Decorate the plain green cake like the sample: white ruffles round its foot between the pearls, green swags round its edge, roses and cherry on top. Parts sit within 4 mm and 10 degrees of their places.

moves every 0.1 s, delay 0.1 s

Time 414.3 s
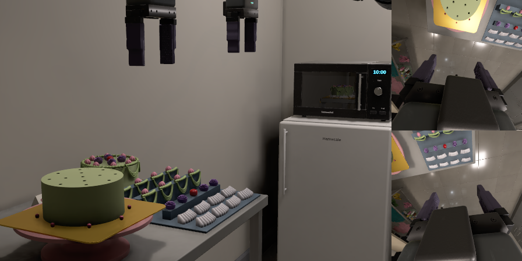C509 R530507582500600500547500588094e608471544 L481511493500600500547500588094e557471446

hold
L499500499
L496499497499500502500
L491498493498501506500
L487498488497501510500
L483498484497502513500
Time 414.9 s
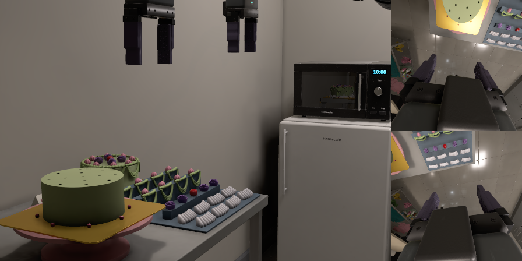C509 R530507582500600500547500588094e608471544 L479510491495600499547503588094e556472444

L481496482496504515500
L482495482495506517500
L485496483495508518500
L491498486495511518500
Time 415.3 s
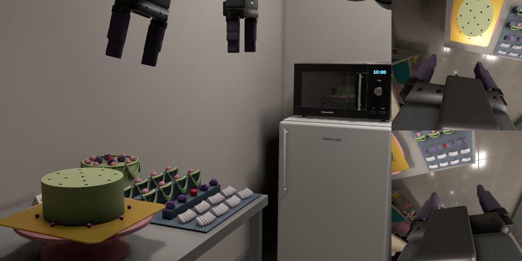C509 R530507582500600500547500588094e608471544 L471509484473596493549520585094e555474432

L500502489495515517500e497502455
L511508492495518515500e497499451
L523516493496520511500e499496449
L537525494496522506500e502494448
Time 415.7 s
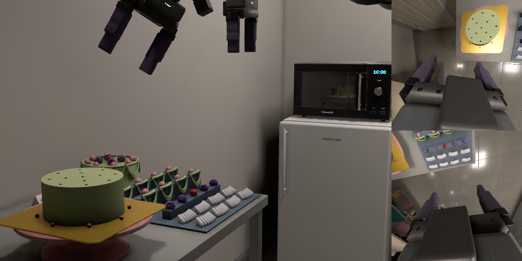C509 R530507582500600500547500588094e608471544 L471510479448585495558540570094e554475412

L550533490495524502500e504490448
L562540484494524497500e505487449
L573544476494523491500e505484452
L581544467494522487500e505481455
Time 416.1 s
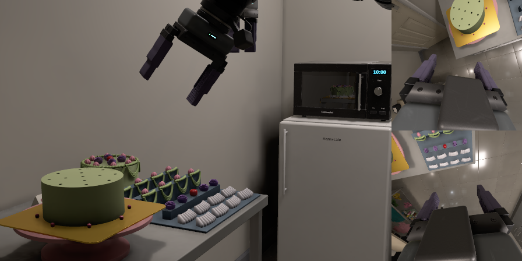C509 R530507582500600500547500588094e608471544 L493524474445583508577547543094e555471389

L585541458493519484500e506479458
L587536451492516482500e506478463
L583528448492514482500e505477467
L577520447492511482500e504479472
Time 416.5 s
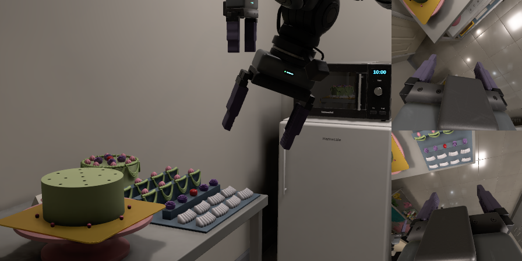C509 R530507582500600500547500588094e608471544 L530541457468594512594531513094e557461371

L567512450492508483500e502481478
L556506457493506486500e502483483
L542502466495504489500e502486487
L528500477496502492500e501492492
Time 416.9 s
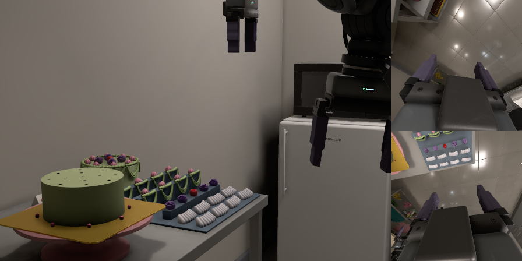C509 R530507582500600500547500588094e608471544 L560547435492600504600508498094e559452360

L514500488498501496500e500496497
L504500497
hold
hold
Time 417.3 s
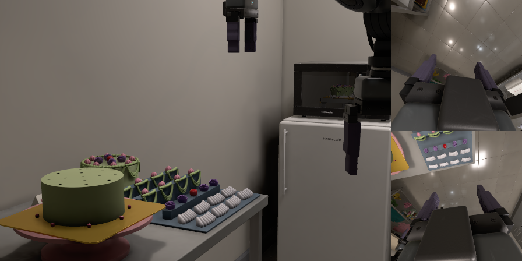C509 R530507582500600500547500588094e608471544 L569547429500600500600500495094e559450357

hold
hold
B503499498
L500500500 B510497494
B519495488
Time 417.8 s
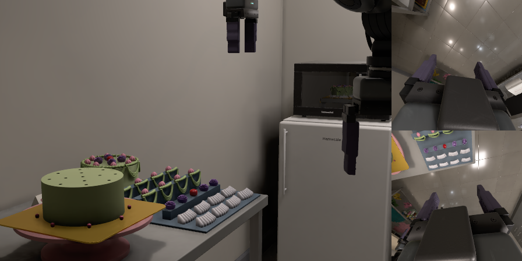C509 R530507583500600500547500588094e608471545 L568547430500600500600500495094e559450358

B528492482
B537489477
B544486473
B550485469
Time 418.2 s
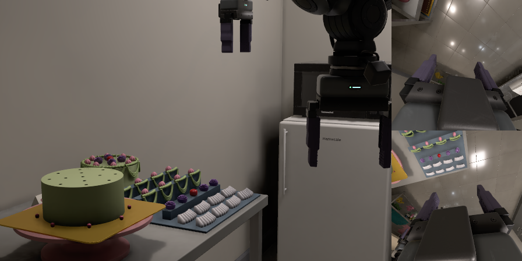C509 R527507599500600500552500585094e604471555 L556547444500600500599500489094e545450371

B555483466
B560481463
B563480461
B564480460
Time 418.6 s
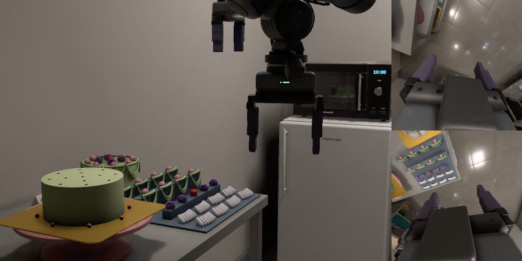C509 R524507630500600500561500579094e596471576 L535547472500600500598500478094e518450399

B564480460
B564480460
B562480461
B558481463
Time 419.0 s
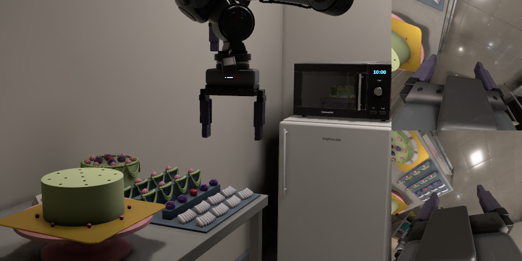C509 R524507665500600500570500571094e589471602 L516547507500600501594500466094e490450436

B553483466
B548486470
B541488474
B534490479
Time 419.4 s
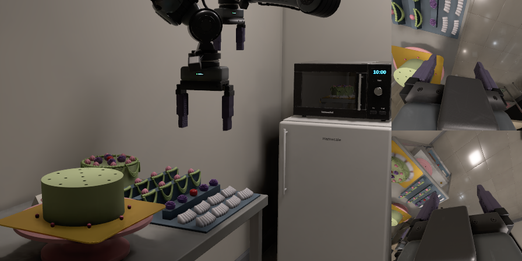C509 R528507693500600500577500564094e586471625 L504547536500600500590500457094e470450471

B526492484
B517495490
B508498495
hold
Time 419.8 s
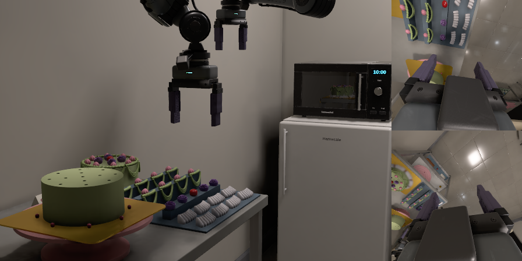C509 R531507705500600500580500560094e586471637 L500547550500600500588500453094e462450488

hold
hold
hold
hold
R500503500e500503500 L500503500e500503500
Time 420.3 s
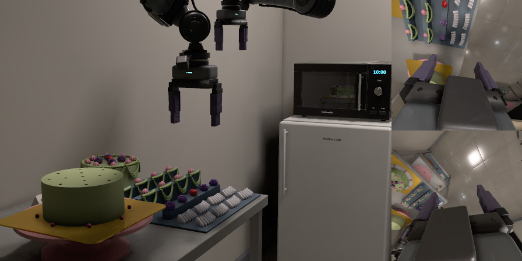C509 R531507705500600500580500560094e586471637 L500547549500600500588500453094e461450489

R500510500e500510500 L500510500e500510500
R500518500e500517500 L500518500e500517500
R500523500e501521500 L500523500e501521500
R500525500e501521500 L500525500e501522500
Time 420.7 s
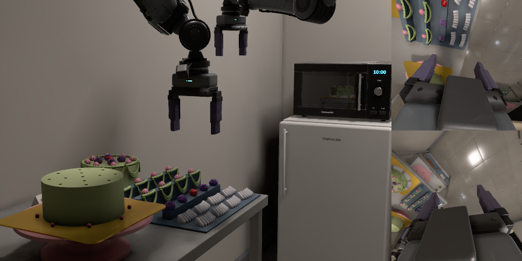C509 R531513705500600500580500560094e586475637 L500553550500600500588500453094e461454489

R500523500e501521500 L501523500e501521500
R500520500e500520500 L500520500e500520500
R500519500e500520500 L500519500e500520500
R500517500e499520500 L500517500e499519500
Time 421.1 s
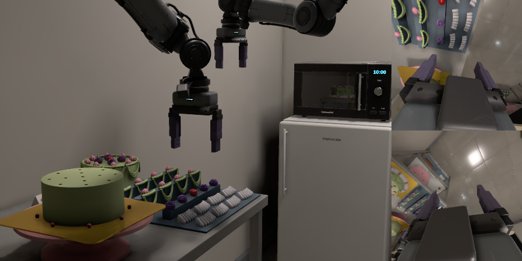C509 R531523705500600500580500560094e586484637 L500563550500600500588500453094e462463489

R500512500e498518500 L500512500e498517500
hold
hold
hold
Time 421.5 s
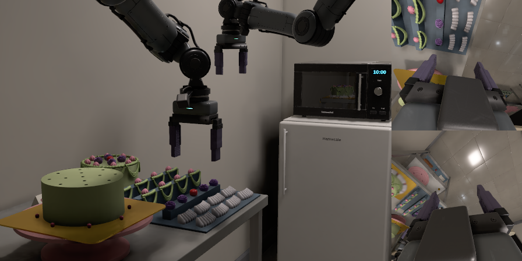C509 R531527705500600500580500560094e585491637 L500567549500600500588500453094e461470489

hold
hold
L504517497500500500460
L509534495500500500460
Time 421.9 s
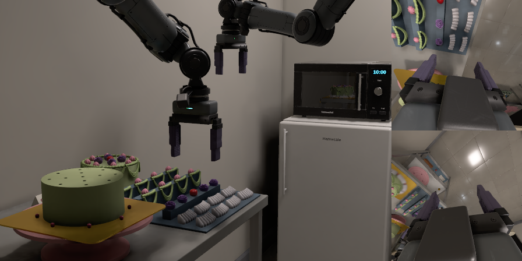C509 R530527705500600500580500560094e585491637 L500568550500600501588500453094e461470489

L514547494500500500460
L513553495500500500500
L509547496
L504534497500501500460
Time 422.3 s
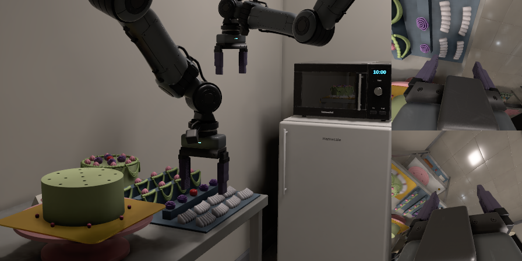C509 R531527705500600500580500560094e586491637 L506589547500600500588500453078e468478489

L501521499500501500463
L500512500
L500506500
hold
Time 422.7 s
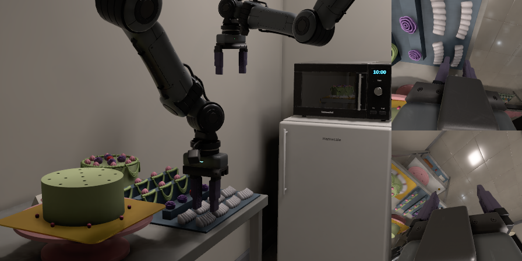C509 R531527705500600500580500560094e586491637 L506597547500600500588500452034e471483491

L500501500
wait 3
L500501501
L500504500
L501505500500501500500
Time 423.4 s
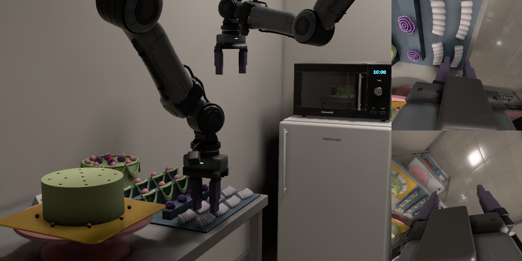C509 R531527705500600500580500560094e586491637 L506598547500600500588500452034e471483492

L501505500500502500500
L500506501
L500506500500501500500
L501505500500502500500
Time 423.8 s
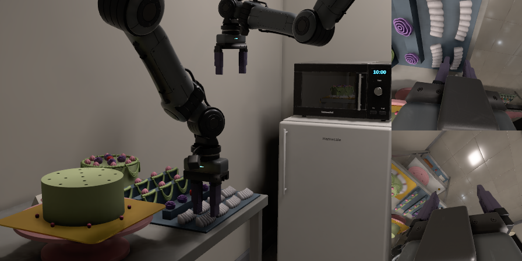C509 R531527705500600500580500560094e586491637 L506601547500600500587500451034e472484492

L501505500
L501506500500502500500
L501506500
L500506500
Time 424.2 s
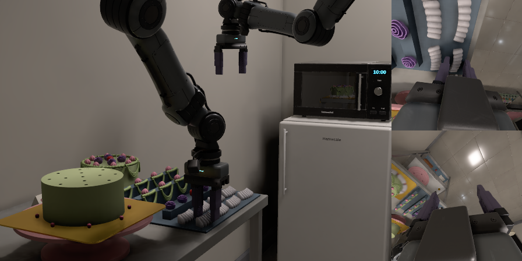C509 R531527705500600500580500560094e586491637 L507603547500600500586500449034e473485493

L499505500
L500504500
hold
hold
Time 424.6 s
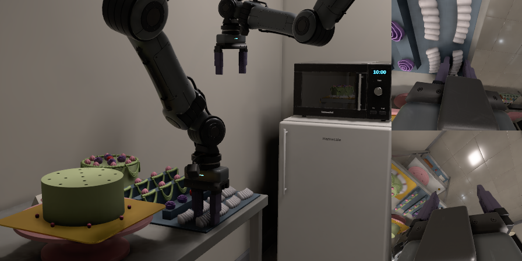C509 R531527705500600500580500560094e586491637 L507605547500600500586500448034e474486494

L500500500500500500485
hold
hold
hold
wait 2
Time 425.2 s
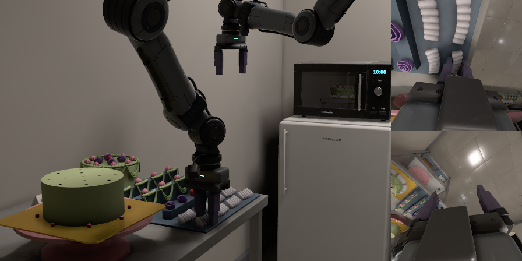C509 R531527705500600500580500560094e586491637 L507605547500600500586500448021e474487494

hold
hold
L499487499500501500500
L496472499500504500500
L485461495500513500500e477473491
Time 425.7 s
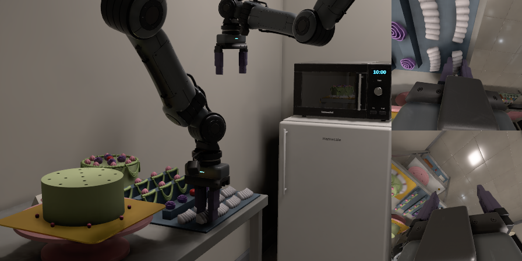C509 R531527705500600500580500560094e586491637 L507601547500600500585500447021e473485493

R500500500 L474455491500523500500
L462455486500531500500
L456459484500535500500
L453465483500537500500
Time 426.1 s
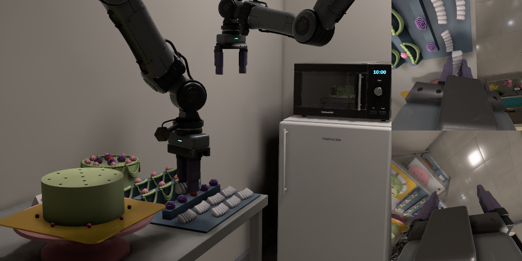C509 R531527705500600500580500560094e586491637 L494582542500600500559500420021e462470488

L453470483500538500500
L454475483500538500500
L455477484499538500500
L455479484499539500500
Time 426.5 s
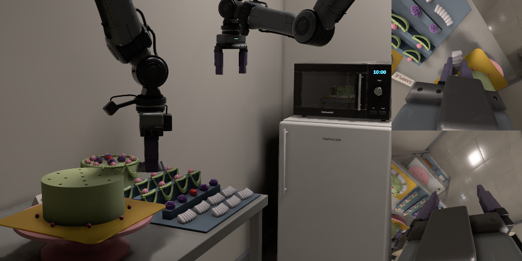C509 R531527705500600500580500560094e586491637 L474570535500600500506500400021e455450482

L454481484500539500500
L454483482500538500500
L454485483500538500500
L453487483500539500500
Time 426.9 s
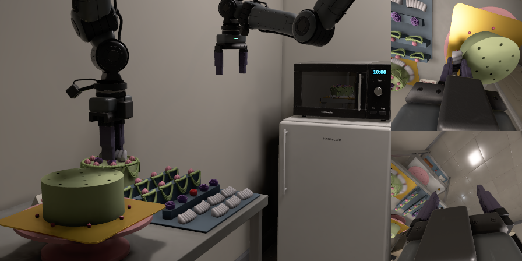C509 R531527705500600500580500560094e586491637 L453561527500600500450500414021e454436478

L451489482500539500500
L448494480500538501500
L447499480500538501500
L449510479499536500500
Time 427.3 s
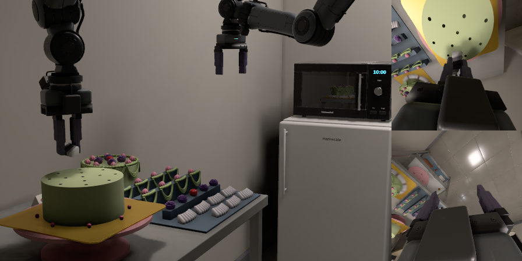C509 R531527705500600500580500560094e586491637 L431558519500600500410500456021e454430477

L454522481499533500500
L469533487500528500500
L483539491500522500500
L494536495500513501500
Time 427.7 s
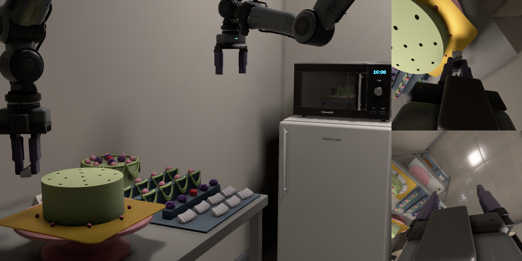C509 R531527705500600500580500560094e586491637 L414568511501600500400501501021e453440481

L500527499500506501500
L501517499
L501510500
L500505499
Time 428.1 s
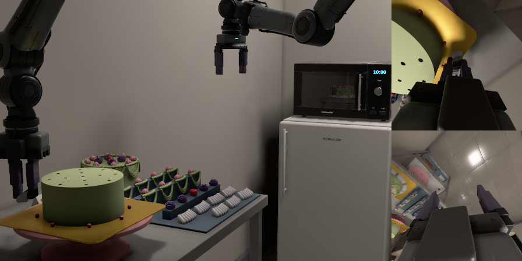C509 R531527705500600500580500560094e586491637 L413579511500600500400500510021e453451486

L501503500
hold
L500500500
hold
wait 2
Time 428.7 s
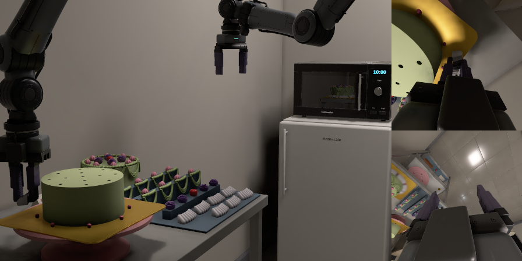C509 R531527705500600500580500560094e586491637 L414580511500600500400500509021e454452486

L504508501
L507515501
L506515501
L501509500500500500506
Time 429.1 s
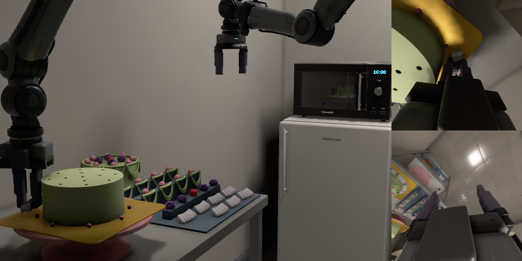C509 R531527705500600500580500560094e586491637 L416584511500600500400500509021e454454487

hold
hold
hold
L500500500
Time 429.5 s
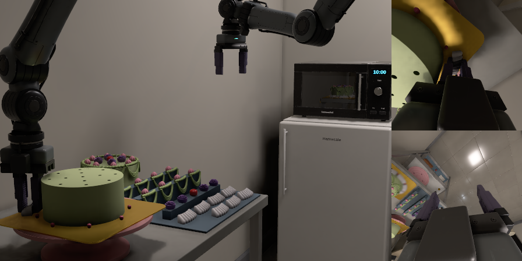C509 R531527705500600500580500560094e586491637 L415586511500600500400500509023e454456488

hold
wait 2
L500489500
L498480501
L487483501
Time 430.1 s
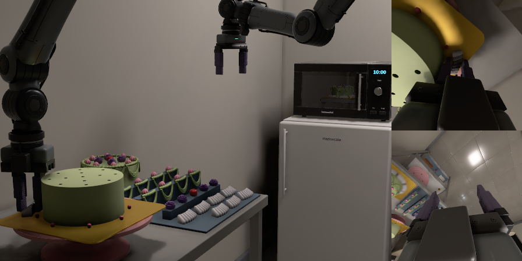C509 R531527705500600500580500560094e586491637 L416584511500600500400500509027e454455487

L478494503
L479506503
L484514502
L495515501
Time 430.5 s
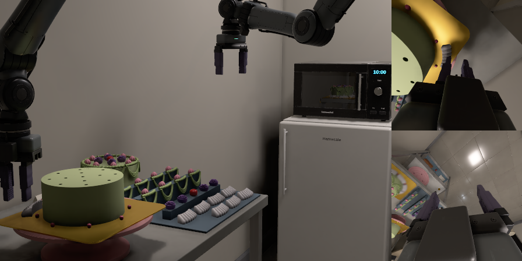C509 R531527705500600500580500560094e586491637 L408581512500600500400500509027e453455490

L504511500
L509506498
L511502498
L510500499
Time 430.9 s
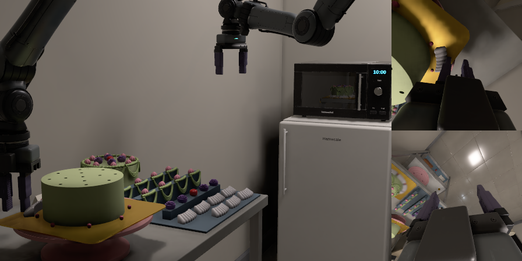C509 R531527705500600500580500560094e586491637 L408586512500600500400500509027e454460492

L507499500
L504499499
hold
hold
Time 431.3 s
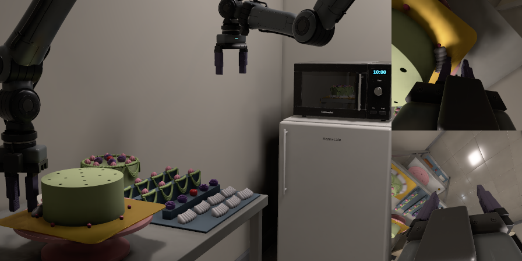C509 R531527705500600500580500560094e586491637 L412586511500600500400500509027e454458490

hold
L497490501
L496476502
L498460503500501500500
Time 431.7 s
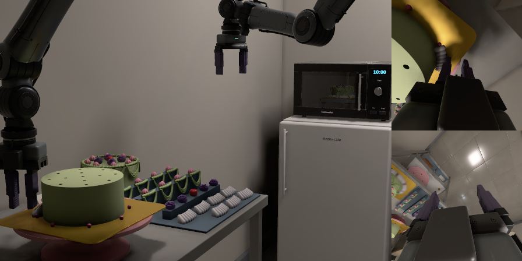C509 R531527705500600500580500560094e586491637 L411583512500600500400500509027e454457489

L505452506500503500507
L519455512500505500500
L534465519500505499500
L547479524500505499500
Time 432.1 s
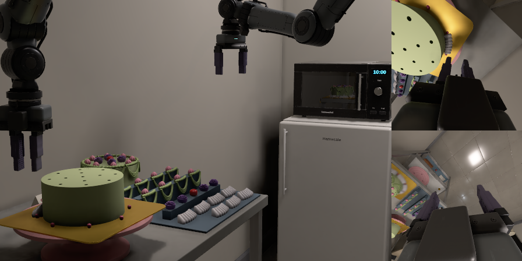C509 R530527705500600500580500560094e586491637 L416563516499600500401499515027e453440481

L554491526500506499500
L557501527500507499500
L556507527500507500500
L556512526500507500500
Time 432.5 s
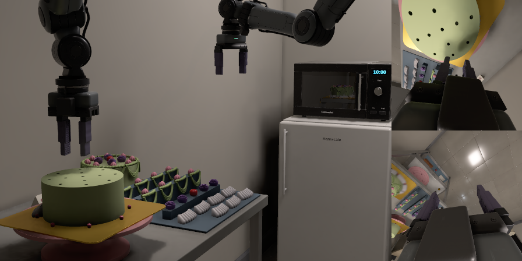C509 R531527705500600500580500560094e586491637 L440560527500600500403500524034e454435479

L555515525500508500500
L554518525500508500500e499529513
L554521525500507499500e500534517
L553524525500506499500
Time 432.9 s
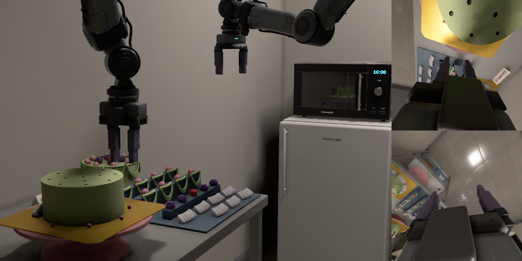C509 R531527705500600500580500560094e586491637 L464567538500600500406500535034e453445482

L552526523500506500500
L550530522500506500500
L546534520500505500500
L536536516500504500500
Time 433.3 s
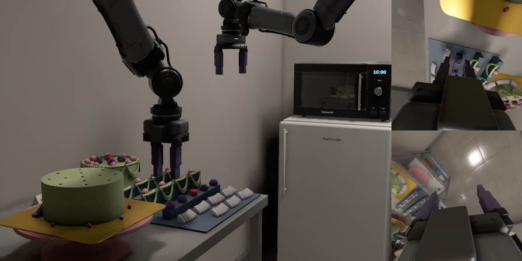C509 R531527705500600500580500560094e586491637 L486580549500600500410500543034e456463491

L526536511500503500500
L513530506
L504522502
L499514500
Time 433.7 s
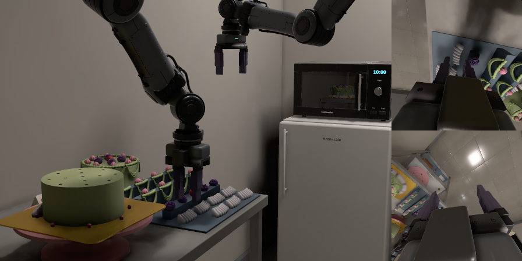C509 R531527705500600500580500560094e586491637 L496594553500600500411500546034e463478499

L500508500
L500504500
hold
hold
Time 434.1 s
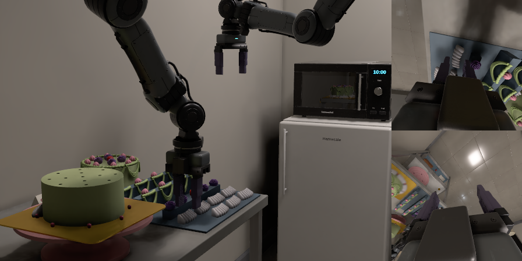C509 R531527705500600500580500560094e586491637 L496597553500600500411500546034e464480500

L500500500
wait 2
L499502500
L499504500
L500505500
L501505500
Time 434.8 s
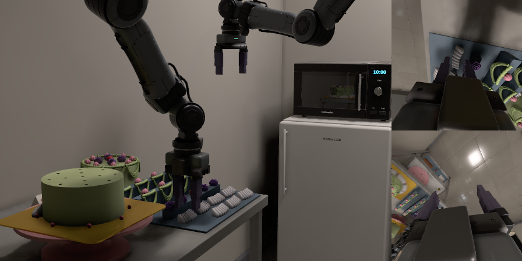C509 R531527705500600500580500560094e586491637 L495598553500600500411500546034e464480501

L501506500
L500506500
L500505500
L500505500
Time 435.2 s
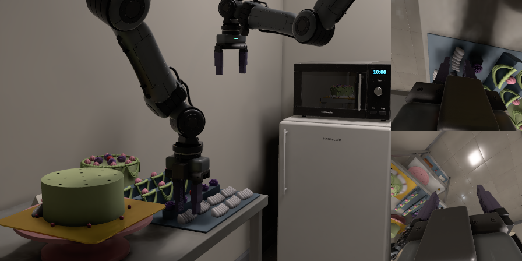C509 R531527705500600500580500560094e586491637 L496601553500600500411500546034e465481501

L500506499
L500506500
L500505500
L500505500
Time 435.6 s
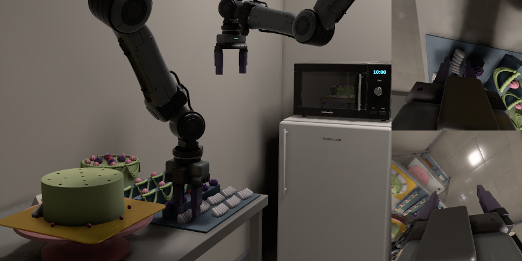C509 R531527705500600500580500560094e586491637 L496603553500600500411500546034e466482502

L500505500
L500503500
L500501500
hold
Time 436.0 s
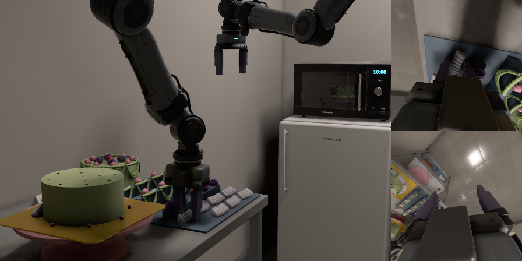C509 R531527705500600500580500560094e586491637 L496605553500600500411500546034e466483503

L500500500500500500485
hold
hold
hold
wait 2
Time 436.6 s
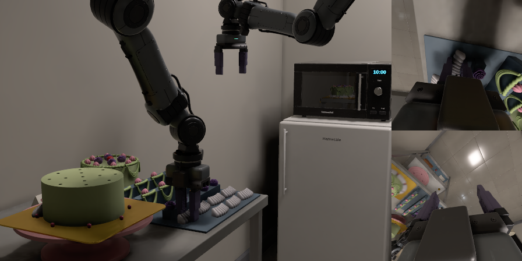C509 R531527705500600500580500560094e586491637 L496605553500600500411500546021e467483503

hold
hold
L499488500500499500500
L498474500500496500500
L493463498500485500500
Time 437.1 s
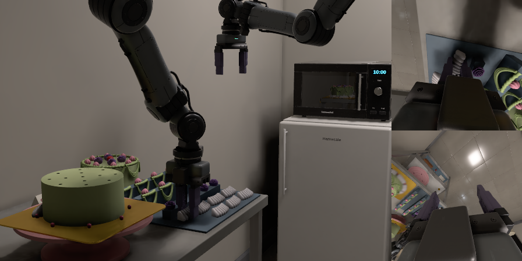C509 R531527705500600500580500560094e586491637 L495601553500600500411500545021e466482502

L488458497500473500500
L480460495500466500500
L474465494500463500500
L470471492500462500500
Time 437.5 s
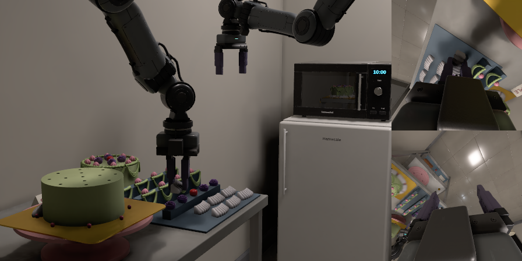C509 R531527705500600500580500560094e586491637 L489584551500600500400500505021e461473494

L469477492500463500500
L468481492500462500500
L468484492500462500500
L468487491500462500500
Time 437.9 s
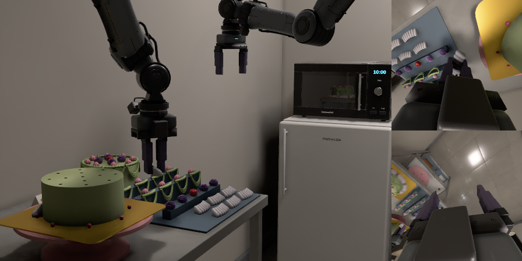C509 R531527705500600500580500560094e586491637 L475574548500600500414500450021e457462488

L467488491500462500500
L466490491500462500500
L465492491500462500500
L465493491500463500500
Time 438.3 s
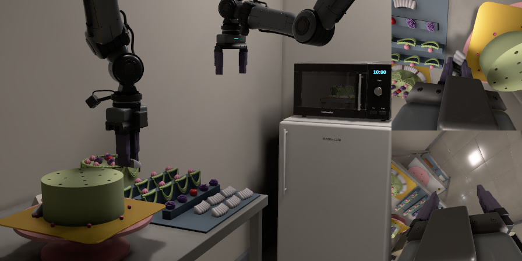C509 R531527705500600500580500560094e586491637 L460569544500600500456500410021e456455485

L465494491500463500500
L463496489500463500500
L462499488500462500500
L459502487500463501500
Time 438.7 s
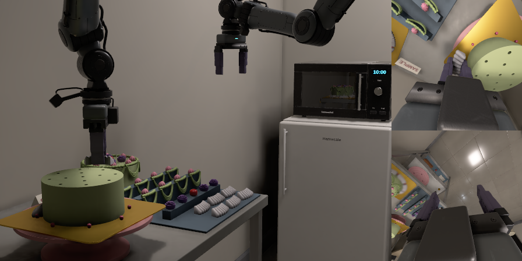C509 R531527705500600500580500560094e586491637 L444567539500600500511500401021e455450483

L458506486500464501500
L464513486500470500500
L474519488500477500500
L487521491500487500500
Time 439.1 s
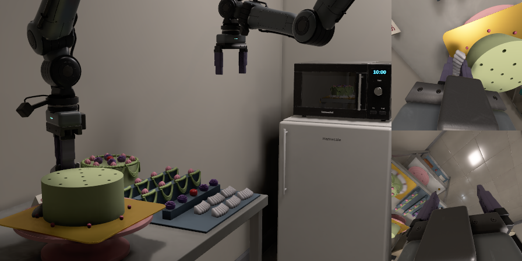C509 R531527705500600500580500560094e586491637 L427571533500600500558500418021e455452484

L496520493
L500515496500500501500
L500509499
L500504500
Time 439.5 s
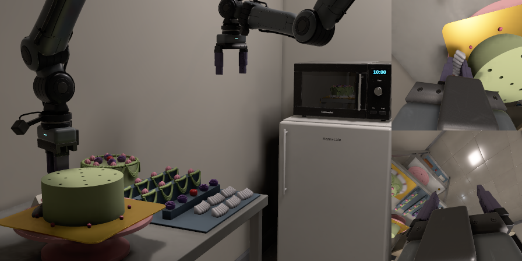C509 R531527705500600500580500560094e586491637 L425579530500600500564500423021e456458486

hold
L500501500
hold
hold
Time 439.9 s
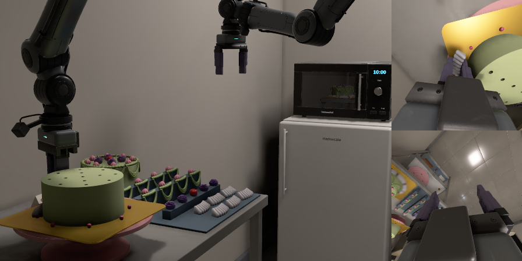C509 R531527705500600500580500560094e586491637 L425580530500600500563500423021e456459486

hold
L500508499
L500516498
L501515499
L500509500500499500506
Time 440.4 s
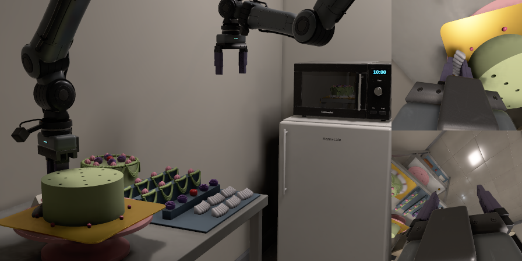C509 R531527705500600500580500560094e586491637 L425583530500600500563500423021e457461488

L499504500
L500502500500500500500
hold
hold
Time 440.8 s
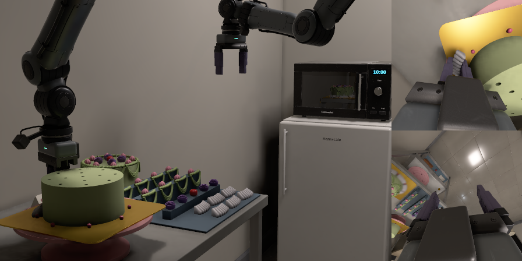C509 R531527705500600500580500560094e586491637 L425586530500600500564500423021e458463489

hold
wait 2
L500489500
L499479502
L492482509
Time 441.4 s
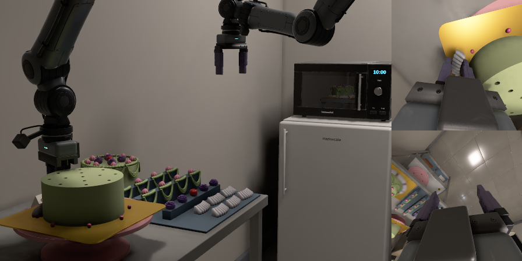C509 R531527705500600500580500560094e586491637 L425584530500600500564500423027e457462488

L486494518
L487506519
L491514513
L497515504
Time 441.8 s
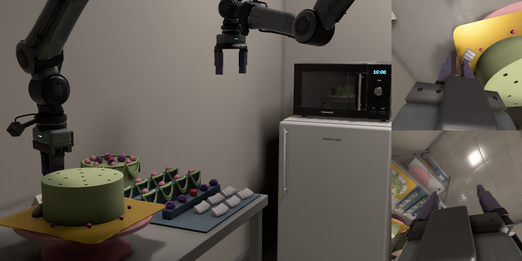C509 R531527705500600500580500560094e586491637 L421581536500600500564500423027e456463492

L502511497
L505506492
L507502490
L506500492
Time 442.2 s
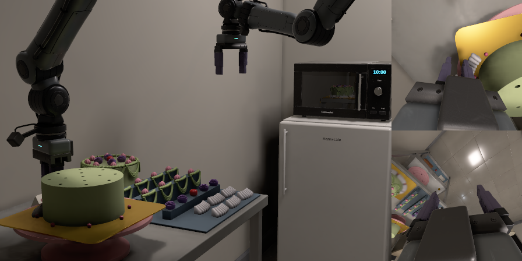C509 R531527705500600500580500560094e586491637 L421586536500600500564500423027e457467494

L505500494
hold
hold
hold
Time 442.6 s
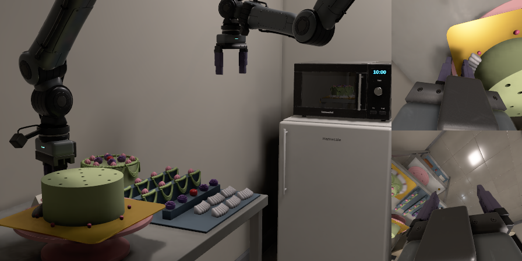C509 R531527705500600500580500560094e586491637 L423586533500600500564500423027e457465491

L499491502
L499483504
L503483508
L514487513500499500507
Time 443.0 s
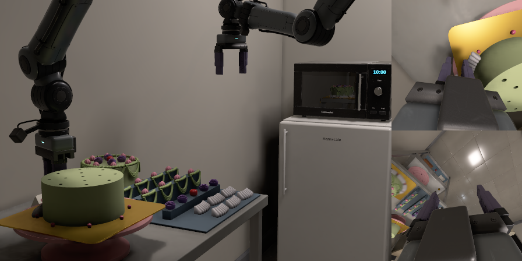C509 R531527705500600500580500560094e586491637 L423582534500600500564500423027e457463490

L534491518500496499500
L550494520500494500500e501496494
L559498521500493500500
L562501520500493500500
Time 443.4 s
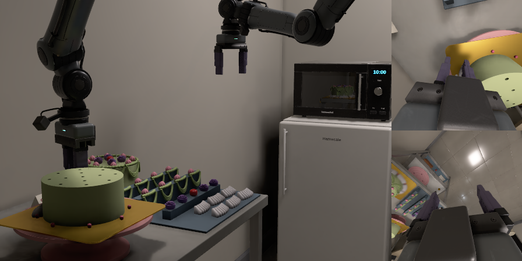C509 R531527705500600500580500560094e586491637 L436577541500600500568500426034e457460488

L564503520500492499500
L563504519500491499500
L563505519500491500500
L563507518500491500500
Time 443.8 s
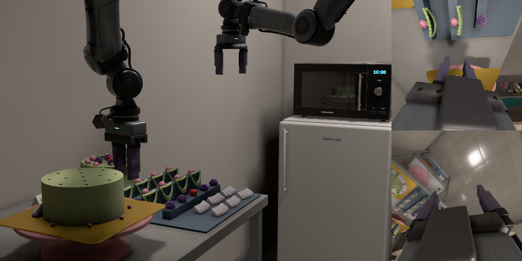C509 R531527705500600500580500560094e586491637 L464578550500600500576500435034e460466488

L563508518501491500500
L562509517500492500500
L562512517500493500500
L559515517500493500500
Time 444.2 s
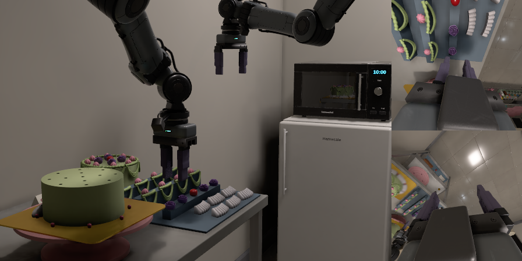C509 R531527705500600500580500560094e586491637 L491582558500600500584500446034e468480492

L551518513500495500500
L539520511500497500500
L522522506
L508522502
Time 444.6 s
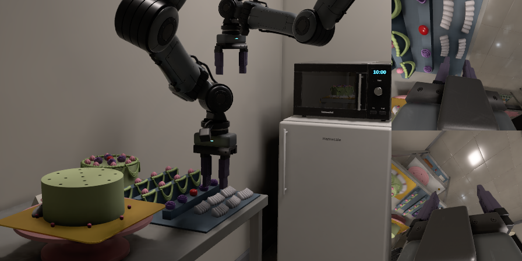C509 R531527705500600500580500560094e586491637 L514589564500600500588500453034e479492498

L501516500
L500509500
L500504501
L500502500
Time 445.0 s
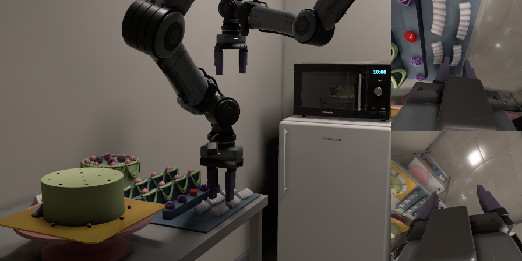C509 R531527705500600500580500560094e586491637 L516597565500600500588500453034e481494500

hold
hold
hold
L499502500
L499504500
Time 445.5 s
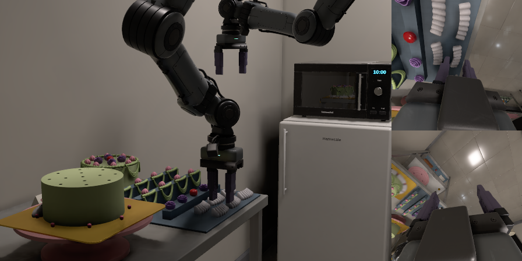C509 R531527705500600500580500560094e586491637 L516597565500600500588500453034e481495500

L500505501
L500505501
L500506500
L500506499
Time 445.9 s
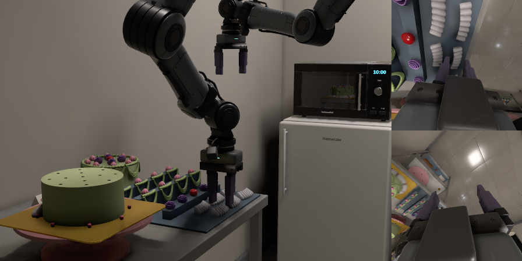C509 R531527705500600500580500560094e586491637 L516599565500600500588500453034e482495501

L501505499
L500505500
L500506500
L500506500
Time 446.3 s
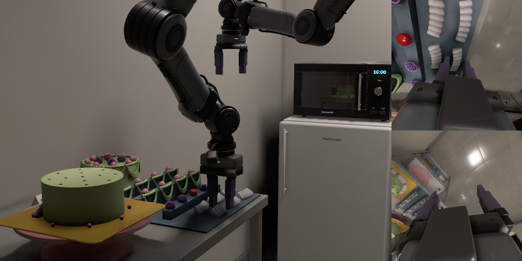C509 R531527705500600500580500560094e586491637 L516602565500600500588500453034e482495502

L500505500
L500505500
L500505500
hold
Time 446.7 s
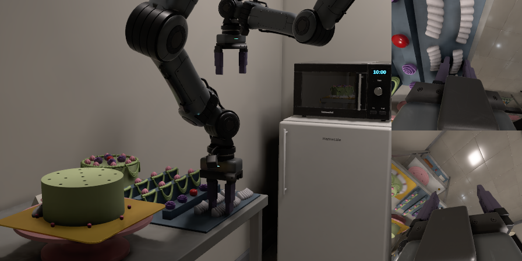C509 R531527705500600500580500560094e586491637 L516604565500600500588500453034e483496503

L500501500
L500500500500499500485
hold
hold
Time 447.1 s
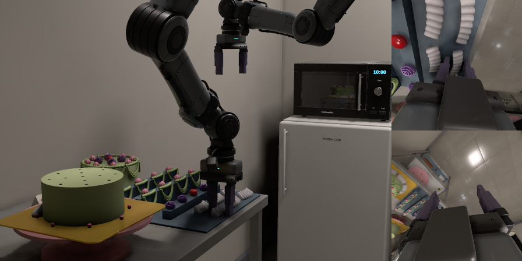C509 R531527705500600500580500560094e586491637 L516605565500600500589500454034e483496503

hold
hold
hold
hold
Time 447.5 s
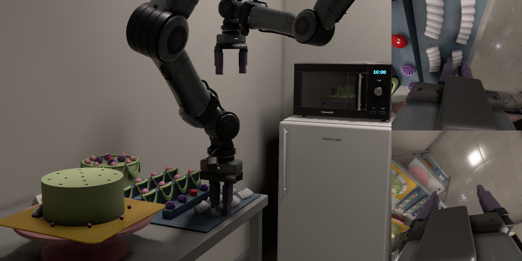C509 R531527705500600500580500560094e586491637 L516605565500600500589500454021e483496503

hold
L499488499500501500500e493495498
L497474497500503500500
L486463490500508500500
L476458481500513500500
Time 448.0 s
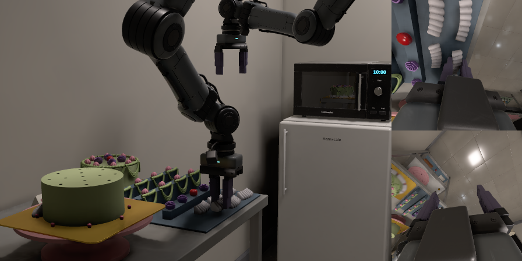C509 R531527705500600500580500560094e586491637 L515599564500600500588500452021e480494501

L466459473500518500500
L460464469500521500500
L457468466499523500500
L456471465499525500500
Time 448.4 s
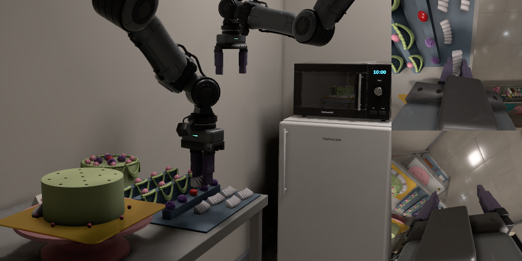C509 R531527705500600500580500560094e586491637 L502582553500600501573501432021e468479491

L455474464500526499500
L454477463500527499500
L453479463500528500500
L454480464500528500500
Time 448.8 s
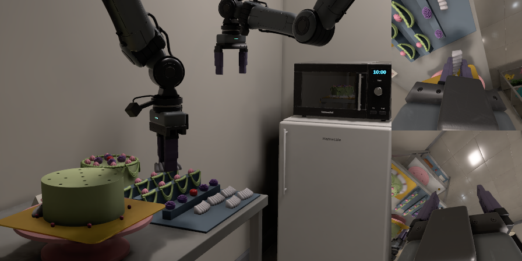C509 R531527705500600500580500560094e586491637 L482570537500600500541500409021e458454481

L453481463500528500500
L452483462500529500500
L452485461500529500500
L453487461500528500500
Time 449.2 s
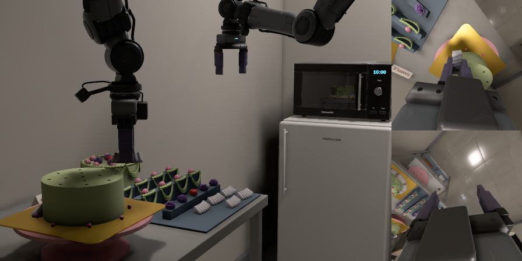C509 R531527705500600500580500560094e586491637 L461562521500600500498500400021e455431476

L452490461500527501500
L451493462500527501500
L451498461500526500500
L453503462500523500500
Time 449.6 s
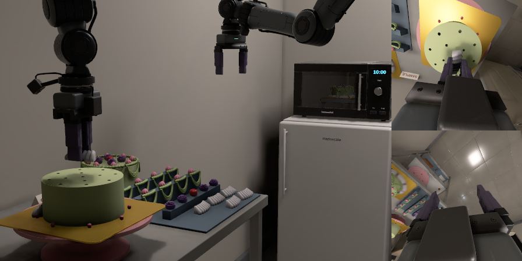C509 R531527705500600500580500560094e586491637 L440557504500600500458500409021e455419476

L460514468499520500500
L468524475499517501500
L482534487500514501500
L495539496500511500500
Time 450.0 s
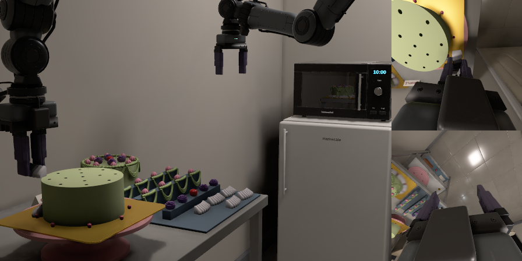C509 R531527705500600500580500560094e586491637 L422563489500600500432500427021e455426476

L503534502500506500500
L504525504
L502515503
L501508502
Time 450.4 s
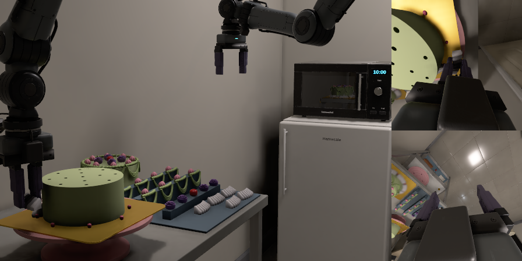C509 R531527705500600500580500560094e586491637 L422577489500600501424500434021e456441477

L500504500
hold
L500501500500501500500
L500500500
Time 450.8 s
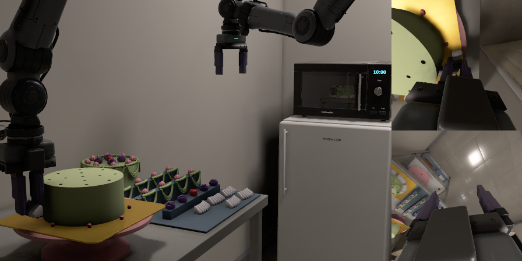C509 R531527705500600500580500560094e586491637 L422580489500600500425500434021e457444477

hold
hold
L500509502
L501516504499501500500
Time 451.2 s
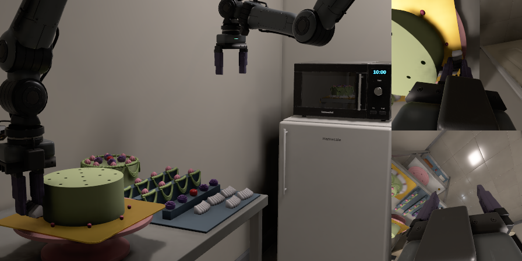C509 R531527705500600500580500560094e586491637 L422580489500600500424500435021e457444477

L502515503
L500509500500501500506
L499504499
hold
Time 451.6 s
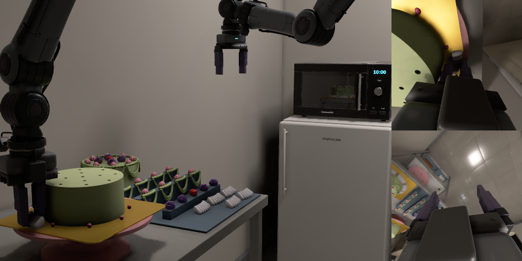C509 R531527705500600500580500560094e586491637 L422586490500600500423500436021e458450478

hold
hold
hold
L500489500
L498480499
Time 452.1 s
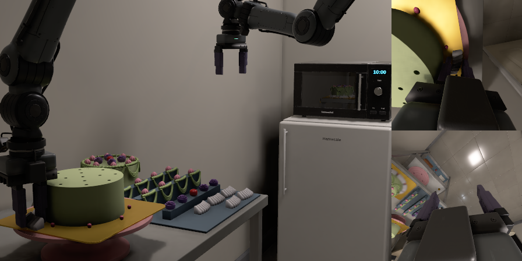C509 R531527705500600500580500560094e586491637 L422586490500600500423500436027e458450478

L489483491
L483495486
L484507486
L488514490
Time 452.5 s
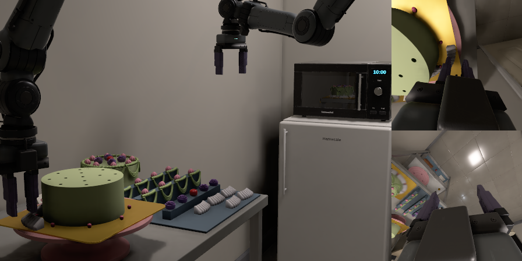C509 R531527705500600500580500560094e586491637 L418580487500600500423500436027e457446478

L496514497
L503511503
L507506506
L512505508
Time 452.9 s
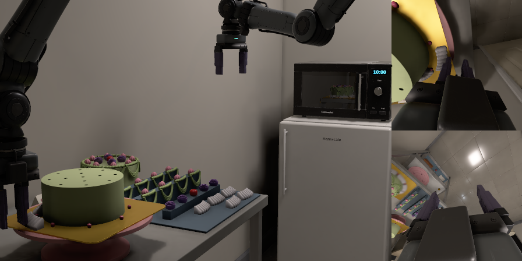C509 R530527705500600500580500560094e586491637 L415584485500600500423500436027e458452480

L513505509
L511505507
L509506505
hold
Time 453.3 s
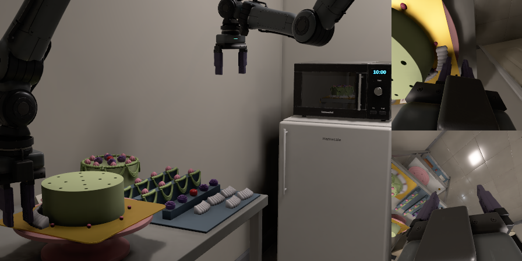C509 R530527705500600500580500560094e586491637 L417584487500600500423500436026e458451479

hold
L502501500
L499496498
L494495495
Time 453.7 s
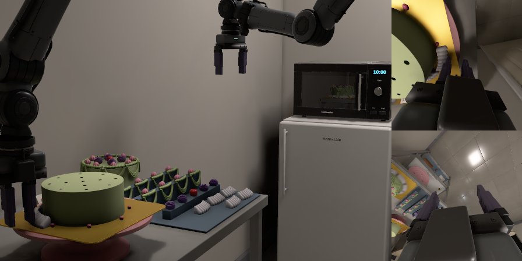C509 R530527705500600500580500560094e586491637 L418584487500600500423500436027e457450479

L492496494
L495502496
L497506497
L499506499
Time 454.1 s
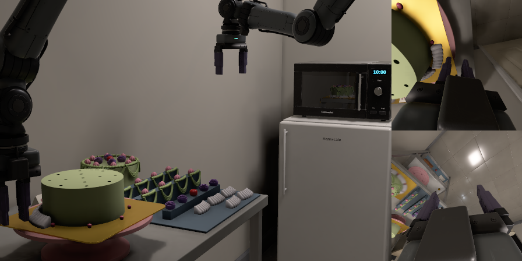C509 R531527705500600500580500560094e586491637 L416583485500600500423500436027e457451479

L499504499
L500503500
hold
hold
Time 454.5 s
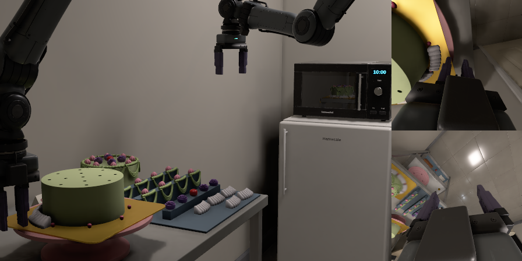C509 R531527705500600500580500560094e586491637 L415585485500600500423500436027e458453480

hold
L501500501
L503500502
L504500503
L504501503
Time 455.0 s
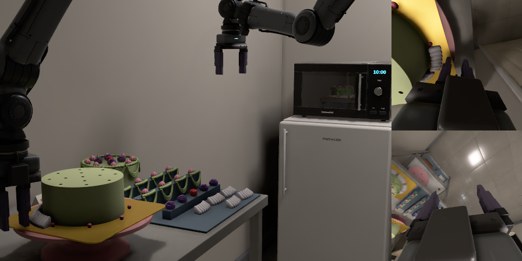C509 R531527705500600500580500560094e586491637 L416586485500600500423500436027e458453480

L504501504
L504500504
L504500503
L504500503
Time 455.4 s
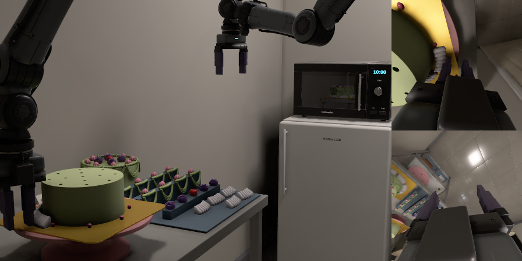C509 R531527705500600500580500560094e586491637 L418586487500600500423500436027e458452479

L504500502
L502500501
hold
hold
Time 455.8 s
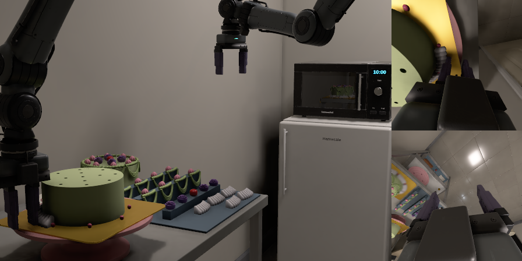C509 R531527705500600500580500560094e586491637 L419586488500600500423500436027e458451479

L498488499
L497473498500498500500
L500456502500492500500
L510447510500485500507
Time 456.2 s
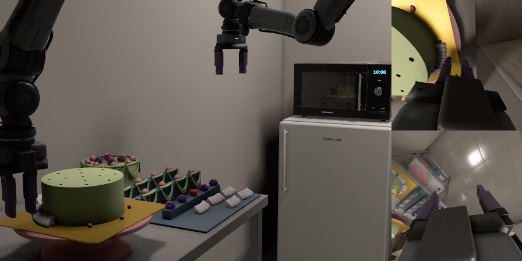C509 R531527705500600500580500560094e586491637 L418578487500600500425500434027e457446478

L522449521501480500500
L533459531501477499500
L542476539500474499500
L546490544500472500500
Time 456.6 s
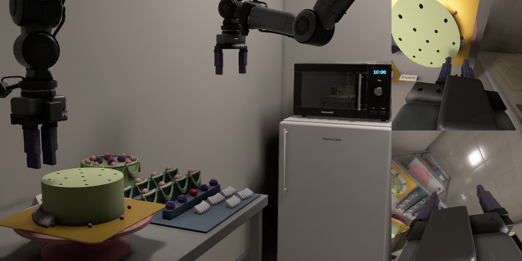C509 R531527705500600500580500560094e586491637 L429557498500600500449500414027e455421476

L548500547501470500500
L548507546501469499500
L547513545500468499500
L547517545500468500500
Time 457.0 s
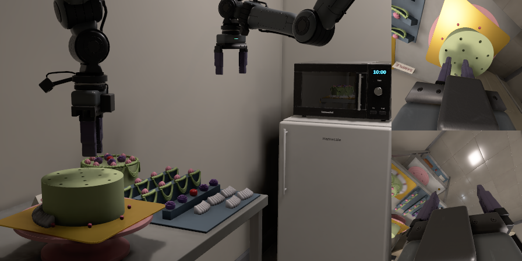C509 R531527705500600500580500560094e586491637 L450558518500600500492500400033e455424476

L546519545500468500500
L545521543500468500500
L544523543500468500500e506557517
L545525542500469500500
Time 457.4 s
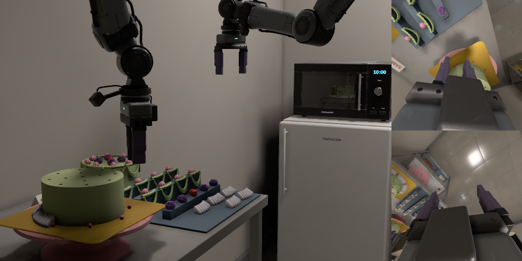C509 R531527705500600500580500560094e586491637 L470567537500600500540500408034e456446479

L544526542500471500500
L544527541500473500500
L543528541500475500500
L541529540500477500500
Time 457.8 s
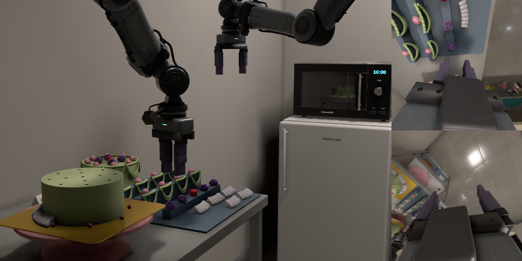C509 R531527705500600500580500560094e586491637 L490579556500600500575500434034e462472490

L536528534500483500500
L528526526500488500500
L517524516
L507521507
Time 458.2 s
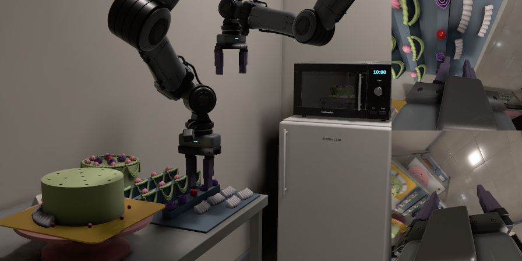C509 R531527705500600500580500560094e586491637 L504591570500600499588500453034e474490503

L501515502501500500500
L500509500
L500505499
L500503500
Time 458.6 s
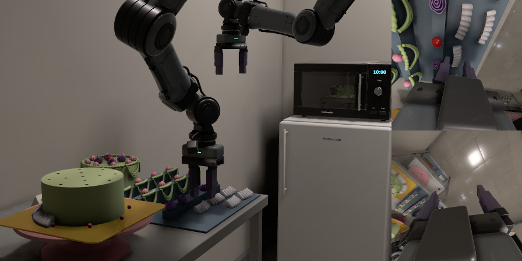C509 R531527705500600500580500560094e586491637 L505597571500600500589500453034e477493505

hold
L500500500
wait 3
L500501500500499500500
L500504500500498500500
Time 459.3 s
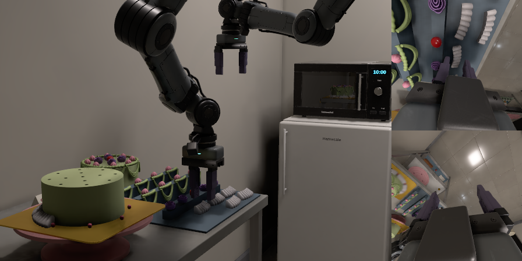C509 R531527705500600500580500560094e586491637 L505597571500600500588500453034e477493505

L500505500500498500500
L500505500500498500500
L500506500500497500500
L500506500500497500500
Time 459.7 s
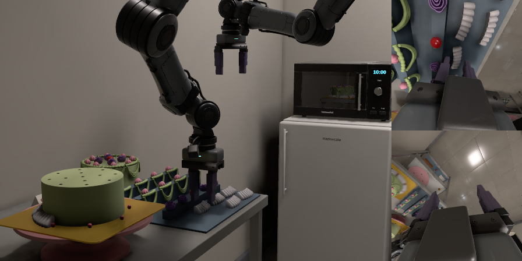C509 R531527705500600500580500560094e586491637 L505599571500600500590500456034e478494506

L500505500500497500500
L500505499
L500506499
L500506500
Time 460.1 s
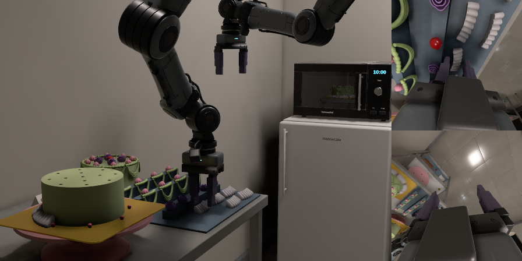C509 R531527705500600500580500560094e586491637 L505602570500600500592500460034e479495506

L500506501
L500505500
L501504500
L500503500
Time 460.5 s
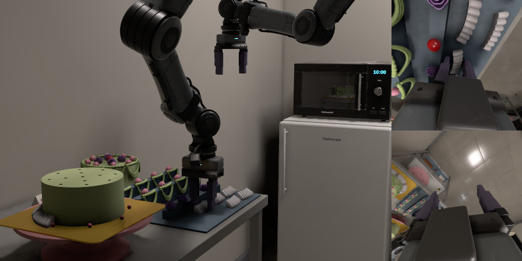C509 R531527705500600500580500560094e586491637 L505604570500600500592500460034e480495507

hold
hold
L500500500500500500485
hold
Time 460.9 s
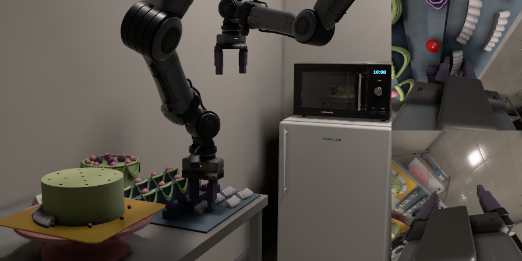C509 R531527705500600500580500560094e586491637 L505605570500600500591500460034e480495507

hold
hold
hold
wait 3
L500487499
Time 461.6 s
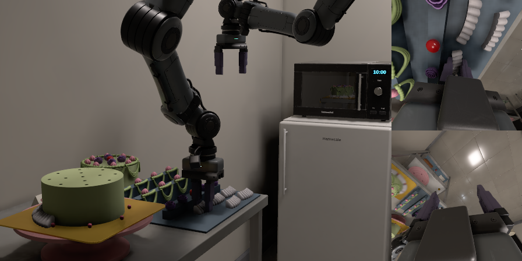C509 R531527705500600500580500560094e586491637 L505605570500600500591500460021e480495507

L499472497500501500500
L493460489500506500500e482483485
L486453479500510500500
L479454468500513500500
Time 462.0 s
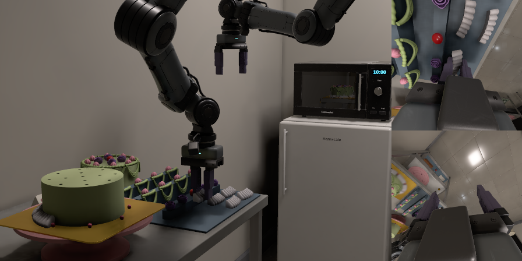C509 R531527705500600500580500560094e586491637 L504594568500600500590500456021e476491503

L475460459499515500500
L471467454499517500500
L469472452500518500500
L468475449500519500500
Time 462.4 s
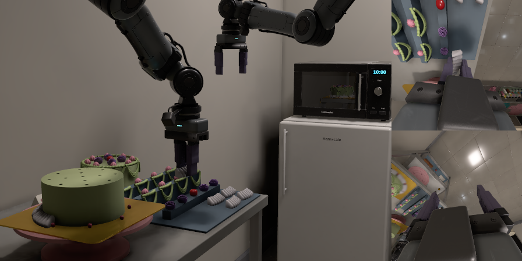C509 R531527705500600500580500560094e586491637 L493576552500600500578500437021e464473489

L468478449499520500500
L467481449500520499500
L467484448500520499500
L466486447500520500500
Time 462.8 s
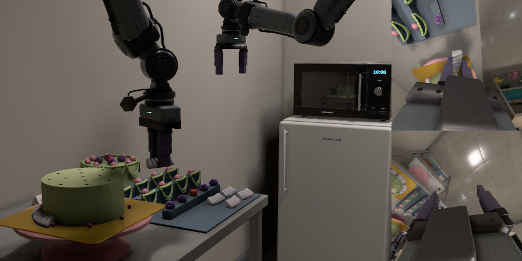C509 R531527705500600500580500560094e586491637 L479566530500600500556500417021e457445477

L466488448500520500500
L465490448500520500500
L464493447500519500500
L464497447500518500500
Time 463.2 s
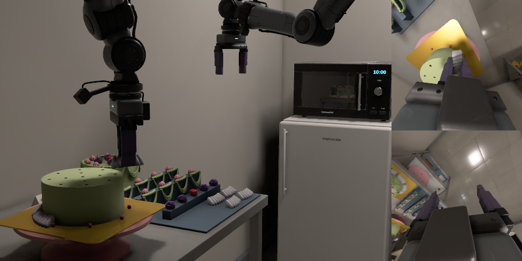C509 R531527705500600500580500560094e586491637 L464561506500600500529500404021e455422476

L464502449500517501500
L465510453500515501500
L468517461500513500500
L477527477500511500500
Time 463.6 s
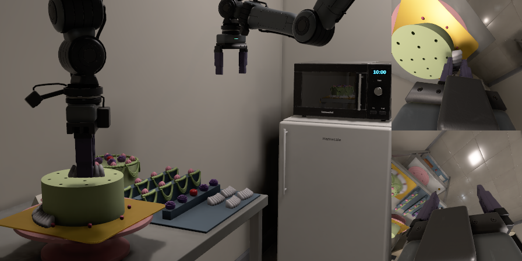C509 R531527705500600500580500560094e586491637 L448562484500600500503500400021e455417477

L485533492499508500500
L494531503499504500500
L498524507
L500515505
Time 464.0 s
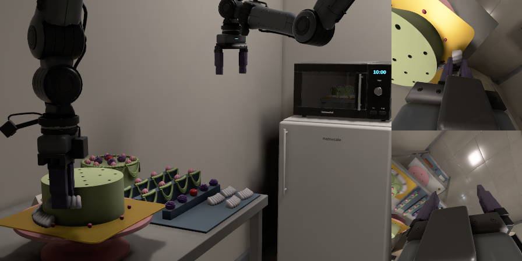C509 R531527705500600500580500560094e586491637 L441575478500600500491500400021e456431474

L499508503
L499504500
L500502500
L501501500
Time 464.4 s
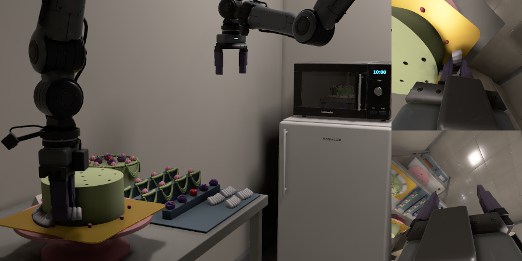C509 R531527705500600500580500560094e586491637 L441579480500600500491500400021e457436474

hold
hold
L501509501
L501517502500499500500
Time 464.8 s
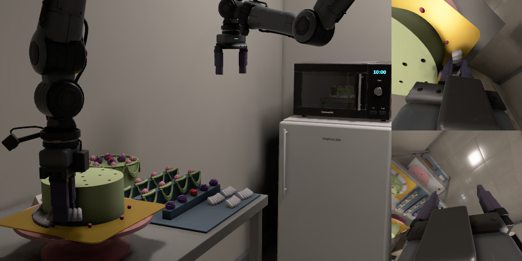C509 R531527705500600500580500560094e586491637 L441580480500600500491500400021e457436474

L501515502
L500509500500500500506
hold
hold
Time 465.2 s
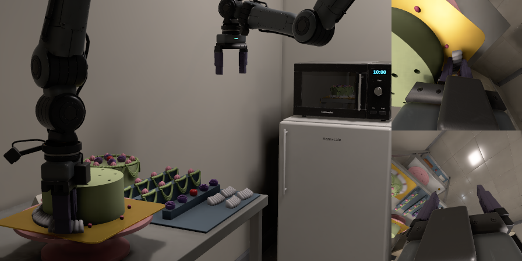C509 R531527705500600500580500560094e586491637 L441586480500600500492500400021e458442474

hold
hold
hold
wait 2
L500490500
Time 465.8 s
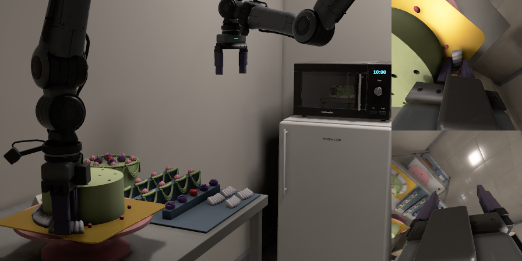C509 R531527705500600500580500560094e586491637 L441586480500600500492500400027e458442474

L500481499
L498482494
L499489488
L499497480
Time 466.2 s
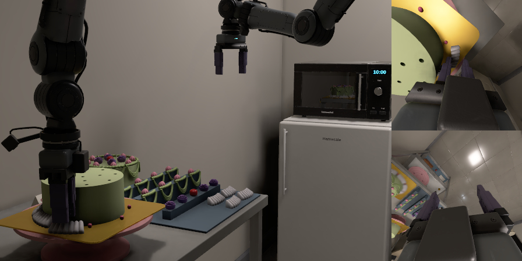C509 R531527705500600500580500560094e586491637 L441579478500600500492500400027e457436474

L498504475
L499512479
L500517488
L500514497
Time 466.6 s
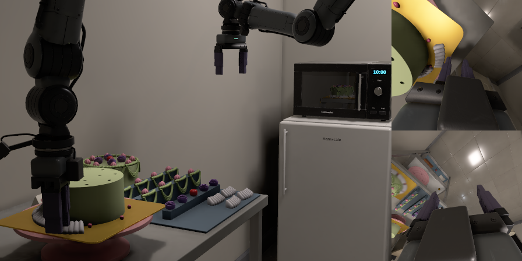C509 R531527705500600500580500560094e586491637 L440582469500600500492500400027e458438473

L499509503
L499504509
L501501513
L501500513
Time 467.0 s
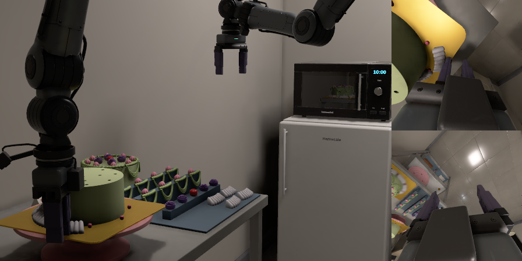C509 R531527705500600500580500560094e586491637 L440586472500600500492500400027e459442473

L501500511
L501500508
L501500506
L500500504
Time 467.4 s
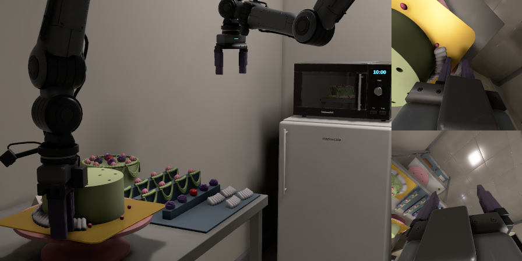C509 R531527705500600500580500560094e586491637 L441586476500600500492500400027e459442474

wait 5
L500500499
hold
hold
hold
L500490497
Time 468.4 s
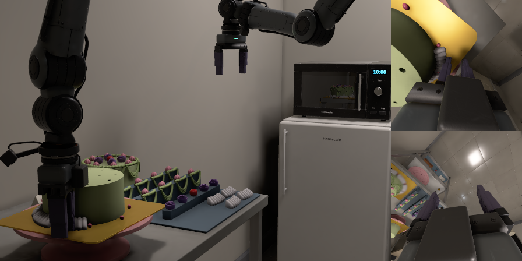C509 R531527705500600500580500560094e586491637 L441586476500600500492500400027e459442474

L500478494500499500500
L501466491500497500500
L507459493500495500507
L516460505500493500500
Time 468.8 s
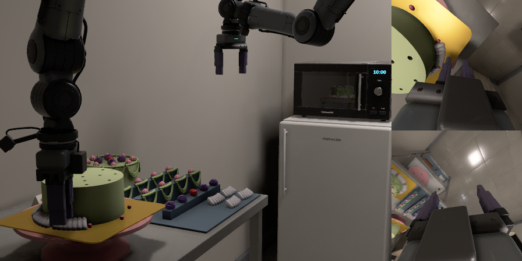C509 R531527705500600500580500560094e586491637 L441577474500600500494500400027e457433474

L526467520501491500500
L535479534501489500500
L539489544500487500500
L540497549500486499500
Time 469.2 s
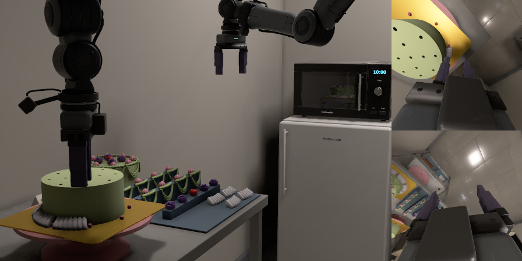C509 R531527705500600500580500560094e586491637 L452562481499600500507500400034e455417477

L539503550500485499500
L538507551500484500500
L538509551500484500500
L538511550501484500500
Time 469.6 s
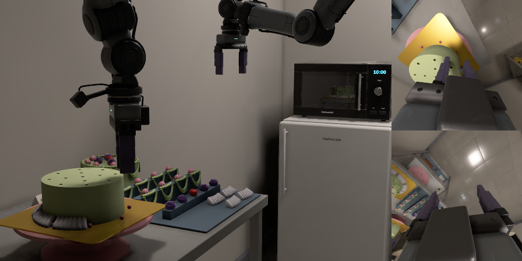C509 R531527705500600500580500560094e586491637 L469563503500600500530500405034e455423476

L538512550501483500500
L537513550500483500500
L536514551500483500500
L536516550500484499500e513563519
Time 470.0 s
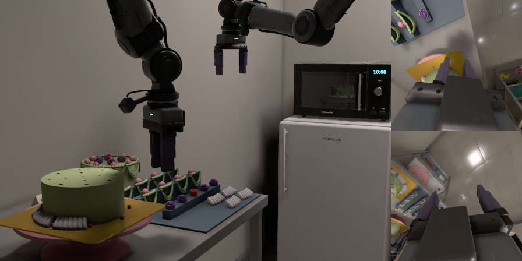C509 R531527705500600500580500560094e586491637 L485568526499600500553500415034e458445476

L537517549500484499500e516563526
L536517550500484500500e521561531
L536518549500485500500
L535519549500486500500
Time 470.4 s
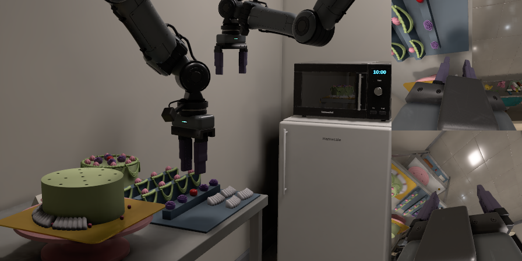C509 R531527705500600500580500560094e586491637 L501575548500600500572500431034e465473486

L535520548500487500500
L535521548500488500500
L533521545500489500500
L527519537500492500500
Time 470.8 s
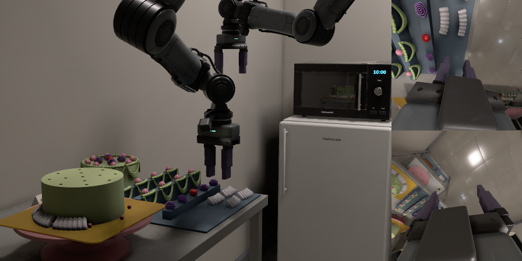C509 R531527705500600500580500560094e586491637 L516584569500600500584500446034e479494503

L520518527500496500500
L510519516
L504518506
L501513501
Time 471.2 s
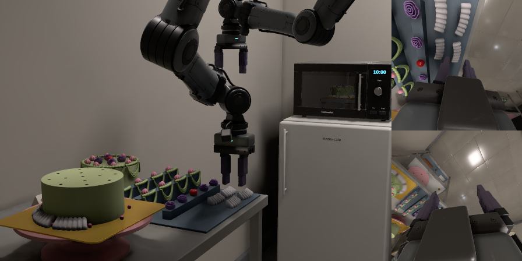C509 R531527705500600500580500560094e586491637 L525593582500600500588500453034e488502515

L500508500
L500504500
L500502499
L500501499
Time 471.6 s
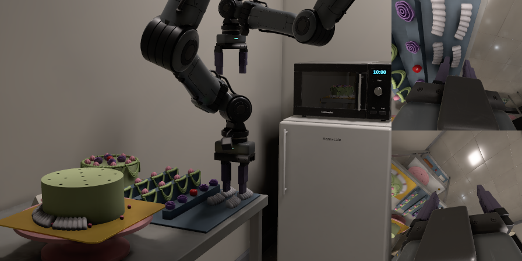C509 R531527705500600500580500560094e586491637 L525597582500600500588500453034e488502517

hold
hold
L500501500
L500503500500498500500
L500504500
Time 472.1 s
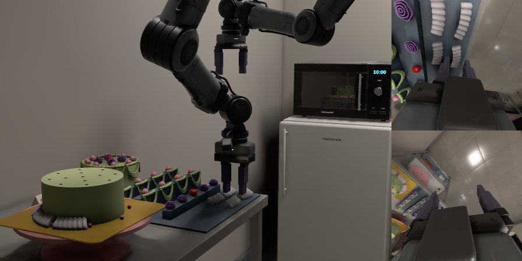C509 R531527705500600500580500560094e586491637 L525597582500600500588500453034e488502516

L499505500500498500500
L499506500500497500500
L500506500500497500500
L500505500500497500500
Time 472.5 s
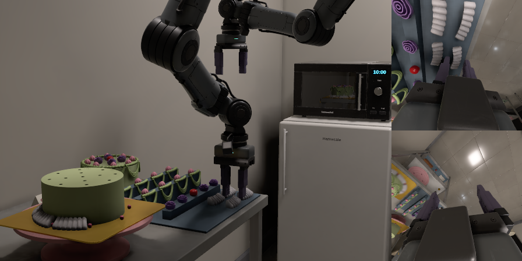C509 R531527705500600500580500560094e586491637 L525600582500600500590500457034e488502517

L500505499
L500506499
L500506500
L500505501
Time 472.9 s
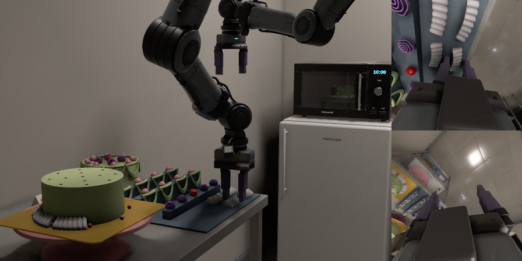C509 R531527705500600500580500560094e586491637 L525602582500600500591500459034e489502517

L500505501
L500505500
L500504500
hold
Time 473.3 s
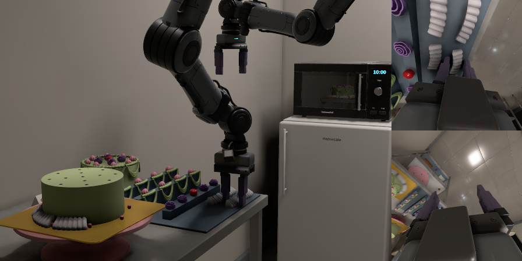C509 R531527705500600500580500560094e586491637 L525605582500600500591500459034e489502518

hold
L500500500500499500485
hold
L500500500500500500500
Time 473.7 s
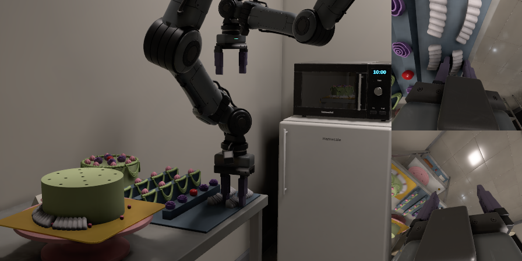C509 R531527705500600500580500560094e586491637 L525605582500600500591500460034e489502518

hold
hold
hold
hold
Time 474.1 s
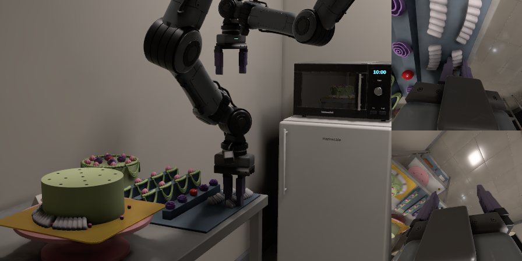C509 R531527705500600500580500560094e586491637 L525605582500600500591500460021e489502518

hold
L499489498
L497478495e492496490
L489472482500502500500
L480470467500504500500
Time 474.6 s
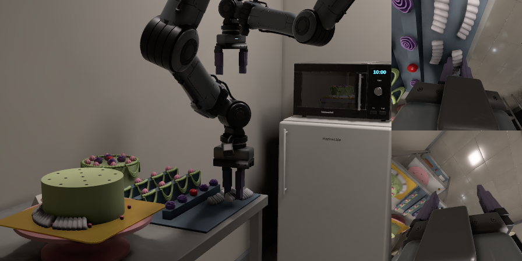C509 R531527705500600500580500560094e586491637 L524599580500600500591500459021e488502516

L473472455500505500500
L470476451500506500500
L469478449499507500500
L468480448499508500500
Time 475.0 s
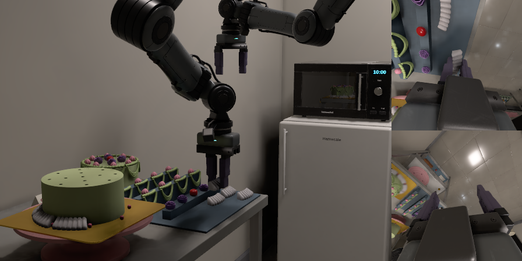C509 R531527705500600500580500560094e585491637 L512587561500600500588500452021e476491499

L468482447500508500500
L468483447500508500500
L468484447500508500500
L467485448500508500500
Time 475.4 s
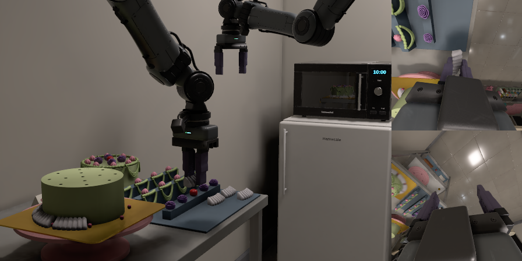C509 R531527705500600500580500560094e586491637 L498579538500600500581500441021e465469483

L467486448500508500500
L466487448500508500500
L466489447500507500500
L466491447500507500500
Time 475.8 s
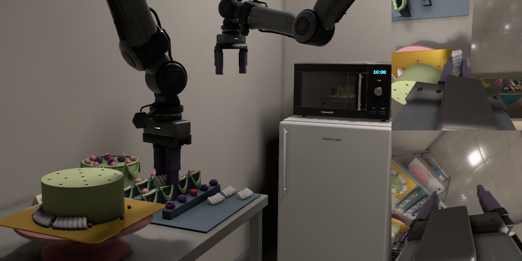C509 R531527705500600500580500560094e586491637 L484573514500600500573500432021e458444475

L465494448500507500500
L465498450500506500500
L469505459500504500500
L474512470500503500500
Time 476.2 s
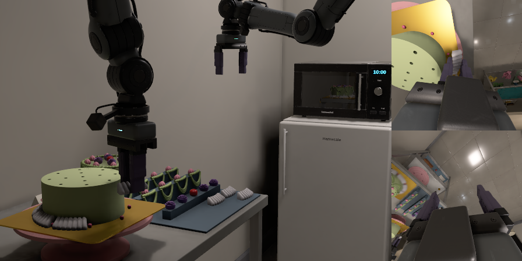C509 R531527705500600500580500560094e586491637 L469571492500600500567500425021e456429474

L483517483
L491518494
L496514500
L499508501
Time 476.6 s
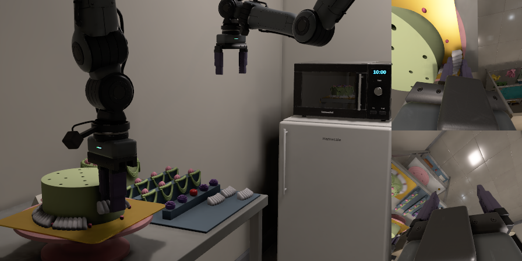C509 R531527705500600500580500560094e586491637 L462578486500600500565500424021e457433474

L500504500
L500502500
L500501500
hold
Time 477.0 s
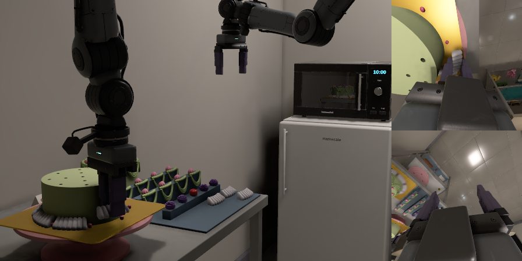C509 R531527705500600500580500560094e586491637 L462580486500600500565500424021e457435474

hold
L499509501
L499517502
L500515503
L500508501500500500506
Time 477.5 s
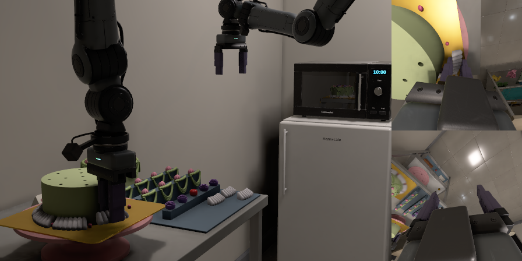C509 R531527705500600500580500560094e586491637 L462584486500600500565500424021e458439473

L499504500
hold
hold
L500500500
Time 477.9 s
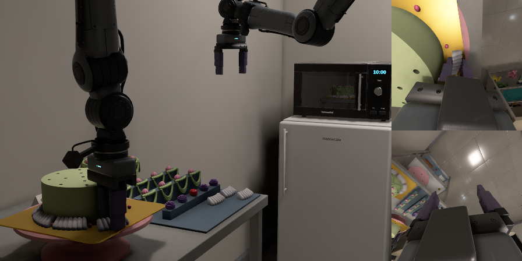C509 R531527705500600500580500560094e586491637 L462586487500600500565500424027e459442473

hold
hold
L500490500
L500480499
L503481495
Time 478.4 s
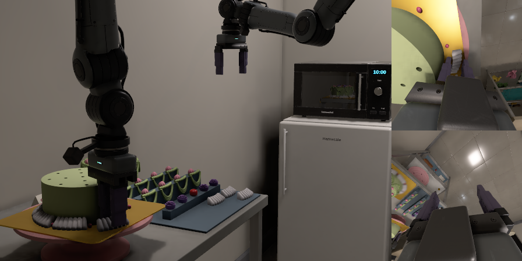C509 R531527705500600500580500560094e586491637 L462583487500600500565500424027e458440473

L508489491
L514497485
L516504481
L514512484
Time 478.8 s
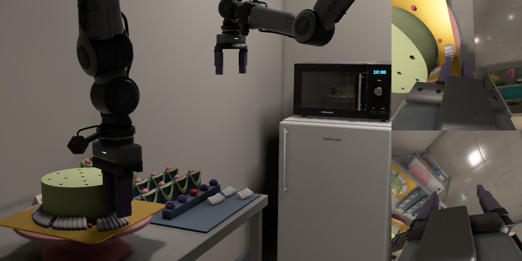C509 R531527705500600500580500560094e586491637 L466579482500600500565500424027e457434473

L509517490
L503515497
L498509503
L493504507
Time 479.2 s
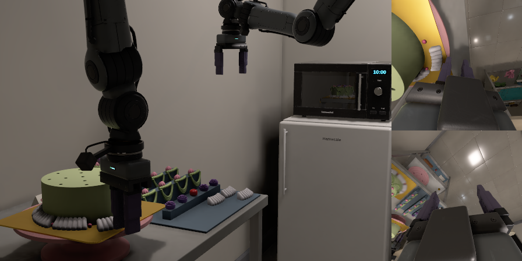C509 R531527705500600500580500560094e586491637 L469585478500600500565500424027e459440472

L492501509
L492500509
L492500509
L493500508
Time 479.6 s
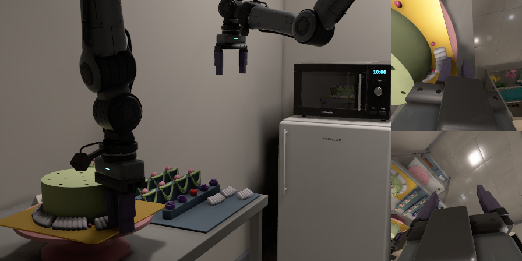C509 R531527705500600500580500560094e586491637 L466586482500600500565500424027e459441472

L496500505
L499500502
hold
hold
L501492498
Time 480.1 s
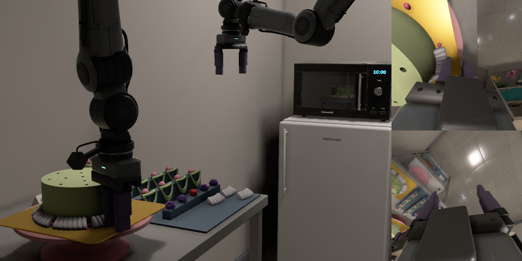C509 R531527705500600500580500560094e586491637 L464586484500600500565500424027e459441473

L504484498
L509482503
L515486514500499500507
L522491533500497500500
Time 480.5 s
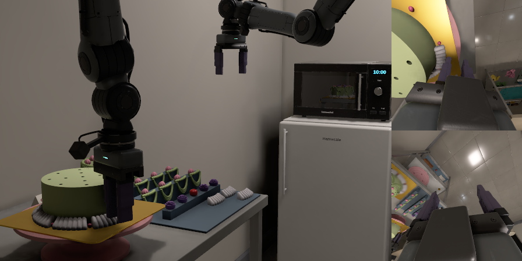C509 R531527705500600500580500560094e586491637 L466580484500600500565500424027e458436473

L527495549500496500500
L530498557500495500500
L529500560500494500500
L528502561500493500500
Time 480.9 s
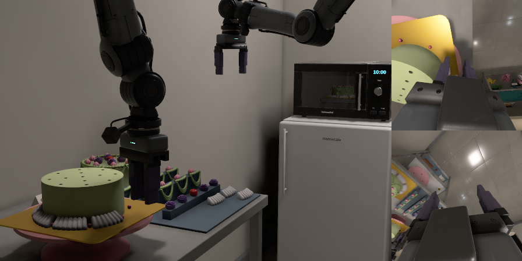C509 R531527705500600500580500560094e586491637 L477578503500600500569500428034e458439474

L527503561500493500500e505541512
L527503561500493500500e506546519
L527504562500492500500
L527506560500492500500
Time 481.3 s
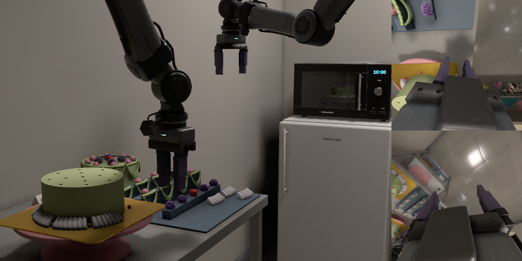C509 R531527705500600500580500560094e586491637 L489578530500600500577500436034e460457479

L527506560500493500500
L527507560500493500500
L527509561500493500500
L526511560500494500500
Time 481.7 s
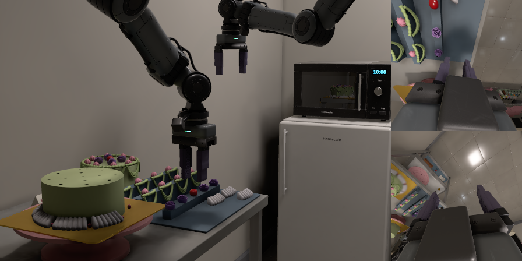C509 R531527705500600500580500560094e586491637 L501581557500600500584501445034e467480494

L525513557500495500500
L522516550500496500500
L517519539500497500500e518517538
L510521523
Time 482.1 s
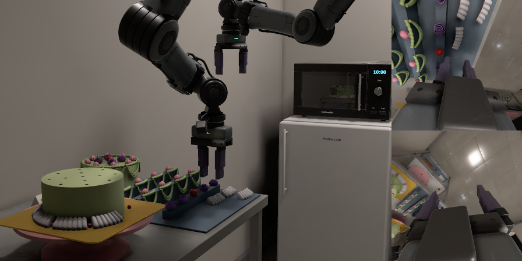C509 R531527705500600500580500560094e586491637 L512587582500600500588500452034e479497515

L504521509
L501516501
L499510500
L500505500
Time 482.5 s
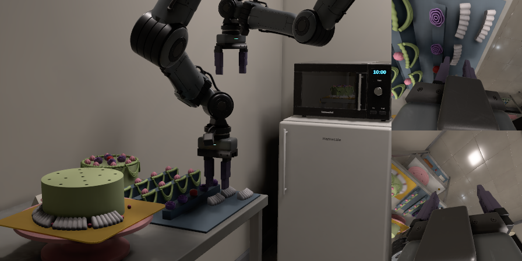C509 R531527705500600500580500560094e586491637 L514596588500600500588500453034e482499522

L501503500
hold
hold
hold
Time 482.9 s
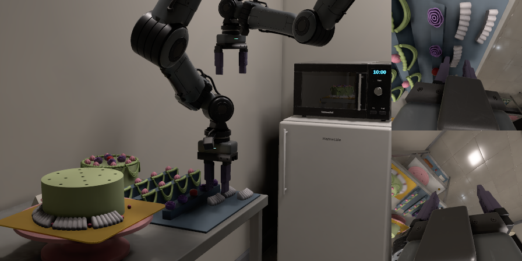C509 R531527705500600500580500560094e586491637 L514597588500600500588500453034e483499522

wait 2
L499502500500501500500
L499505500500502500500
L499506500500502500500
L500506500500503500500
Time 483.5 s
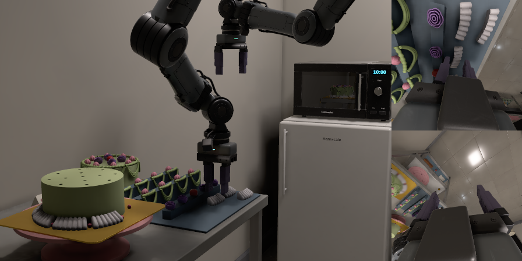C509 R531527705500600500580500560094e586491637 L514599588500600500588500452034e482499523

L500505500500503500500
L500505500500503500500
L500506500
L500506500500501500500
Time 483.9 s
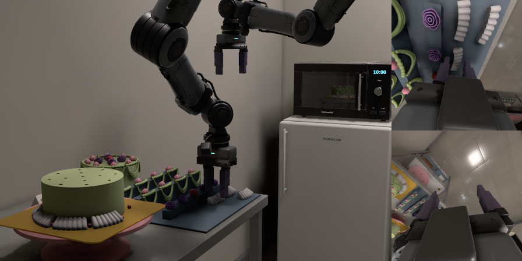C509 R531527705500600500580500560094e586491637 L514601588500600500585500448034e482499524

L500505500
L500505500
L500506500
L500505500
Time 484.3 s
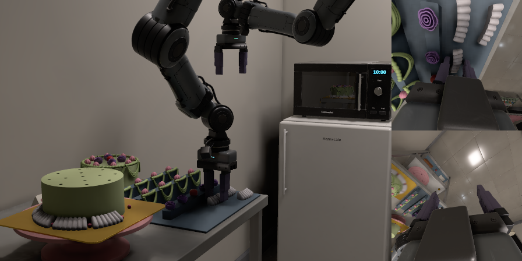C509 R531527705500600500580500560094e586491637 L514604588500600500585500448034e483500525

L500504500
hold
hold
L500500500500500500485
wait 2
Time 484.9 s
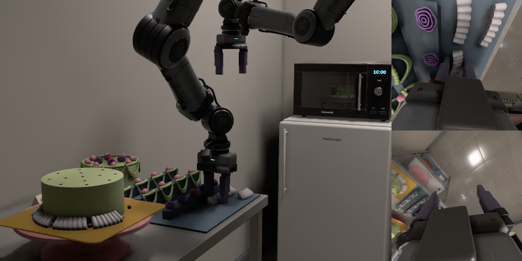C509 R531527705500600500580500560094e586491637 L514605588500600500585500448034e483500525

hold
hold
hold
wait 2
L499488499
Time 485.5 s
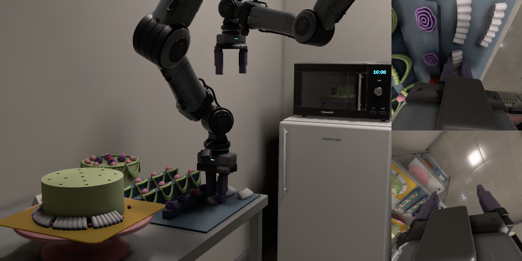C509 R531527705500600500580500560094e586491637 L514605588500600500585500448021e483500525

L497476495
L490471481500497500500
L483471465500494500500
L476474453500493500500
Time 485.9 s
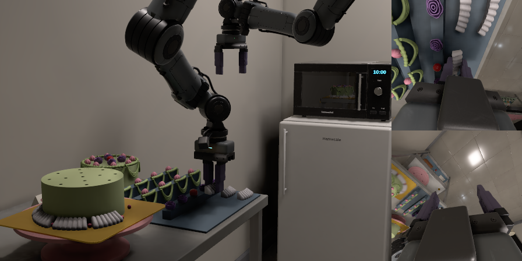C509 R531527705500600500580500560094e586491637 L511595583500600501587501450021e480498519

L473477448499492500500
L472480446499490499500e476464454
L472482446500489499500e476458455
L471484444500489500500
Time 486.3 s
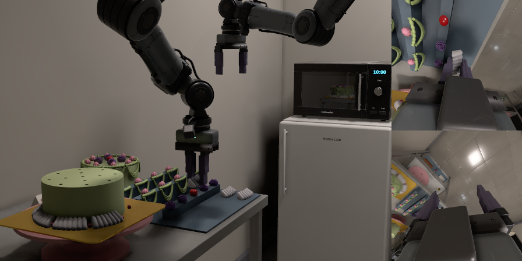C509 R531527705500600500580500560094e586491637 L500585560500600500593500462021e470486499

L472486444500489500500
L471487445500489500500
L470488445500490500500
L471489445500491500500
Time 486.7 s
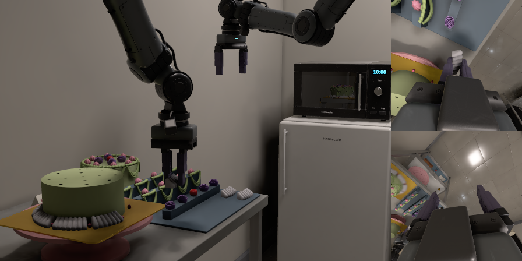C509 R531527705500600500580500560094e585491637 L487579535500600500598500478021e462464481

L472491445500491500500
L475494450500493500500
L478498458500495500500
L485505471
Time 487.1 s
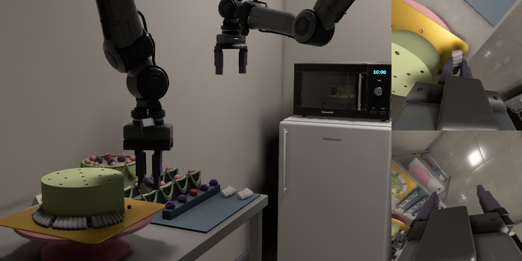C509 R531527705500600500580500560094e586491637 L475575513500600500600500490021e458443475

L491510483
L496510493
L499507498
L500504500
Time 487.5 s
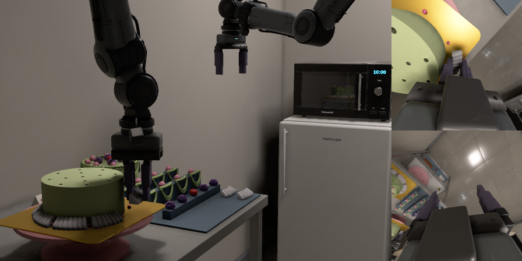C509 R531527705500600500580500560094e586491637 L472579506500600500600500491021e458441474

L500502500
L500501500
hold
hold
hold
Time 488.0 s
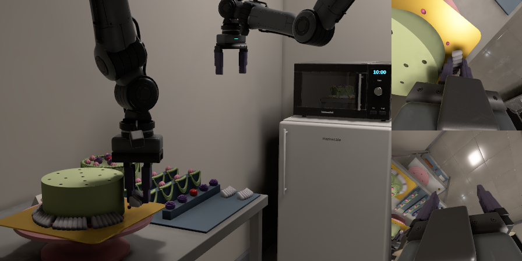C509 R531527705500600500580500560094e586491637 L472580506500600500600500491021e458442474

L499509500500499500500
L499517500
L500515500
L500509500500500500506
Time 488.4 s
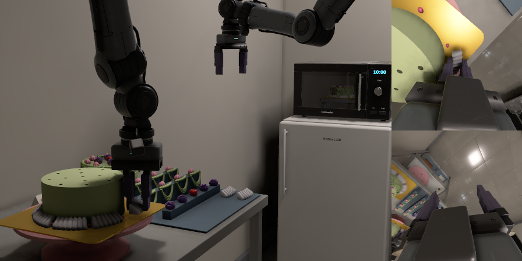C509 R531527705500600500580500560094e586491637 L472584506500600500600500492021e459446474

L499504500
hold
hold
hold
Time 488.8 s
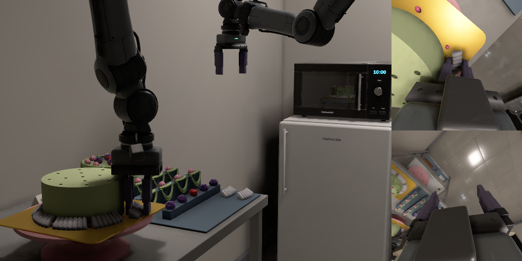C509 R531527705500600500580500560094e586491637 L471586506500600500600500492027e460448474

hold
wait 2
L500490500
L501481500
L505481499
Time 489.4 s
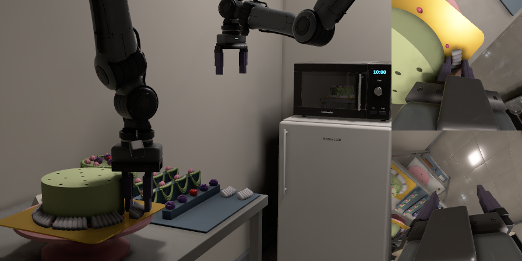C509 R531527705500600500580500560094e586491637 L472583506500600500600500492027e459446474

L513488499
L522497499
L525504498
L521512498
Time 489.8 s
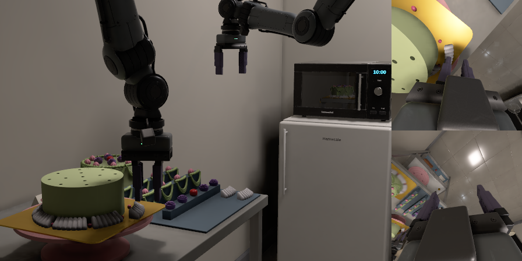C509 R531527705500600500580500560094e586491637 L478579505500600500600500492027e459442474

L513517499
L504515500
L497509500
L490504501
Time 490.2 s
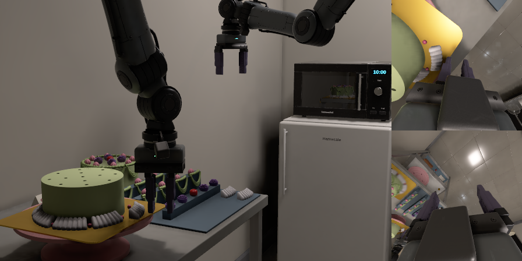C509 R531527705500600500580500560094e586491637 L483585505500600500600500492027e461448473

L488501502
L487500501
L488500501
L491500501
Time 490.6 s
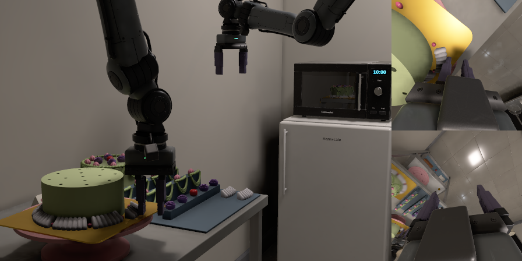C509 R531527705500600500580500560094e586491637 L478586505500600500600500492027e461449473

L493500501
hold
hold
hold
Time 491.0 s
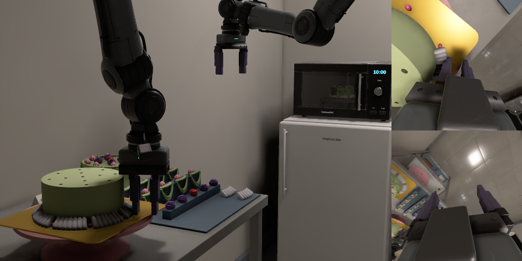C509 R531527705500600500580500560094e586491637 L475586506500600500600500492027e460448473

L503491499
L506483501
L509483509500501500500
L514487522500502500507
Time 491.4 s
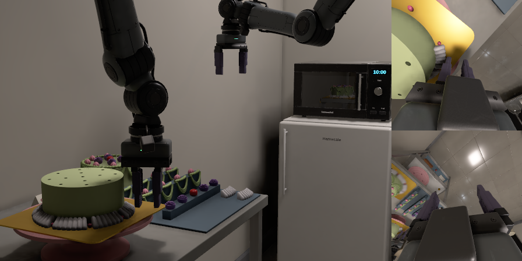C509 R531527705500600500580500560094e586491637 L477581506500600500600500492027e459445473

L523491537500503500500
L530495548500505500500
L534498554500506500500
L534500555500507500500e510546517
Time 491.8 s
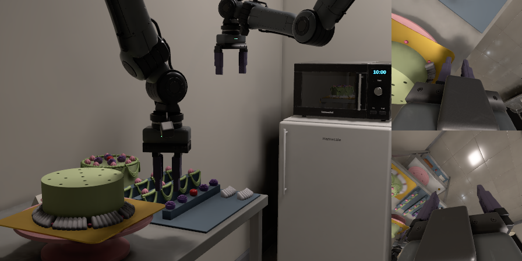C509 R531527705500600500580500560094e586491637 L488578523500600500599500486027e460451475

L534501554500507500500e511549524
L534502554500508500500
L534504554500508500500
L533505554500508500500
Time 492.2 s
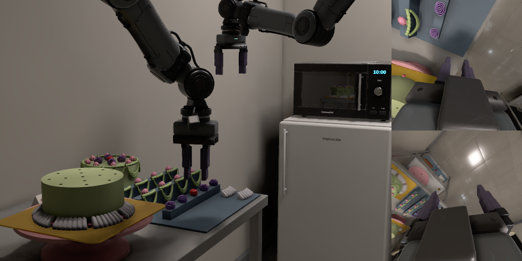C509 R531527705500600500580500560094e586491637 L503578548500600500597500475034e466472484

L533506554500508500500
L534506554500508500500
L534508554500507500500
L533509553500507500500
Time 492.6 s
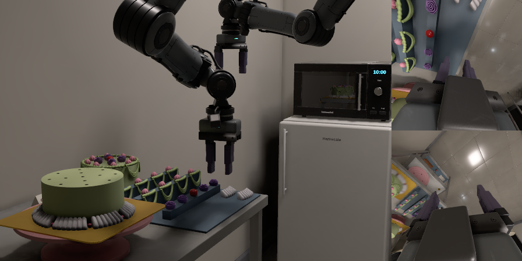C509 R531527705500600500580500560094e586491637 L517581572500600500593500463034e477493504

L533511552500506500500e527520555
L531514549500505500500
L525517541500504500500
L519520529500503500500
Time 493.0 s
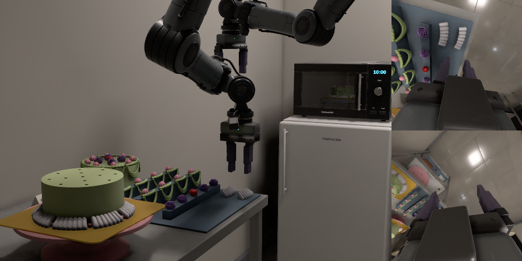C509 R531527705500600500580500560094e586491637 L531587594500600500589500455034e489502527

L510521515
L503520505
L499514500
L500508500
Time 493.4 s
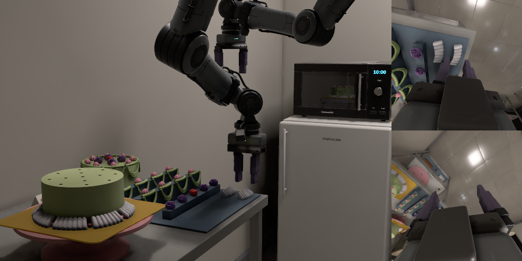C509 R531527705500600500580500560094e586491637 L535596600500600500589500454034e493503537

L500504500
L500502500
hold
hold
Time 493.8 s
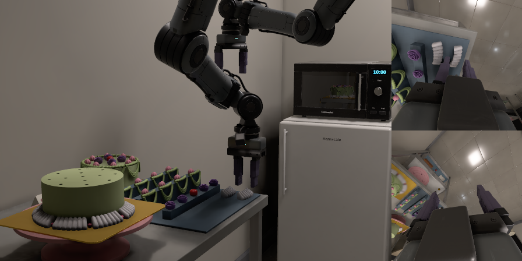C509 R531527705500600500580500560094e586491637 L535597600500600500589500454034e493503537

L500500500
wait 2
L500501500500501500500
L500504500500502500500
L500505500500502500500
L500506500500502500500
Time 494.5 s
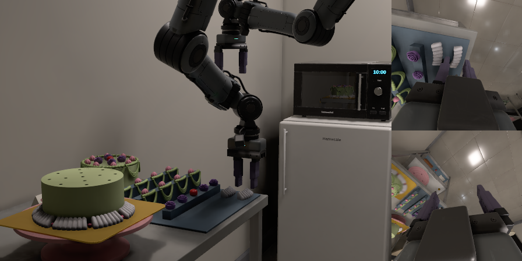C509 R531527705500600500580500560094e586491637 L535598600500600500588500452034e493503538

L500506500500503500500
L500505500500503500500
L500505500500502500500
L500506500
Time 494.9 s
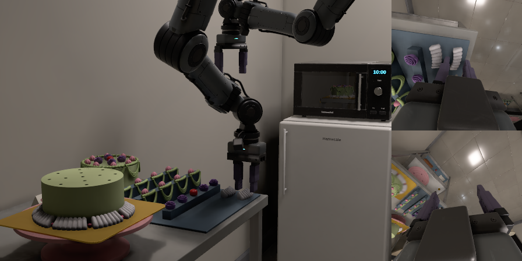C509 R531527705500600500580500560094e586491637 L535601600500600500586500449034e493503539

L500506500500501500500
L500505500
L500505500
L500505500
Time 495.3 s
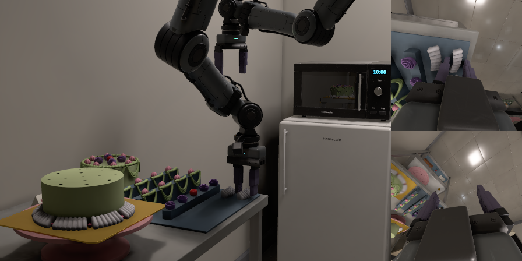C509 R531527705500600500580500560094e586491637 L535603600500600500585500448034e493503540

L500505500
hold
L500501500
L500500500500500500485
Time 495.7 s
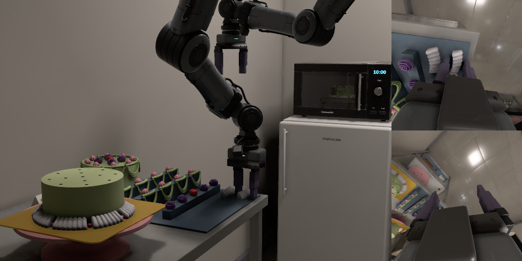C509 R531527705500600500580500560094e586491637 L535605600500600500585500448034e494503540

hold
hold
hold
hold
hold
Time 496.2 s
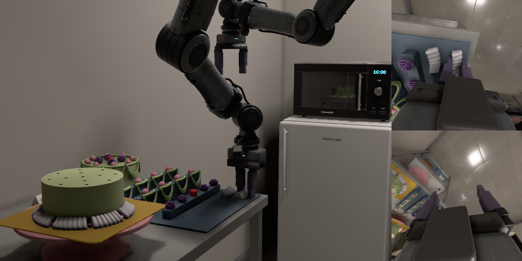C509 R531527705500600500580500560094e586491637 L535605600500600500585500448021e494503541

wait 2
L499489499
L496476495500498500500
L484471484500493500500
L473471471500487500500e479495462
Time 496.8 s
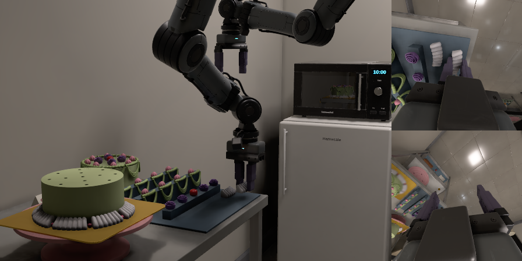C509 R531527705500600500580500560094e586491637 L533598598500600501587500450021e492503538

L463474460500482500500
L458477456500478500500
L456480453499475500500
L455482452499473500500
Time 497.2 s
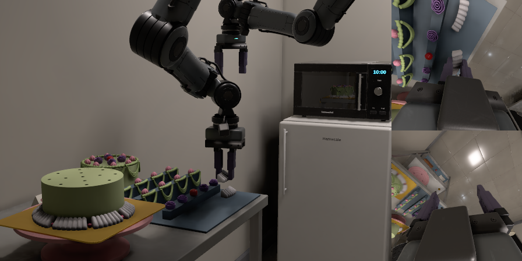C509 R531527705500600500580500560094e585491637 L517587581500600500597500477021e483499517

L455484452500471500500
L455486452500471500500e477463451
L454487452500472500500
L454488453500473500500
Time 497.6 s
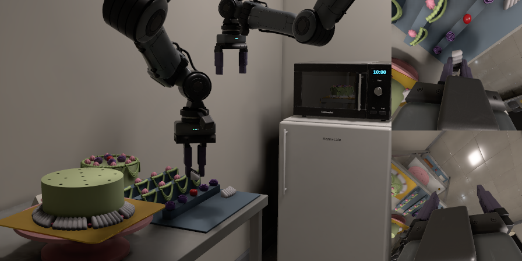C509 R531527705500600500580500560094e586491637 L497580560500600500598500520021e474486494

L455490452500474500500
L455491452500476500500
L457494455500480500500
L460498460500484500500
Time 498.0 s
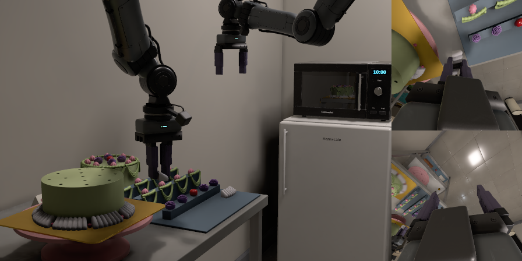C509 R531527705500600500580500560094e586491637 L477576539500600500584500555021e465465478

L470504470501491500500
L480508480500496500500
L491509490500499500500
L497508497
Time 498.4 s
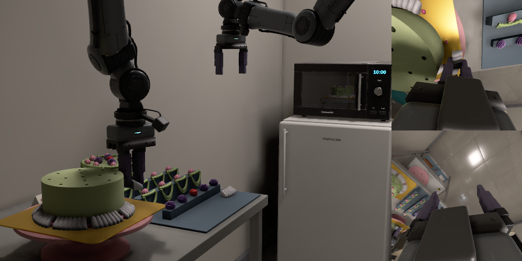C509 R531527705500600500580500560094e586491637 L465578527500600500576500565021e462453474

L500506499
L501503501
hold
hold
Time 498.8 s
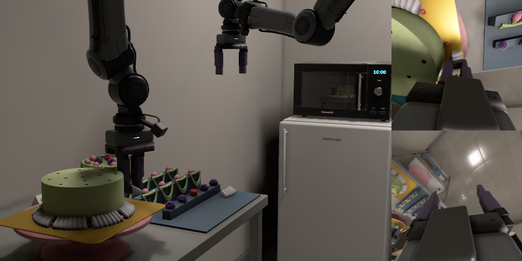C509 R531527705500600500580500560094e586491637 L465580527500600500576500565021e463455474

hold
L499509499
L499517499
L500515499
L500509500500500500506
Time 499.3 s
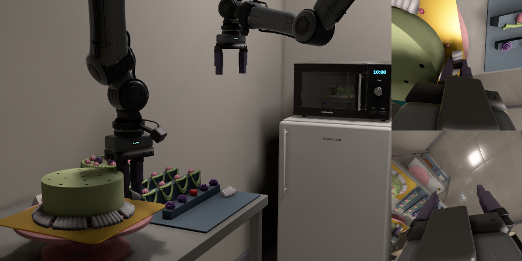C509 R531527705500600500580500560094e586491637 L465584527500600500576500565021e464458475

L499504500
hold
hold
hold
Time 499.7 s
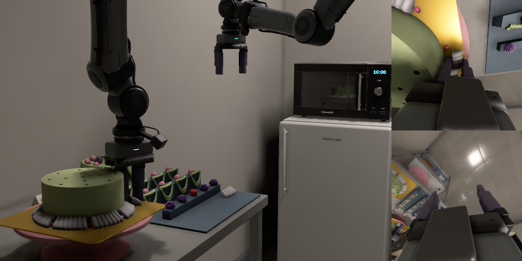C509 R531527705500600500580500560094e586491637 L465586527500600500576500565027e465460475

hold
L500490501
L501481501
L503482504
L509489507
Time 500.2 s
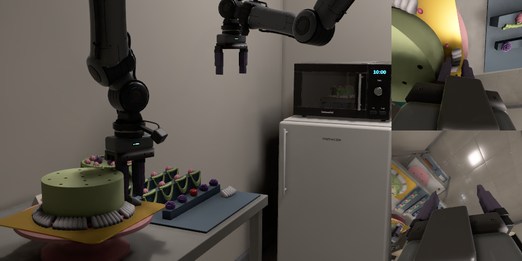C509 R531527705500600500580500560094e586491637 L465582527500600500576500565027e463457474

L517497513
L520504516
L516512514
L509517509
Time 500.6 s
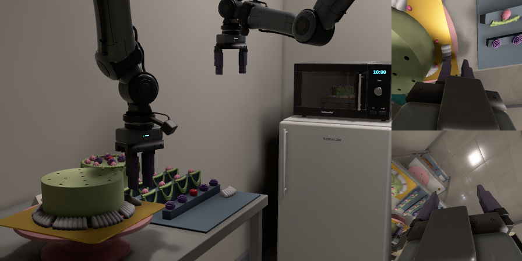C509 R531527705500600500580500560094e586491637 L471580532500600500576500565027e464459475

L503515502
L498509498
L493504494
L490501492
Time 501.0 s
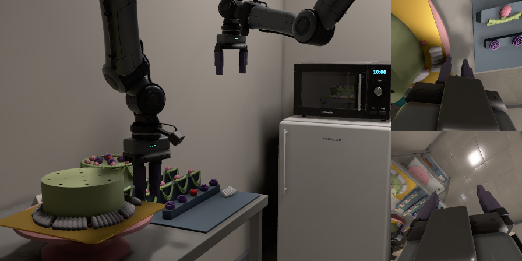C509 R531527705500600500580500560094e586491637 L473586534500600500576500565027e467465476

L490500491
L491499493
L493500494
L495500496
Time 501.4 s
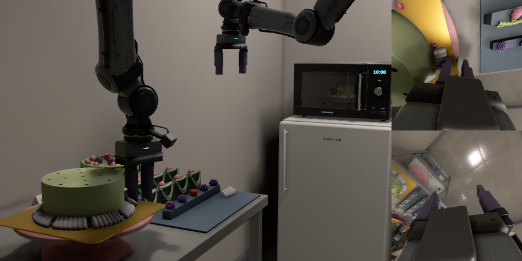C509 R531527705500600500580500560094e586491637 L469586530500600500576500565027e466463475

L497500498
hold
L500500500
hold
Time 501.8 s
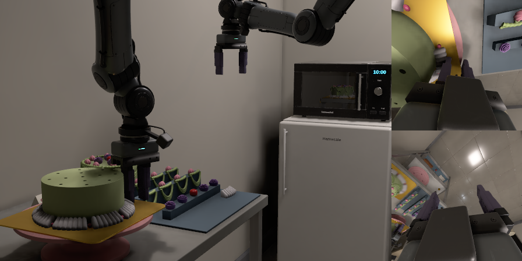C509 R531527705500600500580500560094e586491637 L468586529500600500576500565027e466462475

L501499500
L502492501
L504485504
L510483510500502500500
L518485518500505500507
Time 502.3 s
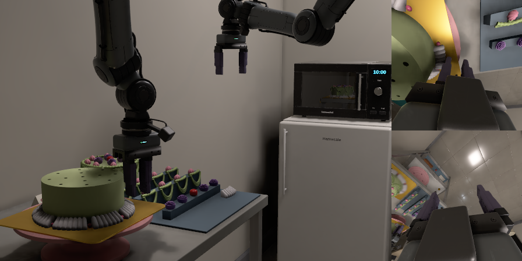C509 R531527705500600500580500560094e586491637 L469582530500600500576500564027e465460475

L528487531500511500500e501516510
L535490541499517500500e505530518
L538495549500521500500
L538499551500524500500
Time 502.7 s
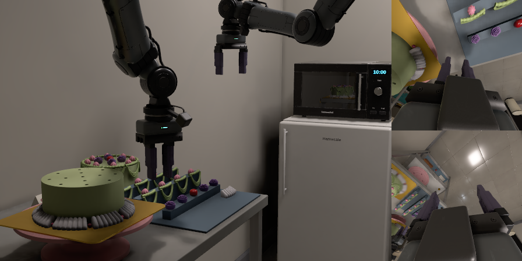C509 R531527705500600500580500560094e586491637 L482576545500600500588500548034e465466479

L537503551500526500500
L536506551500527500500
L536508551499528500500
L536510552499528500500
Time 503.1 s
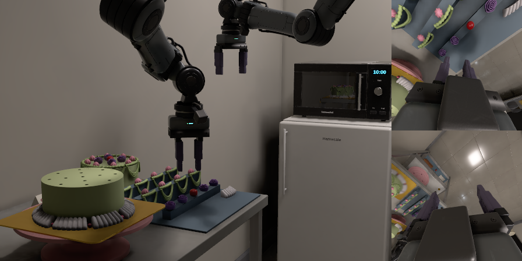C509 R531527705500600500580500560094e586491637 L498578568500600500600500510034e472486496

L535512551500526500500
L534513550500525500500
L533515549500522500500
L530516546500519500500
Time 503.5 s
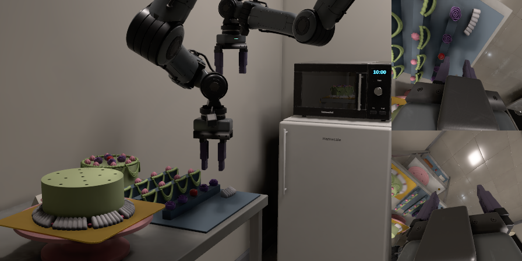C509 R531527705500600500580500560094e586491637 L513584590500600500595500470034e480498520

L525518537500513500500
L518518527500507500500
L510519514500503500500
L503519505
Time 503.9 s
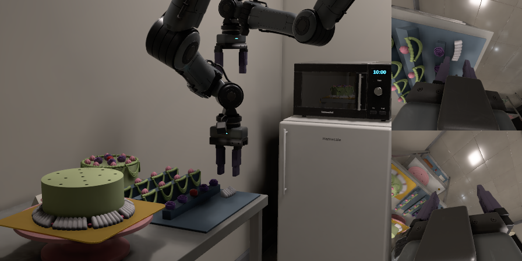C509 R531527705500600500580500560094e586491637 L523592605500600499589500454034e488501539

L500514500
L499507500
L500503500
L500502500
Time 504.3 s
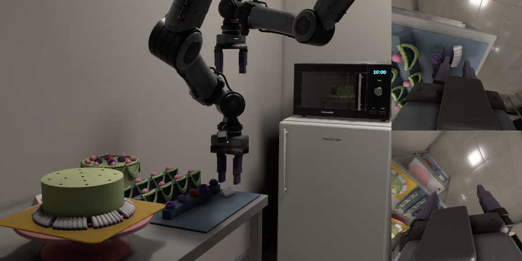C509 R531527705500600500580500560094e586491637 L523597606499600500589500454034e490501541

hold
L500501500
hold
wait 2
L500501500
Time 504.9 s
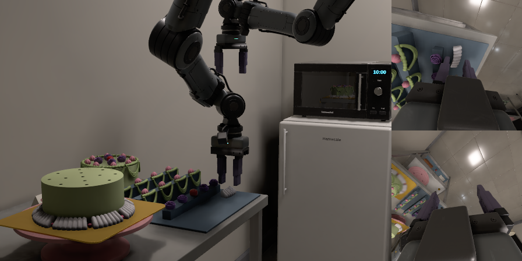C509 R531527705500600500580500560094e586491637 L524598606500600500589500454034e490501541

L500503500
L500505500
L500505500
L500505500
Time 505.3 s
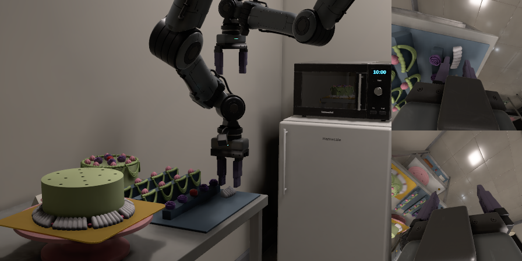C509 R531527705500600500580500560094e586491637 L524599606500600500589500454034e490501541

L500506500
L500506500
L501505500
L500505500
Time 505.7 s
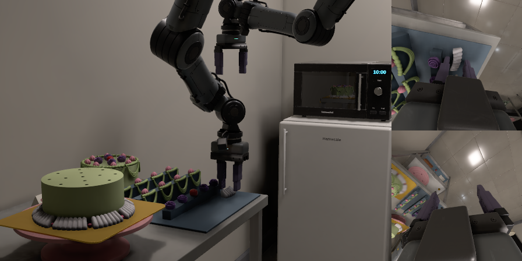C509 R531527705500600500580500560094e586491637 L524602606500600500589500454034e491501542

L500506500
L500506500
L500505500
L499505500
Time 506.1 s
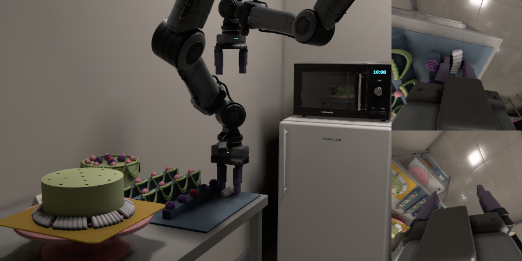C509 R531527705500600500580500560094e586491637 L524604606500600500589500454034e491501543

hold
hold
L500500500500500500485
hold
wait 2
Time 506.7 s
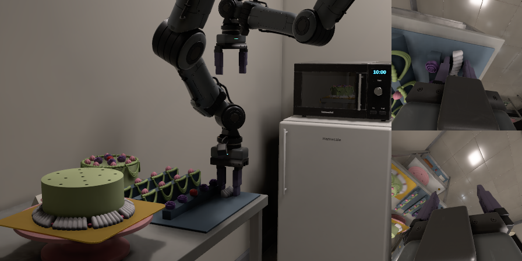C509 R531527705500600500580500560094e586491637 L523605606500600500589500454034e492501543

hold
hold
hold
hold
L500486499
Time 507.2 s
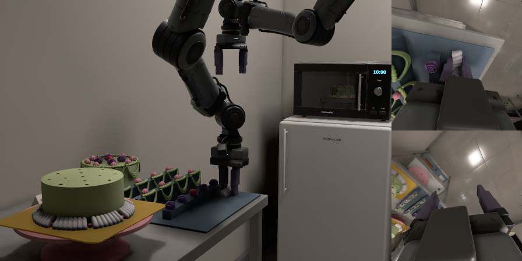C509 R531527705500600500580500560094e586491637 L523605606500600500589500454021e492501543

L499472497500497499500e489498490
L490460491500488499500
L480453483500480500500
L469457473500473500500
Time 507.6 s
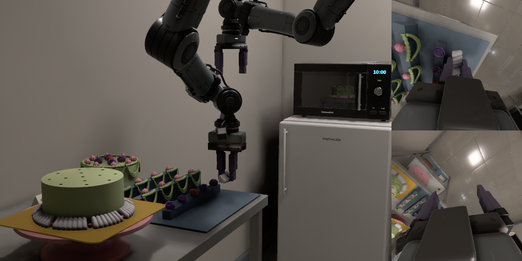C509 R531527705500600500580500560094e586491637 L521591603501600500594500465021e488501538

L460466465500468500500
L454475460499465500500e485491456
L453481458499463500500e473481459
L452486458500462500500e464471460
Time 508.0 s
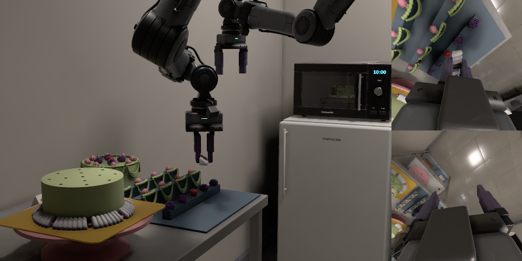C509 R531527705500600500580500560094e586491637 L503577588500600500599499513021e483499519

L452490458500462500500e471470458
L453493458499462500500e482472457
L454495458500462500500
L452497458500462500500
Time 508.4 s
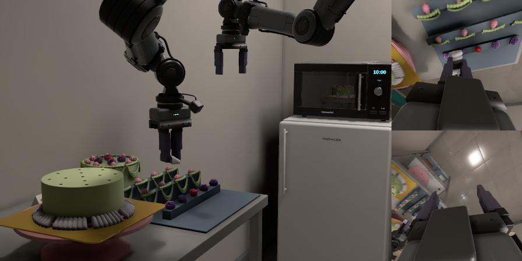C509 R531527705500600500580500560094e585491637 L482573569500600500575500566021e471487500

L451499457500464500500
L451501458500467500500e496473468
L452503458500470500500
L458505463500475500500
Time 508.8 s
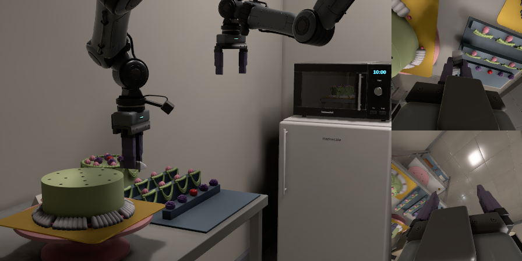C509 R531527705500600500580500560094e586491637 L461573550500600500531500595021e468474484

L464507469500482501500
L475510478500490501500
L484512486500496500500
L493511493500499500500
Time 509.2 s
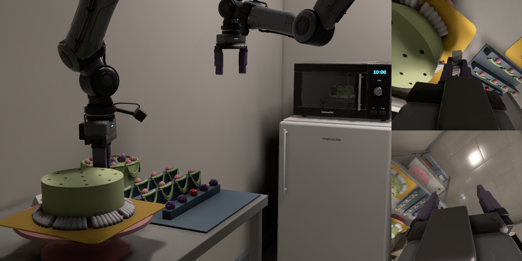C509 R531527705500600500580500560094e586491637 L447577538500600500508500600021e467467478

L498508498
L501505500
L500503501
hold
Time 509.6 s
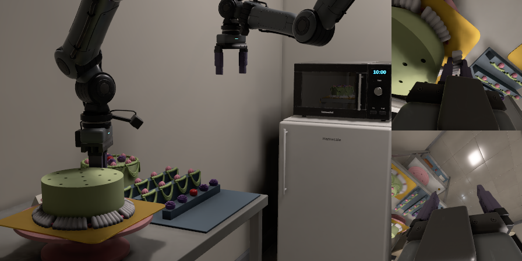C509 R531527705500600500580500560094e586491637 L446580537500600500508500600021e468469479

hold
L501500500
hold
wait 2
L500509498
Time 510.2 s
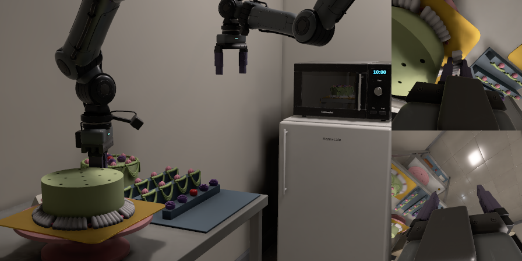C509 R531527705500600500580500560094e586491637 L446580537500600500508500600021e468469479

L499516497
L500515498
L499508499500500500506
L500503500
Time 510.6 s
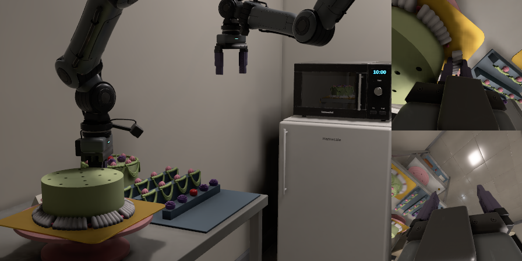C509 R531527705500600500580500560094e586491637 L446585536500600500508500600021e469472480

L500501500
hold
hold
hold
L500490500
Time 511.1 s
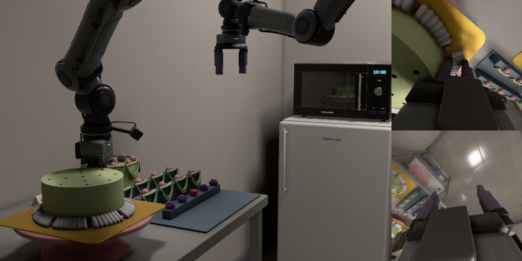C509 R531527705500600500580500560094e586491637 L446586536500600500508500600027e469473480

L500481501
L500481505
L501488512
L502497521
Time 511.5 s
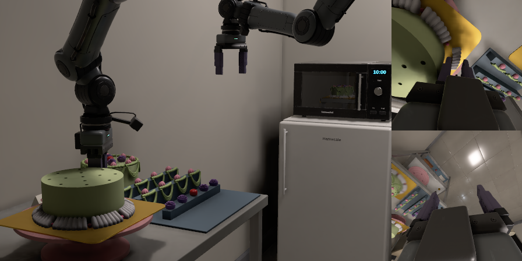C509 R531527705500600500580500560094e586491637 L446580537500600500508500600027e468469479

L503504526
L502512521
L501517512
L500515503
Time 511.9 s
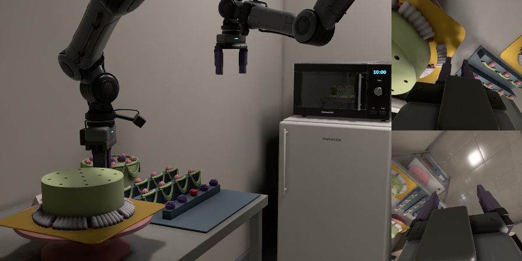C509 R531527705500600500580500560094e586491637 L447581546500600500508500600027e469476485

L499509497
L499504491
L499501487
L499500487
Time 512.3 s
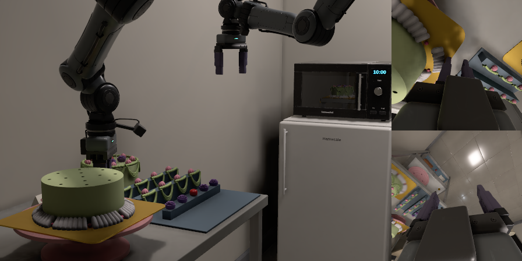C509 R531527705500600500580500560094e586491637 L447586546500600500508500600027e470478486

L499500489
L499500492
L500500493
hold
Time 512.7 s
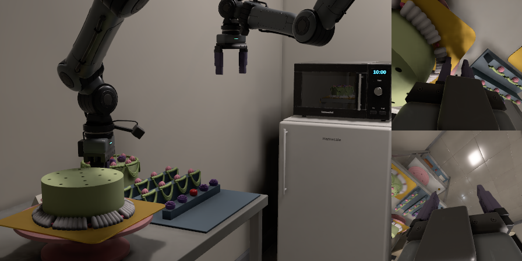C509 R531527705500600500580500560094e586491637 L446586541500600500508500600027e470475483

hold
hold
L500491502
L501483506
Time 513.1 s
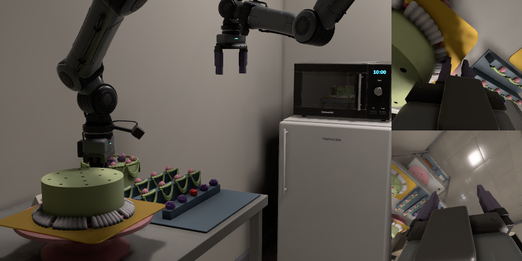C509 R531527705500600500580500560094e586491637 L446586540500600500508500600027e470475482

L504481514500503500500
L511482523500507500500
L524485536500516500500
L534489545500523500500
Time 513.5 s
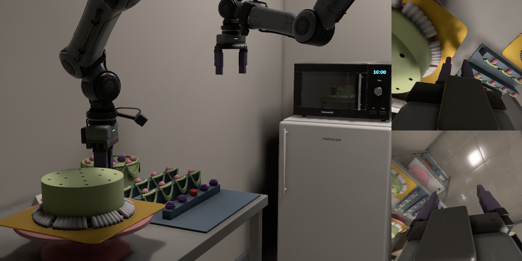C509 R531527705500600500580500560094e586491637 L449578546500600500513500599027e468473483

L536496544500522500500
L532502536500518500500
L523510524500511500500
L513516515
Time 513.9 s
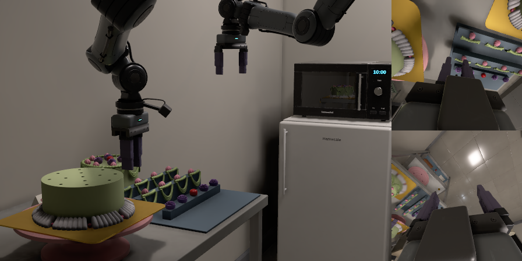C509 R531527705500600500580500560094e586491637 L463576564500600500543500590027e469482493

L505515506
L502510501500500500500
L500506499
L500503500
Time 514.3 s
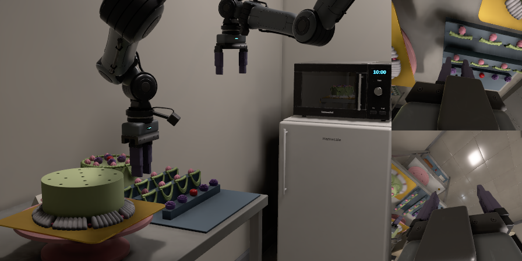C509 R531527705500600500580500560094e586491637 L467582568500600500546500589027e472486497

hold
hold
hold
L500512500
L500522500
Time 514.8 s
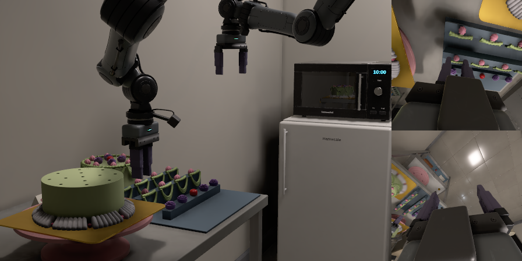C509 R531527705500600500580500560094e586491637 L467582568500600500546500589027e472486497

L501522501
L500517501
L500511500
L500507500
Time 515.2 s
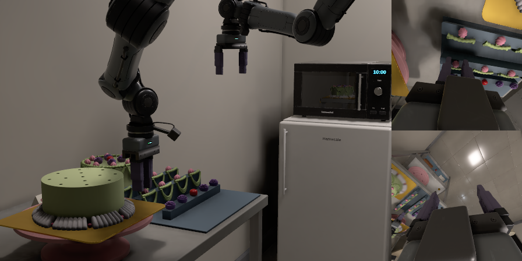C509 R531527705500600500580500560094e586491637 L467591568500600500546500589027e474489500

hold
hold
L500499500500500500487
hold
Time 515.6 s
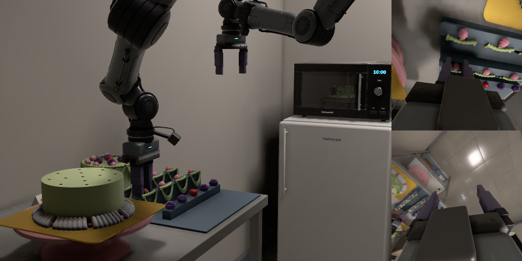C509 R531527705500600500580500560094e586491637 L467593568500600500546500589027e475490500

hold
hold
hold
hold
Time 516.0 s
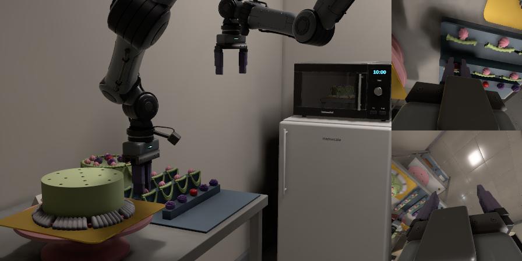C509 R531527705500600500580500560094e586491637 L467593568500600500546500589016e475490500

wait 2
L500495500
L500490500
L499488500e494495498
L500487499
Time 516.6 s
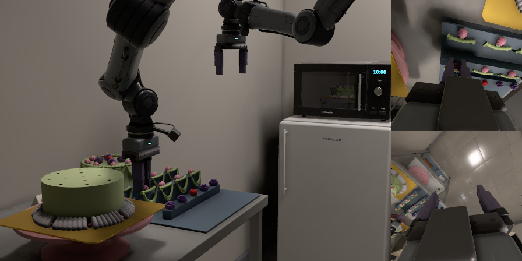C509 R531527705500600500580500560094e586491637 L467590568500600500546500589016e474489499

L500482500
L500476499500502500500
L497473496500510500500
L494472492500520499500
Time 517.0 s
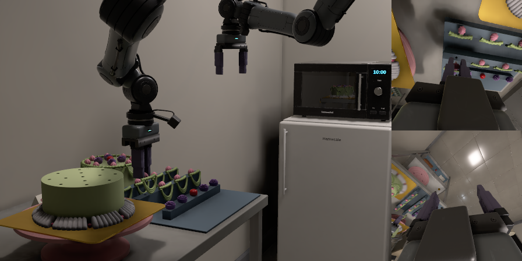C509 R531527705500600500580500560094e586491637 L467581568499600500549500587016e471486497

L490473487499529499500
L487475483499535500500
L487479481500537500500
L487483480500537500500
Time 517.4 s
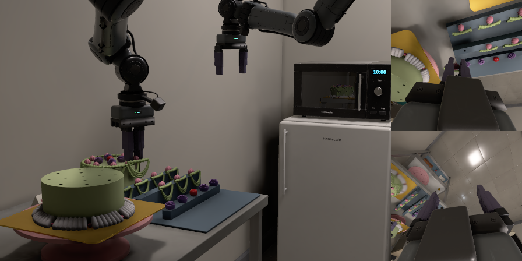C509 R531527705500600500580500560094e586491637 L462570561500600500583500556016e465477493

L487485481500537500500
L486486482500537500500
L487488481500537499500
L487489481500537499500
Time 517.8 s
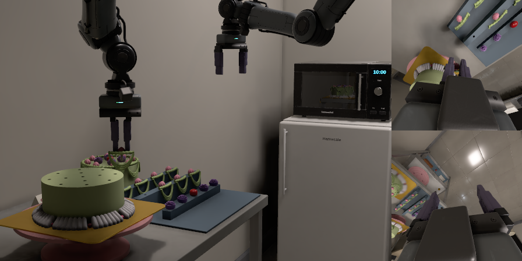C509 R531527705500600500580500560094e586491637 L456563553500600500600500502016e459464486

L487490481500537500500
L486490481500538500500
L487490481500538500500
L487491481500537500500
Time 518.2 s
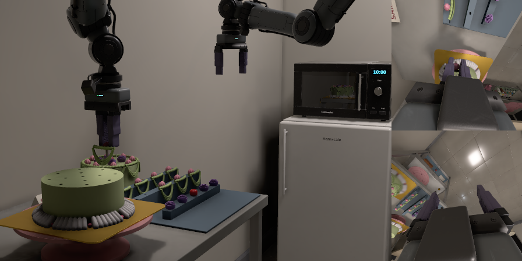C509 R531527705500600500580500560094e586491637 L450558544500600500585500448016e456452482

L486492480500537500500
L485492479500537500500
L485492479500538501500
L485493478500538501500
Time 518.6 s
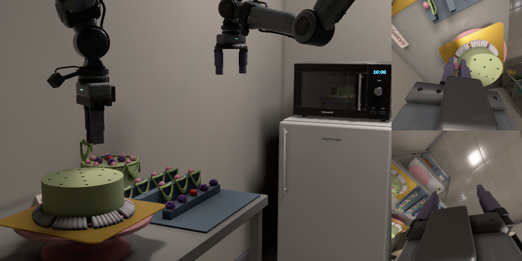C509 R531527705500600500580500560094e586491637 L444555535500600500544500410016e455440479

L484494477500537500500
L483494476500537500500
L482496474500537500500
L481499473500534500500
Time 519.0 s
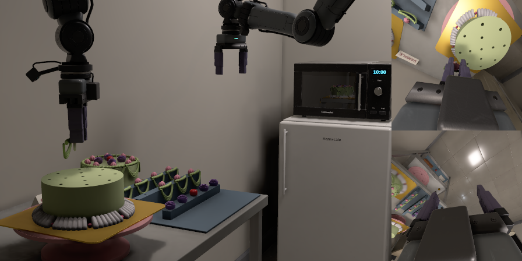C509 R531527705500600500580500560094e586491637 L437552525500600500488500401016e454429478

L484503476500525500500
L488508482500516500500
L493514489499508500500
L497518495
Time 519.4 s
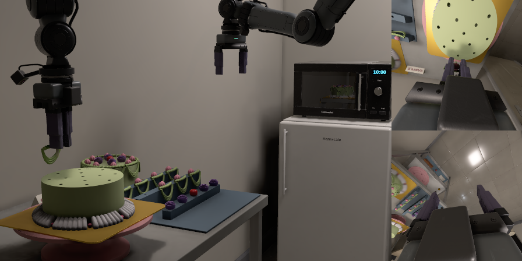C509 R531527705500600500580500560094e586491637 L431555516500600500456500410016e454424478

L499514498
L499508499
L499504500
L500503501
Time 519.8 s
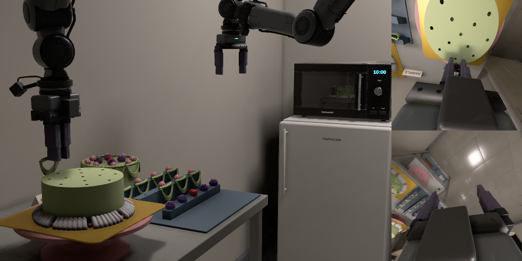C509 R531527705500600500580500560094e586491637 L430560515500600500455500411016e454430477

hold
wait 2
L501501500
L502503500500501500500
L503505500
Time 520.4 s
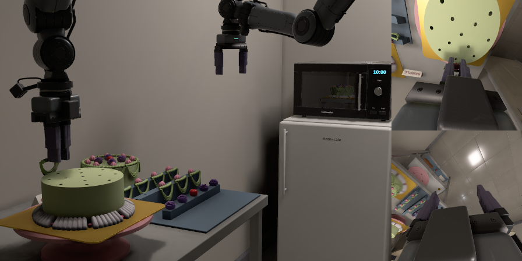C509 R531527705500600500580500560094e586491637 L430561515500600500455500411016e454431477

L501505500
L500505500
L500505500
L500506500
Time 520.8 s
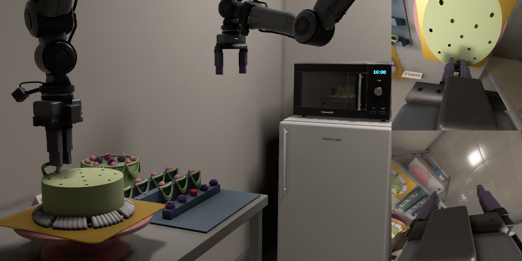C509 R531527705500600500580500560094e586491637 L431563515500600500454500411016e455433477

L500506500
L500505500
L500505500500500500507
L500504500
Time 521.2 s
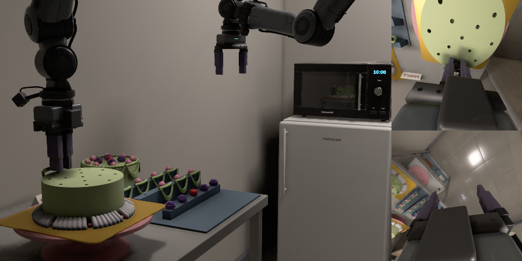C509 R531527705500600500580500560094e586491637 L431565515500600500454500411016e455436477

L500502500
hold
hold
hold
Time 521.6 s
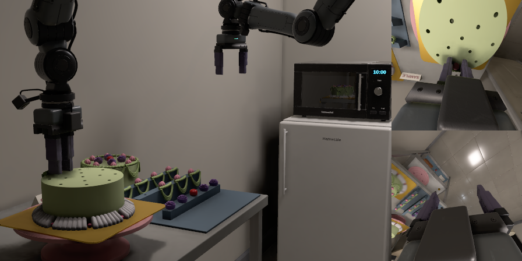C509 R531527705500600500580500560094e586491637 L431566515500600500454500411023e455437477

L500490500
L501481502500499500500
L502482508500493500500
L505489517501486500505
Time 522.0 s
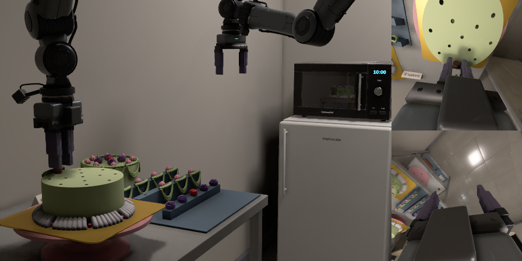C509 R531527705500600500580500560094e586491637 L431562515500600500455500411023e455433477

L508495525501476500500
L509499529500467500500
L509502528500463500500
L508503527500463500500
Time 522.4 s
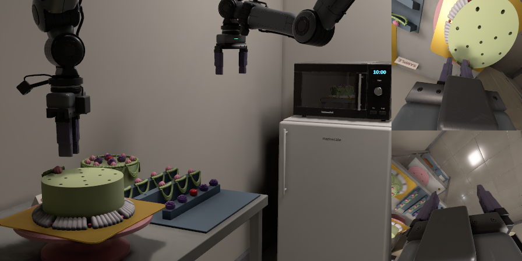C509 R531527705500600500580500560094e586491637 L434559525500600500488500401023e454436478

L508503525500463500500
L508504523500462500500
L507504522500462500500
L507505522500463500500
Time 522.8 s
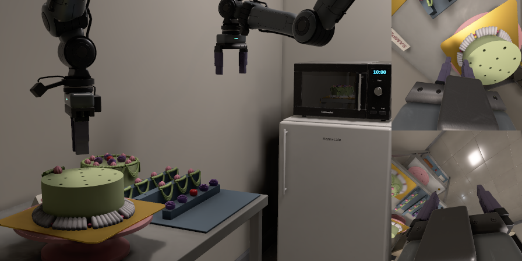C509 R531527705500600500580500560094e586491637 L438561536500600500544500410028e455446480

L507505522500463500500
L507505521500462500500
L506505521500462500500
L507505521500463500500
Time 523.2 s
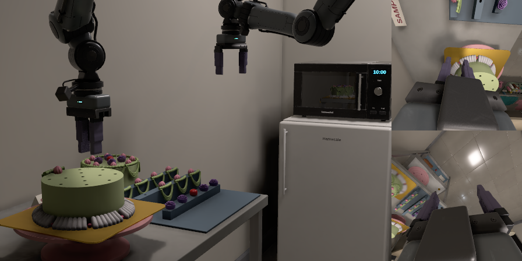C509 R531527705500600500580500560094e586491637 L441563546500600500586500449028e457457484

L507506521500463500500
L507506521500462500500
L507507521500462500500
L507508522500463500500
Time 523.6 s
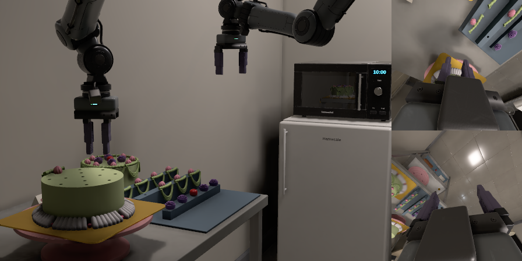C509 R531527705500600500580500560094e586491637 L444565555500600500600500503028e459467489

L507509524500463500500
L508510524500463500500
L508512525500463500500
L508514525500464500500
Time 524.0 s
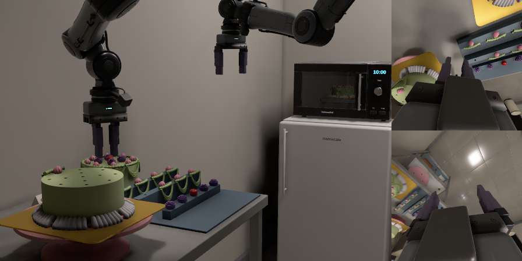C509 R531527705500600500580500560094e586491637 L447569565500600500582500557028e463478498

L507515522500470500500
L506516517500478500500
L503518511500489501500
L502519506500497501500
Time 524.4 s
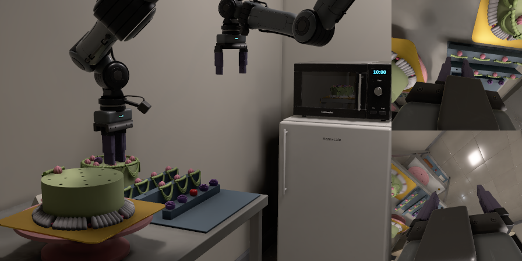C509 R531527705500600500580500560094e586491637 L450576575501600500549500587028e468486507

L501514502
L500508500
L500504500
hold
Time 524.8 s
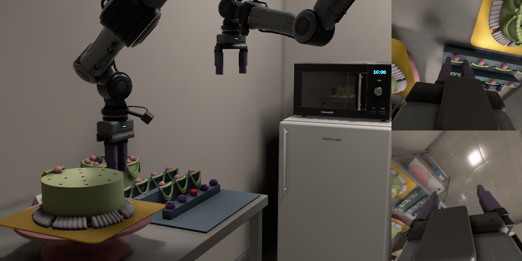C509 R531527705500600500580500560094e586491637 L450582577500600500546501589028e469488509

L500501500
hold
hold
hold
L500511500
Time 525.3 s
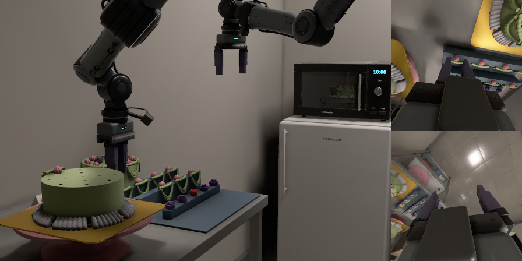C509 R531527705500600500580500560094e586491637 L450583577500600500547500588028e470488509

L500522500
L501523500
L499517500
L499511500
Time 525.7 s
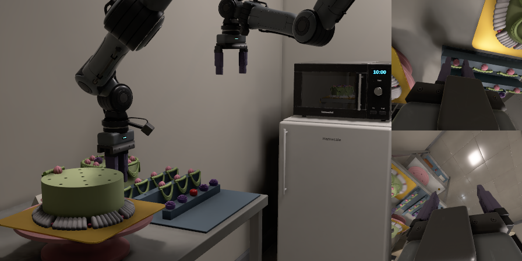C509 R531527705500600500580500560094e586491637 L450590577500600500547500588028e471490511

L500506501
hold
hold
L499500500500500500486
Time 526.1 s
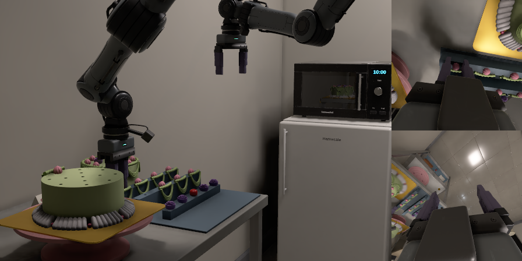C509 R531527705500600500580500560094e586491637 L450593577500600500547500588028e472491512

hold
L500500500
hold
hold
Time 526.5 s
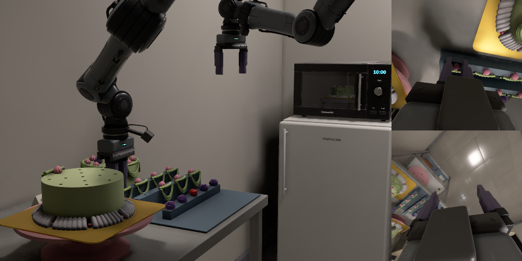C509 R531527705500600500580500560094e586491637 L450593577500600500547500588017e472491512

hold
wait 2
L500495500
L500489500
L500487500
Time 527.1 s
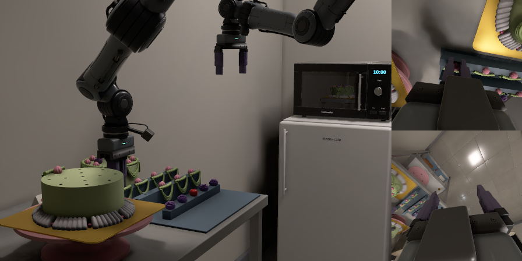C509 R531527705500600500580500560094e586491637 L450592577500600500547500588016e472491512

L500487499
L501481499
L500474499500502500500
L496468492500510500500
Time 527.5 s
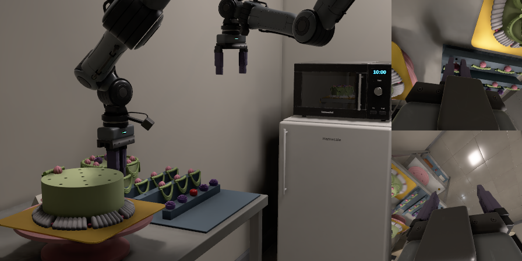C509 R531527705500600500580500560094e586491637 L450584577500600500547500588016e471489510

L494465482500520499500
L491466471500530499500
L490469464500536500500
L490473462500538500500
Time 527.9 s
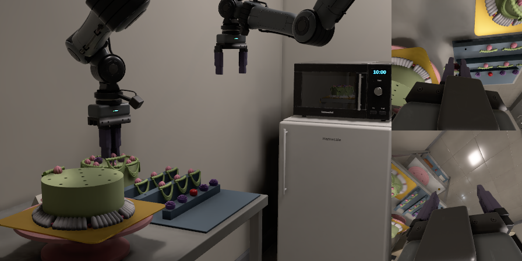C509 R531527705500600500580500560094e585491637 L447569567500600500575500566016e465481501

L489477463500538499500
L489481464500538499500
L489483464500538500500
L490484463500538500500
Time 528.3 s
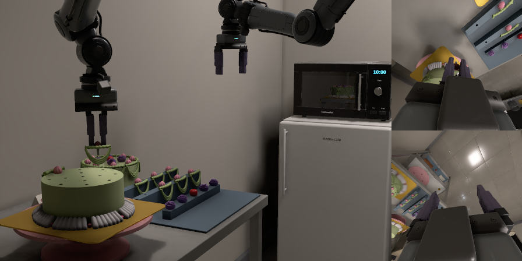C509 R531527705500600500580500560094e586491637 L443559551500600500599500514016e459464486

L489485463500538500500
L489487463500538500500
L488488462500539500500
L488489460500539500500
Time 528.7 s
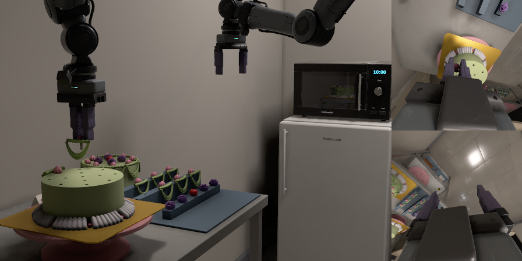C509 R531527705500600500580500560094e586491637 L438553534500600500590500457016e456442478

L488490458500538500500
L487493455500537500500e496453510
L486498454500535500500e499468507
L488506461500527501500
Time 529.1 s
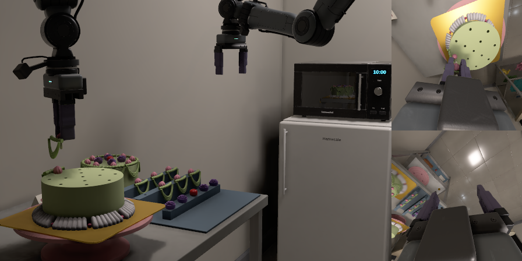C509 R531527705500600500580500560094e586491637 L433549515500600500553500415016e452418480

L492514470500519501500
L496521483500510500500
L499522493
L500517499
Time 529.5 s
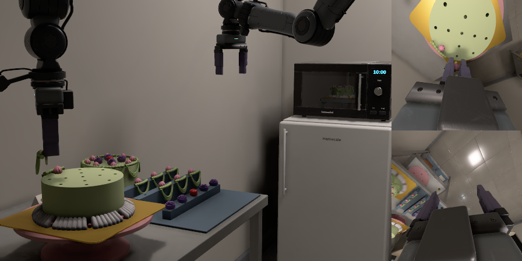C509 R531527705500600500580500560094e586491637 L430556504500600500530500405016e452417480

L500510500
L499505500
hold
L500501500
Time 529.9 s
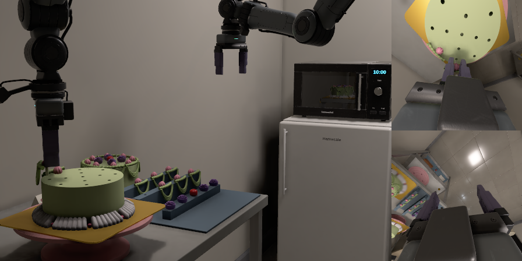C509 R531527705500600500580500560094e586491637 L429560504500600500531500405016e453424479

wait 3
L500501500
L502503500
L503504501
L502505500
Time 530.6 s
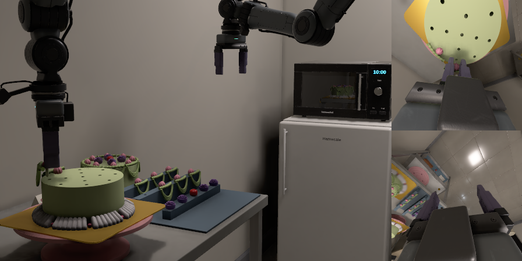C509 R531527705500600500580500560094e586491637 L430561504500600500531500405016e453424478

L500506500
L500506500
L500505500
L500505500
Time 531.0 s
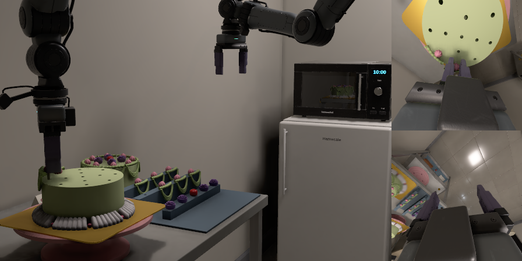C509 R531527705500600500580500560094e586491637 L430564504500600500531500405016e454427477

L500506500
L500506500500500500507
L500504500
hold
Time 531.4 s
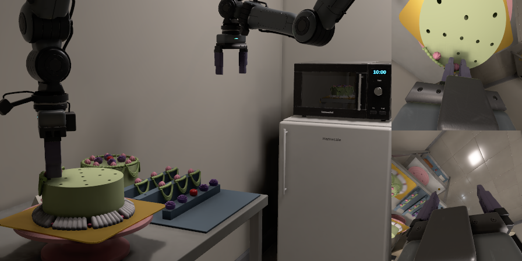C509 R531527705500600500580500560094e586491637 L430566504500600500531500405016e455430477

hold
hold
hold
L500490501
L501481503500499500500
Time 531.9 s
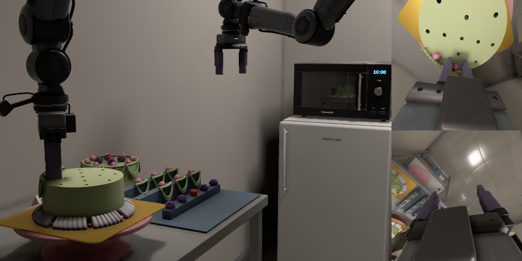C509 R531527705500600500580500560094e586491637 L430566504500600500531500405023e455431477

L506482512500494500500
L515489524500487500505
L523496538500477500500
L526500547500468499500
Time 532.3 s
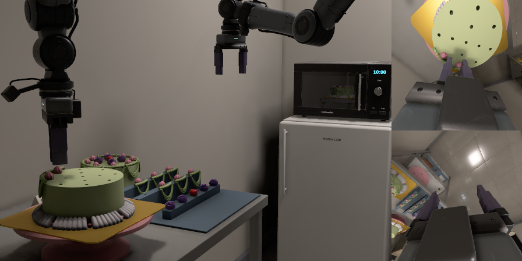C509 R531527705500600500580500560094e586491637 L433560509500600500540500408023e453424478

L527503547500463499500
L525505544500461500500
L524506542500461500500
L523506541500461500500
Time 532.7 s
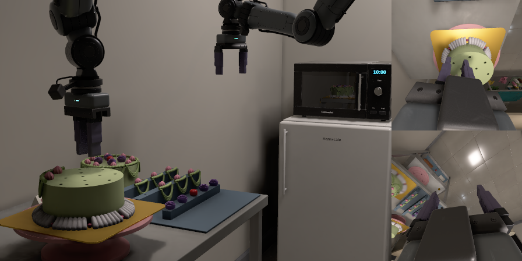C509 R531527705500600500580500560094e586491637 L444560529500600500581500442028e456439477

L522506539500461500500
L522507538500461500500
L522508538500461500500
L522508539500461500500
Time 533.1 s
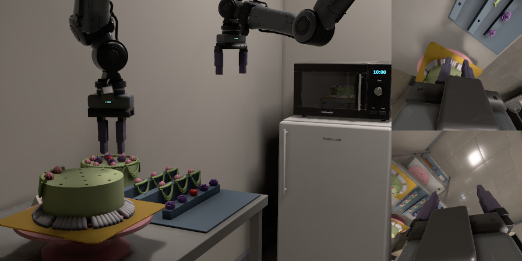C509 R531527705500600500580500560094e586491637 L454563547500600500600500497028e460460481

L523509540500462500500
L524511541500462500500e508533534
L525513543500462500500e502524539
L524515544500463500500e501520542
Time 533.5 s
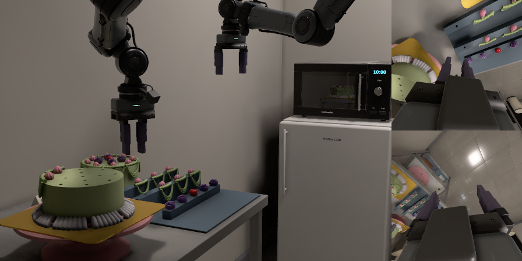C509 R531527705500600500580500560094e586491637 L465567565500600500585500553028e465477494

L523518540500468500500e507522539
L520520534500475500500
L513521522500486500500
L507520512500495500500
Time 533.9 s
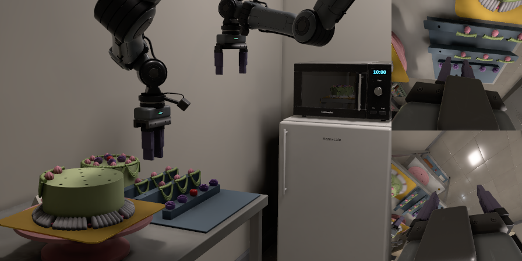C509 R531527705500600500580500560094e586491637 L474575582500600500551500586028e468487511

L502515504
L501510501501500500500
L500505500
L500502499
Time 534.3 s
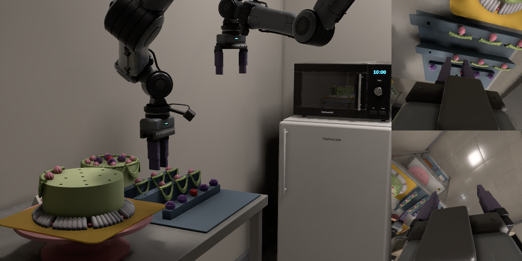C509 R531527705500600500580500560094e586491637 L476582586500600500547500588028e471490515

hold
hold
L500500500
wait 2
L500512500
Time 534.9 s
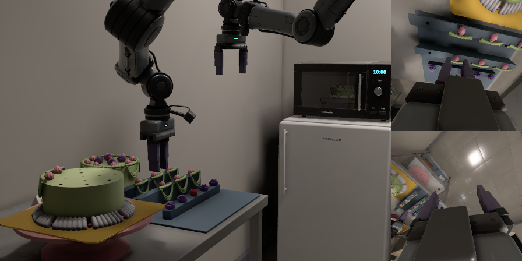C509 R531527705500600500580500560094e586491637 L476582586500600500547500588028e471490514

L500522500
L500522500
L500517500
L500512500
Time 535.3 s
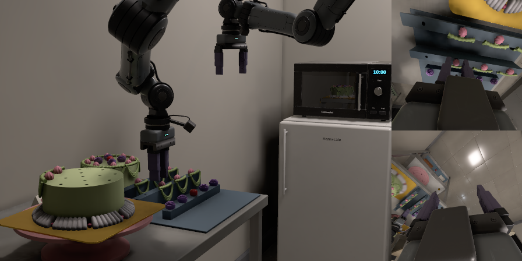C509 R531527705500600500580500560094e586491637 L476590586500600500547500588028e473492515

L500507500
hold
hold
L500500500500501500486
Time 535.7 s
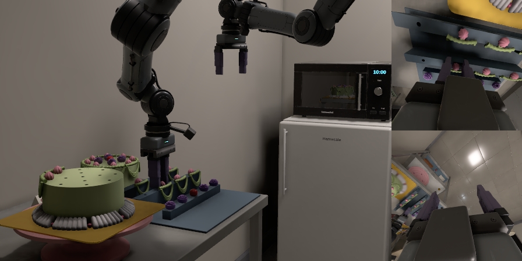C509 R531527705500600500580500560094e586491637 L476593586500600500547500588028e473493516

hold
hold
hold
hold
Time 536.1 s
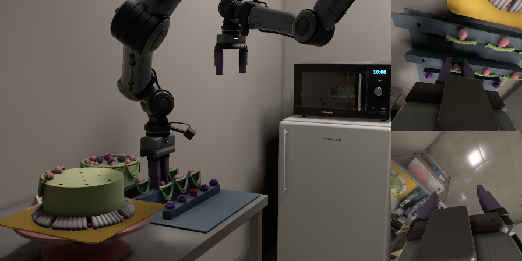C509 R531527705500600500580500560094e586491637 L476593586500600500548500588026e473493516

hold
hold
hold
L500494500
L500489500
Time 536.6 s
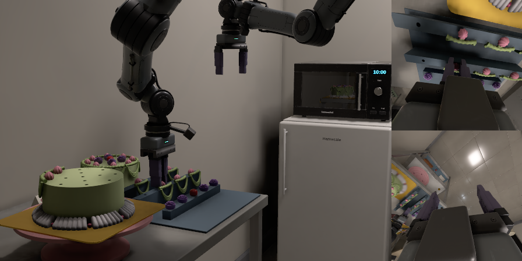C509 R531527705500600500580500560094e586491637 L476593586500600500547500588016e473493516

L499488500
L500487500
L500480500
L499472497500501500500
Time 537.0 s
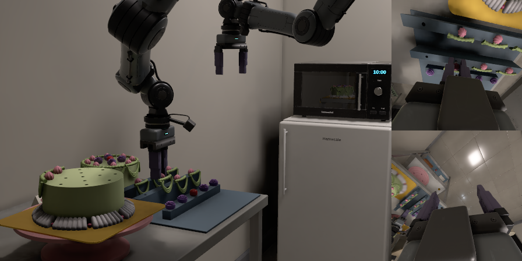C509 R531527705500600500580500560094e586491637 L476587586500600500548500588016e472492515

L494462488500507500500e485484488
L489457476499515500500e474471480
L482460462499521500500e470460469
L479467451499525500500e474455458
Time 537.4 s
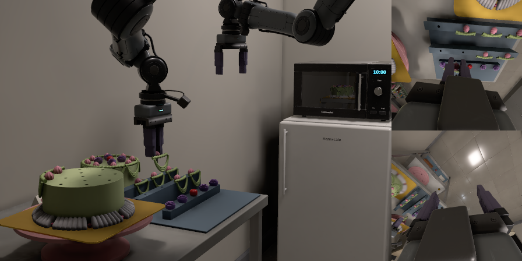C509 R531527705500600500580500560094e586491637 L473570579500600501560500580016e466484509

L477473445500528500500
L476478444500530499500
L475481444499532499500
L475484443499532500500
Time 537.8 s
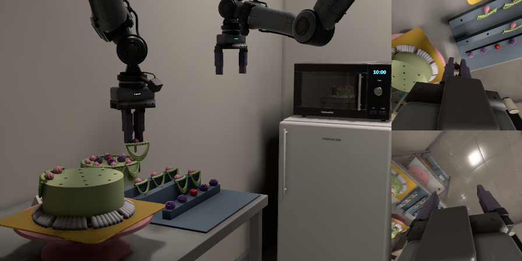C509 R531527705500600500580500560094e585491637 L462558554500600500589500546016e457462489

L474487442500532500500
L474489441500532500500
L474490442500531500500
L473493442500530500500
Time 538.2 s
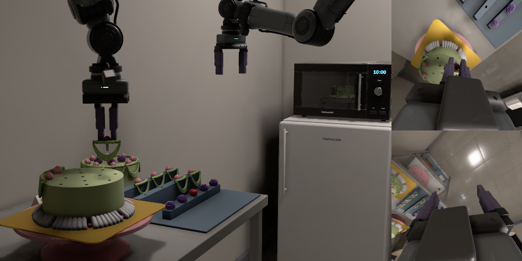C509 R531527705500600500580500560094e585491637 L451553529500600500600500499016e454433478

L473496442500527500500
L475499444500524500500
L479504453500518500500
L484510463500512500500
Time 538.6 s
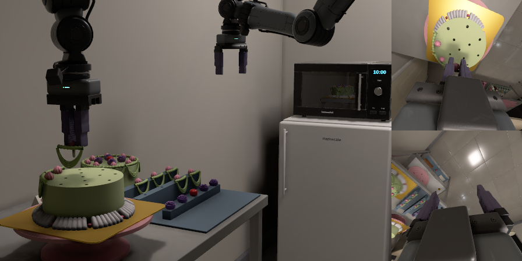C509 R531527705500600500580500560094e586491637 L440552504500600500592500462016e455413478

L491516477500506500500
L496518489
L499515497
L500509499
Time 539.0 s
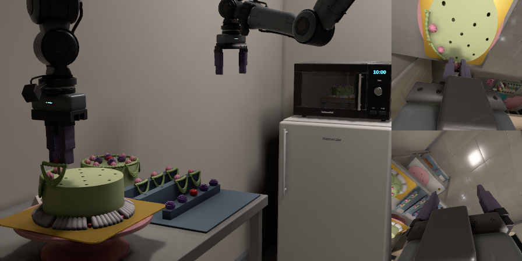C509 R531527705500600500580500560094e586491637 L437558495500600500589500454016e454417478

L500505500
hold
L500501501
hold
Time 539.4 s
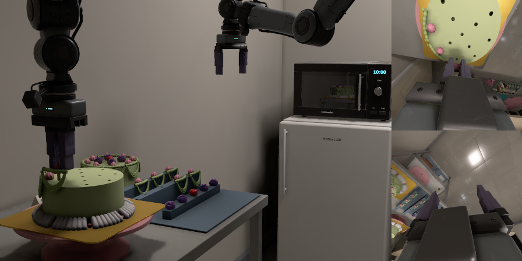C509 R531527705500600500580500560094e586491637 L437560495500600500589500455016e454419477

hold
L500500500
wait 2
L501501500
L501503501
L502505502
L501505501
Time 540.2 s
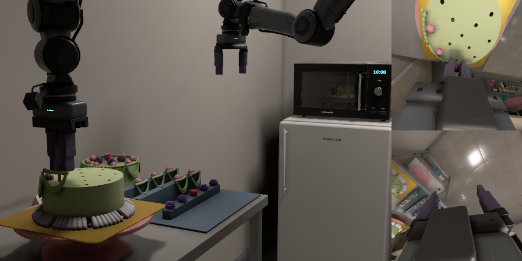C509 R531527705500600500580500560094e586491637 L437561496500600500589500455016e454420477

L500505500
L499505500
L500506500
L500506500
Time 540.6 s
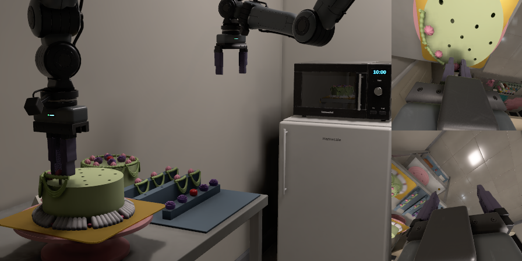C509 R531527705500600500580500560094e586491637 L437564496500600500589500455016e455423477

L500505500
L500505500
L500505500500499500507
hold
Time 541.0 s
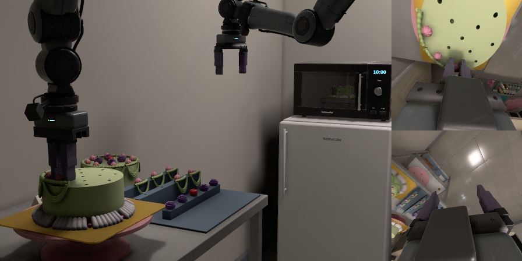C509 R531527705500600500580500560094e586491637 L437566496500600500589500455016e455425476

hold
hold
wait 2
L500490500
L501481502
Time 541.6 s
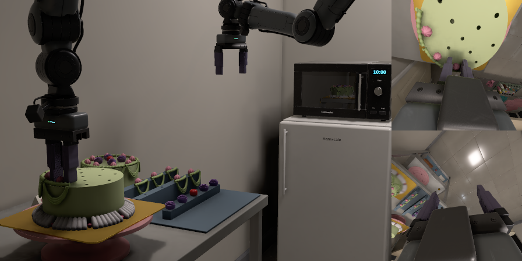C509 R531527705500600500580500560094e586491637 L437567496500600500590500455023e455426476

L502482513500497500500
L506489528500492500505
L511496544500485500500
L513500556500479500500
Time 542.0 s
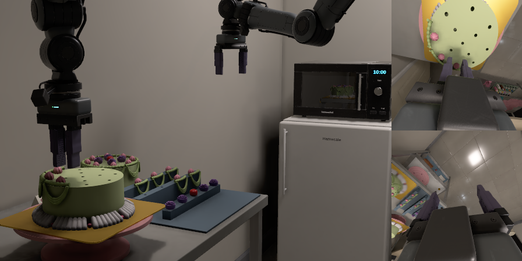C509 R531527705500600500580500560094e586491637 L438560502500600500592500461023e454421477

L514503562500474500500
L514505562500471500500
L515506562500468500500
L514508561500467500500
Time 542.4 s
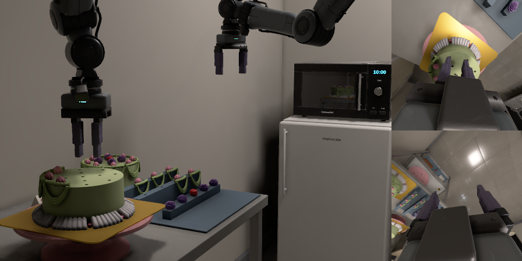C509 R531527705500600500580500560094e586491637 L444561528500600500600500497028e455436478

L514509561500467500500
L515510561500467500500
L515511561500467500500e506550542
L514513561500468500500
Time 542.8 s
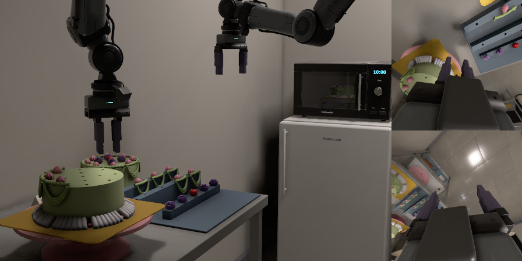C509 R531527705500600500580500560094e586491637 L450564555500600500589500546028e457462489

L513515560500470500500
L514517558500473500500
L513519551500479500500
L510521543500484500500
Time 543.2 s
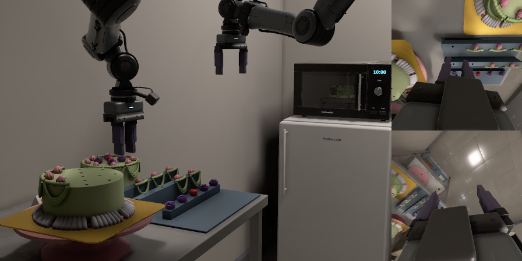C509 R531527705500600500580500560094e586491637 L456571581500600500559500581028e461480511

L506521527500491501500
L503520513
L501515503
L500508500501500500500
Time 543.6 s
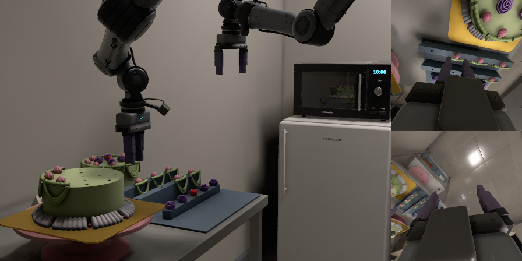C509 R531527705500600500580500560094e586491637 L459580594500600499546501589028e466487525

L500504499
L500502499
L500501500
hold
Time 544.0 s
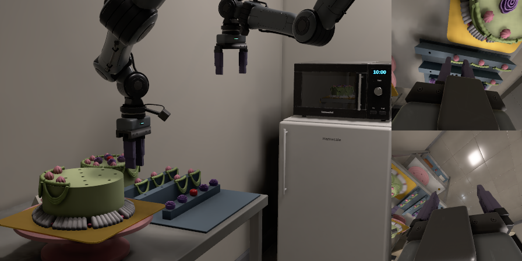C509 R531527705500600500580500560094e586491637 L459582594500600500546500589028e467487525

hold
L500511500
L500522500500501500500
L501523500
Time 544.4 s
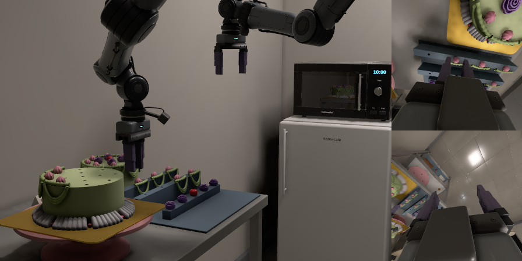C509 R531527705500600500580500560094e586491637 L459586594500600500547500588028e467488525

L500517500
L500511500
L500506500
L500503500
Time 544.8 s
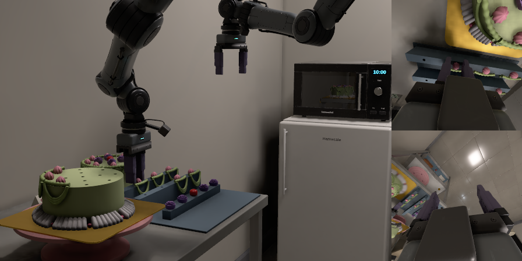C509 R531527705500600500580500560094e586491637 L460593595500600500547500588028e469490528

hold
hold
L500499500500500500486
hold
hold
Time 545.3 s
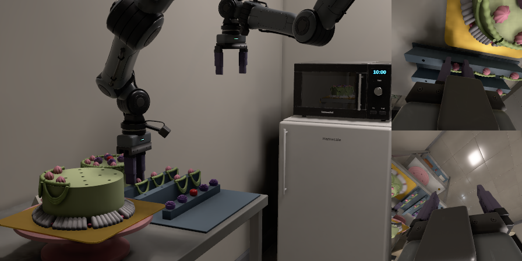C509 R531527705500600500580500560094e586491637 L459593595500600500547500588028e470490528

hold
hold
hold
hold
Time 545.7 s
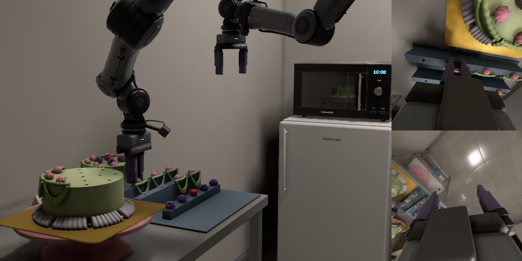C509 R531527705500600500580500560094e586491637 L459593595500600500547500588016e470490528

hold
L500495500
L500490500
L499488500
L500487500
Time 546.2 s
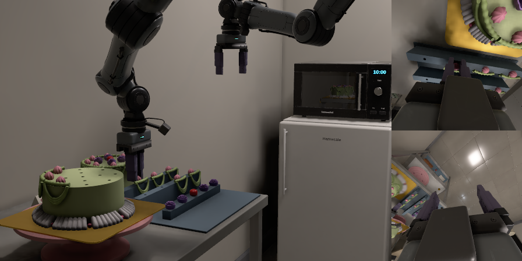C509 R531527705500600500580500560094e586491637 L459591594500600500547500588016e469489527

L500480500
L500473497
L498466484500503500500e486487480
L496463469500507500500
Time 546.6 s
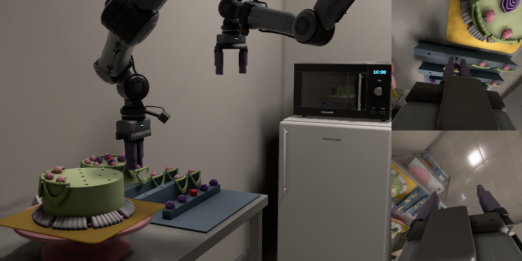C509 R531527705500600500580500560094e586491637 L459582594500600500547500588016e467488524

L493465454499510500500
L494470445499512499500
L494476441500514499500
L493479439500515499500
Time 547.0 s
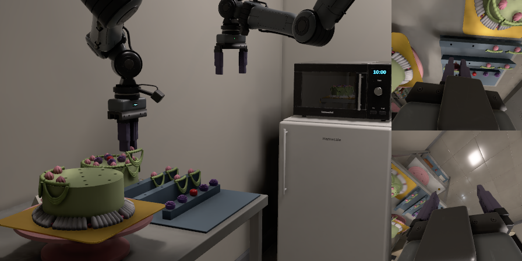C509 R531527705500600500580500560094e585491637 L457567576499600500559500581016e460477505

L493481438500516500500
L492483438500516500500
L493485438500516499500
L492487438500515499500
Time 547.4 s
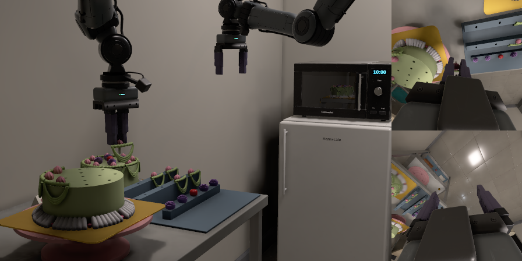C509 R531527705500600500580500560094e585491637 L454558549499600500576500565016e456454483

L492489437500515500500
L492490436500515500500
L492492437500513500500
L492495439500511500500
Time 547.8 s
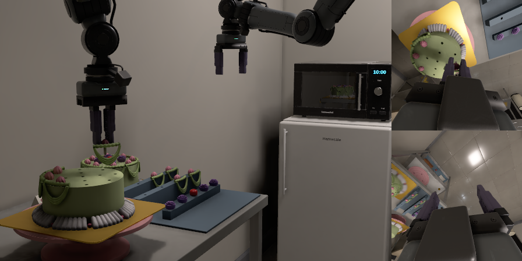C509 R531527705500600500580500560094e585491637 L451553521500600500589500545016e454422478

L493501446500509500500
L494508457500506500500
L497514474500503500500
L499518489
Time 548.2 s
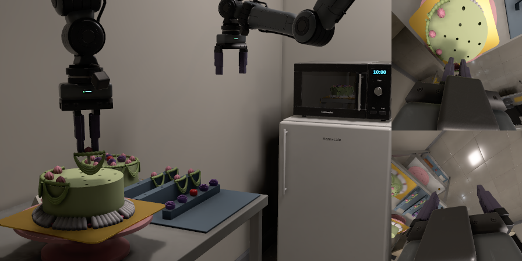C509 R531527705500600500580500560094e586491637 L448554497500600500595500532016e454410481

L500515497
L500509500
L499504500
L500502500
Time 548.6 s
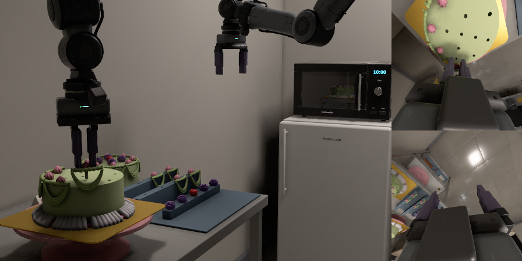C509 R531527705500600500580500560094e586491637 L448560494500600500595500531016e454416479

L500501500
hold
hold
hold
L500502501
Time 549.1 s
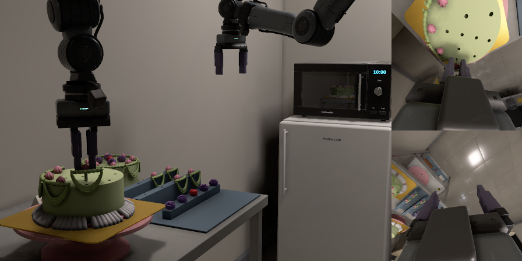C509 R531527705500600500580500560094e586491637 L448560494500600500595500531016e454417479

L500504502
L500506502500501500500
L500506501
L500505500
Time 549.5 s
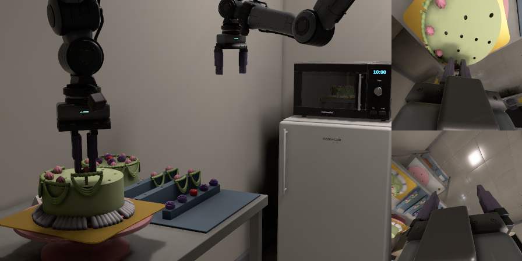C509 R531527705500600500580500560094e586491637 L448562495500600500595500531016e454419478

L500505500
L500506500
L500506500
L500505500
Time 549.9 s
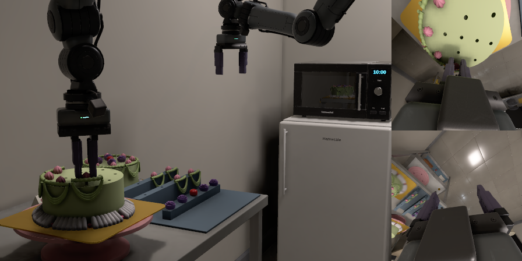C509 R531527705500600500580500560094e586491637 L448565495500600500595500531016e454421477

L500505500500500501507
hold
hold
hold
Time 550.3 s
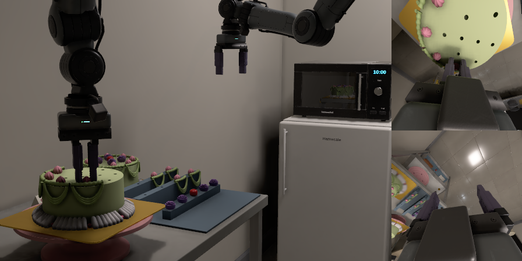C509 R531527705500600500580500560094e586491637 L448566495500600500595500531016e454423477

hold
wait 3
L500491500
L501482503
L504482513500498500500
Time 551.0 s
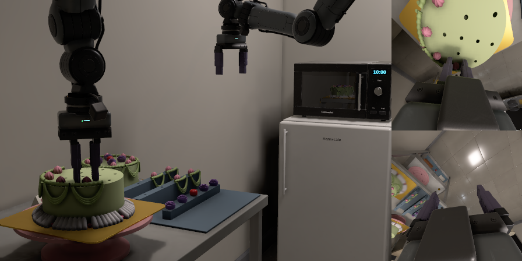C509 R531527705500600500580500560094e586491637 L448565495500600500595500531023e454422477

L509489527500496499505
L515495543500493499500
L519499555500491500500
L521502559500489500500
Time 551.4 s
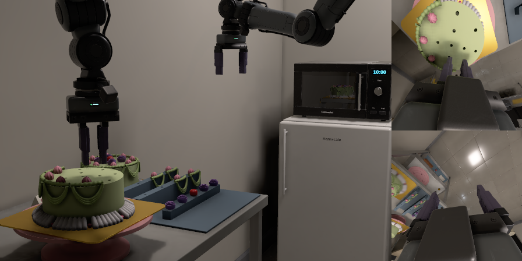C509 R531527705500600500580500560094e586491637 L452559506500600500593500536023e454420478

L521504560500488500500
L521505560500487500500
L521506560500486500500
L521508559500485500500e507564522
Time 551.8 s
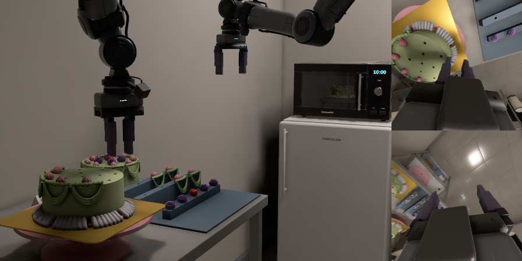C509 R531527705500600500580500560094e586491637 L461561533500600500585500553028e456440477

L521509559500485500500e508562532
L520509559500486500500
L521509558500486500500
L521510558500486500500e508541553
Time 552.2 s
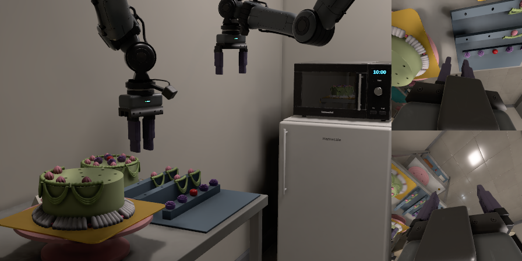C509 R531527705500600500580500560094e586491637 L470564559500600500571500570028e459468490

L521512558500487500500e502526560
L520514558500488500500e505522560
L519516556500489500500
L519518549500491500500
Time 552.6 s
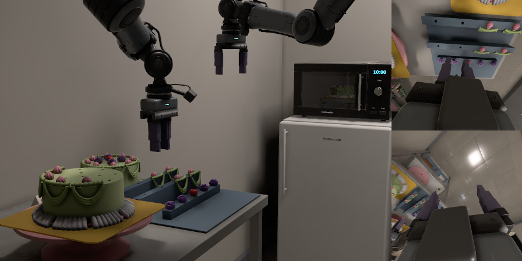C509 R531527705500600500580500560094e586491637 L478569585500600500556500583028e462482515

L515520540500493500500
L509521526
L504519512
L501513503
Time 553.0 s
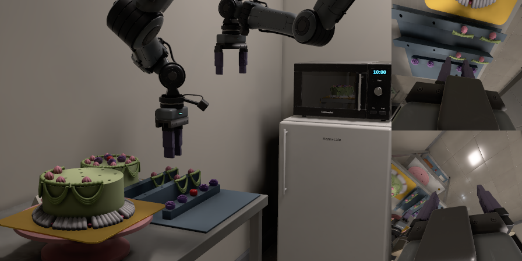C509 R531527705500600500580500560094e586491637 L485578603500600500547500588028e470490533

L500508500
L500504500
L500502500e504503498
L500501500
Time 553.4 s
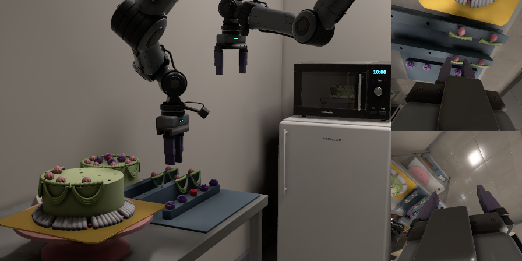C509 R531527705500600500580500560094e586491637 L485582603500600500547500588028e471491534

hold
hold
L499511499
L500522500
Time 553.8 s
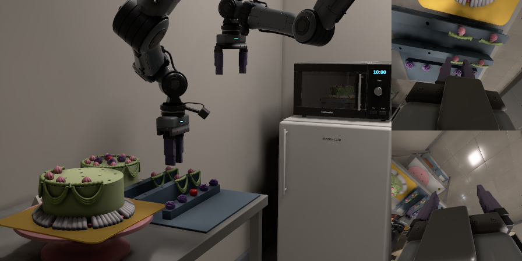C509 R531527705500600500580500560094e586491637 L485583604500600500547500588028e472491533

L501522500
L501517500
L500511500
L500506500
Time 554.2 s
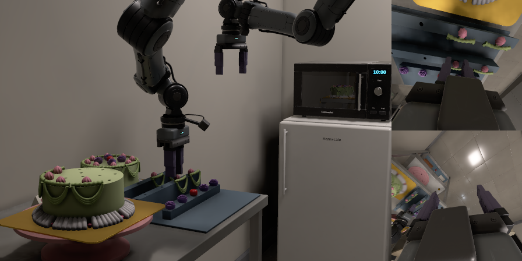C509 R531527705500600500580500560094e586491637 L485591603500600500547500588028e474493534

L499503500
hold
hold
L500500500500500500486
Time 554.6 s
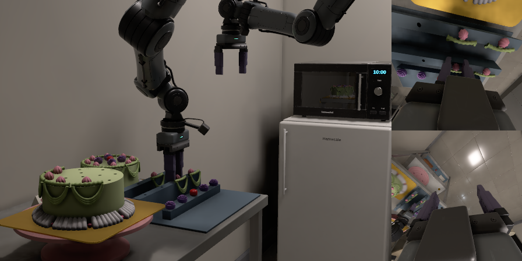C509 R531527705500600500580500560094e586491637 L485593603500600500547500588028e475493535

L500500500
hold
hold
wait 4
L500494500
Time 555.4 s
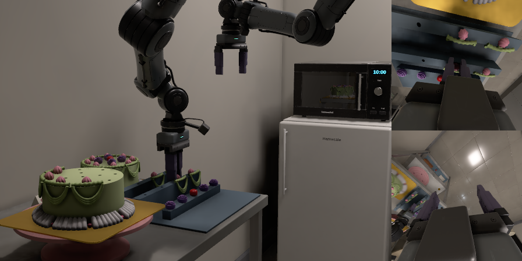C509 R531527705500600500580500560094e586491637 L485593603500600500547500588016e475493535

L500489500
L499487500
L500486500
L500481499
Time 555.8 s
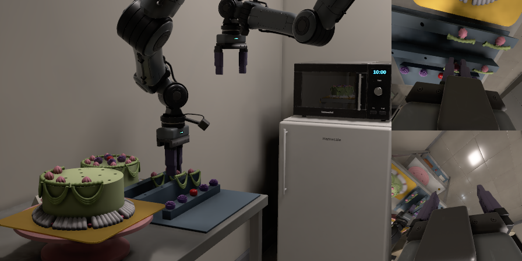C509 R531527705500600500580500560094e586491637 L485589603500600500547500588016e474493534

L499475496
L494471481e486490481
L490471464e481486466
L485473449
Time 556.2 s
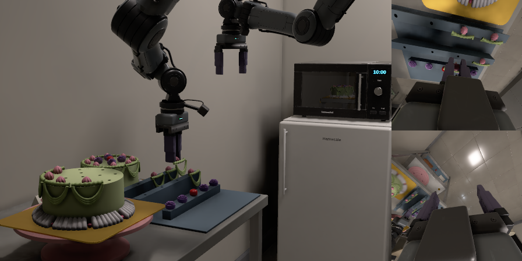C509 R531527705500600500580500560094e586491637 L484579600500600500547500588016e470490529

L484477443
L483480440500499500500
L483482439
L483484438
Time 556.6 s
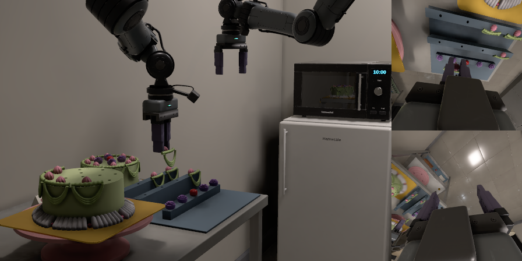C509 R531527705500600500580500560094e586491637 L478568576500600500546500589016e462480506

L482485438
L482485438
L482486439
L482488439
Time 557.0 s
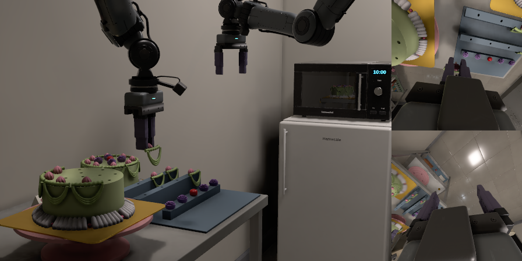C509 R531527705500600500580500560094e586491637 L470561549500600500546500589016e457457484

L482489438
L482490438500499500500
L482491440
L484495447
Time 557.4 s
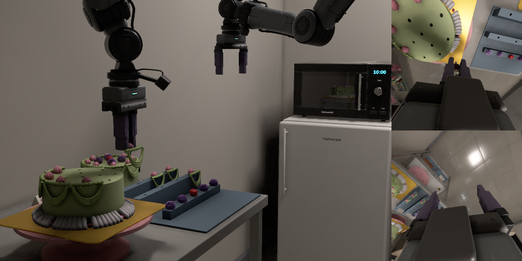C509 R531527705500600500580500560094e586491637 L463556522500600500546500589016e454426477

L487500457
L492508472
L496513486
L500513495
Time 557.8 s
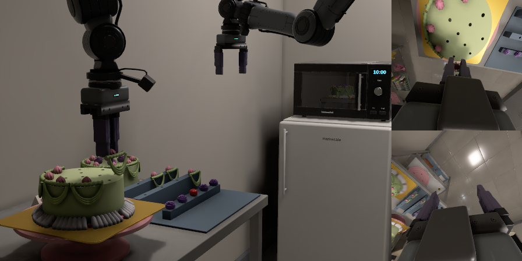C509 R531527705500600500580500560094e586491637 L457556503500600500545500589016e454414479

L500509499
L500505500
hold
L499501500
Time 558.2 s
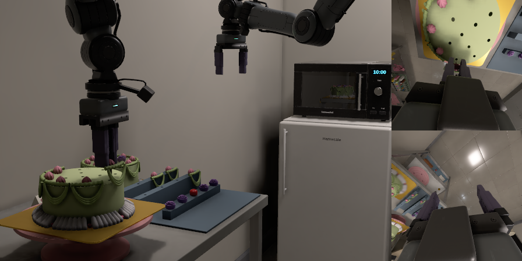C509 R531527705500600500580500560094e586491637 L457560501500600500545500589016e454418478

hold
L500500501
hold
hold
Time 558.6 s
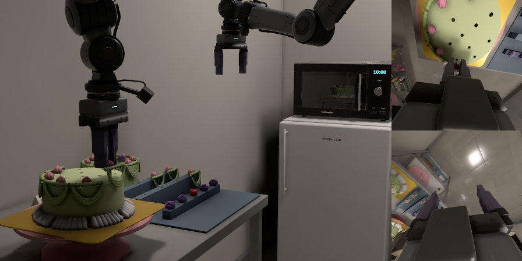C509 R531527705500600500580500560094e586491637 L457561501500600500545500589016e454419478

hold
L500501500
L499503501
L498505502
L499505502
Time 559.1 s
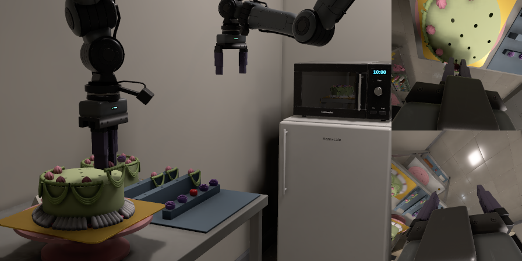C509 R531527705500600500580500560094e586491637 L456561502500600500545500589016e454419478

L500505500
L500506499
L500506500
L501505500
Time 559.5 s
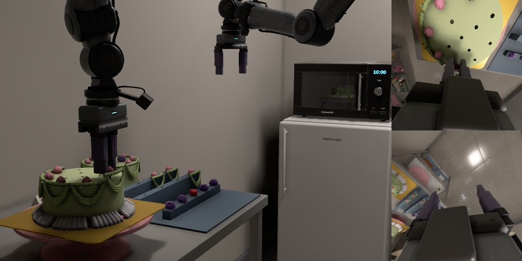C509 R531527705500600500580500560094e586491637 L456564502500600500545500589016e454422477

L500505500
L500506500
L500505500500500500507
hold
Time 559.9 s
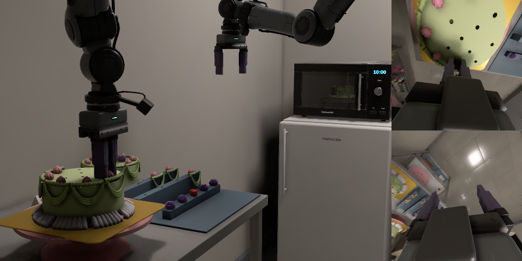C509 R531527705500600500580500560094e586491637 L456566502500600500545500589016e455425476

hold
hold
hold
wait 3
L500490500
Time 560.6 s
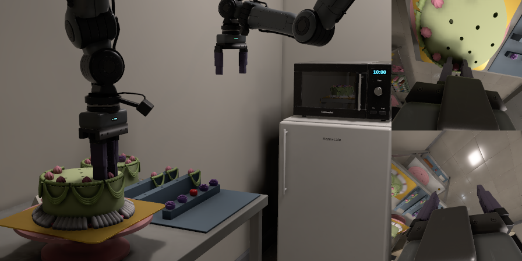C509 R531527705500600500580500560094e586491637 L456567502500600500545500589023e455425476

L500481504
L501482517
L504489534500500500505
L507496551
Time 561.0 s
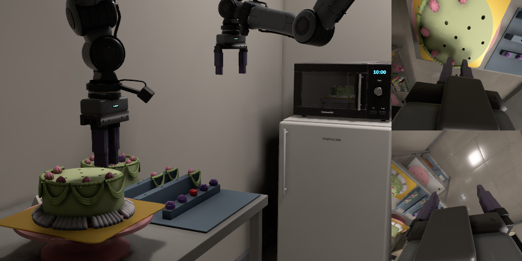C509 R531527705500600500580500560094e586491637 L457560507500600500545500589023e454420477

L508500562
L508503566
L507505566
L507506565e505567523
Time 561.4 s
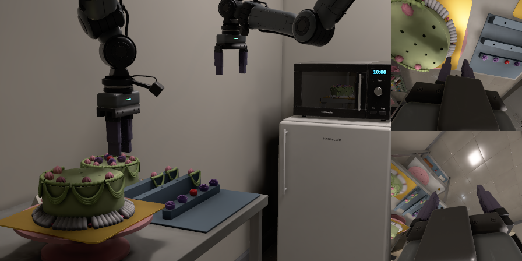C509 R531527705500600500580500560094e586491637 L460560534500600500545500589028e455437477

L508507566e504564536
L508508566
L509509565
L509510564500501500500
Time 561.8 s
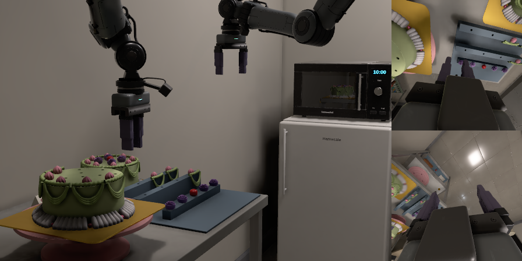C509 R531527705500600500580500560094e586491637 L463564563500600500545500589028e457465491

L508512565e505530561
L508514564e504520564
L507515564500500500500e509516563
L507518559
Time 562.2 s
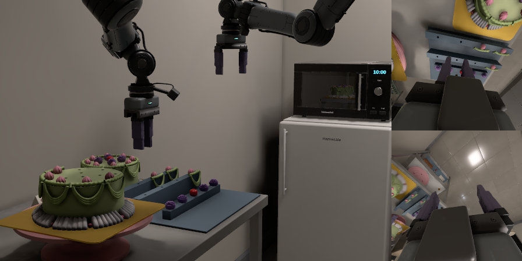C509 R531527705500600500580500560094e586491637 L466569592500600500546500589028e460480518

L507520551
L504522534
L502522518
L500517506
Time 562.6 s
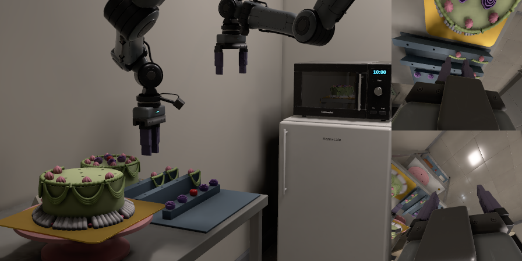C509 R531527705500600500580500560094e586491637 L469578611500600500546500589028e466485540

L500510501
L500505500
L500503500
hold
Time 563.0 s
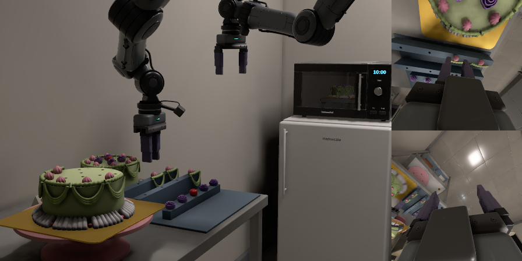C509 R531527705500600500580500560094e586491637 L469582612500600500546500589028e468486543

hold
L499500499
hold
hold
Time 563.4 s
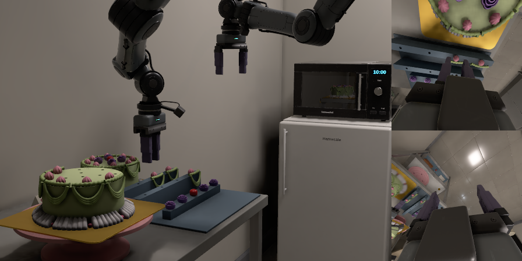C509 R531527705500600500580500560094e586491637 L469583612500600500546500589028e468486543

hold
L500511500500501500500
L500522500
L501523500
L501517500
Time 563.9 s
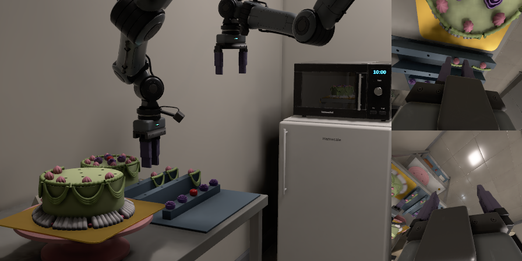C509 R531527705500600500580500560094e586491637 L468587612500600500547500588028e470487544

L499511500
L500506500
hold
L500501500
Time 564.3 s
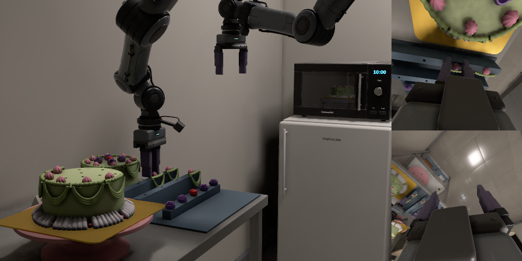C509 R531527705500600500580500560094e586491637 L469593612500600500547500588028e472488545

L500501500500500500486
L500500500
hold
hold
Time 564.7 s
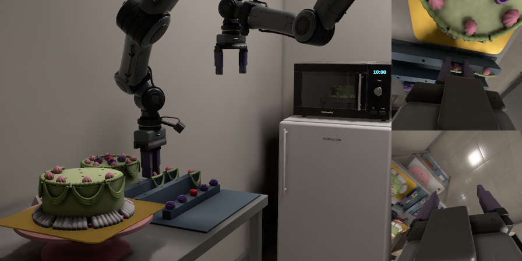C509 R531527705500600500580500560094e586491637 L469593612500600500547500588028e472488546

hold
hold
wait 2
L500495500
L500490500
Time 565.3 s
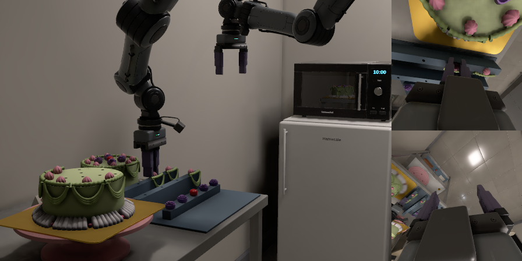C509 R531527705500600500580500560094e586491637 L469593612500600500547500588016e472488545

L500487500
L500486500
L500482499
L500476496
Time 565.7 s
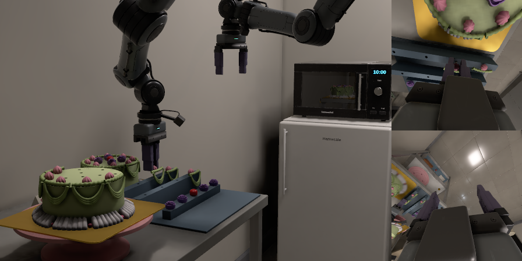C509 R531527705500600500580500560094e586491637 L469588612500600500547500588016e470487543

L498472484500497500500e486493481
L496471468499493500500
L494473453499489500500
L494476445500487500500
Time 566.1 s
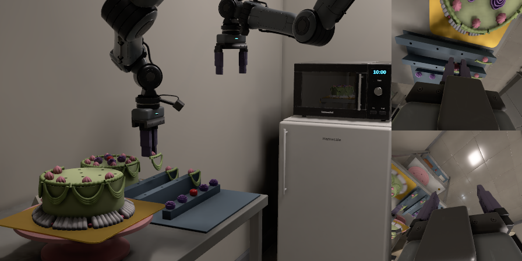C509 R531527705500600500580500560094e586491637 L468576605500600500542500591016e465485534

L494479441500486499500
L493481439500484499500
L492483439500483500500
L493484438500483500500
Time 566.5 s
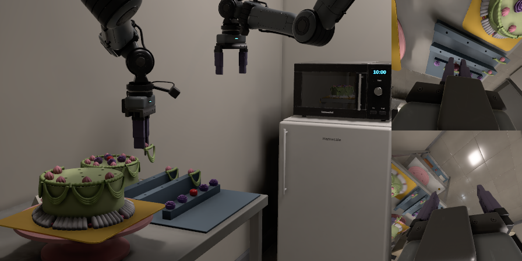C509 R531527705500600500580500560094e586491637 L465566580500600500522500598016e460478509

L493485438500483499500
L493487441500483499500
L495491455500488500500
L497494470500492500500e500472480
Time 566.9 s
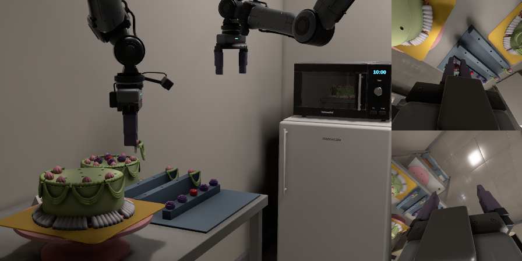C509 R531527705500600500580500560094e585491637 L462559553500600500495500600016e457459485

L498496477500494499500e505484482
L497496477500494500500e508487481
L497496476500494500500e508486482
L497497478500495500500e506484485
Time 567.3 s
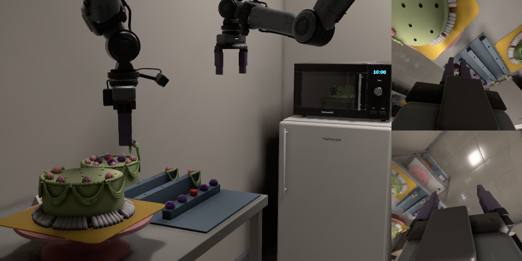C509 R531527705500600500580500560094e586491637 L461557541500600500485500599016e459449476

L498498480500496500500e504484489
L498498481499496500500e503485490
L498498482499496500500e503486491
L499498483500497500500e508491488
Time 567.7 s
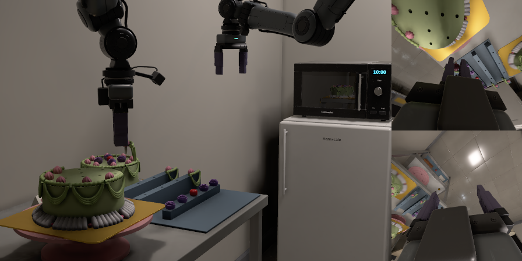C509 R531527705500600500580500560094e586491637 L460556532500600500478500597016e461442471

L499498482500497500500
L498498481500496500500
L497499474500496500500e536515471
L496501467500496500500e546520468
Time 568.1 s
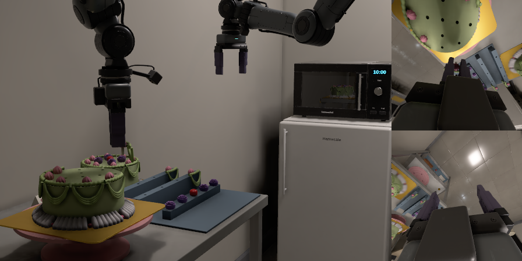C509 R531527705500600500580500560094e586491637 L459555524500600500473500596016e467441464

L498507472e539521478
L498513485e524520491
L499513496e513517498
L500509499e509514500
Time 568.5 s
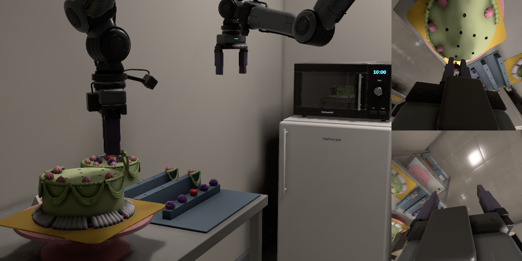C509 R531527705500600500580500560094e586491637 L458557513500600500469500595016e483450454

L500505500e507511501
L500503501e506509500
Le507509500
hold
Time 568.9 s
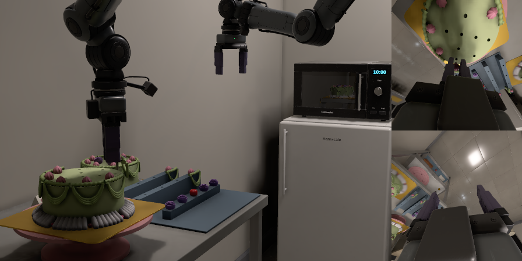C509 R531527705500600500580500560094e586491637 L458560513500600500469500595016e487455454

L500500500e504504500
Le503504500
hold
hold
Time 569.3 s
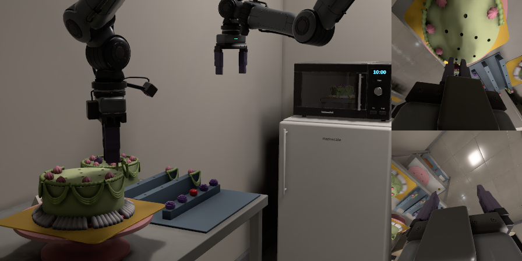C509 R531527705500600500580500560094e586491637 L458560513500600500469500595016e489458454

hold
L499501500500499500500
L498503500e504507502
L498505500e506510502
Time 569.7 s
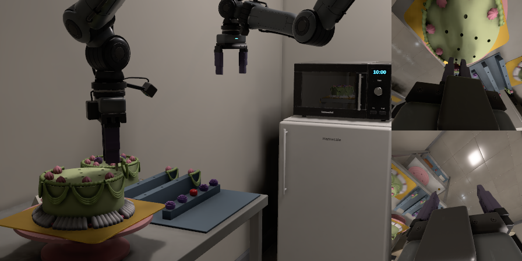C509 R531527705500600500580500560094e586491637 L457561513500600500468500595016e489458454

L499506500e505509502
L500506499e504506501
L500505500e504507502
L501506500
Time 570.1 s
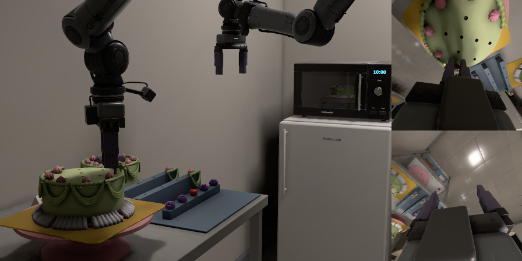C509 R531527705500600500580500560094e586491637 L457563513500600500468500595016e491461455

L501506500
L500505500
L500505500500500500507
L500504500
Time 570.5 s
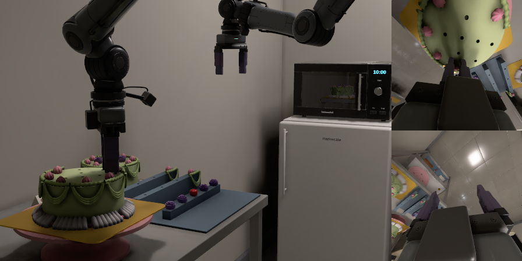C509 R531527705500600500580500560094e586491637 L457566513500600500468500595016e492463456

hold
hold
hold
hold
L500490501
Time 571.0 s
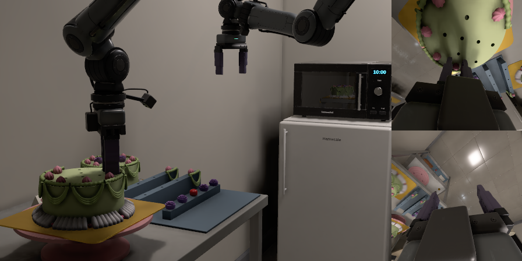C509 R531527705500600500580500560094e586491637 L457566513500600500468500595023e492464456

L501481503500501500500
L503483512500507500500
L507490523500514500505
L511495536500525500500
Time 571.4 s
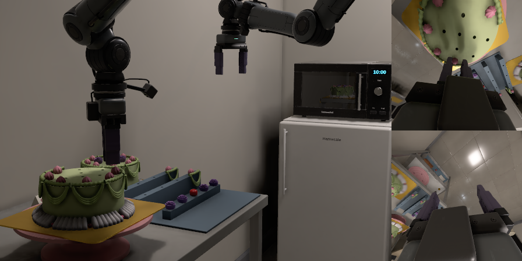C509 R531527705500600500580500560094e586491637 L458561515500600500473500596023e490462455

L514497542499534500500
L513499543500538500500
L512501541500539499500
L512503537500539499500e474509530
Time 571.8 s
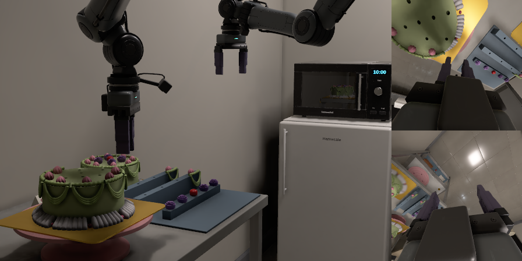C509 R531527705500600500580500560094e586491637 L463559532500600500519500598028e478464464

L512503536500539500500e476507530
L511502534500539500500e479508531
L512503534500539499500e482510531
L511503532500538499500e485510531
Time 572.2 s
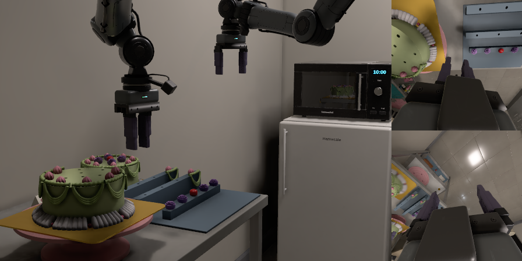C509 R531527705500600500580500560094e586491637 L468560548500600500571501570028e468468478

L511503532500539500500e485507533
L510504532500539500500e485505534
L510504532500539500500e486505535
L510504531500539500500e490506534
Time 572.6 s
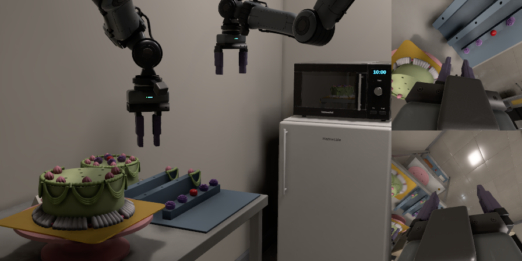C509 R531527705500600500580500560094e586491637 L473562562500600500598500518028e461472493

L510504531500539500500e492506534
L511504531500539499500e492503536
L510505531500539500500e495504536
L510505531500539500500e497504536
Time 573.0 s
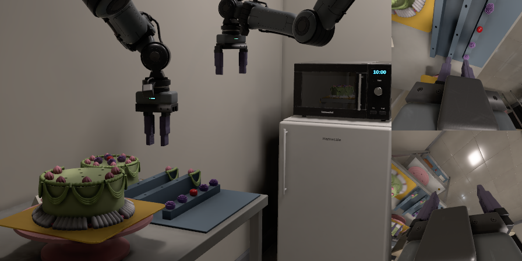C509 R531527705500600500580500560094e586491637 L477564576500600500591500459028e457474508

L511505532500539500500e497501538
L510505533500539500500e500502537
L510506534500538500500e505504536
L512508534500538500500
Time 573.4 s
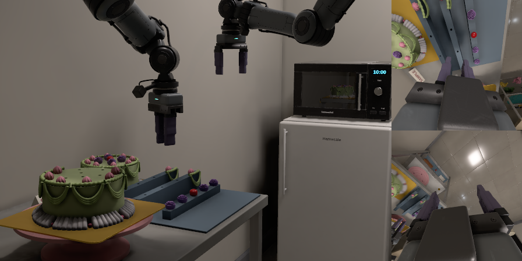C509 R531527705500600500580500560094e586491637 L481566590500600500552500415028e456475525

L512508536500539500500
L512509538500539500500
L513511539500538500500
L513514538500535500500
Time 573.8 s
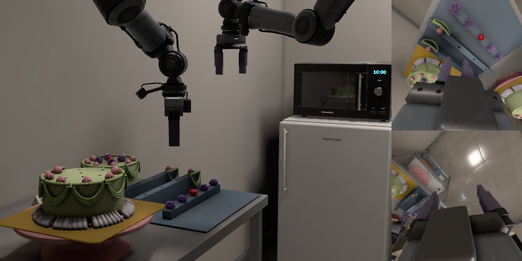C509 R531527705500600500580500560094e586491637 L486570606500600500495500400028e460477542

L511517535500529500500
L508519526501518500500
L505519515501507500500
L502515505
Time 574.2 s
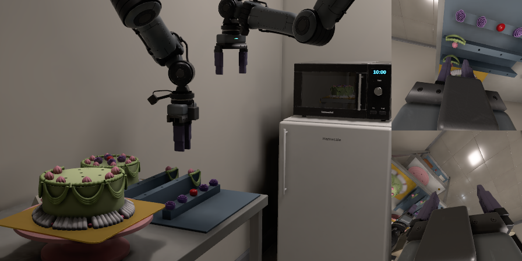C509 R531527705500600500580500560094e586491637 L491577621500600500455500411028e468478558

L501509501e506507500
L500505500
L500503500
hold
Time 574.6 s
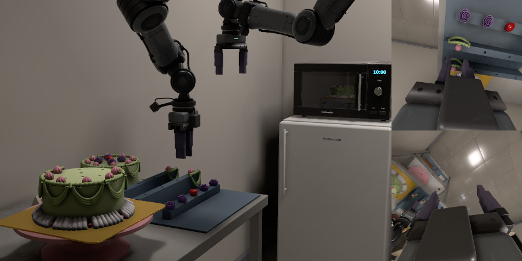C509 R531527705500600500580500560094e586491637 L492582623500600500454500411028e471480559

hold
hold
L505511497500501500500
L509521495
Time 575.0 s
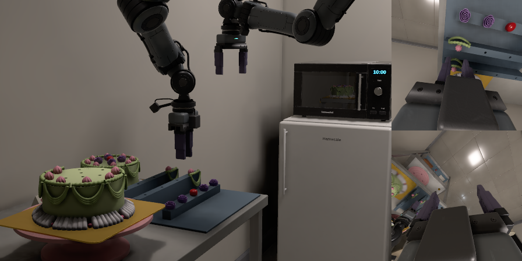C509 R531527705500600500580500560094e586491637 L492583623500600500454500411028e471480559

L508522495
L502518499
L499512500
L501507500
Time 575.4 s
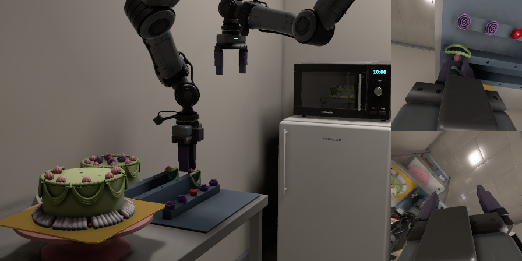C509 R531527705500600500580500560094e586491637 L494592621500600500453500412028e475484560

hold
hold
L499500500500500500486
hold
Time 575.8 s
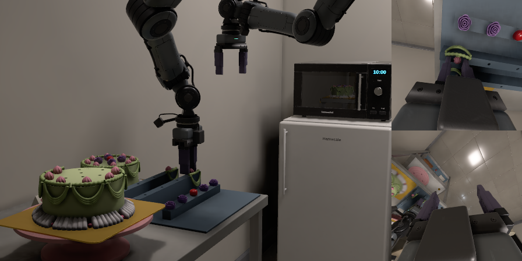C509 R531527705500600500580500560094e586491637 L495593621500600500453500412028e475484560

hold
hold
hold
hold
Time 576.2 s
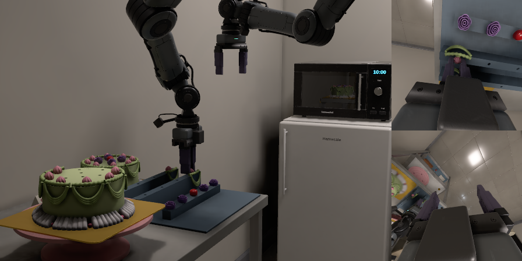C509 R531527705500600500580500560094e586491637 L495593621500600500453500412016e475484560

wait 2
L500494500
L500489500
L499487501
L500486500
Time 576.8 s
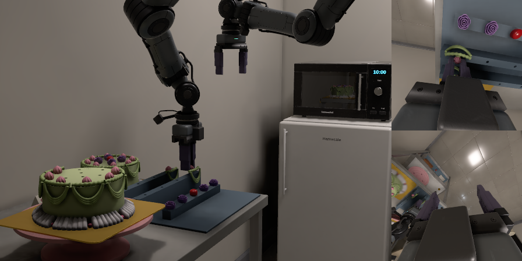C509 R531527705500600500580500560094e586491637 L494590621500600500453500412016e474484560

L500480499
L498474495500498500500
L492470483500493500500
L486469468499487500500
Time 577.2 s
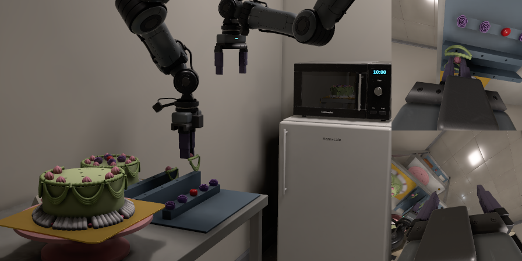C509 R531527705500600500580500560094e586491637 L494580620500600501455501411016e470481557

L480471454499480500500
L477473447500475500500
L475476442500472500500
L475478441500470499500
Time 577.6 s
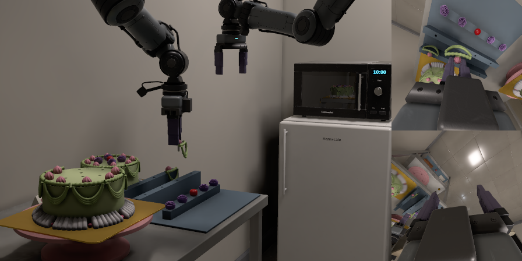C509 R531527705500600500580500560094e586491637 L485567599500600501485501401016e459477538

L474480441500468499500
L474482441499467500500
L474484441499467500500
L474486441500468500500
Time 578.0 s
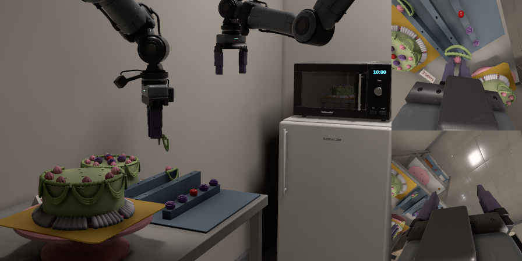C509 R531527705500600500580500560094e586491637 L474559573500600500534500406016e452467511

L473488440500469499500
L473490440500470499500
L473492440500472500500
L473496441500475500500
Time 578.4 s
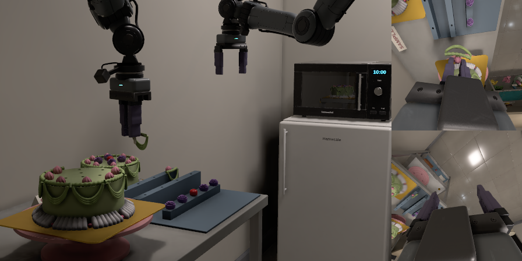C509 R531527705500600500580500560094e586491637 L462553547500600500573500432016e452447487

L475502446500480500500
L478508454500485500500
L485513469500492500500
L491514482
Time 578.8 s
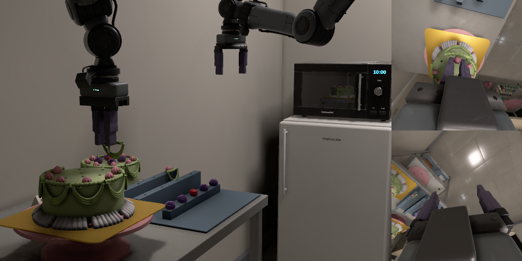C509 R531527705500600500580500560094e586491637 L452555525500600500589500455016e455429476

L497512493
L500509498500500500500
L500506500
hold
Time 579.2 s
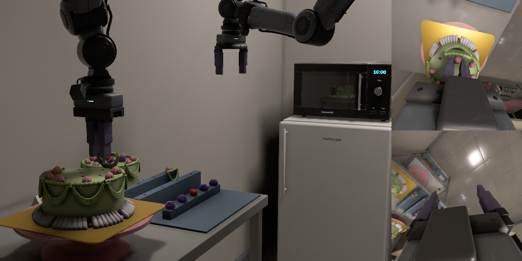C509 R531527705500600500580500560094e586491637 L450560522500600500589500455016e455430476

L500501500
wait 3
L499501500
L499503498
L499504497
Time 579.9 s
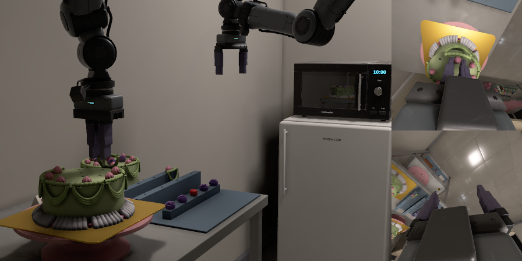C509 R531527705500600500580500560094e586491637 L450561522500600500589500455016e455431477

L500505498
L501506500
L501506500
L500506500
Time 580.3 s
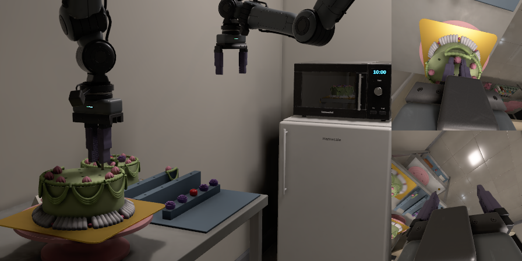C509 R531527705500600500580500560094e586491637 L450563521500600500589500455016e455432477

L500506500
L500506500
L501506500
L501504500500500500507
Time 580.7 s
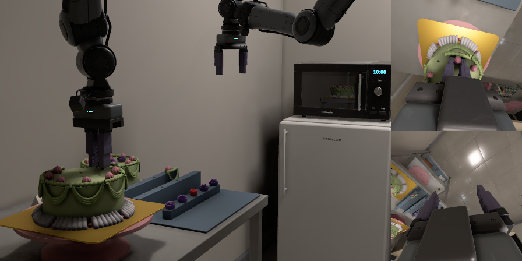C509 R531527705500600500580500560094e586491637 L450565521500600500589500455016e455434477

L500502501
hold
hold
L500500500
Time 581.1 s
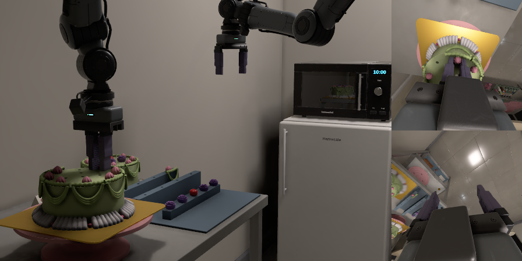C509 R531527705500600500580500560094e586491637 L450567521500600500589500455023e455436478

hold
hold
hold
L500490500
L500482502500501500500
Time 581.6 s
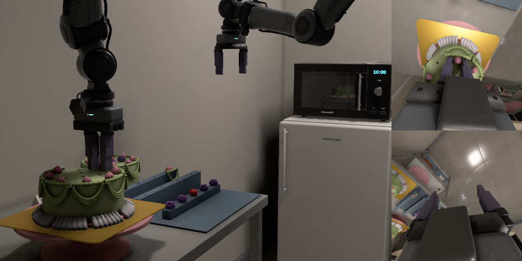C509 R531527705500600500580500560094e586491637 L450566521500600500589500455023e455435478

L502483513500503500500
L507489527500507500505
L511495544500513500500
L513499555500519500500
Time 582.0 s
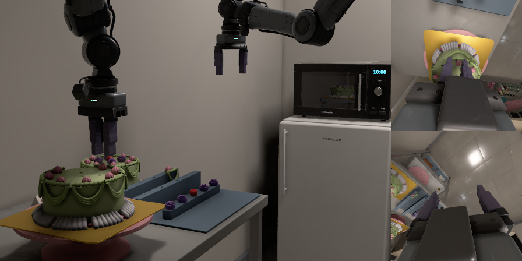C509 R531527705500600500580500560094e586491637 L452560529500600500586500448023e454434478

L514501561500523500500e492540530
L514503561500525500500
L513505561500527500500
L515507560499528500500
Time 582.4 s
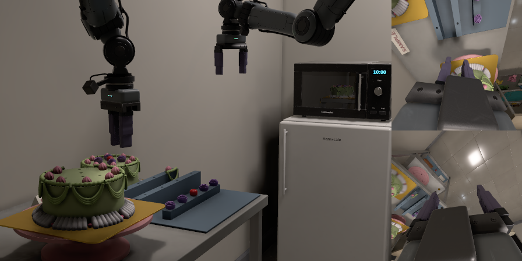C509 R531527705500600500580500560094e586491637 L458560555500600500562500421028e451450490

L515507561500530500500
L514507561500530500500
L514508560500530500500
L515509561500530500500
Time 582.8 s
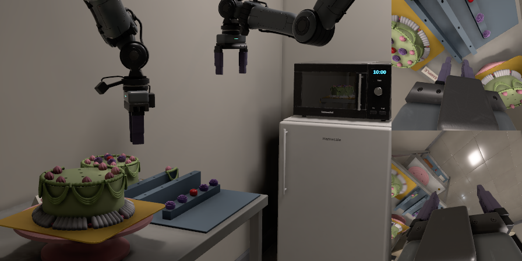C509 R531527705500600500580500560094e586491637 L464564582500600500521500402028e451466512

L514511560500528500500
L514512559500527501500
L514514559500525501500
L513515558500523500500
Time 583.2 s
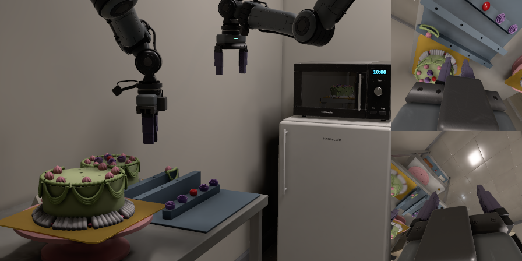C509 R531527705500600500580500560094e586491637 L470569609500600500478500403028e456473538

L512518551500519500500
L509520541501513500500
L506521524501507500500
L502519511
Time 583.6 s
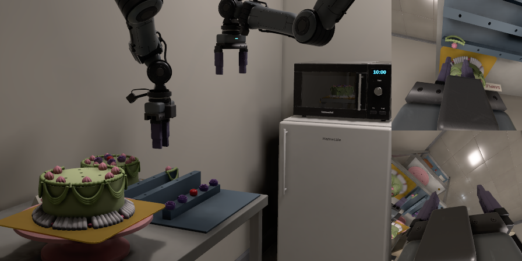C509 R531527705500600500580500560094e586491637 L475577630501600500454500411028e467475562

L500514503
L500508501
L499504500
hold
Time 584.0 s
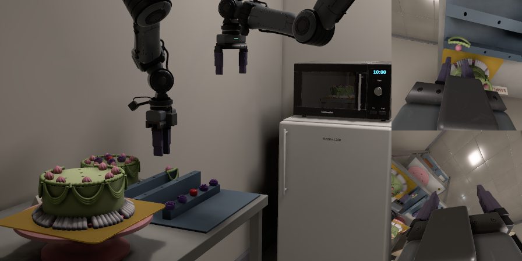C509 R531527705500600500580500560094e586491637 L475582631500600500453500411028e472477567

L500501499
hold
hold
hold
L506510497
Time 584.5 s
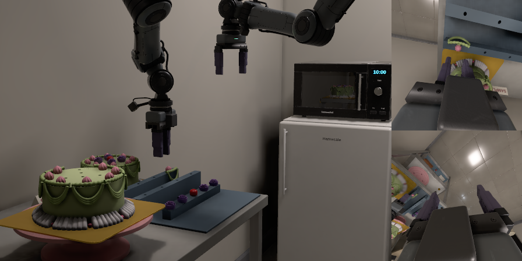C509 R531527705500600500580500560094e586491637 L475583631500600500454500411028e472477567

L510520495
L509523496
L502518499
L499512500
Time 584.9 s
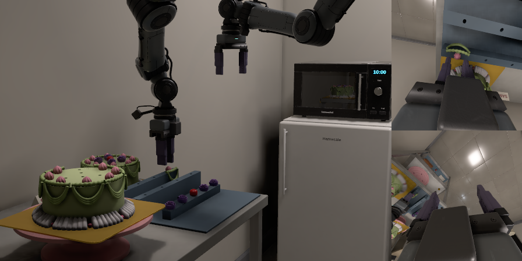C509 R531527705500600500580500560094e586491637 L478589630500600500454500411028e476480567

L499507499
L501503500
hold
hold
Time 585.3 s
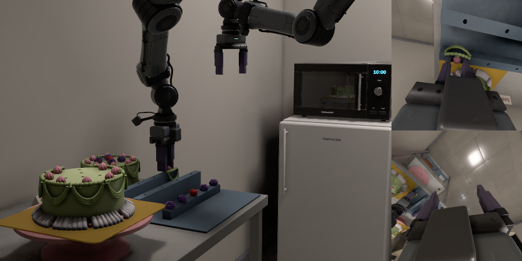C509 R531527705500600500580500560094e586491637 L478593630500600500454500411028e478481569

L499500500500500500486
hold
hold
hold
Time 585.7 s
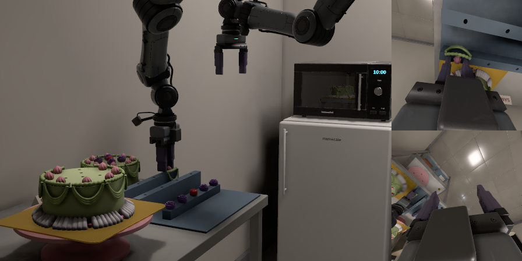C509 R531527705500600500580500560094e586491637 L478593630500600500453500411024e478481569

hold
hold
L500495500
L500489500
L499487500
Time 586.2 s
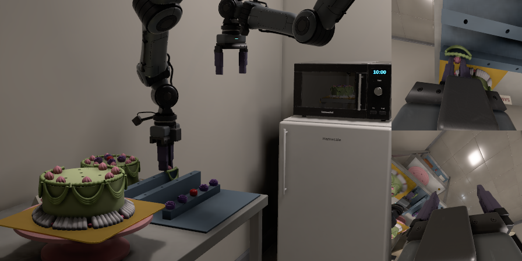C509 R531527705500600500580500560094e586491637 L478592630500600500453500411016e478481568

L500487499
L500482499
L499477497500499500500
L495474488500493500500
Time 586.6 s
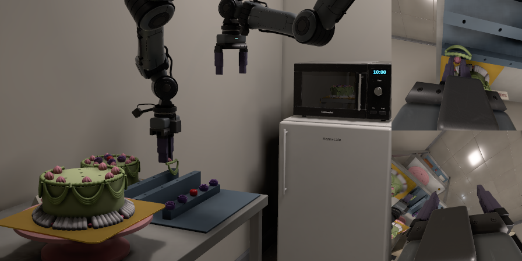C509 R531527705500600500580500560094e586491637 L478586630500600500453500411016e473479566

L490474475499486500500
L484474461499478500500e471493458
L481475451500471500500
L479478446500466500500
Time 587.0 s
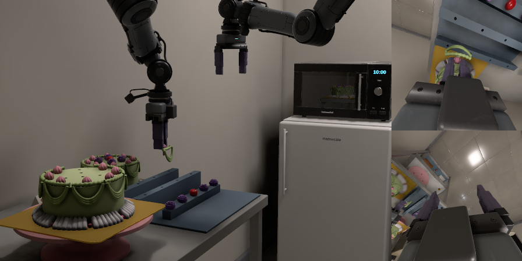C509 R531527705500600500580500560094e586491637 L474574620500600500472500404016e463476553

L479481446500464499500
L480484449500463499500
L480485450500463500500
L481486451500463500500
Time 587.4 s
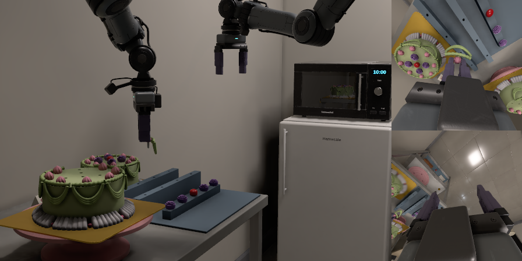C509 R531527705500600500580500560094e585491637 L465565596500600500526500403016e454472527

L481487451500462499500
L481489452500462499500
L482489452499463500500
L481489451500463500500
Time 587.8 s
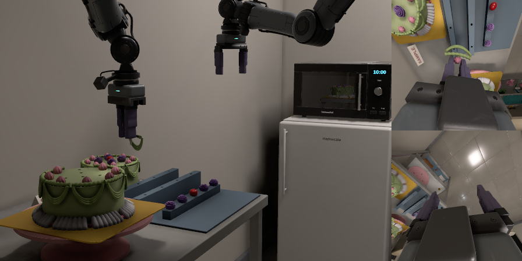C509 R531527705500600500580500560094e585491637 L456559575500600500574500433016e451464506

L480490449500463500500
L480491445500463499500
L480492445500464499500
L480494444500468500500
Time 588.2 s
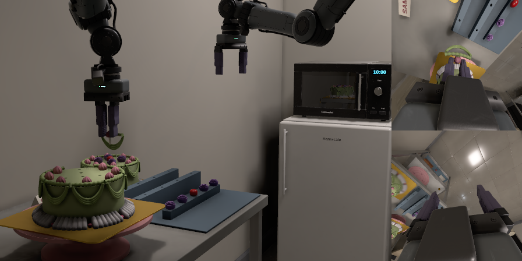C509 R531527705500600500580500560094e585491637 L448554552500600500599500484016e452449487

L481497446500472500500
L485503454500479500500
L490508464500487500500
L496513478500494500500
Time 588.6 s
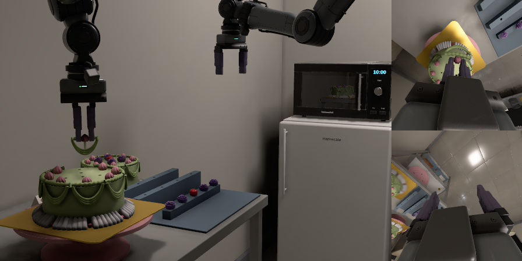C509 R531527705500600500580500560094e585491637 L440553529500600500597500526016e454432478

L499516489
L500513496
L500508499
L500504500
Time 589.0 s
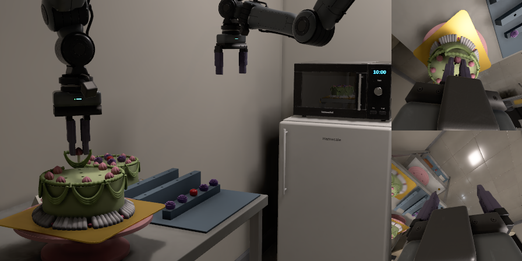C509 R531527705500600500580500560094e586491637 L439559522500600500595500531016e454432477

L500502500
L500501500
hold
hold
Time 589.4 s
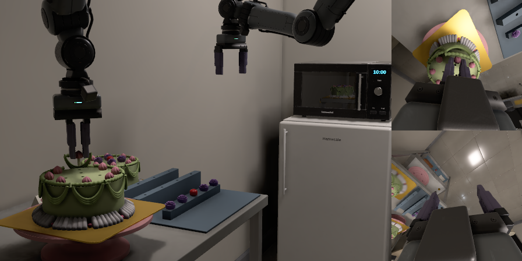C509 R531527705500600500580500560094e586491637 L439560522500600500595500531016e454433477

L500500500
L500502499
L501504497
L501505497
L500505499
L500506501
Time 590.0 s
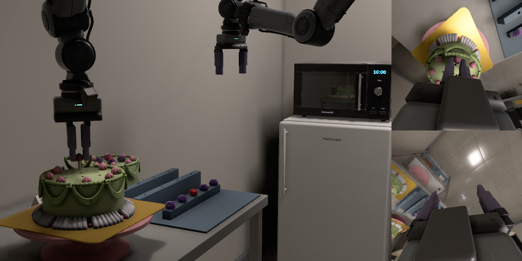C509 R531527705500600500580500560094e586491637 L439562521500600500595500531016e454434478

L501506501
L501505500
L500505500
L499506500
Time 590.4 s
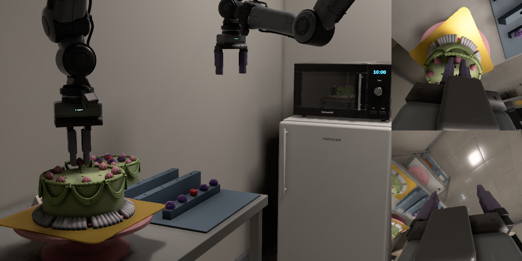C509 R531527705500600500580500560094e586491637 L440564522500600500595500531016e454436478

L500506500500500500507
hold
hold
hold
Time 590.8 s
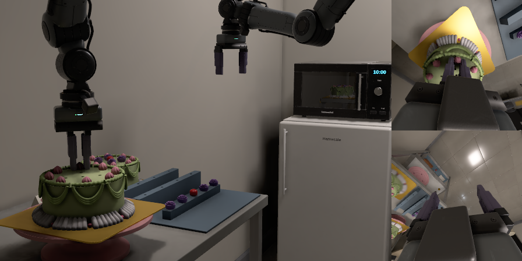C509 R531527705500600500580500560094e586491637 L439567522500600500595500531016e454438478

hold
hold
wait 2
L500489500
L502479501500501500500
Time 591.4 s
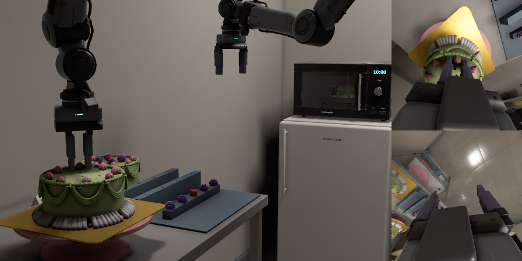C509 R531527705500600500580500560094e586491637 L440566522500600500595500531023e454438478

L509479507500506500500
L518486516500513500515
L528497524500523500500
L536506529500531500500
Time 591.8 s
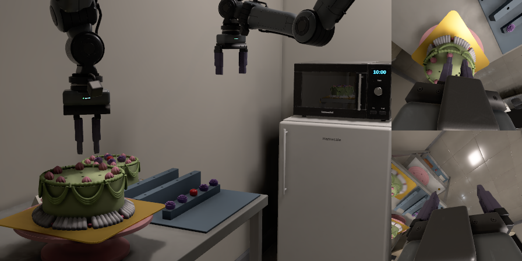C509 R531527705500600500580500560094e585491637 L445558526500600500599500517023e454432477

L538511529500535500500
L534514528500536500500
L532516526500537500500e500532515
L532517525500537499500
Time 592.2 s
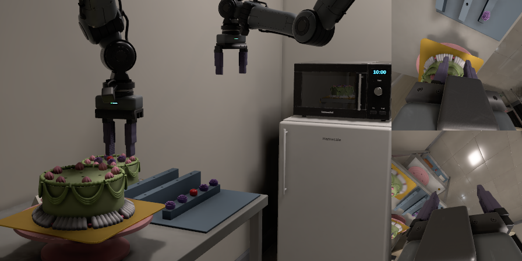C509 R531527705500600500580500560094e586491637 L460563539500600500593500464038e454444481

L531518525500536500500
L531520525500536500500
L531524525500535500500
L530526525500532500500
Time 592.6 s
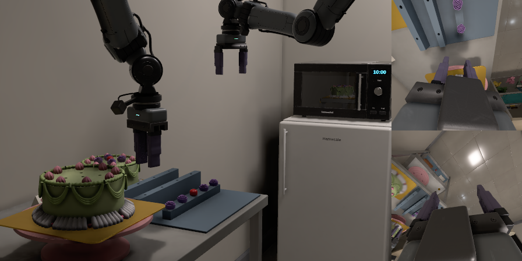C509 R531527705500600500580500560094e586491637 L474572550500600500560500420038e455458488

L525526520500525500500
L518525514500517500500
L510523508500508500500
L505520504
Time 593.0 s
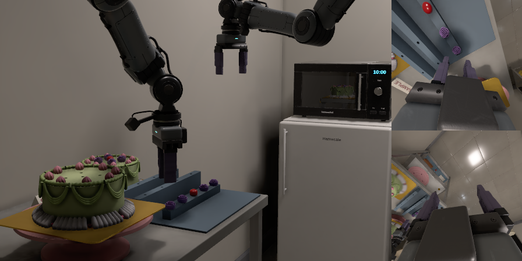C509 R531527705500600500580500560094e586491637 L484583558500600500530500405038e459472497

L501513501
L500507499
L500504499
hold
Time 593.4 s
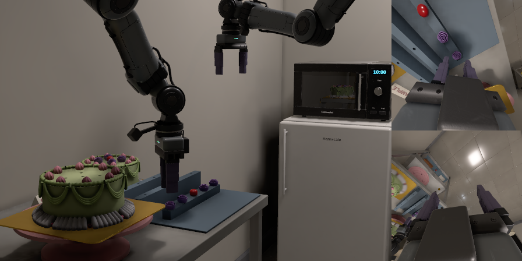C509 R531527705500600500580500560094e586491637 L485589558500600500530500405038e461476499

hold
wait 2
L500512500
L500522500
L501522500
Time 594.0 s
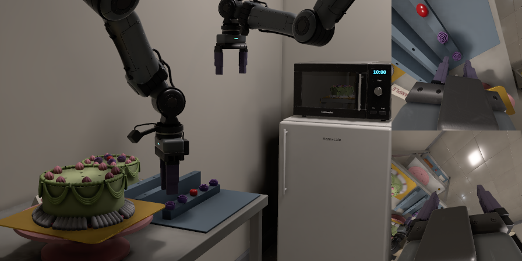C509 R531527705500600500580500560094e586491637 L484591558500600500530500405038e462477500

L500517501
L499511500
L500506500
L500503500
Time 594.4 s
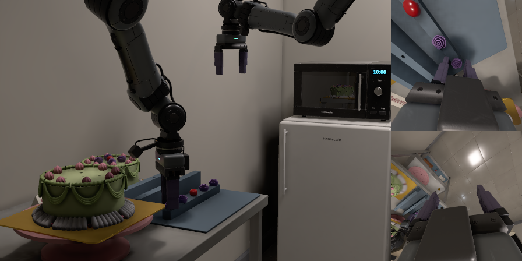C509 R531527705500600500580500560094e586491637 L485599559500600500530500405038e464481502

hold
hold
L500500499500501500484
hold
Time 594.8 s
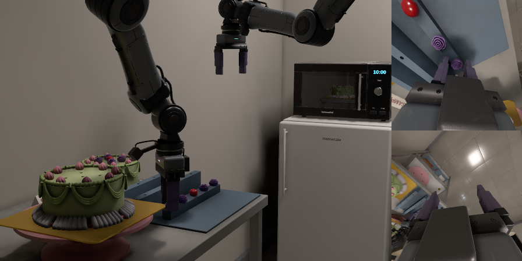C509 R531527705500600500580500560094e586491637 L485600559500600500530500405038e464481502

hold
hold
hold
hold
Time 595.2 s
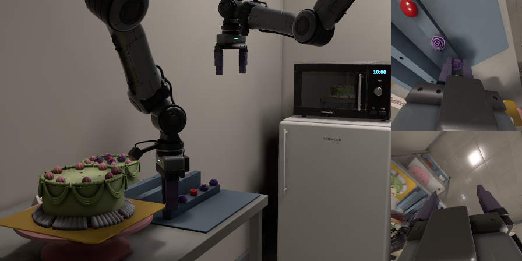C509 R531527705500600500580500560094e586491637 L485600558500600500529500404024e464481502

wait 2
L500490500
L500479500
L498470499
L496464497e487479492
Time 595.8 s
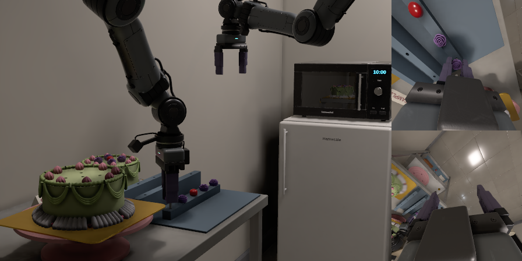C509 R531527705500600500580500560094e586491637 L485594558500600500529500404024e463479501

L490455490
L481450481500499500500
L473452471
L467458465
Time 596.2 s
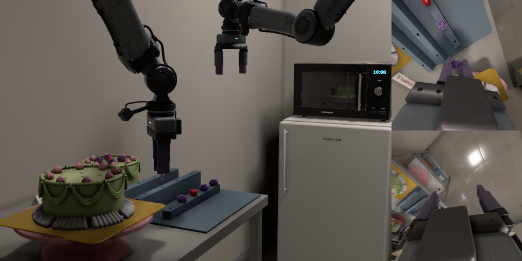C509 R531527705500600500580500560094e586491637 L479573552500600501530501405024e456466494

L463466461
L461472458
L460477456
L458481456500499500500
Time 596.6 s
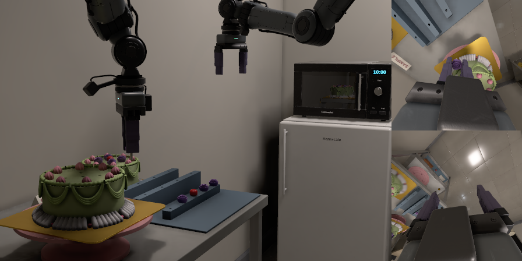C509 R531527705500600500580500560094e586491637 L463559534500600500530500405024e454441481

L457486455
L457490454
L460497458
L466504464
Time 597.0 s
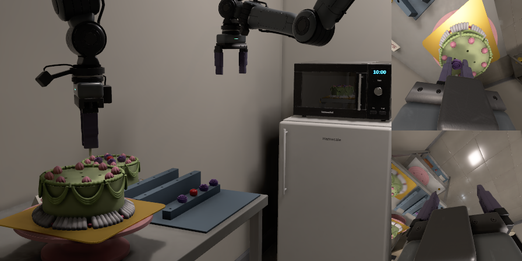C509 R531527705500600500580500560094e586491637 L444553515500600500531500405024e456423475

L478512477
L489516487
L497514495
L499509499
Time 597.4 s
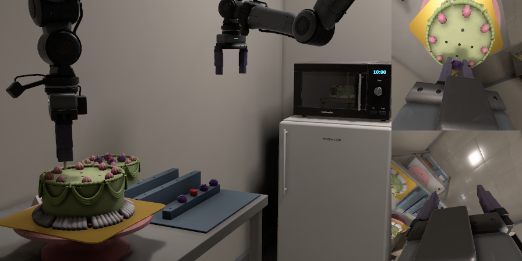C509 R531527705500600500580500560094e586491637 L436559506500600501531500405024e456423475

hold
L500502501
hold
L500501500
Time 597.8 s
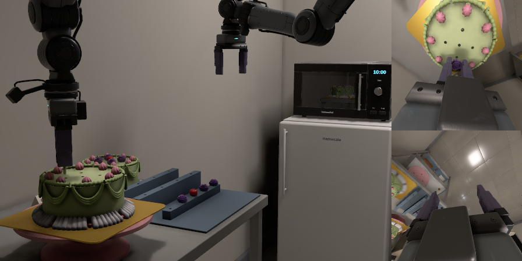C509 R531527705500600500580500560094e586491637 L435560506500600500531500405024e456425475

hold
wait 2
L500501500
L500503500
L500505500
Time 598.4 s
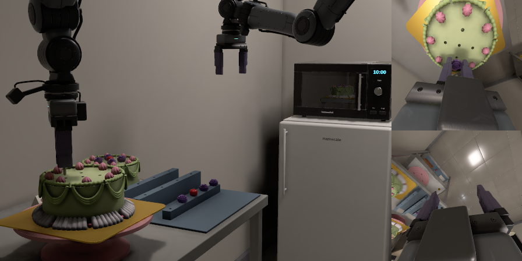C509 R531527705500600500580500560094e586491637 L435561506500600500531500405024e456425475

L500505500
L500505500
L500506500
L500506500
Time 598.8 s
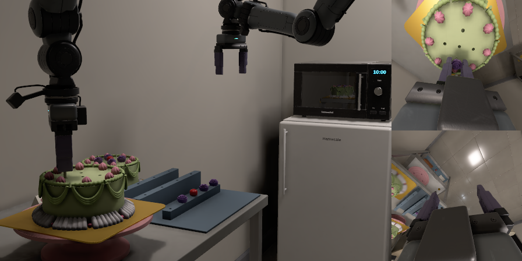C509 R531527705500600500580500560094e586491637 L435563506500600500531500405024e455427475

L500506500
L500505500
L500505500499500500507
L500504500
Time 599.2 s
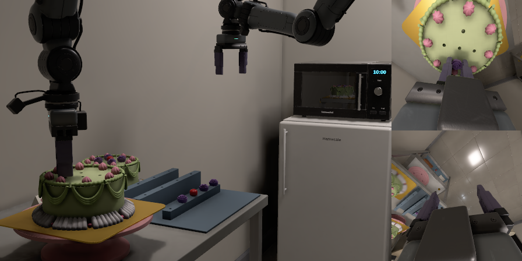C509 R531527705500600500580500560094e586491637 L435566506500600500531500405024e455429476

L500502500
hold
hold
hold
L500488501
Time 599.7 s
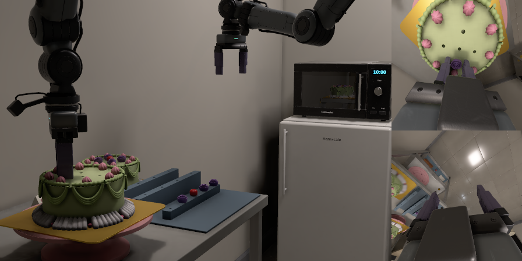C509 R531527705500600500580500560094e586491637 L435567506500600500531500405031e455431476

L502478503501499500500
L510479512501494500500
L521486524500488500507
L532496537500480500500
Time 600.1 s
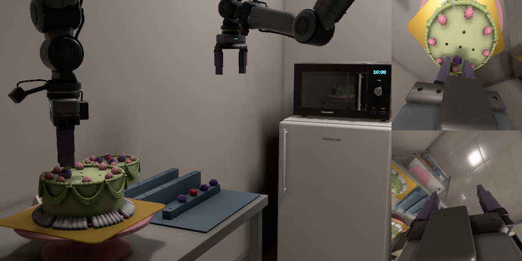C509 R530527705500600500580500560094e586491637 L437560508500600500535500406031e456425475

L539504545500473500500
L542510548500468500500
L541513548500465500500
L540515548500463500500
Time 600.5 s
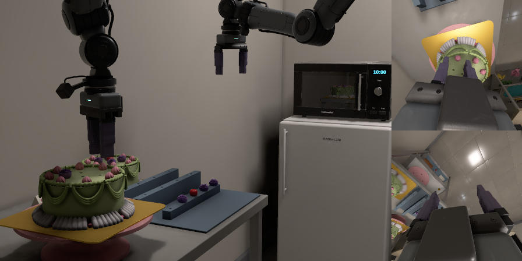C509 R531527705500600500580500560094e586491637 L453560526500600500567500426038e454433477

L540516547500462499500e498548524
L540518547500462500500e500549529
L539520546500464500500
L540523545500466500500
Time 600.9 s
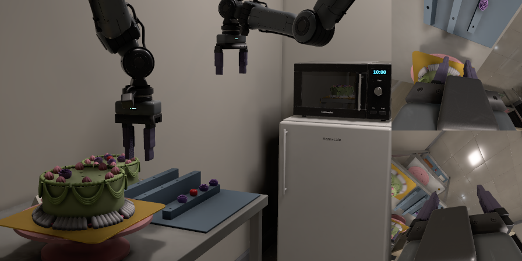C509 R531527705500600500580500560094e586491637 L470567547500600500597500474038e454455488

L538525544500468500500
L533526539500474500500
L527527531500480500500
L518526519500489500500
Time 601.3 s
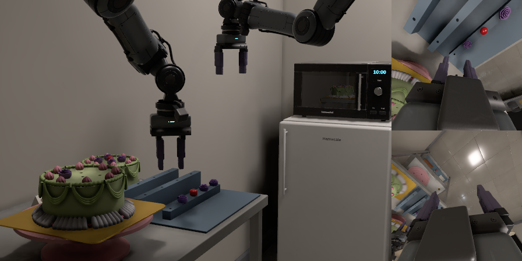C509 R531527705500600500580500560094e586491637 L487578566500600500598500520038e460477503

L509522509
L502515502
L500509500501500500500
L499504500
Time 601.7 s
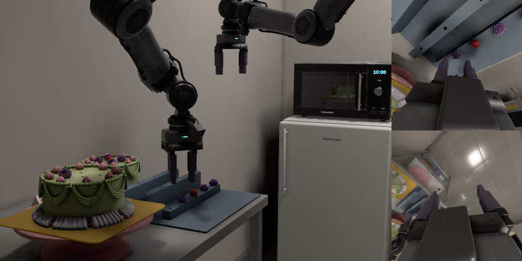C509 R531527705500600500580500560094e586491637 L492588572500600499596500530038e465484509

L499502500
hold
hold
hold
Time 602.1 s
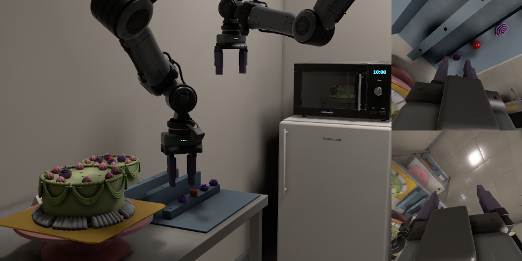C509 R531527705500600500580500560094e586491637 L492589572500600500595500530038e466484509

L500511500
L500522500
L501522500
L500517500
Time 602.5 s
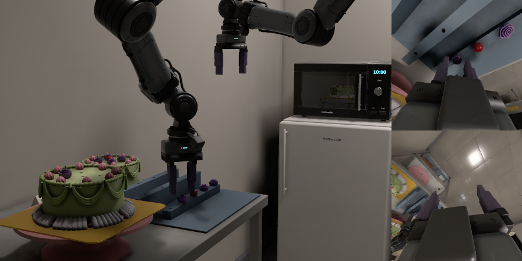C509 R531527705500600500580500560094e586491637 L492595572500600500595500530038e467486509

L499511500
L500506500
L500503500
hold
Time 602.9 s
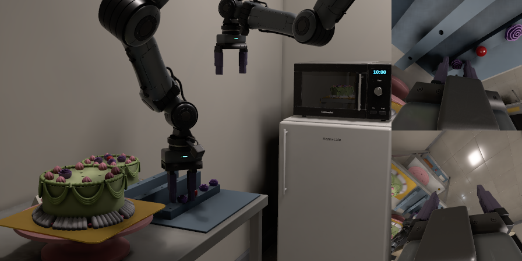C509 R531527705500600500580500560094e586491637 L492600572500600500595500530038e469488511

hold
L500499500500500500484
hold
L500500500
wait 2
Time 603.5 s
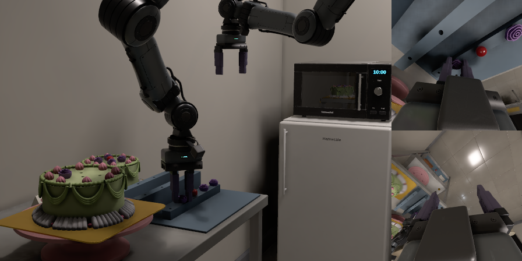C509 R531527705500600500580500560094e586491637 L492600572500600500595500530024e469488511

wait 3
L500491500
L500480500
L498472498e489488494
L496467494
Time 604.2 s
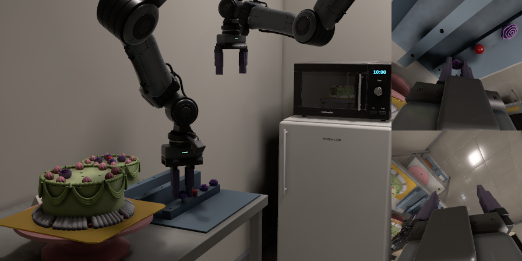C509 R531527705500600500580500560094e586491637 L492595572500600500595500530024e468487509

L489461483
L482456471
L475459462
L472465457
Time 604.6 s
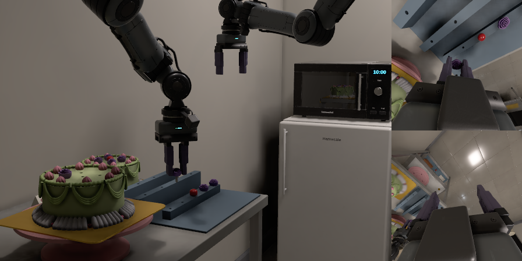C509 R531527705500600500580500560094e586491637 L487578565500600500595500530024e461476501

L471470453
L469474451500499500500
L468478451
L468480451
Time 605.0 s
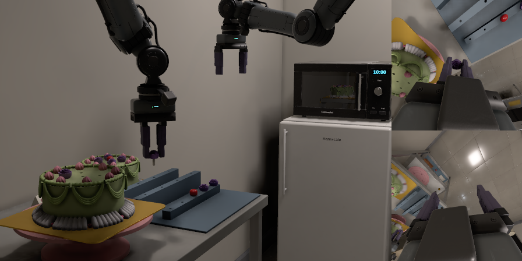C509 R531527705500600500580500560094e585491637 L475564545500600500595500530024e455453484

L468482450
L468484449
L467487449
L468491450
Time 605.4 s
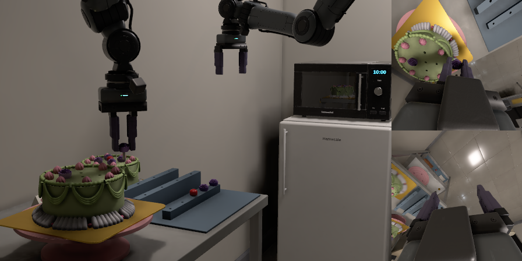C509 R531527705500600500580500560094e586491637 L461556522500600500595500531024e455427476

L472497456
L477503464
L486511477
L493515488
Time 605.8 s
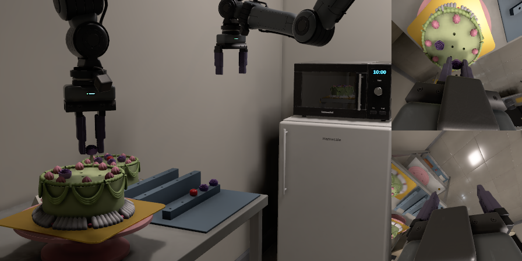C509 R531527705500600500580500560094e586491637 L448555503500600500595500531024e456415475

L498513496
L499507499
L500503500
L501502501
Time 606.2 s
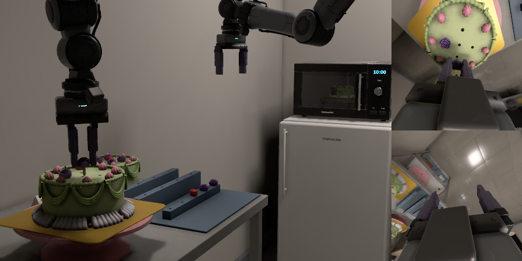C509 R531527705500600500580500560094e586491637 L446560500500600500595500531024e456419475

hold
L500501500
hold
L500500500
hold
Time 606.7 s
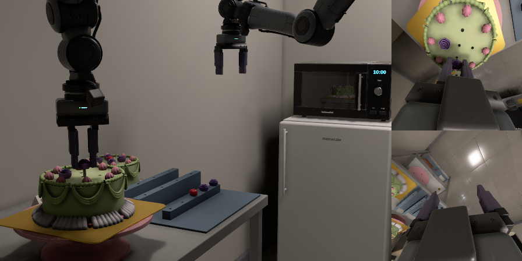C509 R531527705500600500580500560094e586491637 L446560500500600500595500531024e456420475

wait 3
L500502500
L500504500
L500506500
L500506500
L500506500
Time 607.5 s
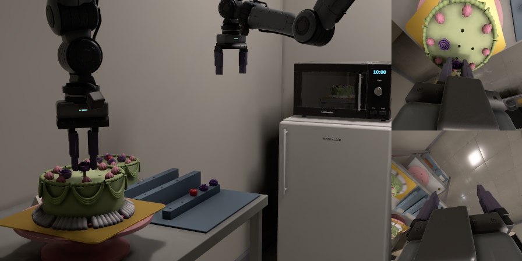C509 R531527705500600500580500560094e586491637 L446562500500600500595500531024e456422475

L500506500
L500505500
L500505500
L500506500
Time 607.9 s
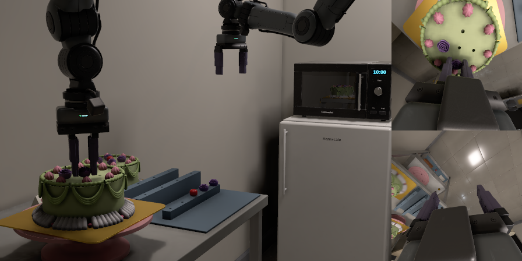C509 R531527705500600500580500560094e586491637 L446564500500600500595500531024e456424475

L501505500500500500507
hold
hold
L500500500
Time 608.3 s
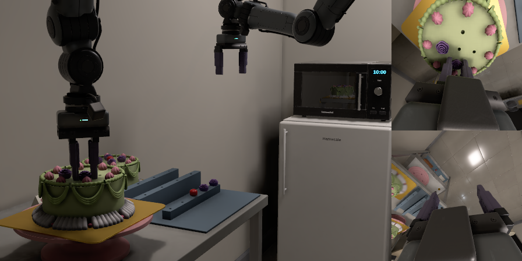C509 R531527705500600500580500560094e586491637 L446566500500600500595500531024e456426475

hold
hold
hold
hold
L500489500
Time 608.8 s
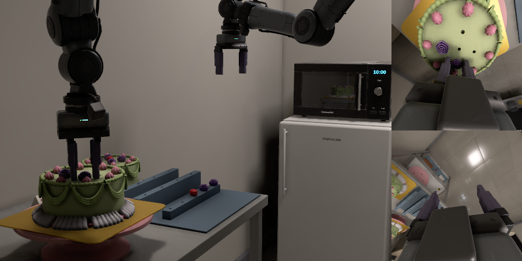C509 R531527705500600500580500560094e586491637 L446566500500600500595500531031e456426475

L502479503
L507479513500504500500
L516486527500508500507
L525494540499514500500
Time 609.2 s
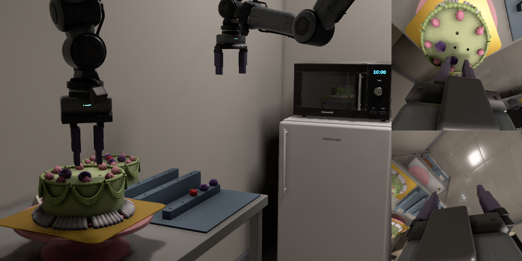C509 R531527705500600500580500560094e586491637 L449559504500600500596500527031e456420475

L531501550499520500500
L533505554500523500500
L533507554500525499500
L533509554500527499500
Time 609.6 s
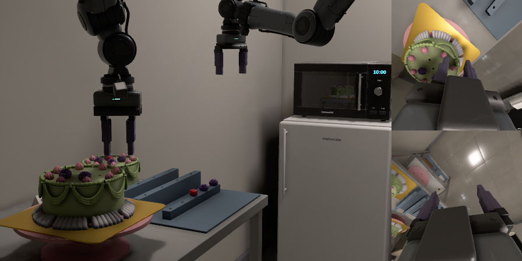C509 R531527705500600500580500560094e586491637 L462559526500600500600500496038e455430476

L533511554500528500500e499555522
L533512554500529500500e500556531
L532513554500529500500e503555538
L532515553500529500500
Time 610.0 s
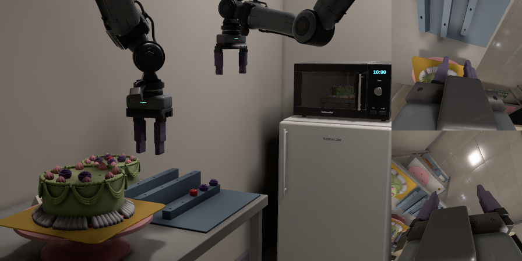C509 R531527705500600500580500560094e586491637 L476564550500600500589500454038e455454486

L532515552500529500500
L532516552500528500500
L532517552500526500500
L532519552500524500500
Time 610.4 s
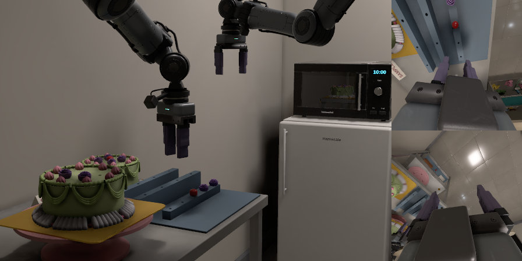C509 R531527705500600500580500560094e586491637 L490571573500600500561500421038e458475506

L531521550500522501500
L527522543500518501500
L522523536500514500500
L514522523500507500500
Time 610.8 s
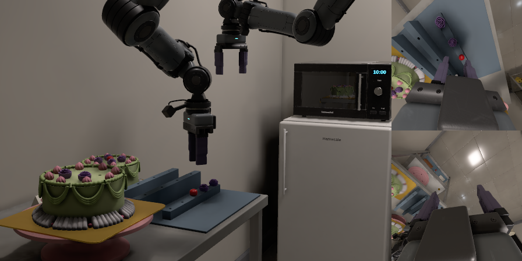C509 R531527705500600500580500560094e586491637 L503581594500600500534500406038e467488529

L507520511500502500500
L502515502
L500508500
L500504500
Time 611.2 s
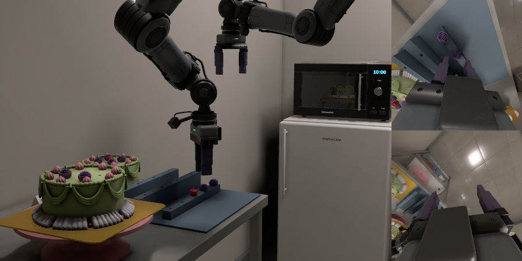C509 R531527705500600500580500560094e586491637 L506588598500600499530499404038e472491537

hold
L500501500
hold
L500500500
hold
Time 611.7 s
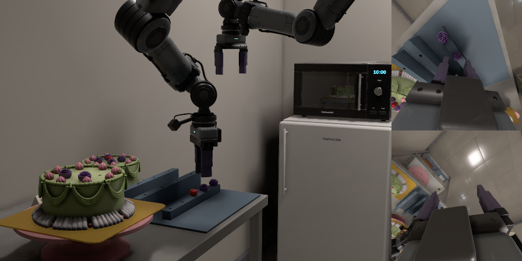C509 R531527705500600500580500560094e586491637 L506589598500600500530500405038e473491537

hold
L500511500
L500522500
L501522499
L500517500
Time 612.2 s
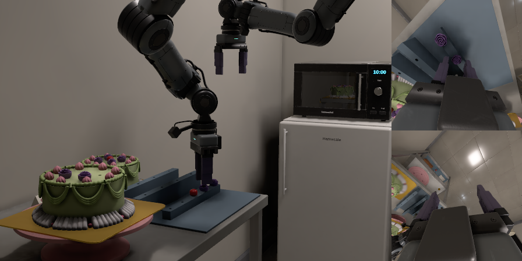C509 R531527705500600500580500560094e586491637 L506595598500600499530499405038e474492537

L499511500
L500506500
L500503500
hold
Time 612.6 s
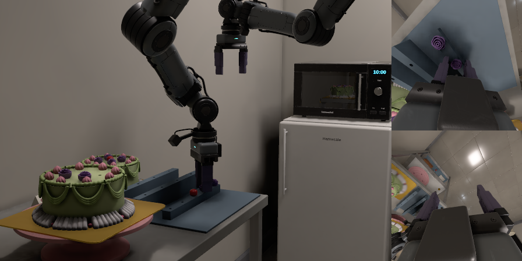C509 R531527705500600500580500560094e586491637 L506600598500600500530500405038e476493538

hold
L499499500500500500484
hold
hold
hold
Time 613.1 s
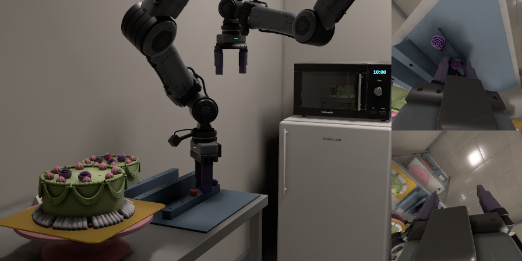C509 R531527705500600500580500560094e586491637 L506600598500600500530500405036e476493538

hold
hold
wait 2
L500490500
L500479499
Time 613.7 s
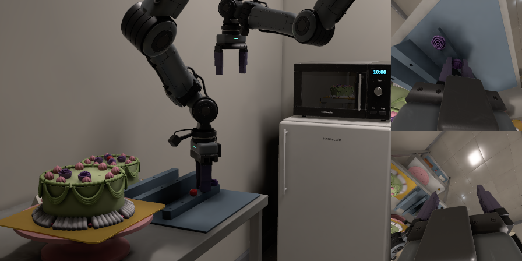C509 R531527705500600500580500560094e586491637 L506599598500600500530500405024e476493538

L495472493
L490469484e481487482
L481467469e474481470
L473467457
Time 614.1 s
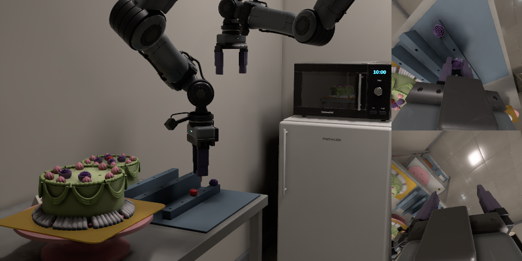C509 R531527705500600500580500560094e586491637 L503586593500600500530500404024e470490533

L469470449
L468473448
L468475447
L467476447500499500500
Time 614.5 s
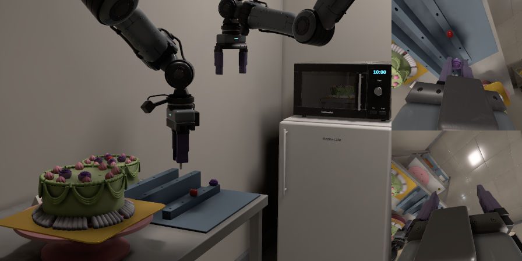C509 R531527705500600500580500560094e586491637 L489573572500600500530500405024e459477513

L467477446
L467478446
L466480446
L466482446
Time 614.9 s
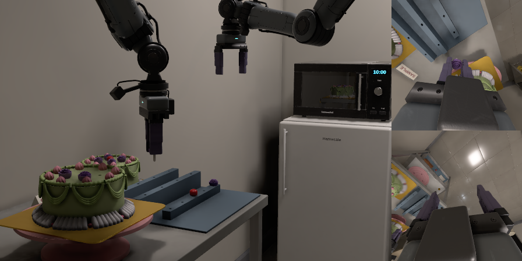C509 R531527705500600500580500560094e586491637 L475563548500600500531500405024e453456490

L466483446
L466485446
L468489449
L471495454
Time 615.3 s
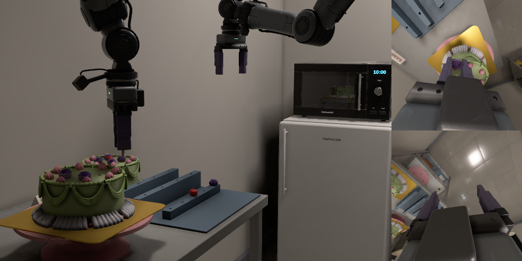C509 R531527705500600500580500560094e586491637 L460556524500600500531500405024e455431477

L479504466
L487511480
L495513491
L499509498
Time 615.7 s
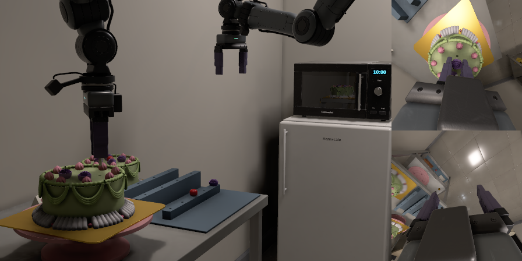C509 R531527705500600500580500560094e586491637 L452558511500600500531500405024e456422474

L501505500
L500503500
hold
hold
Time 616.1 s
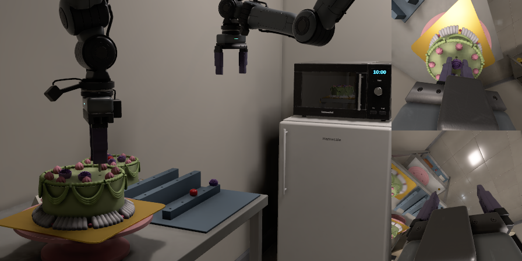C509 R531527705500600500580500560094e586491637 L452560511500600500531500405024e456425474

hold
L500502500500499500500
L500504500
L500505500
L500505500
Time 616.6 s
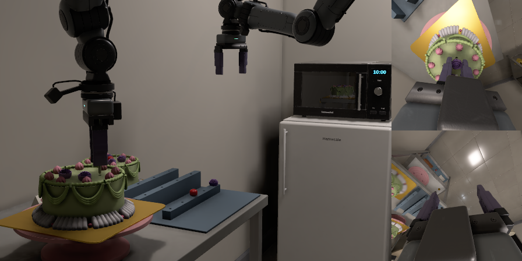C509 R531527705500600500580500560094e586491637 L452562511500600500531500405024e456425475

L500505499
L500506499
L500506500
L500505500
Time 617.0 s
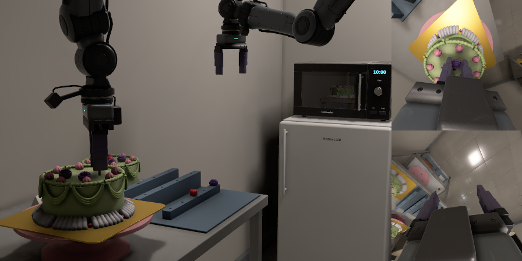C509 R531527705500600500580500560094e586491637 L452564511500600500531500405024e456428475

L500505500
L500505500500500500507
L500504500
hold
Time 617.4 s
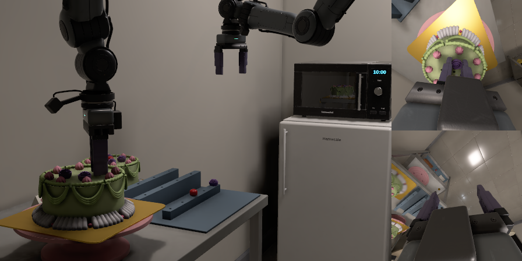C509 R531527705500600500580500560094e586491637 L452566511500600500531500405024e455430475

hold
hold
hold
L500489501
L502479503500499500500
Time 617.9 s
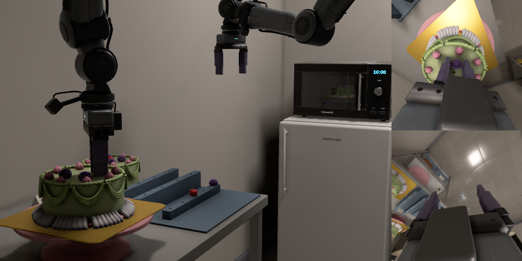C509 R531527705500600500580500560094e586491637 L452566511500600500531500405031e455430475

L508479514500496500500
L517486528500492500507
L525494542500486500500
L531500551500481500500
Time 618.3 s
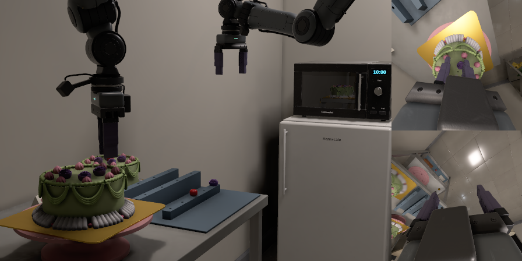C509 R531527705500600500580500560094e586491637 L457558519500600500540500408031e456426475

L534505555500477499500
L534508555500475500500
L533509555500474500500e496553534
L533510555500473500500e498552540
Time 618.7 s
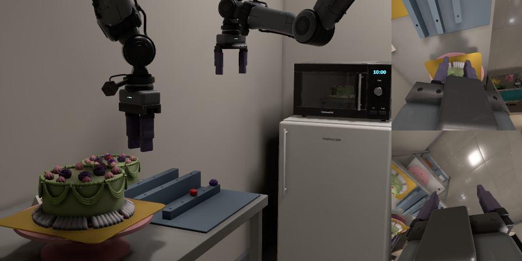C509 R531527705500600500580500560094e586491637 L472560543500600500569500428038e453445482

L532511555500471500500e503552545
L534513553500471500500
L533514553500471500500
L533515554500471500500
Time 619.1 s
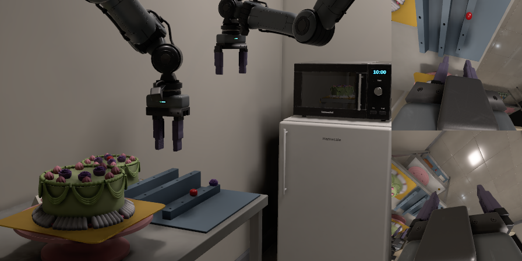C509 R531527705500600500580500560094e586491637 L486566567500600500593500463038e455468502

L533516554500472500500
L533517553500474500500
L533518552500476500500
L532520551500478500500
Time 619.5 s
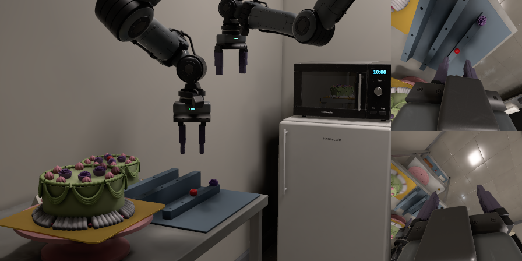C509 R531527705500600500580500560094e586491637 L500573591500600500600500503038e465485525

L529522546501481500500
L524523539501485500500e526511535
L515523524500492500500
L506520513
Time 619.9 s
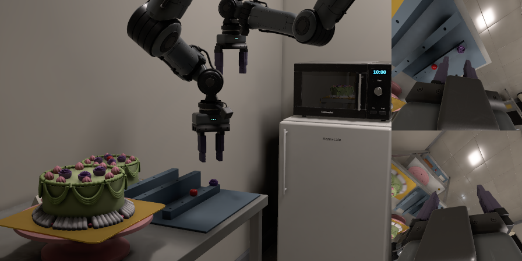C509 R531527705500600500580500560094e586491637 L512583610500600500596500529038e478494544

L502515503
L501509500501500500500
L500505499
hold
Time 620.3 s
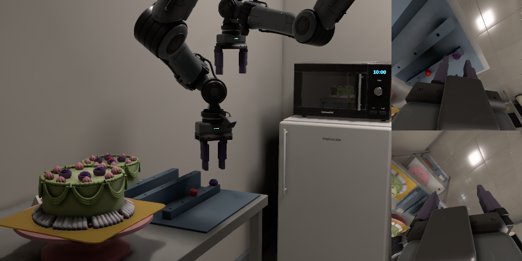C509 R531527705500600500580500560094e586491637 L513589612500600500595500530038e481495547

L500501500
hold
L500500500
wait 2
L500511500
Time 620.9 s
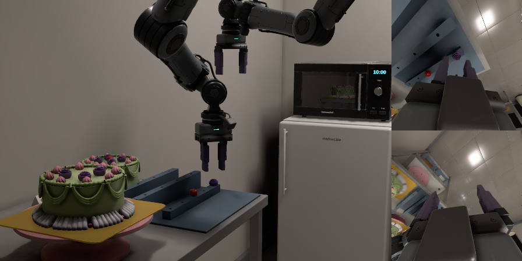C509 R531527705500600500580500560094e586491637 L513589612500600500595500530038e481495547

L500522500
L501523500
L500517500
L500511500
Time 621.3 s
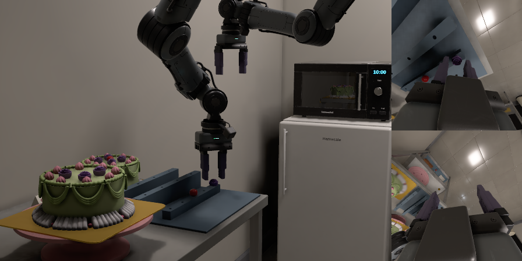C509 R531527705500600500580500560094e586491637 L513596612500600500595500530038e484496548

L500506500
hold
hold
L499500500500500500484
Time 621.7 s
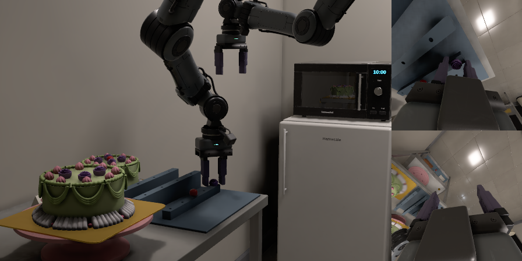C509 R531527705500600500580500560094e586491637 L513600612500600500595500530038e485496549

hold
L500500500
hold
hold
hold
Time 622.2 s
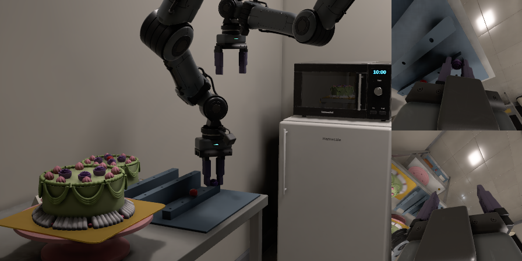C509 R531527705500600500580500560094e586491637 L513600612500600500595500530024e485496549

hold
hold
L500490500
L499479499
L494473493
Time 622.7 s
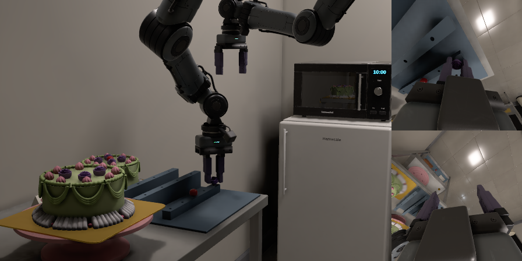C509 R531527705500600500580500560094e586491637 L513596612500600500595500530024e484496548

L488470484
L477469470e473490470
L468470458e467484460
L463473451e467480453
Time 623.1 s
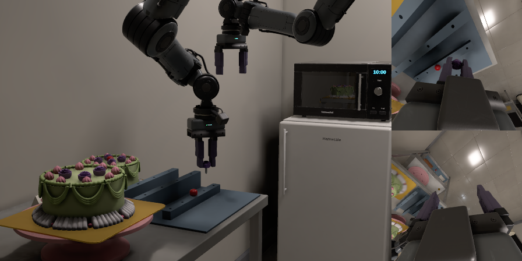C509 R531527705500600500580500560094e586491637 L505583602500600500595500530024e476493539

L463475450
L462477450
L461478449
L461479448500499500500
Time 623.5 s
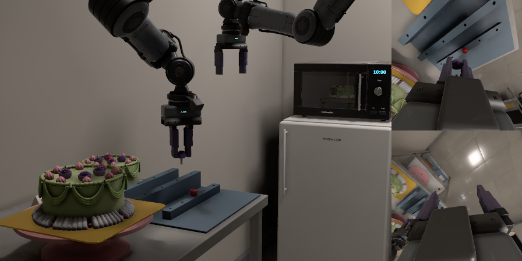C509 R531527705500600500580500560094e586491637 L489572580500600500595500530024e463483517

L462481449
L461482449
L461482449
L460483449
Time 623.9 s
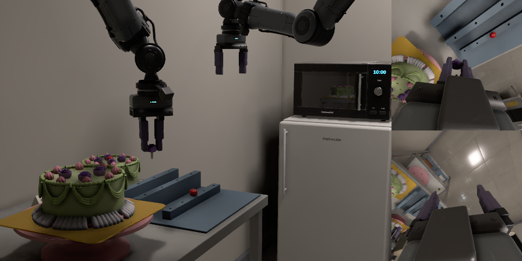C509 R531527705500600500580500560094e585491637 L472563558500600500595500531024e455464495

L461484448
L461486448500499500500
L461488449
L462492451
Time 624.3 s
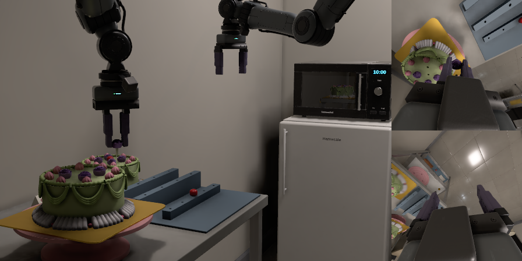C509 R531527705500600500580500560094e586491637 L455557534500600500595500531024e454440480

L466496456
L475505467
L485512480
L494512491
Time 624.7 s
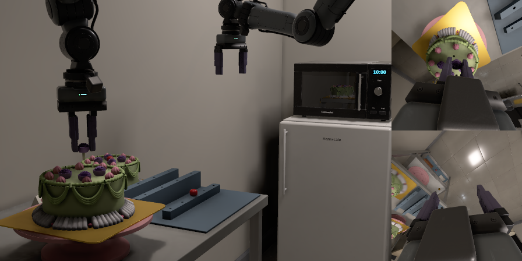C509 R531527705500600500580500560094e586491637 L442557518500600500595500531024e455426476

L499509497
L500506500
hold
hold
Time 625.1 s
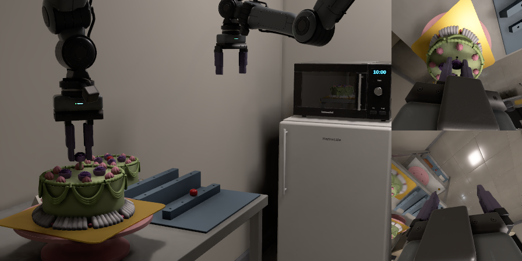C509 R531527705500600500580500560094e586491637 L441560516500600500595500532024e455428476

L500500500
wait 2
L500502500
L500504501
L500505501
L500505500
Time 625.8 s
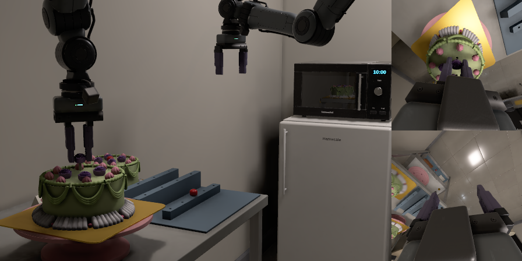C509 R531527705500600500580500560094e586491637 L441561516500600500595500532024e455429476

L500505500
L500506500
L500506500
L500505500
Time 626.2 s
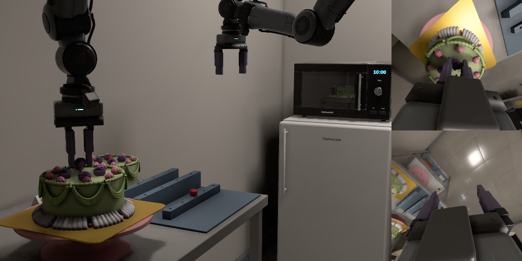C509 R531527705500600500580500560094e586491637 L441564516500600500595500532024e455432477

L500505500
L500506500500500500507
hold
L500501500
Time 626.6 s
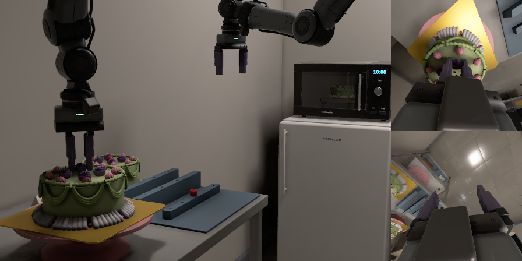C509 R531527705500600500580500560094e586491637 L441566516500600500595500532024e455434477

hold
hold
hold
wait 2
L501489500
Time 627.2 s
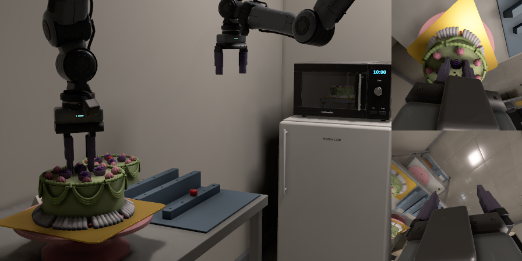C509 R531527705500600500580500560094e586491637 L441566516500600500595500532031e455434477

L503478503
L510478513
L521486526
L533496538
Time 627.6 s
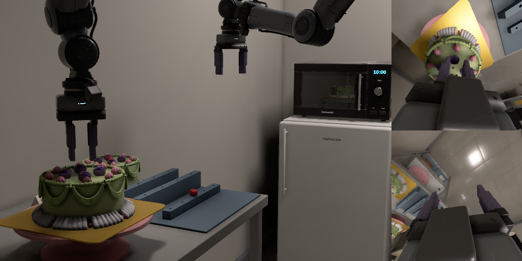C509 R530527705500600500580500560094e586491637 L443559519500600500595500532031e455429476

L539504546
L542509549
L542511549500501500500e499549522
L541514549
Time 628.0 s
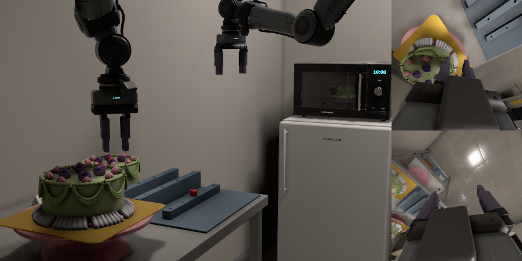C509 R531527705500600500580500560094e586491637 L459560538500600500595500531031e454442480

L540516549
L541518547
L540519547
L540521546500501500500
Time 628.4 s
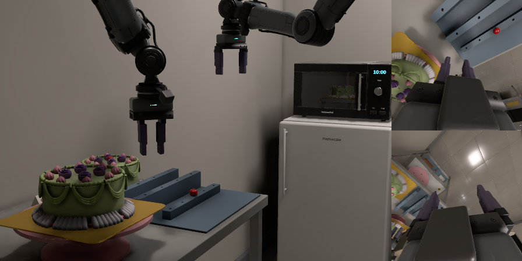C509 R531527705500600500580500560094e586491637 L477567559500600500595500531031e456465494

L539523545
L535526540e519533544
L529527534e519526537
L518525522500500500500
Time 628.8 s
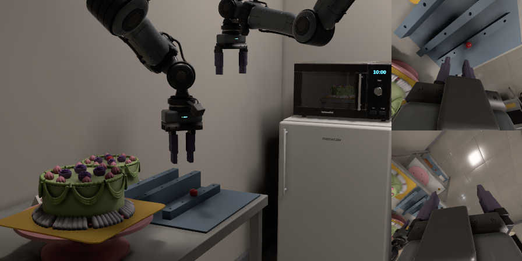C509 R531527705500600500580500560094e586491637 L493577579500600500595500530031e464484514

L509522510
L503516502
L501509500
L500504500
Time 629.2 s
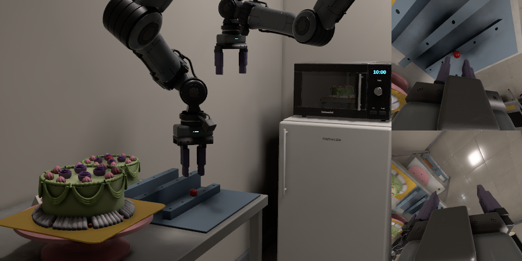C509 R531527705500600500580500560094e586491637 L499587585500600500595500530031e469490521

L499502500
hold
L500501500
hold
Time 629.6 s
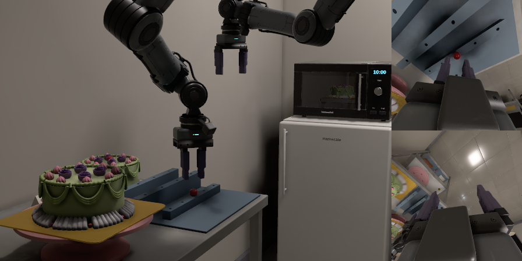C509 R531527705500600500580500560094e586491637 L499588585500600500595500530031e470490520

hold
hold
L500510500
L500521500
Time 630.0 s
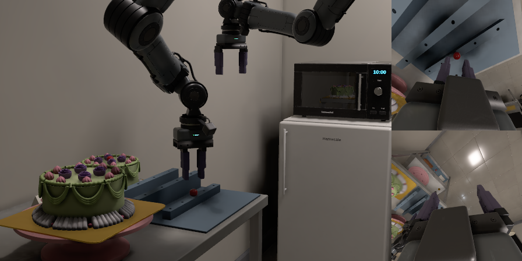C509 R531527705500600500580500560094e586491637 L499589585500600500595500530031e470490520

L501522500
L500517500
L500511500
L500507499
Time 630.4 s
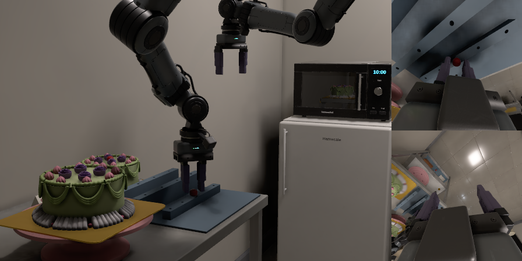C509 R531527705500600500580500560094e586491637 L499597585500600500595500530031e472492522

hold
L500500500
hold
L500500500500500500487
hold
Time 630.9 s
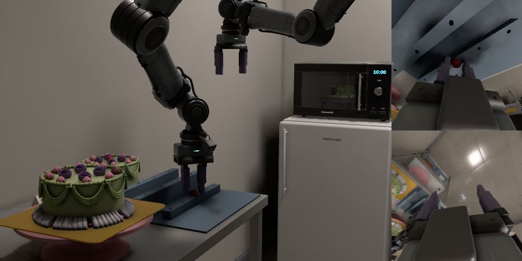C509 R531527705500600500580500560094e586491637 L499599585500600500595500530031e473493522

hold
hold
hold
hold
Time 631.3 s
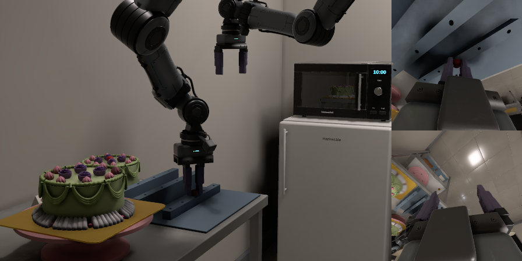C509 R531527705500600500580500560094e586491637 L499599585500600500595500530020e473493522

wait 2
L500490500
L499479499
L495472494
L490469487e485485486
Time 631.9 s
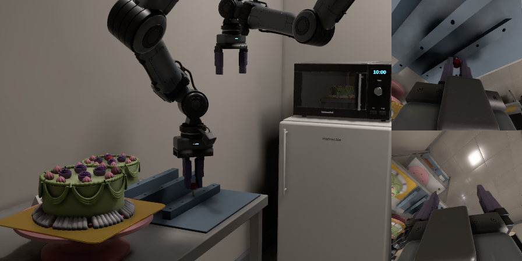C509 R531527705500600500580500560094e586491637 L498592585500600500595500530020e471491521

L481466474e479477475
L472464462e476469463
L468466454e476462457
L467468453
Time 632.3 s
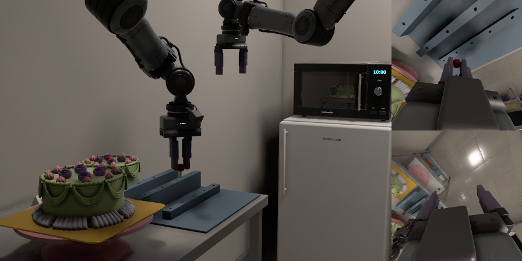C509 R531527705500600500580500560094e586491637 L489577571500600500595500530020e463482509

L466470454500499500500
L465472452
L465474451
L465476451
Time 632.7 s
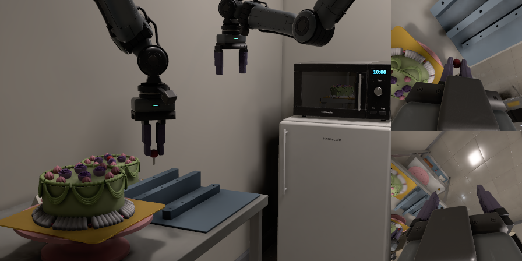C509 R531527705500600500580500560094e585491637 L474564550500600500595500531020e455460490

L464477451
L463479451
L463482450500499500500
L464486450
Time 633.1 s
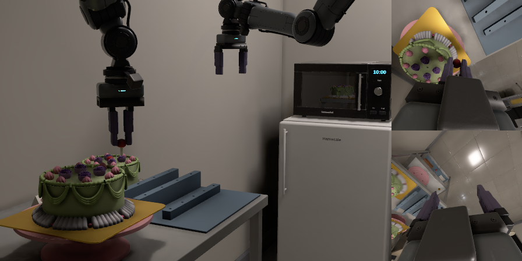C509 R531527705500600500580500560094e585491637 L458554529500600500595500531020e454433478

L467494454
L472503461
L482513475
L491518488
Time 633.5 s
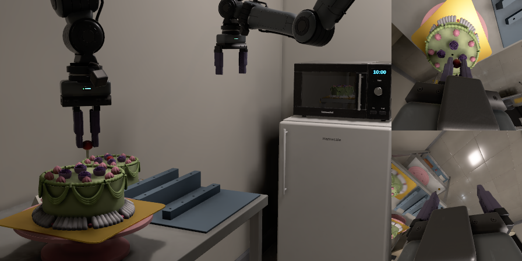C509 R531527705500600500580500560094e585491637 L445553510500600500595500531020e456418475

L498516496
L500510499
L499505500
hold
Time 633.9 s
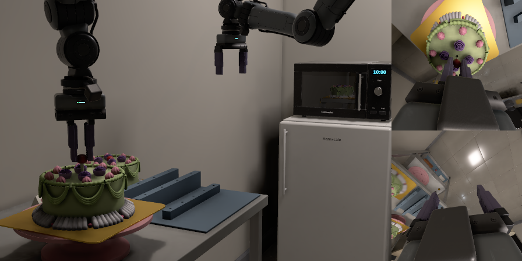C509 R531527705500600500580500560094e586491637 L444559508500600500595500531020e456422475

hold
L500500500
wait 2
L500502500
L500504500
L501505500
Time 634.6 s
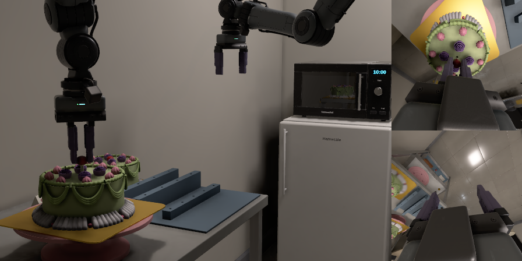C509 R531527705500600500580500560094e586491637 L444560508500600500595500531020e455423475

L501505500
L500505500
L500506500
L500506500
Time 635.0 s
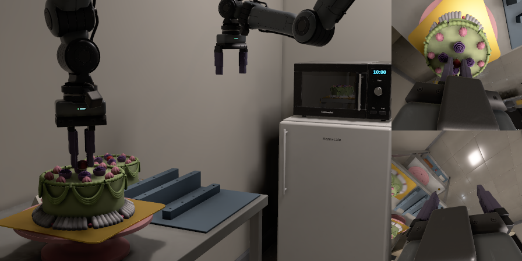C509 R531527705500600500580500560094e586491637 L444562508500600500595500531020e455425475

L500505500
L500505500
L500506500500500500503
L500504500
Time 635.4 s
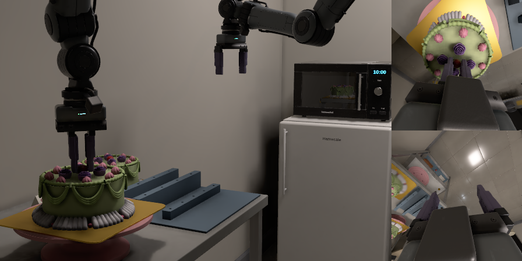C509 R531527705500600500580500560094e586491637 L444565508500600500595500532020e455428475

L500501500
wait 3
L500500500
hold
hold
L500485500
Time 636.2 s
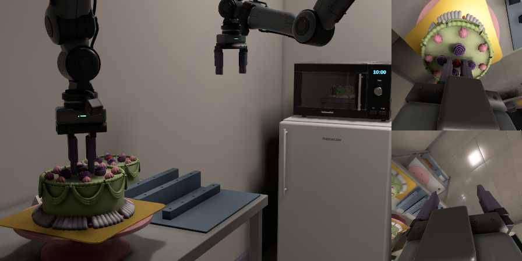C509 R531527705500600500580500560094e586491637 L444565508500600500595500532023e455429476

L500469499
L501459492
L505457486500500499540
L506464484500500499540e511460496
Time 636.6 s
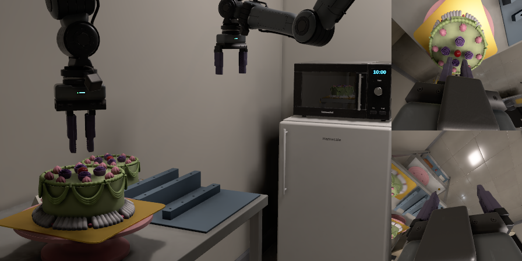C509 R531527705500600500580500560094e585491637 L444552506499600500595500531023e456417475

L505474486500500500540
L504485491500500500540
L502492494500500500540
L501496497500500500540
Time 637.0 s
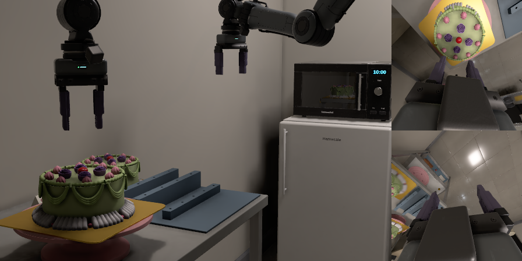C509 R531527705500600500580500560094e585491637 L446541501500600500595500531058e460403474

L500498498500500500531
hold
L500500500
hold
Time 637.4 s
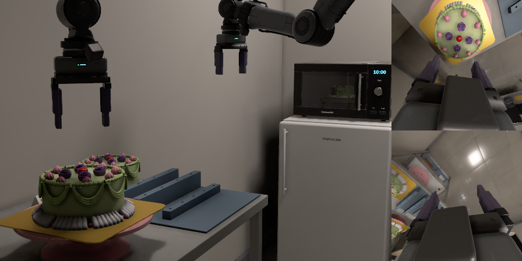C509 R531527705500600500580500560094e585491637 L446541500500600500595500531085e461402474

hold
hold
hold
hold
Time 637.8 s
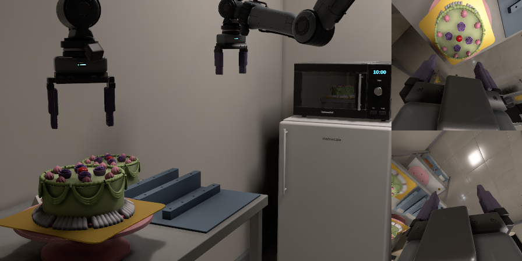C509 R531527705500600500580500560094e586491637 L446541500500600500595500531094e461401474

hold
hold
hold
hold
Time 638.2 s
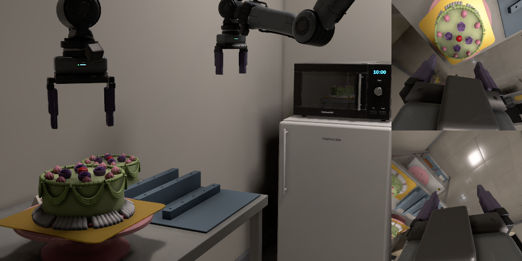C509 R531527705500600500580500560094e586491637 L446541500500600500595500531094e461402474

done
